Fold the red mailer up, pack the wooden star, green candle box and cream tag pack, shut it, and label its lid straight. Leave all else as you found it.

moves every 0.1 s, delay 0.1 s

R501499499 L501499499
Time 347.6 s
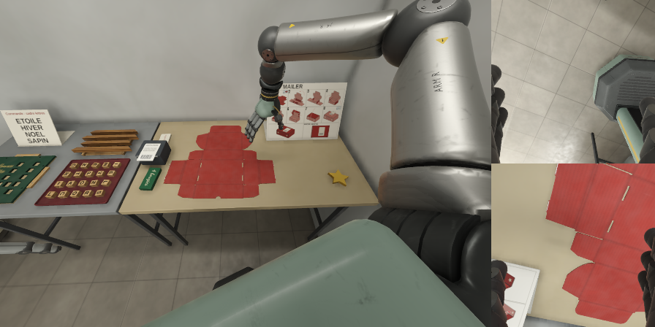C550 R521609385501600500407501462126t500425645i523574647m500574647r477574647e573517336 L354618271499600500592500538126t500576645i523426647m500426647r477426647e363518202

R501497499 L501496499
R501491499e498492501 L501490499e500490503
R501483499e498483501 L501482499e500482503
R501476499e498479501 L501476499e500477503
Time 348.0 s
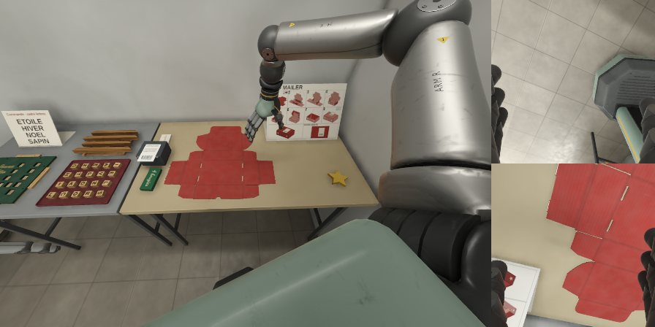C550 R521608384501600500407501462126t500425645i523574647m500574647r477574647e573518335 L354618270499600500592500538126t500576645i523426647m500426647r477426647e363519202

R502472499e498477500 L502472499e501476502
R501475499e497478500 L501474499e501476502
R501480499e497481501 L501479499e500479503
R501481500e497482501 L501481499e500480503
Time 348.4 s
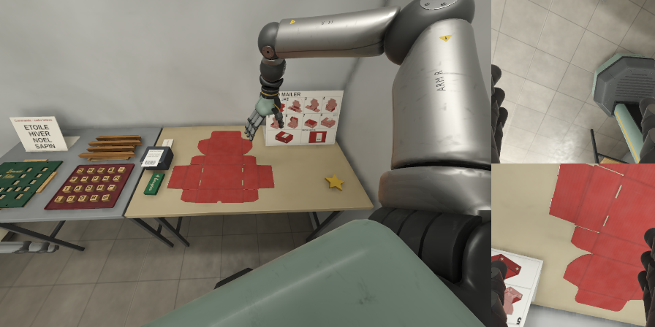C550 R521607384501600500407500462126t500425645i523574647m500574647r477574647e573517335 L354616271499600500592500538126t500576645i523426647m500426647r477426647e363519202

R501480500e498481501 L501480499e500479503
R501482499e498482501 L501481499e500480503
R502486499e498484502 L501485499e499482504
R502493499e498491502 Le499489504
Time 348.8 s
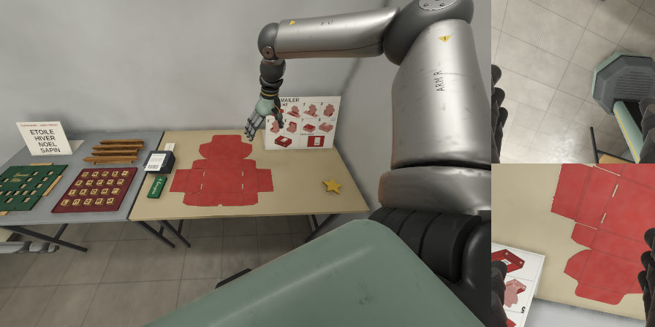C550 R521607385501600500407501462126t500425645i523574647m500574647r477574647e573517335 L354617271499600500592500538126t500576645i523426647m500426647r477426647e363519201

hold
hold
hold
hold
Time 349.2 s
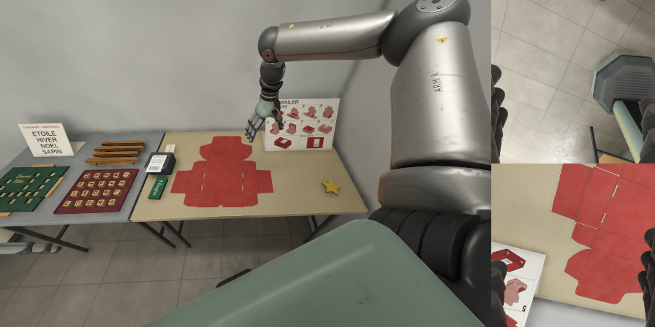C550 R521609385501600500407501462126t500425645i523574647m500574647r477574647e573517335 L354618270500600500592500538126t500576645i523426647m500426647r477426647e363518202

hold
L501499498500499500500
R501499499 L500499497500497500500
L498500496501494500500
L497502494501491501500
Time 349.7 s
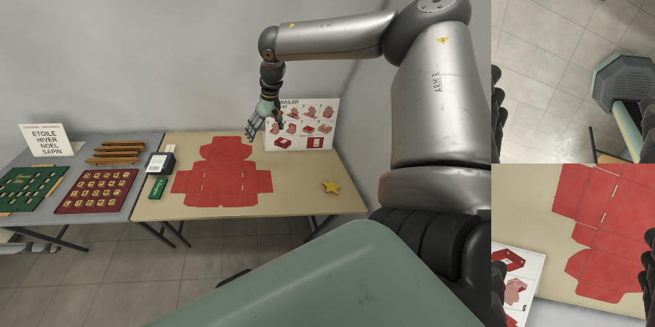C550 R521609385501600500407501462126t500425645i523574647m500574647r477574647e573517335 L354618270500600500592500540126t500576645i523426647m500426647r477426647e363518201

L497503492501489501500e500502495
L496504491502486500500e500503493
L496506491502482500500e499507491
L496508490502479500500e498511490
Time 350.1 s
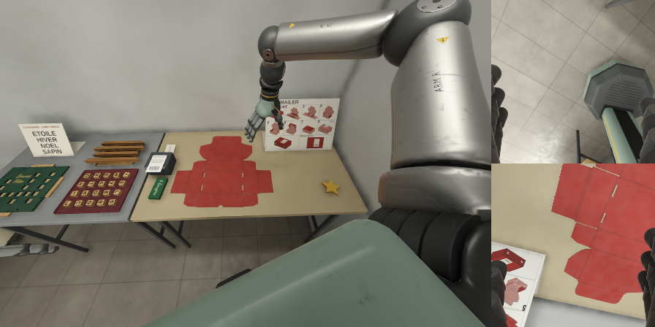C550 R521609384501600500407501462126t500425645i523574647m500574647r477574647e573517335 L352620268499600502584500555126t500576645i523426647m500426647r477426647e363521197

L497510489502478499500e499511489
L498512490502476498500
L500514490502473498500
L502516492503471498500
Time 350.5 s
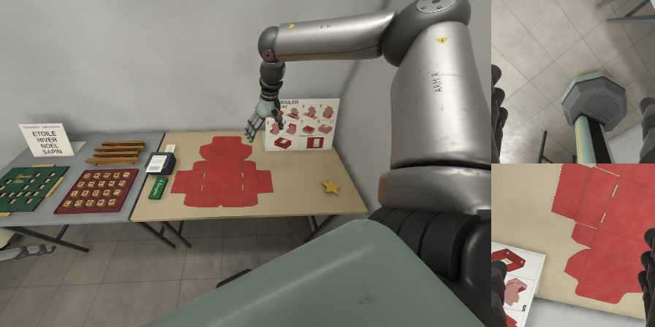C550 R521609385501600500407501462126t500425645i523574647m500574647r477574647e573517336 L350625264500600505561496579126t500576645i523426647m500426647r477426647e362526192

L505518494503471497500
L508520496502470496500e497526492
L511522499502469495500e497530492
L514523503502469495500e497532496
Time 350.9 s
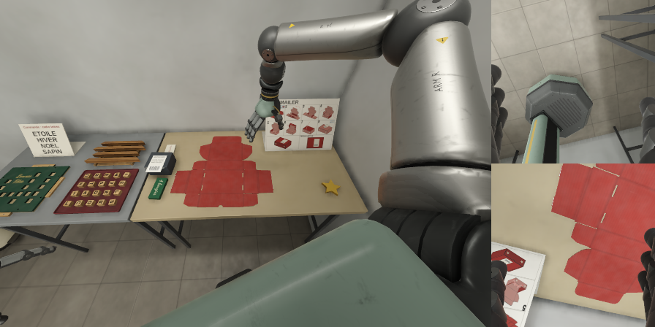C550 R521609385501600500407501462126t500425645i523574647m500574647r477574647e573517336 L352633262502600509521491597126t500576645i523426647m500426647r477426647e361535187

L517524507502468495500e497534500
L521523511501469494500e497533504
L525522516501469493500
L527521519501470493500e496535512
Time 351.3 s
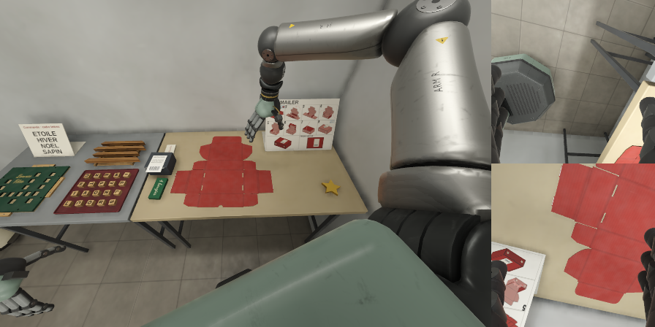C550 R521609385501600500407501462126t500425645i523574647m500574647r477574647e573517336 L358644266505599514474488596126t500576645i523426647m500426647r477426647e360548186

L528519522500471494500e497532515
L529516526500472494500e497529520
L531514526500473494500e497524525
L531511528500474495500e497520528
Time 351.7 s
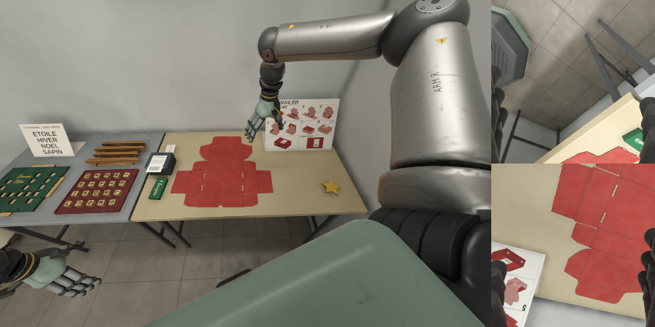C550 R521609385501600500407501462126t500425645i523574647m500574647r477574647e573517336 L370653275508598517434492575126t500576645i523426647m500426647r477426647e359562192

L530507529500475496500e498519531
L529505529500476497500e498514534
L528503528500477498500e498509536
L525500527500478498500e499505536
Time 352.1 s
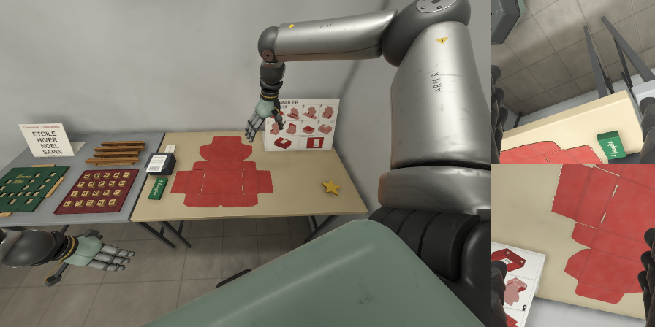C550 R521609385501600500407501462126t500425645i523574647m500574647r477574647e573517336 L383657288507598520411497546126t500576645i523426647m500426647r477426647e358568205

L523498525501479499500e501502537
L521497524502480500500e501498535
L518495522502481501500e502495536
L514494520502482502500e502492534
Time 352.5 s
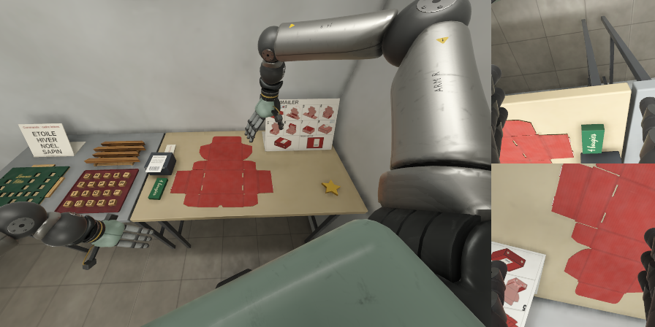C550 R521609384501600500407501462126t500425645i523574647m500574647r477574647e573517335 L393657300502597523401498516126t500576645i523426647m500426647r477426647e358569219

L510493519503483503500e503491532
L507492517504484503500e503487529
L505491515504485503500e503486527
L503490514505486503500e504486524
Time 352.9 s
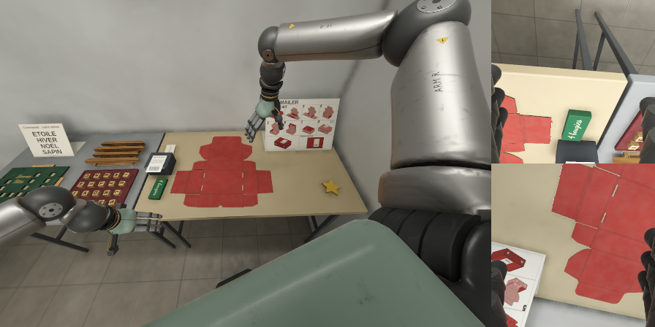C550 R521609384501600500407501462126t500425645i523574647m500574647r477574647e573517335 L397654308492596527401494490126t500576645i523426647m500426647r477426647e359565233

L501491512505487503500e505487522
L500491510504489503500e504486520
L498492508504490503500e503487517
L497492507504492502500e504487513
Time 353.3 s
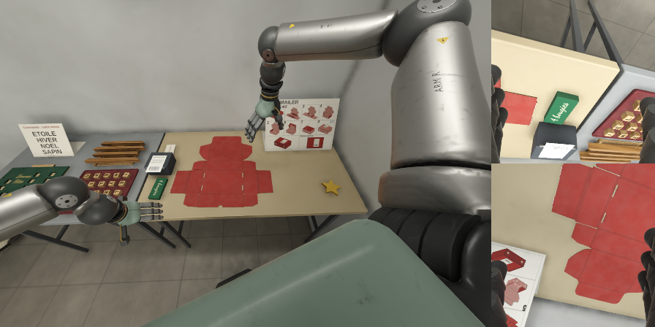C550 R521609384501600500407501462126t500425645i523574647m500574647r477574647e573517335 L397650314482593531405491471126t500576645i523426647m500426647r477426647e361559242

L498493506504493502500e504490512
L498493504503495502500e503493509
L499496502502496501500e502495507
L499497501e502496504
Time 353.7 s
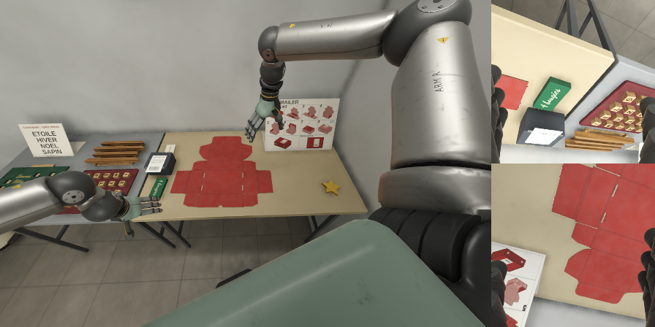C550 R521609384501600500407501462126t500425645i523574647m500574647r477574647e573517335 L396647317476591534409490461126t500576645i523426647m500426647r477426647e362554246

L499498501501499501500
hold
hold
hold
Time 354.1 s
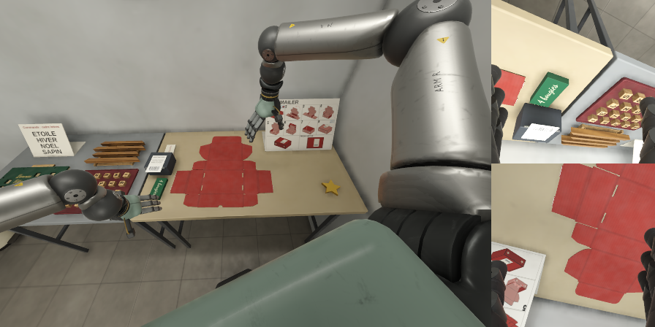C550 R521609384501600500407501462126t500425645i523574647m500574647r477574647e573517335 L395646318474590535410490458126t500576645i523426647m500426647r477426647e363553247

hold
L501499498
L501498498
L501498498
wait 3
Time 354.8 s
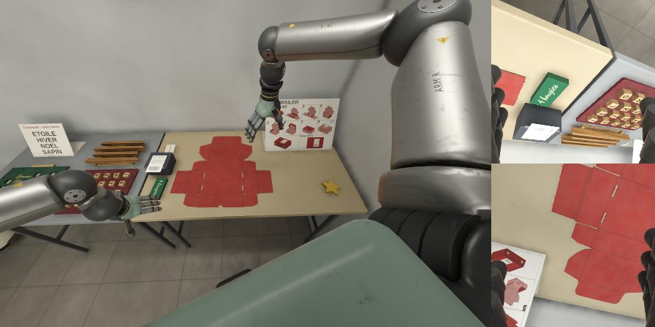C550 R521609384501600500407501462126t500425645i523574647m500574647r477574647e573517335 L395646318474590535410490458126t500576645i523426647m500426647r477426647e363553247

B501502496
B504508484
B509517467
B514525452
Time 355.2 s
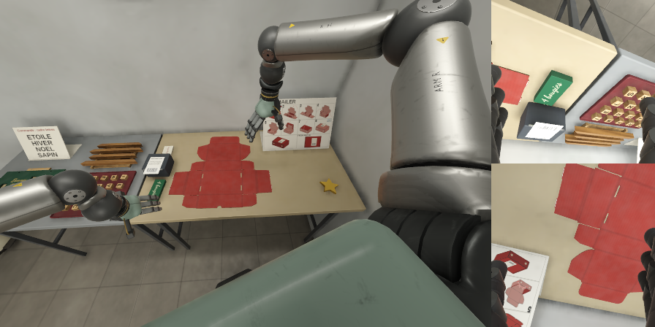C550 R520609384500600500407500462126t500425645i523574647m500574647r477574647e572517336 L395646318474590535410490458126t500576645i523426647m500426647r477426647e362553246

B517531441
B519534435
B519534435
B518532438
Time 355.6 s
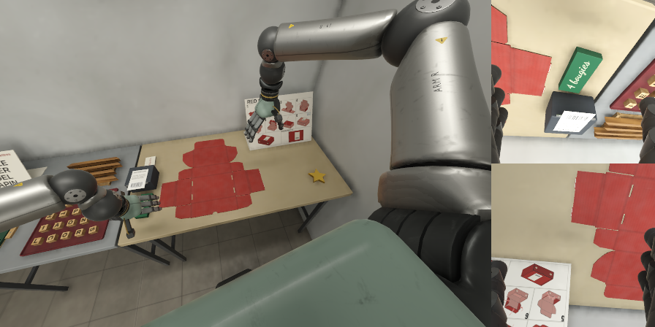C550 R521609385501600500407501462126t500425645i523574647m500574647r477574647e573517337 L396646318474590535410490458126t500576645i523426647m500426647r477426647e365553244

B515526447
B511520460
B506511478
hold
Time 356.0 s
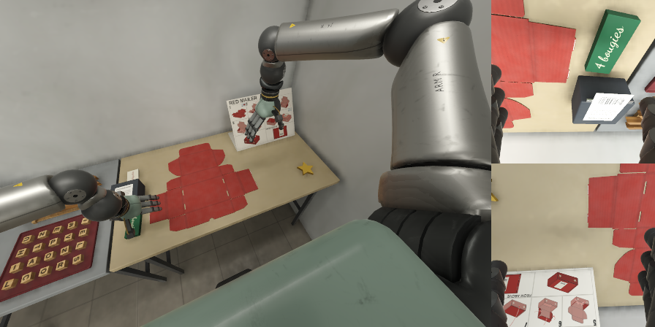C550 R521609384501600500407501462126t500425645i523574647m500574647r477574647e574517335 L396646317474590535410490458126t500576645i523426647m500426647r477426647e364553246

hold
hold
hold
hold
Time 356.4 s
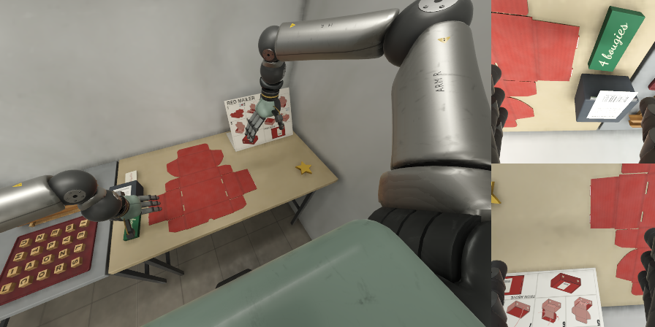C550 R521609384500600500407500462126t500425645i523574647m500574647r477574647e573517335 L395646318474590535410490458126t500576645i523426647m500426647r477426647e362553247

hold
hold
hold
hold
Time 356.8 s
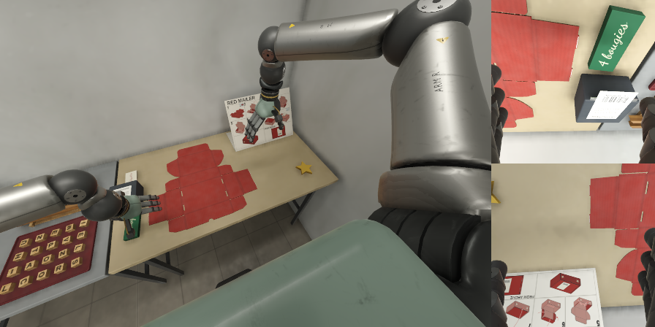C550 R521609384501600500407501462126t500425645i523574647m500574647r477574647e574517335 L396646317474590535410490458126t500576645i523426647m500426647r477426647e363553247

hold
R494516504502500500500t500503500i500497500m500497500r500497500 L498504509496500498500t500497500i500503500m500503500r500503500
R487532509503501500500t500506500i500494500m500494500r500494500 L495508519493500496500t500493500i500507500m500507500r500507500
R484540512504501499500t500509500i500491500m500491500r500491500 L493510524492500495500t500490500i500509500m500509500r500509500
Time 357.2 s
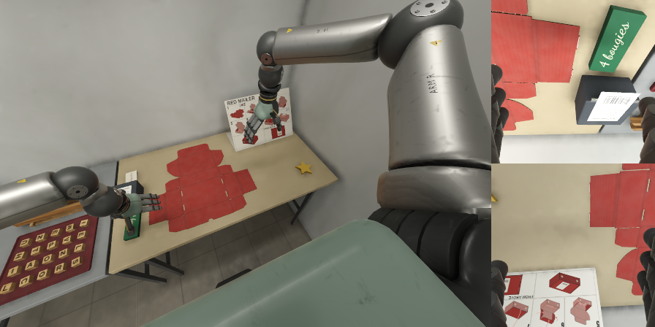C550 R519613386501600501407501463126t500426645i523572647m500572647r477572647e572518337 L395647321476592531409490459126t500574645i523428647m500428647r477428647e363553249

R483540512504500500500t500510500i500490500m500490500r500490500 L493510524491501494500t500490500i500510500m500510500r500510500
R484538510505500500500t500510500i500490500m500490500r500490500 L494509522491501494500t500491500i500510500m500510500r500510500
R485537509506501500500t500508499i500490499m500490499r500490499e483528510 L495508521492500495500t500492500i500511500m500511500r500511500
R485537509507501501500t500506499i500489499m500489499r500489499 L495508521493500496500t500494500i500511500m500511500r500511500
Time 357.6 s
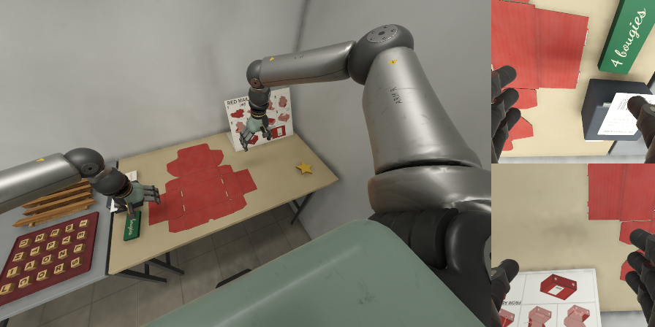C550 R512631391502600507407504464103t500438646i523559647m500559647r477559647e565528340 L392652330484597518408492460104t500562645i523441647m500441647r477441647e368554257

R486538510508501502500t500506500i500489500m500489500r500489500 L494509521494500497500t500494500i500511500m500511500r500511500
R485538511510501502500t500507500i500489500m500489500r500489500 L494509521496500499500t500493500i500511500m500511500r500511500
R485537510511501503500t500508499i500489500m500489500r500489500 L495509521498499502500t500492499i500511500m500511500r500511500
R485538509512501503500t500509500i500495500m500495500r500495500e494532503 L495509521500499506500t500492499i500511500m500511500r500511500
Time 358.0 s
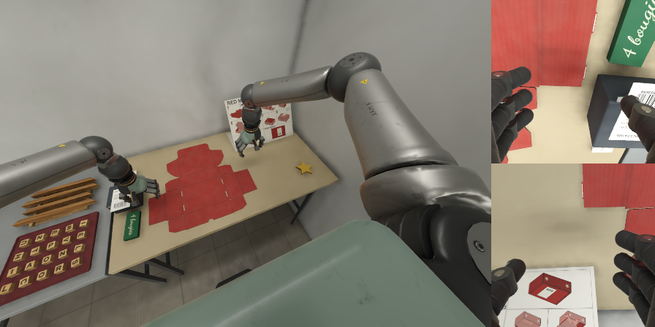C550 R505648396500598520406507466083t500445645i523546647m500546647r477546647e560539343 L390657339487599510408492461084t500555646i523454647m500454647r477454647e375557267

R486538509513501503500t500509500i500495500m500495500r500495500e492535503 L496510520503499509500t500491500i500512500m500512500r500512500
R486539509513501503500t500510500i500496500m500496500r500496500e489532501 L496510520505499511500t500490500i500512500m500512500r500512500
R486539509513501503500t500505500i500499500m500499500r500499500 L496510520506499512500t500490500i500511500m500511500r500511500e520507518
R491539506509500502500t500506500i500495500m500495500r500495500 L495510520506499512500t500490500i500505500m500505500r500505500e523507520
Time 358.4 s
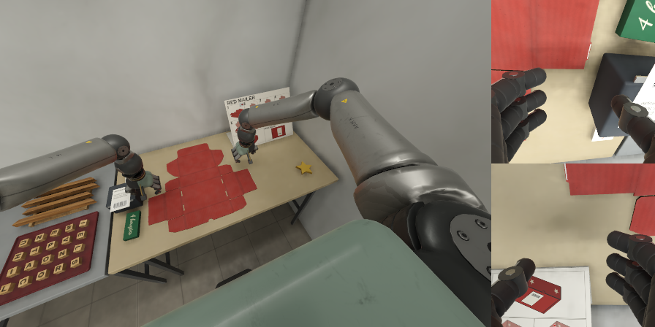C550 R499665401497593537405509469067t500455645i523540646m500540646r477540646e556552345 L387661349474596514411482459060t500545645i523468647m500468647r477468647e383559275

R495539502505500501500t500500499i500499500m500499500r500499500 L496511521507498513500t500490500i500505500m500504500r500504500
R499529500502500501500t500503500i500499500m500499500r500499500 L496511519506498513500t500489500
R500516499t500505500i500498500m500498500r500498500 L496512518506499512500t500492500i500501500m500501500r500501500
R501507499t500515498i500492499m500492499r500492499e498511498 L497522513504500508500t500493499i500505499m500505499r500505499
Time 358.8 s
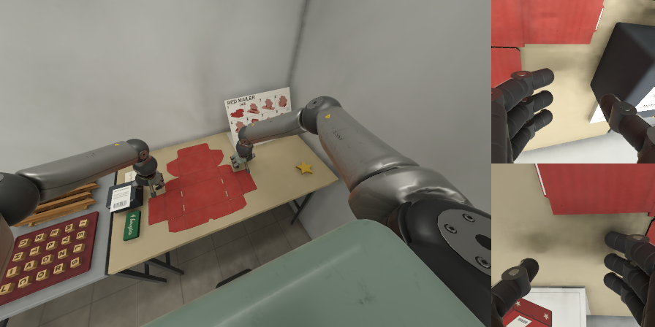C550 R496679402495590543405509470063t500457645i523537646m500538646r477538646e551563344 L385666358457588521416470454044t500534645i523474647m500473647r477473647e392563282

Rt500521497i500491500m500489499r500489499 L499531506502500504500t500498500i500500499m500501500r500501500
Rt500499500i500503501m500503500r500503500 L500527502501500502500t500496500
Rt500492501i500505502 L500518500501500501500t500492498i500502499m500503499r500503499
Rm500507501r500507501 L500508499t500497500i500498501m500499500r500499500
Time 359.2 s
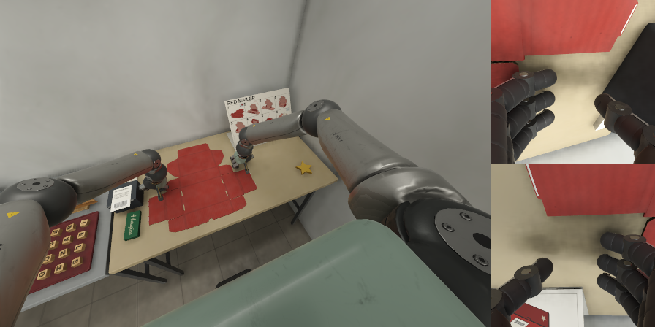C550 R496679403494590543405508470046t500469644i523534645m500533646r477533646e551565344 L385676362451584524418466453037t500530645i523477645m500475647r477475647e401572286

Ri500506502 Li500494503m500499500r500499500
Ri500505502 Li500492504
Li500490504
R502505498i500505502 L499504496i500489505
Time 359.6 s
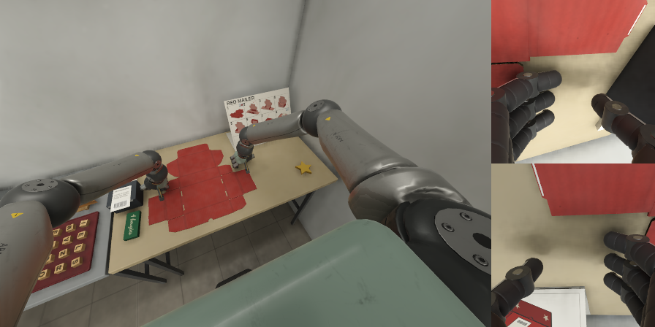C550 R496679403494590543405508470059t500461645i523537646m500538647r477538647e551565344 L384677363451584524418466453035t500527645i523480644m500474646r477474646e401573287

R504503493 L500503491i500487505
R507502487 L503502484i500486505
R510502477i500505502 L509502473i500486505
R512502469500499498500 L513503464499499500500i500486504
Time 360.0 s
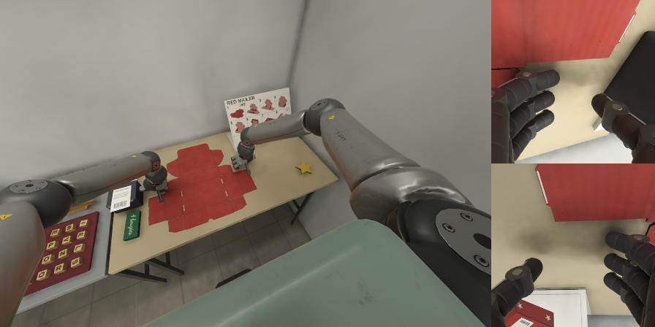C550 R498679400494590543405508470059t500461645i523539647m500538647r477538647e553564344 L385676359451584524419466453035t500527645i523478646m500474647r477474647e398572285

R515502464500498498500 L515503459i500485504e485498490
R516503463i500502501 L516504458499499500500
R516503462500498498500 L516504457i500485503
R516504461i500501500 L516505457499499500500
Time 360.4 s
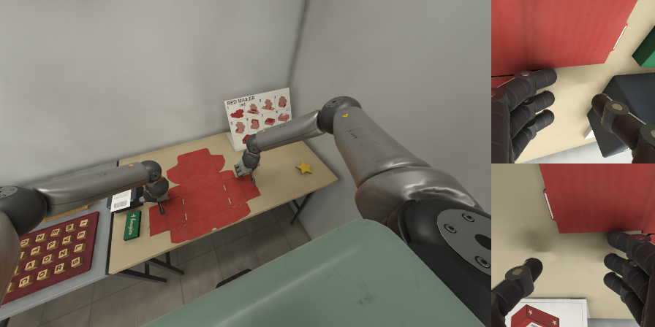C550 R503679386494590543405508469059t500461645i523540648m500538647r477538647e562563344 L391676344451584524419467451035t500527645i523476647m500474647r477474647e391570281

R516504461500498498500e520506496 L515505457i500485502
R516504461i500501500e520508495 L515505457498499500500
R516503463i500501500e514505496 L515505458
R514503466500499498500i500500501 L514505461
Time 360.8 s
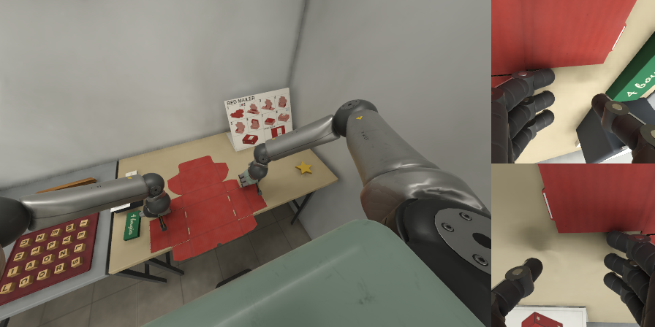C550 R509679371493590543406508468059t500461645i523539647m500538647r477538647e572564342 L397676328451584524420467450035t500527645i523473647m500474647r477474647e385571276

R512503472i500500501 L511505467i500487502e501505499
R509501477500499499500i500500501 L509503475e504497505
R505492482499499502500i500501500 L511493488498500499500e508485512
R500482482498499506500i500501500 L517483498497500496500i500488502e509474515
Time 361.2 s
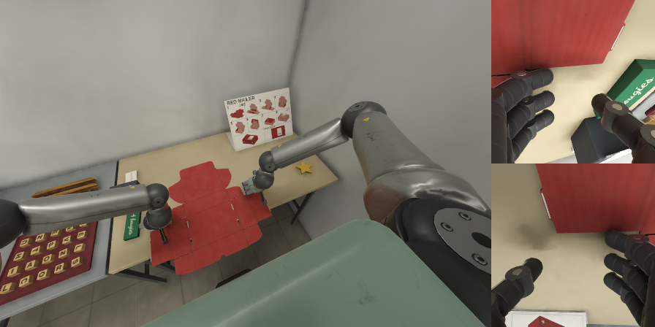C550 R513678360492590543406508467059t500461645i523538647m500538647r477538647e577564340 L402675317451584523420467451035t500527645i523472647m500474647r477474647e385571275

R498482474497500512500i500500499 L528483504497501493500i500497500e509478513
R498489463495500516500e544505480 L541490504497503490500i500508498e509491509
R499494458495500518500e549514473 L546497503496503488500i500511498e509500506
R498495458495500518500 L547498504496503488500e508501507
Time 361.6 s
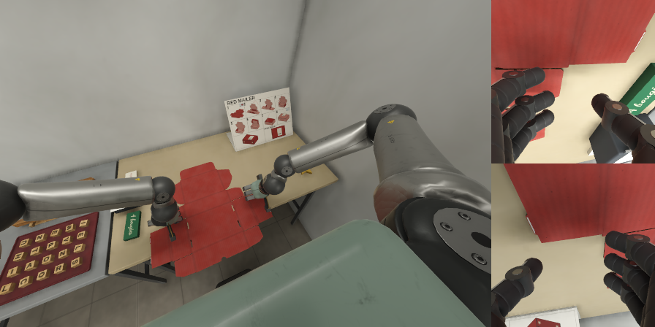C550 R511672348476589538406488467059t500461645i523538647m500538647r477538647e591563335 L416671318463590520415475454035t500527645i523467648m500474647r477474647e388563280

R497495459495500519500 L546498504496503487500i500505499
R496495459495500519500e537514467 L546498504496503487500
R497495459496500518500 L544498504496503488500
R498495458496500519500 L545500504497503488500
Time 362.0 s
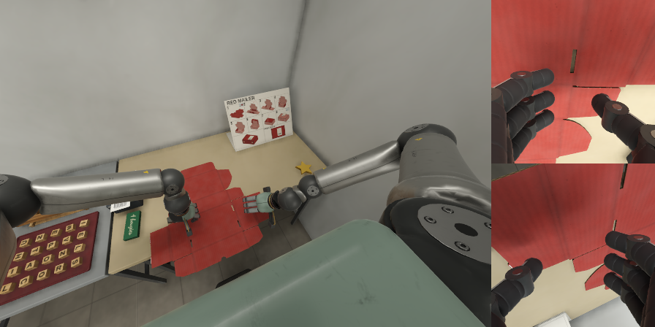C550 R510670330453582532413462470059t500461645i523539647m500538647r477538647e608568322 L437670320480597516410488459035t500527645i523474646m500474647r477474647e392564283

R497496459495500519500e520512475 L538506503497502489500
R497496460495501519500 L529512502498501491500
R497495460496501518500 L515510500499501495500
R496495459496500518500 L504503499
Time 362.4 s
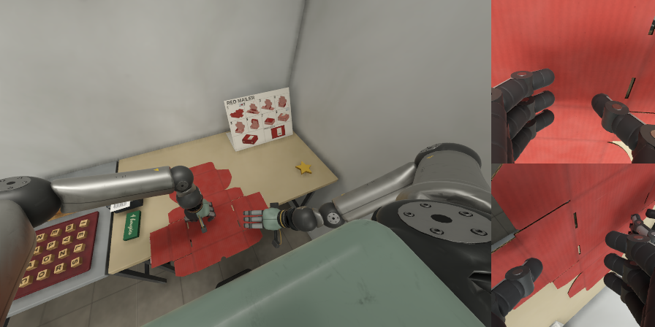C550 R508668313433569527426437475059t500461645i523539647m500538647r477538647e616574311 L452674322495599512408499462035t500527645i523474646m500474647r477474647e396569285

R496497458496500518500e503519485 L500500499
R496499458496500517500
R493504456497501512500
R489510457498501506500
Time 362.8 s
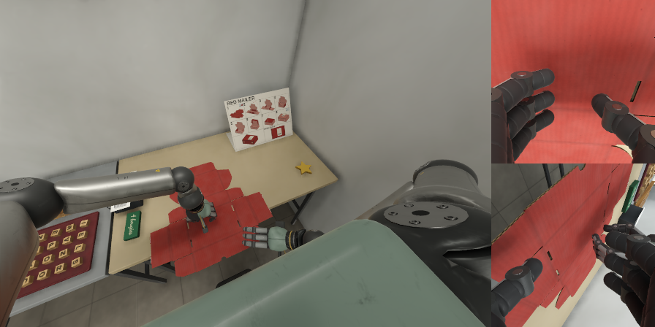C550 R506667296418552524444420479059t500461645i523539647m500538647r477538647e618582305 L452674322495599512407500462035t500527645i523474646m500474647r477474647e396570285

R491508472
R496502490
hold
hold
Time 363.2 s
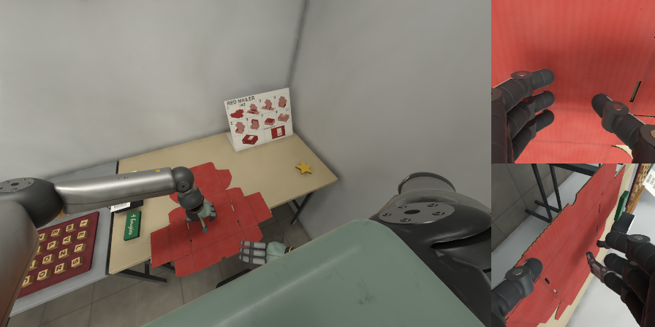C550 R503670286416549524446418481059t500461645i523539647m500538647r477538647e614591303 L452674322495599512407500462035t500527645i523474646m500474647r477474647e397570285

R494520494500499500500 L501510500t500502500i500499500m500498500r500498500
R486538491 L502519500t500505500i500495500m500495500r500495500
R478531501e474528505 L501519499t500509500i500492500m500491500r500491500
R474513513e479514511 L500513499t500511500i500490500m500489500r500489500
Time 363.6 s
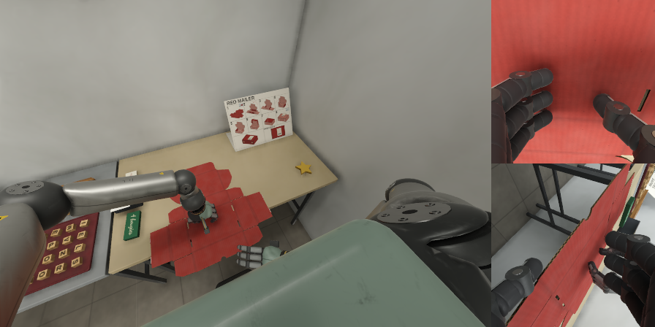C550 R499680284416549523447418480059t500461645i523539647m500538647r477538647e609598303 L453679322495599512407500462041t500530645i523472646m500471647r477471647e398573285

R477495517498501499500 L498510498i500487502m500492500r500492500
R484483514494502499500 Lt500509501i500485503
R490473513492503500500 L498509498t500511501i500482503m500496500
R493467514491502500500 Lt500512501i500480503
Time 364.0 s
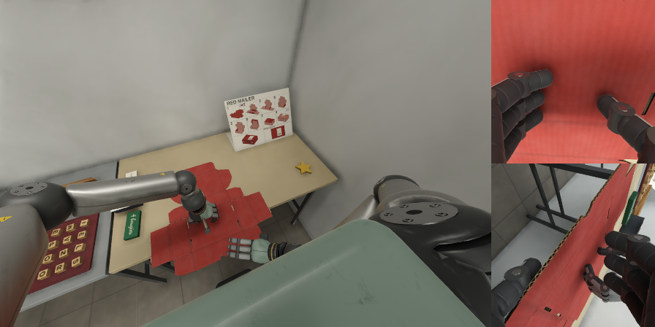C550 R491677291417551522446417486061t500459645i523539647m500538647r477538647e604600308 L453680323496599511407500462051t500533644i523473644m500464646r477463647e398574286

R491467520491501499500 Lt500513501i500478503m500496500
R489472525491500499500t500503500 Lt500512501i500476504
R487478531491500500500t500505500e500473519 Lt500511501i500475504m500497501
R485487534491500500500t500507500 Li500474503m500499501
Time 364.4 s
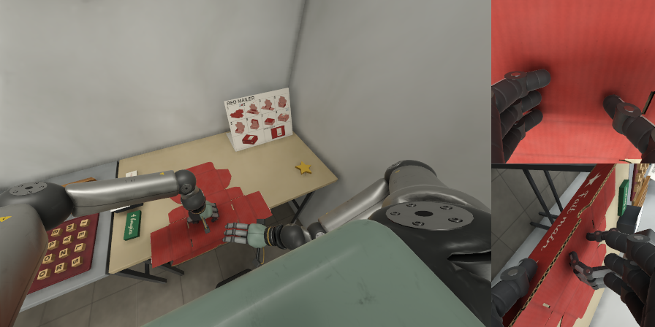C550 R488665300418554517445417499065t500455645i523539647m500538647r477538647e608590312 L453680323496599511407500462061t500540644i523470644m500461646r477462647e398574286

R485496536492499499500t500508500 Li500472503m500501500
R486502535492499499500t500509500 Li500471503m500502500
R491503523t500509500 Lt500498500i500490503r500501500
R497501508t500507500 Lt500490500i500498502m500503500r500504500
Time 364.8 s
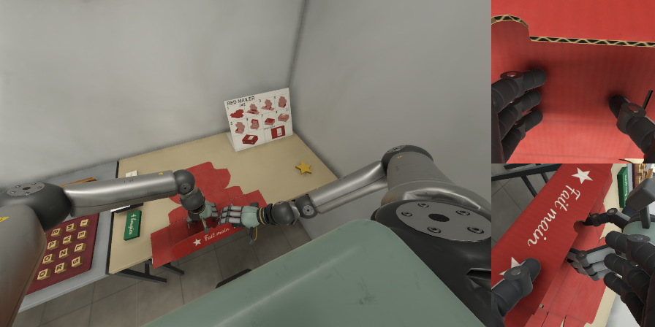C550 R483665313418557509444418510060t500460645i523539647m500538647r477538647e605583319 L453680324497599511407501462066t500545645i523467645m500461647r477462647e398573285

R505496487504500501500 Lt500483498i500502501m500506499r500507499
R511493471507501502500 Lt500482498i500503501m500507499r500507499
R515499461507502501500t500500499 L501509496500500501500t500485498i500502501r500504499
R518507461505504500500t500498500e507516483 L499507496t500492499i500499502m500501500r500499500
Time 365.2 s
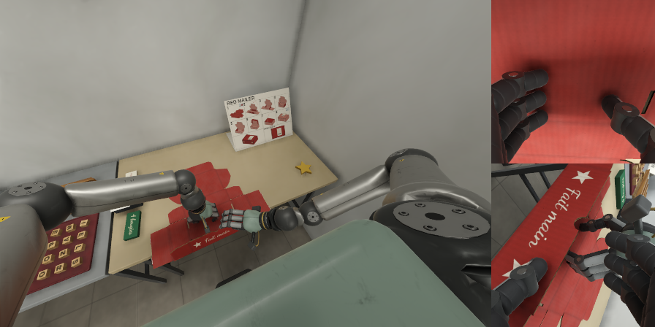C550 R485663306418555513445417505055t500465645i523539647m500538647r477538647e607584317 L453680323496599511408501462050t500535644i523469644m500467646r477469646e398573285

R527506477496505500500t500496500e514498486 L499498495500500501500t500499500i500496502m500498500r500497500
R536502495487506501500t500496500 L499488495500499501500t500503501m500497501r500496501
R541499506483506501500t500496500 L500486495500494501500t500505502i500498502m500498501r500498501e499491502
R541499510482506500500 L500490494500488500500t500508502i500496501m500496501r500496501
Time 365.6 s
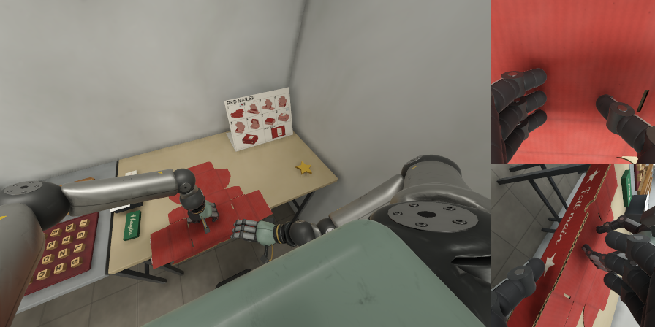C550 R499665298419556514446418518058t500462645i523539647m500538647r477538647e614582309 L453677322496599511408501460049t500532644i523466646m500466646r477466646e398572285

R538499516481507500500 L501496492499484499500t500507501i500496501r500496500
R533499521481507500500 L500498492499483498500i500497500m500497500
R530499524482506500500 L500499491498483499500
R527500525482506500500 L500500492498482499500
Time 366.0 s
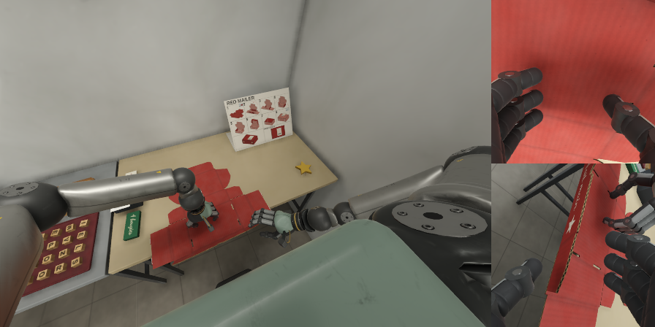C550 R514665306419559507450426545060t500461645i523539647m500538647r477538647e624568303 L453676319496600508420501440059t500539645i523463647m500463647r477462647e396573284

R519500526482506500500 L500499492499482498500
R510500528482506500500 L500499491499482498500
R500500528482506500500 L500499492499483499500e499502499
R494501528483507500500 L500500493499483499500e500495502
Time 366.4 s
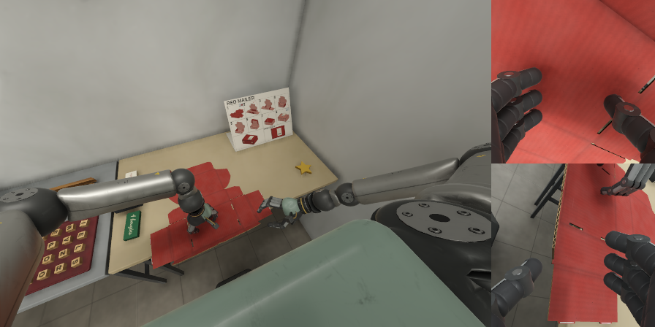C550 R521665318419559498456441568060t500460645i523539647m500538647r477538647e626563301 L453675316496600505440502420060t500540645i523462647m500462647r477462646e395575283

R493501529483507500500 L501500492498483498500e500494502
R493501529482506500500 L501499491498483498500e497497499
R493500530482506500500 L500499491498482498500
R494500528482507500500 L500499491499482498500
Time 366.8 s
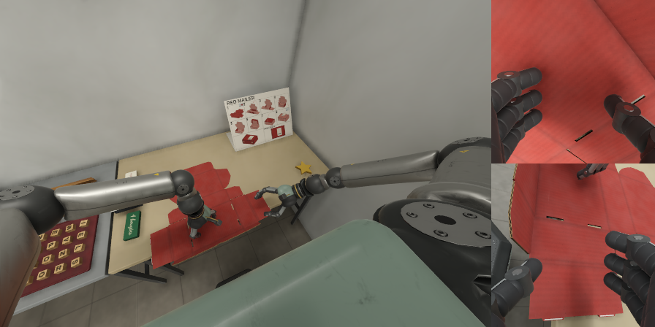C550 R519666331418557490464462585060t500460645i523539647m500538647r477538647e622566307 L454675313498600502462501407060t500540645i523462647m500462647r477462646e395574283

R493500528482507500500 L500499491499483499500
R493501529482507500500e482507519 L500499492499484499500
R493501529482507501500 L500499495499490499500
R494500530483507500500
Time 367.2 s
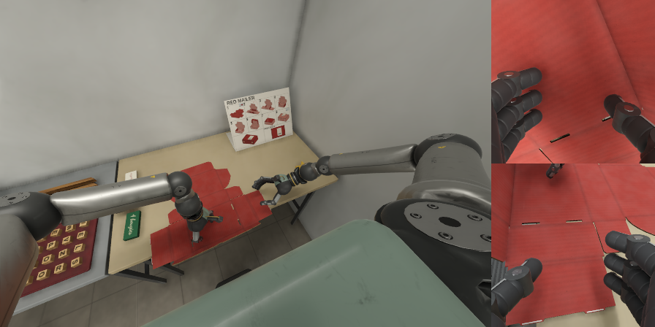C550 R516666344416553484473486595060t500460645i523539647m500538647r477538647e615569314 L454675310500600500486500401060t500540645i523462647m500462647r477462646e393576281

R494501528483506500500
R493500528482506500500 L500500499
R492501526482507500500
R490500525483507500500
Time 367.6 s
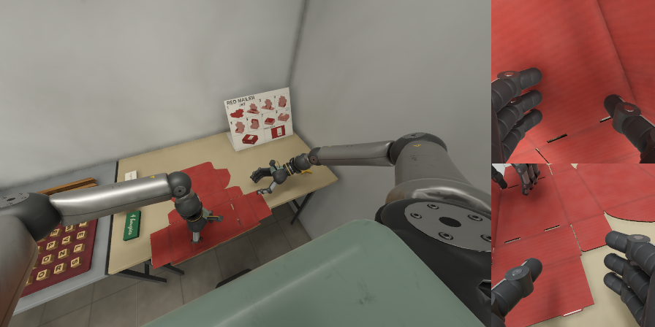C550 R514666356414547479483513598060t500460645i523539647m500538647r477538647e607574321 L454675309500600500487500401060t500540645i523462647m500462647r477462646e393576280

R486501521482507500500
R482501517482507501500
R480501514482507500500
R480501513483506500500
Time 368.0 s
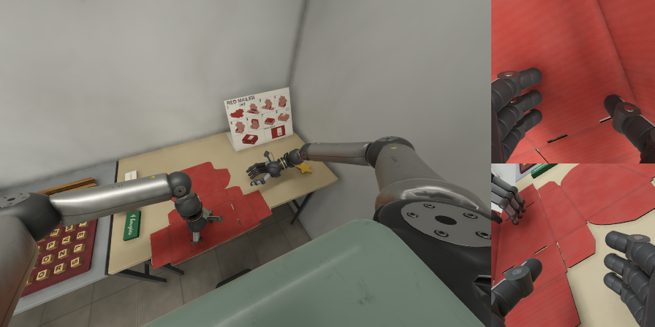C550 R508668365412540476492539592060t500460645i523539647m500538647r477538647e597581325 L454675309500600500487500401060t500540645i523462647m500462647r477462646e393576280

R478501514483507500500
R479501513482507500500e468521505
R479500513482507500500e464521505
R479501512482507501500e460519506
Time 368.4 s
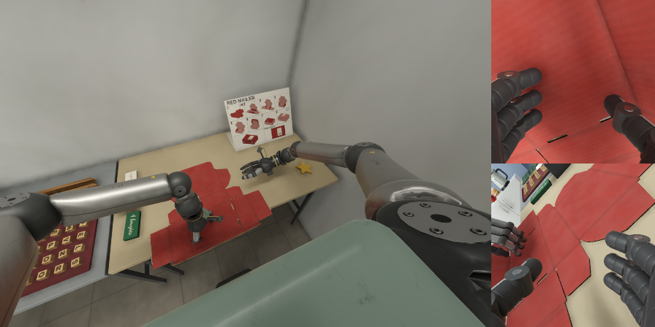C550 R499668372409533475501562578060t500460645i523539647m500538647r477538647e586589328 L454675309500600500487500401060t500540645i523462647m500462647r477462646e393576280

R479501512483506501500e455515507
R480501512484506500500e452511507
R487499507490504500500e468505505
Re486501502
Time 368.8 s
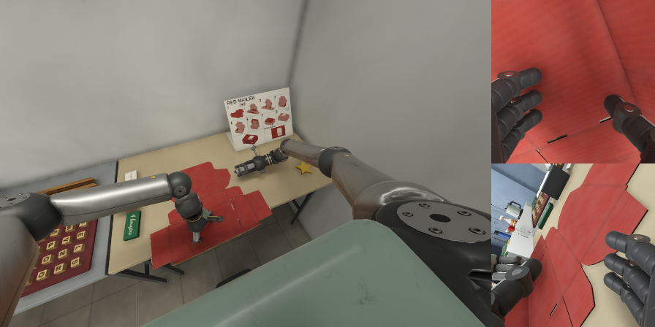C550 R490669378406526476506579560060t500460645i523539647m500538647r477538647e569595330 L455675309500600500487500401060t500540645i523462647m500462647r477462646e393576280

hold
hold
hold
hold
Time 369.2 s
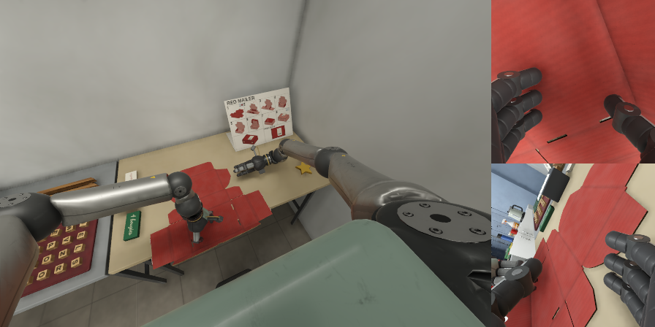C550 R490669378406525476506580559060t500460645i523539647m500538647r477538647e566596331 L454675309500600500487500401060t500540645i523462647m500462647r477462646e393576280

R499498498
R499498497 L498499499
R499498497
hold
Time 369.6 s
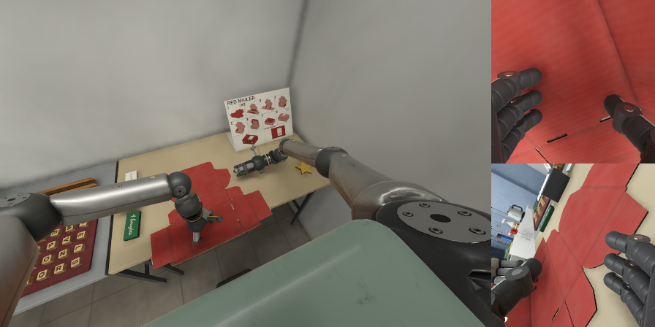C550 R490669378406525476507580560060t500460645i523539647m500538647r477538647e566596331 L454675309500600500487500401060t500540645i523462647m500462647r477462646e393576280

hold
R494498498500498499500t500498500i500501500m500502500r500502500 L502508500500498500500
R489497499500497499500t500495500i500505500m500505500r500505500 L503516501500496500500
Rt500492500i500507500m500508500r500508500e479499504 L502516500
R497498498500499500500 L500511499502499500500
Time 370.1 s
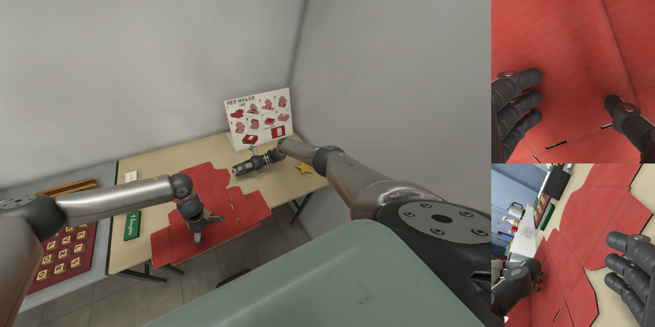C550 R488669378407526474506580560063t500459645i523540647m500540647r477540647e563595332 L455679310500600500489500401060t500540645i523462647m500462647r477462646e394579280

L500507496507500503500i500499500
Ri500502500 L501506494512500506500
L501506494515500507500e503505500
R497499498 L500506494515500506500m500498500e504505501
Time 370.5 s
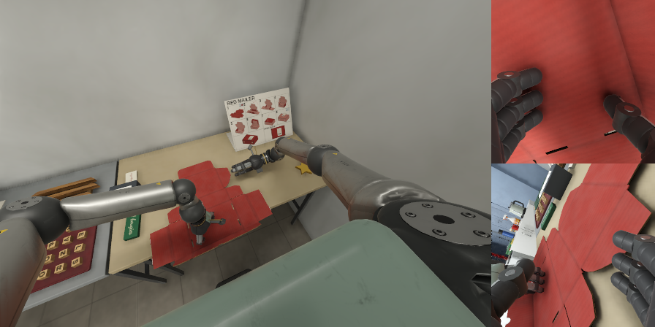C550 R487668378407526473505580560075t500453645i523545647m500546647r477546647e560595333 L455680310495599510490509401059t500539645i523463646m500463646r477462646e395580281

R485499493e494503499 L500506496510500504500
R473499487e489506498 Li500499501
R466499484e489507496 Lt500502501m500499501
R468499483501499500500e494508495
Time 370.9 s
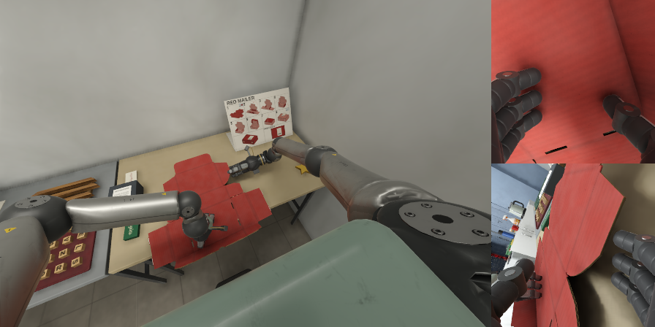C550 R481668376407526473505580560075t500453645i523546647m500546647r477546647e558596332 L455679310490597524489523403059t500538644i523462646m500462646r477462646e396580281

R482498481506495503500e499505497
R496498480511491506500 L499507499499500500500t500503501
R503499479514489507500 L498508501494500497500
R504498480514489507500 L498508502488500495500
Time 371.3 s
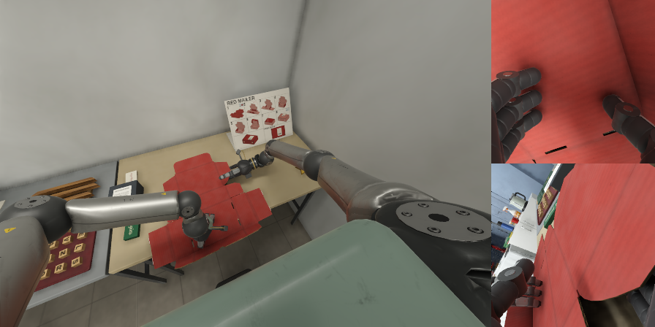C550 R473668368408524468497575566075t500453645i523546647m500546647r477546647e558599331 L456679310490597523489522403059t500538644i523462646m500462647r477462646e396580281

R504499480514489507500 L498509503485500494500t500504501
R505500482516490507500i500497500 L498509502485500494500
R507500483516491508500 L499509500490500496500t500503501
R508501482517491508500i500493501 L499508498495500498500m500497501r500499501
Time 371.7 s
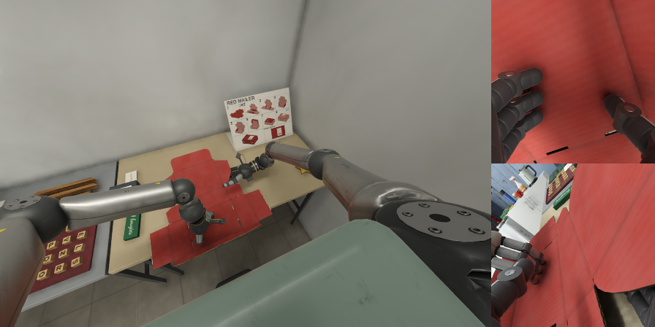C550 R475668360411523460479557579075t500453645i523551646m500546647r477546647e562598331 L455680311498600504490504401059t500540645i523463646m500463646r477463646e395579281

R508502483517492507500i500492501 Li500497501m500496501r500498501
R508502484517492507500i500492501 Li500496501
R508504484517492507500i500492501 Lm500495501
R508507486517493507500i500492500 Li500496501r500497501
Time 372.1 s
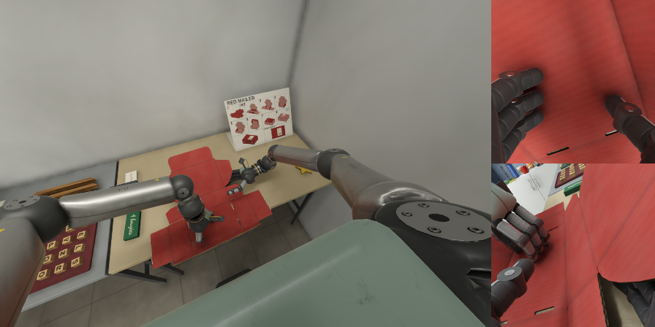C550 R479669354414524455464533587075t500453645i523549647m500546647r477546647e568597330 L455680311500600501490501401059t500540645i523464647m500464646r477463646e395579281

R509509486516493507500i500491500 Lt500502500m500495501
R509510486516494507500 Li500495501m500494501
R508511486517498506500i500491500 Lt500501500
R507512484516503505500i500490500 Lr500497501
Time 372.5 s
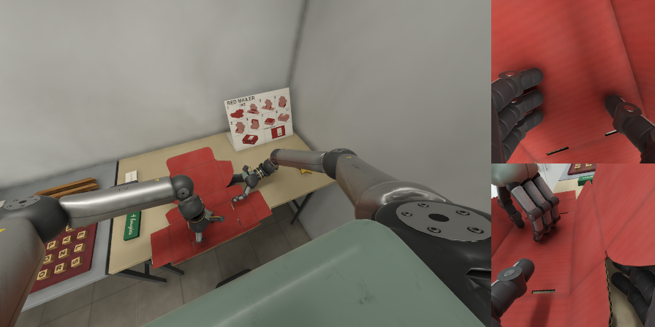C550 R483673348416526453453507588075t500453645i523548647m500546647r477546647e573596329 L455680311500600501490501401059t500540645i523464647m500464646r477463646e395579281

R505511484514509504500 Li500494500m500493501r500496501
R503510485512513503500
R500506487509516500500i500489499e537509471 Li500494501r500496502
R497502489506519498500e533505473 Lm500493501
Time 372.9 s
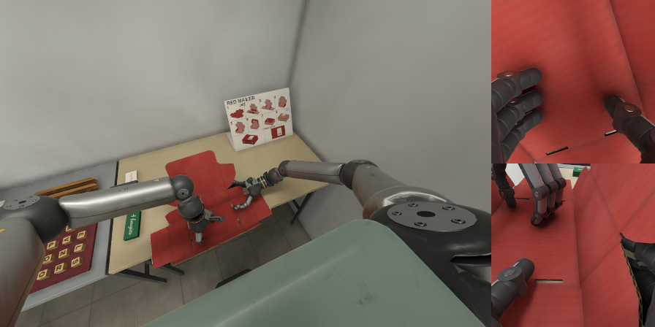C550 R484678343410530468463485591075t500453645i523548647m500546647r477546647e588601320 L455680311500600501490501401059t500540645i523461646m500463646r477463646e394579281

R496501489504520498500
R496501488503519498500 Li500497501
R495501488503520497500m500499500
R493501488503520498500i500493500 Li500498500
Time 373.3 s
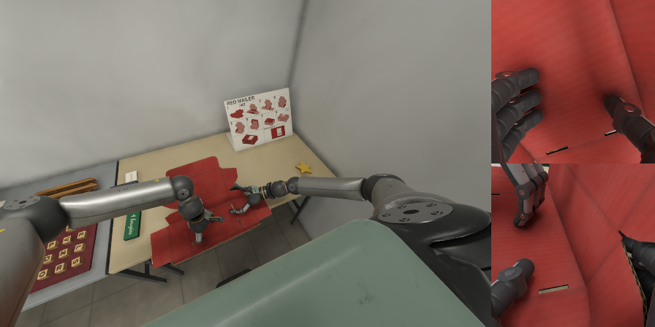C550 R482678340406534496488478597077t500453645i523544646m500547647r477546647e600602309 L455680311500600502490502401061t500540645i523461647m500461647r477463647e394579281

R494501488503518498500m500498500
R495503489503516498500i500494500 Lr500495501
R497508491504510500500 Li500499500
R499512493505504502500 L499506497m500496501
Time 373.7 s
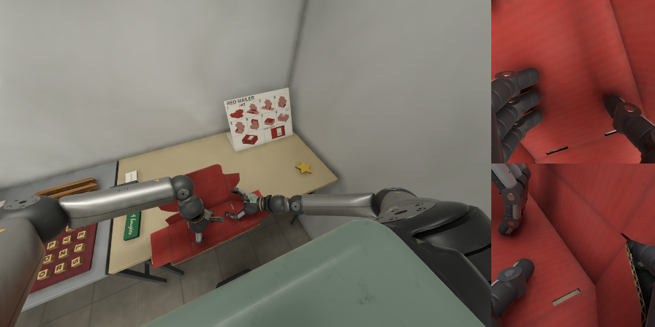C550 R481678337410537522513473596076t500452645i523544646m500546647r477546647e604606300 L455680311500600502490502401061t500540645i523460647m500461647r477463647e394579281

R500510495504501501500i500495501 L498497497
Ri500496501 L495488497499499498500
L485484495503497493500t500500501i500502500m500501500r500499500
L475486489506494489500t500499500m500504499r500503499
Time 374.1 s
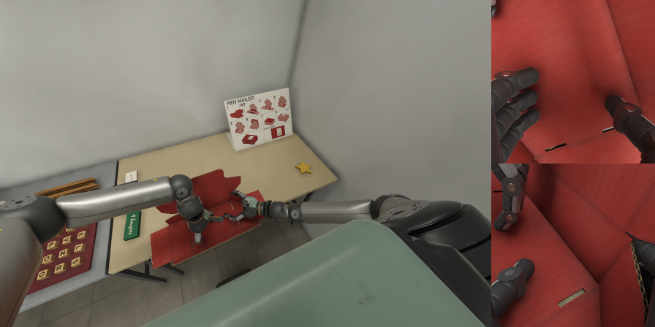C550 R480679335410534527516469594076t500453645i523545647m500547646r477546647e603609297 L454678310501600501491501400066t500541645i523460647m500457648r477459648e393578280

Ri500496500 L468489487508493486500e446492446
Rt500499501 L467492487508493485500m500503499
L466493489508492485500
Ri500496500m500497501 L469494489508492486500r500501500
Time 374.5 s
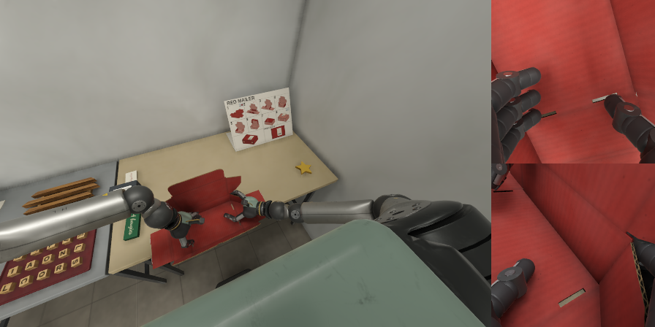C550 R481679335410534527516469594076t500453645i523545647m500547646r477546647e604609297 L442673306519597512501512401061t500540645i523461647m500461647r477461647e372575259

Rr500500499 L468496491509492486500
Rt500498500 L469498492509492486500
Rm500497500 L469499493509492486500
L468500493509492485500
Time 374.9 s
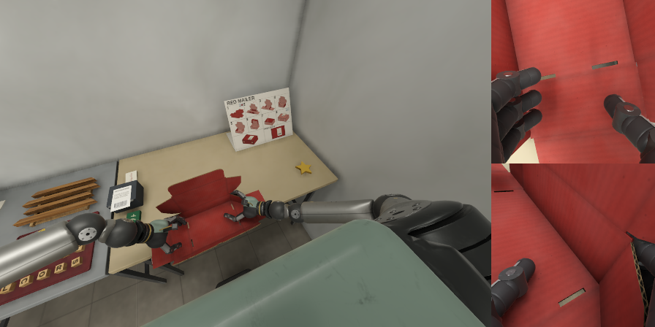C550 R481679336410534526516469594075t500453645i523545647m500546647r477546646e604609297 L429671303536589527517522404060t500540645i523462647m500462646r477462647e360574231

Rr500500501 L469500493509492485500
Ri500497500 L470501494509492486500
Rt500497500i500497499 L477502502509493486500
L483504510509492486500
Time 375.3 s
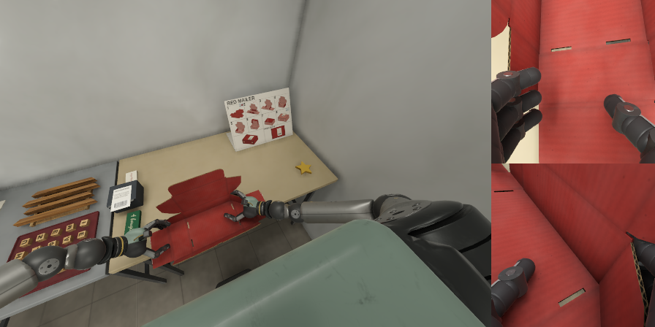C550 R481679336410534527516469594075t500453645i523545647m500546647r477546647e604609298 L416671301550576543533529410060t500540645i523462647m500462646r477462647e358572213

L489505517509492486500
L492506521509492486500e504515509
Ri500497500 L494507522508492486500
Rm500499500 L494506521508493487500
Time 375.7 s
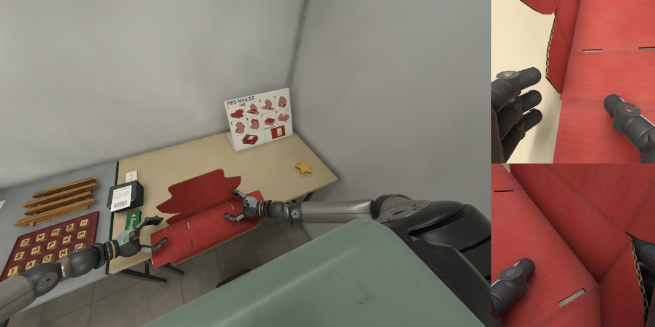C550 R481679336410534526516469594075t500453645i523545646m500546647r477546647e604609298 L411673308558557558549531419060t500540645i523462647m500462646r477462647e359576212

L497504512505496492500
Rt500496499i500498500 L499500504502498498500
Rt500496500
Rt500496500
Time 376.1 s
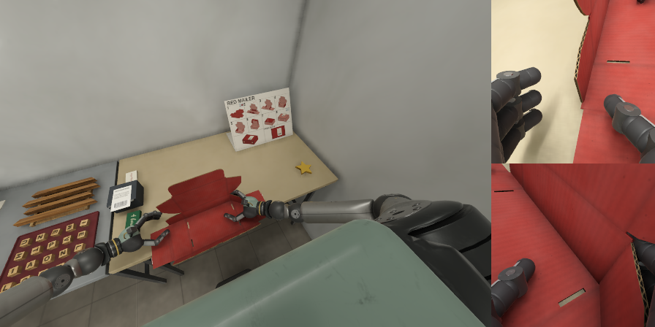C550 R481679336410534526516469594075t500453645i523545646m500546646r477546647e604609297 L409674314561545565558530425060t500540645i523462647m500462646r477462647e361582215

Ri500498501m500498501r500500499 L500500499
Rt500496500
hold
Rt500495500 L501500499
hold
Rm500497500r500500501
L500500500
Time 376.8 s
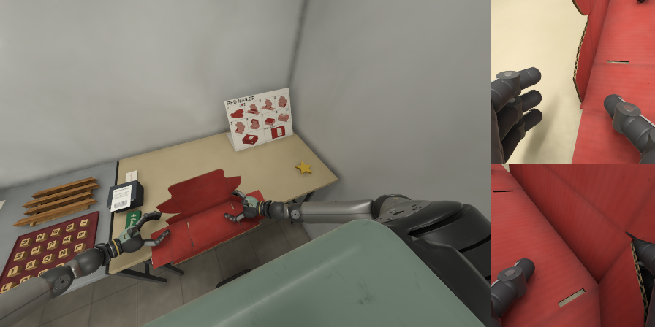C550 R481679336410534527516469594076t500453645i523546647m500546647r477546646e604609297 L409675314560546565559530425060t500540645i523462647m500462646r477462647e361582214

hold
R501510497498500498500 L510500502t500496500i500504500m500503500r500504500
R501513498493500496500i500498499 L526501507t500495500i500505500m500505500r500505500
R501514498492501495500 L533502505500502500500t500495500i500505500r500505500
Rt500493500 L531502497500504500500t500495500i500505500m500505500r500505500
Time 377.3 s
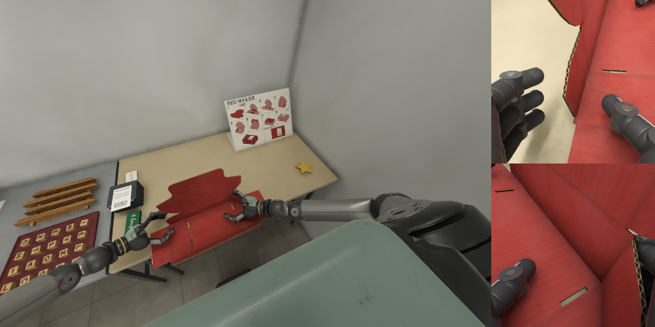C550 R480680336410537524515475596073t500454645i523545647m500545647r477546647e604608299 L416675316561545565558530425054t500537645i523465647m500465646r477465647e362584216

R502511498499500497500 L524501485500506500500t500496499i500502500m500502500r500502500
R502511498 L522501474501510499500t500488497i500506499m500506499r500506499
Rt500491500i500501500 L526501475501511499500t500482495i500510498m500509498r500509498
L533501489501509499500t500501500i500504499m500501500r500501500e502504510
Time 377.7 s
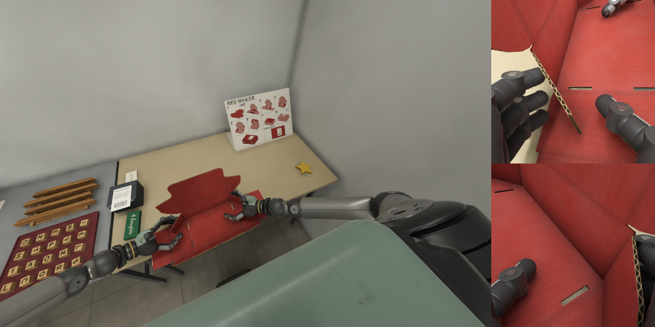C550 R480680336411539522515479597072t500454644i523544646m500544647r477546647e604608299 L427676308568545558550531419041t500529644i523465647m500470646r477470646e362585216

Rt500491501i500502501m500501500 L541500504501503498500t500507502i500506500r500497501e505510515
L543500516500494499500t500510502i500509500
L535499523499487501500i500511500
Rm500501500 L520499526499483502500t500502500r500499500
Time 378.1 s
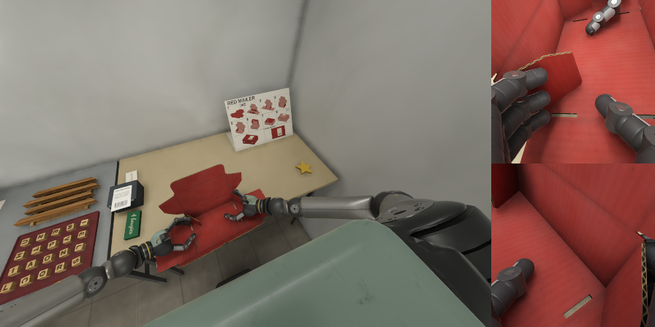C550 R480680336411539522514479597075t500452645i523547647m500545647r477546647e604607300 L441677311566543561553530421044t500532645i523470646m500470646r477470647e364589219

Rt500499500m500499500r500499500 L510499519499486502500
Rt500506500i500495500m500496500r500497500 L504499509500493501500i500498500
Rt500511500i500491500m500494500r500494500 L496499498501502500500i500497500
Rt500513499i500489500m500493499r500494499 L487498486501512499500i500497500r500497500
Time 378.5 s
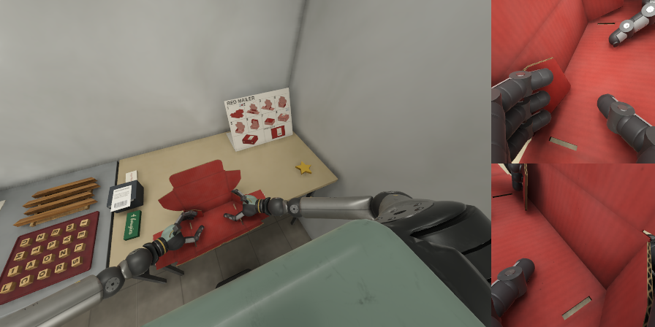C550 R480680336411539522515480597073t500453645i523550646m500544647r477544647e603608300 L445676317555545570564530430045t500533645i523472646m500470646r477471646e368595221

Rt500509500i500491501m500495500r500497500 L477497479501518500500i500498500m500498501
Rt500504500i500494501m500498500r500500499 L471497476501520500500r500499500
Rt500500501i500497500r500502500 L469491476501517499500i500498500m500499500
R502509499503501497500t500498500i500497500m500501500r500502500 L468482477500513499500e488473490
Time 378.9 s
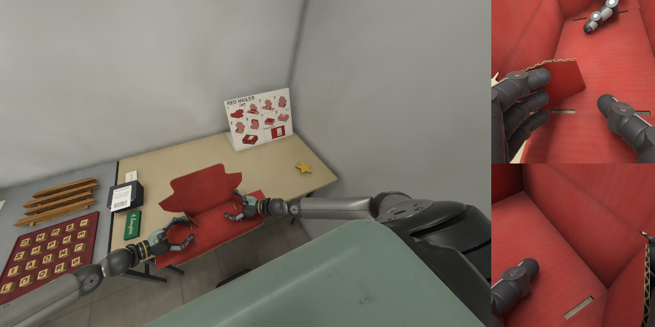C550 R480680336411539522515480597067t500457645i523547647m500542646r477542646e603608299 L436675308571544555546531417047t500533645i523470646m500468647r477468647e364588219

Rt500497500i500498500r500502500 L476472475500508499500e488469483
Rm500501500r500502500 L493465472m500501500
Rt500496500i500499500m500501500 L508469465500500499500r500501500
Rr500502500 L518484458500498499500
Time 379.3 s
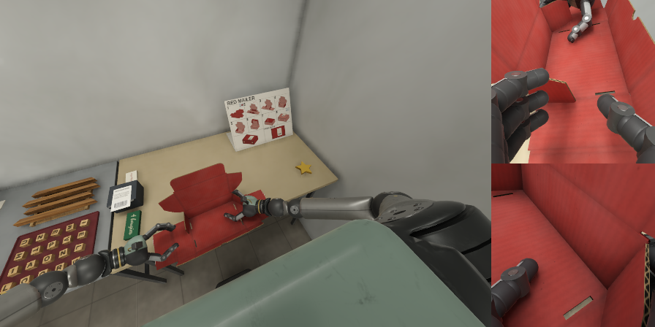C550 R480680336411539522515480597069t500456645i523548646m500543646r477544646e604608299 L429663296576543549538531413046t500533645i523469646m500469647r477468647e359576210

Rt500495500m500501500 L523495452500497499500
L524500451501496499500
L525501449501496500500
L524501450500496500500
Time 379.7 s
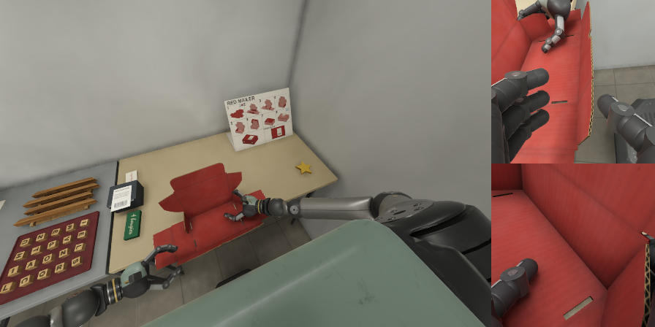C550 R480680336411539522515479597070t500456644i523548646m500544646r477546646e603608299 L439661276574542553543531415046t500533645i523469646m500469647r477469647e359570197

L520510460500496499500
L513526475
Rm500501500 L504539492500499500500e503528517
L498545505e504533524
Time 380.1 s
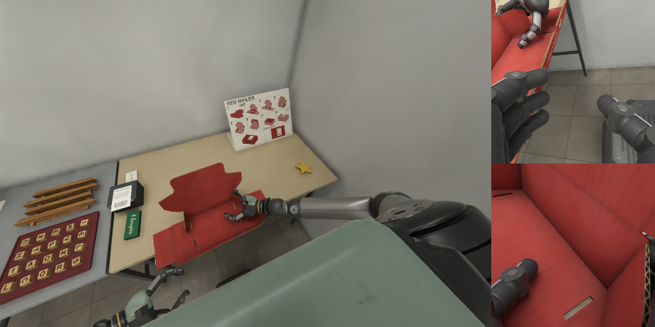C550 R480680336411539523515479597070t500456644i523548646m500544646r477546646e603608300 L446668261572542556547531417046t500533645i523469646m500469647r477469647e361572192

L491535517500502500500
L484514526500505500500
L480495533500508501500
L481487535499511501500
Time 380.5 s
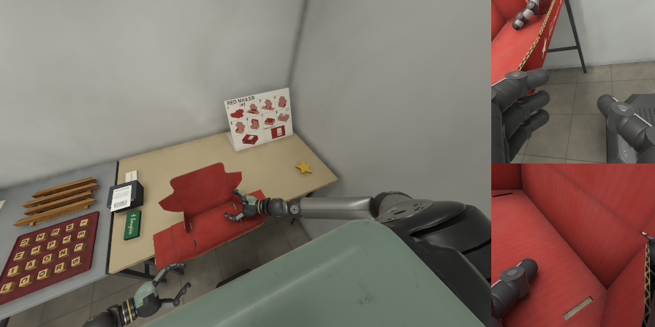C550 R480680336411539522515479597071t500456644i523548646m500545646r477546646e603608299 L441679270574541553543531415046t500533645i523469646m500470647r477469647e362581201

L492484536499513500500
L507485535500514500500i500499501m500499500
L522490528500513500500i500499501
L533496517500510500500e504510531
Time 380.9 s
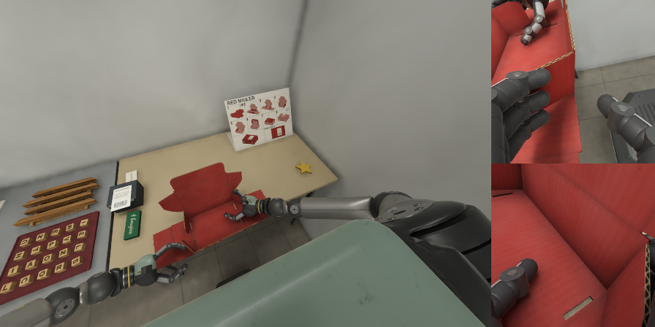C550 R480680336411539522515479597071t500456644i523548646m500545646r477546646e604608299 L440673284583542538526531409046t500533645i523471646m500470647r477469647e360580211

L538503503500506500500i500498501e505511523
L535508493
L524509490
L510504495i500499500
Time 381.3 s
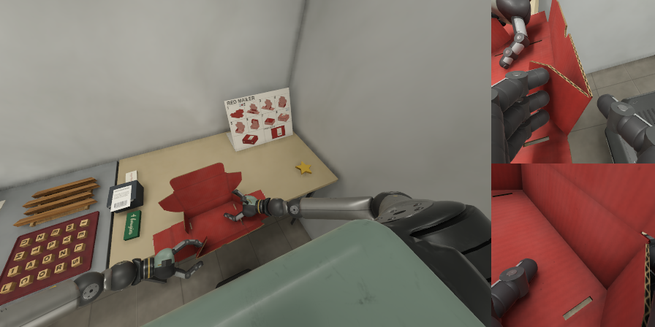C550 R480680336411539522515479597071t500456644i523548646m500545646r477546646e603608299 L455675284585542531519531407046t500533645i523469647m500469647r477469647e362585220

L495498500
L478493505501497501500i500500499
L468492505503494502500
L468495500504493503500i500501500
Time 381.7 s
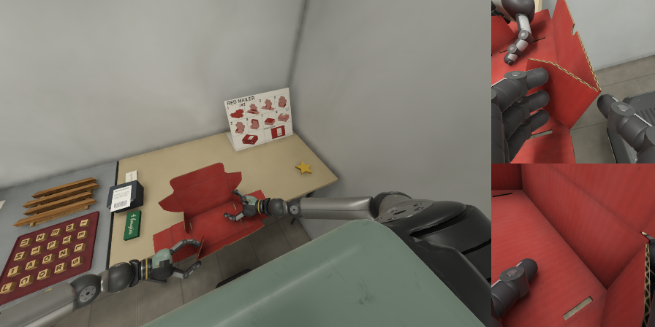C550 R480680336411539522515479597071t500456644i523548646m500545646r477546646e603608299 L450674286584542535522533408046t500533645i523468647m500469647r477469647e362584218

L471500495505492504500
L473504491506490504500
L479504491505491504500
L490502495
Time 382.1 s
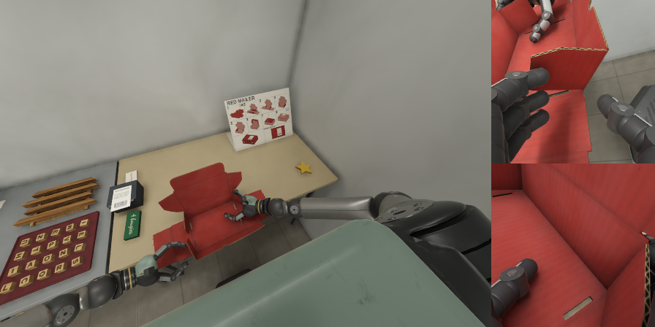C550 R480680336411539522515479597071t500456644i523548646m500545646r477546646e603608299 L437674284576544548531540414046t500533645i523469647m500469647r477469647e360580209

hold
hold
hold
hold
R502511498 L498503488499492498500t500502500i500498500m500498500r500498500
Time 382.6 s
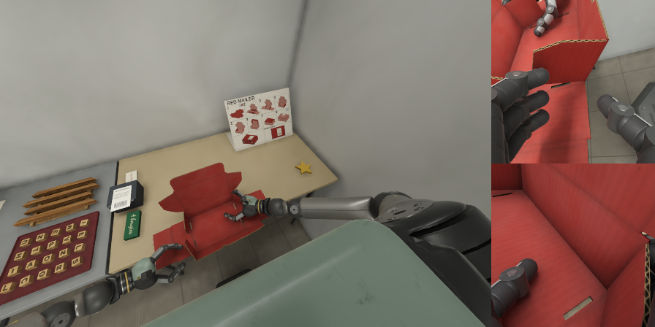C550 R480680336411539522515479597071t500456644i523548646m500545646r477546646e603608299 L436675283575544550532542415046t500533645i523469647m500469647r477469647e360579206

R502512498 L495506476497484497500t500505500i500495500m500494500r500494500
L495507469496481496500t500509500i500491500m500491500r500491500
L495507471497481496500t500511500i500489500m500489500r500489500
L495507472497480496500t500511500i500489500m500490500r500490500
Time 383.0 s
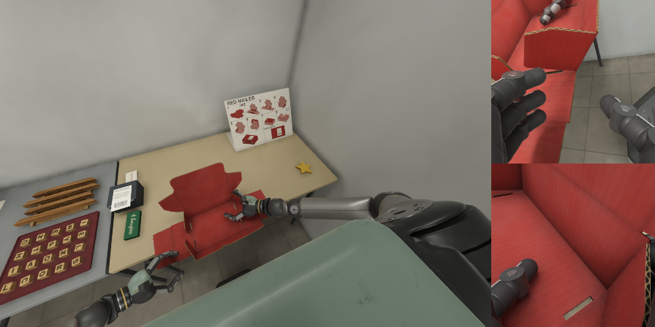C550 R480681336411539522515480597071t500456644i523548646m500545646r477546646e603608300 L434677276566543562549538421055t500537645i523465647m500464647r477464647e361579199

L494509473496480496500r500493500
L496517477496481497500e508517494
L498526482498481497500
L499537488499480497500
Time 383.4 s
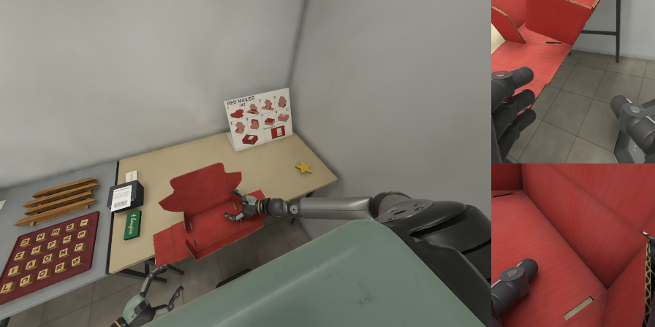C550 R480680336411539522515480597070t500456644i523548646m500545646r477546646e603608300 L431682265548544576571530437074t500546645i523454647m500455647r477455647e364583194

L499543495499481498500
L495535509499486499500
L490519521499492500500
L488496524
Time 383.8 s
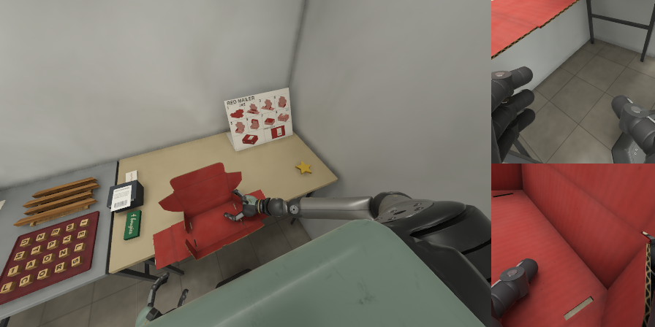C550 R480680336411539522515480597070t500456644i523548646m500545646r477546646e603608300 L430697263529543585586526457075t500547645i523454647m500455647r477454647e373600194

L491477519499501501500
L496463512499505503500e479467501
L503454509501509505500e479461498
L513454510502510506500e484466497
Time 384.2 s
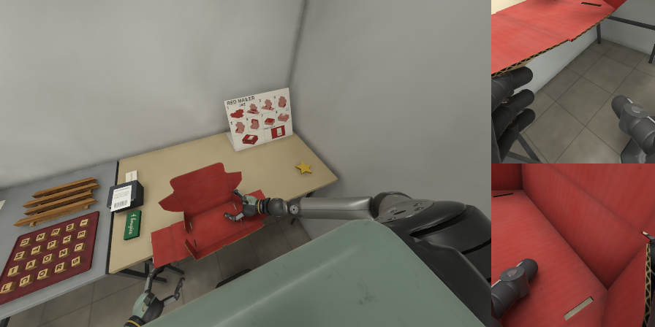C550 R480680336411539522515480597071t500456644i523548646m500545646r477546646e603608300 L426690271529545585586528456075t500547645i523454647m500455647r477454647e369594195

L522459514503511507500
L531471519504512508500
L535484521504511509500
L535489521504509509500
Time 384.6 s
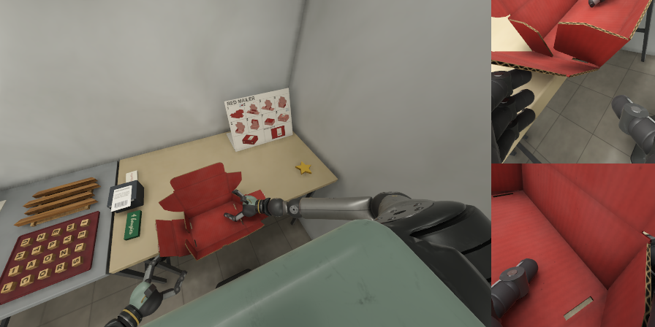C550 R480681336411539522515480597071t500456644i523549646m500545646r477546646e603608300 L435673277537545581574539445075t500547645i523453647m500455647r477454647e364584195

L531490521504508508500i500502499
L520489522503508507500
L509486524502509506500i500502500
L504487525501511506500
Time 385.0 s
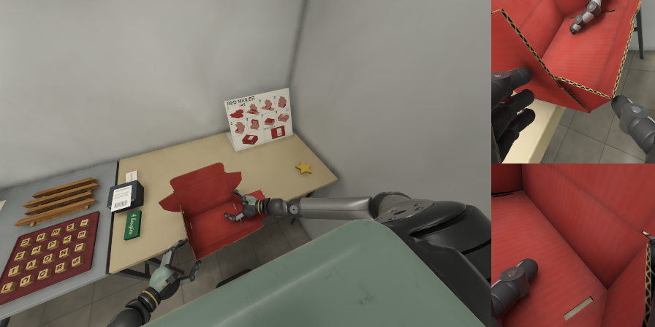C550 R480681336411539522515480597071t500456644i523549646m500545646r477546646e603608300 L447669286541545579561550439075t500547645i523454646m500455647r477454647e365589201

L504490524500512507500
L506494518499513510500e494491519
L509497511498513513500
L509499507497513514500t500499501
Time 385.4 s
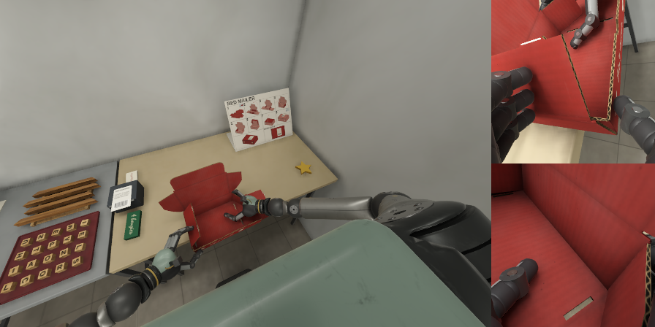C550 R480681336411539522515480597070t500456644i523549646m500545646r477546646e603608300 L450664295549550572544557430076t500549645i523454646m500455647r477454647e363585207

L509501505495513513500
L508503505493515511500t500498501i500500501
L507504505491516509500t500497500i500499500
L505505504489515508500r500503501
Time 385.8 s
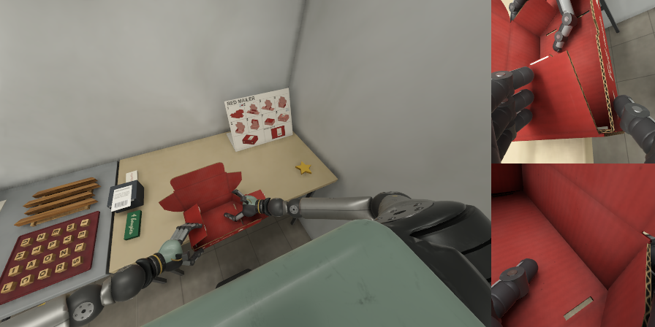C550 R480681336411539522515480597070t500456644i523549646m500545646r477546646e603608300 L453664297551563558518559421077t500549645i523455647m500454647r477451646e361583215

L503507503488514509500r500504501
L501508502488513509500
L500509501487513510500r500505500
L498509499487512511500e508491546
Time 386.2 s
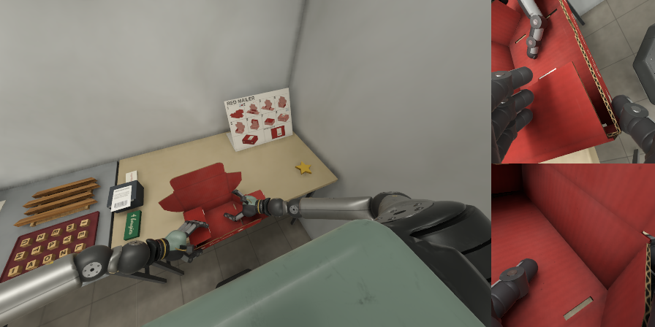C550 R480681336411539522515480597071t500456644i523549646m500545646r477546646e603608299 L455666298552577537493547412076t500547645i523454647m500454647r477452647e361580229

L496508496488511512500r500505500
L493505493492513512500
L492503492496515512500t500501500
L492501495499516511500r500506500
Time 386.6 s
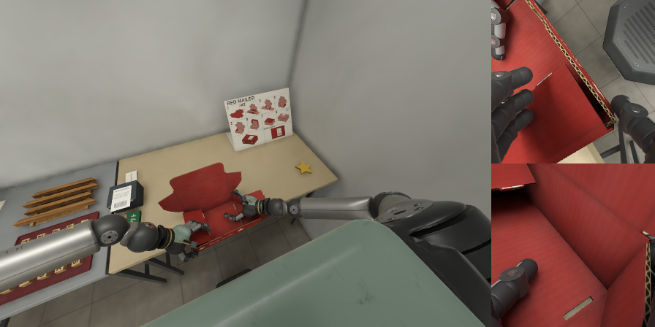C550 R480681336410539522515480597071t500456644i523549646m500545646r477546646e603608299 L453669296542589517470531410075t500547645i523454647m500454647r477452647e365576245

L492500500500515510500
L495500501500509506500r500507500
hold
Lr500506500
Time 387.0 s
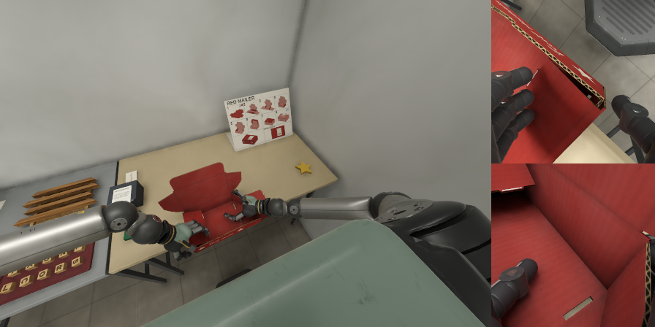C550 R480681336410539522515480597071t500456644i523549646m500545646r477546646e603608299 L450669295532594509449525418076t500547645i523454647m500454647r477453647e367574252

hold
L499501500500500501500t500499500i500502500m500502500r500503500
L499503503503504506500t500496500i500505500m500505500r500501500
L500506505505507510500i500505500
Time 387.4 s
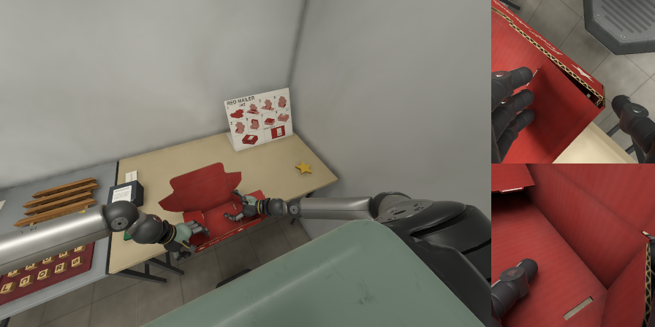C550 R480681336410539522515480597071t500456644i523549646m500545646r477546646e603608299 L450669295531595509448525418075t500547645i523454647m500454647r477453646e368574253

L500507507506509512500i500505500m500505500r500500501
L500507507505510512500t500496500i500505500m500505500r500500501
L499507506502512509500t500496500i500505500m500505500r500501500
L498507506499514506500t500495500i500505500m500500501r500500499e512496519
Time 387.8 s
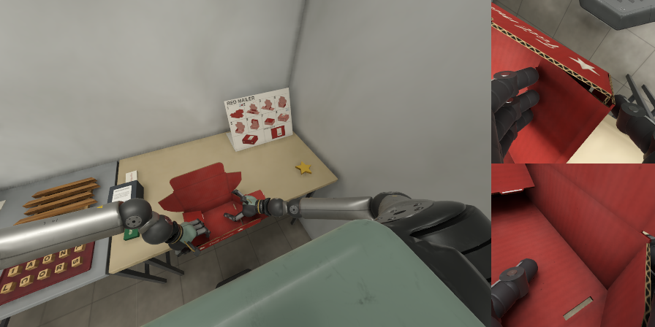C550 R480681336410539522515480597071t500456644i523549646m500545646r477546646e603608299 L449672298517597514434522428066t500544645i523460647m500460647r477452647e373574261

L498507505497514504500t500495500i500505500m500499500r500499500
L498507504497514504500t500495500i500505500
L498507503497512504500t500495500i500501500
L498507502497510505500t500495500i500499500
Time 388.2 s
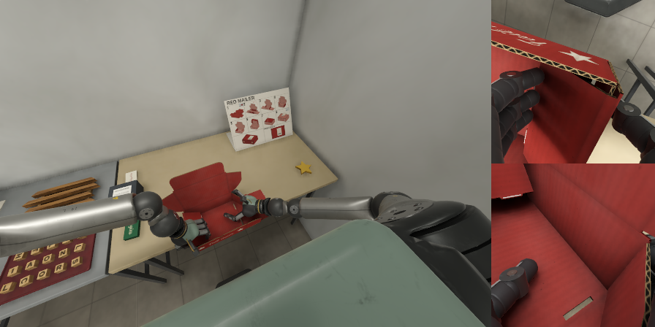C550 R480680336410539522515480597071t500456644i523549646m500545646r477546646e603608299 L449674300512599509419515443061t500539645i523465647m500460647r477452647e377573268

L497507501497508505500t500495500
L497507501497507505500t500495500
L497506500497506505500t500495500
L497504499498504504500t500495500
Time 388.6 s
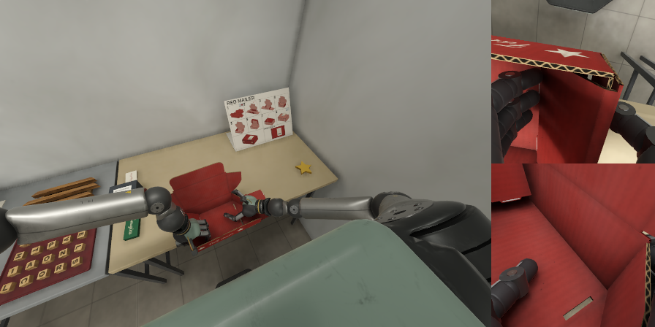C550 R480680336410539522515480597071t500456644i523549646m500545646r477546646e603608299 L448677301506600503412507454056t500533645i523463646m500460647r477452647e382573273

L497504498499502503500t500495500
L497504498499502503500t500495500
L497502498t500494500
L496501498t500494500
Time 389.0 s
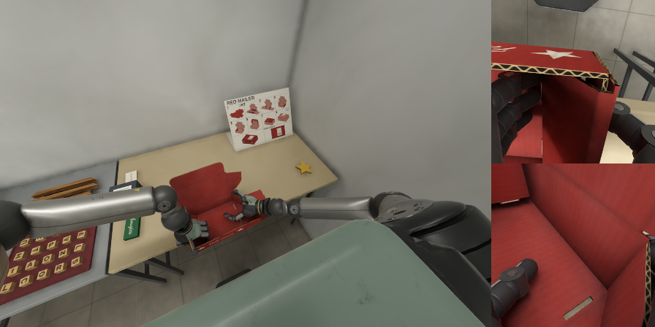C550 R480680336410539522515480597071t500456644i523549646m500545646r477546646e603608299 L446679301501600500409501458051t500528645i523463646m500460647r477452647e385573276

L496500497t500495500i500501500
L496500497t500495500i500501500
L496500498t500495500i500501500
L496500498t500495500i500501500
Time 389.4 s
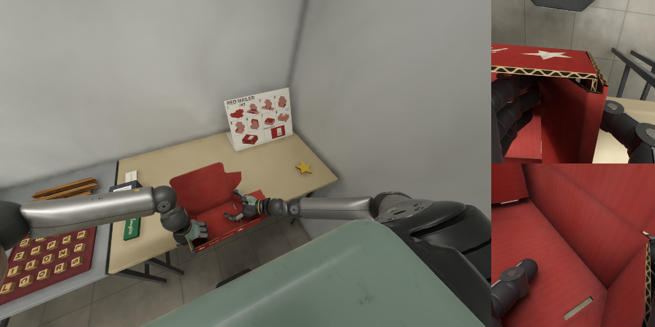C550 R480680336410539522515480597071t500456644i523549646m500545646r477546646e603608299 L445679300500600500409500458045t500522645i523461647m500460647r477452647e385573275

L497500498t500495500i500501500
L497500499t500495500i500501500
L498500499499500501500t500495500i500501500
Lt500495500i500501500
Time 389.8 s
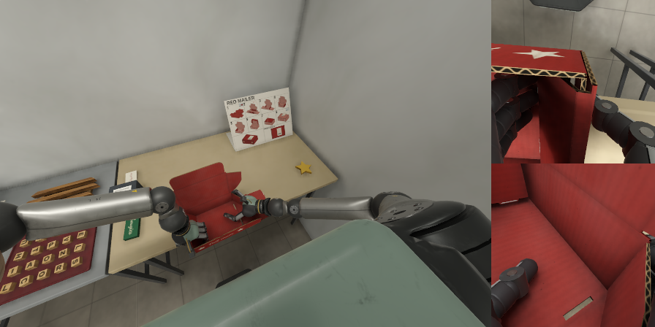C550 R480680336410539522515480597071t500456644i523549646m500545646r477546646e603608299 L444679300500600500409500458040t500517645i523459647m500459646r477452647e384573275

L500500500500500501500t500495500i500501500
L499500500500500501500t500495498i500503500m500503500r500502500
Lt500485493i500510499m500510500r500509500
L500500500500500501500t500476486i500516498m500516498r500515499
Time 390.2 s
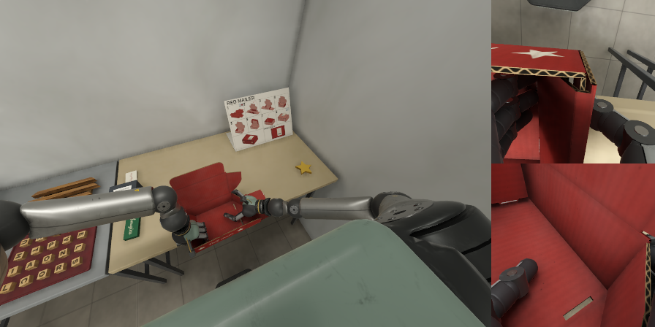C550 R480680336410539522515480597071t500456644i523549646m500545646r477546646e603608299 L444679300499600499409498458037t500513645i523459647m500459646r477452647e385573276

L501500500t500475485i500517498m500516498r500515499
L503499501500500500500t500474485i500515497m500515497r500514498
Lt500474485i500515497m500515497r500508499
Li500515497m500515497r500505499
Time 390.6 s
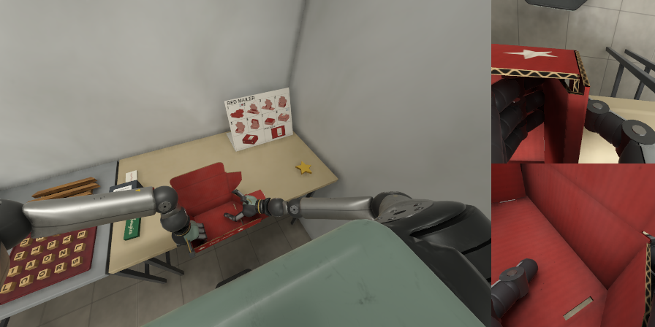C550 R480680336411539522515480597071t500456644i523549646m500545646r477546646e603608299 L444680299497600499409497458023t500508643i523467646m500467646r477466646e386573276

L504498501500501500500t500475486r500503500
L505498502i500510498m500510498
hold
Lr500502500
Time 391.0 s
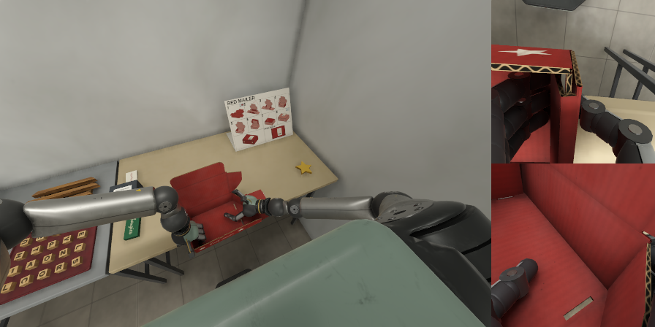C550 R480680336411539522515480597071t500456644i523549646m500545646r477546646e604608299 L443680299497600498409496458014t500504642i523472646m500472645r477469645e386573276

Lt500478486
hold
hold
L505498503501500497500t500479487
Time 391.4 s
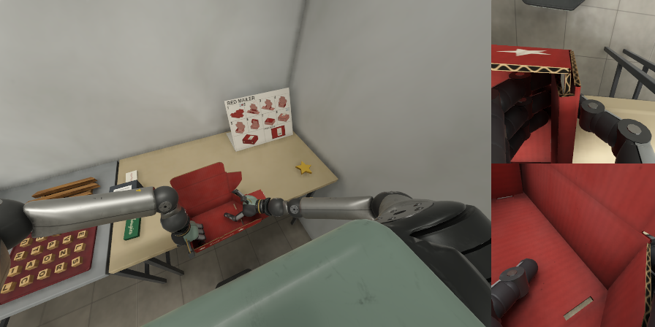C550 R480680336411539522515480597071t500456644i523549646m500545646r477546646e604608299 L443680299496600498409496458013t500504643i523473646m500473645r477469645e386573276

L504497502502500494500
L504497502503500493500t500476486i500512497m500511497r500506499
L504496502504500493500r500508499
L504495503504500493500t500477487m500512497e488496488
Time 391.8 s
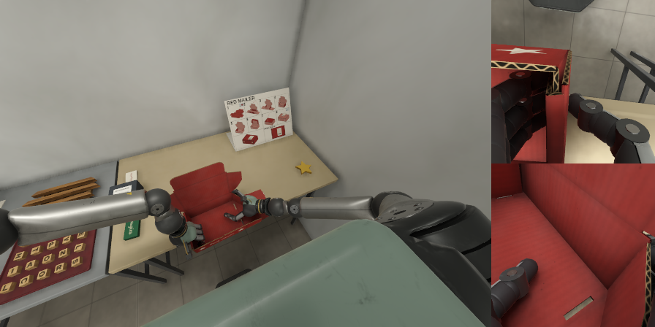C550 R480680336411539522515480597070t500456644i523549646m500545646r477546646e604608299 L443680299503600501409503458010t500501642i523474645m500474645r477472645e382573273

L504495503504500493500t500477487i500511497r500505499
L504495504504500493500i500510497m500510497r500504499
L504495503503500494500t500478487i500510498m500510498r500504499
L505495504501501498500
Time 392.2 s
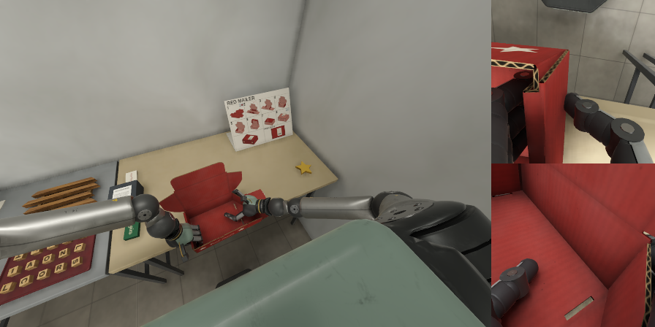C550 R480680336411539522515480597070t500457644i523549646m500545646r477546646e604608299 L442680298511599505410512458004t500499642i523477645m500477645r477476645e376573266

L507496504499501503500i500511497
L508497505497500506500
L508497505497500507500
L508498505497500507500
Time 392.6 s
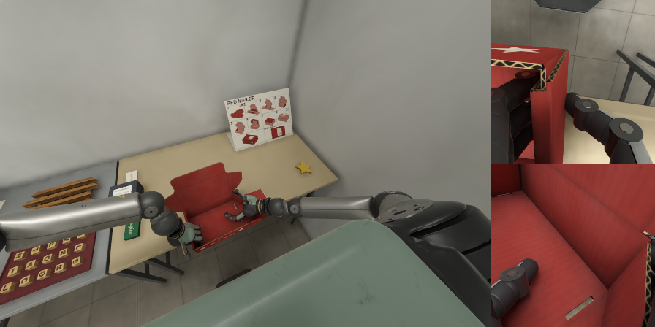C550 R481680336411539522515480597070t500457644i523549646m500545646r477546646e604608299 L442680298505600501409505458004t500499643i523477646m500478646r477477645e379573270

L508498505497500506500t500478485
L507498504499501503500
L506499504500501501500i500510497
L506499504
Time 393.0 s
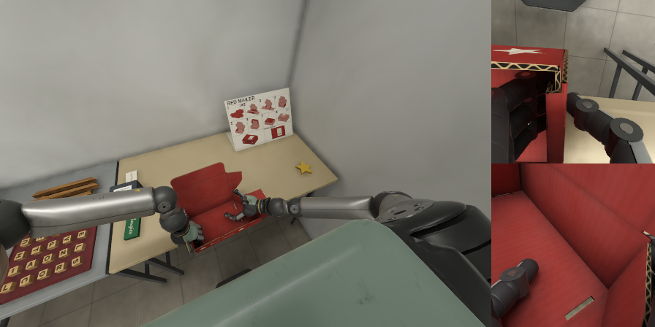C550 R480680336411539522515480597070t500457644i523549646m500545646r477546646e603608299 L443680299497600498409496458004t500499644i523478646m500478645r477477644e385573276

L506499504501500499500
hold
Lt500482489i500507498m500507498r500502499
L505500503t500494497i500503500m500502500r500501500
L504500503t500501500i500499500m500499500r500499500
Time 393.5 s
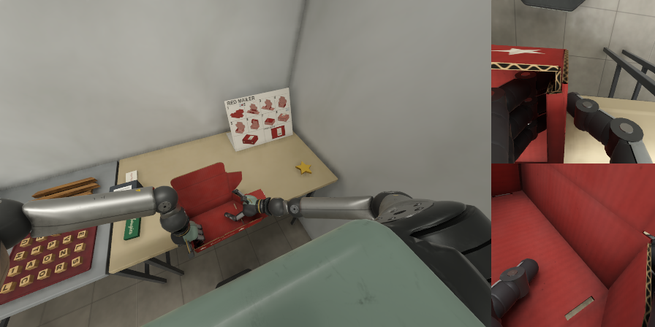C550 R481680336411539522515480597070t500457644i523549646m500545646r477546646e604608300 L443680299496600498409496458004t500499644i523478646m500478645r477477644e386573277

L505501503
L506502504t500500499m500499500r500498500
L507502504i500498500m500498500r500498500
L508501504t500499498i500496500m500496500r500496500
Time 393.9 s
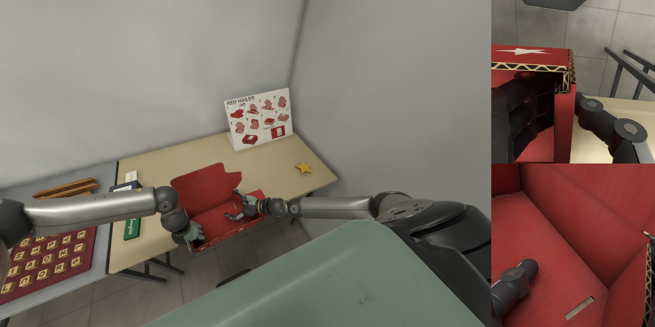C550 R480680336411539522515480597070t500457644i523549646m500545646r477546646e603608299 L443680299497600498409496458010t500505645i523477646m500477646r477476644e386573277

L509501504t500504498i500493500m500491500r500492501
L510502505t500508498i500494501m500492501r500493502
Lt500510498m500493501
Lt500511497i500497501m500494501
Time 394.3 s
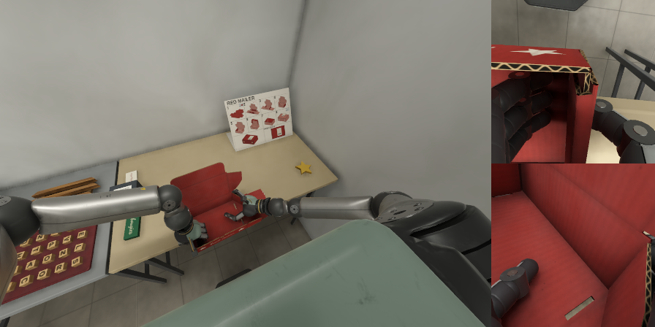C550 R480680336411539522515480597070t500457644i523549646m500545646r477546646e603608300 L446680301497600498409496458025t500515646i523472646m500472645r477471645e388574278

Lt500502499i500499501m500498502r500499502
Lt500502500i500503501m500503501r500502501
Lt500502501i500504501m500507501r500503501
Li500505501m500504501r500504501
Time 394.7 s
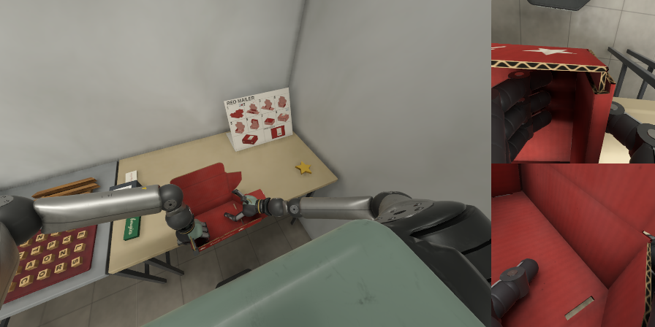C550 R480680336410539522515480597070t500457644i523549646m500545646r477546646e603608299 L446680301497600499409497458033t500522644i523472646m500471646r477472646e388574278

L499501499500500499500i500505500m500505500r500504500
L496494499503500494500i500505500m500505500r500505500
L493485500506499487500t500496499i500503499m500502499r500502499
L492479501507499484500t500488497i500505498m500505499r500505499
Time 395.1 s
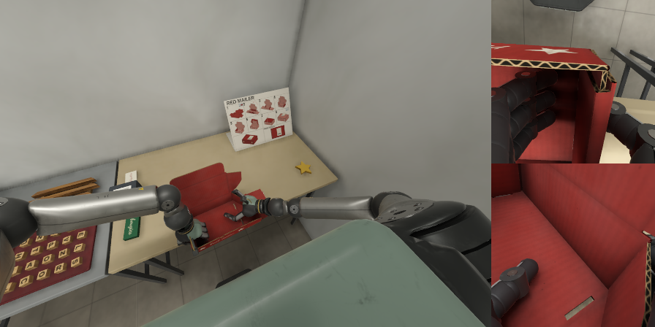C550 R480680336410539522515480597070t500457644i523549646m500545646r477546646e603608299 L446679301501600501409501458031t500524645i523477647m500476647r477477646e384573275

L492479502508500483500t500499500i500501500m500501500r500501500e464489457
L493478503508500483500t500498500i500502500m500502500r500501500
L493478503508499483500t500504502i500499501m500500501r500499501
L495479503508499483500t500503501
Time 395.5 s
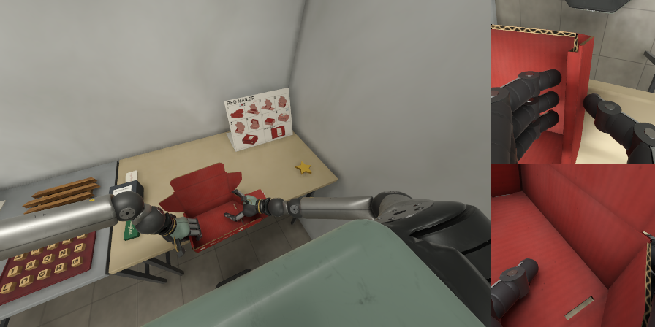C550 R480681336411539522515480597070t500457644i523549646m500545646r477546646e603608299 L444670302525596511413528459023t500520644i523480646m500479646r477479646e369569257

L495478503508500483500
L496477504508500484500
L499479505508500484500
L510485509509500483500
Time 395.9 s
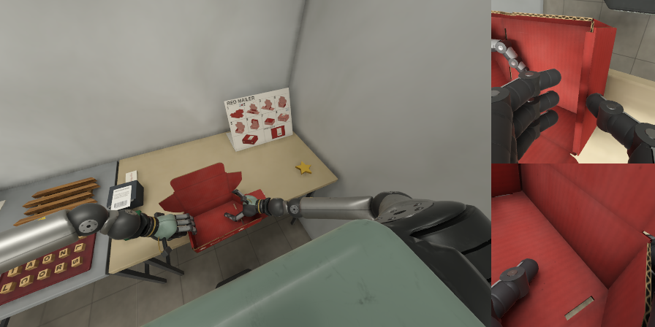C550 R480681336411539522515480597070t500457644i523549646m500545646r477546646e603608299 L442660304548585522423552464026t500522645i523480647m500479647r477478647e360567239

L521492514508500483500
L527497516507500484500e504514504
L527501515507499486500
L517510509505499492500
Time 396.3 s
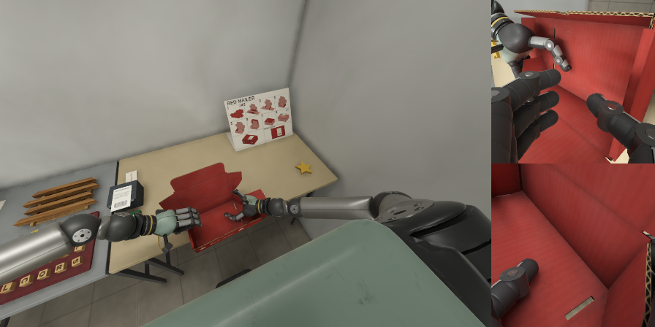C550 R480681336411539522515480597070t500457644i523549646m500545646r477546646e603608299 L451655310567568531439574471026t500522645i523480647m500479647r477478647e360572235

L508518502502500497500
L502519500
L502517500
L500514500
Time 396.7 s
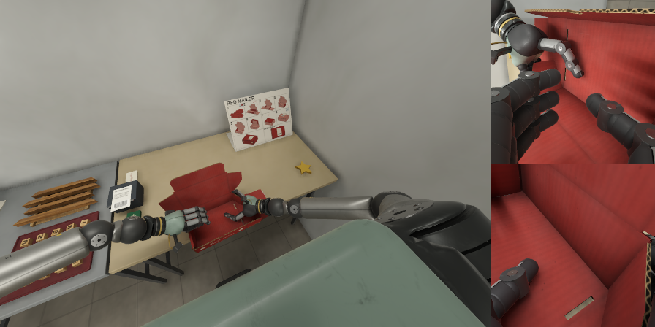C550 R480681336411539522515480597070t500457644i523549646m500545646r477546646e603608299 L456660312571561534444579474025t500522645i523480647m500479647r477479647e362578237

hold
Lt500504501
L500510499t500505501
L499497499t500506501
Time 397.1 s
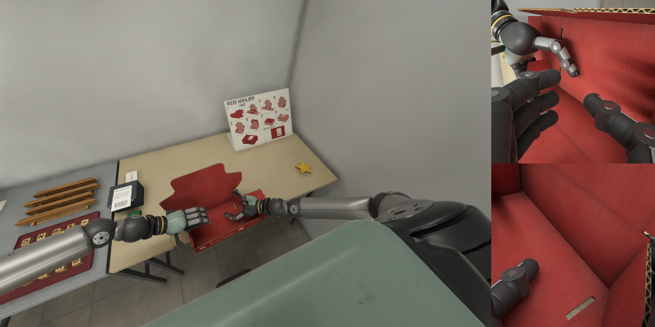C550 R480681337411539522515479597070t500457644i523549646m500545646r477546646e602608300 L455661313569564534441576473023t500519645i523480647m500479647r477479647e362577239

L498484498500501496500t500506500
L500482499498501502500t500504500
L502489499495500510500t500500499
L504496500493500515500t500498500e505485528
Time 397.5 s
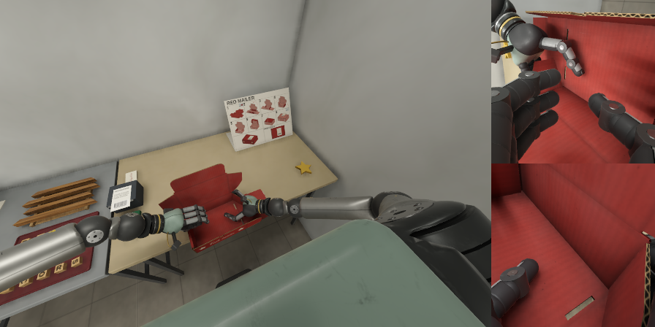C550 R480680336410539522515480597070t500457644i523548646m500545646r477546646e603608299 L455656312568566532440575472028t500525645i523480647m500479647r477479647e362575237

L504499501492500517500
L504501501491501517500
L503502500491500517500
L503501500492500518500
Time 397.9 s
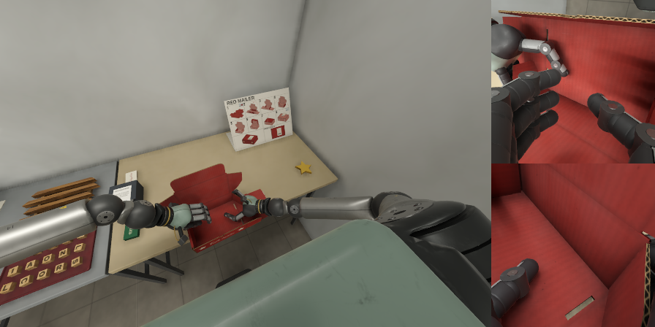C550 R480680336410539522515480597070t500457644i523548646m500545646r477546646e603608299 L457656312550583523425555464027t500523645i523480647m500479647r477479647e365569251

L504502501492501518500
L504506503492500517500
L504513504491500518500e541492548
L503526508491500518500e547499546
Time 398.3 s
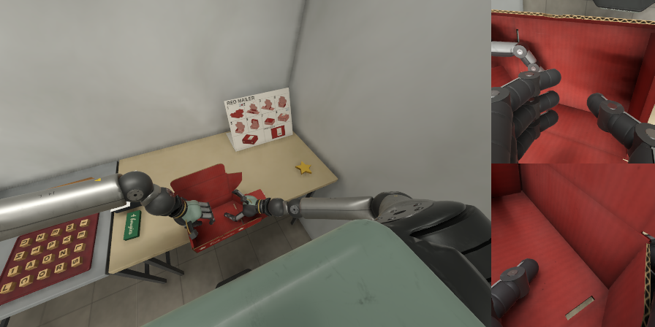C550 R480680336410539522515480597070t500457644i523548646m500545646r477546646e603608299 L458658313527595513414530459026t500523645i523480647m500479647r477479647e377564270

L504538512492500517500e552510541
L503546509494500513500e546519529
L501545505496500508500
L499536502
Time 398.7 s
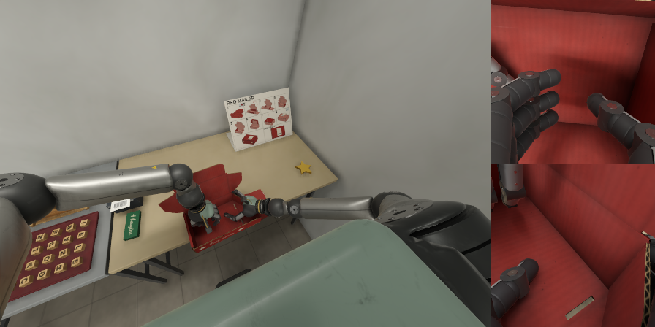C550 R480681336410539522515480597070t500457644i523548646m500545646r477546646e603608299 L459672316504600501410504457026t500523645i523480647m500479647r477479647e397568287

R501510499 L499523500
R505503503503500497500 L498516499501500500500
R510495508503498497500
R519492513504492497500 Li500499500
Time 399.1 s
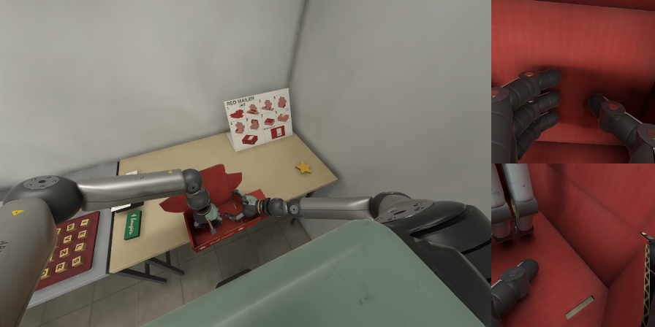C550 R481681337411539522515479597071t500456644i523548646m500545646r477546646e603608300 L459680318500600500410500457026t500523644i523480646m500479646r477479646e402572290

R525492514504487497500t500499500m500501500 L498515499
R529493515504484497500 Lt500498501
R528493514504483497500e506475518
R528494513504483497500e503477518 Li500498501m500498501
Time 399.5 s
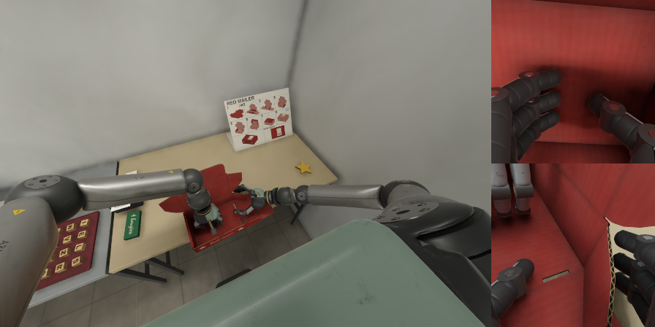C550 R491677342410542509497473596075t500452645i523547646m500545646r477546646e607599305 L459680318499600500410499457026t500524644i523480646m500480646r477480646e403572289

R525495512503484497500 Lr500498502
R516497509502490498500 Lt500497501
Li500497501
hold
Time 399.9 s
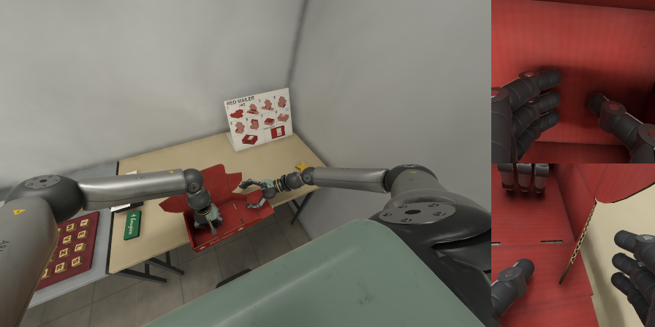C550 R501675346411545492477469592075t500452645i523547646m500546646r477546646e608591311 L459680318499600500410499457026t500524644i523480646m500480646r477480646e403572289

R499499500 Lt500496501m500497501
R498500499t500502500i500498500m500498500r500498500
R493502496500499499500t500506500i500494500m500495500r500494500 L498514499i500497502m500497502
R488503490499497499500t500509500i500491500m500491500r500491500 L498513499r500498503
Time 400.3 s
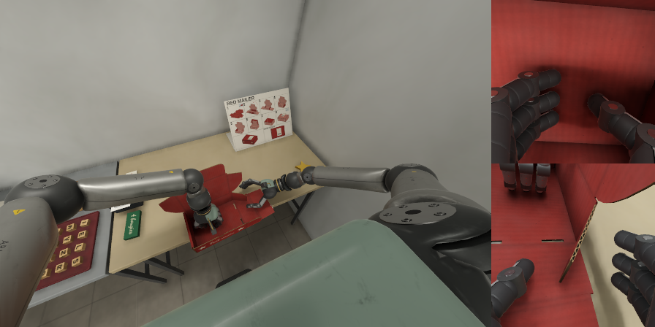C550 R501675346411545492476469592075t500453645i523546646m500546646r477545646e608591311 L459680318499600500410499457026t500523645i523480646m500479646r477479646e403572289

R492502482499494500500t500511500i500489500m500489500r500489500 Lt500496501r500498502
R497501476500492501500t500507500i500494500m500494500r500495500 Li500497501
R490501473500492501500t500507500m500497500r500497500 Lr500497502
R478501473t500509499i500495500m500497500r500497500 Li500497501m500497501
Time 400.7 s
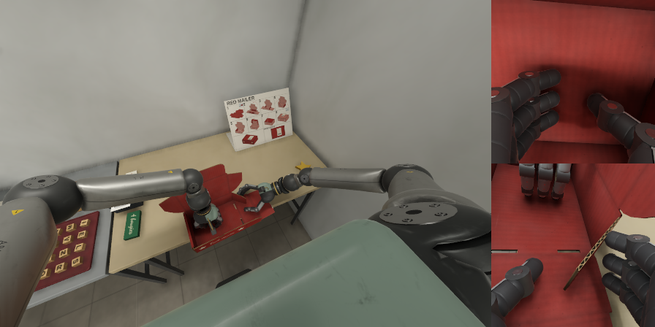C550 R498676338412545485469469590055t500462645i523538646m500536647r477535646e607592311 L459680318499600500410499457026t500523645i523479647m500479647r477479647e402572289

R468502479500504500500t500510498i500492499m500495499r500494499
R464501488500512500500t500510498i500491499m500493499r500493499
R467500497500517500500t500510498i500492499m500492499r500492499
R473500503500518499500t500496502i500500501m500500501r500500501e495514492
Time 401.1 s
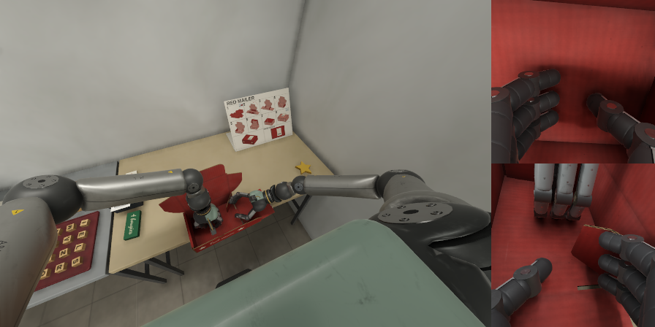C550 R487677330411545489473470591042t500472643i523531646m500531646r477531646e605597309 L459680318499600500410499457026t500522645i523479647m500479647r477479647e402572289

R484500504500512499500t500493502i500503502e496508496 Lt500497500i500497500
R496500502500503499500
R511499501500493500500r500503501 Lr500498501
R523499502501485501500m500503500r500503500
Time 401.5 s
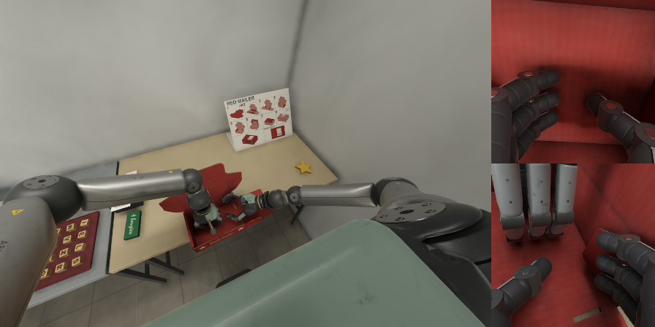C550 R480677331411546504489470595043t500469645i523531647m500530647r477529646e603601307 L459680318499600500410499457026t500522645i523478647m500479647r477479647e402572289

R531498504500481501500m500502500
R534496505499482501500i500500499m500501500 Li500499500
R536491509500485501500m500499500
R537484510500488500500 Li500500501
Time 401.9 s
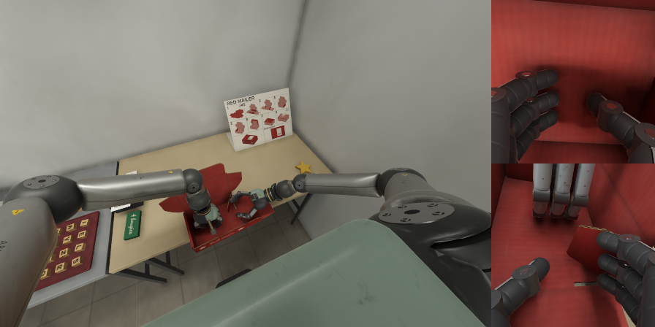C550 R492675332412544483467469589046t500468645i523531647m500532647r477531646e606594311 L459680318499600500410499457026t500522645i523477647m500479647r477479647e402572289

R530472499499493500500
R522465485499498501500
R520470471500501501500 Lt500497499i500501500
R519482462500503501500r500499500 Lm500497501
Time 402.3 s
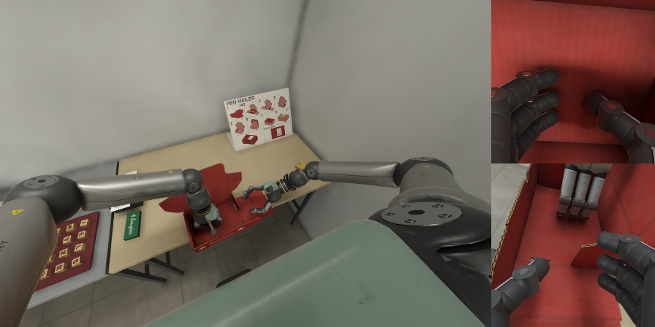C550 R505665331414543474458469586045t500468645i523531646m500531647r477531646e614583310 L459680317499600500410499457026t500523645i523477647m500479647r477479647e402572289

R520491455499503501500
R521495452499504500500 Lt500497500i500501500m500497501
R520496452500504500500 L498513499i500502500
R519499455500504500500
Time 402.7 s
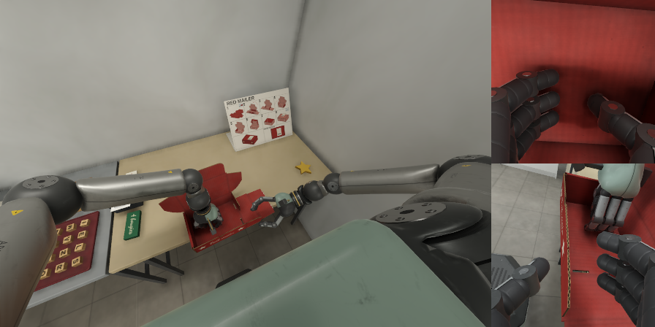C550 R514659313412543478463469588045t500468645i523531646m500531647r477531646e624572301 L459680318500600500410500457026t500523645i523478647m500480646r477479646e402572289

R513514469500503501500 Lt500496500r500497502
R506530485500502501500 Lm500496501
R499541498e490530505
R495543508
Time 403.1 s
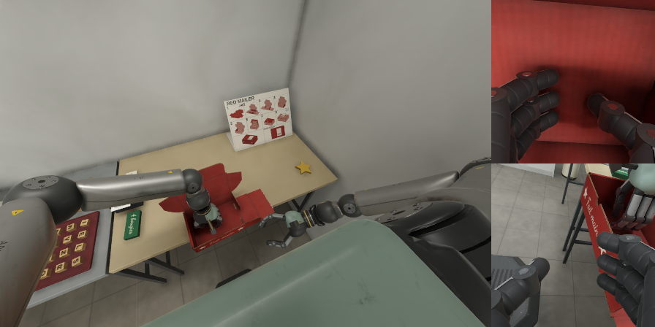C550 R520664299411542482467469589045t500468645i523531646m500531647r477531646e627570297 L459680318500600501410500457026t500523645i523478647m500479646r477479646e402572289

R491529522500497499500 Li500503500
R488512532500494499500
R484503538500491499500
R480500534500488499500 Lr500496502
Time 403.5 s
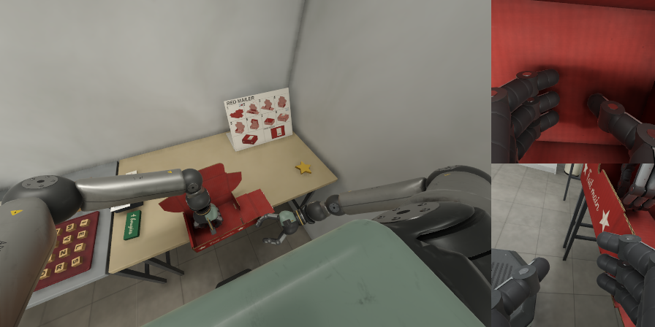C550 R517677307412542478464469588045t500468645i523531646m500531647r477530646e620581302 L459680318500600500410500457026t500523645i523478647m500479646r477479646e402572289

R472498527500486500500r500501500 Lt500495500
R466497516500486500500m500501500 Li500504500
R463498501500488499500i500502501
R465498487500491499500i500504502
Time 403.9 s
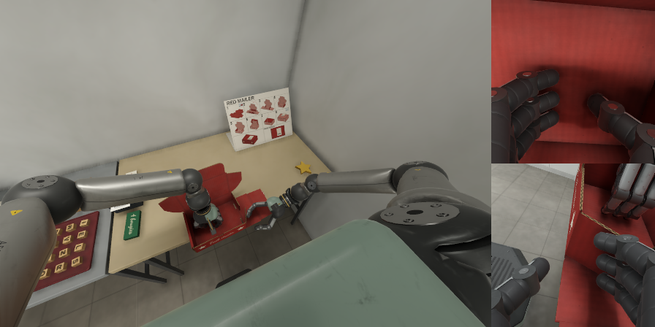C550 R507677317417542462448469579045t500468645i523527645m500530647r477530646e609589312 L459680318500600500410500457027t500523645i523478647m500479646r477479646e402572289

R474500475i500504502
R483501472i500503501
R493501482
R500500497
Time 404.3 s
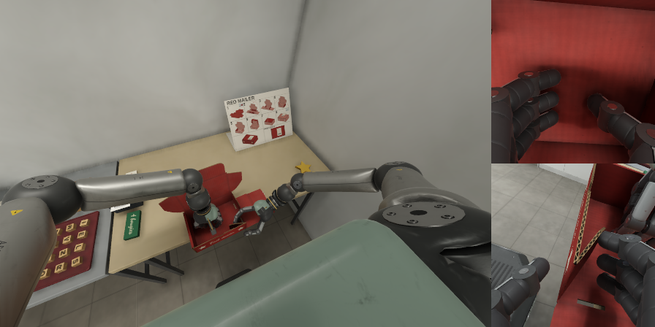C550 R496677309421542456441469575045t500468645i523532647m500531647r477531646e604593314 L459680318500600500410500457027t500523645i523480647m500478646r477479646e402572289

R513499517502503501500
R526498531505508502500i500499500 Lt500495500
R534497527508512502500i500498499e527479486 Lt500495501m500497502
R533496515509513502500
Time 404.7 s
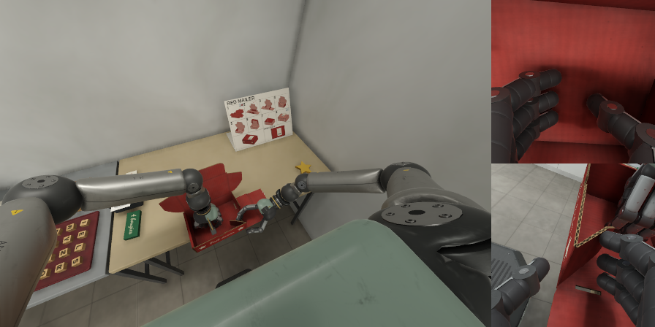C550 R501676315418543462446466577045t500468645i523533647m500531647r477531646e608591312 L459680318500600500410500457027t500523645i523480647m500478646r477479646e403572289

R520497506506509501500 Li500501500
R506499502 Li500498500m500498501r500497502
Lt500496500
hold
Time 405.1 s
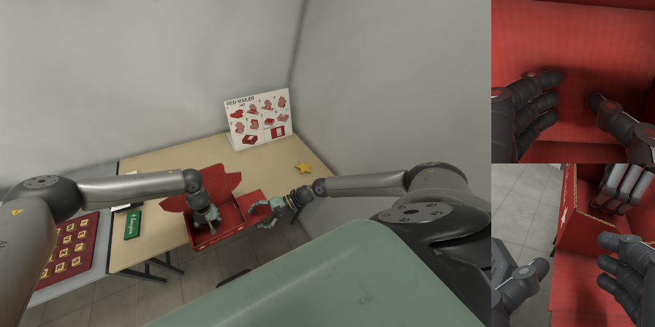C550 R510675319413544476457458580045t500468645i523531646m500531647r477531646e615585307 L459680318499600500410499457026t500522645i523481647m500478647r477478647e402572289

Lt500497500m500499501
Li500499500
hold
R499501501 Lt500497499m500499501
hold
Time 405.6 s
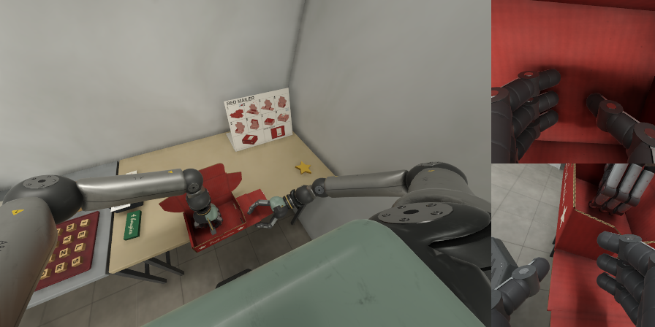C550 R510675319413544476457458580045t500468645i523531646m500531647r477531646e616585307 L459680318499600500410499457026t500522645i523479647m500478647r477479647e402572289

Lm500499501r500497502
Lm500499501
hold
R506501497499504500500t500496500i500503500m500504500r500504500
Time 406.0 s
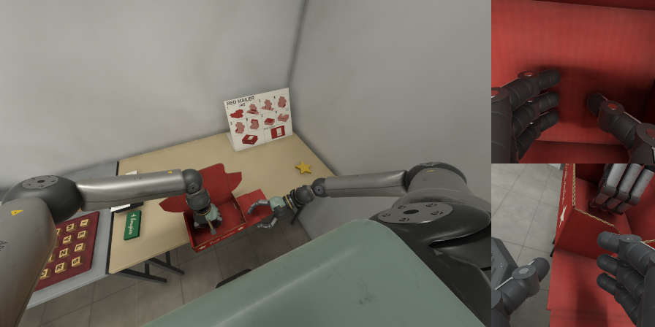C550 R510676320413544476457458580045t500468645i523531646m500531647r477531646e615585307 L459680318500600501410500457027t500523645i523479647m500479647r477479647e402572289

R518505491497511500500t500493500i500507500m500507500r500507500
R527508486495517500500t500490500i500510500m500510500r500510500
R529508485495519500500t500488500i500511500m500511500r500511500 Lr500496502
R528507485495519500500t500490500i500509500m500509500r500509500
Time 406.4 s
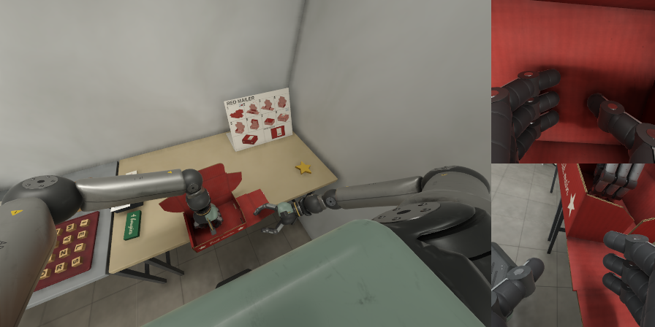C550 R518678316410543490472463588060t500461645i523539647m500538647r477538646e620582302 L459680318500600501410500457026t500523645i523479647m500479647r477479647e402572289

R527507486495519500500r500506500
R525513487495519500500
R519521489495519500500
R513532492496519500500
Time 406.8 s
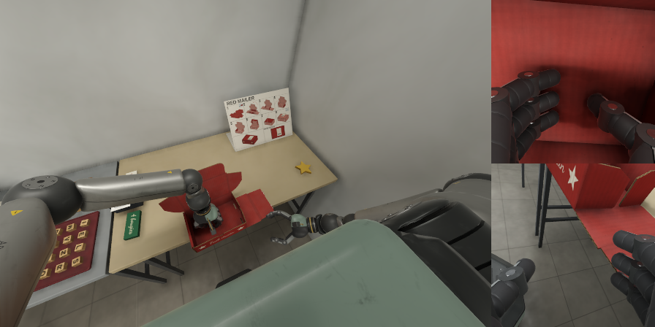C550 R530682310411544512498470595074t500453645i523546647m500545647r477545647e625579294 L459680318500600501410500457026t500523645i523479647m500479647r477479647e402572289

R507542496497519501500
R500541504498516501500
R492528517499511500500e485529494 Lr500495502
R488508524500506499500
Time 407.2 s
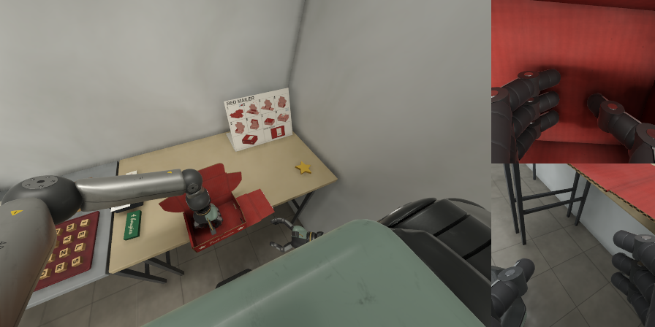C550 R532698311416543532522474594075t500453645i523546646m500545647r477546646e622594286 L459680318500600501410500457026t500523645i523479647m500479647r477479647e402572289

R489487522500501498500
R492470515500497498500 Lt500495500
R493458507503493497500
R488454500505491497500
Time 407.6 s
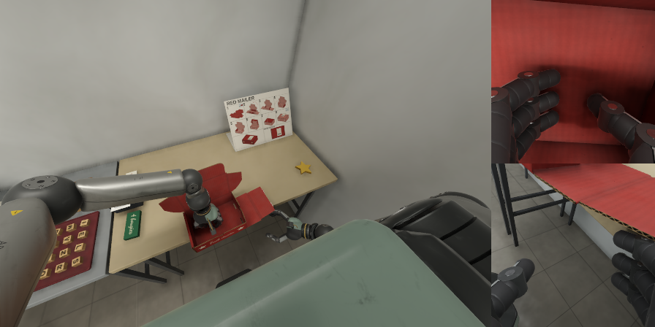C550 R529691318417545532521473594075t500453645i523546647m500545647r477546646e621592290 L459680318500600501410500457026t500523645i523479647m500479647r477479647e402572289

R480456494506490498500
R471462493508489498500
R465471494509489498500
R461478496509490498500
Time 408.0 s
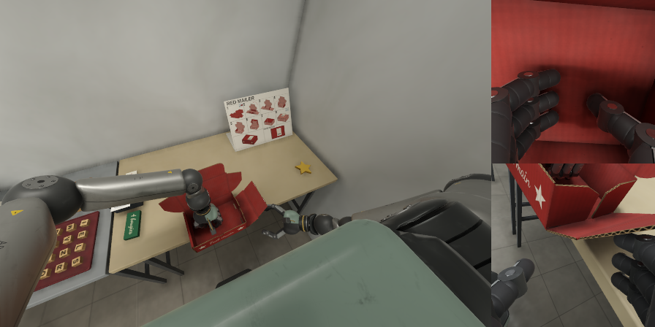C550 R519674316414545524506462592075t500453645i523546646m500545647r477546646e625579294 L459680318499600501410500457026t500523645i523479647m500479647r477479647e402572289

R460483496509491498500
R463487497508491497500 Lt500496500
R469490498508491497500
R474493501507489497500 Lm500500501
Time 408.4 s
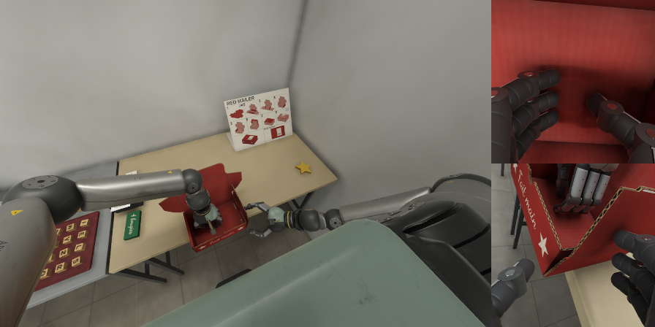C550 R504667315413546519493451587075t500453645i523546646m500545647r477546646e623582296 L459680318499600501410500457026t500523645i523479647m500479647r477479647e402572289

R477496505506487496500
R480497505507486493500
R486498500509487490500
R489499496509488489500i500499501
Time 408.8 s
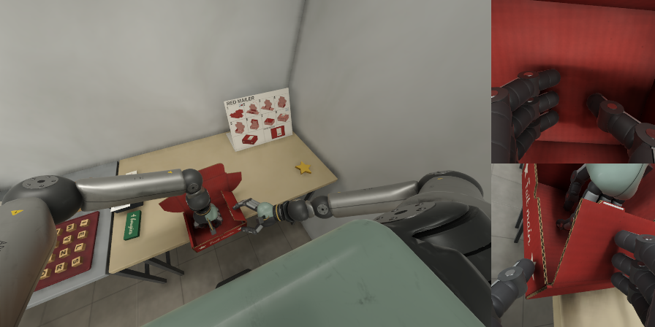C550 R495665316414551508473443578075t500453645i523547646m500545647r477546646e619585300 L459680318499600501410500457026t500523645i523479647m500479647r477479647e402572289

R490500496508487488500
R491502497505486488500e486501519
R492503498502485488500
R493505498500485487500r500497501
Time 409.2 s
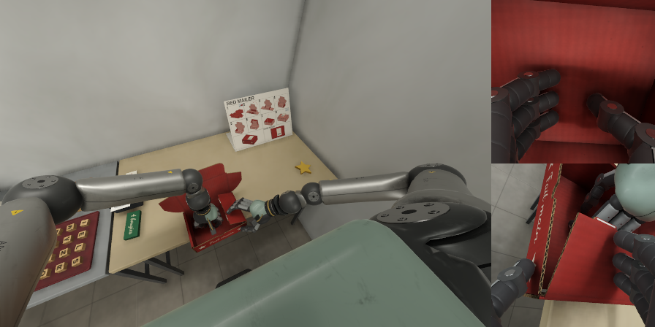C550 R492665314423564498450442564076t500453645i523546647m500546647r477548646e615585306 L459680318499600501410500457026t500523645i523479647m500479647r477479647e402572289

R494506499500485485500i500500499 Lm500501500
R495507500499487484500r500496501 Lr500495501
R496508500499488484500r500496500
R499508500500489484500r500496500
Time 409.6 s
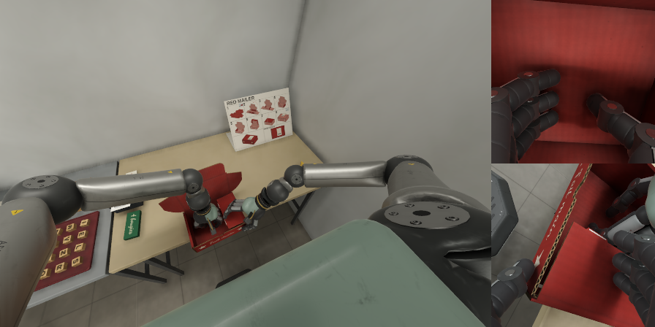C550 R490667314440578484427454551075t500453645i523546646m500546647r477548647e606588316 L459680318499600500410500457026t500522645i523479647m500478646r477479646e402572289

R503507500501489484500r500496500 Lt500497501r500495502
R507505501503488485500r500496500
R510503501506486488500
R509501503508485490500r500495500
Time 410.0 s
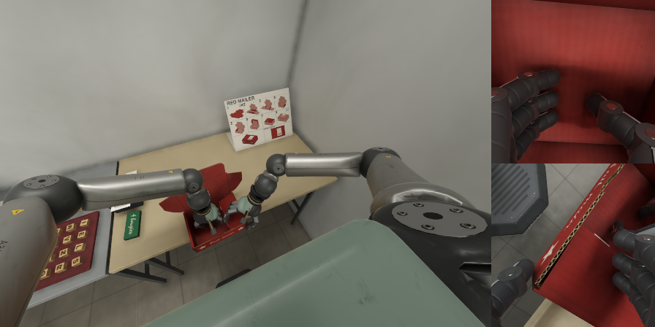C550 R493670314461589479411469535075t500453645i523546646m500546647r477548647e594589325 L459680318499600500410499457026t500522645i523479647m500478646r477478646e403572289

R506501505508484493500
R502501506507488495500r500493500
R500501503503495497500 Lt500498500m500502500r500496502
hold
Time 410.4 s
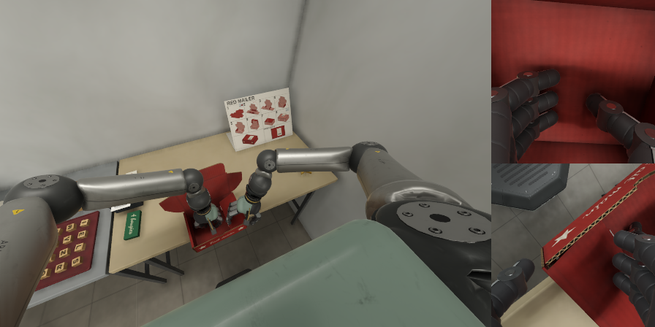C550 R495670315473595482404475513075t500453645i523546646m500546647r477547646e587588329 L459680318499600500410499457026t500522645i523479647m500478647r477478646e403572289

R500501501r500494500 Lm500503500
Lt500499500
R499502502503498499500t500503500i500496500m500497500r500498500 Lt500499501m500503501
R496504503509494498500t500504500i500495500m500495500r500499500
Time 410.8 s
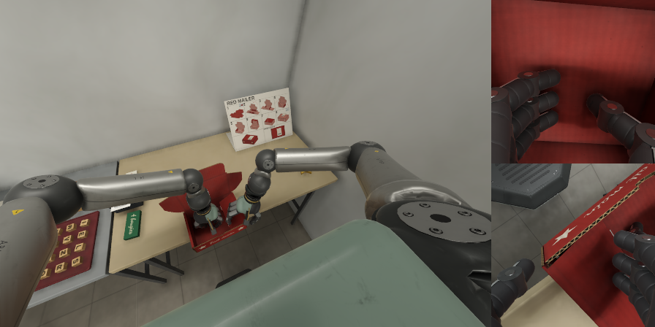C550 R495670316473595482404475512075t500453645i523546646m500546647r477547646e586588330 L459680318499600500410500457026t500523645i523479646m500479646r477479646e403572289

R494506504513492497500i500494500m500495500
R493507505513491496500t500505500i500495500m500495500
R494507505510490496500t500505500i500495500m500495500
R495507505506487496500t500505500i500495500m500495500
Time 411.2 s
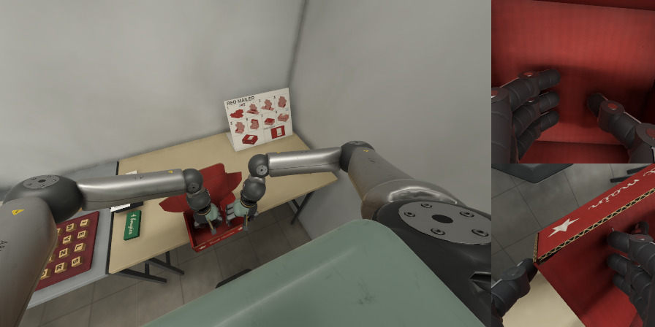C550 R493672318479598496402478496066t500457645i523540646m500541647r477547646e580590332 L459680318499600500410500457026t500523645i523479647m500479647r477479646e403572289

R496508505502485495500t500505500i500495500m500501500e481496508
R496508505501485495500t500505500i500495500m500501500e479490511
R497507504501487495500t500505500i500495500e478487512
R498507503501490494500t500505500i500501500e478488511 Lt500498501m500502500
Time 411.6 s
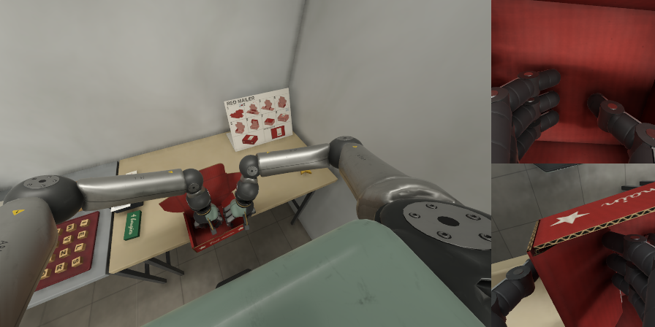C550 R492676320486599497405485474060t500462645i523535646m500540646r477546646e573588335 L459680318499600500410500457026t500523645i523479647m500479647r477480646e403572289

R499507503502492494500t500505500e478490509 Lr500494502
R499507503502492494500t500505500e479493507
R500506502502493495500t500505500e481493506 Lm500502500
R501505501502496496500t500505500e485492505
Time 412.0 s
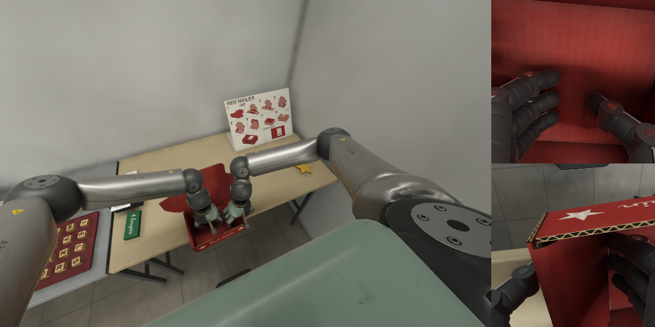C550 R492678321494600497408494461055t500468645i523537646m500540646r477546646e564583339 L460680318499600500410499457026t500523645i523479647m500479647r477479647e403572289

R502504502502498496500t500505500e488493504
R502504501502498497500t500505500i500500501e489494503
R502503501501498498500t500505500e492494503
R502502501t500505500e494494502
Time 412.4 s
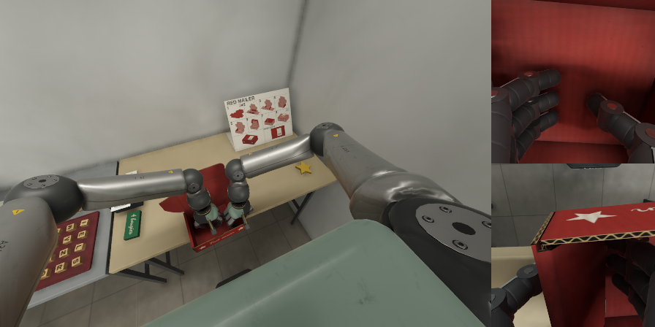C550 R493680322499600500409499458049t500473645i523538646m500540646r477546646e558580341 L460680318499600500410499457026t500523645i523479647m500479647r477479647e403572289

R503501502500500499500t500505500i500499500e499495502
R504501502t500505500i500499500
R503500502t500505500i500499500
R503500502t500505500i500499500
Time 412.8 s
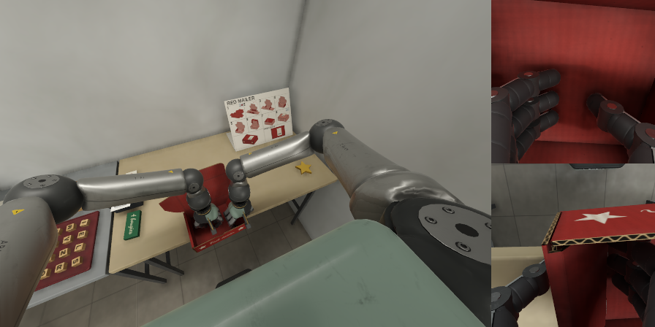C550 R494680322500600500409500458044t500478645i523540647m500540646r477546646e558578342 L460680318499600500410499457026t500523645i523479647m500479647r477479647e403572289

R503500502t500505500i500499500
Rt500505500i500500499 Lt500499500
R501500501t500505500
R500500501501500499500t500505500m500499500
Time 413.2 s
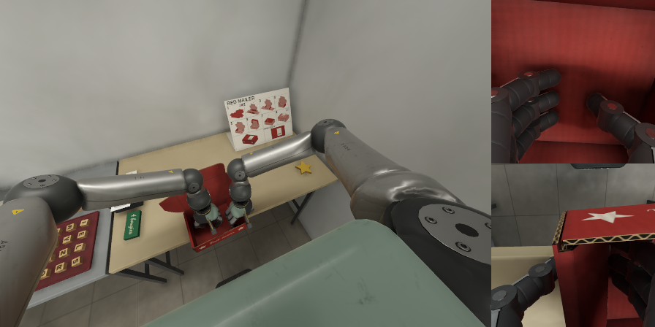C550 R495680323500600500409500457040t500484645i523541647m500541647r477546646e559578342 L460680318499600500410499457026t500523645i523479647m500479647r477479646e403572289

Rt500505500i500499500m500499500
R500500500500500499500t500505500i500500501m500499500
R500501500500500499500t500505498i500497500m500497500r500497500
Rt500514493i500489499m500490499r500490500
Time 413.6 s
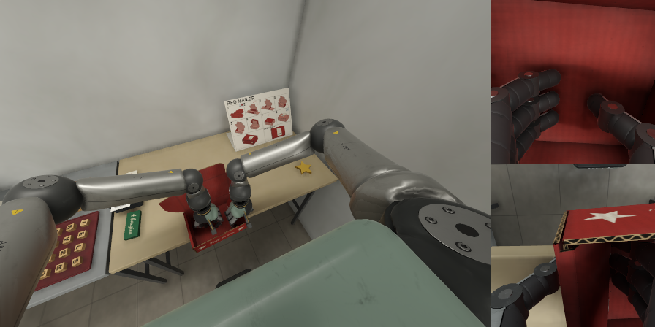C550 R496680323501600501409501458036t500488645i523543647m500542647r477546646e558578342 L460680318500600501410500457026t500523645i523479646m500479646r477479646e403572289

R499501500501500499500t500523486i500483498m500483498r500484499
Rt500524485i500484498m500483498r500485499 Lt500498501
R497499499500500499500t500525486i500485498m500485498r500487499 Lr500493503
hold
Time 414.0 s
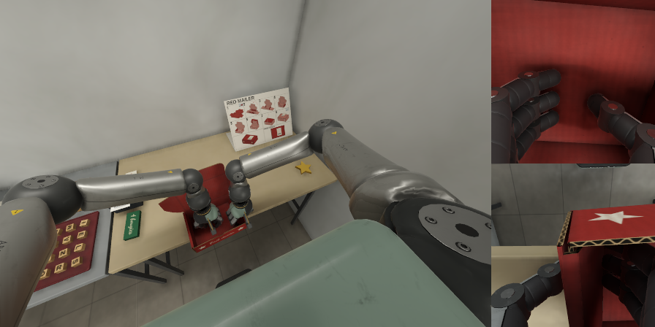C550 R496680323503600502409503458023t500493643i523534646m500534646r477535646e557578341 L459680318499600500410500457026t500523645i523479646m500479646r477479646e402572289

hold
Rt500524486
Rr500495499 Lt500498501
Rm500492498
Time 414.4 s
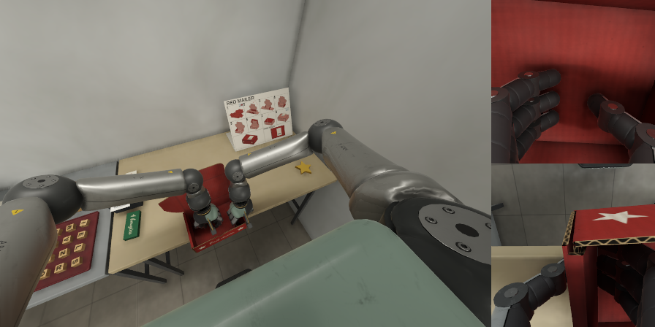C550 R496681323504600502409504458015t500496642i523529646m500529646r477529646e556578341 L459680318499600500410499457026t500523645i523479646m500479646r477480646e402572289

R494498497t500521487r500496499
Lr500492503
hold
hold
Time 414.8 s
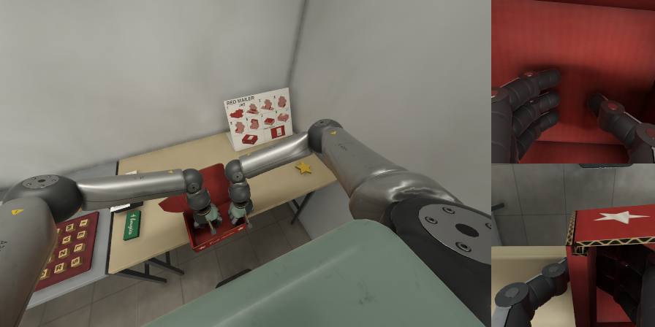C550 R496681323504600502409504458013t500497642i523528646m500528645r477529646e556578341 L459680317499600500410499457026t500523645i523479646m500479647r477480646e402572289

R494498497498499503500
R495497498497499506500t500520488 Lt500497501
R495497498497500507500t500524487i500489497m500490498r500493498 Lm500501500r500492503
R495496498497500507500t500523487
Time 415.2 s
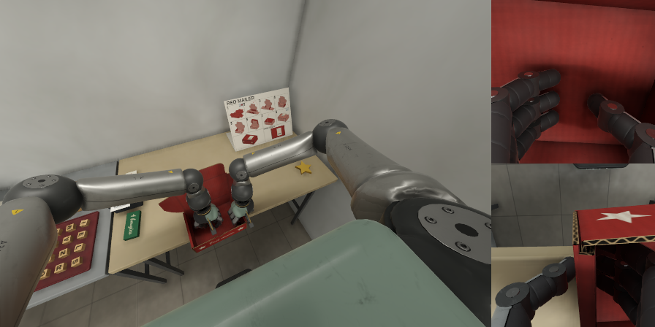C550 R497681323500600500409499458012t500498642i523527646m500527645r477528645e560578341 L459680317499600500410499457026t500523645i523479646m500479647r477479647e402572289

R495496498497499507500m500490498
R495496498497499507500t500524486i500490498m500490498r500494499 Lr500491502
R494496498497500507500
R494495498497500507500i500491498m500492498r500495499 Lt500498500
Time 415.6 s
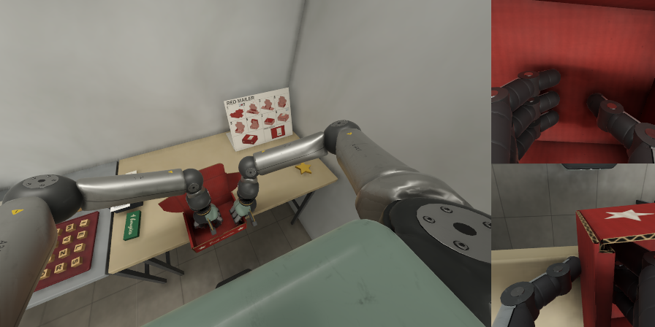C550 R497681323492600496410491458004t500501642i523522645m500522645r477523644e568578340 L459680317499600500410499457026t500523645i523479646m500479647r477479647e402572289

R493496497499499502500
R492496497501499497500 Lr500492503
R491496496503500494500m500491497
R490497496503500493500
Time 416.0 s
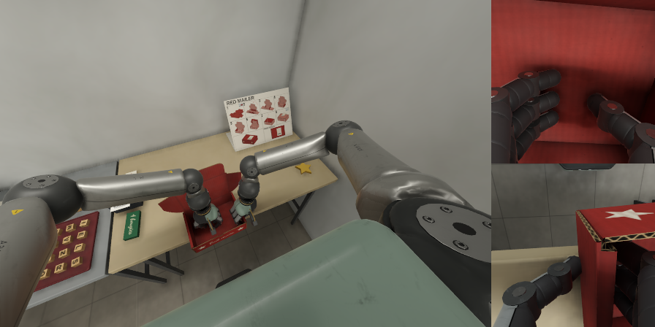C550 R497680323493600496410492458004t500501643i523522645m500523645r477523645e568578339 L459680317499600500410499457026t500523645i523479646m500479646r477479646e402572289

R490498496503500493500t500523485 Lm500501501
R491499496503500494500m500492498
R491499496502499497500
Lm500500501r500491503
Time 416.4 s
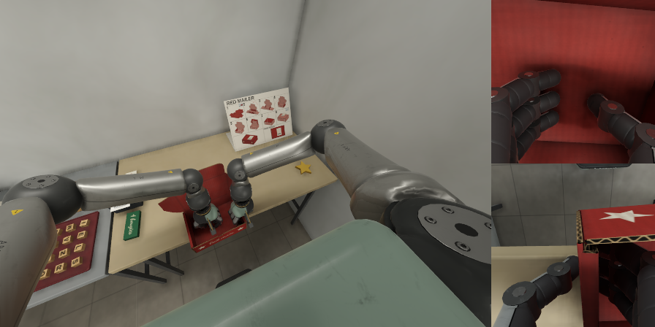C550 R497680323503600501409504458004t500500644i523522645m500522645r477522644e558578341 L459680318499600500410499457026t500523645i523479646m500480646r477479646e402572289

Rm500493498r500497500
hold
L499512499
L500506499
R491499499 L499500501m500499501
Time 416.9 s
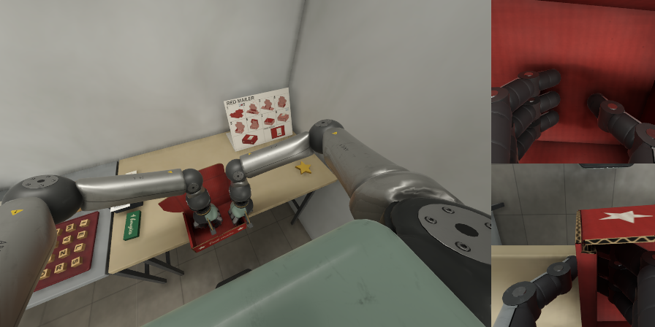C550 R497680323504600502410504457004t500500644i523522645m500522645r477522645e557578341 L459680318499600500410499457026t500523645i523479646m500480647r477479646e402572289

R487499512500501500500 L497499510500501498500r500491503
R484499525500503500500i500488496m500490497r500494498 L493499519500502499500
R484499532500503500500t500521486m500488497r500492498e488493502 L490500523500502499500t500501500m500499499
R485499531500503500500i500489497r500490498e486493502 L490500524500503499500m500500499r500494501
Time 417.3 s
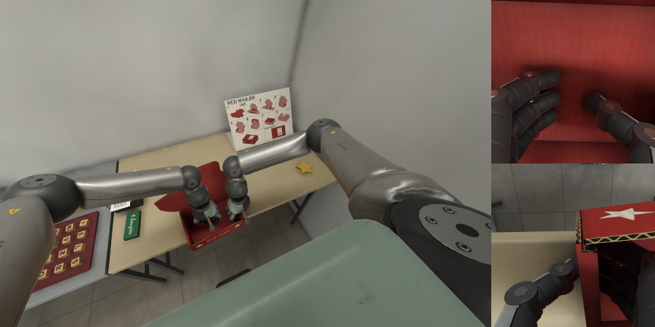C550 R494680328503600501409504459004t500502643i523522645m500524645r477526645e556578341 L458679322500600500409500458024t500521645i523479646m500479647r477477648e403571288

R489499519 L490500525
R496499506i500492498r500488497 L491501522500502500500r500496501
L493504514500502500500r500497500
L496509504r500499500
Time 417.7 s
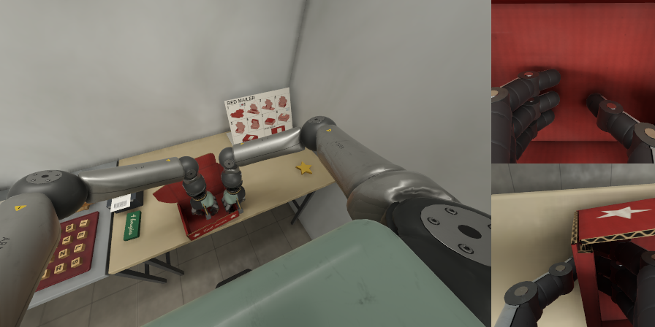C550 R489680337503600501408503461004t500502643i523522645m500524646r477526645e552576341 L454679332500600500408500461025t500522645i523479646m500479646r477474648e406570290

L497513499r500499500
R501499499500500500500 L497516498t500501500r500501501
Rt500520486i500490496 Lr500502501
Lr500503501
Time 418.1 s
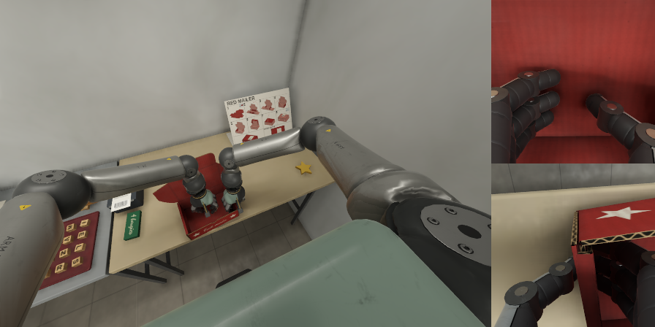C550 R489681338503600502408503461004t500502643i523522645m500524646r477526645e552576342 L453680334500600501408500462025t500522644i523479646m500479646r477474646e406571291

Lt500501501r500504501
Lm500499501
Rt500515490i500492498m500490497r500492498 Lr500505502
R501500499t500505497i500497499m500497499r500497499 Lt500501502r500506502
R500501499t500499500i500501500m500501500r500501500 Li500498501m500498501
R498501498 L496516498r500507501
R496502497t500499500i500501500m500501500
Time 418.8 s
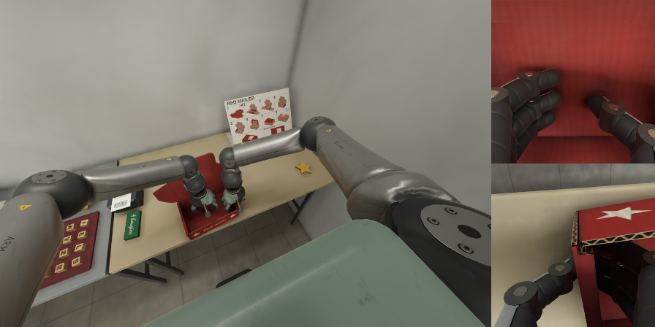C550 R489681338503600502408503461006t500501643i523523645m500525646r477527645e551577342 L453680335500600502408501462026t500524644i523479647m500480647r477476647e406571291

R494502496i500501500m500501500r500501500 Lt500499502i500499500m500498501r500507501
R493502496t500499499i500503500m500503500r500503500 Lr500507500
R492501495t500493499i500507500m500506500r500507500 Lm500498500r500507500
R492502495t500488499i500507501r500506501 Lt500498501i500501500m500498500r500508500
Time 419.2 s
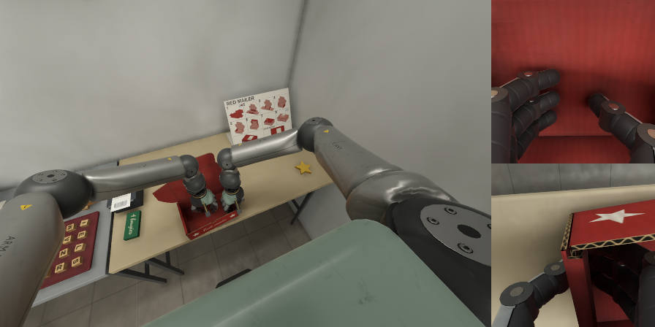C550 R487681337503600502408504462012t500496645i523524645m500526646r477528645e549577342 L453680335500600501408500462027t500524645i523479647m500479647r477477647e406571291

R491502495t500484498i500504501 Li500501500
R492502495t500482498m500501501r500501501 Lt500497501m500500499
Rt500484499i500499501m500499501r500500501 Li500499500m500501500r500509499
Rt500494501m500498501 Lm500501500
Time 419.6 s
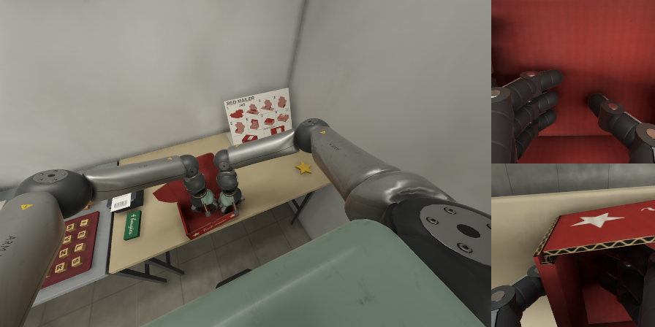C550 R485681336503600501408503462033t500480644i523530646m500531646r477532646e547578342 L453680335500600501407500462028t500523645i523482646m500478647r477476647e406571292

Rt500501501i500498500m500498500 Li500496500
Rt500504501i500498500m500498500r500503500 Lt500499501i500496501r500510499
hold
Rr500504500 Li500495501
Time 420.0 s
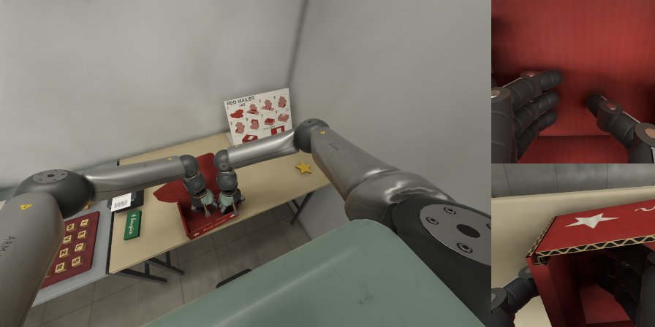C550 R484681336503600501408503462036t500475644i523529647m500529647r477531647e547578342 L453680335499600501407500462026t500522645i523481646m500479647r477477647e406571292

Ri500498500 Lr500511498
Ri500498500r500505500 Li500495500
Ri500497500 Lt500500501
Ri500497500r500505500 Lt500501501r500498500
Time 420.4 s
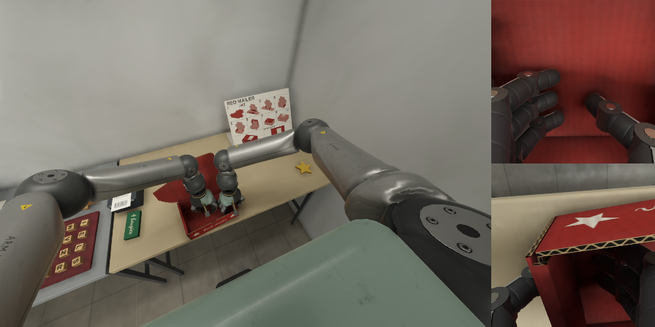C550 R484681336503600501408503462034t500477645i523526646m500529647r477531647e547578342 L452680335499600501407500462026t500521644i523479646m500477646r477486646e406571292

Ri500497500r500505500 Lt500502501m500502500r500493501
Ri500497500r500506500 Lr500492501
Ri500497500 Lt500503502m500503501
Lr500495501
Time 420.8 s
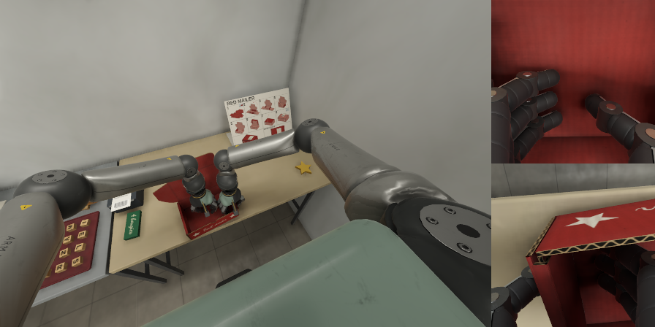C550 R484681336503600501407503462034t500477645i523523646m500529647r477532646e547578342 L452680335500600500407500462026t500521644i523479646m500477646r477483646e406571291

Rr500506500 Lt500504502m500504501r500495501
Rr500506500 Lt500504503i500497501
Lm500504501r500495501
Rr500506500 Lt500505503m500504501
Rr500506500 Li500497501r500496501
Lm500505501
Lt500505503r500498502
Lt500506503
Li500496501
hold
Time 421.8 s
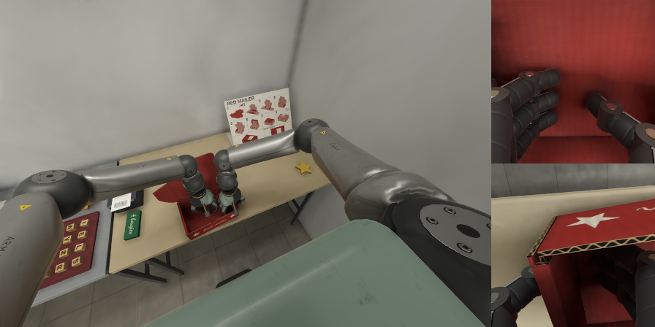C550 R484681336503600501407503462034t500477645i523521646m500529647r477533646e547578342 L453680335500600501407500462025t500522645i523480647m500479647r477478647e406571291

Lm500504500r500498501
hold
Lt500506503
hold
Lr500499501
Li500495501
Li500495501
Li500495500
Lr500499500
Lt500507503m500504499
Rr500504500 Li500495500
Li500495500
Lm500502500
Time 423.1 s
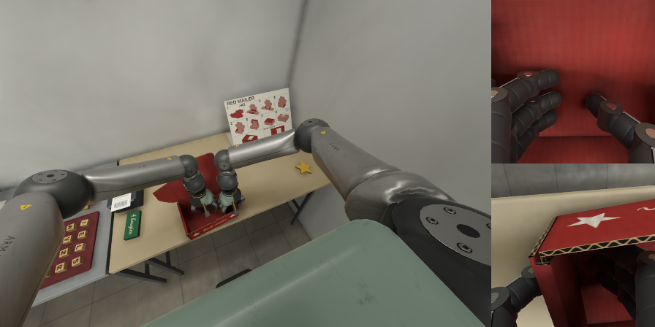C550 R485681336502600501407503462034t500477645i523521646m500529647r477534647e548578342 L452680335499600501407500462022t500521645i523478647m500482646r477477646e406571291

Lm500498500r500501501
Lt500509503m500497500
Lr500502501
Lm500498500
Rr500503500 Lt500510503i500497501r500502501
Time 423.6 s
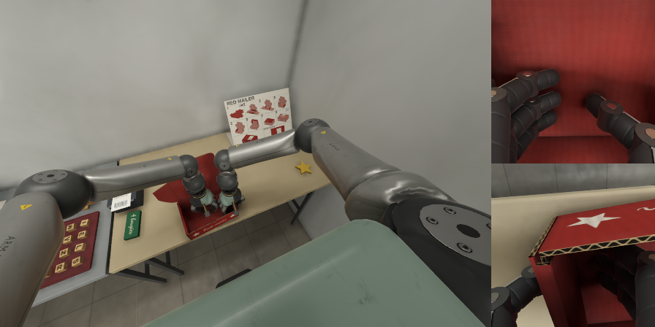C550 R485681336502600501407503462034t500477645i523521646m500529647r477534647e548578342 L452680335499600501407500462024t500521644i523478646m500480646r477477646e406571291

hold
Rr500503500 Lr500502501
Rr500503500 Lr500502501
Rr500503500 Lr500502501
Rr500503500
Rr500503500
Li500495501r500502501
Rr500503500
Rr500503501
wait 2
Rm500499500r500503500 Lt500508504
Rm500498500
Rm500498500 Li500494501
Rm500497500 Lt500508503
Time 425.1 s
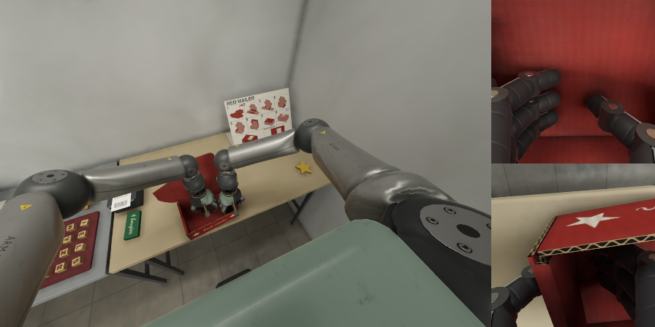C550 R484681336502600501407503462032t500477645i523521646m500527647r477533647e548578342 L453680335499600501407500462025t500522645i523479647m500479646r477479647e406571291

Rm500497500
Rm500497500
Rm500497500 Lr500503500
Rm500497500 Lt500507503
hold
Rr500503499
R498498499499499501500 L498514499
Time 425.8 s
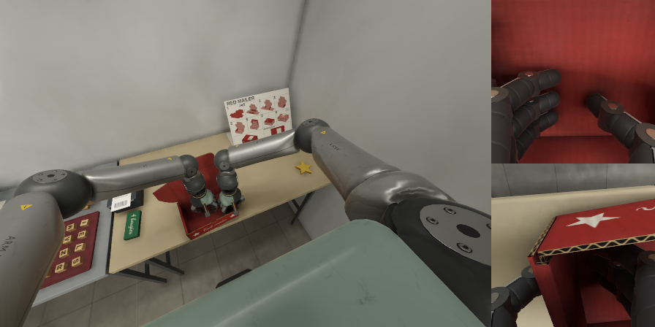C550 R484681336502600501407502462027t500477645i523521646m500522646r477533647e548578342 L453680335499600501407500462025t500522645i523479647m500479646r477479647e406571291

R499489502496497508500 L499507499
R500481504494495514500 L499502498499499499500
R503478506493495515500r500501500 L497500495499497499500e495498498
R503477506492496516500r500497500 L494499491500495499500t500506502i500501500r500499500
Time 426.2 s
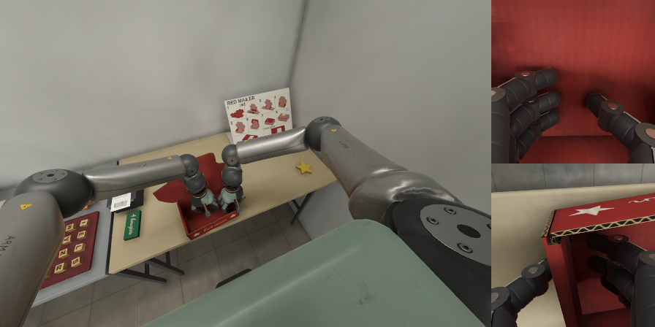C550 R485677336491600496409490459027t500477645i523521646m500521646r477535646e558576341 L454679334500600500408500462026t500523645i523475647m500479646r477481647e407570291

R501477505492496517500r500496500 L491500486500493499500i500504499
R501477503492496516500r500496500 L491503485500493499500t500503500r500498500
R501478503492498516500r500496500e531494492 L494509490t500502500
R500478503492499516500r500496500 L498512495t500502500i500502500
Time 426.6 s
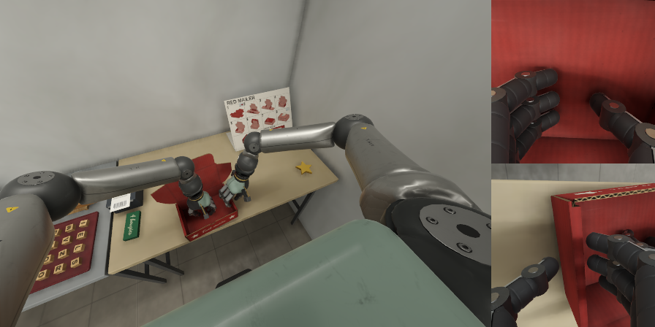C550 R485667338469593483417464457027t500477645i523521646m500521646r477532646e576573338 L451679330500600500411500454028t500525646i523477647m500479646r477480647e402570288

R500478503491500516500r500496500 L500512496
R494481501491500517500 Lt500503501
R483488494491500517500r500497500 Lt500502501
R473493488491500516500r500497500
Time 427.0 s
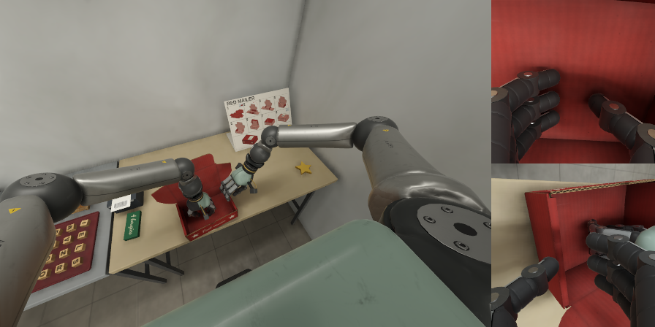C550 R483658339448580472429441462027t500477645i523521646m500521646r477528646e587572335 L450680331499600500412499453027t500524645i523479646m500479646r477480646e402571289

R469497486492500515500r500497500 Lm500499501r500498501
R472503487493500513500r500497500 Lt500501502
R485513492r500497500 Lr500497501
R494519497499500502500r500497500 Lt500500502
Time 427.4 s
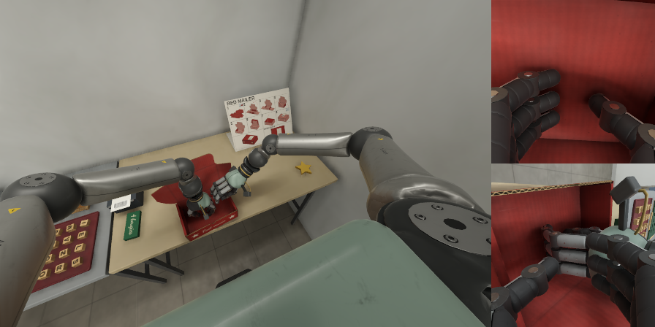C550 R472656334432563463444422470027t500477645i523521646m500521646r477525646e585580333 L450680330499600500412499453027t500524645i523479646m500480646r477480646e403571289

R497520498r500497500 Lt500500501
R498515499 Lt500500501r500497501
R499511499
Rt500497501 Lt500499501m500499501
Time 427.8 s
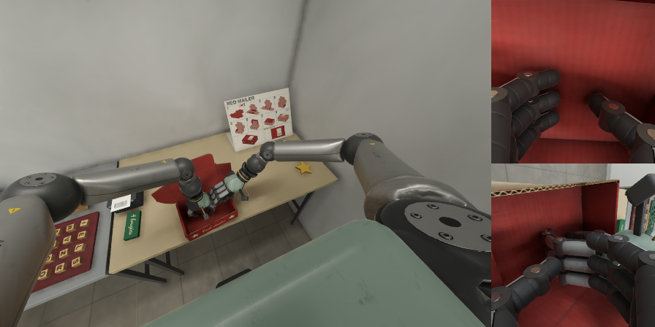C550 R470662333431562463446421471023t500480644i523521646m500521646r477521646e583584333 L450680331499600500412499453027t500524645i523479647m500479646r477480646e402571289

Rt500495501 Lr500497501
hold
Rt500493502 Lt500499501
Rt500492502
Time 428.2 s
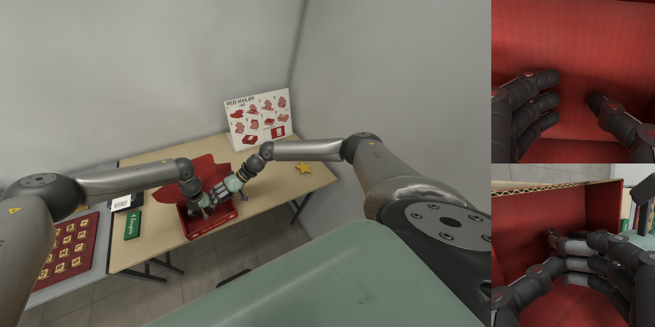C550 R470662334432563464444423470022t500481644i523521646m500521646r477521646e582583334 L449680331499600500412499453027t500524645i523479647m500479647r477480646e402571290

Rt500492502
Rt500492501 Lt500498501r500497501
R499503499t500492501 Li500501500
R501490500t500491501e505494501 Lr500496501
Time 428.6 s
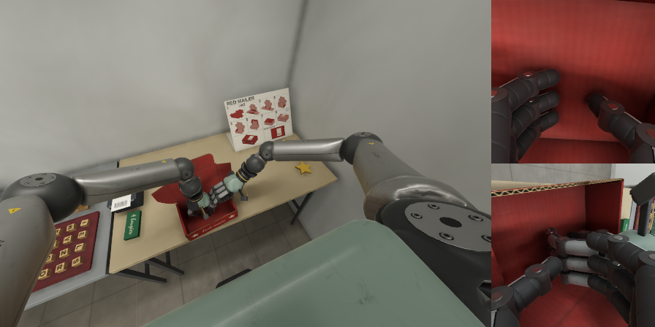C550 R470662334432564464444423470024t500480645i523521646m500521646r477521646e582583334 L449680331499600500412499453027t500523645i523478647m500479647r477479646e402571290

R507480506
R518482520499497503500t500499500 Li500501500
R528490532499494502500t500503499
R533498539498493501500t500505499 Lr500497501
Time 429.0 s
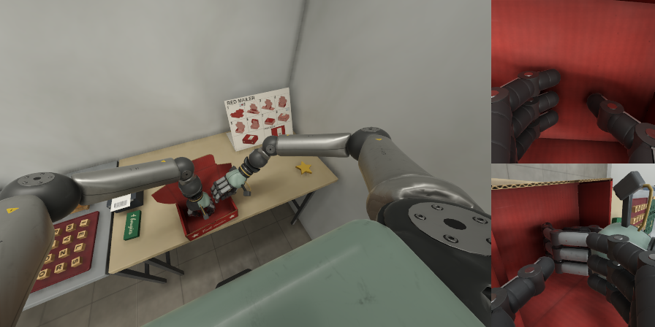C550 R474656337431562462446421470031t500472646i523521646m500521646r477521646e586579334 L450679330499600500412499453027t500523645i523479647m500478647r477479646e402570289

R534500542499494501500
R534502542499494501500 Li500499500
R530501540499493501500
R523499541499494501500 Lt500499500
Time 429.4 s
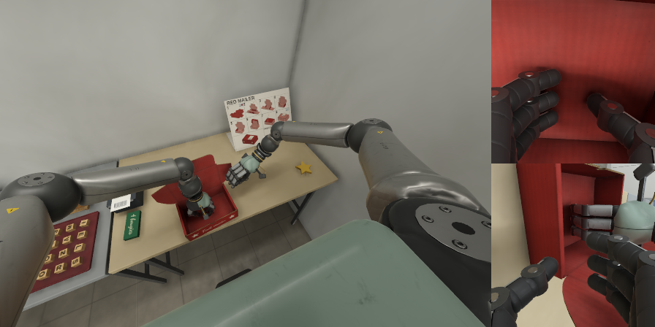C550 R489656354434560455451420466027t500477645i523521646m500521646r477521646e583574336 L450680330499600500412499453027t500523645i523480647m500478647r477479646e402570289

R510495542500496501500
R490491541500498500500 Lr500498501
R475487537
R468489522 Lm500500501
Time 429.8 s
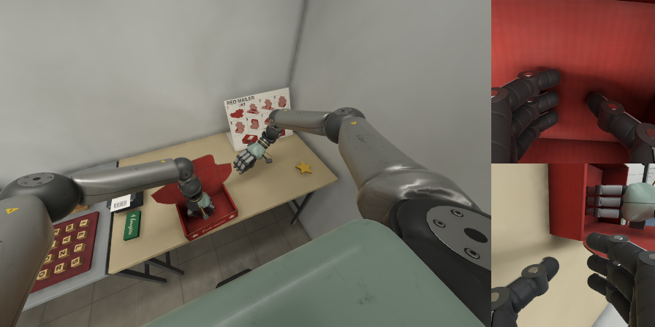C550 R494654372436558450455418464026t500477645i523521646m500521646r477521646e563569343 L449680330499600500412499453027t500523645i523479646m500479646r477479646e402570288

R468493505 Lr500497502
R470497490 Lt500498501
R481500481
R502501475
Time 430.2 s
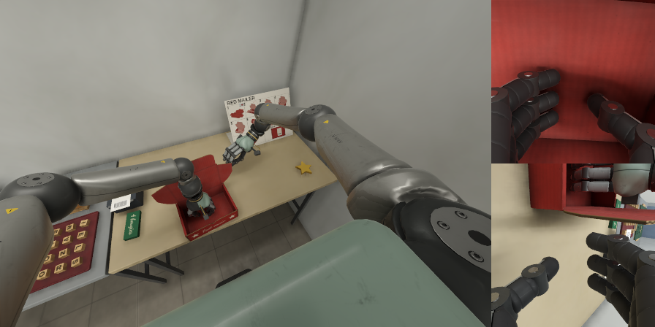C550 R481651377436558450454419464026t500477645i523521646m500521646r477521646e549569344 L450680330499600501412500453027t500523645i523479646m500479647r477479647e402570288

R518501471500502500500e556503495
R519501466500505500500 Lm500501500
R511501463500509500500
R502501463500513500500
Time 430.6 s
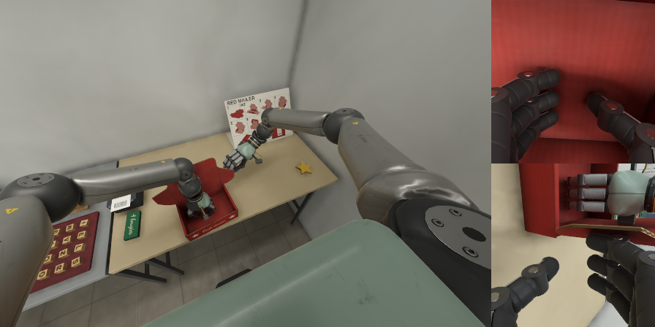C550 R484651365435559453453419465026t500477645i523521646m500521646r477521646e571571341 L450680330499600501412500453027t500523645i523479646m500479647r477479647e402570288

R494500466500515500500 Lr500497501
R487499469500517500500i500502501 Lt500497500
R482498474500519500500
R478498482499519501500
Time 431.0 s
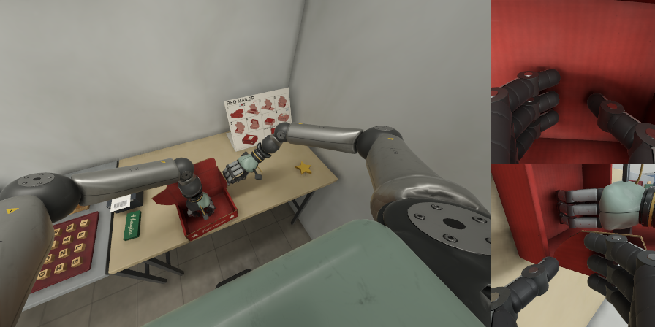C550 R482651351426559468446420476026t500477645i523519646m500521646r477521646e592578331 L450680330499600500412499453027t500523645i523479646m500479647r477479647e402570289

R475498487499518501500r500501501
R472499491500517500500r500505502
R470498497500516500500r500508503
R470499503500514501500r500509503
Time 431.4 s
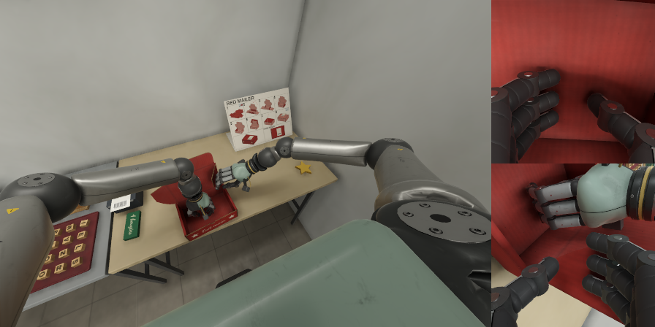C550 R473650346420559490441419493026t500477645i523521647m500521646r477515645e596583325 L449680330499600500412499453027t500523645i523479646m500479647r477479647e402570289

R474500506500511501500r500509503e486508505
R486500504500506500500r500508503e491503504 Lt500497500
R503500500501500498500r500506502
R526500492501493493500
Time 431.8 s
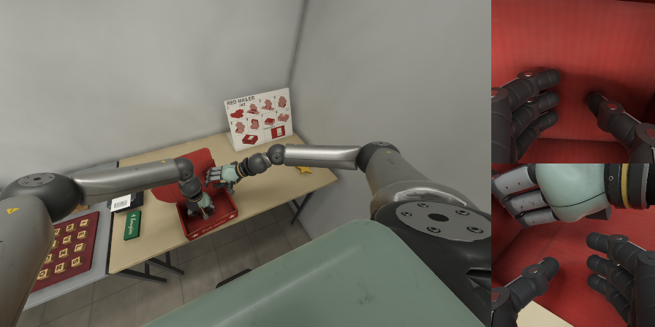C550 R464650348419559503441419502026t500477645i523521647m500521646r477521647e592586327 L450680331499600500412499453027t500523645i523479646m500478647r477479647e402570289

R540499487501490488500 Lm500502500
R539498486501490486500r500501500
R531497485501490484500r500500499 L500506496
R522498485501491483500r500499499 L499493496
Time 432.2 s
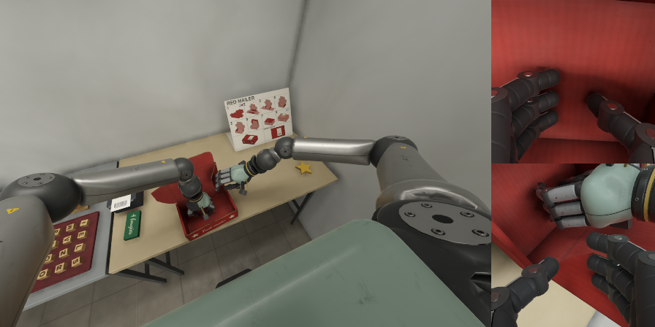C550 R477649343428569495431428494026t500477645i523521647m500521646r477525648e598579326 L449680331499600501412499453027t500523645i523479646m500479647r477479647e402571289

R511499486503491482500r500497499 L499476494500500497500
R495501488504491482500r500497499 L498457490502500495500t500501500m500499500r500501500
R481503488505491483500r500497499 L494451483504500492500m500499500r500502499e463474480
R475505489506492483500 L487456478505501489500t500502500e454477468
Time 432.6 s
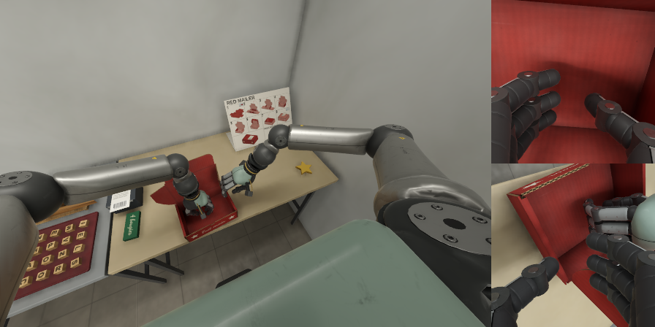C550 R483649337448585490417447481026t500477645i523521647m500521646r477523647e591575331 L449670327503600501412503453023t500521645i523479646m500480647r477477648e396565285

R475505491506492483500r500499500 L481465475506502487500e449485456
R475505491506492483500e433490519 L474475472507503484500e446493442
R477508491506492484500e432484514 L469482472507504483500
R478516494506493485500e434478509 L467487475507504482500
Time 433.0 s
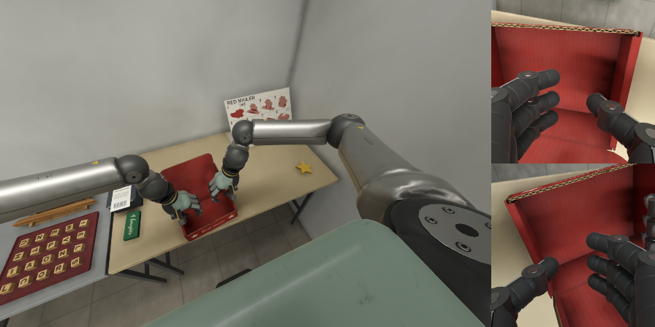C550 R473652334472596492410471467026t500477645i523521647m500521646r477521646e566572341 L442655318521597510413523457025t500522645i523479646m500479647r477479647e374558266

R482528497505493486500e436485502 L466493482507504482500
R485540502504494487500e441502494 L464499494508504482500
R488548504504495490500 L464504504508504482500
R493550503503496493500 L464507508507503482500
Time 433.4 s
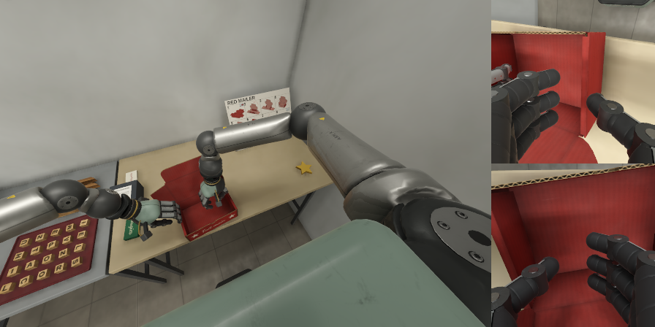C550 R466663334493600497410493456026t500477645i523521647m500521646r477521646e539568343 L428651311547587518420550466026t500522645i523479646m500479647r477479647e360559239

R498543502 L464507509507503483500
R501531500 L464507508508503483500
R502518499 L466505512508503484500
R502509499 L469500521506502488500
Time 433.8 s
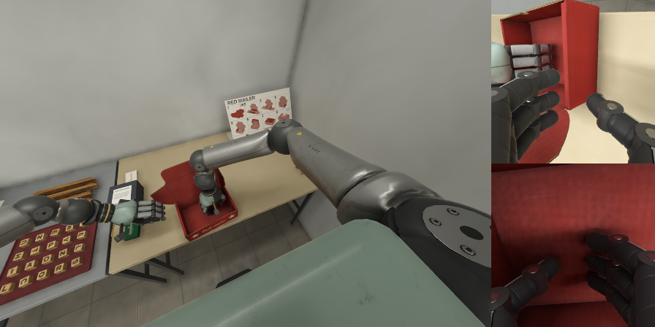C550 R464681335500600500412500453026t500477644i523521646m500521646r477521646e530577338 L413654315569569523435572476026t500522645i523479646m500479647r477479647e359564231

R502509499500500500500t500499500 L473494533503501493500
Rt500503500i500499500m500499500r500499500 L477489544
R502509499t500507499i500497500m500497500r500497500 L483488541
Rt500512497i500495499m500495499r500495499 L492492524
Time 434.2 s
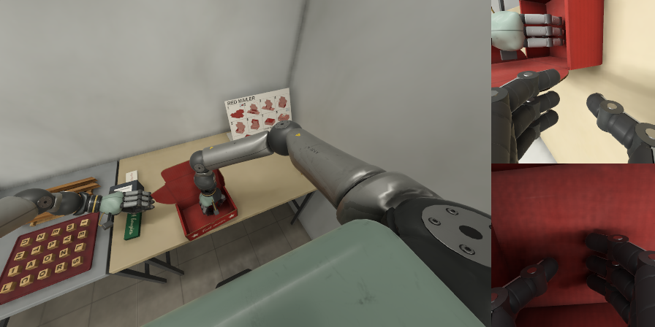C550 R463682336500600500412500453026t500476644i523520646m500520646r477520646e529577339 L400652329577558525445581482026t500522645i523479646m500479647r477479647e363567244

Rt500514496i500494499m500494499r500494499 L498497506
Rt500510497
Rt500503499i500499500m500499500r500499500
Rt500490504i500506503m500507503r500507503
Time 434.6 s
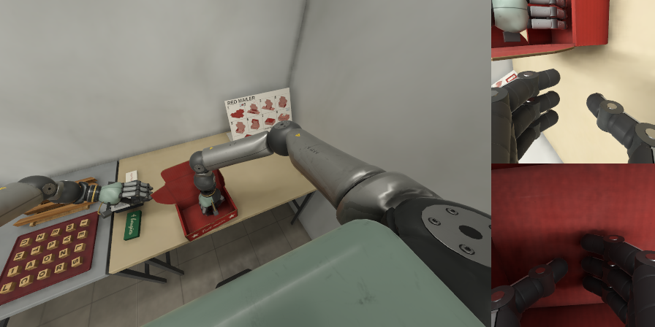C550 R462682335499600500412499453010t500487641i523516644m500515644r477515644e529577338 L398650334577559525444581482026t500522645i523479646m500479647r477479647e365566249

Rt500490504i500508503m500509503r500509503
Rt500490503i500509503m500510503r500510503 L503499501
Rt500490503i500508503m500509503r500509503 L503499501
Rt500489503i500507503m500509503r500509503 L502500501
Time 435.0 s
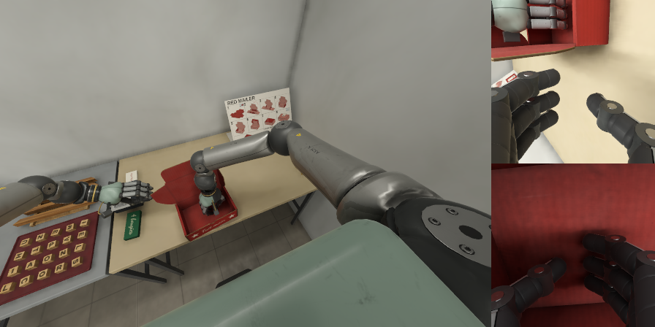C550 R463682335499600500412499453016t500484643i523518645m500518645r477518645e529577339 L398650334577559525444581482026t500522645i523479646m500479647r477479647e365566249

Rt500489503i500507503
Rt500489503i500507503m500509503r500509503
Rt500490503i500507503
Rt500490503i500508503m500509503 L506499502
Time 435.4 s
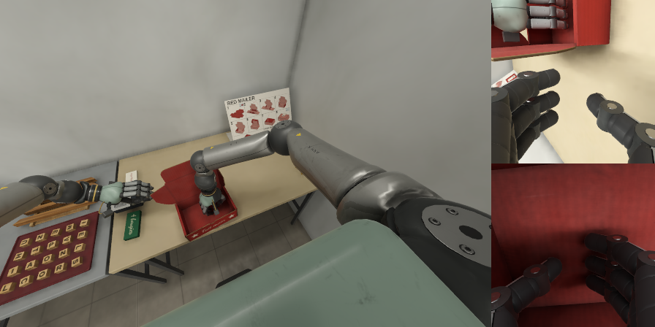C550 R463682335499600500412499453022t500480644i523520646m500519646r477519646e529577339 L398650335577559525444581482026t500522645i523479646m500479647r477479647e365566249

R502511498t500490503i500508503m500509503r500509502 L520500507
R502513498t500491503i500508503r500509502 L530501507500499500500
L527501492e495502488
Rt500492503r500507502 L518500476500498500500e489498472
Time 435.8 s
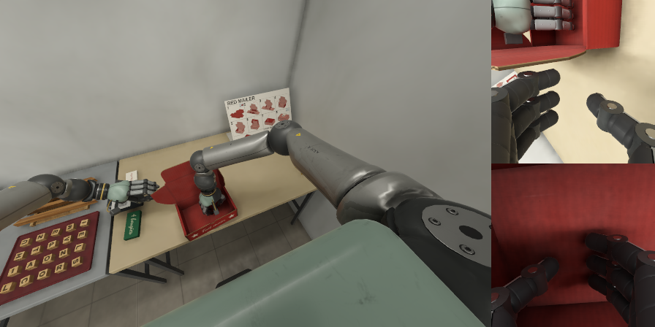C550 R463682336499600500412500453026t500477644i523520646m500520646r477522647e529577339 L405650337577559525444581482026t500522645i523479646m500479647r477479647e365568249

Rm500508502 L518501468500496500500
Rt500493503i500508503r500505502 L523501468500493500500
Rm500508502 L529500474500489500500
Rr500504502 L533499482500485499500
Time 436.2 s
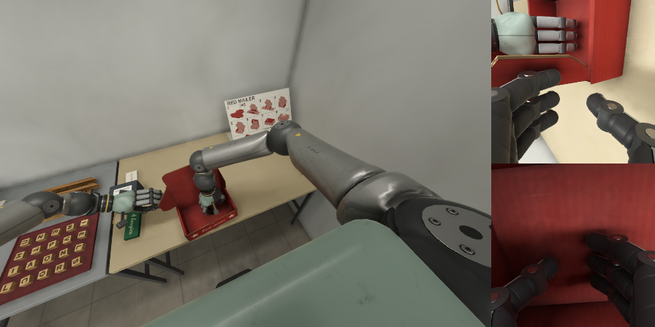C550 R463681336500600501412500453027t500476645i523521647m500521647r477523647e528577339 L414651325575559531445581478026t500522645i523480646m500479647r477479647e360568235

L535499491500483499500
Rt500494502r500504501 L533498500500481500500i500498501
Rr500503501 L528496508500481500500
Ri500509502m500506502 L526497513499481500500
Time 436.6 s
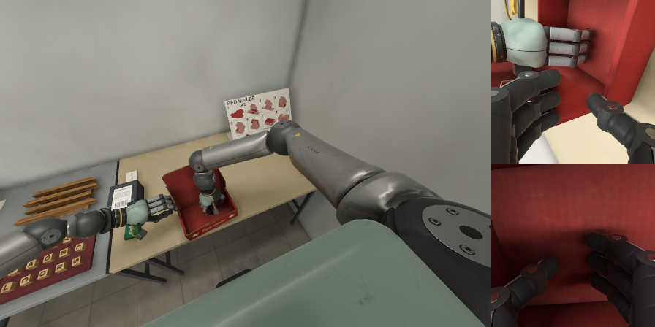C550 R463681336500600501412500453028t500476645i523520647m500522647r477523647e528577339 L427650322565559548452581465025t500522645i523479646m500480646r477482645e358571223

Rt500495502 L523498520500482500500r500493503
Rr500502501 L519498523500483500500r500492503e505511517
Ri500509502m500505502 L513499526500485500500r500492503
Rt500495502r500501501 L508500525500488500500r500493502
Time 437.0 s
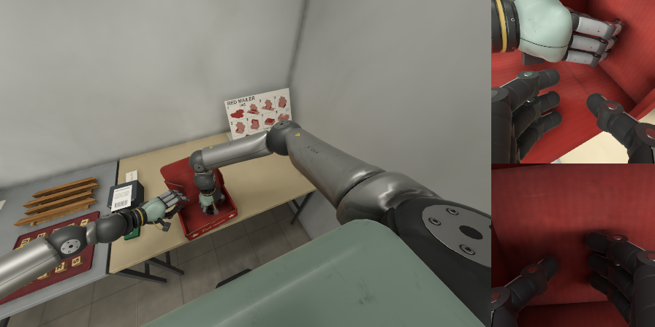C550 R463681336500600501412500453028t500476645i523521647m500523647r477523647e528577339 L436649329549559564464581453025t500522645i523479647m500480646r477482646e360576226

L504500515500494500500r500494501
Rt500496502m500504502r500500501 L501500506500498500500r500495501
hold
L500500501
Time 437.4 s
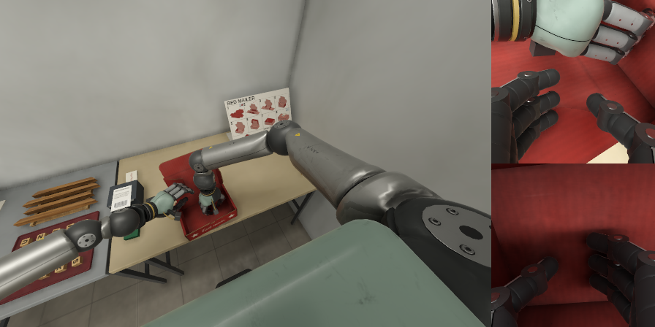C550 R462681336500600501412500453028t500476645i523521647m500522647r477523647e528577339 L437649335542559569470581450025t500522645i523479647m500480646r477478647e361579230

Rt500494501i500510501m500506501r500502500 L498500494499502501500
Rt500490501i500515501m500511501r500506500 L493499475495506504500
Rt500485500i500519500m500516500r500511500 L490499459490510507500r500499500
Rt500479500i500523500m500521500r500516500 L492498457487511509500
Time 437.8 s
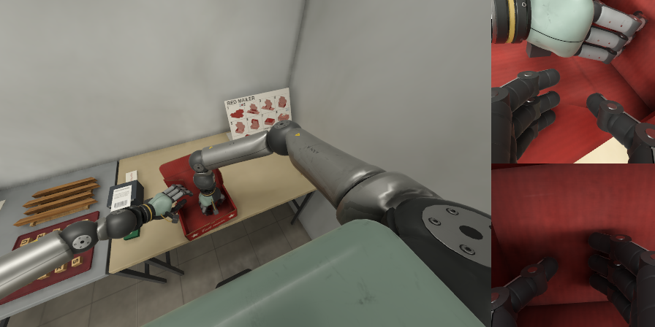C550 R462681336500600501412500453029t500476645i523524646m500523646r477523647e528577339 L436649330543562566466579449025t500522645i523479647m500479646r477475648e360576227

R502508498t500473500i500526500m500525500r500521500 L496497463486511510500r500501499
R500495496499499500500t500471499i500528499m500527499r500525499 L499497470487511511500r500502499
R497479494t500472498i500526498m500526498r500525499 L499498474487511512500r500502499e499483517
R497460492t500488499i500509499m500513499r500515499e496475506 L499499478488511512500r500502500
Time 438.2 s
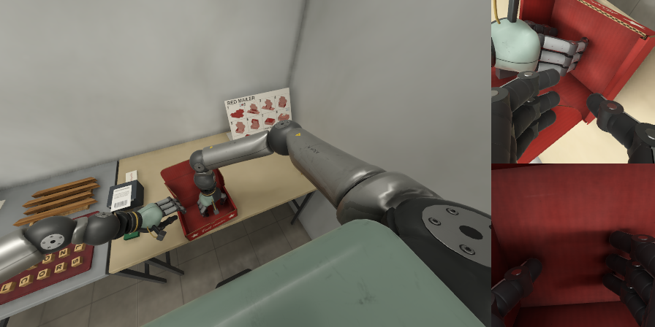C550 R463681335500600500412500452071t500456644i523548646m500545646r477541646e529577339 L433648313542578546447562443025t500522645i523479647m500479646r477477647e358568224

R502451489501499500500t500497501i500499501m500502501r500505501e498459509 L498500481489512513500r500502500
R515457489t500500502i500497502m500499502r500502501e507456510 L498502482490513513500
R529467492t500496501i500501501m500501501r500504501e521467510 L498502484490513513500
R544477495t500492501i500506501m500506501r500507501e534472510 L499502485490513513500
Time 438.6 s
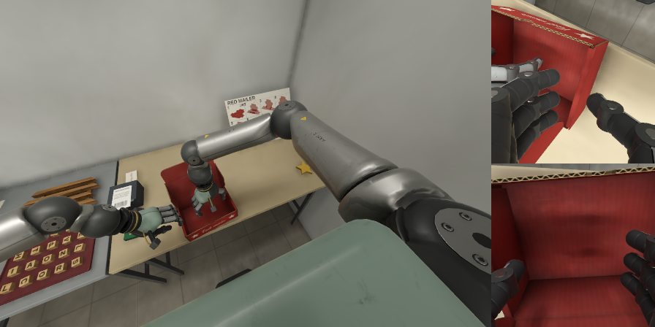C550 R464664331500600501413500451094t500444644i523556646m500556646r477555646e531562342 L432649305533591527428542445025t500522645i523479647m500479646r477479647e359563233

R553486500t500490500i500508500m500508500r500509500e542477509 L499501488491511511500
R554492507500499500500r500506500e549484505 L499500493495506506500
R552495515500497500500e550493503 L500500497498502502500
R549497523500495499500e548493499
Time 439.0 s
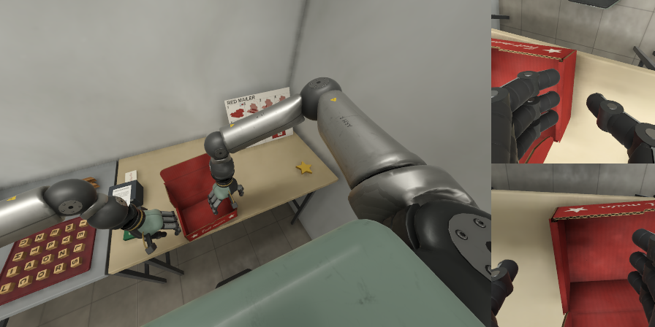C550 R484656331499600500413500451111t500435645i523563646m500563647r477564647e549552345 L430649299522597512415525453025t500522645i523479647m500479646r477479647e361560243

R549501528499495499500m500501500e547494496
R547501530499495500500e547498493
R548500531500494500500e546502490
R548501530500494500500e543501489 L501500499
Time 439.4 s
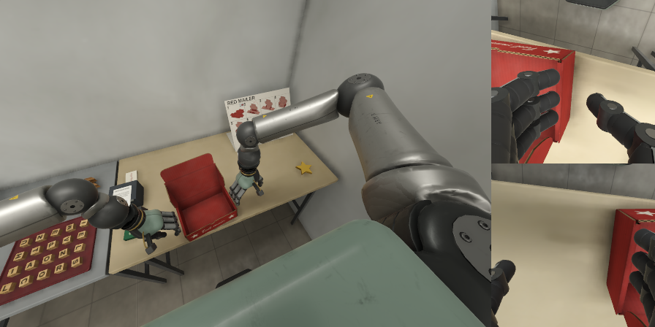C550 R505656342500600500417500445114t500433645i523564646m500565646r477565647e570549343 L430649299522597512415524453025t500522645i523479647m500479646r477479647e362560244

R547500529500495500500
R547500529501495500500
R547501529501494500500
R546500530500494500500
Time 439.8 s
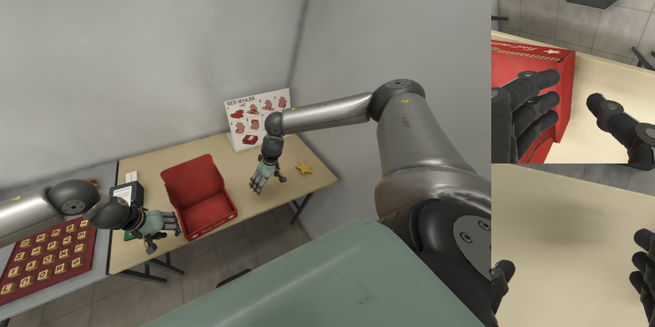C550 R526657355499600500422499438114t500433645i523564646m500565646r477565647e588550337 L430650299521597511415524453025t500522645i523479647m500479646r477479647e362561244

R547500530500495499500
R547500530501495499500e516496490
R547500529501494500500
R547499530501494500500
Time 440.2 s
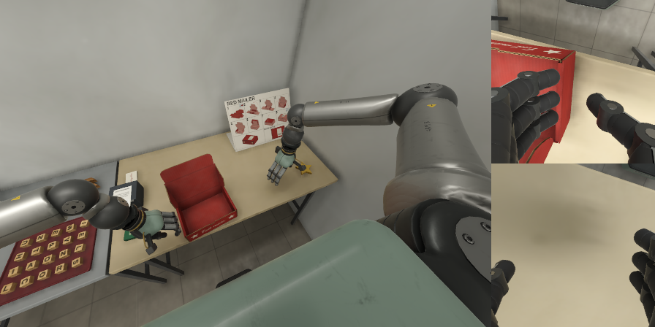C550 R546657368500600500427500432114t500433645i523564646m500565646r477565647e599549331 L430650299521597511415524453025t500522645i523479647m500479646r477479647e361561244

R548500530500495500500
R547500529500495500500
R546500529501494500500
R546500529501494499500
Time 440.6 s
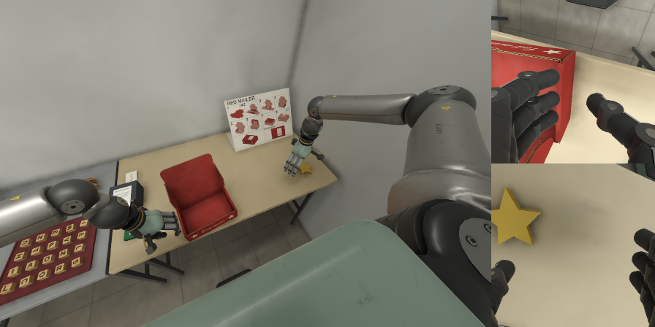C550 R567657382499600499433499426114t500433645i523564646m500565646r477565647e603549328 L430650299521597511415524453025t500522645i523479647m500479646r477479647e361560244

R540499525501495499500
R522499514
hold
hold
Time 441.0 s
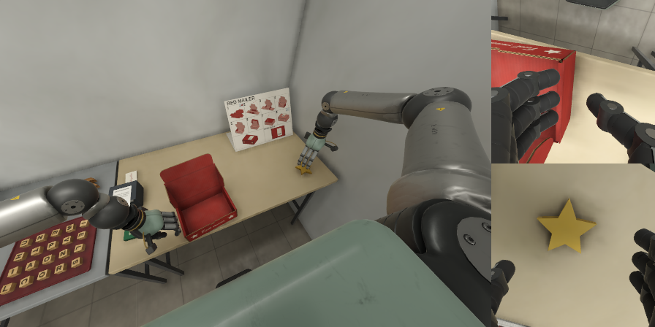C550 R583658392500600500438500421114t500433645i523564646m500565646r477565647e602550328 L430650299521597511415524453025t500522645i523479647m500479646r477479647e361560243

R499498498500500500500
hold
hold
L498500497
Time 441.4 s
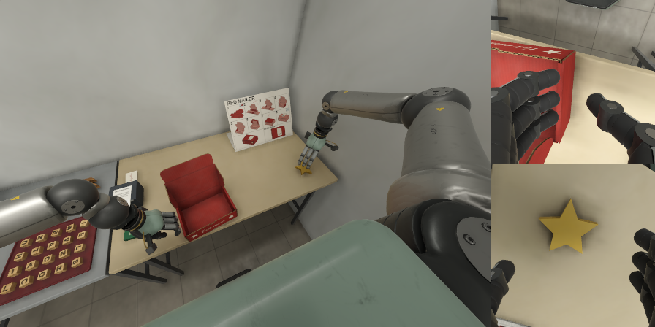C550 R583657392500600500438500421114t500433645i523564646m500565646r477565647e602550329 L430650299521597511415524453025t500522645i523479647m500479646r477479647e361560244

hold
hold
hold
hold
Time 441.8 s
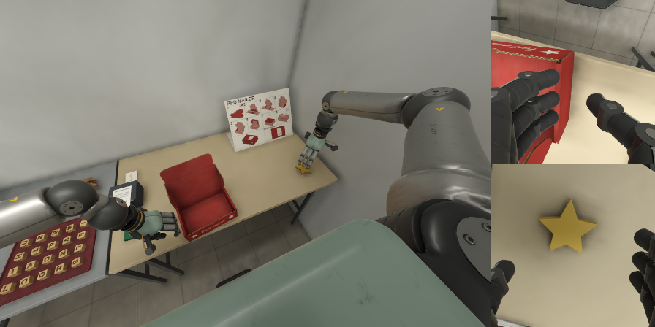C550 R583658392500600500438500421114t500433645i523564646m500565646r477565647e602550329 L429650299521597511415524453025t500522645i523479647m500479646r477479647e361560243

R498519501t500505500i500496500m500496500r500497500
R497538503t500508500i500492500m500492500r500493500
R497545503t500511500i500489500m500490500r500490500 L499500499
R498543502t500510500i500489500m500489500r500489500
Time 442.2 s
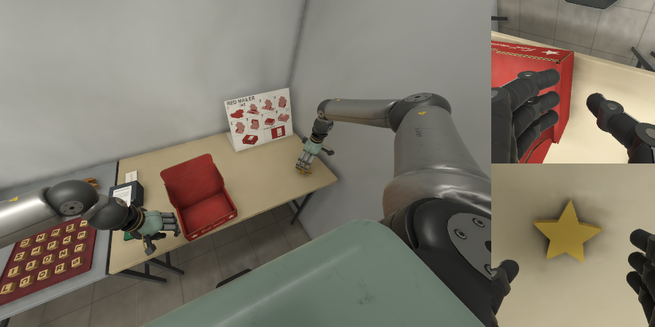C550 R582668393500600500438499421103t500438645i523559646m500560646r477560647e599555331 L429650299521597511415524453025t500522645i523479647m500479646r477479647e361560243

R499534500i500489500m500489500r500489500
R499523499t500506500i500489500m500489500r500489500
R499511498t500506500i500489500m500489500r500489500
Rt500507500i500488500m500488500r500488500
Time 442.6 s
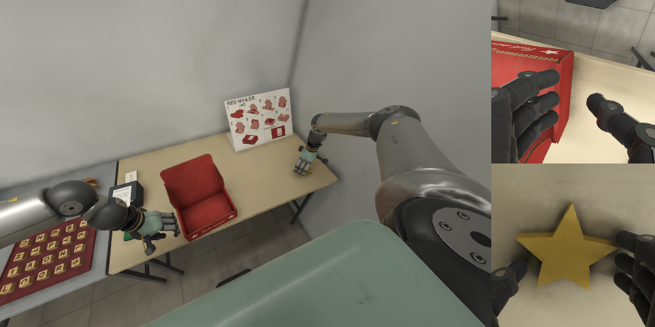C550 R582682393500600500438500421082t500446645i523545646m500546646r477547647e592564334 L429650298521597511415524453025t500522645i523479647m500479646r477479647e361560242

Rt500509500i500488500m500488500r500488500
Rt500510500i500488500m500488500r500488500
Rt500510500i500488500m500488500r500488500
Rt500510500i500488500m500488500r500488500
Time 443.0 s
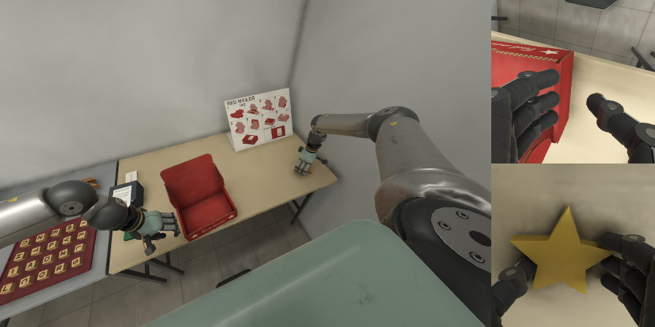C550 R582682393500600500438500421060t500455645i523532646m500533646r477533647e592564334 L429650299521597511415524453025t500522645i523479647m500479646r477479647e361560243

Rt500499500i500488500m500501500r500488500
Rt500503500i500500499m500499500r500500499
Rt500509499i500500499m500496499r500500499
R500497499t500516498i500498499m500492498r500499499
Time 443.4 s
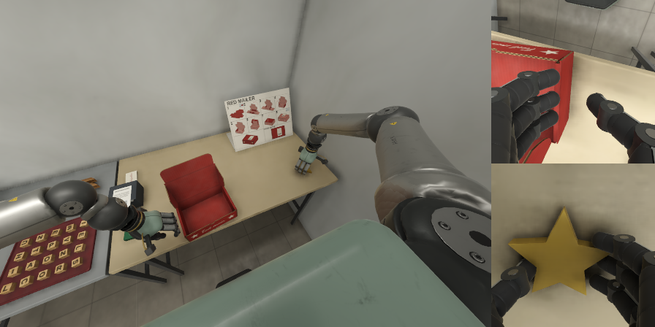C550 R582682394500600500438500421057t500456645i523527647m500531647r477524646e592564334 L429650299521597511415524453025t500522645i523479647m500479646r477479647e361560243

R500487499t500517498i500494499m500490498r500496499
R500474498t500516498i500491499m500488498r500495499
R501462497t500515498i500489498m500486497r500495499
R501456496
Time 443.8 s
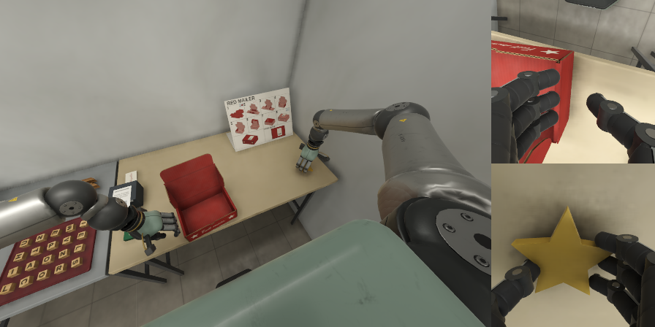C550 R582675393500600500439500421053t500460645i523529647m500531647r477522645e595561333 L429650298521597511415524453025t500522645i523479647m500479646r477479647e361560242

R502455496
R502458496
R501475497
hold
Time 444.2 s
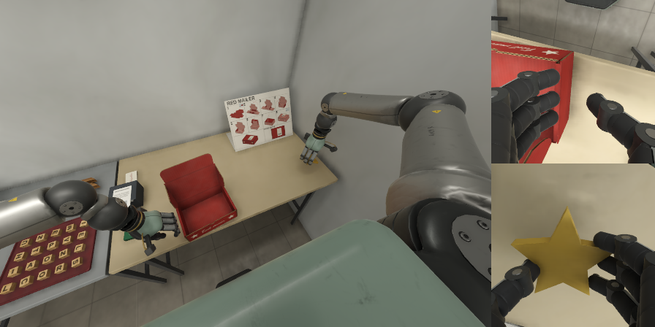C550 R583658393500600500438500421053t500460645i523528647m500531647r477521645e602552329 L429650299521597511415524453025t500522645i523479647m500479646r477479647e361560243

R499499499
R499499499
hold
hold
R500497498
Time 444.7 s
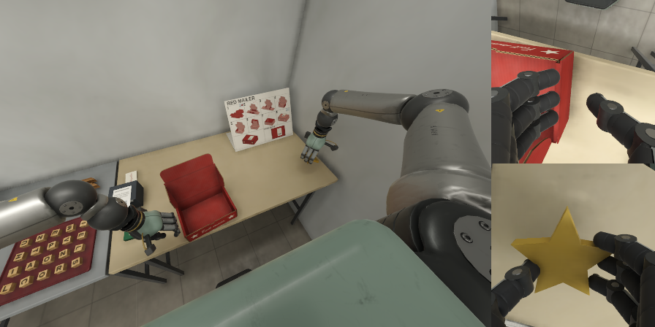C550 R583657392500600500438500421053t500460645i523528647m500531647r477521645e602551328 L429650299521597511415524453025t500522645i523479647m500479646r477479647e361560243

R500497497
hold
hold
hold
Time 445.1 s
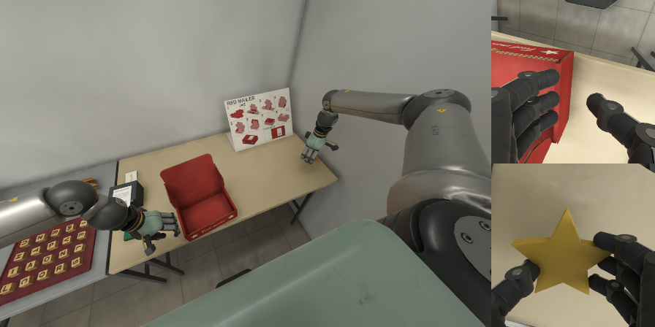C550 R583657392500600500438500421053t500460645i523528647m500531647r477521645e603551328 L429650299521597511415524453025t500522645i523479647m500479646r477479647e361560243

R480498486500502500500 L483505491499502502500t500503500i500498500m500497500r500497500
R460498473500505499500e502497499 L466510483498504504500t500506500i500494500m500493500r500494500
R452498467500506499500e499497501 L458511485498504505500t500510500i500491500m500490500r500491500
R451498467500506500500e496500503 L457509493499504505500t500511500i500489500m500489500r500489500
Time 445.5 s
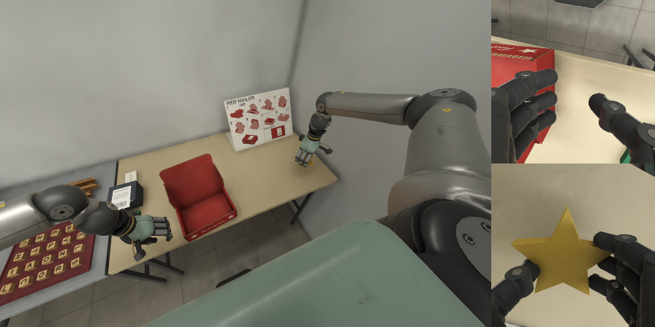C550 R572656385500600500435500424053t500460645i523528647m500531647r477521645e604550327 L420652294518598509412520456033t500526645i523475647m500475647r477475647e359560238

R453499469500505500500e493501506 L458506506498504505500t500512500i500489500m500489500r500489500
R454500469500505500500e490501508 L459504516498505505500t500512500i500488500m500489500r500488500
R454500469500506500500e485500510 L459503522498505505500t500513500i500488500m500488500r500488500
R454500468499506500500e482502513 L459502523498504505500t500513500i500488500m500488500r500488500
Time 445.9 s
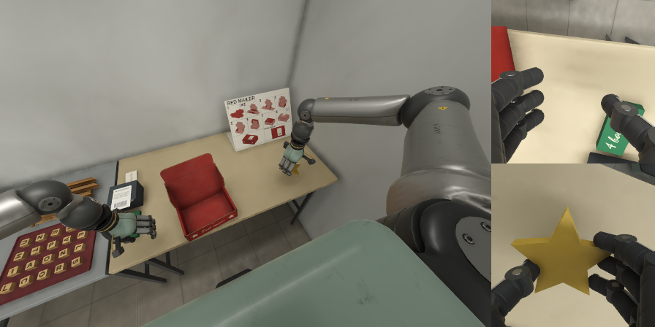C550 R551656372501600501429501430053t500460645i523528647m500531647r477521645e602550329 L402655299512599505408513462059t500539645i523462647m500462647r477462647e358559235

R453499468499505501500e478501513 L459501523498504506500t500513500i500488500m500488500r500488500
R453499467500505501500 L458501523498505506500t500512500i500489500m500489500r500489500
R453499468500506500500 L459502523498505506500
R454499469499506500500 L462501521499504505500i500496499
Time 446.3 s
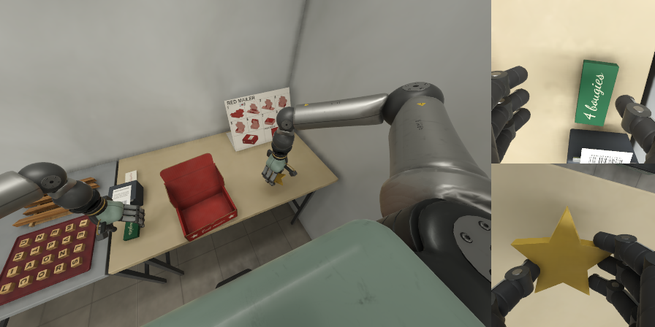C550 R531656358500600500423501436053t500460645i523528647m500531647r477521645e594550334 L384656309504600501405504468087t500553646i523448647m500448647r477448647e361557242

R453499469500506500500 L477500513500502503500
R454499468500506500500
R454499468500505501500e457504513 L500499498500500501500
R454499468500505501500e454503511 L501499498
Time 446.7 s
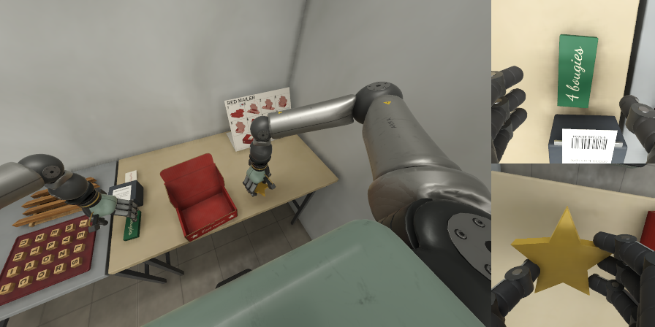C550 R511656345501600500418500443053t500460645i523528647m500531647r477521645e579553341 L375656314501600500404501470092t500556645i523446646m500446647r477446647e363557246

R453499468500506500500e449505509
R453500469499506500500e448504506
R453500471499505501500e444496503
R453500472500503501500e444496499
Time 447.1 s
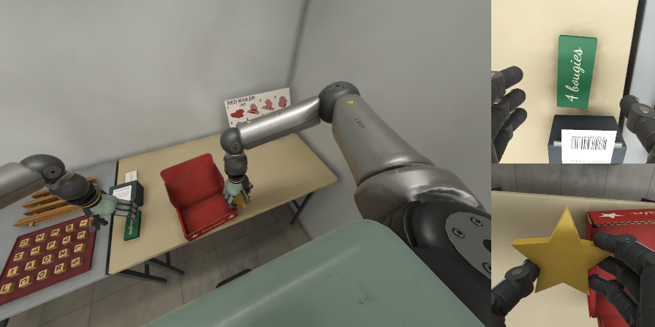C550 R490656332500600500413500450053t500460645i523528647m500531647r477521645e558554345 L375657314500600500404500470092t500556645i523445646m500446647r477446647e363557247

R452500474
R451501479500501500500t500516498r500498500
R453504491
R457507504
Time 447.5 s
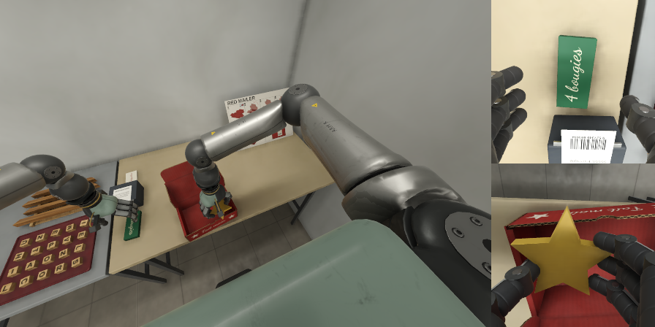C550 R468657323501600500412500452053t500460645i523528647m500531647r477521646e534555343 L376657314500600500404500470092t500556645i523445646m500446647r477446647e363557247

R467516514
R478527518
R490540513
R498546505
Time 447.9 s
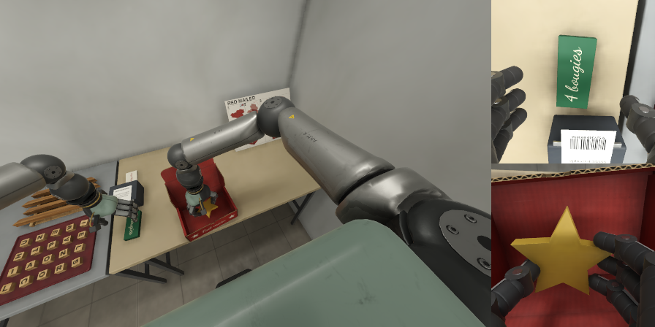C550 R455667329501600499412500452053t500460645i523528647m500531647r477521646e520560338 L376657314500600500404500470092t500556645i523445646m500446647r477446647e363557247

R502538500
R502523500
R502510500
R502503499500500501500
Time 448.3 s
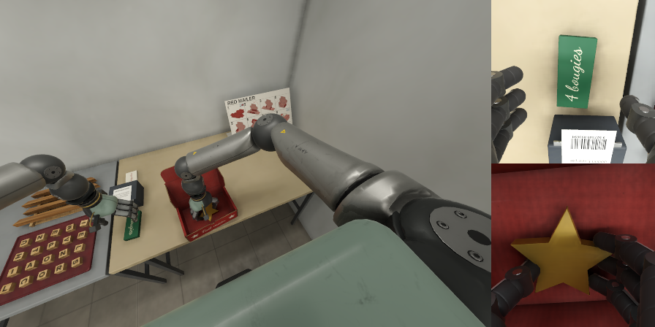C550 R455681329501600500412500452053t500460645i523528647m500531647r477521646e517570335 L376657314500600500404500470092t500556645i523445646m500446647r477446647e363557247

hold
hold
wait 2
R502499500 L502498500
R503499501
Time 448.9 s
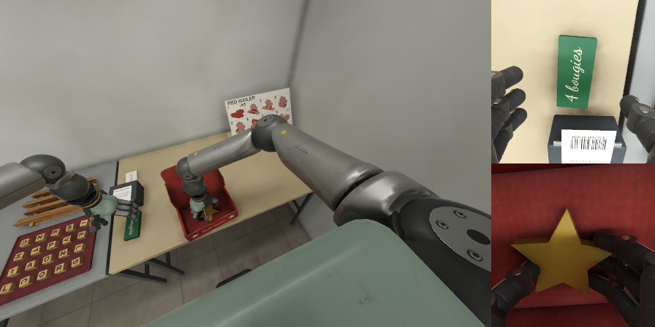C550 R455681329500600500412500452053t500460645i523528647m500531647r477521646e518571336 L376657314500600500404500470092t500556645i523445646m500446647r477446647e363557247

hold
hold
hold
Rt500508499i500495499m500493499r500499500 L500518502t500496500i500504501m500503500r500502500
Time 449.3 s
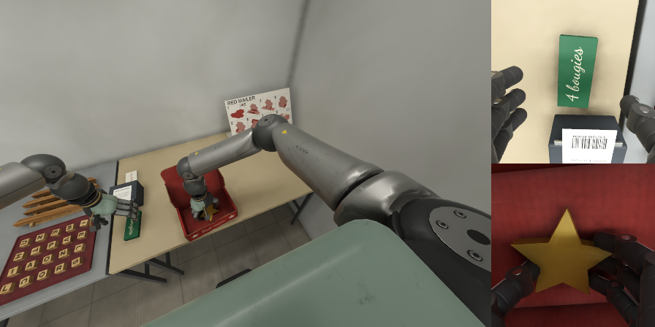C550 R455681330500600500412500452053t500460645i523528647m500531647r477521646e518571336 L376657314500600500404500470092t500556645i523445646m500446647r477446647e363557247

R501498499t500499500i500499500m500499500r500499500 L498537504t500492500i500508501m500506500r500506500
Ri500501500m500501500r500501500 L498546503t500489500i500511500m500510500r500509500
R501498500 L499543502t500491500i500511500m500511500r500511500
R501498500t500499500i500502500m500501500r500502500 L501534500t500493500i500510500m500511500r500511500e508516509
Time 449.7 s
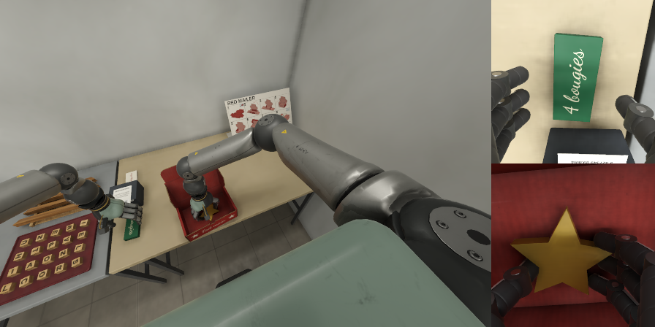C550 R455681330500600500412500452056t500458645i523528647m500532647r477521646e518570336 L375670315501600499404500470081t500550645i523452647m500451647r477451647e366564251

Rm500501500r500502500 L501522499501500501500i500510500m500511500r500511500e506510508
R501498499t500495500i500506500m500505500r500506500 L501510499t500495500i500511500m500512500r500511500
R501494499t500491499i500514499m500511499r500513500 Lt500494500i500512500m500512500r500512500
R503478499t500489500i500520499m500515499r500519501 Lt500491500i500512500m500512500r500512500
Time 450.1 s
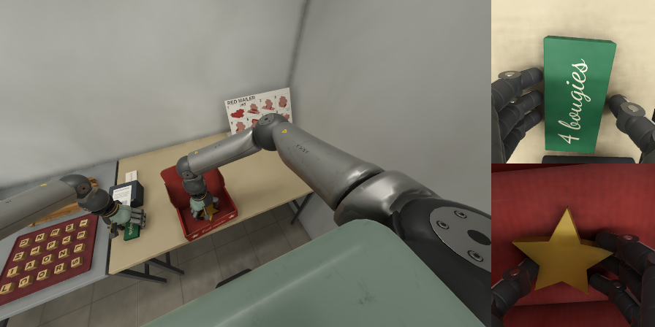C550 R455680330500600500412500452060t500457645i523531647m500534647r477524646e518570336 L375680316500600500404500470061t500544646i523465647m500465647r477463647e368568253

R505461498t500489500m500513499r500521500 Lt500489500i500512500m500512500r500512500
R508454495i500509500m500508500r500516500 Lt500500499i500503500m500500499r500512500
R513458491t500497500 L501499498t500496499i500502499m500502499r500500499
R523470485500500499500e517482508 L501489494t500492498i500502498m500503498r500500498
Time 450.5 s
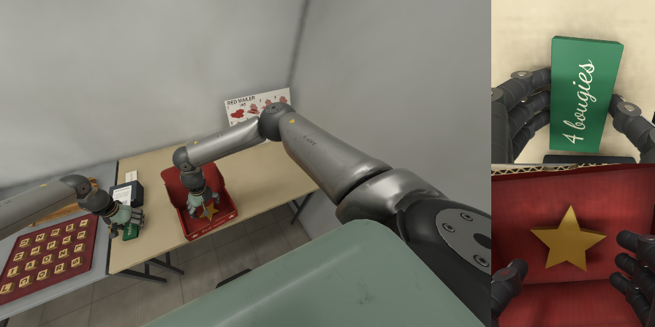C550 R456667329499600500412499452086t500445645i523549646m500549646r477546647e522562339 L375680316500600500404500471051t500541646i523473648m500473647r477472648e368568253

R532482481t500501500e521480508 L503476491t500488498i500503498m500504499r500500498
R540489490t500502500e526480509 L504463490i500504499r500503499
R544492505t500503500e536485509 L505457489i500505499m500505499
R545495515e542491508 L505455491t500491499
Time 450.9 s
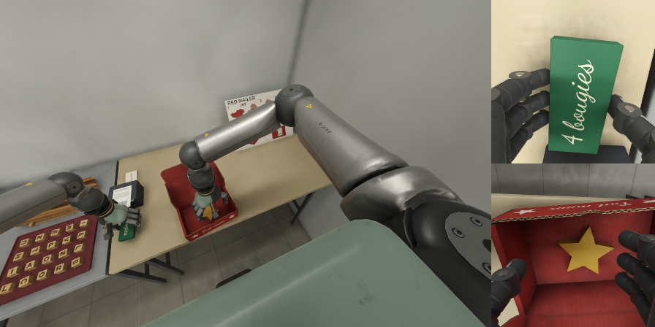C550 R469657323500600500412500452087t500446645i523550646m500550647r477550646e533553343 L376671313500600500404500470051t500540645i523472647m500472646r477471646e365563248

R543496518e542493506 L504456496r500504499
R528498512 L502473498
L500490499
R500500500 L500499499
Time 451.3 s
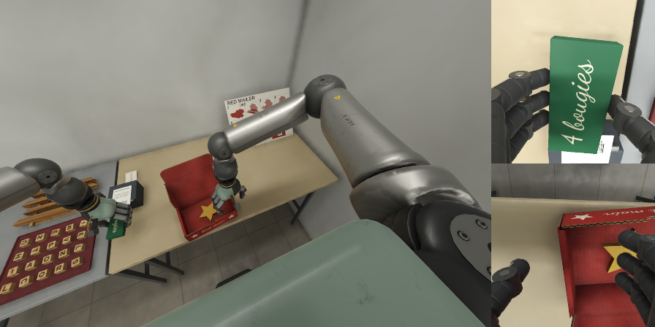C550 R484656329500600500412500452085t500448645i523550646m500550647r477550646e548550345 L376655310500600500404500470050t500540645i523472647m500472646r477471646e361556244

hold
hold
hold
R502499499
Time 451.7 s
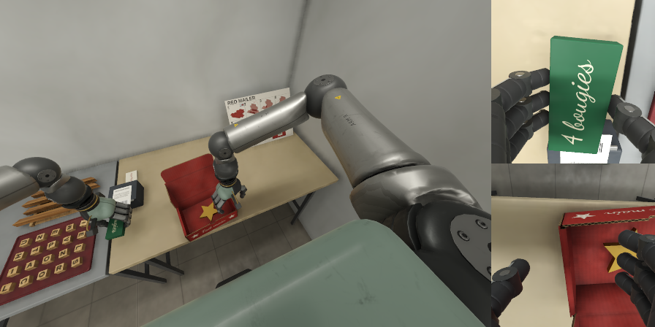C550 R485656329500600500412500452085t500448645i523550646m500550647r477550646e549550345 L376655310500600500404500470050t500540645i523472647m500472646r477471646e362556244

L502498499
hold
hold
R524498496500499500500 L523498489500498500500
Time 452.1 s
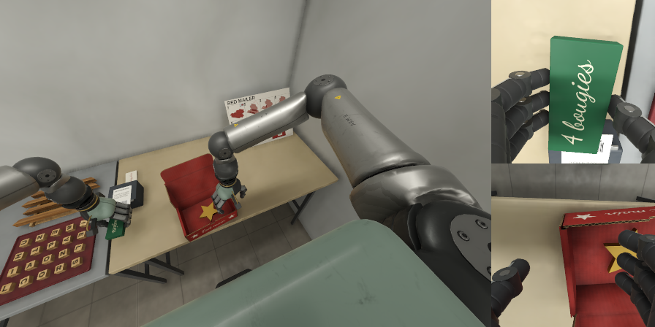C550 R485656329500600500412500452085t500448645i523550646m500550647r477550646e548550345 L376655310500600500404500470050t500540645i523472647m500472646r477471646e362556244

R547496492501498500500 L544498479500496500500
R556494489501498501500 L553497474500496500500
R557494489500497501500e552494493 L554496474499496500500e501502503
R555495490 L552497476499495500500e504495512
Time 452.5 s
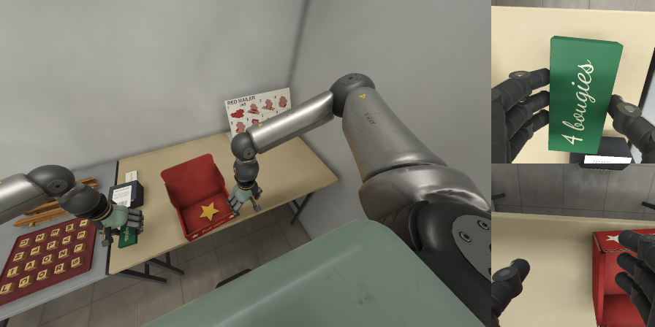C550 R503654326500600500413500450085t500448645i523550646m500550647r477550646e563550344 L394655302500600500406500466050t500540645i523472647m500472646r477471646e361557242

R554496491500498499500 L550498478500495500500e506494517
R554496491500497499500 L551499486500496500500e511493528
R550496490 L550500496499496500500e516495537
R532496493500499500500 L549499510499495500500e524500545
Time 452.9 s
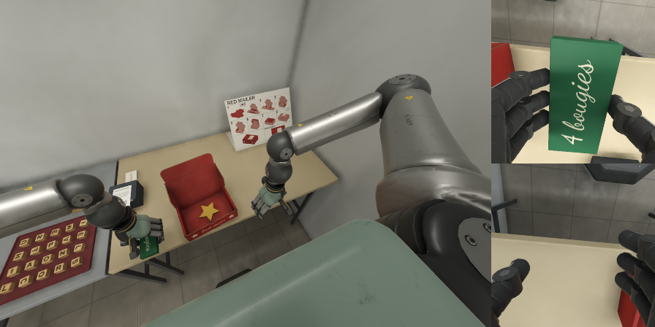C550 R526652322500600500416500446085t500448645i523550646m500550647r477550646e587547338 L415654295499600500409500459050t500540645i523472647m500472646r477471646e364555249

L548501520500495500500e530502548
L547502526500496499500e536494550
L546502528500496499500e540496547
L545500530e539501540
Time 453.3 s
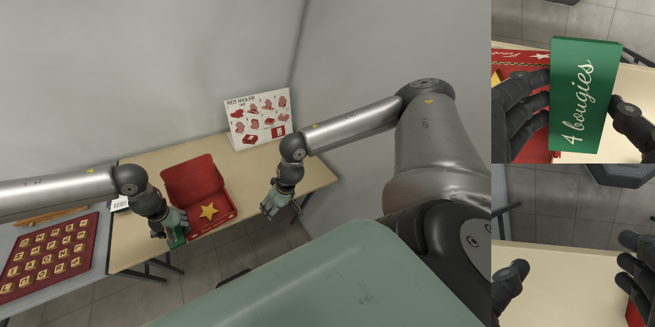C550 R531652321500600500416500446085t500448645i523550646m500550647r477550646e596548333 L436655304500600500412500453050t500540645i523472647m500472646r477471646e376554269

L545502530e541505536
L542502533500500500500
R500499499 L533503535
L515510538
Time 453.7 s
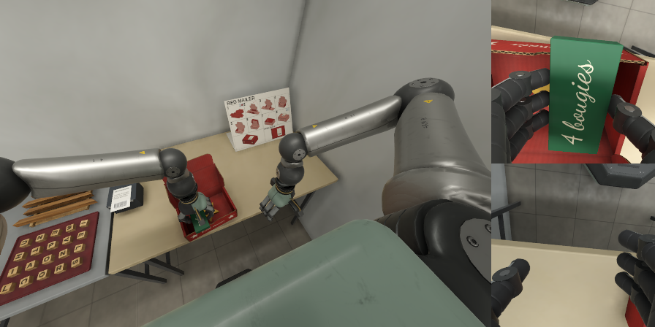C550 R531652320500600500416500446085t500448645i523550646m500550647r477550646e595548333 L455656318499600499412499452050t500540645i523472647m500472646r477471646e394555286

L500518538
L494533523
L496544507
L499537499
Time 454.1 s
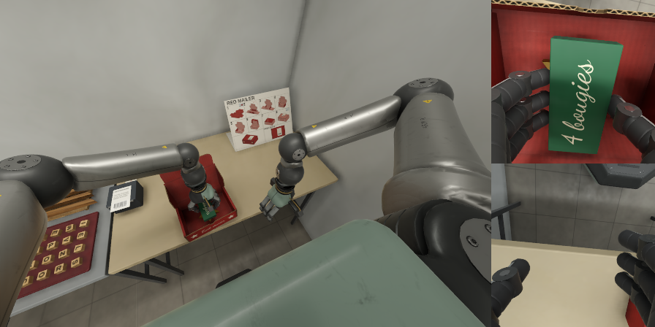C550 R531652320500600500416500446085t500448645i523550646m500550647r477550646e595548333 L456668331500600499412499452050t500540645i523472647m500472646r477471646e405561291

L500523498
L500509499
L499503498
hold
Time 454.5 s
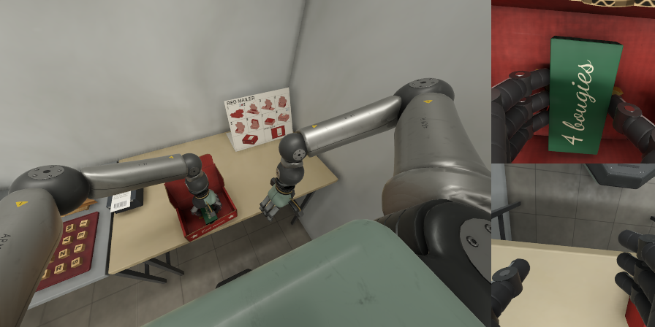C550 R531652320500600500416500446085t500448645i523550646m500550647r477550646e595548333 L456676331500600499412499452050t500540645i523472647m500472646r477471646e407568291

hold
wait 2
R499499499
L499500498500500500500
hold
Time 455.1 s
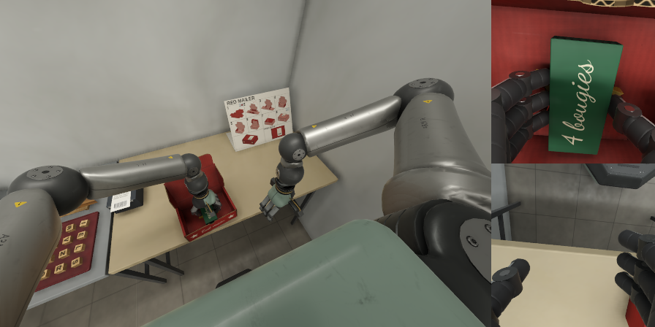C550 R531652320500600500416500446085t500448645i523550646m500550647r477550646e595548333 L456676331500600500412500452050t500540645i523472647m500472646r477472646e406568291

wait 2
Lt500496500i500503500m500503500r500502500
L500499498t500499500i500501500m500501500r500501500
Lt500501500i500499500m500499500r500499500
L500498499i500499500m500499500r500499500
Lt500501500i500498500m500498500r500498500
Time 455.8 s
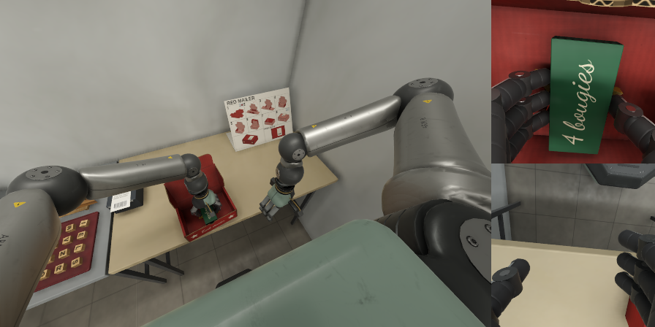C550 R531652320500600500416500446085t500448645i523550646m500550647r477550646e595548333 L456676331500600500412500452053t500542645i523471647m500471647r477471646e406568290

L499494499
L498474497t500505500i500495500m500495500r500495500
L497456493t500508500i500488500m500488500r500488500
R499499498 L499457480t500510500i500484500m500484500r500485500
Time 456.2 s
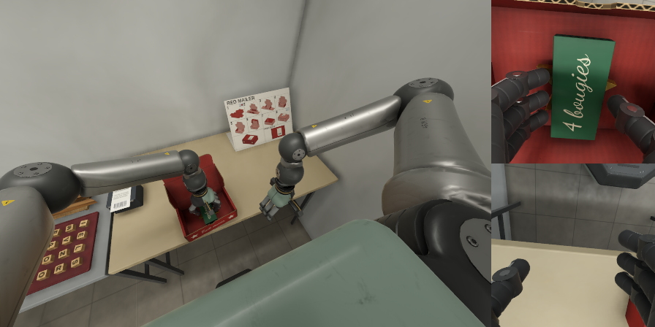C550 R531652320500600500416500446085t500448645i523550646m500550647r477550646e595548333 L456669330500600500412500452059t500544645i523468647m500468647r477467646e405565290

L500467466t500511500i500484500m500484500r500485500
L491479460t500512500i500486500m500486500r500486500e475487486
L478487460i500490500m500490500r500490500e473479484
L465493462t500505500e466480476
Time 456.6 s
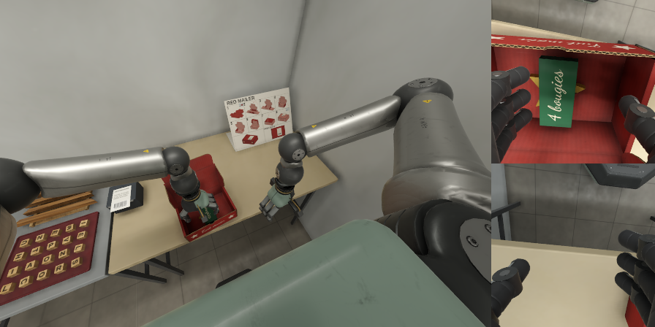C550 R531652320500600500416500446085t500448645i523550646m500550647r477550646e595548333 L453656317500600500412500452090t500556645i523449647m500449647r477449646e395557286

L457495466t500501500r500497500e461489468
L453497468499499500500t500499500e461494463
L452498469499498500500e463496459
L453498472500498500500t500499500e466495457
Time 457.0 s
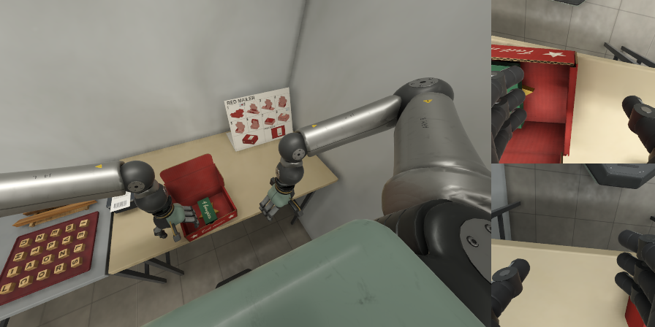C550 R531651320500600500416500446085t500448645i523550646m500550647r477550646e595548333 L435655303500600500413500451095t500558645i523446647m500446647r477445647e379551273

L454499476500498500500t500499500
L454499488
L455500502500498500500
L458501518
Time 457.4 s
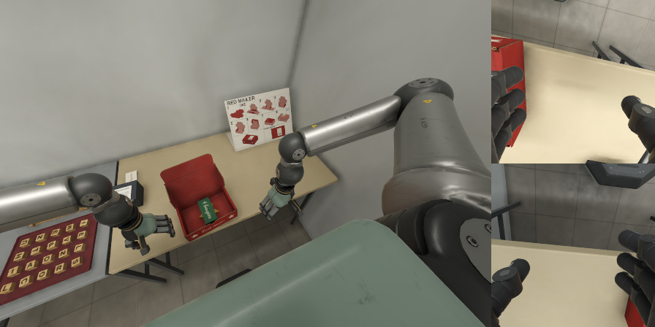C550 R531652321500600500416500446085t500448645i523550646m500550647r477550646e595548334 L414654296500600500414500449094t500557645i523446647m500446647r477445647e366549255

L459501530500498501500
L459501537
L460501538500498500500
L460501538
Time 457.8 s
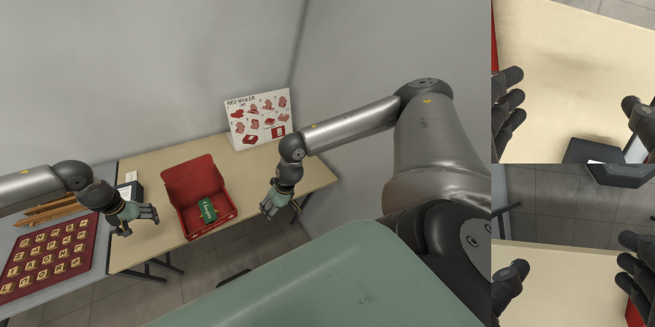C550 R531652321500600500416500446085t500448645i523550646m500550647r477550646e595548333 L396655309500600499415500447094t500557645i523446647m500446647r477445647e364549251

L460501537501498501500
L461501537501498501500
L460501538
L459501538501498501500
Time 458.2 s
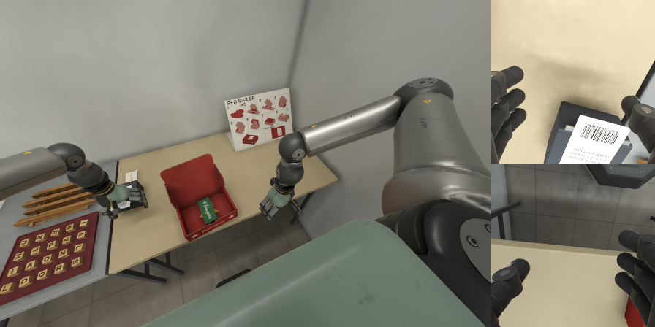C550 R531652320500600500416500446085t500448645i523550646m500550647r477550646e595548333 L379656326501600499417500444094t500557645i523446647m500446647r477445647e369551259

L462501534e525507534
L476500521e519503525
Le508502510
L499499498
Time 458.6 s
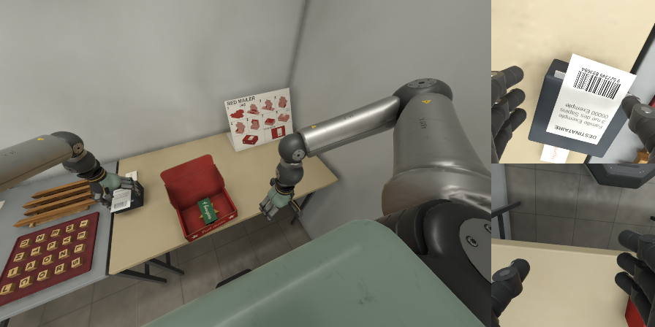C550 R531652320500600500416500446085t500448645i523550646m500550647r477550646e595547333 L366657338500600499418500443094t500557645i523446647m500445647r477445647e377553270

hold
hold
B504507495
B512518487
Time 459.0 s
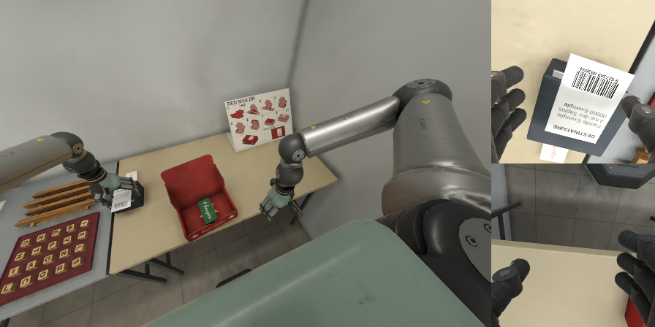C550 R531652320500600500416500446085t500448645i523550646m500550647r477550646e595548334 L366657338500600500418500443094t500557645i523446647m500445647r477445647e377554271

B520530478
B526540471
B531547466
B533550464
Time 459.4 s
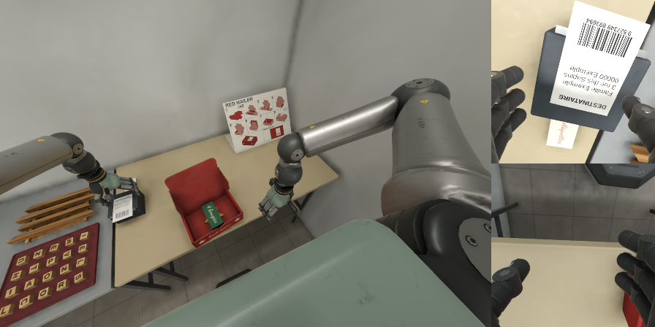C550 R530653321500600500416500446085t500448645i523550646m500550647r477550646e595548335 L365657338500600500418500443094t500557645i523446647m500445647r477445647e379554269

B532548465
B529544467
B524536473
B517526481
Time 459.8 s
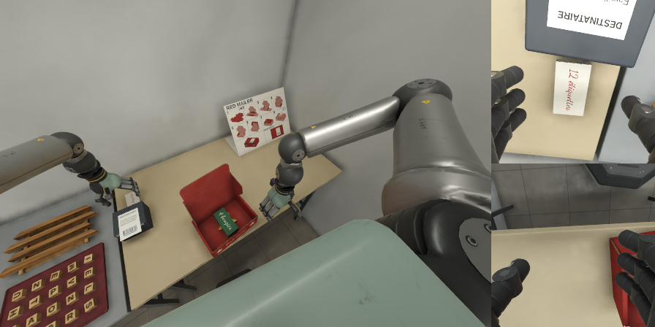C550 R531652320500600500416500446085t500448645i523550646m500550647r477550646e598548334 L367658338500600500418500443094t500557645i523446647m500445647r477445647e380554269

B509513489
hold
hold
hold
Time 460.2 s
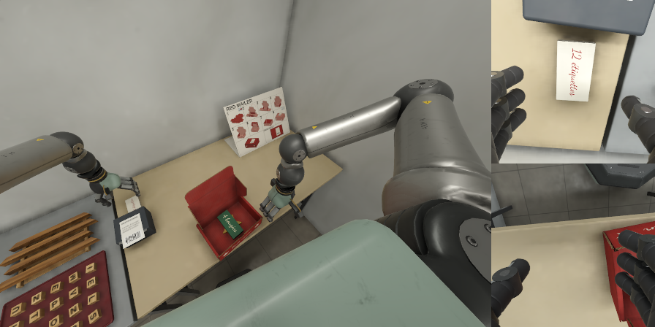C550 R532652320500600500416500446085t500448645i523550646m500550647r477550646e597548333 L367657338500600500418500443094t500557645i523446647m500445647r477445647e378553270

hold
hold
hold
hold
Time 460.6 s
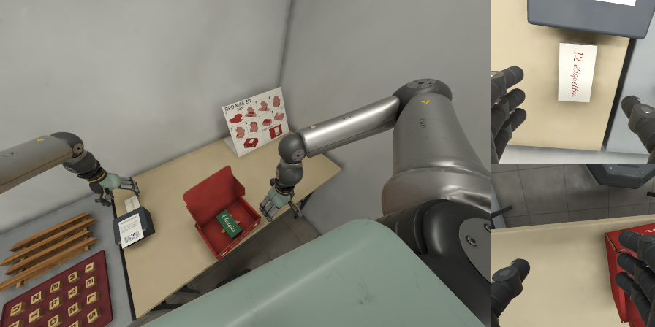C550 R531652320500600500416500446085t500448645i523550646m500550647r477550646e595548333 L366657338500600500418500443094t500557645i523446647m500445647r477445647e377554270

hold
hold
L501502499r500501500
L498519500t500496500i500503500m500503500r500504500
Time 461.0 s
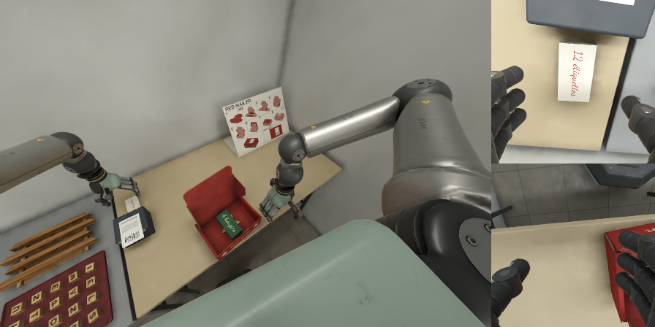C550 R531652320500600500416500446085t500448645i523550646m500550647r477550646e595548333 L366657338500600500418500443094t500557645i523446647m500445647r477445647e377554270

L496536502t500492500i500506500m500507500r500508500
L496545502t500489500i500509500m500510500r500510500
L497543501t500490500i500511500m500511500r500511500
L499534499t500493500i500511500m500511500r500511500
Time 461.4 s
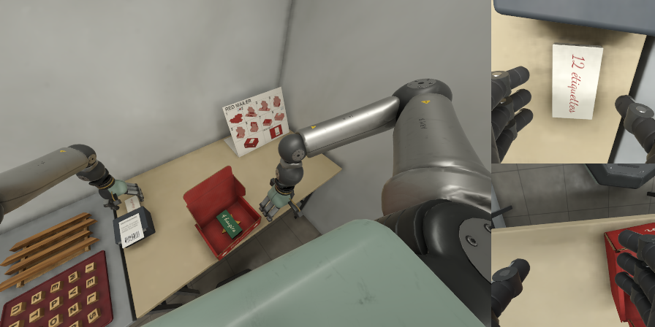C550 R531652320500600500416500446085t500448645i523550646m500550647r477550646e595548333 L365673339500600500418500443079t500549645i523453647m500453647r477454646e382563274

L500523498t500494500i500511500m500511500r500512500
L501511498t500494500i500511500m500512500r500512500
L501503499t500493500i500512500m500512500r500512500
Lt500491500i500512500m500512500r500512500
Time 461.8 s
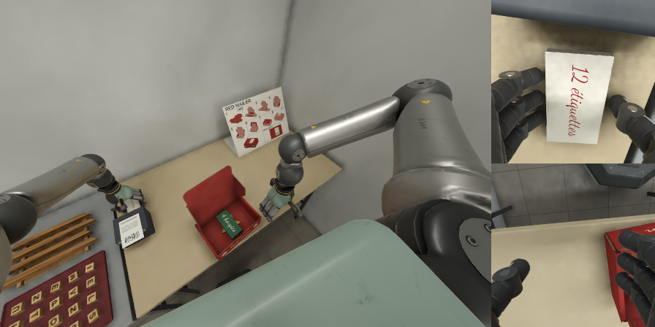C550 R531652320500600500416500446085t500448645i523550646m500550647r477550646e595548333 L365681339500600500418500443059t500543645i523465647m500466647r477467647e387572277

Lt500489500i500513500m500512500r500512500
Lt500499500i500505500m500501500r500501500
L499500496t500495499i500500499m500501499r500501499
L499490496t500491499i500501499m500502499r500502499
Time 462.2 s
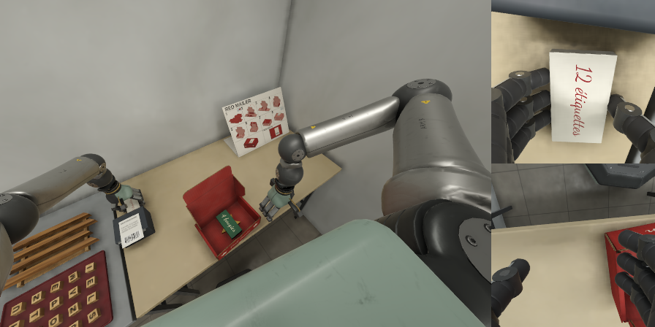C550 R531653320500600500416500446085t500448645i523550646m500550647r477550646e595548333 L364681340500600501418501443053t500542646i523471648m500472647r477472647e387572277

L500477497t500489499i500503499m500504499r500504499
L501463498t500490499i500504499
L503456496i500505499m500506499r500506499
L503454496e488469492
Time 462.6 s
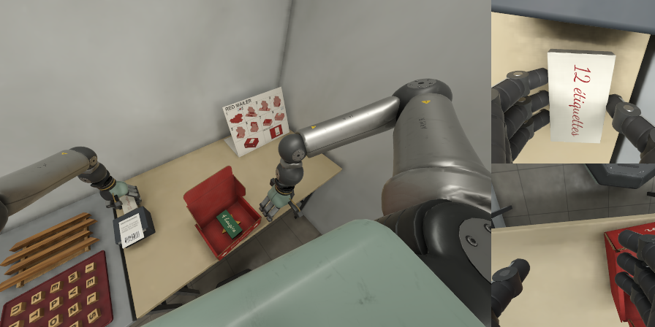C550 R531652320500600500416500446085t500448645i523550646m500550647r477550646e595548333 L365670339500600500418500443051t500540645i523470647m500471647r477472647e383565274

L503457496
L502475497
L500491498
hold
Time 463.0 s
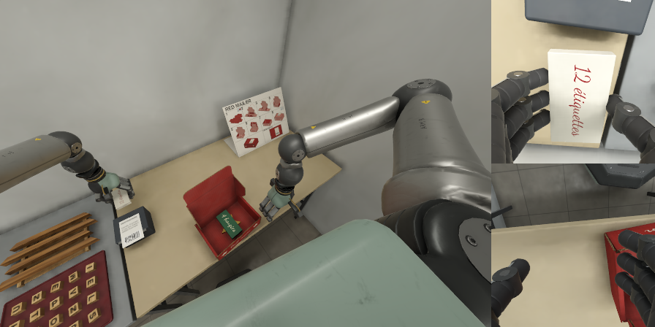C550 R531653320500600500416500446085t500448645i523550646m500550647r477550646e595548334 L365656338500600500418500443051t500540645i523470647m500471647r477472647e377554270

hold
hold
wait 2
L499499498
hold
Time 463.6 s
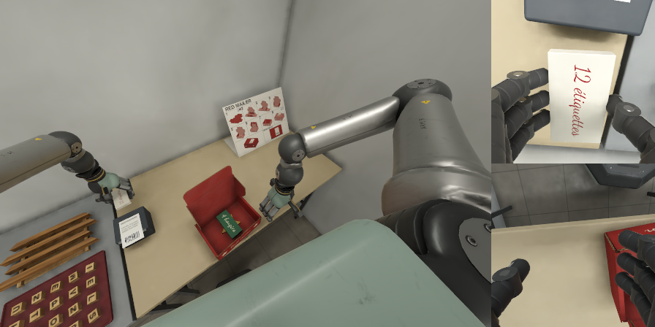C550 R531653320500600500416500446085t500448645i523550646m500550647r477550646e595548333 L365657338500600500418500443051t500540645i523470647m500471647r477472647e377554270

hold
hold
R522499498 L519499483500499500500
R544499498 L538498468
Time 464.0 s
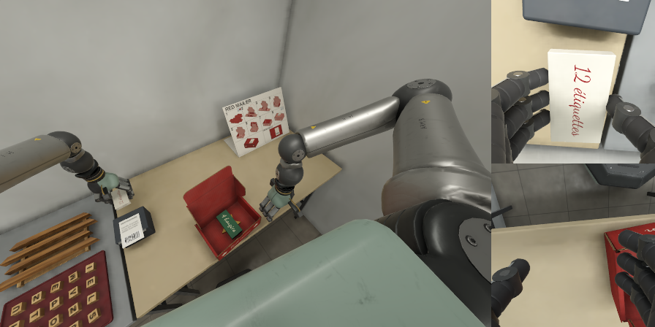C550 R532652320500600500416500446085t500448645i523550646m500550647r477550646e595548333 L366657337500600500418500443051t500540645i523470647m500471647r477472647e377554270

R555499496 L546496461500499500500
R555499496 L546496463500499500500e487495480
R552500498 L545498464500499499500
R547501499 L543499465500499499500
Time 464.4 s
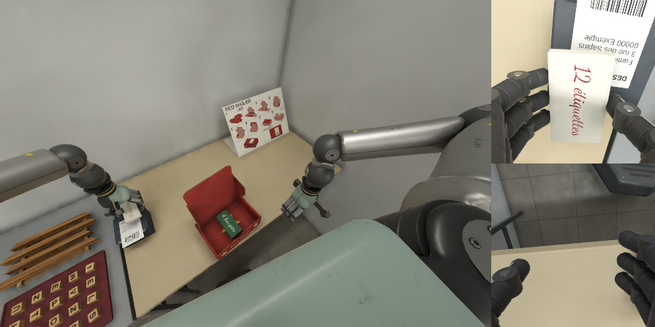C550 R554652320499600500416500446085t500448645i523550646m500550647r477550646e618551314 L384656322499600500419499441051t500540645i523470647m500471647r477472647e368552259

R529500499 L543500464499499499500
R510499499 L542499464499499499500
L543499463e498503496
L543499464500498500500e501501502
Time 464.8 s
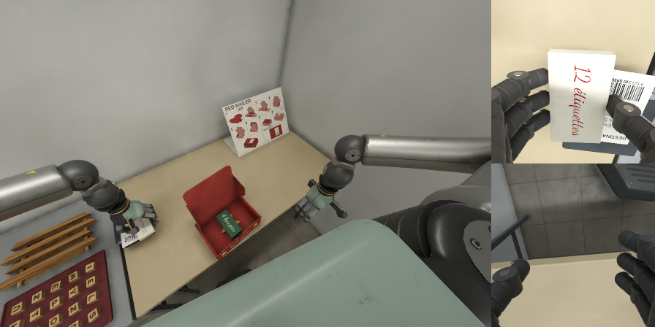C550 R565652320500600500416500446085t500448645i523550646m500550647r477550646e629554298 L403656306500600500420500440051t500540645i523470647m500471647r477472647e364553253

L543499463
L544498463499499500500
L543498464499499499500
L543499463
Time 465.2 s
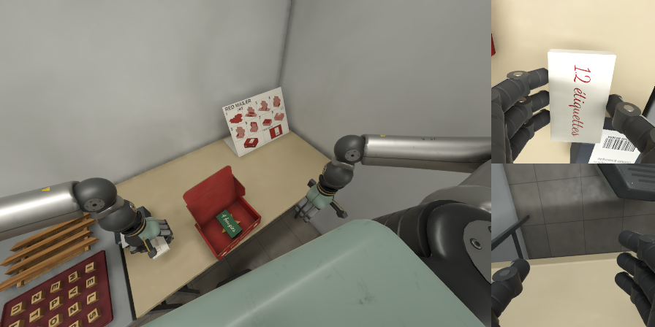C550 R565652319500600500416500446085t500448645i523550646m500550647r477550646e629554298 L422656291499600500421500438051t500540645i523470647m500471647r477472647e365554254

L542499464500499500500e516505526
L543499465e524497537
L543498471499498500500e531497542
L542499482e536501542
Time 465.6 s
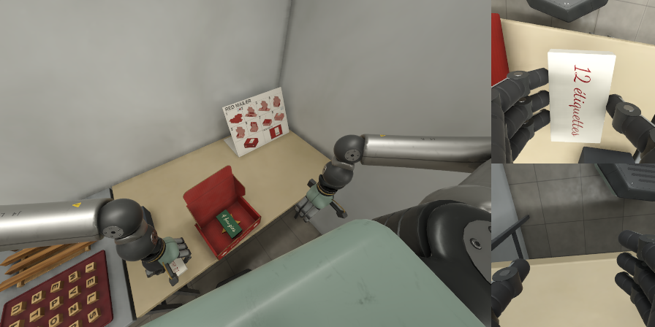C550 R565652320500600500416500446085t500448645i523550646m500550647r477550646e629554298 L441656276500600501422500437051t500540645i523470647m500471647r477472647e373556266

L541500499e543493543
L541501515500499500500e545492540
L540501528e542496532
L540502534500499499500e539501524
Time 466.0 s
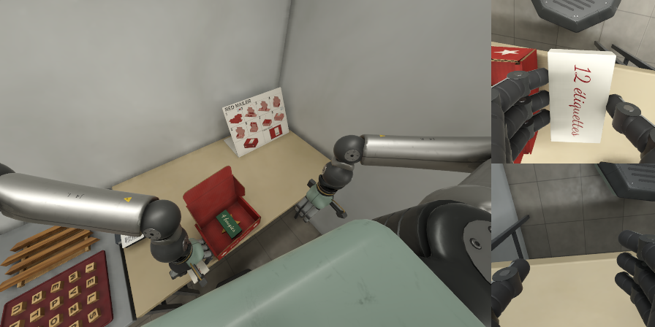C550 R565653319500600500416500446085t500448645i523550646m500550647r477550646e628554298 L459656278499600500423500436051t500540645i523470647m500471647r477472647e391554284

L539502538500499499500e537503520
L539502540
L537501540
L533502540
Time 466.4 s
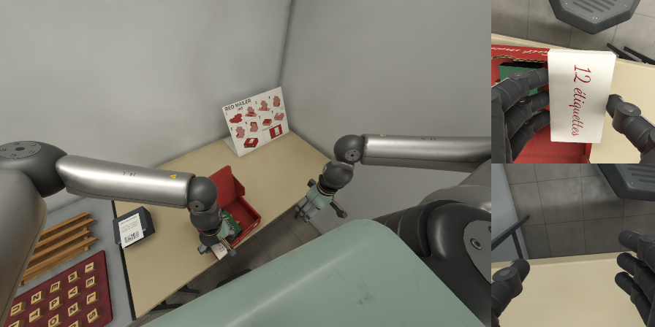C550 R564652319500600500416500446085t500448645i523550646m500550647r477550646e628554298 L476657295500600499424499435051t500540645i523470647m500471647r477472647e408555293

L517505542
L500510543e510501503
L492524530e504513500
L493536516e503526498
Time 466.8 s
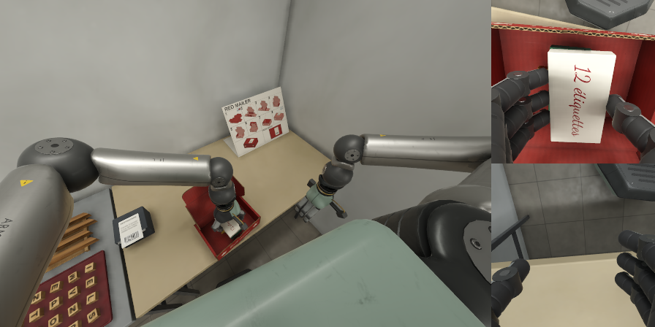C550 R564652319500600500416500446085t500448645i523550646m500550647r477550646e628554298 L482661313500600499424499435051t500540645i523470647m500471647r477472647e418556297

L496532504
L498521500
L500510498
L500503498501500500500
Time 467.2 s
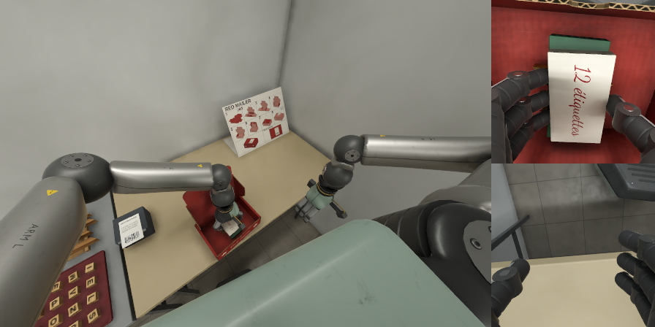C550 R564653319500600500416500446085t500448645i523550646m500550647r477550646e628554298 L481673315500600499424499435051t500540645i523470647m500471647r477472647e419565296

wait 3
L499500498t500493499i500503499m500504499r500504499
L499499498t500498500i500501500m500501500r500501500
Lt500501500i500499500m500499500r500499500
L499498498
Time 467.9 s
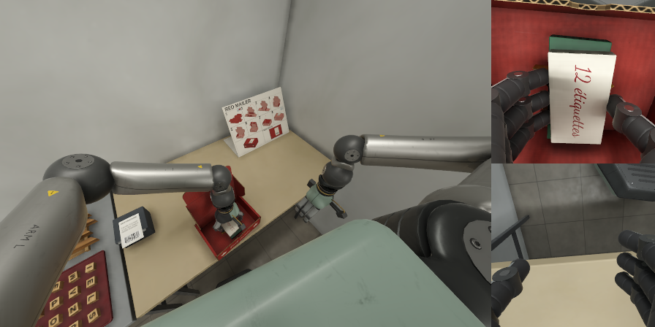C550 R564653319500600500416500446085t500448645i523550646m500550647r477550646e628554298 L481673315500600500424500435053t500541645i523470647m500471647r477472647e419566296

Li500499500m500499500r500499500
L499494498t500501500i500499500m500499500r500499500
L499477495t500503500i500497500m500497500r500497500
L499461489t500507500i500492500m500492500r500492500
L504465474t500510500i500487500m500486500r500486500
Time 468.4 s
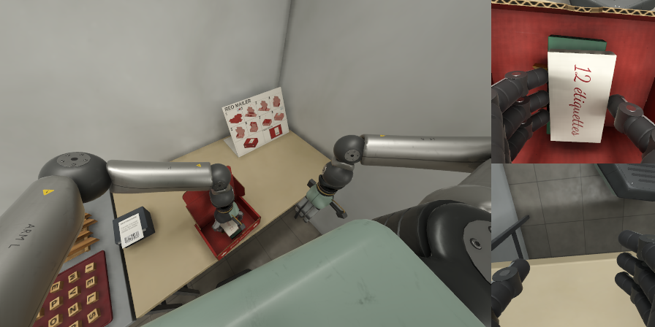C550 R564653319500600500416500446085t500448645i523550646m500550647r477550646e628554298 L481669315500600500424500435056t500543645i523468647m500469647r477470647e418563296

L507477461t500511500i500486500m500485500r500484500e499487501
L496486456t500510500i500487500m500486500r500486500e496480500
L479492458e483481495
L467494460499501500500t500502500
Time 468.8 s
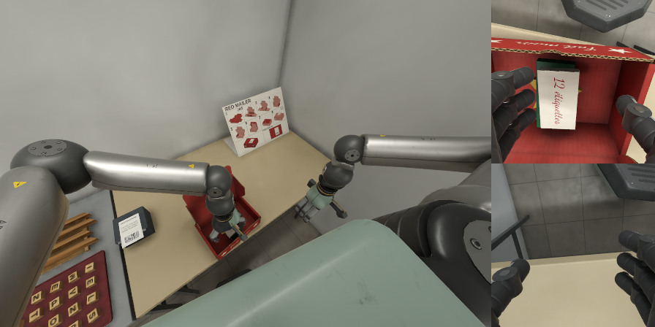C550 R564652319500600500416500446085t500448645i523550646m500550647r477550646e628554298 L481657301500600501424500435082t500553645i523454647m500453647r477454647e415555296

L462496460499503500500
L461497462499508500500t500498500
L461498462500512500500t500498500
L462498464500515500500t500498500e464496478
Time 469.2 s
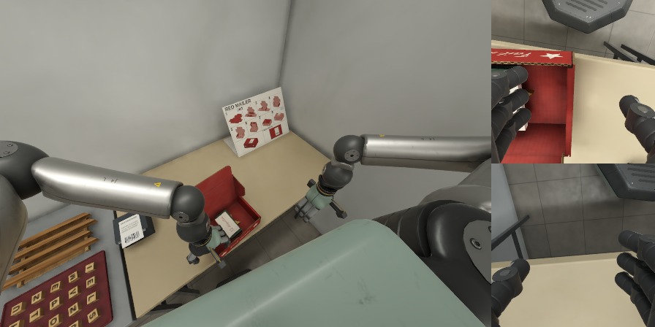C550 R564653319500600500416500446085t500448645i523550646m500550647r477550646e628554298 L466656284500600500420500440088t500555645i523449647m500449647r477450647e401552290

L462498469500516500500e460499473
L462496485500516500500e460497468
L462494501500515500500
L463492518500515500500
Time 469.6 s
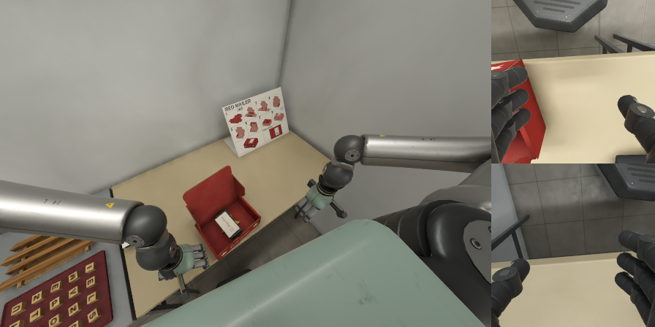C550 R564652319500600500416500446085t500448645i523550646m500550647r477550646e628554298 L449655273500600501408500460087t500554645i523449647m500449647r477450647e383551278

L467491529500514500500
L479494521500509500500
L493497507500504500500
L500499500
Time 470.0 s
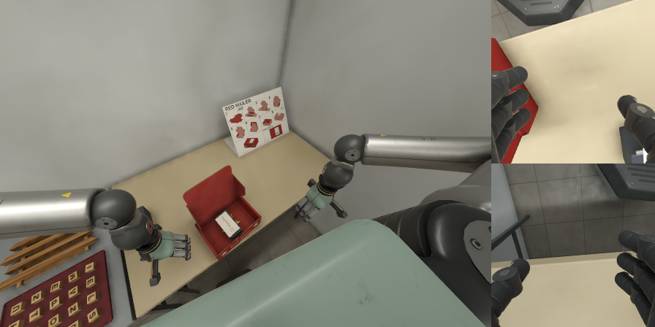C550 R565652320500600500416500446085t500448645i523550646m500550647r477550646e629554298 L436651282500600500403500478087t500553645i523449647m500449647r477450647e373546266

hold
hold
B496493505
B489482513
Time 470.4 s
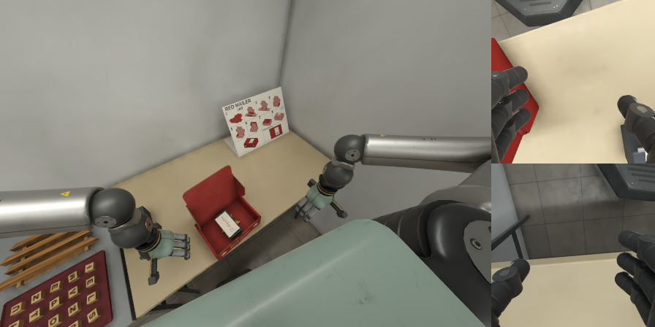C550 R565652319500600500416500446085t500448645i523550646m500550647r477550646e629554298 L436651282500600500402500479087t500553645i523449647m500449647r477450647e373545266

B482469522
B476459529
B472452533
B470449535
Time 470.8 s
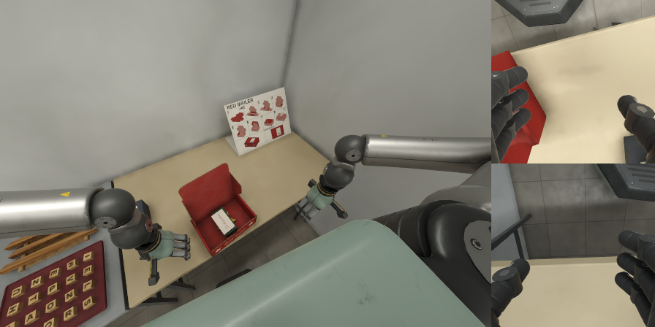C550 R566652319500600500416501446085t500448645i523550646m500550647r477550646e631554297 L437651282501600500402501479087t500553645i523449647m500449647r477450647e375545266

B471449536
B474454533
B479462527
B484472520
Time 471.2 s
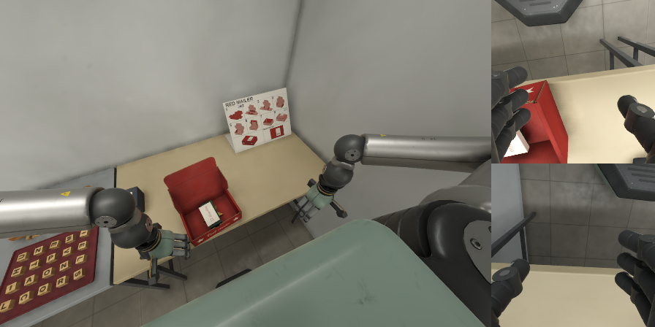C550 R564652320500600500416500446085t500448645i523550646m500550647r477550646e628554299 L435651283500600500402500479087t500553645i523449647m500449647r477450647e372546266

B491485511
hold
hold
hold
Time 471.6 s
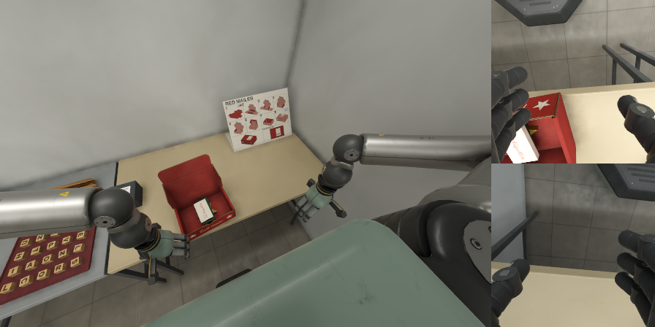C550 R563652320500600500416500446085t500448645i523550646m500550647r477550646e626554299 L435651282500600500402500478087t500553645i523449647m500449647r477450647e371546265

hold
hold
hold
hold
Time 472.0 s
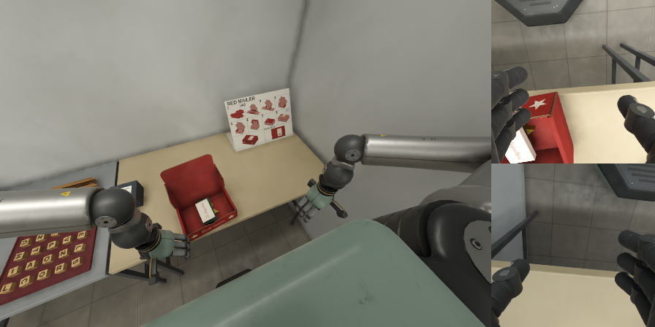C550 R565652319500600500416500446085t500448645i523550646m500550647r477550646e629554298 L436651282500600500402500479087t500553645i523449647m500449647r477450647e373546266

hold
hold
R478494497500496500500t500503500i500496500m500496500r500496500 L501500506503498493500t500496500i500503500m500502500r500502500
R458490495500492500500t500507500i500493500m500493500r500493500 L503500514505496486500t500493500i500506500m500506500r500506500
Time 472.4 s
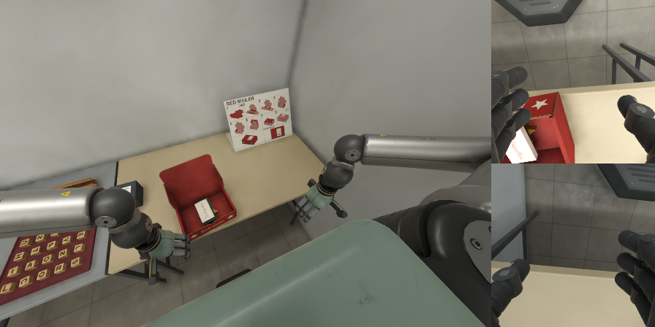C550 R565652319500600500416500446085t500448645i523550646m500550647r477550646e629554298 L436651282500600500402500479087t500553645i523449647m500449647r477450647e373546266

R448488494500490499500t500510500i500490500m500490500r500490500 L501500517506495484500t500490500i500509500m500509500r500509500
R446488494500490500500t500510500i500489500m500489500r500489500 L501501517507494483500t500490500i500511500m500511500r500511500
R448489494500490500500t500508500i500489500m500489500r500489500e444486551 L503501517507494483500i500512500m500511500r500511500
R450488494500490500500t500506500i500495500m500495500r500495500e441485545 L504500517507495484500t500494500i500512500m500511500r500512500
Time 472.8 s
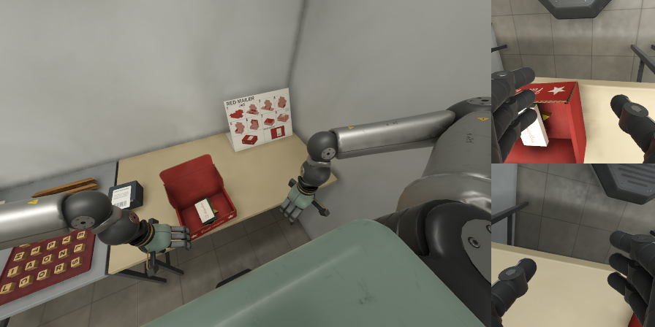C550 R545648318500600500424500435067t500456645i523541646m500541647r477540646e612549321 L438652289522597508407523473070t500545645i523458647m500457647r477458647e364550250

R450488494500490500500i500496500m500495500r500496500e439487538 L504499517507495484500t500494500i500512500m500512500r500512500
R450489495500490501500t500505500e440489529 L504500517507495484500t500492500i500511500m500512500r500512500
R450488495500490501500t500501500i500499500m500499500r500499500e440487522 L503500517507494484500t500490500i500507500m500512500r500507500
R449488495500490500500t500507499i500496500m500497500r500496500e437478518 L503501517507494483500t500489499i500506499m500506499r500506499
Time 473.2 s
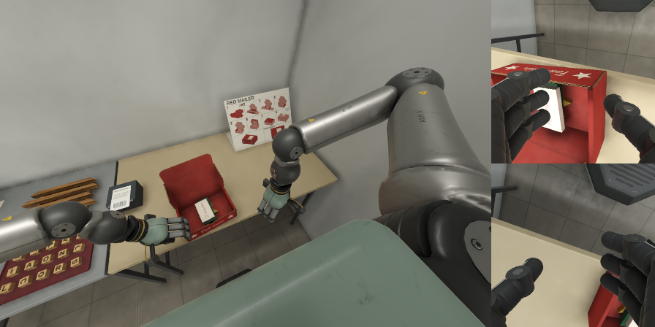C550 R523643316500600500434500425054t500462645i523534647m500534647r477534646e586543338 L440651297543588520417547469050t500538646i523472647m500471647r477472647e359556237

R450489495500490500500t500501500i500499500m500499500r500499500e438479511 L503501517507495483500t500488499i500505499m500505499r500505499
R449488495500490500500t500503500i500498500m500498500r500498500e444485507 L503500517507495484500t500496499i500503499m500503499
R450489495500490500500t500501500i500501500m500501500r500501500e450491504 L504501517506494484500t500489496i500508498m500508498r500508498
R451488495500490501500t500501500e452492499 L504501516506495485500t500498500i500501500m500501500r500501500
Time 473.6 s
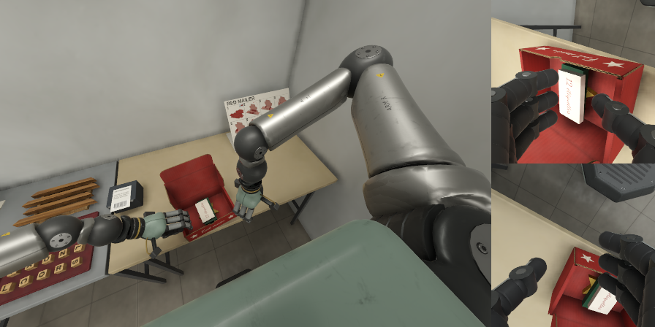C550 R501638315501600500446501416050t500465645i523533647m500532647r477532647e560535344 L442652305561573531434568469031t500527645i523478646m500478646r477478646e358562230

R452488495500490501500m500501500e454493496 L503501509504497491500
R451489495500490500500e453490493 Lt500491498i500503499m500503499r500504499
R452489495500491500500e454482488 Lt500501501i500499501m500498501r500498501
R455489495500491501500e459483486 Lt500499500m500499500r500499500
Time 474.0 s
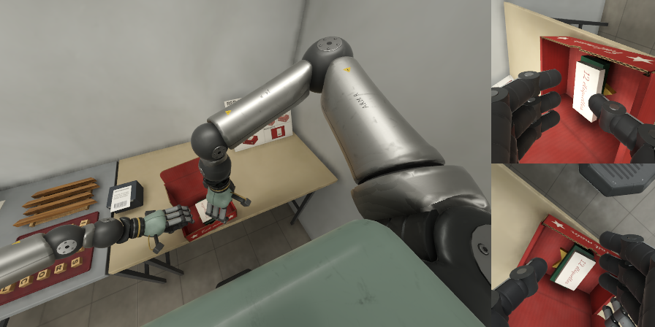C550 R479634313501600500460501409050t500465645i523533647m500533647r477533647e538532342 L443653310569562538446579470024t500523644i523481646m500481646r477481646e358566228

R473493496500494501500e476492491 Lt500502501m500497501r500497501
R492498498 Lt500501501
L503499500500500500500i500499500
R503499501
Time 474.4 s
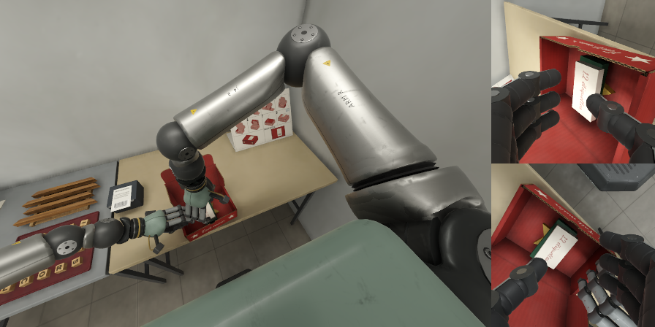C550 R466631312500600500468500405050t500465645i523533647m500533647r477533647e527527338 L443653310569562538446579470025t500522644i523480647m500480646r477480646e359566228

hold
hold
hold
R502499499 L500499500
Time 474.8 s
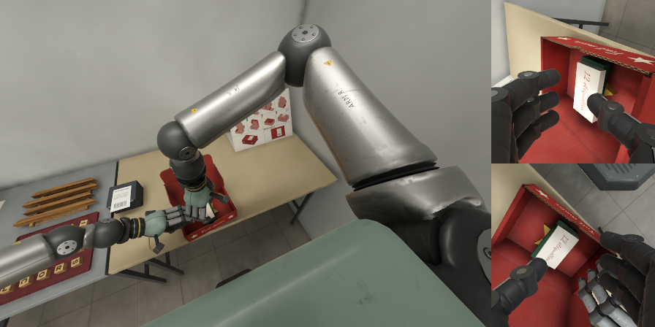C550 R466631312500600500468500405050t500465645i523533647m500533647r477533647e527527338 L443652310569562538446579470026t500523645i523479647m500479646r477480646e358566228

hold
hold
R502500500 L502500500
hold
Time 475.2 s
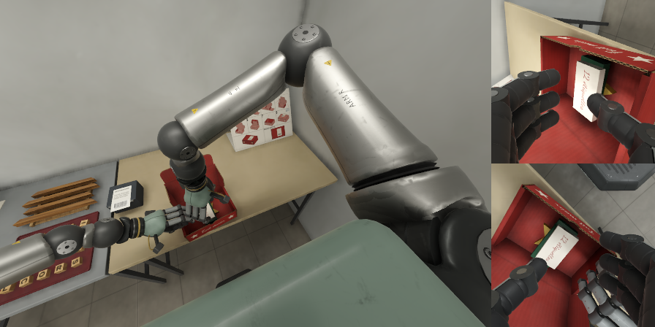C550 R466631312500600500468500405050t500465645i523533647m500533647r477533647e527527338 L443652310569562538446579470026t500523645i523479647m500479646r477480646e359566228

R499489501500496500500
R494471504500489500500
R490457507500483500500
R489454507500481500500
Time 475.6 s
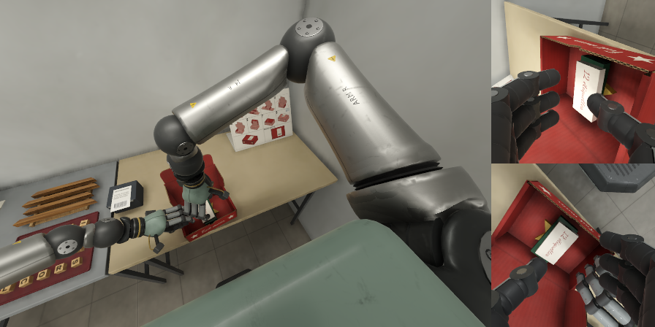C550 R465626313500600500475500403050t500465645i523533647m500533647r477533647e528523337 L443653310569562538446579470026t500523645i523479647m500479646r477480646e359566228

R486458511500481500500e498472487
R483467518501482500500
R479478526502482500500 L505504505
R474487534502482500500 L513514515
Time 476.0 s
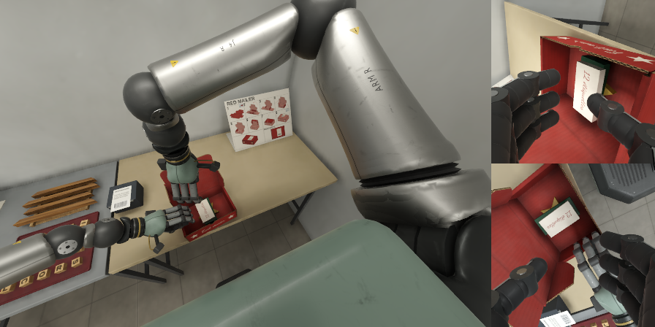C550 R458608319500600501503501400050t500465645i523533647m500533647r477533647e527512332 L443653310569562538446579470026t500523645i523479647m500479646r477480646e359566229

R472492539502482501500 L515519517
R471494540503482501500 L509517509
R471495539504483502500 L503513501
R471497537504485502500e472503486 L500513497
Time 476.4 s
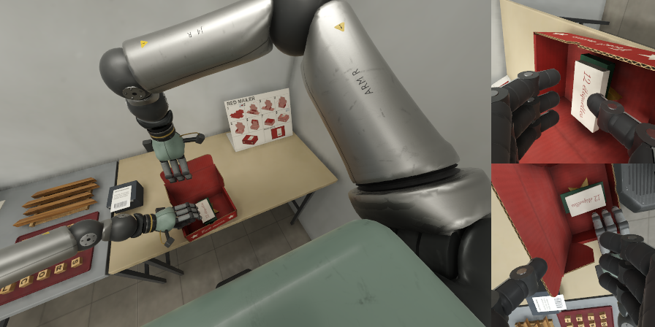C550 R446604335499600503530504405050t500465645i523533647m500533647r477533647e519510327 L448660316569562538446579470026t500523645i523479647m500479646r477480646e362571236

R472501538503489502500 L500511497
R471506541503492502500
R478519533502495501500 L502510498t500505501
R490534516499497499500 L502509498500500498500t500507501
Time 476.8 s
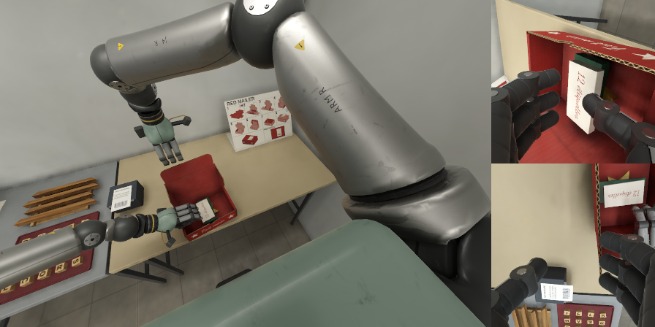C550 R433605354496600507546508412050t500465645i523533647m500533647r477533647e505514323 L447661317568563538445578470021t500518644i523479647m500479646r477480646e362572238

R502533497498499499500 Lt500508501
R511517482497500499500 Lt500509501
R516503475497500499500 Lt500510501
R517498473497500498500 Lt500510501
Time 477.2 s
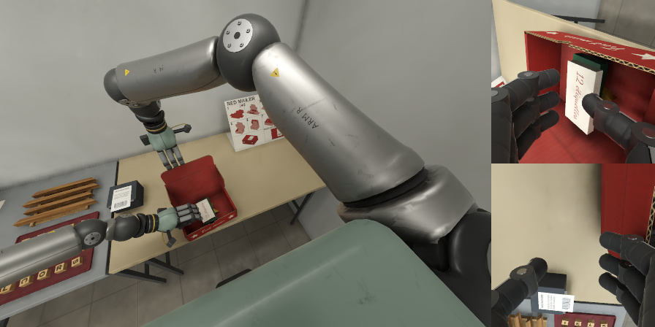C550 R432616354498600504548505413050t500465645i523533647m500533647r477533647e503521324 L448662316567564538444577470021t500518644i523479647m500479646r477480646e362572238

R516500473497500498500 Lt500510501
R515504474496500497500 Lt500510501
R514510476494500497500i500501500 Lt500510501
R513516478492500496500 Lt500511501
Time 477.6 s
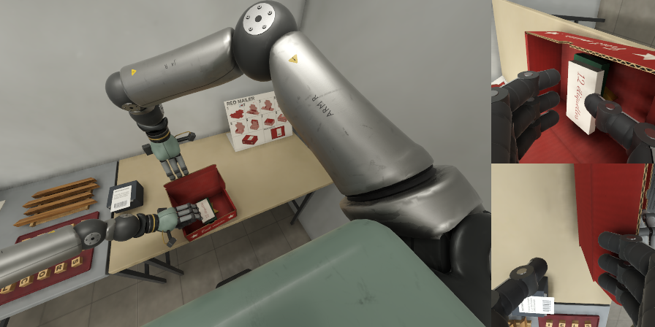C550 R438617343500600500548500413049t500465645i523532647m500532647r477532646e508519327 L447661317567564538444577470023t500520644i523479647m500479646r477480646e362572238

R511521482491500495500r500502500
R508527487489500494500m500503500
R505531492487500493500i500504501m500505501r500504501 Lt500510501r500499500
R502534498487500492500i500505501r500505501 Lt500510501
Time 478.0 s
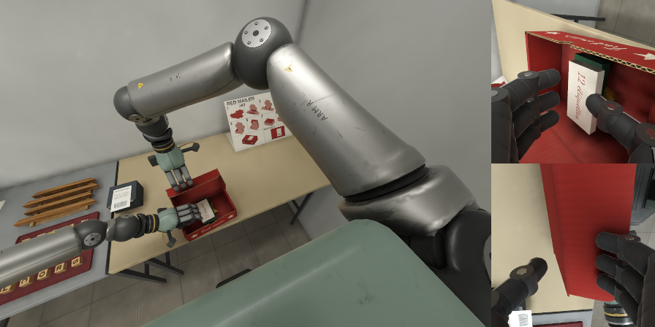C550 R442625335507599487548485413047t500465645i523530646m500530646r477530646e506525328 L447661317567564539443577471025t500522644i523479647m500479646r477480646e362572238

R500527501490500494500i500506501m500504501r500503501
R499514500m500501500r500499500 Lt500510502
Rm500499500
Rm500498500 Lt500510502
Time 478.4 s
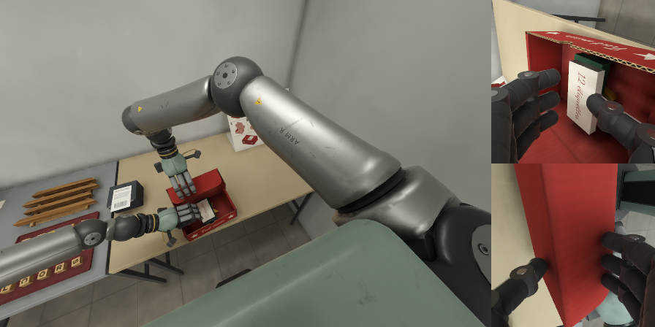C550 R443635334516595473546469417052t500465645i523535647m500535647r477535647e497535324 L448661317567564538444577470025t500522645i523479647m500479646r477479647e362572238

R501501501i500499500
R500502503500500500500i500498500 L498504497
R498503506499500500500m500498500r500498500 L497492496e497495494
R498503508499500499500i500498500 L487487490500500497500
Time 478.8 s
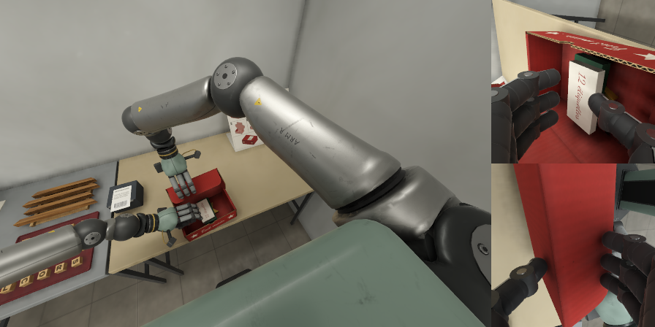C550 R443635334515595473546469417051t500465645i523535647m500534647r477534647e496535324 L447661317567564538444577470027t500524646i523479647m500479646r477479647e362572238

R498502507499500499500 L473489483500500499500t500501500
R499501505i500497499m500497499 L465499478t500494499
R500500502r500498499 L466510480500500501500t500492499
L474520488t500494499
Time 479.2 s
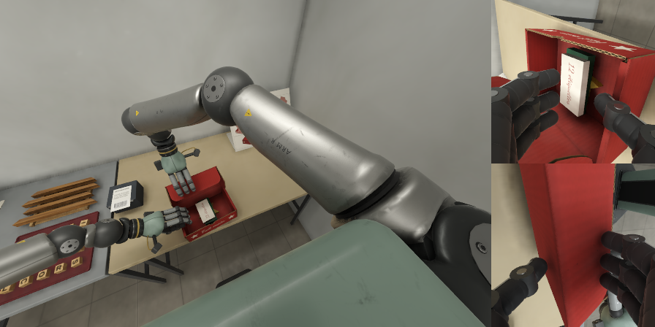C550 R442636337517594470545466418050t500465645i523534647m500534647r477534647e493538321 L437658310568563538445578469032t500529646i523479647m500479646r477479647e359567228

Ri500498500r500498500 L485526496
L493525499e503508510
Rm500499500 L499520499
R506505495502500501500r500499500 L501512500500500501500
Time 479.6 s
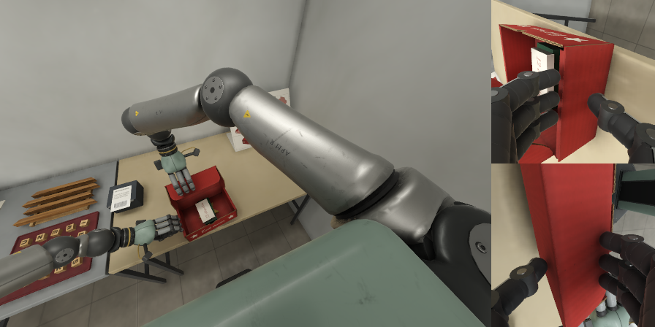C550 R442636337517594470546466418049t500465645i523533646m500532646r477532646e493538321 L429668307567564538444577469026t500523645i523479647m500479646r477479647e359569226

R513512485506500503500 Lr500502500
R517516481510500506500e538493529 Li500505500m500505500r500505500
R518516483513500507500i500499501m500499501 Li500507499m500506499r500506499
R517515485515500508500 Li500508499m500507499r500507499
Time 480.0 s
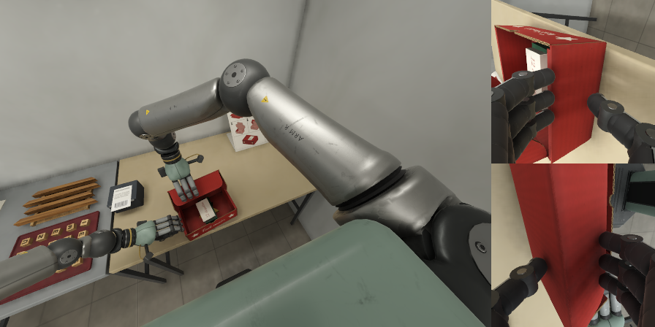C550 R445640332513597478547475415049t500465645i523532646m500532646r477532646e503536329 L429669308568562538445578471031t500523645i523474647m500474647r477474647e360570228

R516516486515500509500m500499501r500499501 Lm500508499r500508499
R515517488515500509500 Li500509499m500508499r500508499
R515518490515500508500r500499500 Li500509498m500509499r500509499
R515518492515500508500 Li500510498
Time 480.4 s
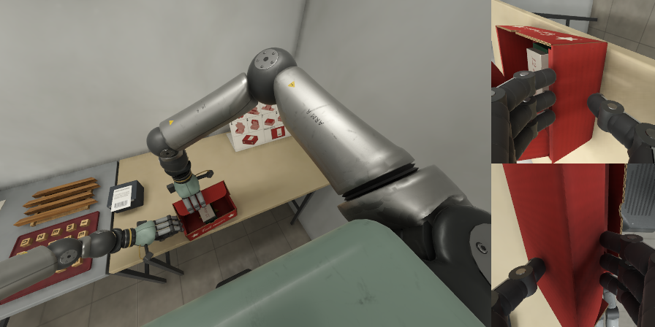C550 R451646326500600500549500413051t500464645i523533647m500533647r477533647e514535336 L429669308568562538445578471030t500523645i523475647m500476647r477476647e359570228

R515519493516500508500i500498499 Lm500509498r500509498
R512515495512500506500t500503500m500498499 Li500510498m500510498r500509498
R507508498506500503500 Li500510497r500509498
Rt500502500 Li500511497m500510498r500510498
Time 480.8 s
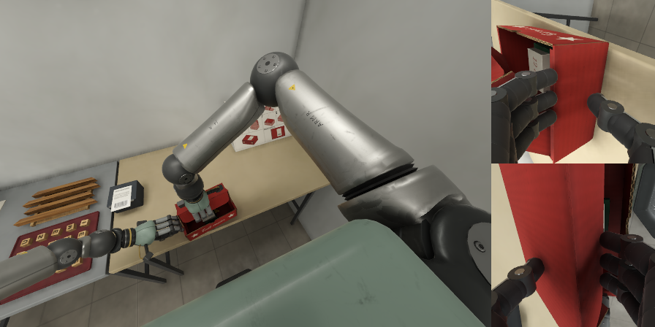C550 R455652322488597521547524415053t500463645i523533647m500533647r477533647e515537337 L429669308568562539445579471029t500523645i523477647m500477647r477477647e359570228

Rt500505499i500497499m500497499r500497499
Rt500507499m500496500 Li500511497m500510498
R504506502503501501500i500497500m500497500 Li500511497
R506512499509501504500r500498500 Lm500510498r500510498
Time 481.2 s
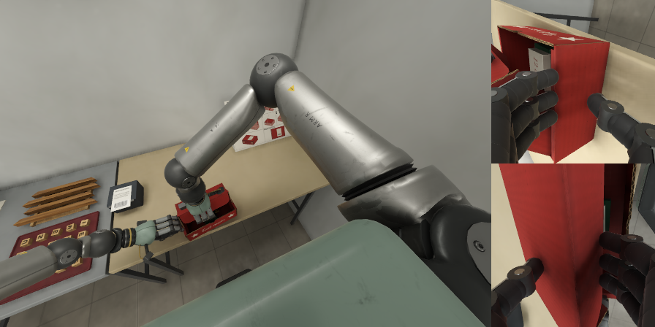C550 R455653322486596523547526416052t500463645i523532646m500532647r477533646e515537337 L429669308569562539445579471028t500523645i523477647m500478647r477478647e359570228

R508516496513500506500 Li500511497m500511497r500510497
R508518496514500507500 Li500512497
R508516496r500498500
R507511495498500498500
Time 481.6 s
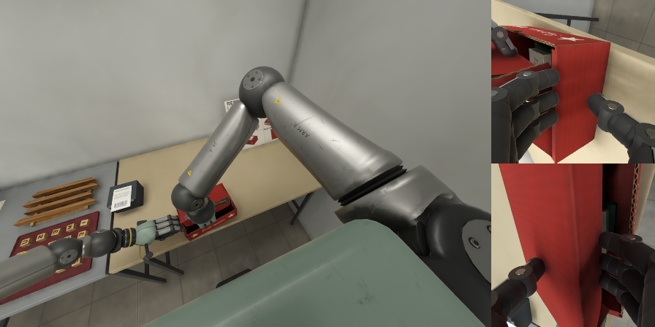C550 R457659320478589539543545422050t500464645i523532647m500532647r477532646e509542334 L429669308569562539445579471027t500523645i523478647m500478647r477479647e359570228

R507507496490500493500e507499504 Li500512496
R506506496487500491500t500505500
R504507497485500491500i500498500
R503509498484500491500t500504500
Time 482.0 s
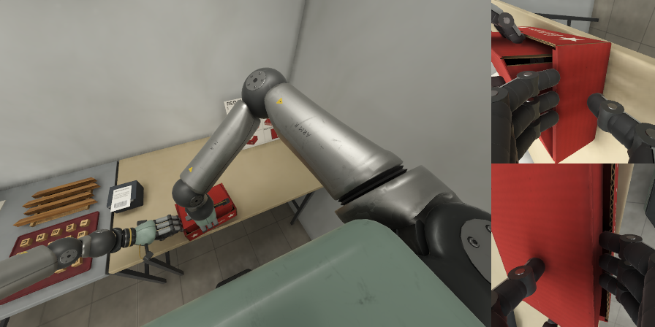C550 R459661317486595526547530417052t500463645i523532647m500532647r477532647e510543335 L429669308569562538445579471026t500523645i523479647m500479646r477479646e359570228

R502509499485500491500t500506499
R502511499485500491500
R502511499487500493500m500498500 Lr500509498
Rt500507499m500501501r500499500
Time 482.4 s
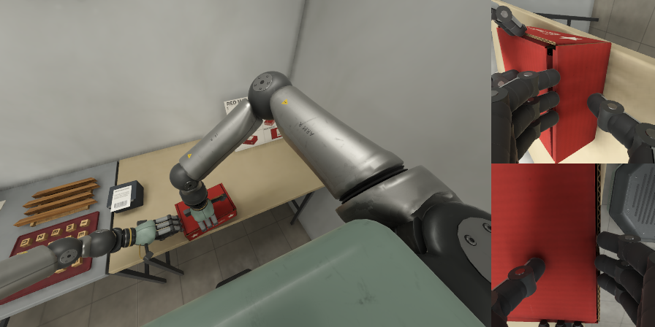C550 R459664316498600505549505413045t500465645i523531647m500527645r477531646e514545337 L429669308569562539445579471026t500523645i523479646m500479646r477479646e359570228

Rt500504500m500504502 L499504497
Rt500502500i500501500m500505502r500501500 L498495497
Rm500506502 L493484495499496501500
R501505500t500499500 L485473490501491498500i500501500m500502500r500503499
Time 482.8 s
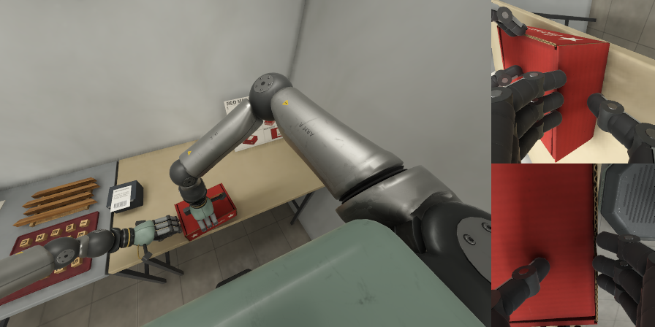C550 R460664316499600501549501413041t500468644i523531647m500526644r477531646e514546337 L428667307567563538445577469020t500523645i523487644m500486645r477485645e359569227

Ri500501500 L478468485503488496500i500493503m500494502r500495502
Ri500501500r500501500 L476468483504486495500i500491503m500492502r500493502
L481476486503489495500i500493502r500494501
Rt500498501i500501500 L491488494
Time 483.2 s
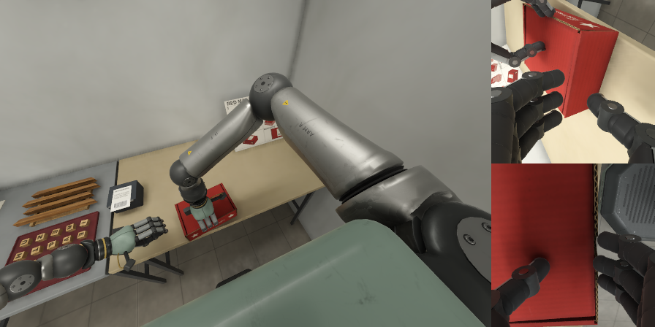C550 R460664316500600501549501413041t500468644i523532647m500526644r477532646e515546337 L418654301563557553456582464024t500523645i523482646m500481646r477482646e357563208

L499497500501499499500r500498500
hold
L501500500
Rm500506502 Lt500502501i500495501m500497501r500495502
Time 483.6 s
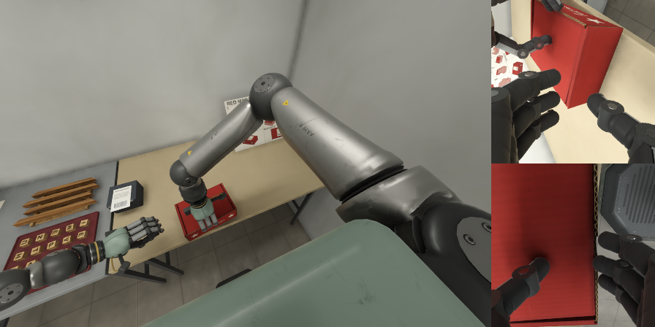C550 R460664316499600501549501413041t500468645i523532647m500526644r477532646e515546337 L417653301563555555458583464026t500523645i523480647m500480646r477480646e357562203

Lt500515504i500481503m500484504r500479504
Lt500531505i500454501m500466504r500451500
Lt500544501i500432488m500455500r500438490
Lt500540496i500445485m500462496r500445483
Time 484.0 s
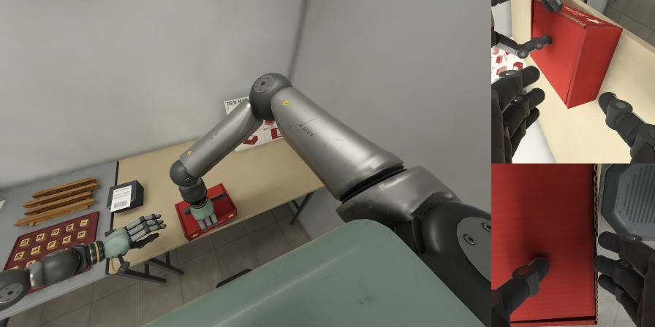C550 R460665316499600501549501413041t500468645i523532647m500526644r477532646e515546337 L417653301563555555458583464067t500541650i523448651m500457651r477447651e357562203

Lt500527494r500464482
Lt500515495i500487491r500483489
Li500491493r500491493
Lt500504499i500492493
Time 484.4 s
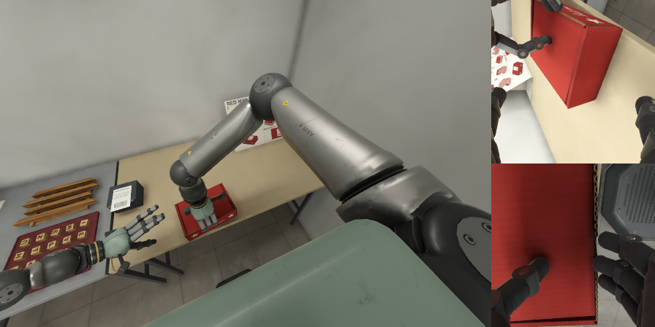C550 R460665316499600501549501413041t500468645i523532647m500526644r477532646e515546337 L417653301563555555458583464126t500573646i523404635m500427647r477401632e357562203

R502498501t500498500i500501500m500507502r500501500 L496499500501496500500t500497500m500503500
R503485504500500500500t500495500i500503500m500509502r500503500 L487499502504489499500t500493500i500498498m500507500
R505478516499500500500t500493500i500506500m500508501r500506500e510482503 L481499502507484499500t500490500m500509500
R510481534498500499500t500493500i500506500m500507501r500506500 L480498501508483498500t500490499m500510499
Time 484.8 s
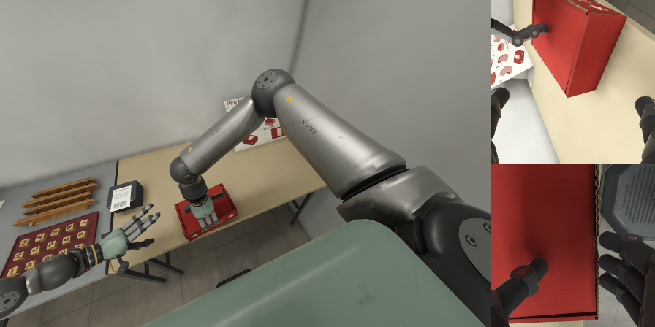C550 R461661317499600501549501413050t500465645i523534647m500533646r477534646e516544337 L413653301557553563463585463120t500570646i523400632m500432647r477398629e358562200

R515488548498500498500 L480498502508483498500t500491499m500510499
R517492553497500498500 L479500504508482499500t500492500m500510500
R516492555496500498500 L479500505508482499500t500494500m500510500
R515492553496500498500 L480501504508483498500t500494500m500511500
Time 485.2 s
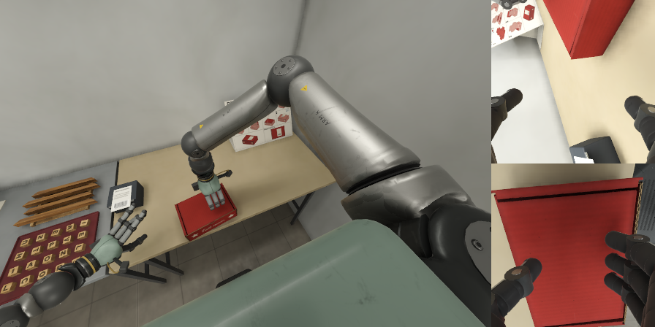C550 R467656338502600496549496413061t500460645i523538647m500539647r477538646e524539340 L403652303539543581474590465098t500560645i523400631m500444647r477398629e359563196

R515492552497500498500e508505503 L480502503509483498500t500493500m500512500
R516492553497500499500e506509503 L478504503509482499500t500492499m500512500
R514494541498500499500e500508501 L478505505508482499500t500492499m500512500
R507497519e497505500 L478506507508483498500t500492500m500511500
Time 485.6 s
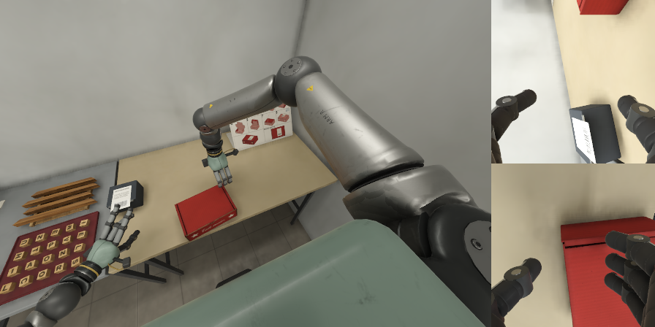C550 R473653361504599491549490413062t500459645i523539647m500539647r477539646e529540342 L393653306518531593485595471076t500552645i523400631m500458647r477398629e359569198

R502499503 L478508507508483498500t500491500m500511500
L477509507508483499500t500491500m500512500e506528522
L478510507508483499500t500491500m500512500
R501500499 L478510508508482498500t500491500m500505500
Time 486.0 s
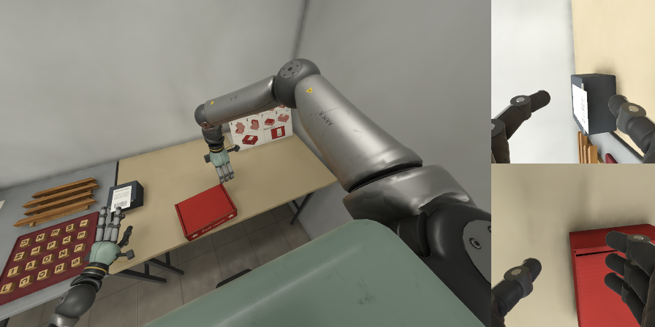C550 R474652363505599491549490413062t500459645i523539647m500539647r477539646e529541342 L382657309495520598494598480053t500543645i523400631m500472647r477398629e361579205

L477511509508482498500t500490500m500505500
L478511509508483499500t500488500
L479514515506486499500t500488500e518533514
L482520525504491500500t500495500
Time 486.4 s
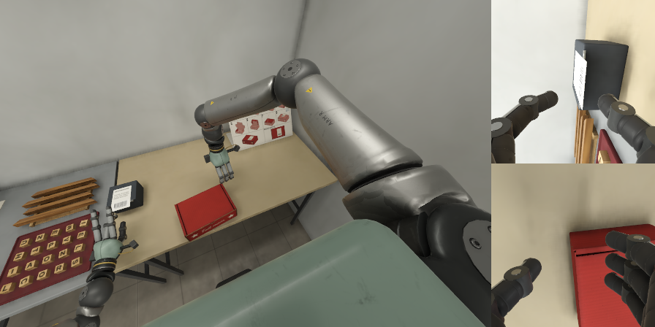C550 R474653363505599491549490413062t500459645i523539647m500539647r477539646e529541341 L372662313471509595501600491036t500532645i523399631m500478647r477398629e367593212

L487519525502496500500t500493498i500499499m500512496r500501501
L495509513500498500500t500498500i500498498m500501500r500500499
Lt500496500m500498501
Lt500494499i500498498m500505499r500501500
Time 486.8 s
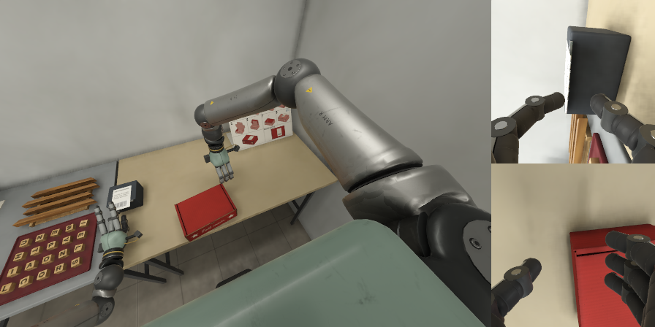C550 R474653363505599491549490413062t500459645i523539647m500539647r477539646e529541341 L367668321465507594502600494025t500526644i523400632m500483645r477399631e373602218

L501498499t500486496i500501501m500519492r500502501
Lt500499500i500496496m500497500r500496496
L501499501i500496496m500490503r500493493
R502500500 L502499501t500505502
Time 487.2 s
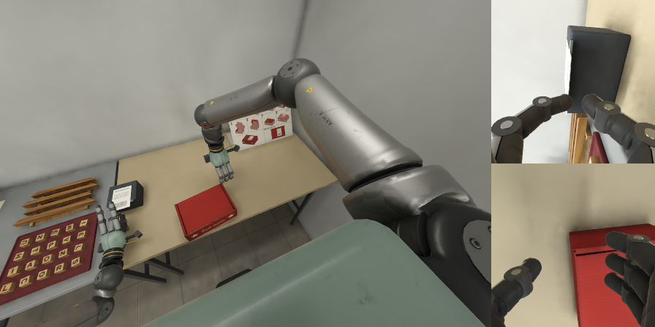C550 R474652363505599491549490413062t500459645i523539647m500539647r477539646e529541342 L367668321465507594502600493013t500519643i523400632m500488644r477404634e373602218

L502498501i500496496
Lr500496496
R502500499 Li500496496r500496496
hold
L501499501t500499500i500497497m500502500r500496497
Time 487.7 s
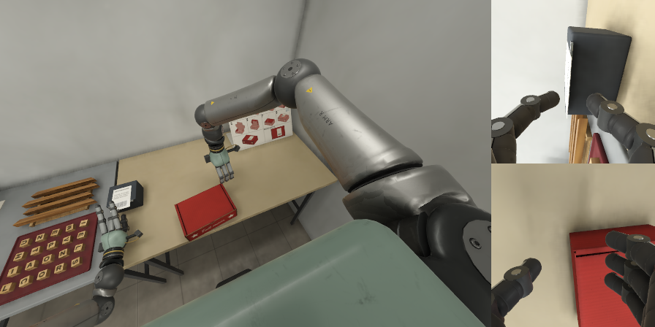C550 R474653363505599491549490413062t500459645i523539647m500539647r477539646e529541342 L367668321465507594502600493026t500522645i523400632m500479647r477401633e373602218

L497499509t500496500m500505500
L493499517m500505500
L493498516t500496500m500505500
L497499510500501500500t500496500m500505500
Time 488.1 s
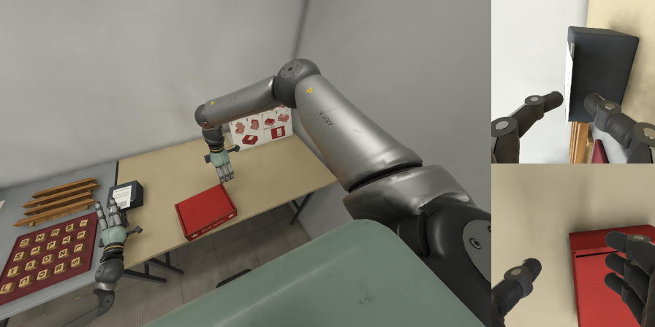C550 R474653363505599491549490413062t500459645i523539647m500539647r477539646e529541342 L364668326465507594502600494019t500519645i523401632m500483647r477398630e373602220

L500499505t500496500m500505500
Lt500496500m500505500
Lt500496500m500505500
L501499499t500496500m500505500
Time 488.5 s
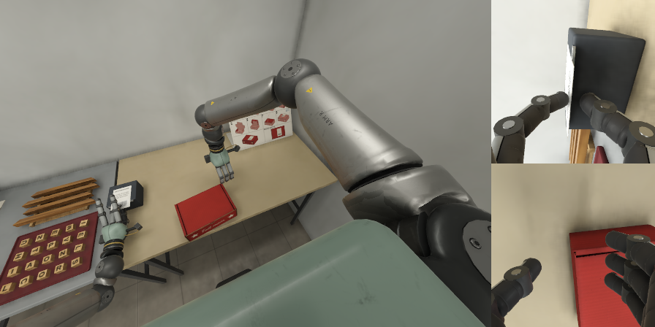C550 R474653363505599491549490413062t500459645i523539647m500539647r477539646e529541342 L364668328466507594502600494009t500515645i523401632m500489647r477398629e373602221

Lt500496500m500501499
Lt500496500m500500499
Lt500496500
Lt500496500
Lt500496500
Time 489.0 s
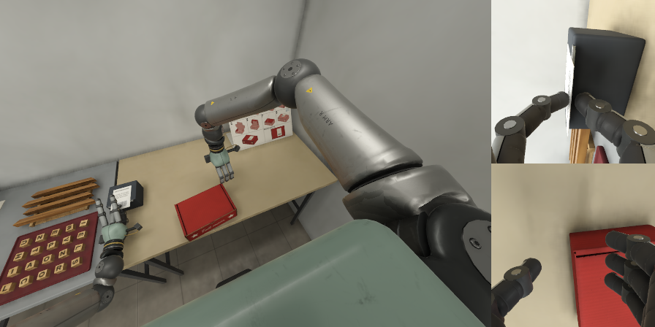C550 R474653363505599491549490413062t500459645i523539647m500539647r477539646e529541341 L364668328466507594502600493004t500510645i523401632m500489647r477398629e373602221

Lt500499500m500504499
Lt500496497i500498499m500511495r500502502
Lt500491495i500502501m500519491r500506505
Lt500488493i500505504m500523488r500506505
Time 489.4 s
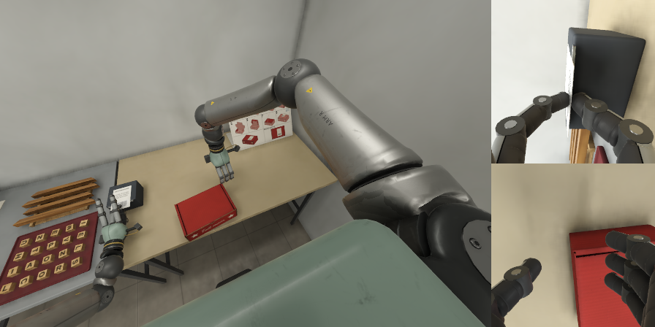C550 R474653363505599491549490413062t500459645i523539647m500539647r477539646e529541342 L364668328466507594502600494000t500507644i523401632m500491646r477398630e373602221

Li500506505r500506505
Li500506505r500506505
Lt500489495i500507505r500506505
L503499495i500505503r500506504
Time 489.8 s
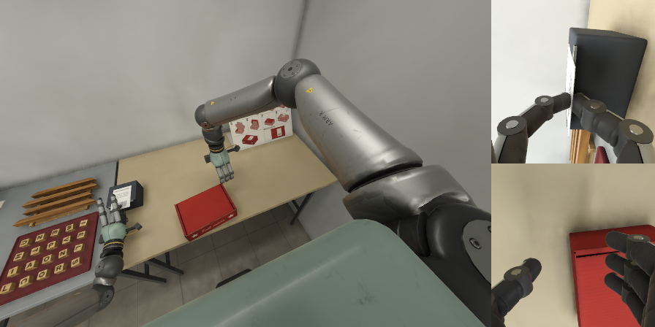C550 R474653363505599491549490413062t500459645i523539647m500539647r477539646e529541341 L364668328466507594502600494000t500505643i523407637m500492645r477406636e373602221

L505497489
L509495479t500488494i500503502m500521489r500503502
L513493469t500487493i500505503r500504503e494493487
L512489467e494493484
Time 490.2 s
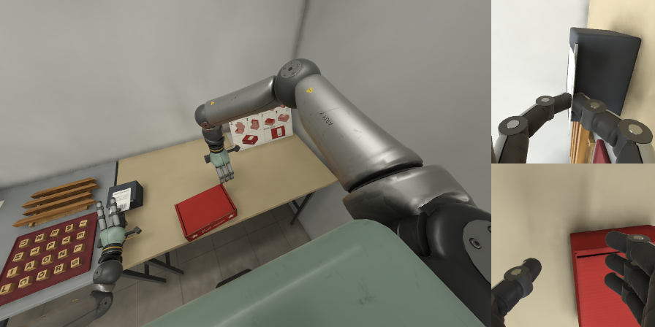C550 R474653363505599491549490413062t500459645i523539647m500539647r477539646e529541341 L366667322466507594502600493000t500506643i523412640m500493645r477411640e372601218

L512488470i500503501r500501501e497496478
L513489471i500502501r500498499e500498473
L515489470i500503501e501498471
L522486470500499500500i500504502e503500470
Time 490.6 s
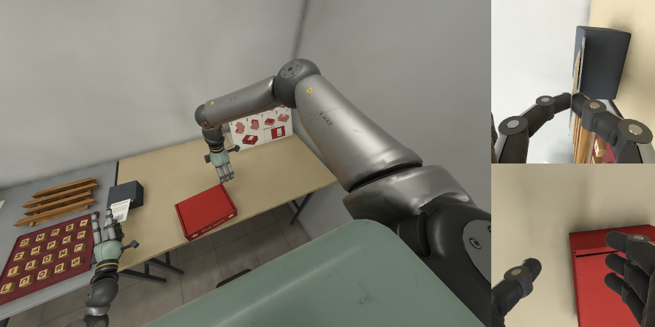C550 R474653363505599491549490413062t500459645i523539647m500539647r477539646e529541342 L371662309466507594502600493000t500506643i523417643m500493645r477412641e370598209

L530483470500498500500e506502469
L537480470500498500500i500503501e510504470
L542479470499498500500e513506470
L544479471499498500500e516509470
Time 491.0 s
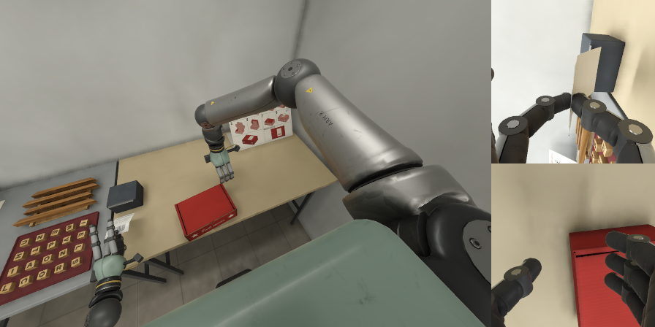C550 R474653363505599491549490413062t500459645i523539647m500539647r477539646e529541342 L384655296464509593503600492000t500506643i523421645m500493645r477411640e372598195

L544480472499497499500e520512470
L544481478499497499500e526516471
L544484487499498500500e532521474
L545489503499498500500e542531480
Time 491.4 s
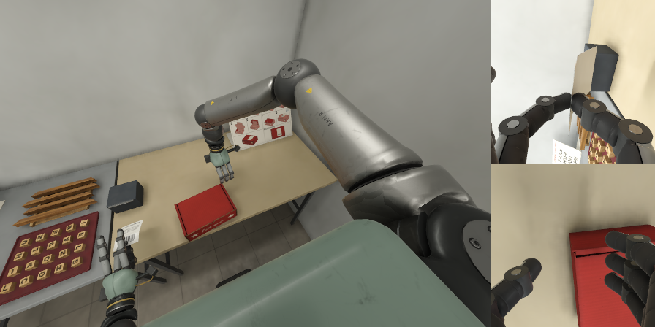C550 R474653363505599491549490413062t500459645i523539647m500539647r477539646e529541342 L403647286460512591505599489000t500506643i523422645m500493645r477411640e381603182

L544494518499497499500e553539488
R501499500 L544497528498497499500e564542494
L544498532498497499500e566540505
L544499534498497499500
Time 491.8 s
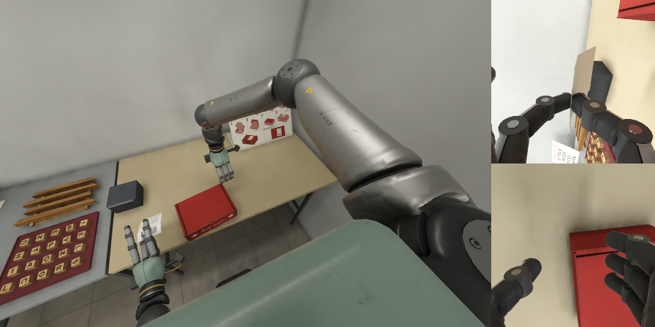C550 R474653363505599491549490413062t500459645i523539647m500539647r477539646e528541342 L421645294456515589507599487000t500506643i523422645m500493645r477411640e403618175

L545498534498497499500e562531525
L545500534497497499500e565525526
L544501534498498499500e559519530
L543502535499499499500
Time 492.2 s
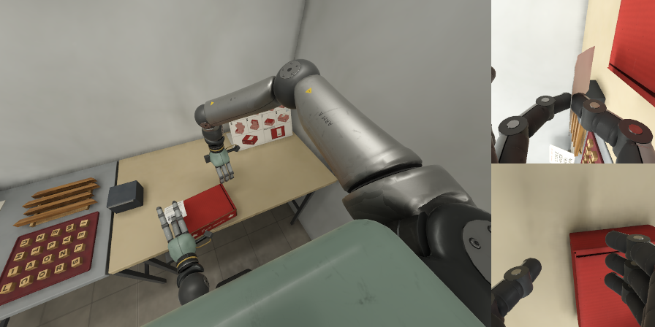C550 R474653363505599491549490413062t500459645i523539647m500539647r477539646e528541342 L440645309452519586509598484000t500506643i523422645m500493645r477411640e431632184

L542503535499500499500
L541504536
L538504533499501499500
L524502519
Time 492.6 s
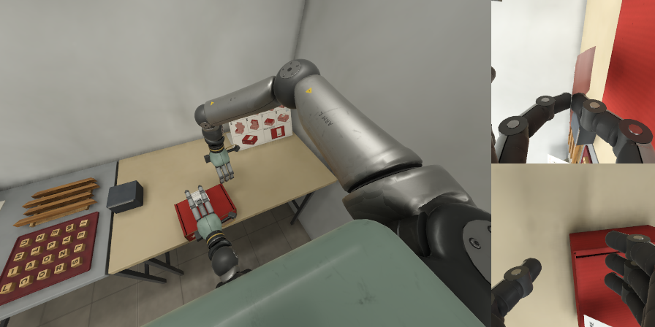C550 R474653363505599491549490413062t500459645i523539647m500539647r477539646e528541341 L458647325452520585510598483000t500506643i523422645m500493645r477411640e452636199

L508500505
L500500498500500500500
hold
hold
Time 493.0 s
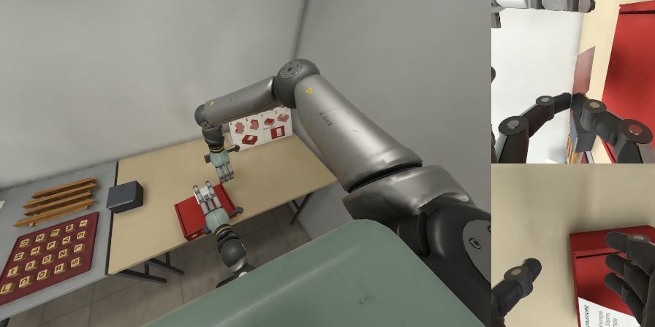C550 R474653363505599491549490413062t500459645i523539647m500539647r477539646e528541342 L462647328452520585510598482000t500506643i523422645m500493645r477411640e458636204

hold
hold
L499499498
L498500497
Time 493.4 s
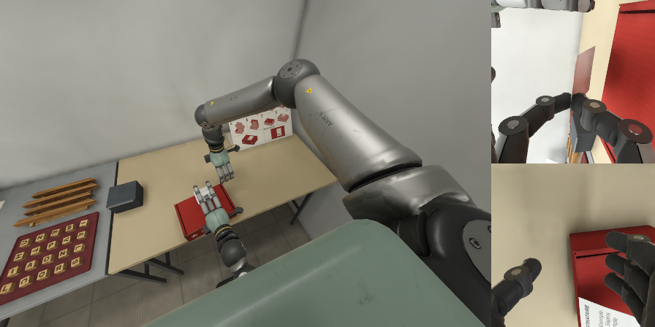C550 R473653363505599491549490413062t500459645i523539647m500539647r477539646e528541341 L462647328452520585510598482000t500506643i523422645m500493645r477411640e457636204

hold
hold
hold
Le495502506
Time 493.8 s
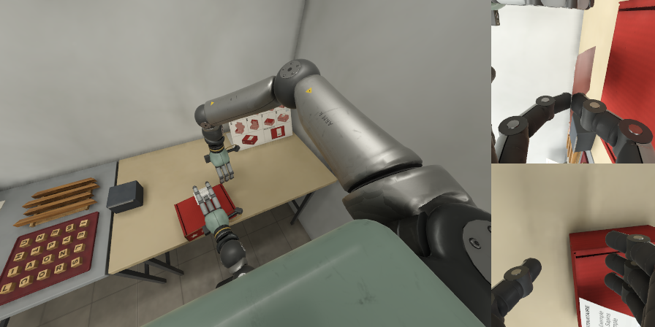C550 R474653363505599491549490413062t500459645i523539647m500539647r477539646e528541342 L462648327452520585510598482000t500506643i523422645m500493645r477411640e457636204

Le489503511
Le485503514
L500501499499500500500e487502512
L502506497498500499500e495501507
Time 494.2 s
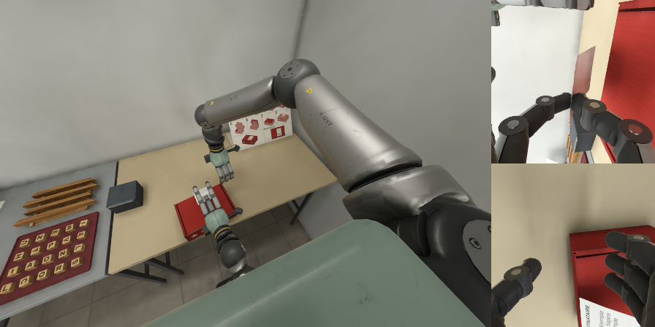C550 R474653363505599491549490413062t500459645i523539647m500539647r477539646e528541341 L462648327452521585510598482000t500506643i523422645m500493645r477411640e453637207

L504510496496500497500
L505512495495500497500
L504512495493500496500
L503512495490500494500
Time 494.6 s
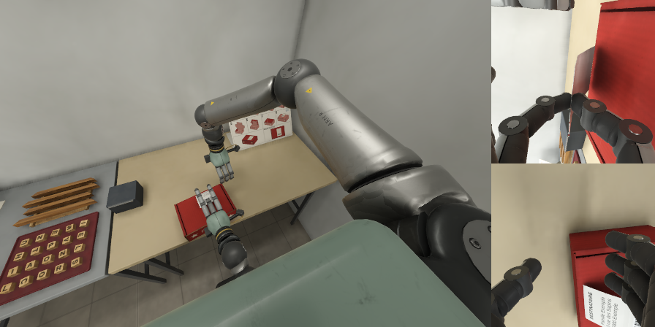C550 R474653363505599491549490413062t500459645i523539647m500539647r477539646e528541342 L464653326453528584513596476000t500506643i523422645m500493645r477411640e453637208

L502511495487499492500
L502510495486500492500
R495500496499500499500 L502508496486500492500
R479502488497500498500 L502508495486500492500e512498510
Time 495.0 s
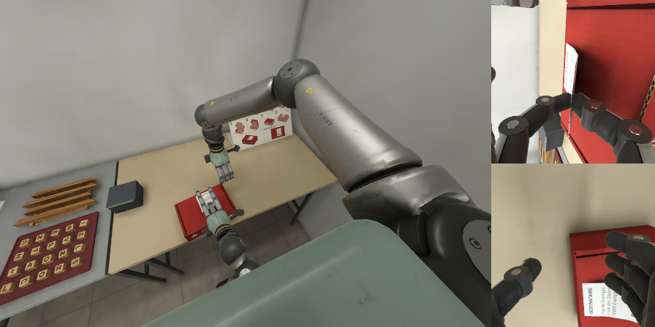C550 R473653363505599491549490413062t500459645i523539647m500539647r477539646e528541341 L465658324457548577523588458000t500506643i523422645m500493645r477411640e457637207

R464504480495500497500 L501506496488500493500e507499514
R457505477494500497500 L500503497493500496500e503500510
R459509478495500497500
R466517478 L500499498
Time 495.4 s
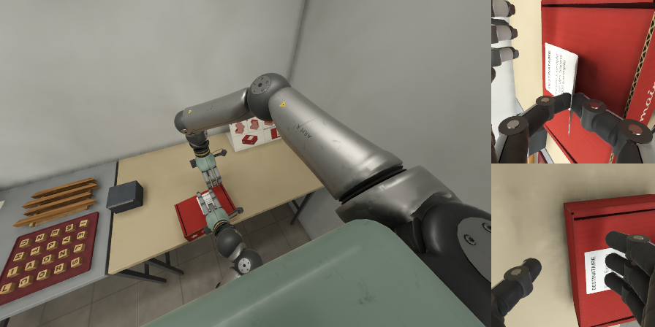C550 R459655356509598483548481414062t500459645i523539647m500539647r477539646e513546336 L465661323461561569530579446000t500506643i523422645m500493645r477411640e461636211

R475523481499500499500
R488520490
R497516496e492520492
R502513500
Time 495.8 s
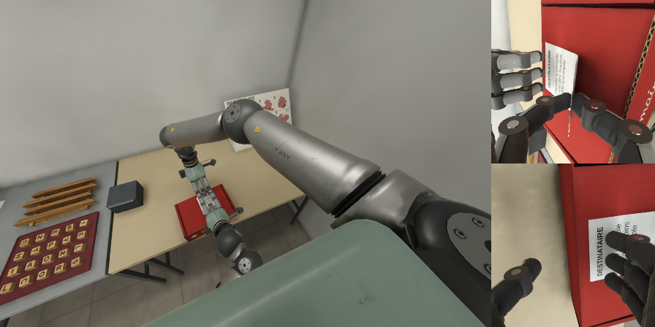C550 R450664350511598482548479415062t500459645i523539647m500539647r477539646e499556328 L466660323461561569530579446000t500506643i523422645m500493645r477411640e461636211

R502511499
R501506499
Rm500499500
hold
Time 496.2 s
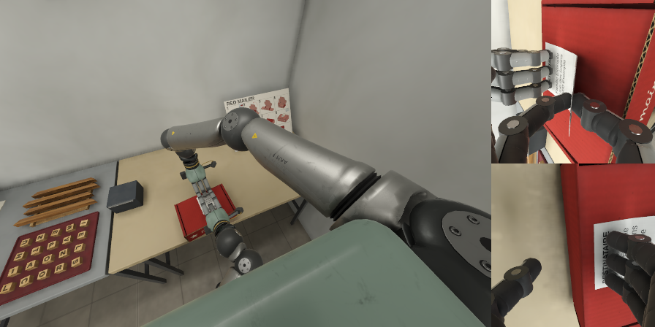C550 R450666350511598481548478415062t500459645i523539646m500540646r477539646e498560327 L465660323461561569530579447000t500506643i523422645m500493645r477411640e461636212

hold
hold
Rr500500501
L501499500
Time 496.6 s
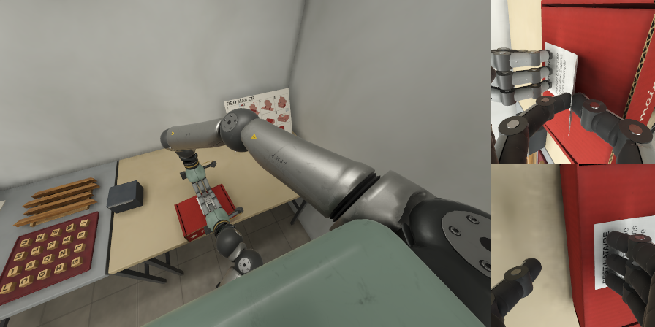C550 R450666350511597481548478415062t500459645i523539646m500540646r477539646e497560326 L465660323461561569530579446000t500506643i523422645m500493645r477411640e461636212

hold
Rm500498501
hold
hold
R501508498 L501497500t500491496m500513494e497501504
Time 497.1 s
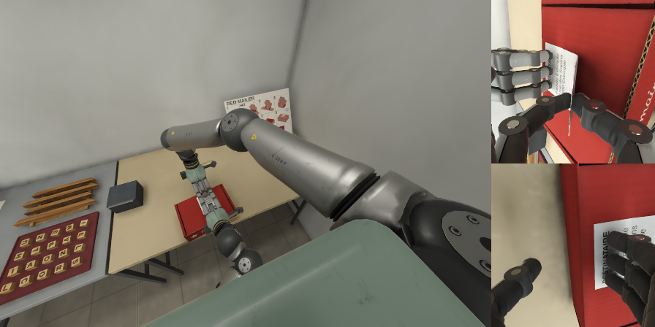C550 R450666350511597481548478415062t500459645i523539646m500540647r477539646e498560326 L465660323461561569530579446000t500506643i523422645m500493645r477411640e461636212

R501511499 L501496500t500498499m500503499e495501507
R501512498i500499501 L500496501t500501500m500499500
Rm500497500 L500497501
R502511498r500499501 L500497501t500501500m500499500
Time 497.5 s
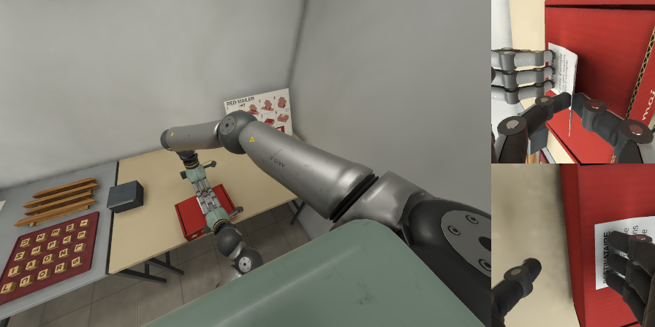C550 R450667351511597480548477415063t500459645i523540646m500540647r477540646e496561326 L465659324461561569530579447000t500507644i523422645m500492646r477411640e460636214

L500497501t500501500
Rm500496500 L502497498500501500500t500504500m500497500
Rr500499501 L503498494500503500500t500511500i500490495m500492500r500494496e502500489
L504498492500504500500t500517500i500484491m500489500r500491493e503499484
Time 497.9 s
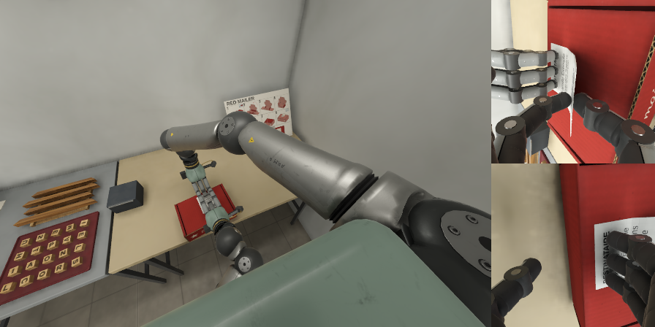C550 R450667351512597480548477415063t500459645i523540646m500540646r477540646e496561325 L466658323462561569529579446002t500510644i523421645m500490646r477411640e460636214

Ri500498501 L505497491500504500500t500520499i500484490m500487500r500490492e503498484
Ri500496501r500497501 L506497490500504500500t500521499i500487491m500487501e503498485
Rm500492500r500494501 L506498490500504499500t500517498i500490493r500494495e503498485
Ri500490500r500491500 L505498492t500512498i500493495
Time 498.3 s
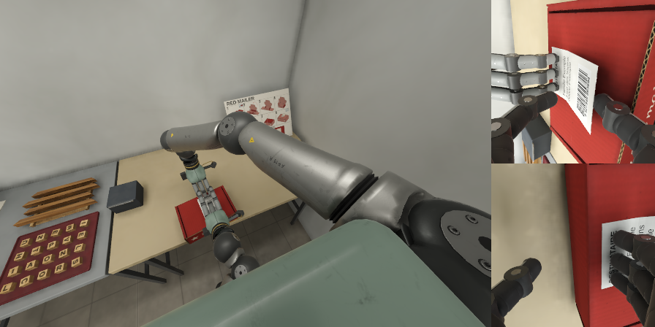C550 R450667349512597479548476415067t500459645i523546647m500545646r477546647e496561325 L467658321466561572526579445038t500531645i523403634m500475646r477401632e461636207

Ri500488500m500488500r500489500 L502498495t500501500
Ri500488500m500488500r500489500 Lt500494501i500499499r500499499
Ri500488500r500489500 Lt500491502
Ri500487500m500488500r500488500 Lt500494501i500499499
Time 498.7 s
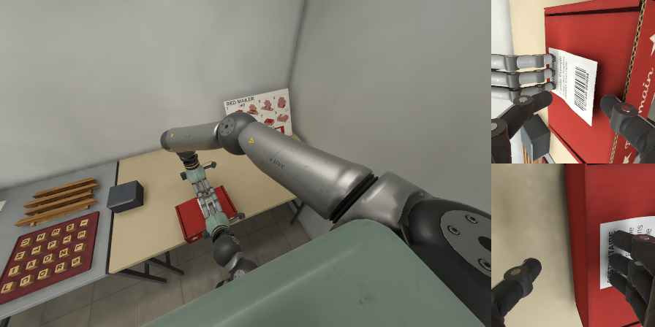C550 R450667350512597479548476415065t500459645i523544647m500542646r477544647e496562326 L468657319468561572526579444044t500534644i523399631m500472647r477398630e461636205

Ri500486499r500487499 Li500497498
Rm500487500r500487499 L499500501
Ri500485499m500487500r500486499 L499501502i500498498
Ri500485499m500487500 L499501502i500499499
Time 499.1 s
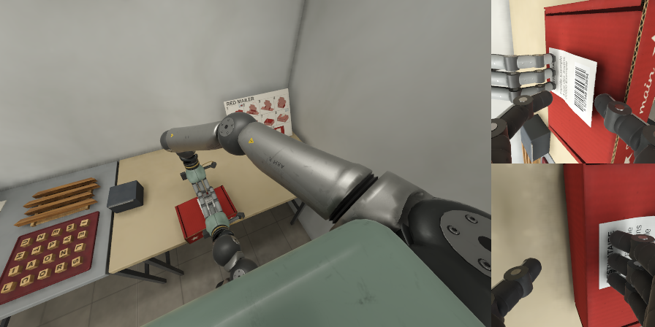C550 R450667350512597479548476415064t500459645i523542647m500541646r477542647e496562326 L467657320468561572526579444040t500530645i523398629m500472647r477397629e461636205

Rm500486500r500487499
Ri500485499r500486499
Ri500485499
Rm500486499 L500500499500501500500
Rm500486499 L501500496500504500500e497500489
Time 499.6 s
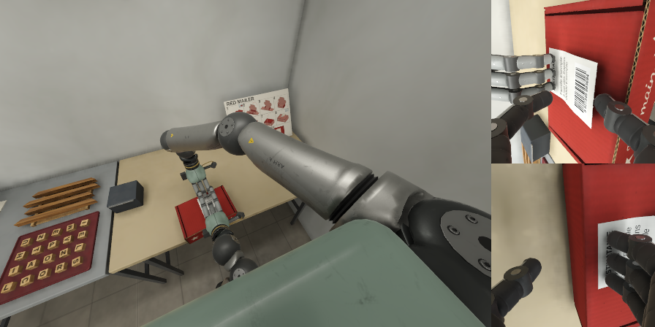C550 R450667350512597479547475416063t500459645i523540647m500540647r477539647e496562326 L467658320468561572526579444040t500530645i523397629m500472647r477397629e461636206

Ri500485499 L501500493500507500500e496499483
Rm500485499 L501499492500507500500e495498482
L501499494500506500500e495498486
Rr500488499
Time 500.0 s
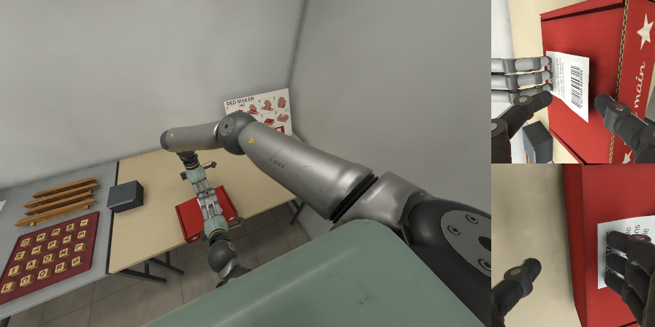C550 R450666350512597479547476415060t500459645i523537646m500538647r477537646e496562326 L468657317474561575520579442040t500530645i523397629m500472647r477397629e459635200

Rr500491499 L500500500
Ri500490499m500490499r500492499
Ri500491499
Ri500492500m500491499r500494500
R499511503 L498499500
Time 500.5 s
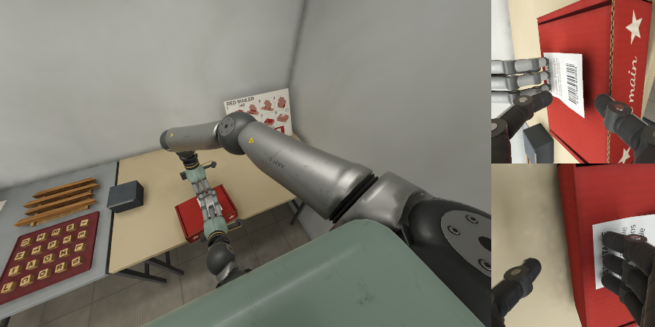C550 R450666350512597479547476415059t500459645i523535646m500536646r477535646e496561326 L468657317475561575520579442040t500530645i523397629m500472647r477397629e458635198

R501504501505499503500i500493500m500492499r500495500 L486490494500504500500
R503495497508498505500i500494500m500492500r500496500 L471480486500508500500
R506490493510499506500m500495500 L460480480500509500500
R507486488511499507500i500500501m500501500r500502500 L457485478500508500500
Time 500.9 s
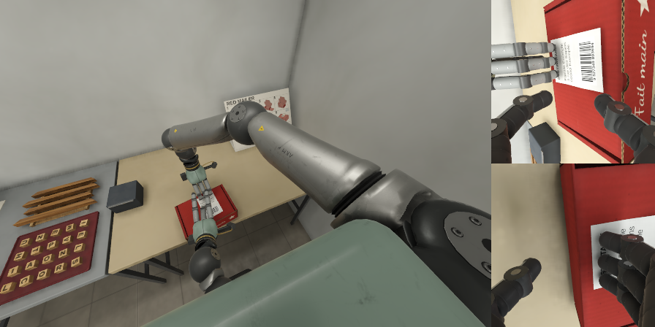C550 R451665348509598485549482415053t500459645i523532646m500530646r477532646e502558329 L460652312481561577515579441040t500530645i523397629m500472647r477397629e452635193

R509489485511499507500i500506500m500507500r500506500 L455488478500507500500
R509496484510500506500i500508500m500508500 L454490480501506500500e415474472
R506506489m500507500r500505500 L452491482501505500500e416460467
R503511495502500501500 L452492482500505500500e420447466
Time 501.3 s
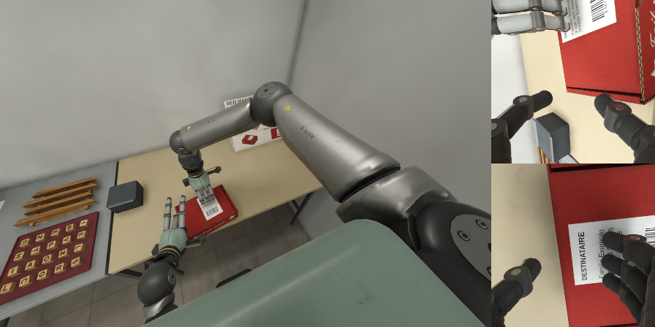C550 R454662343500600500550499414059t500459645i523537647m500536646r477537646e516551338 L440647304488561578509579439040t500530645i523397629m500472647r477397629e422629181

R503502496502500501500 L454493482500505500500e425438471
R505489493503500502500 L458493483500505499500e436436478
R509490487504500503500 L475495488500504499500e460455488
R513497483505500504500 L494498495e486483498
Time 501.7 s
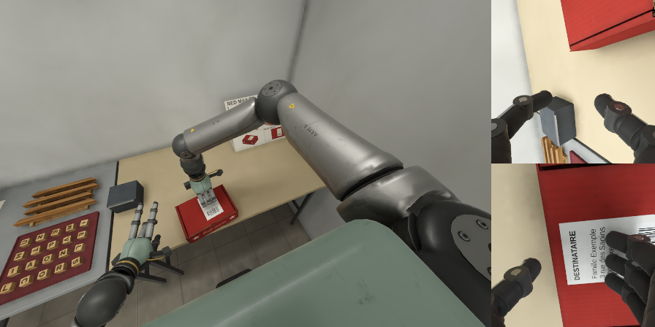C550 R456662340499600503550503414062t500459645i523539646m500539646r477539646e519550339 L420644296493562579505579439040t500530645i523397629m500472647r477397629e391604168

R511506487504500503500 L501499499e497498501
R506510494 Le499501501
R503501495501499500500
R503489493502499501500m500500501
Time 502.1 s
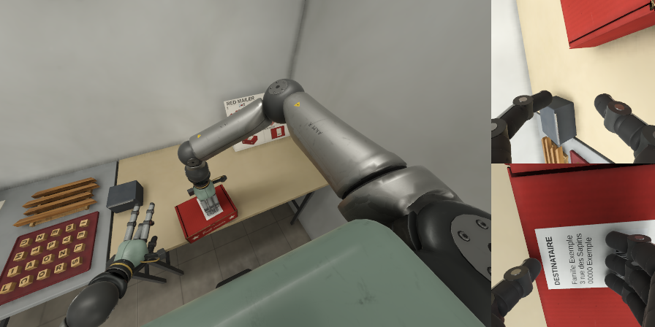C550 R458663336495600508550509414062t500459645i523539646m500539646r477539646e522551341 L419644296494561579505579439040t500530645i523397629m500472647r477397629e387599167

R508490487503500502500
R512498482503500502500
R510507486502500501500
R505510494
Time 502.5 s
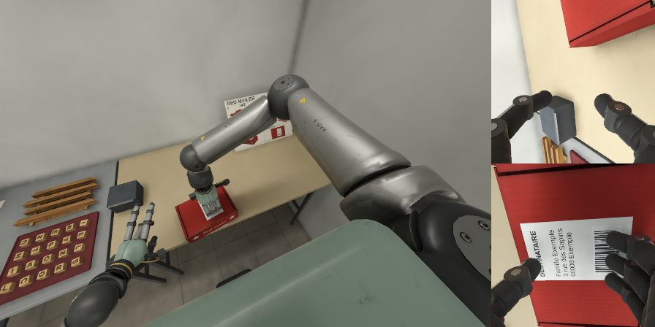C550 R461661330493599511550513415062t500459645i523539646m500539647r477539646e525549341 L419644296494561579505579439040t500530645i523397629m500472647r477397629e387599167

R502497498
R502479500
R507472503500502500500
R515473505499504500500
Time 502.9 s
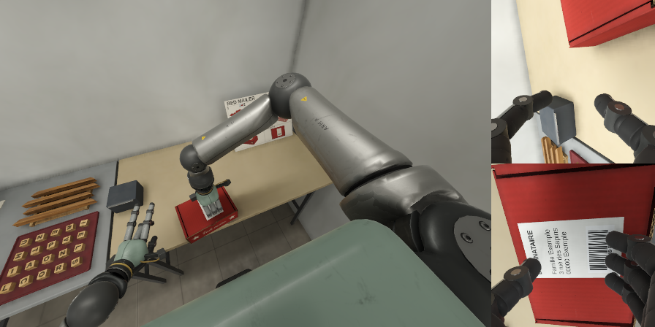C550 R462657330493599512550513415062t500459645i523539646m500539647r477539646e526548341 L419644296494561579505579439040t500530645i523397629m500472647r477397629e388599167

R527477510498506499500
R536481514497509499500e534486506
R541484516496510499500e540486505
R543485516495510499500
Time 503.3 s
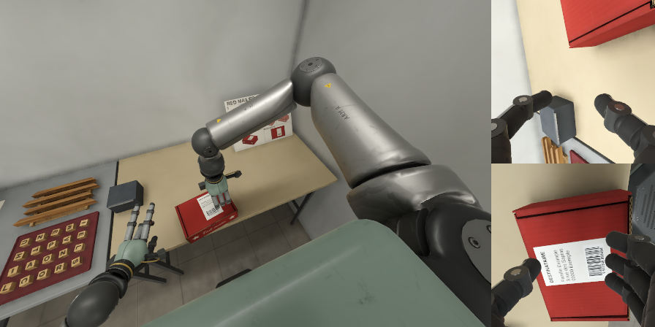C550 R474648335496599509541510409062t500459645i523539646m500539647r477539646e537541344 L419644296494561579505579439040t500530645i523397629m500472647r477397629e387600167

R543485516496511498500
R542485516496511498500
R542484516496510498500
R541485516496510498500
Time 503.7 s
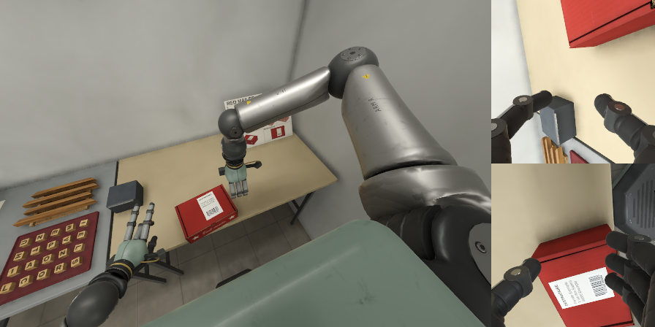C550 R493642342499600503526503403062t500459645i523539646m500539647r477539646e556537344 L419644296494561579505579439040t500530645i523397629m500472647r477397629e387599167

R526491510498507499500e523494496
R510497503
R501499499
hold
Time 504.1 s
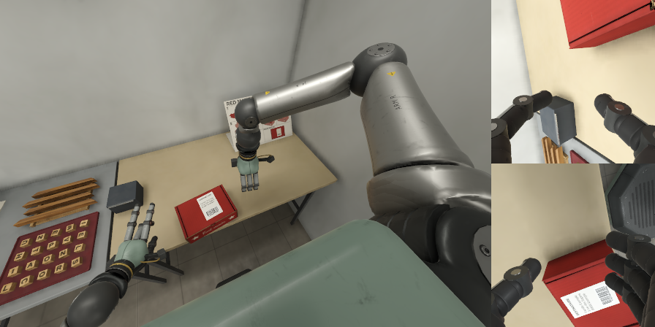C550 R501639345500600500518500402062t500459645i523539646m500539647r477539646e567535342 L419644296494561579505579439040t500530645i523397629m500472647r477397629e387599167

hold
hold
L502499499
L503499498
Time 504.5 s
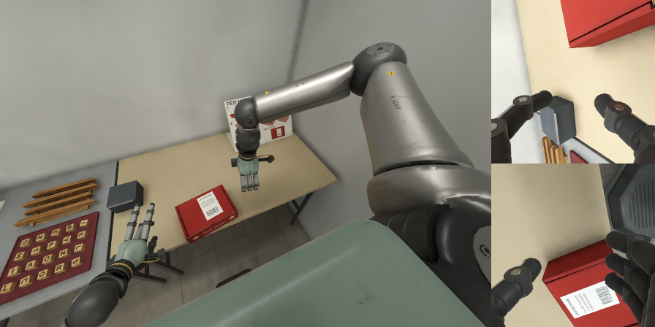C550 R501639345500600500518500402062t500459645i523539646m500539647r477539646e568535343 L419644296494561579505579439040t500530645i523397629m500472647r477397629e387599167

hold
hold
L501499499
hold
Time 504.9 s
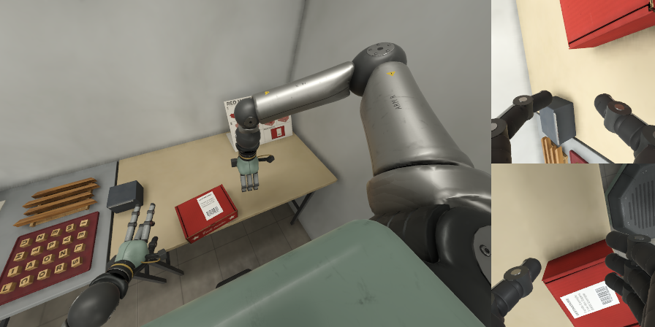C550 R501639345500600500518500402062t500459645i523539646m500539647r477539646e568535343 L420644296494561579505579439040t500530645i523397629m500472647r477397629e388600167

hold
hold
hold
hold
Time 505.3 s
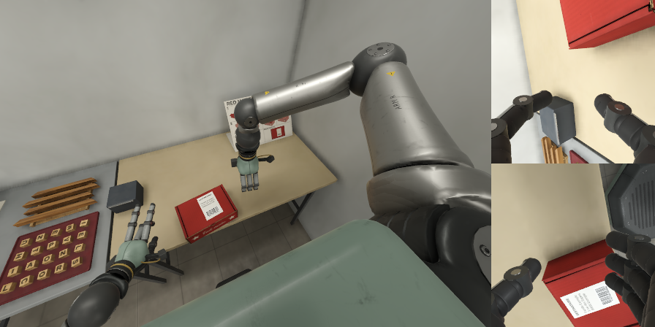C550 R501639345500600500518500402062t500459645i523539646m500539647r477539646e568535343 L420644295494561579505579439040t500530645i523397629m500472647r477397629e388600167

hold
hold
hold
hold
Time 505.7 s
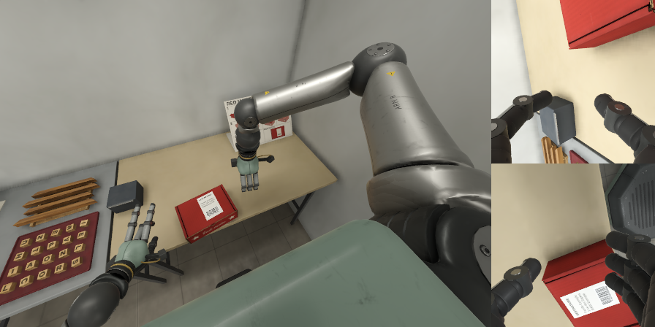C550 R501639345500600500518500402062t500459645i523539646m500539647r477539646e568535343 L420644295494561579505579439040t500530645i523397629m500472647r477397629e388600167

done
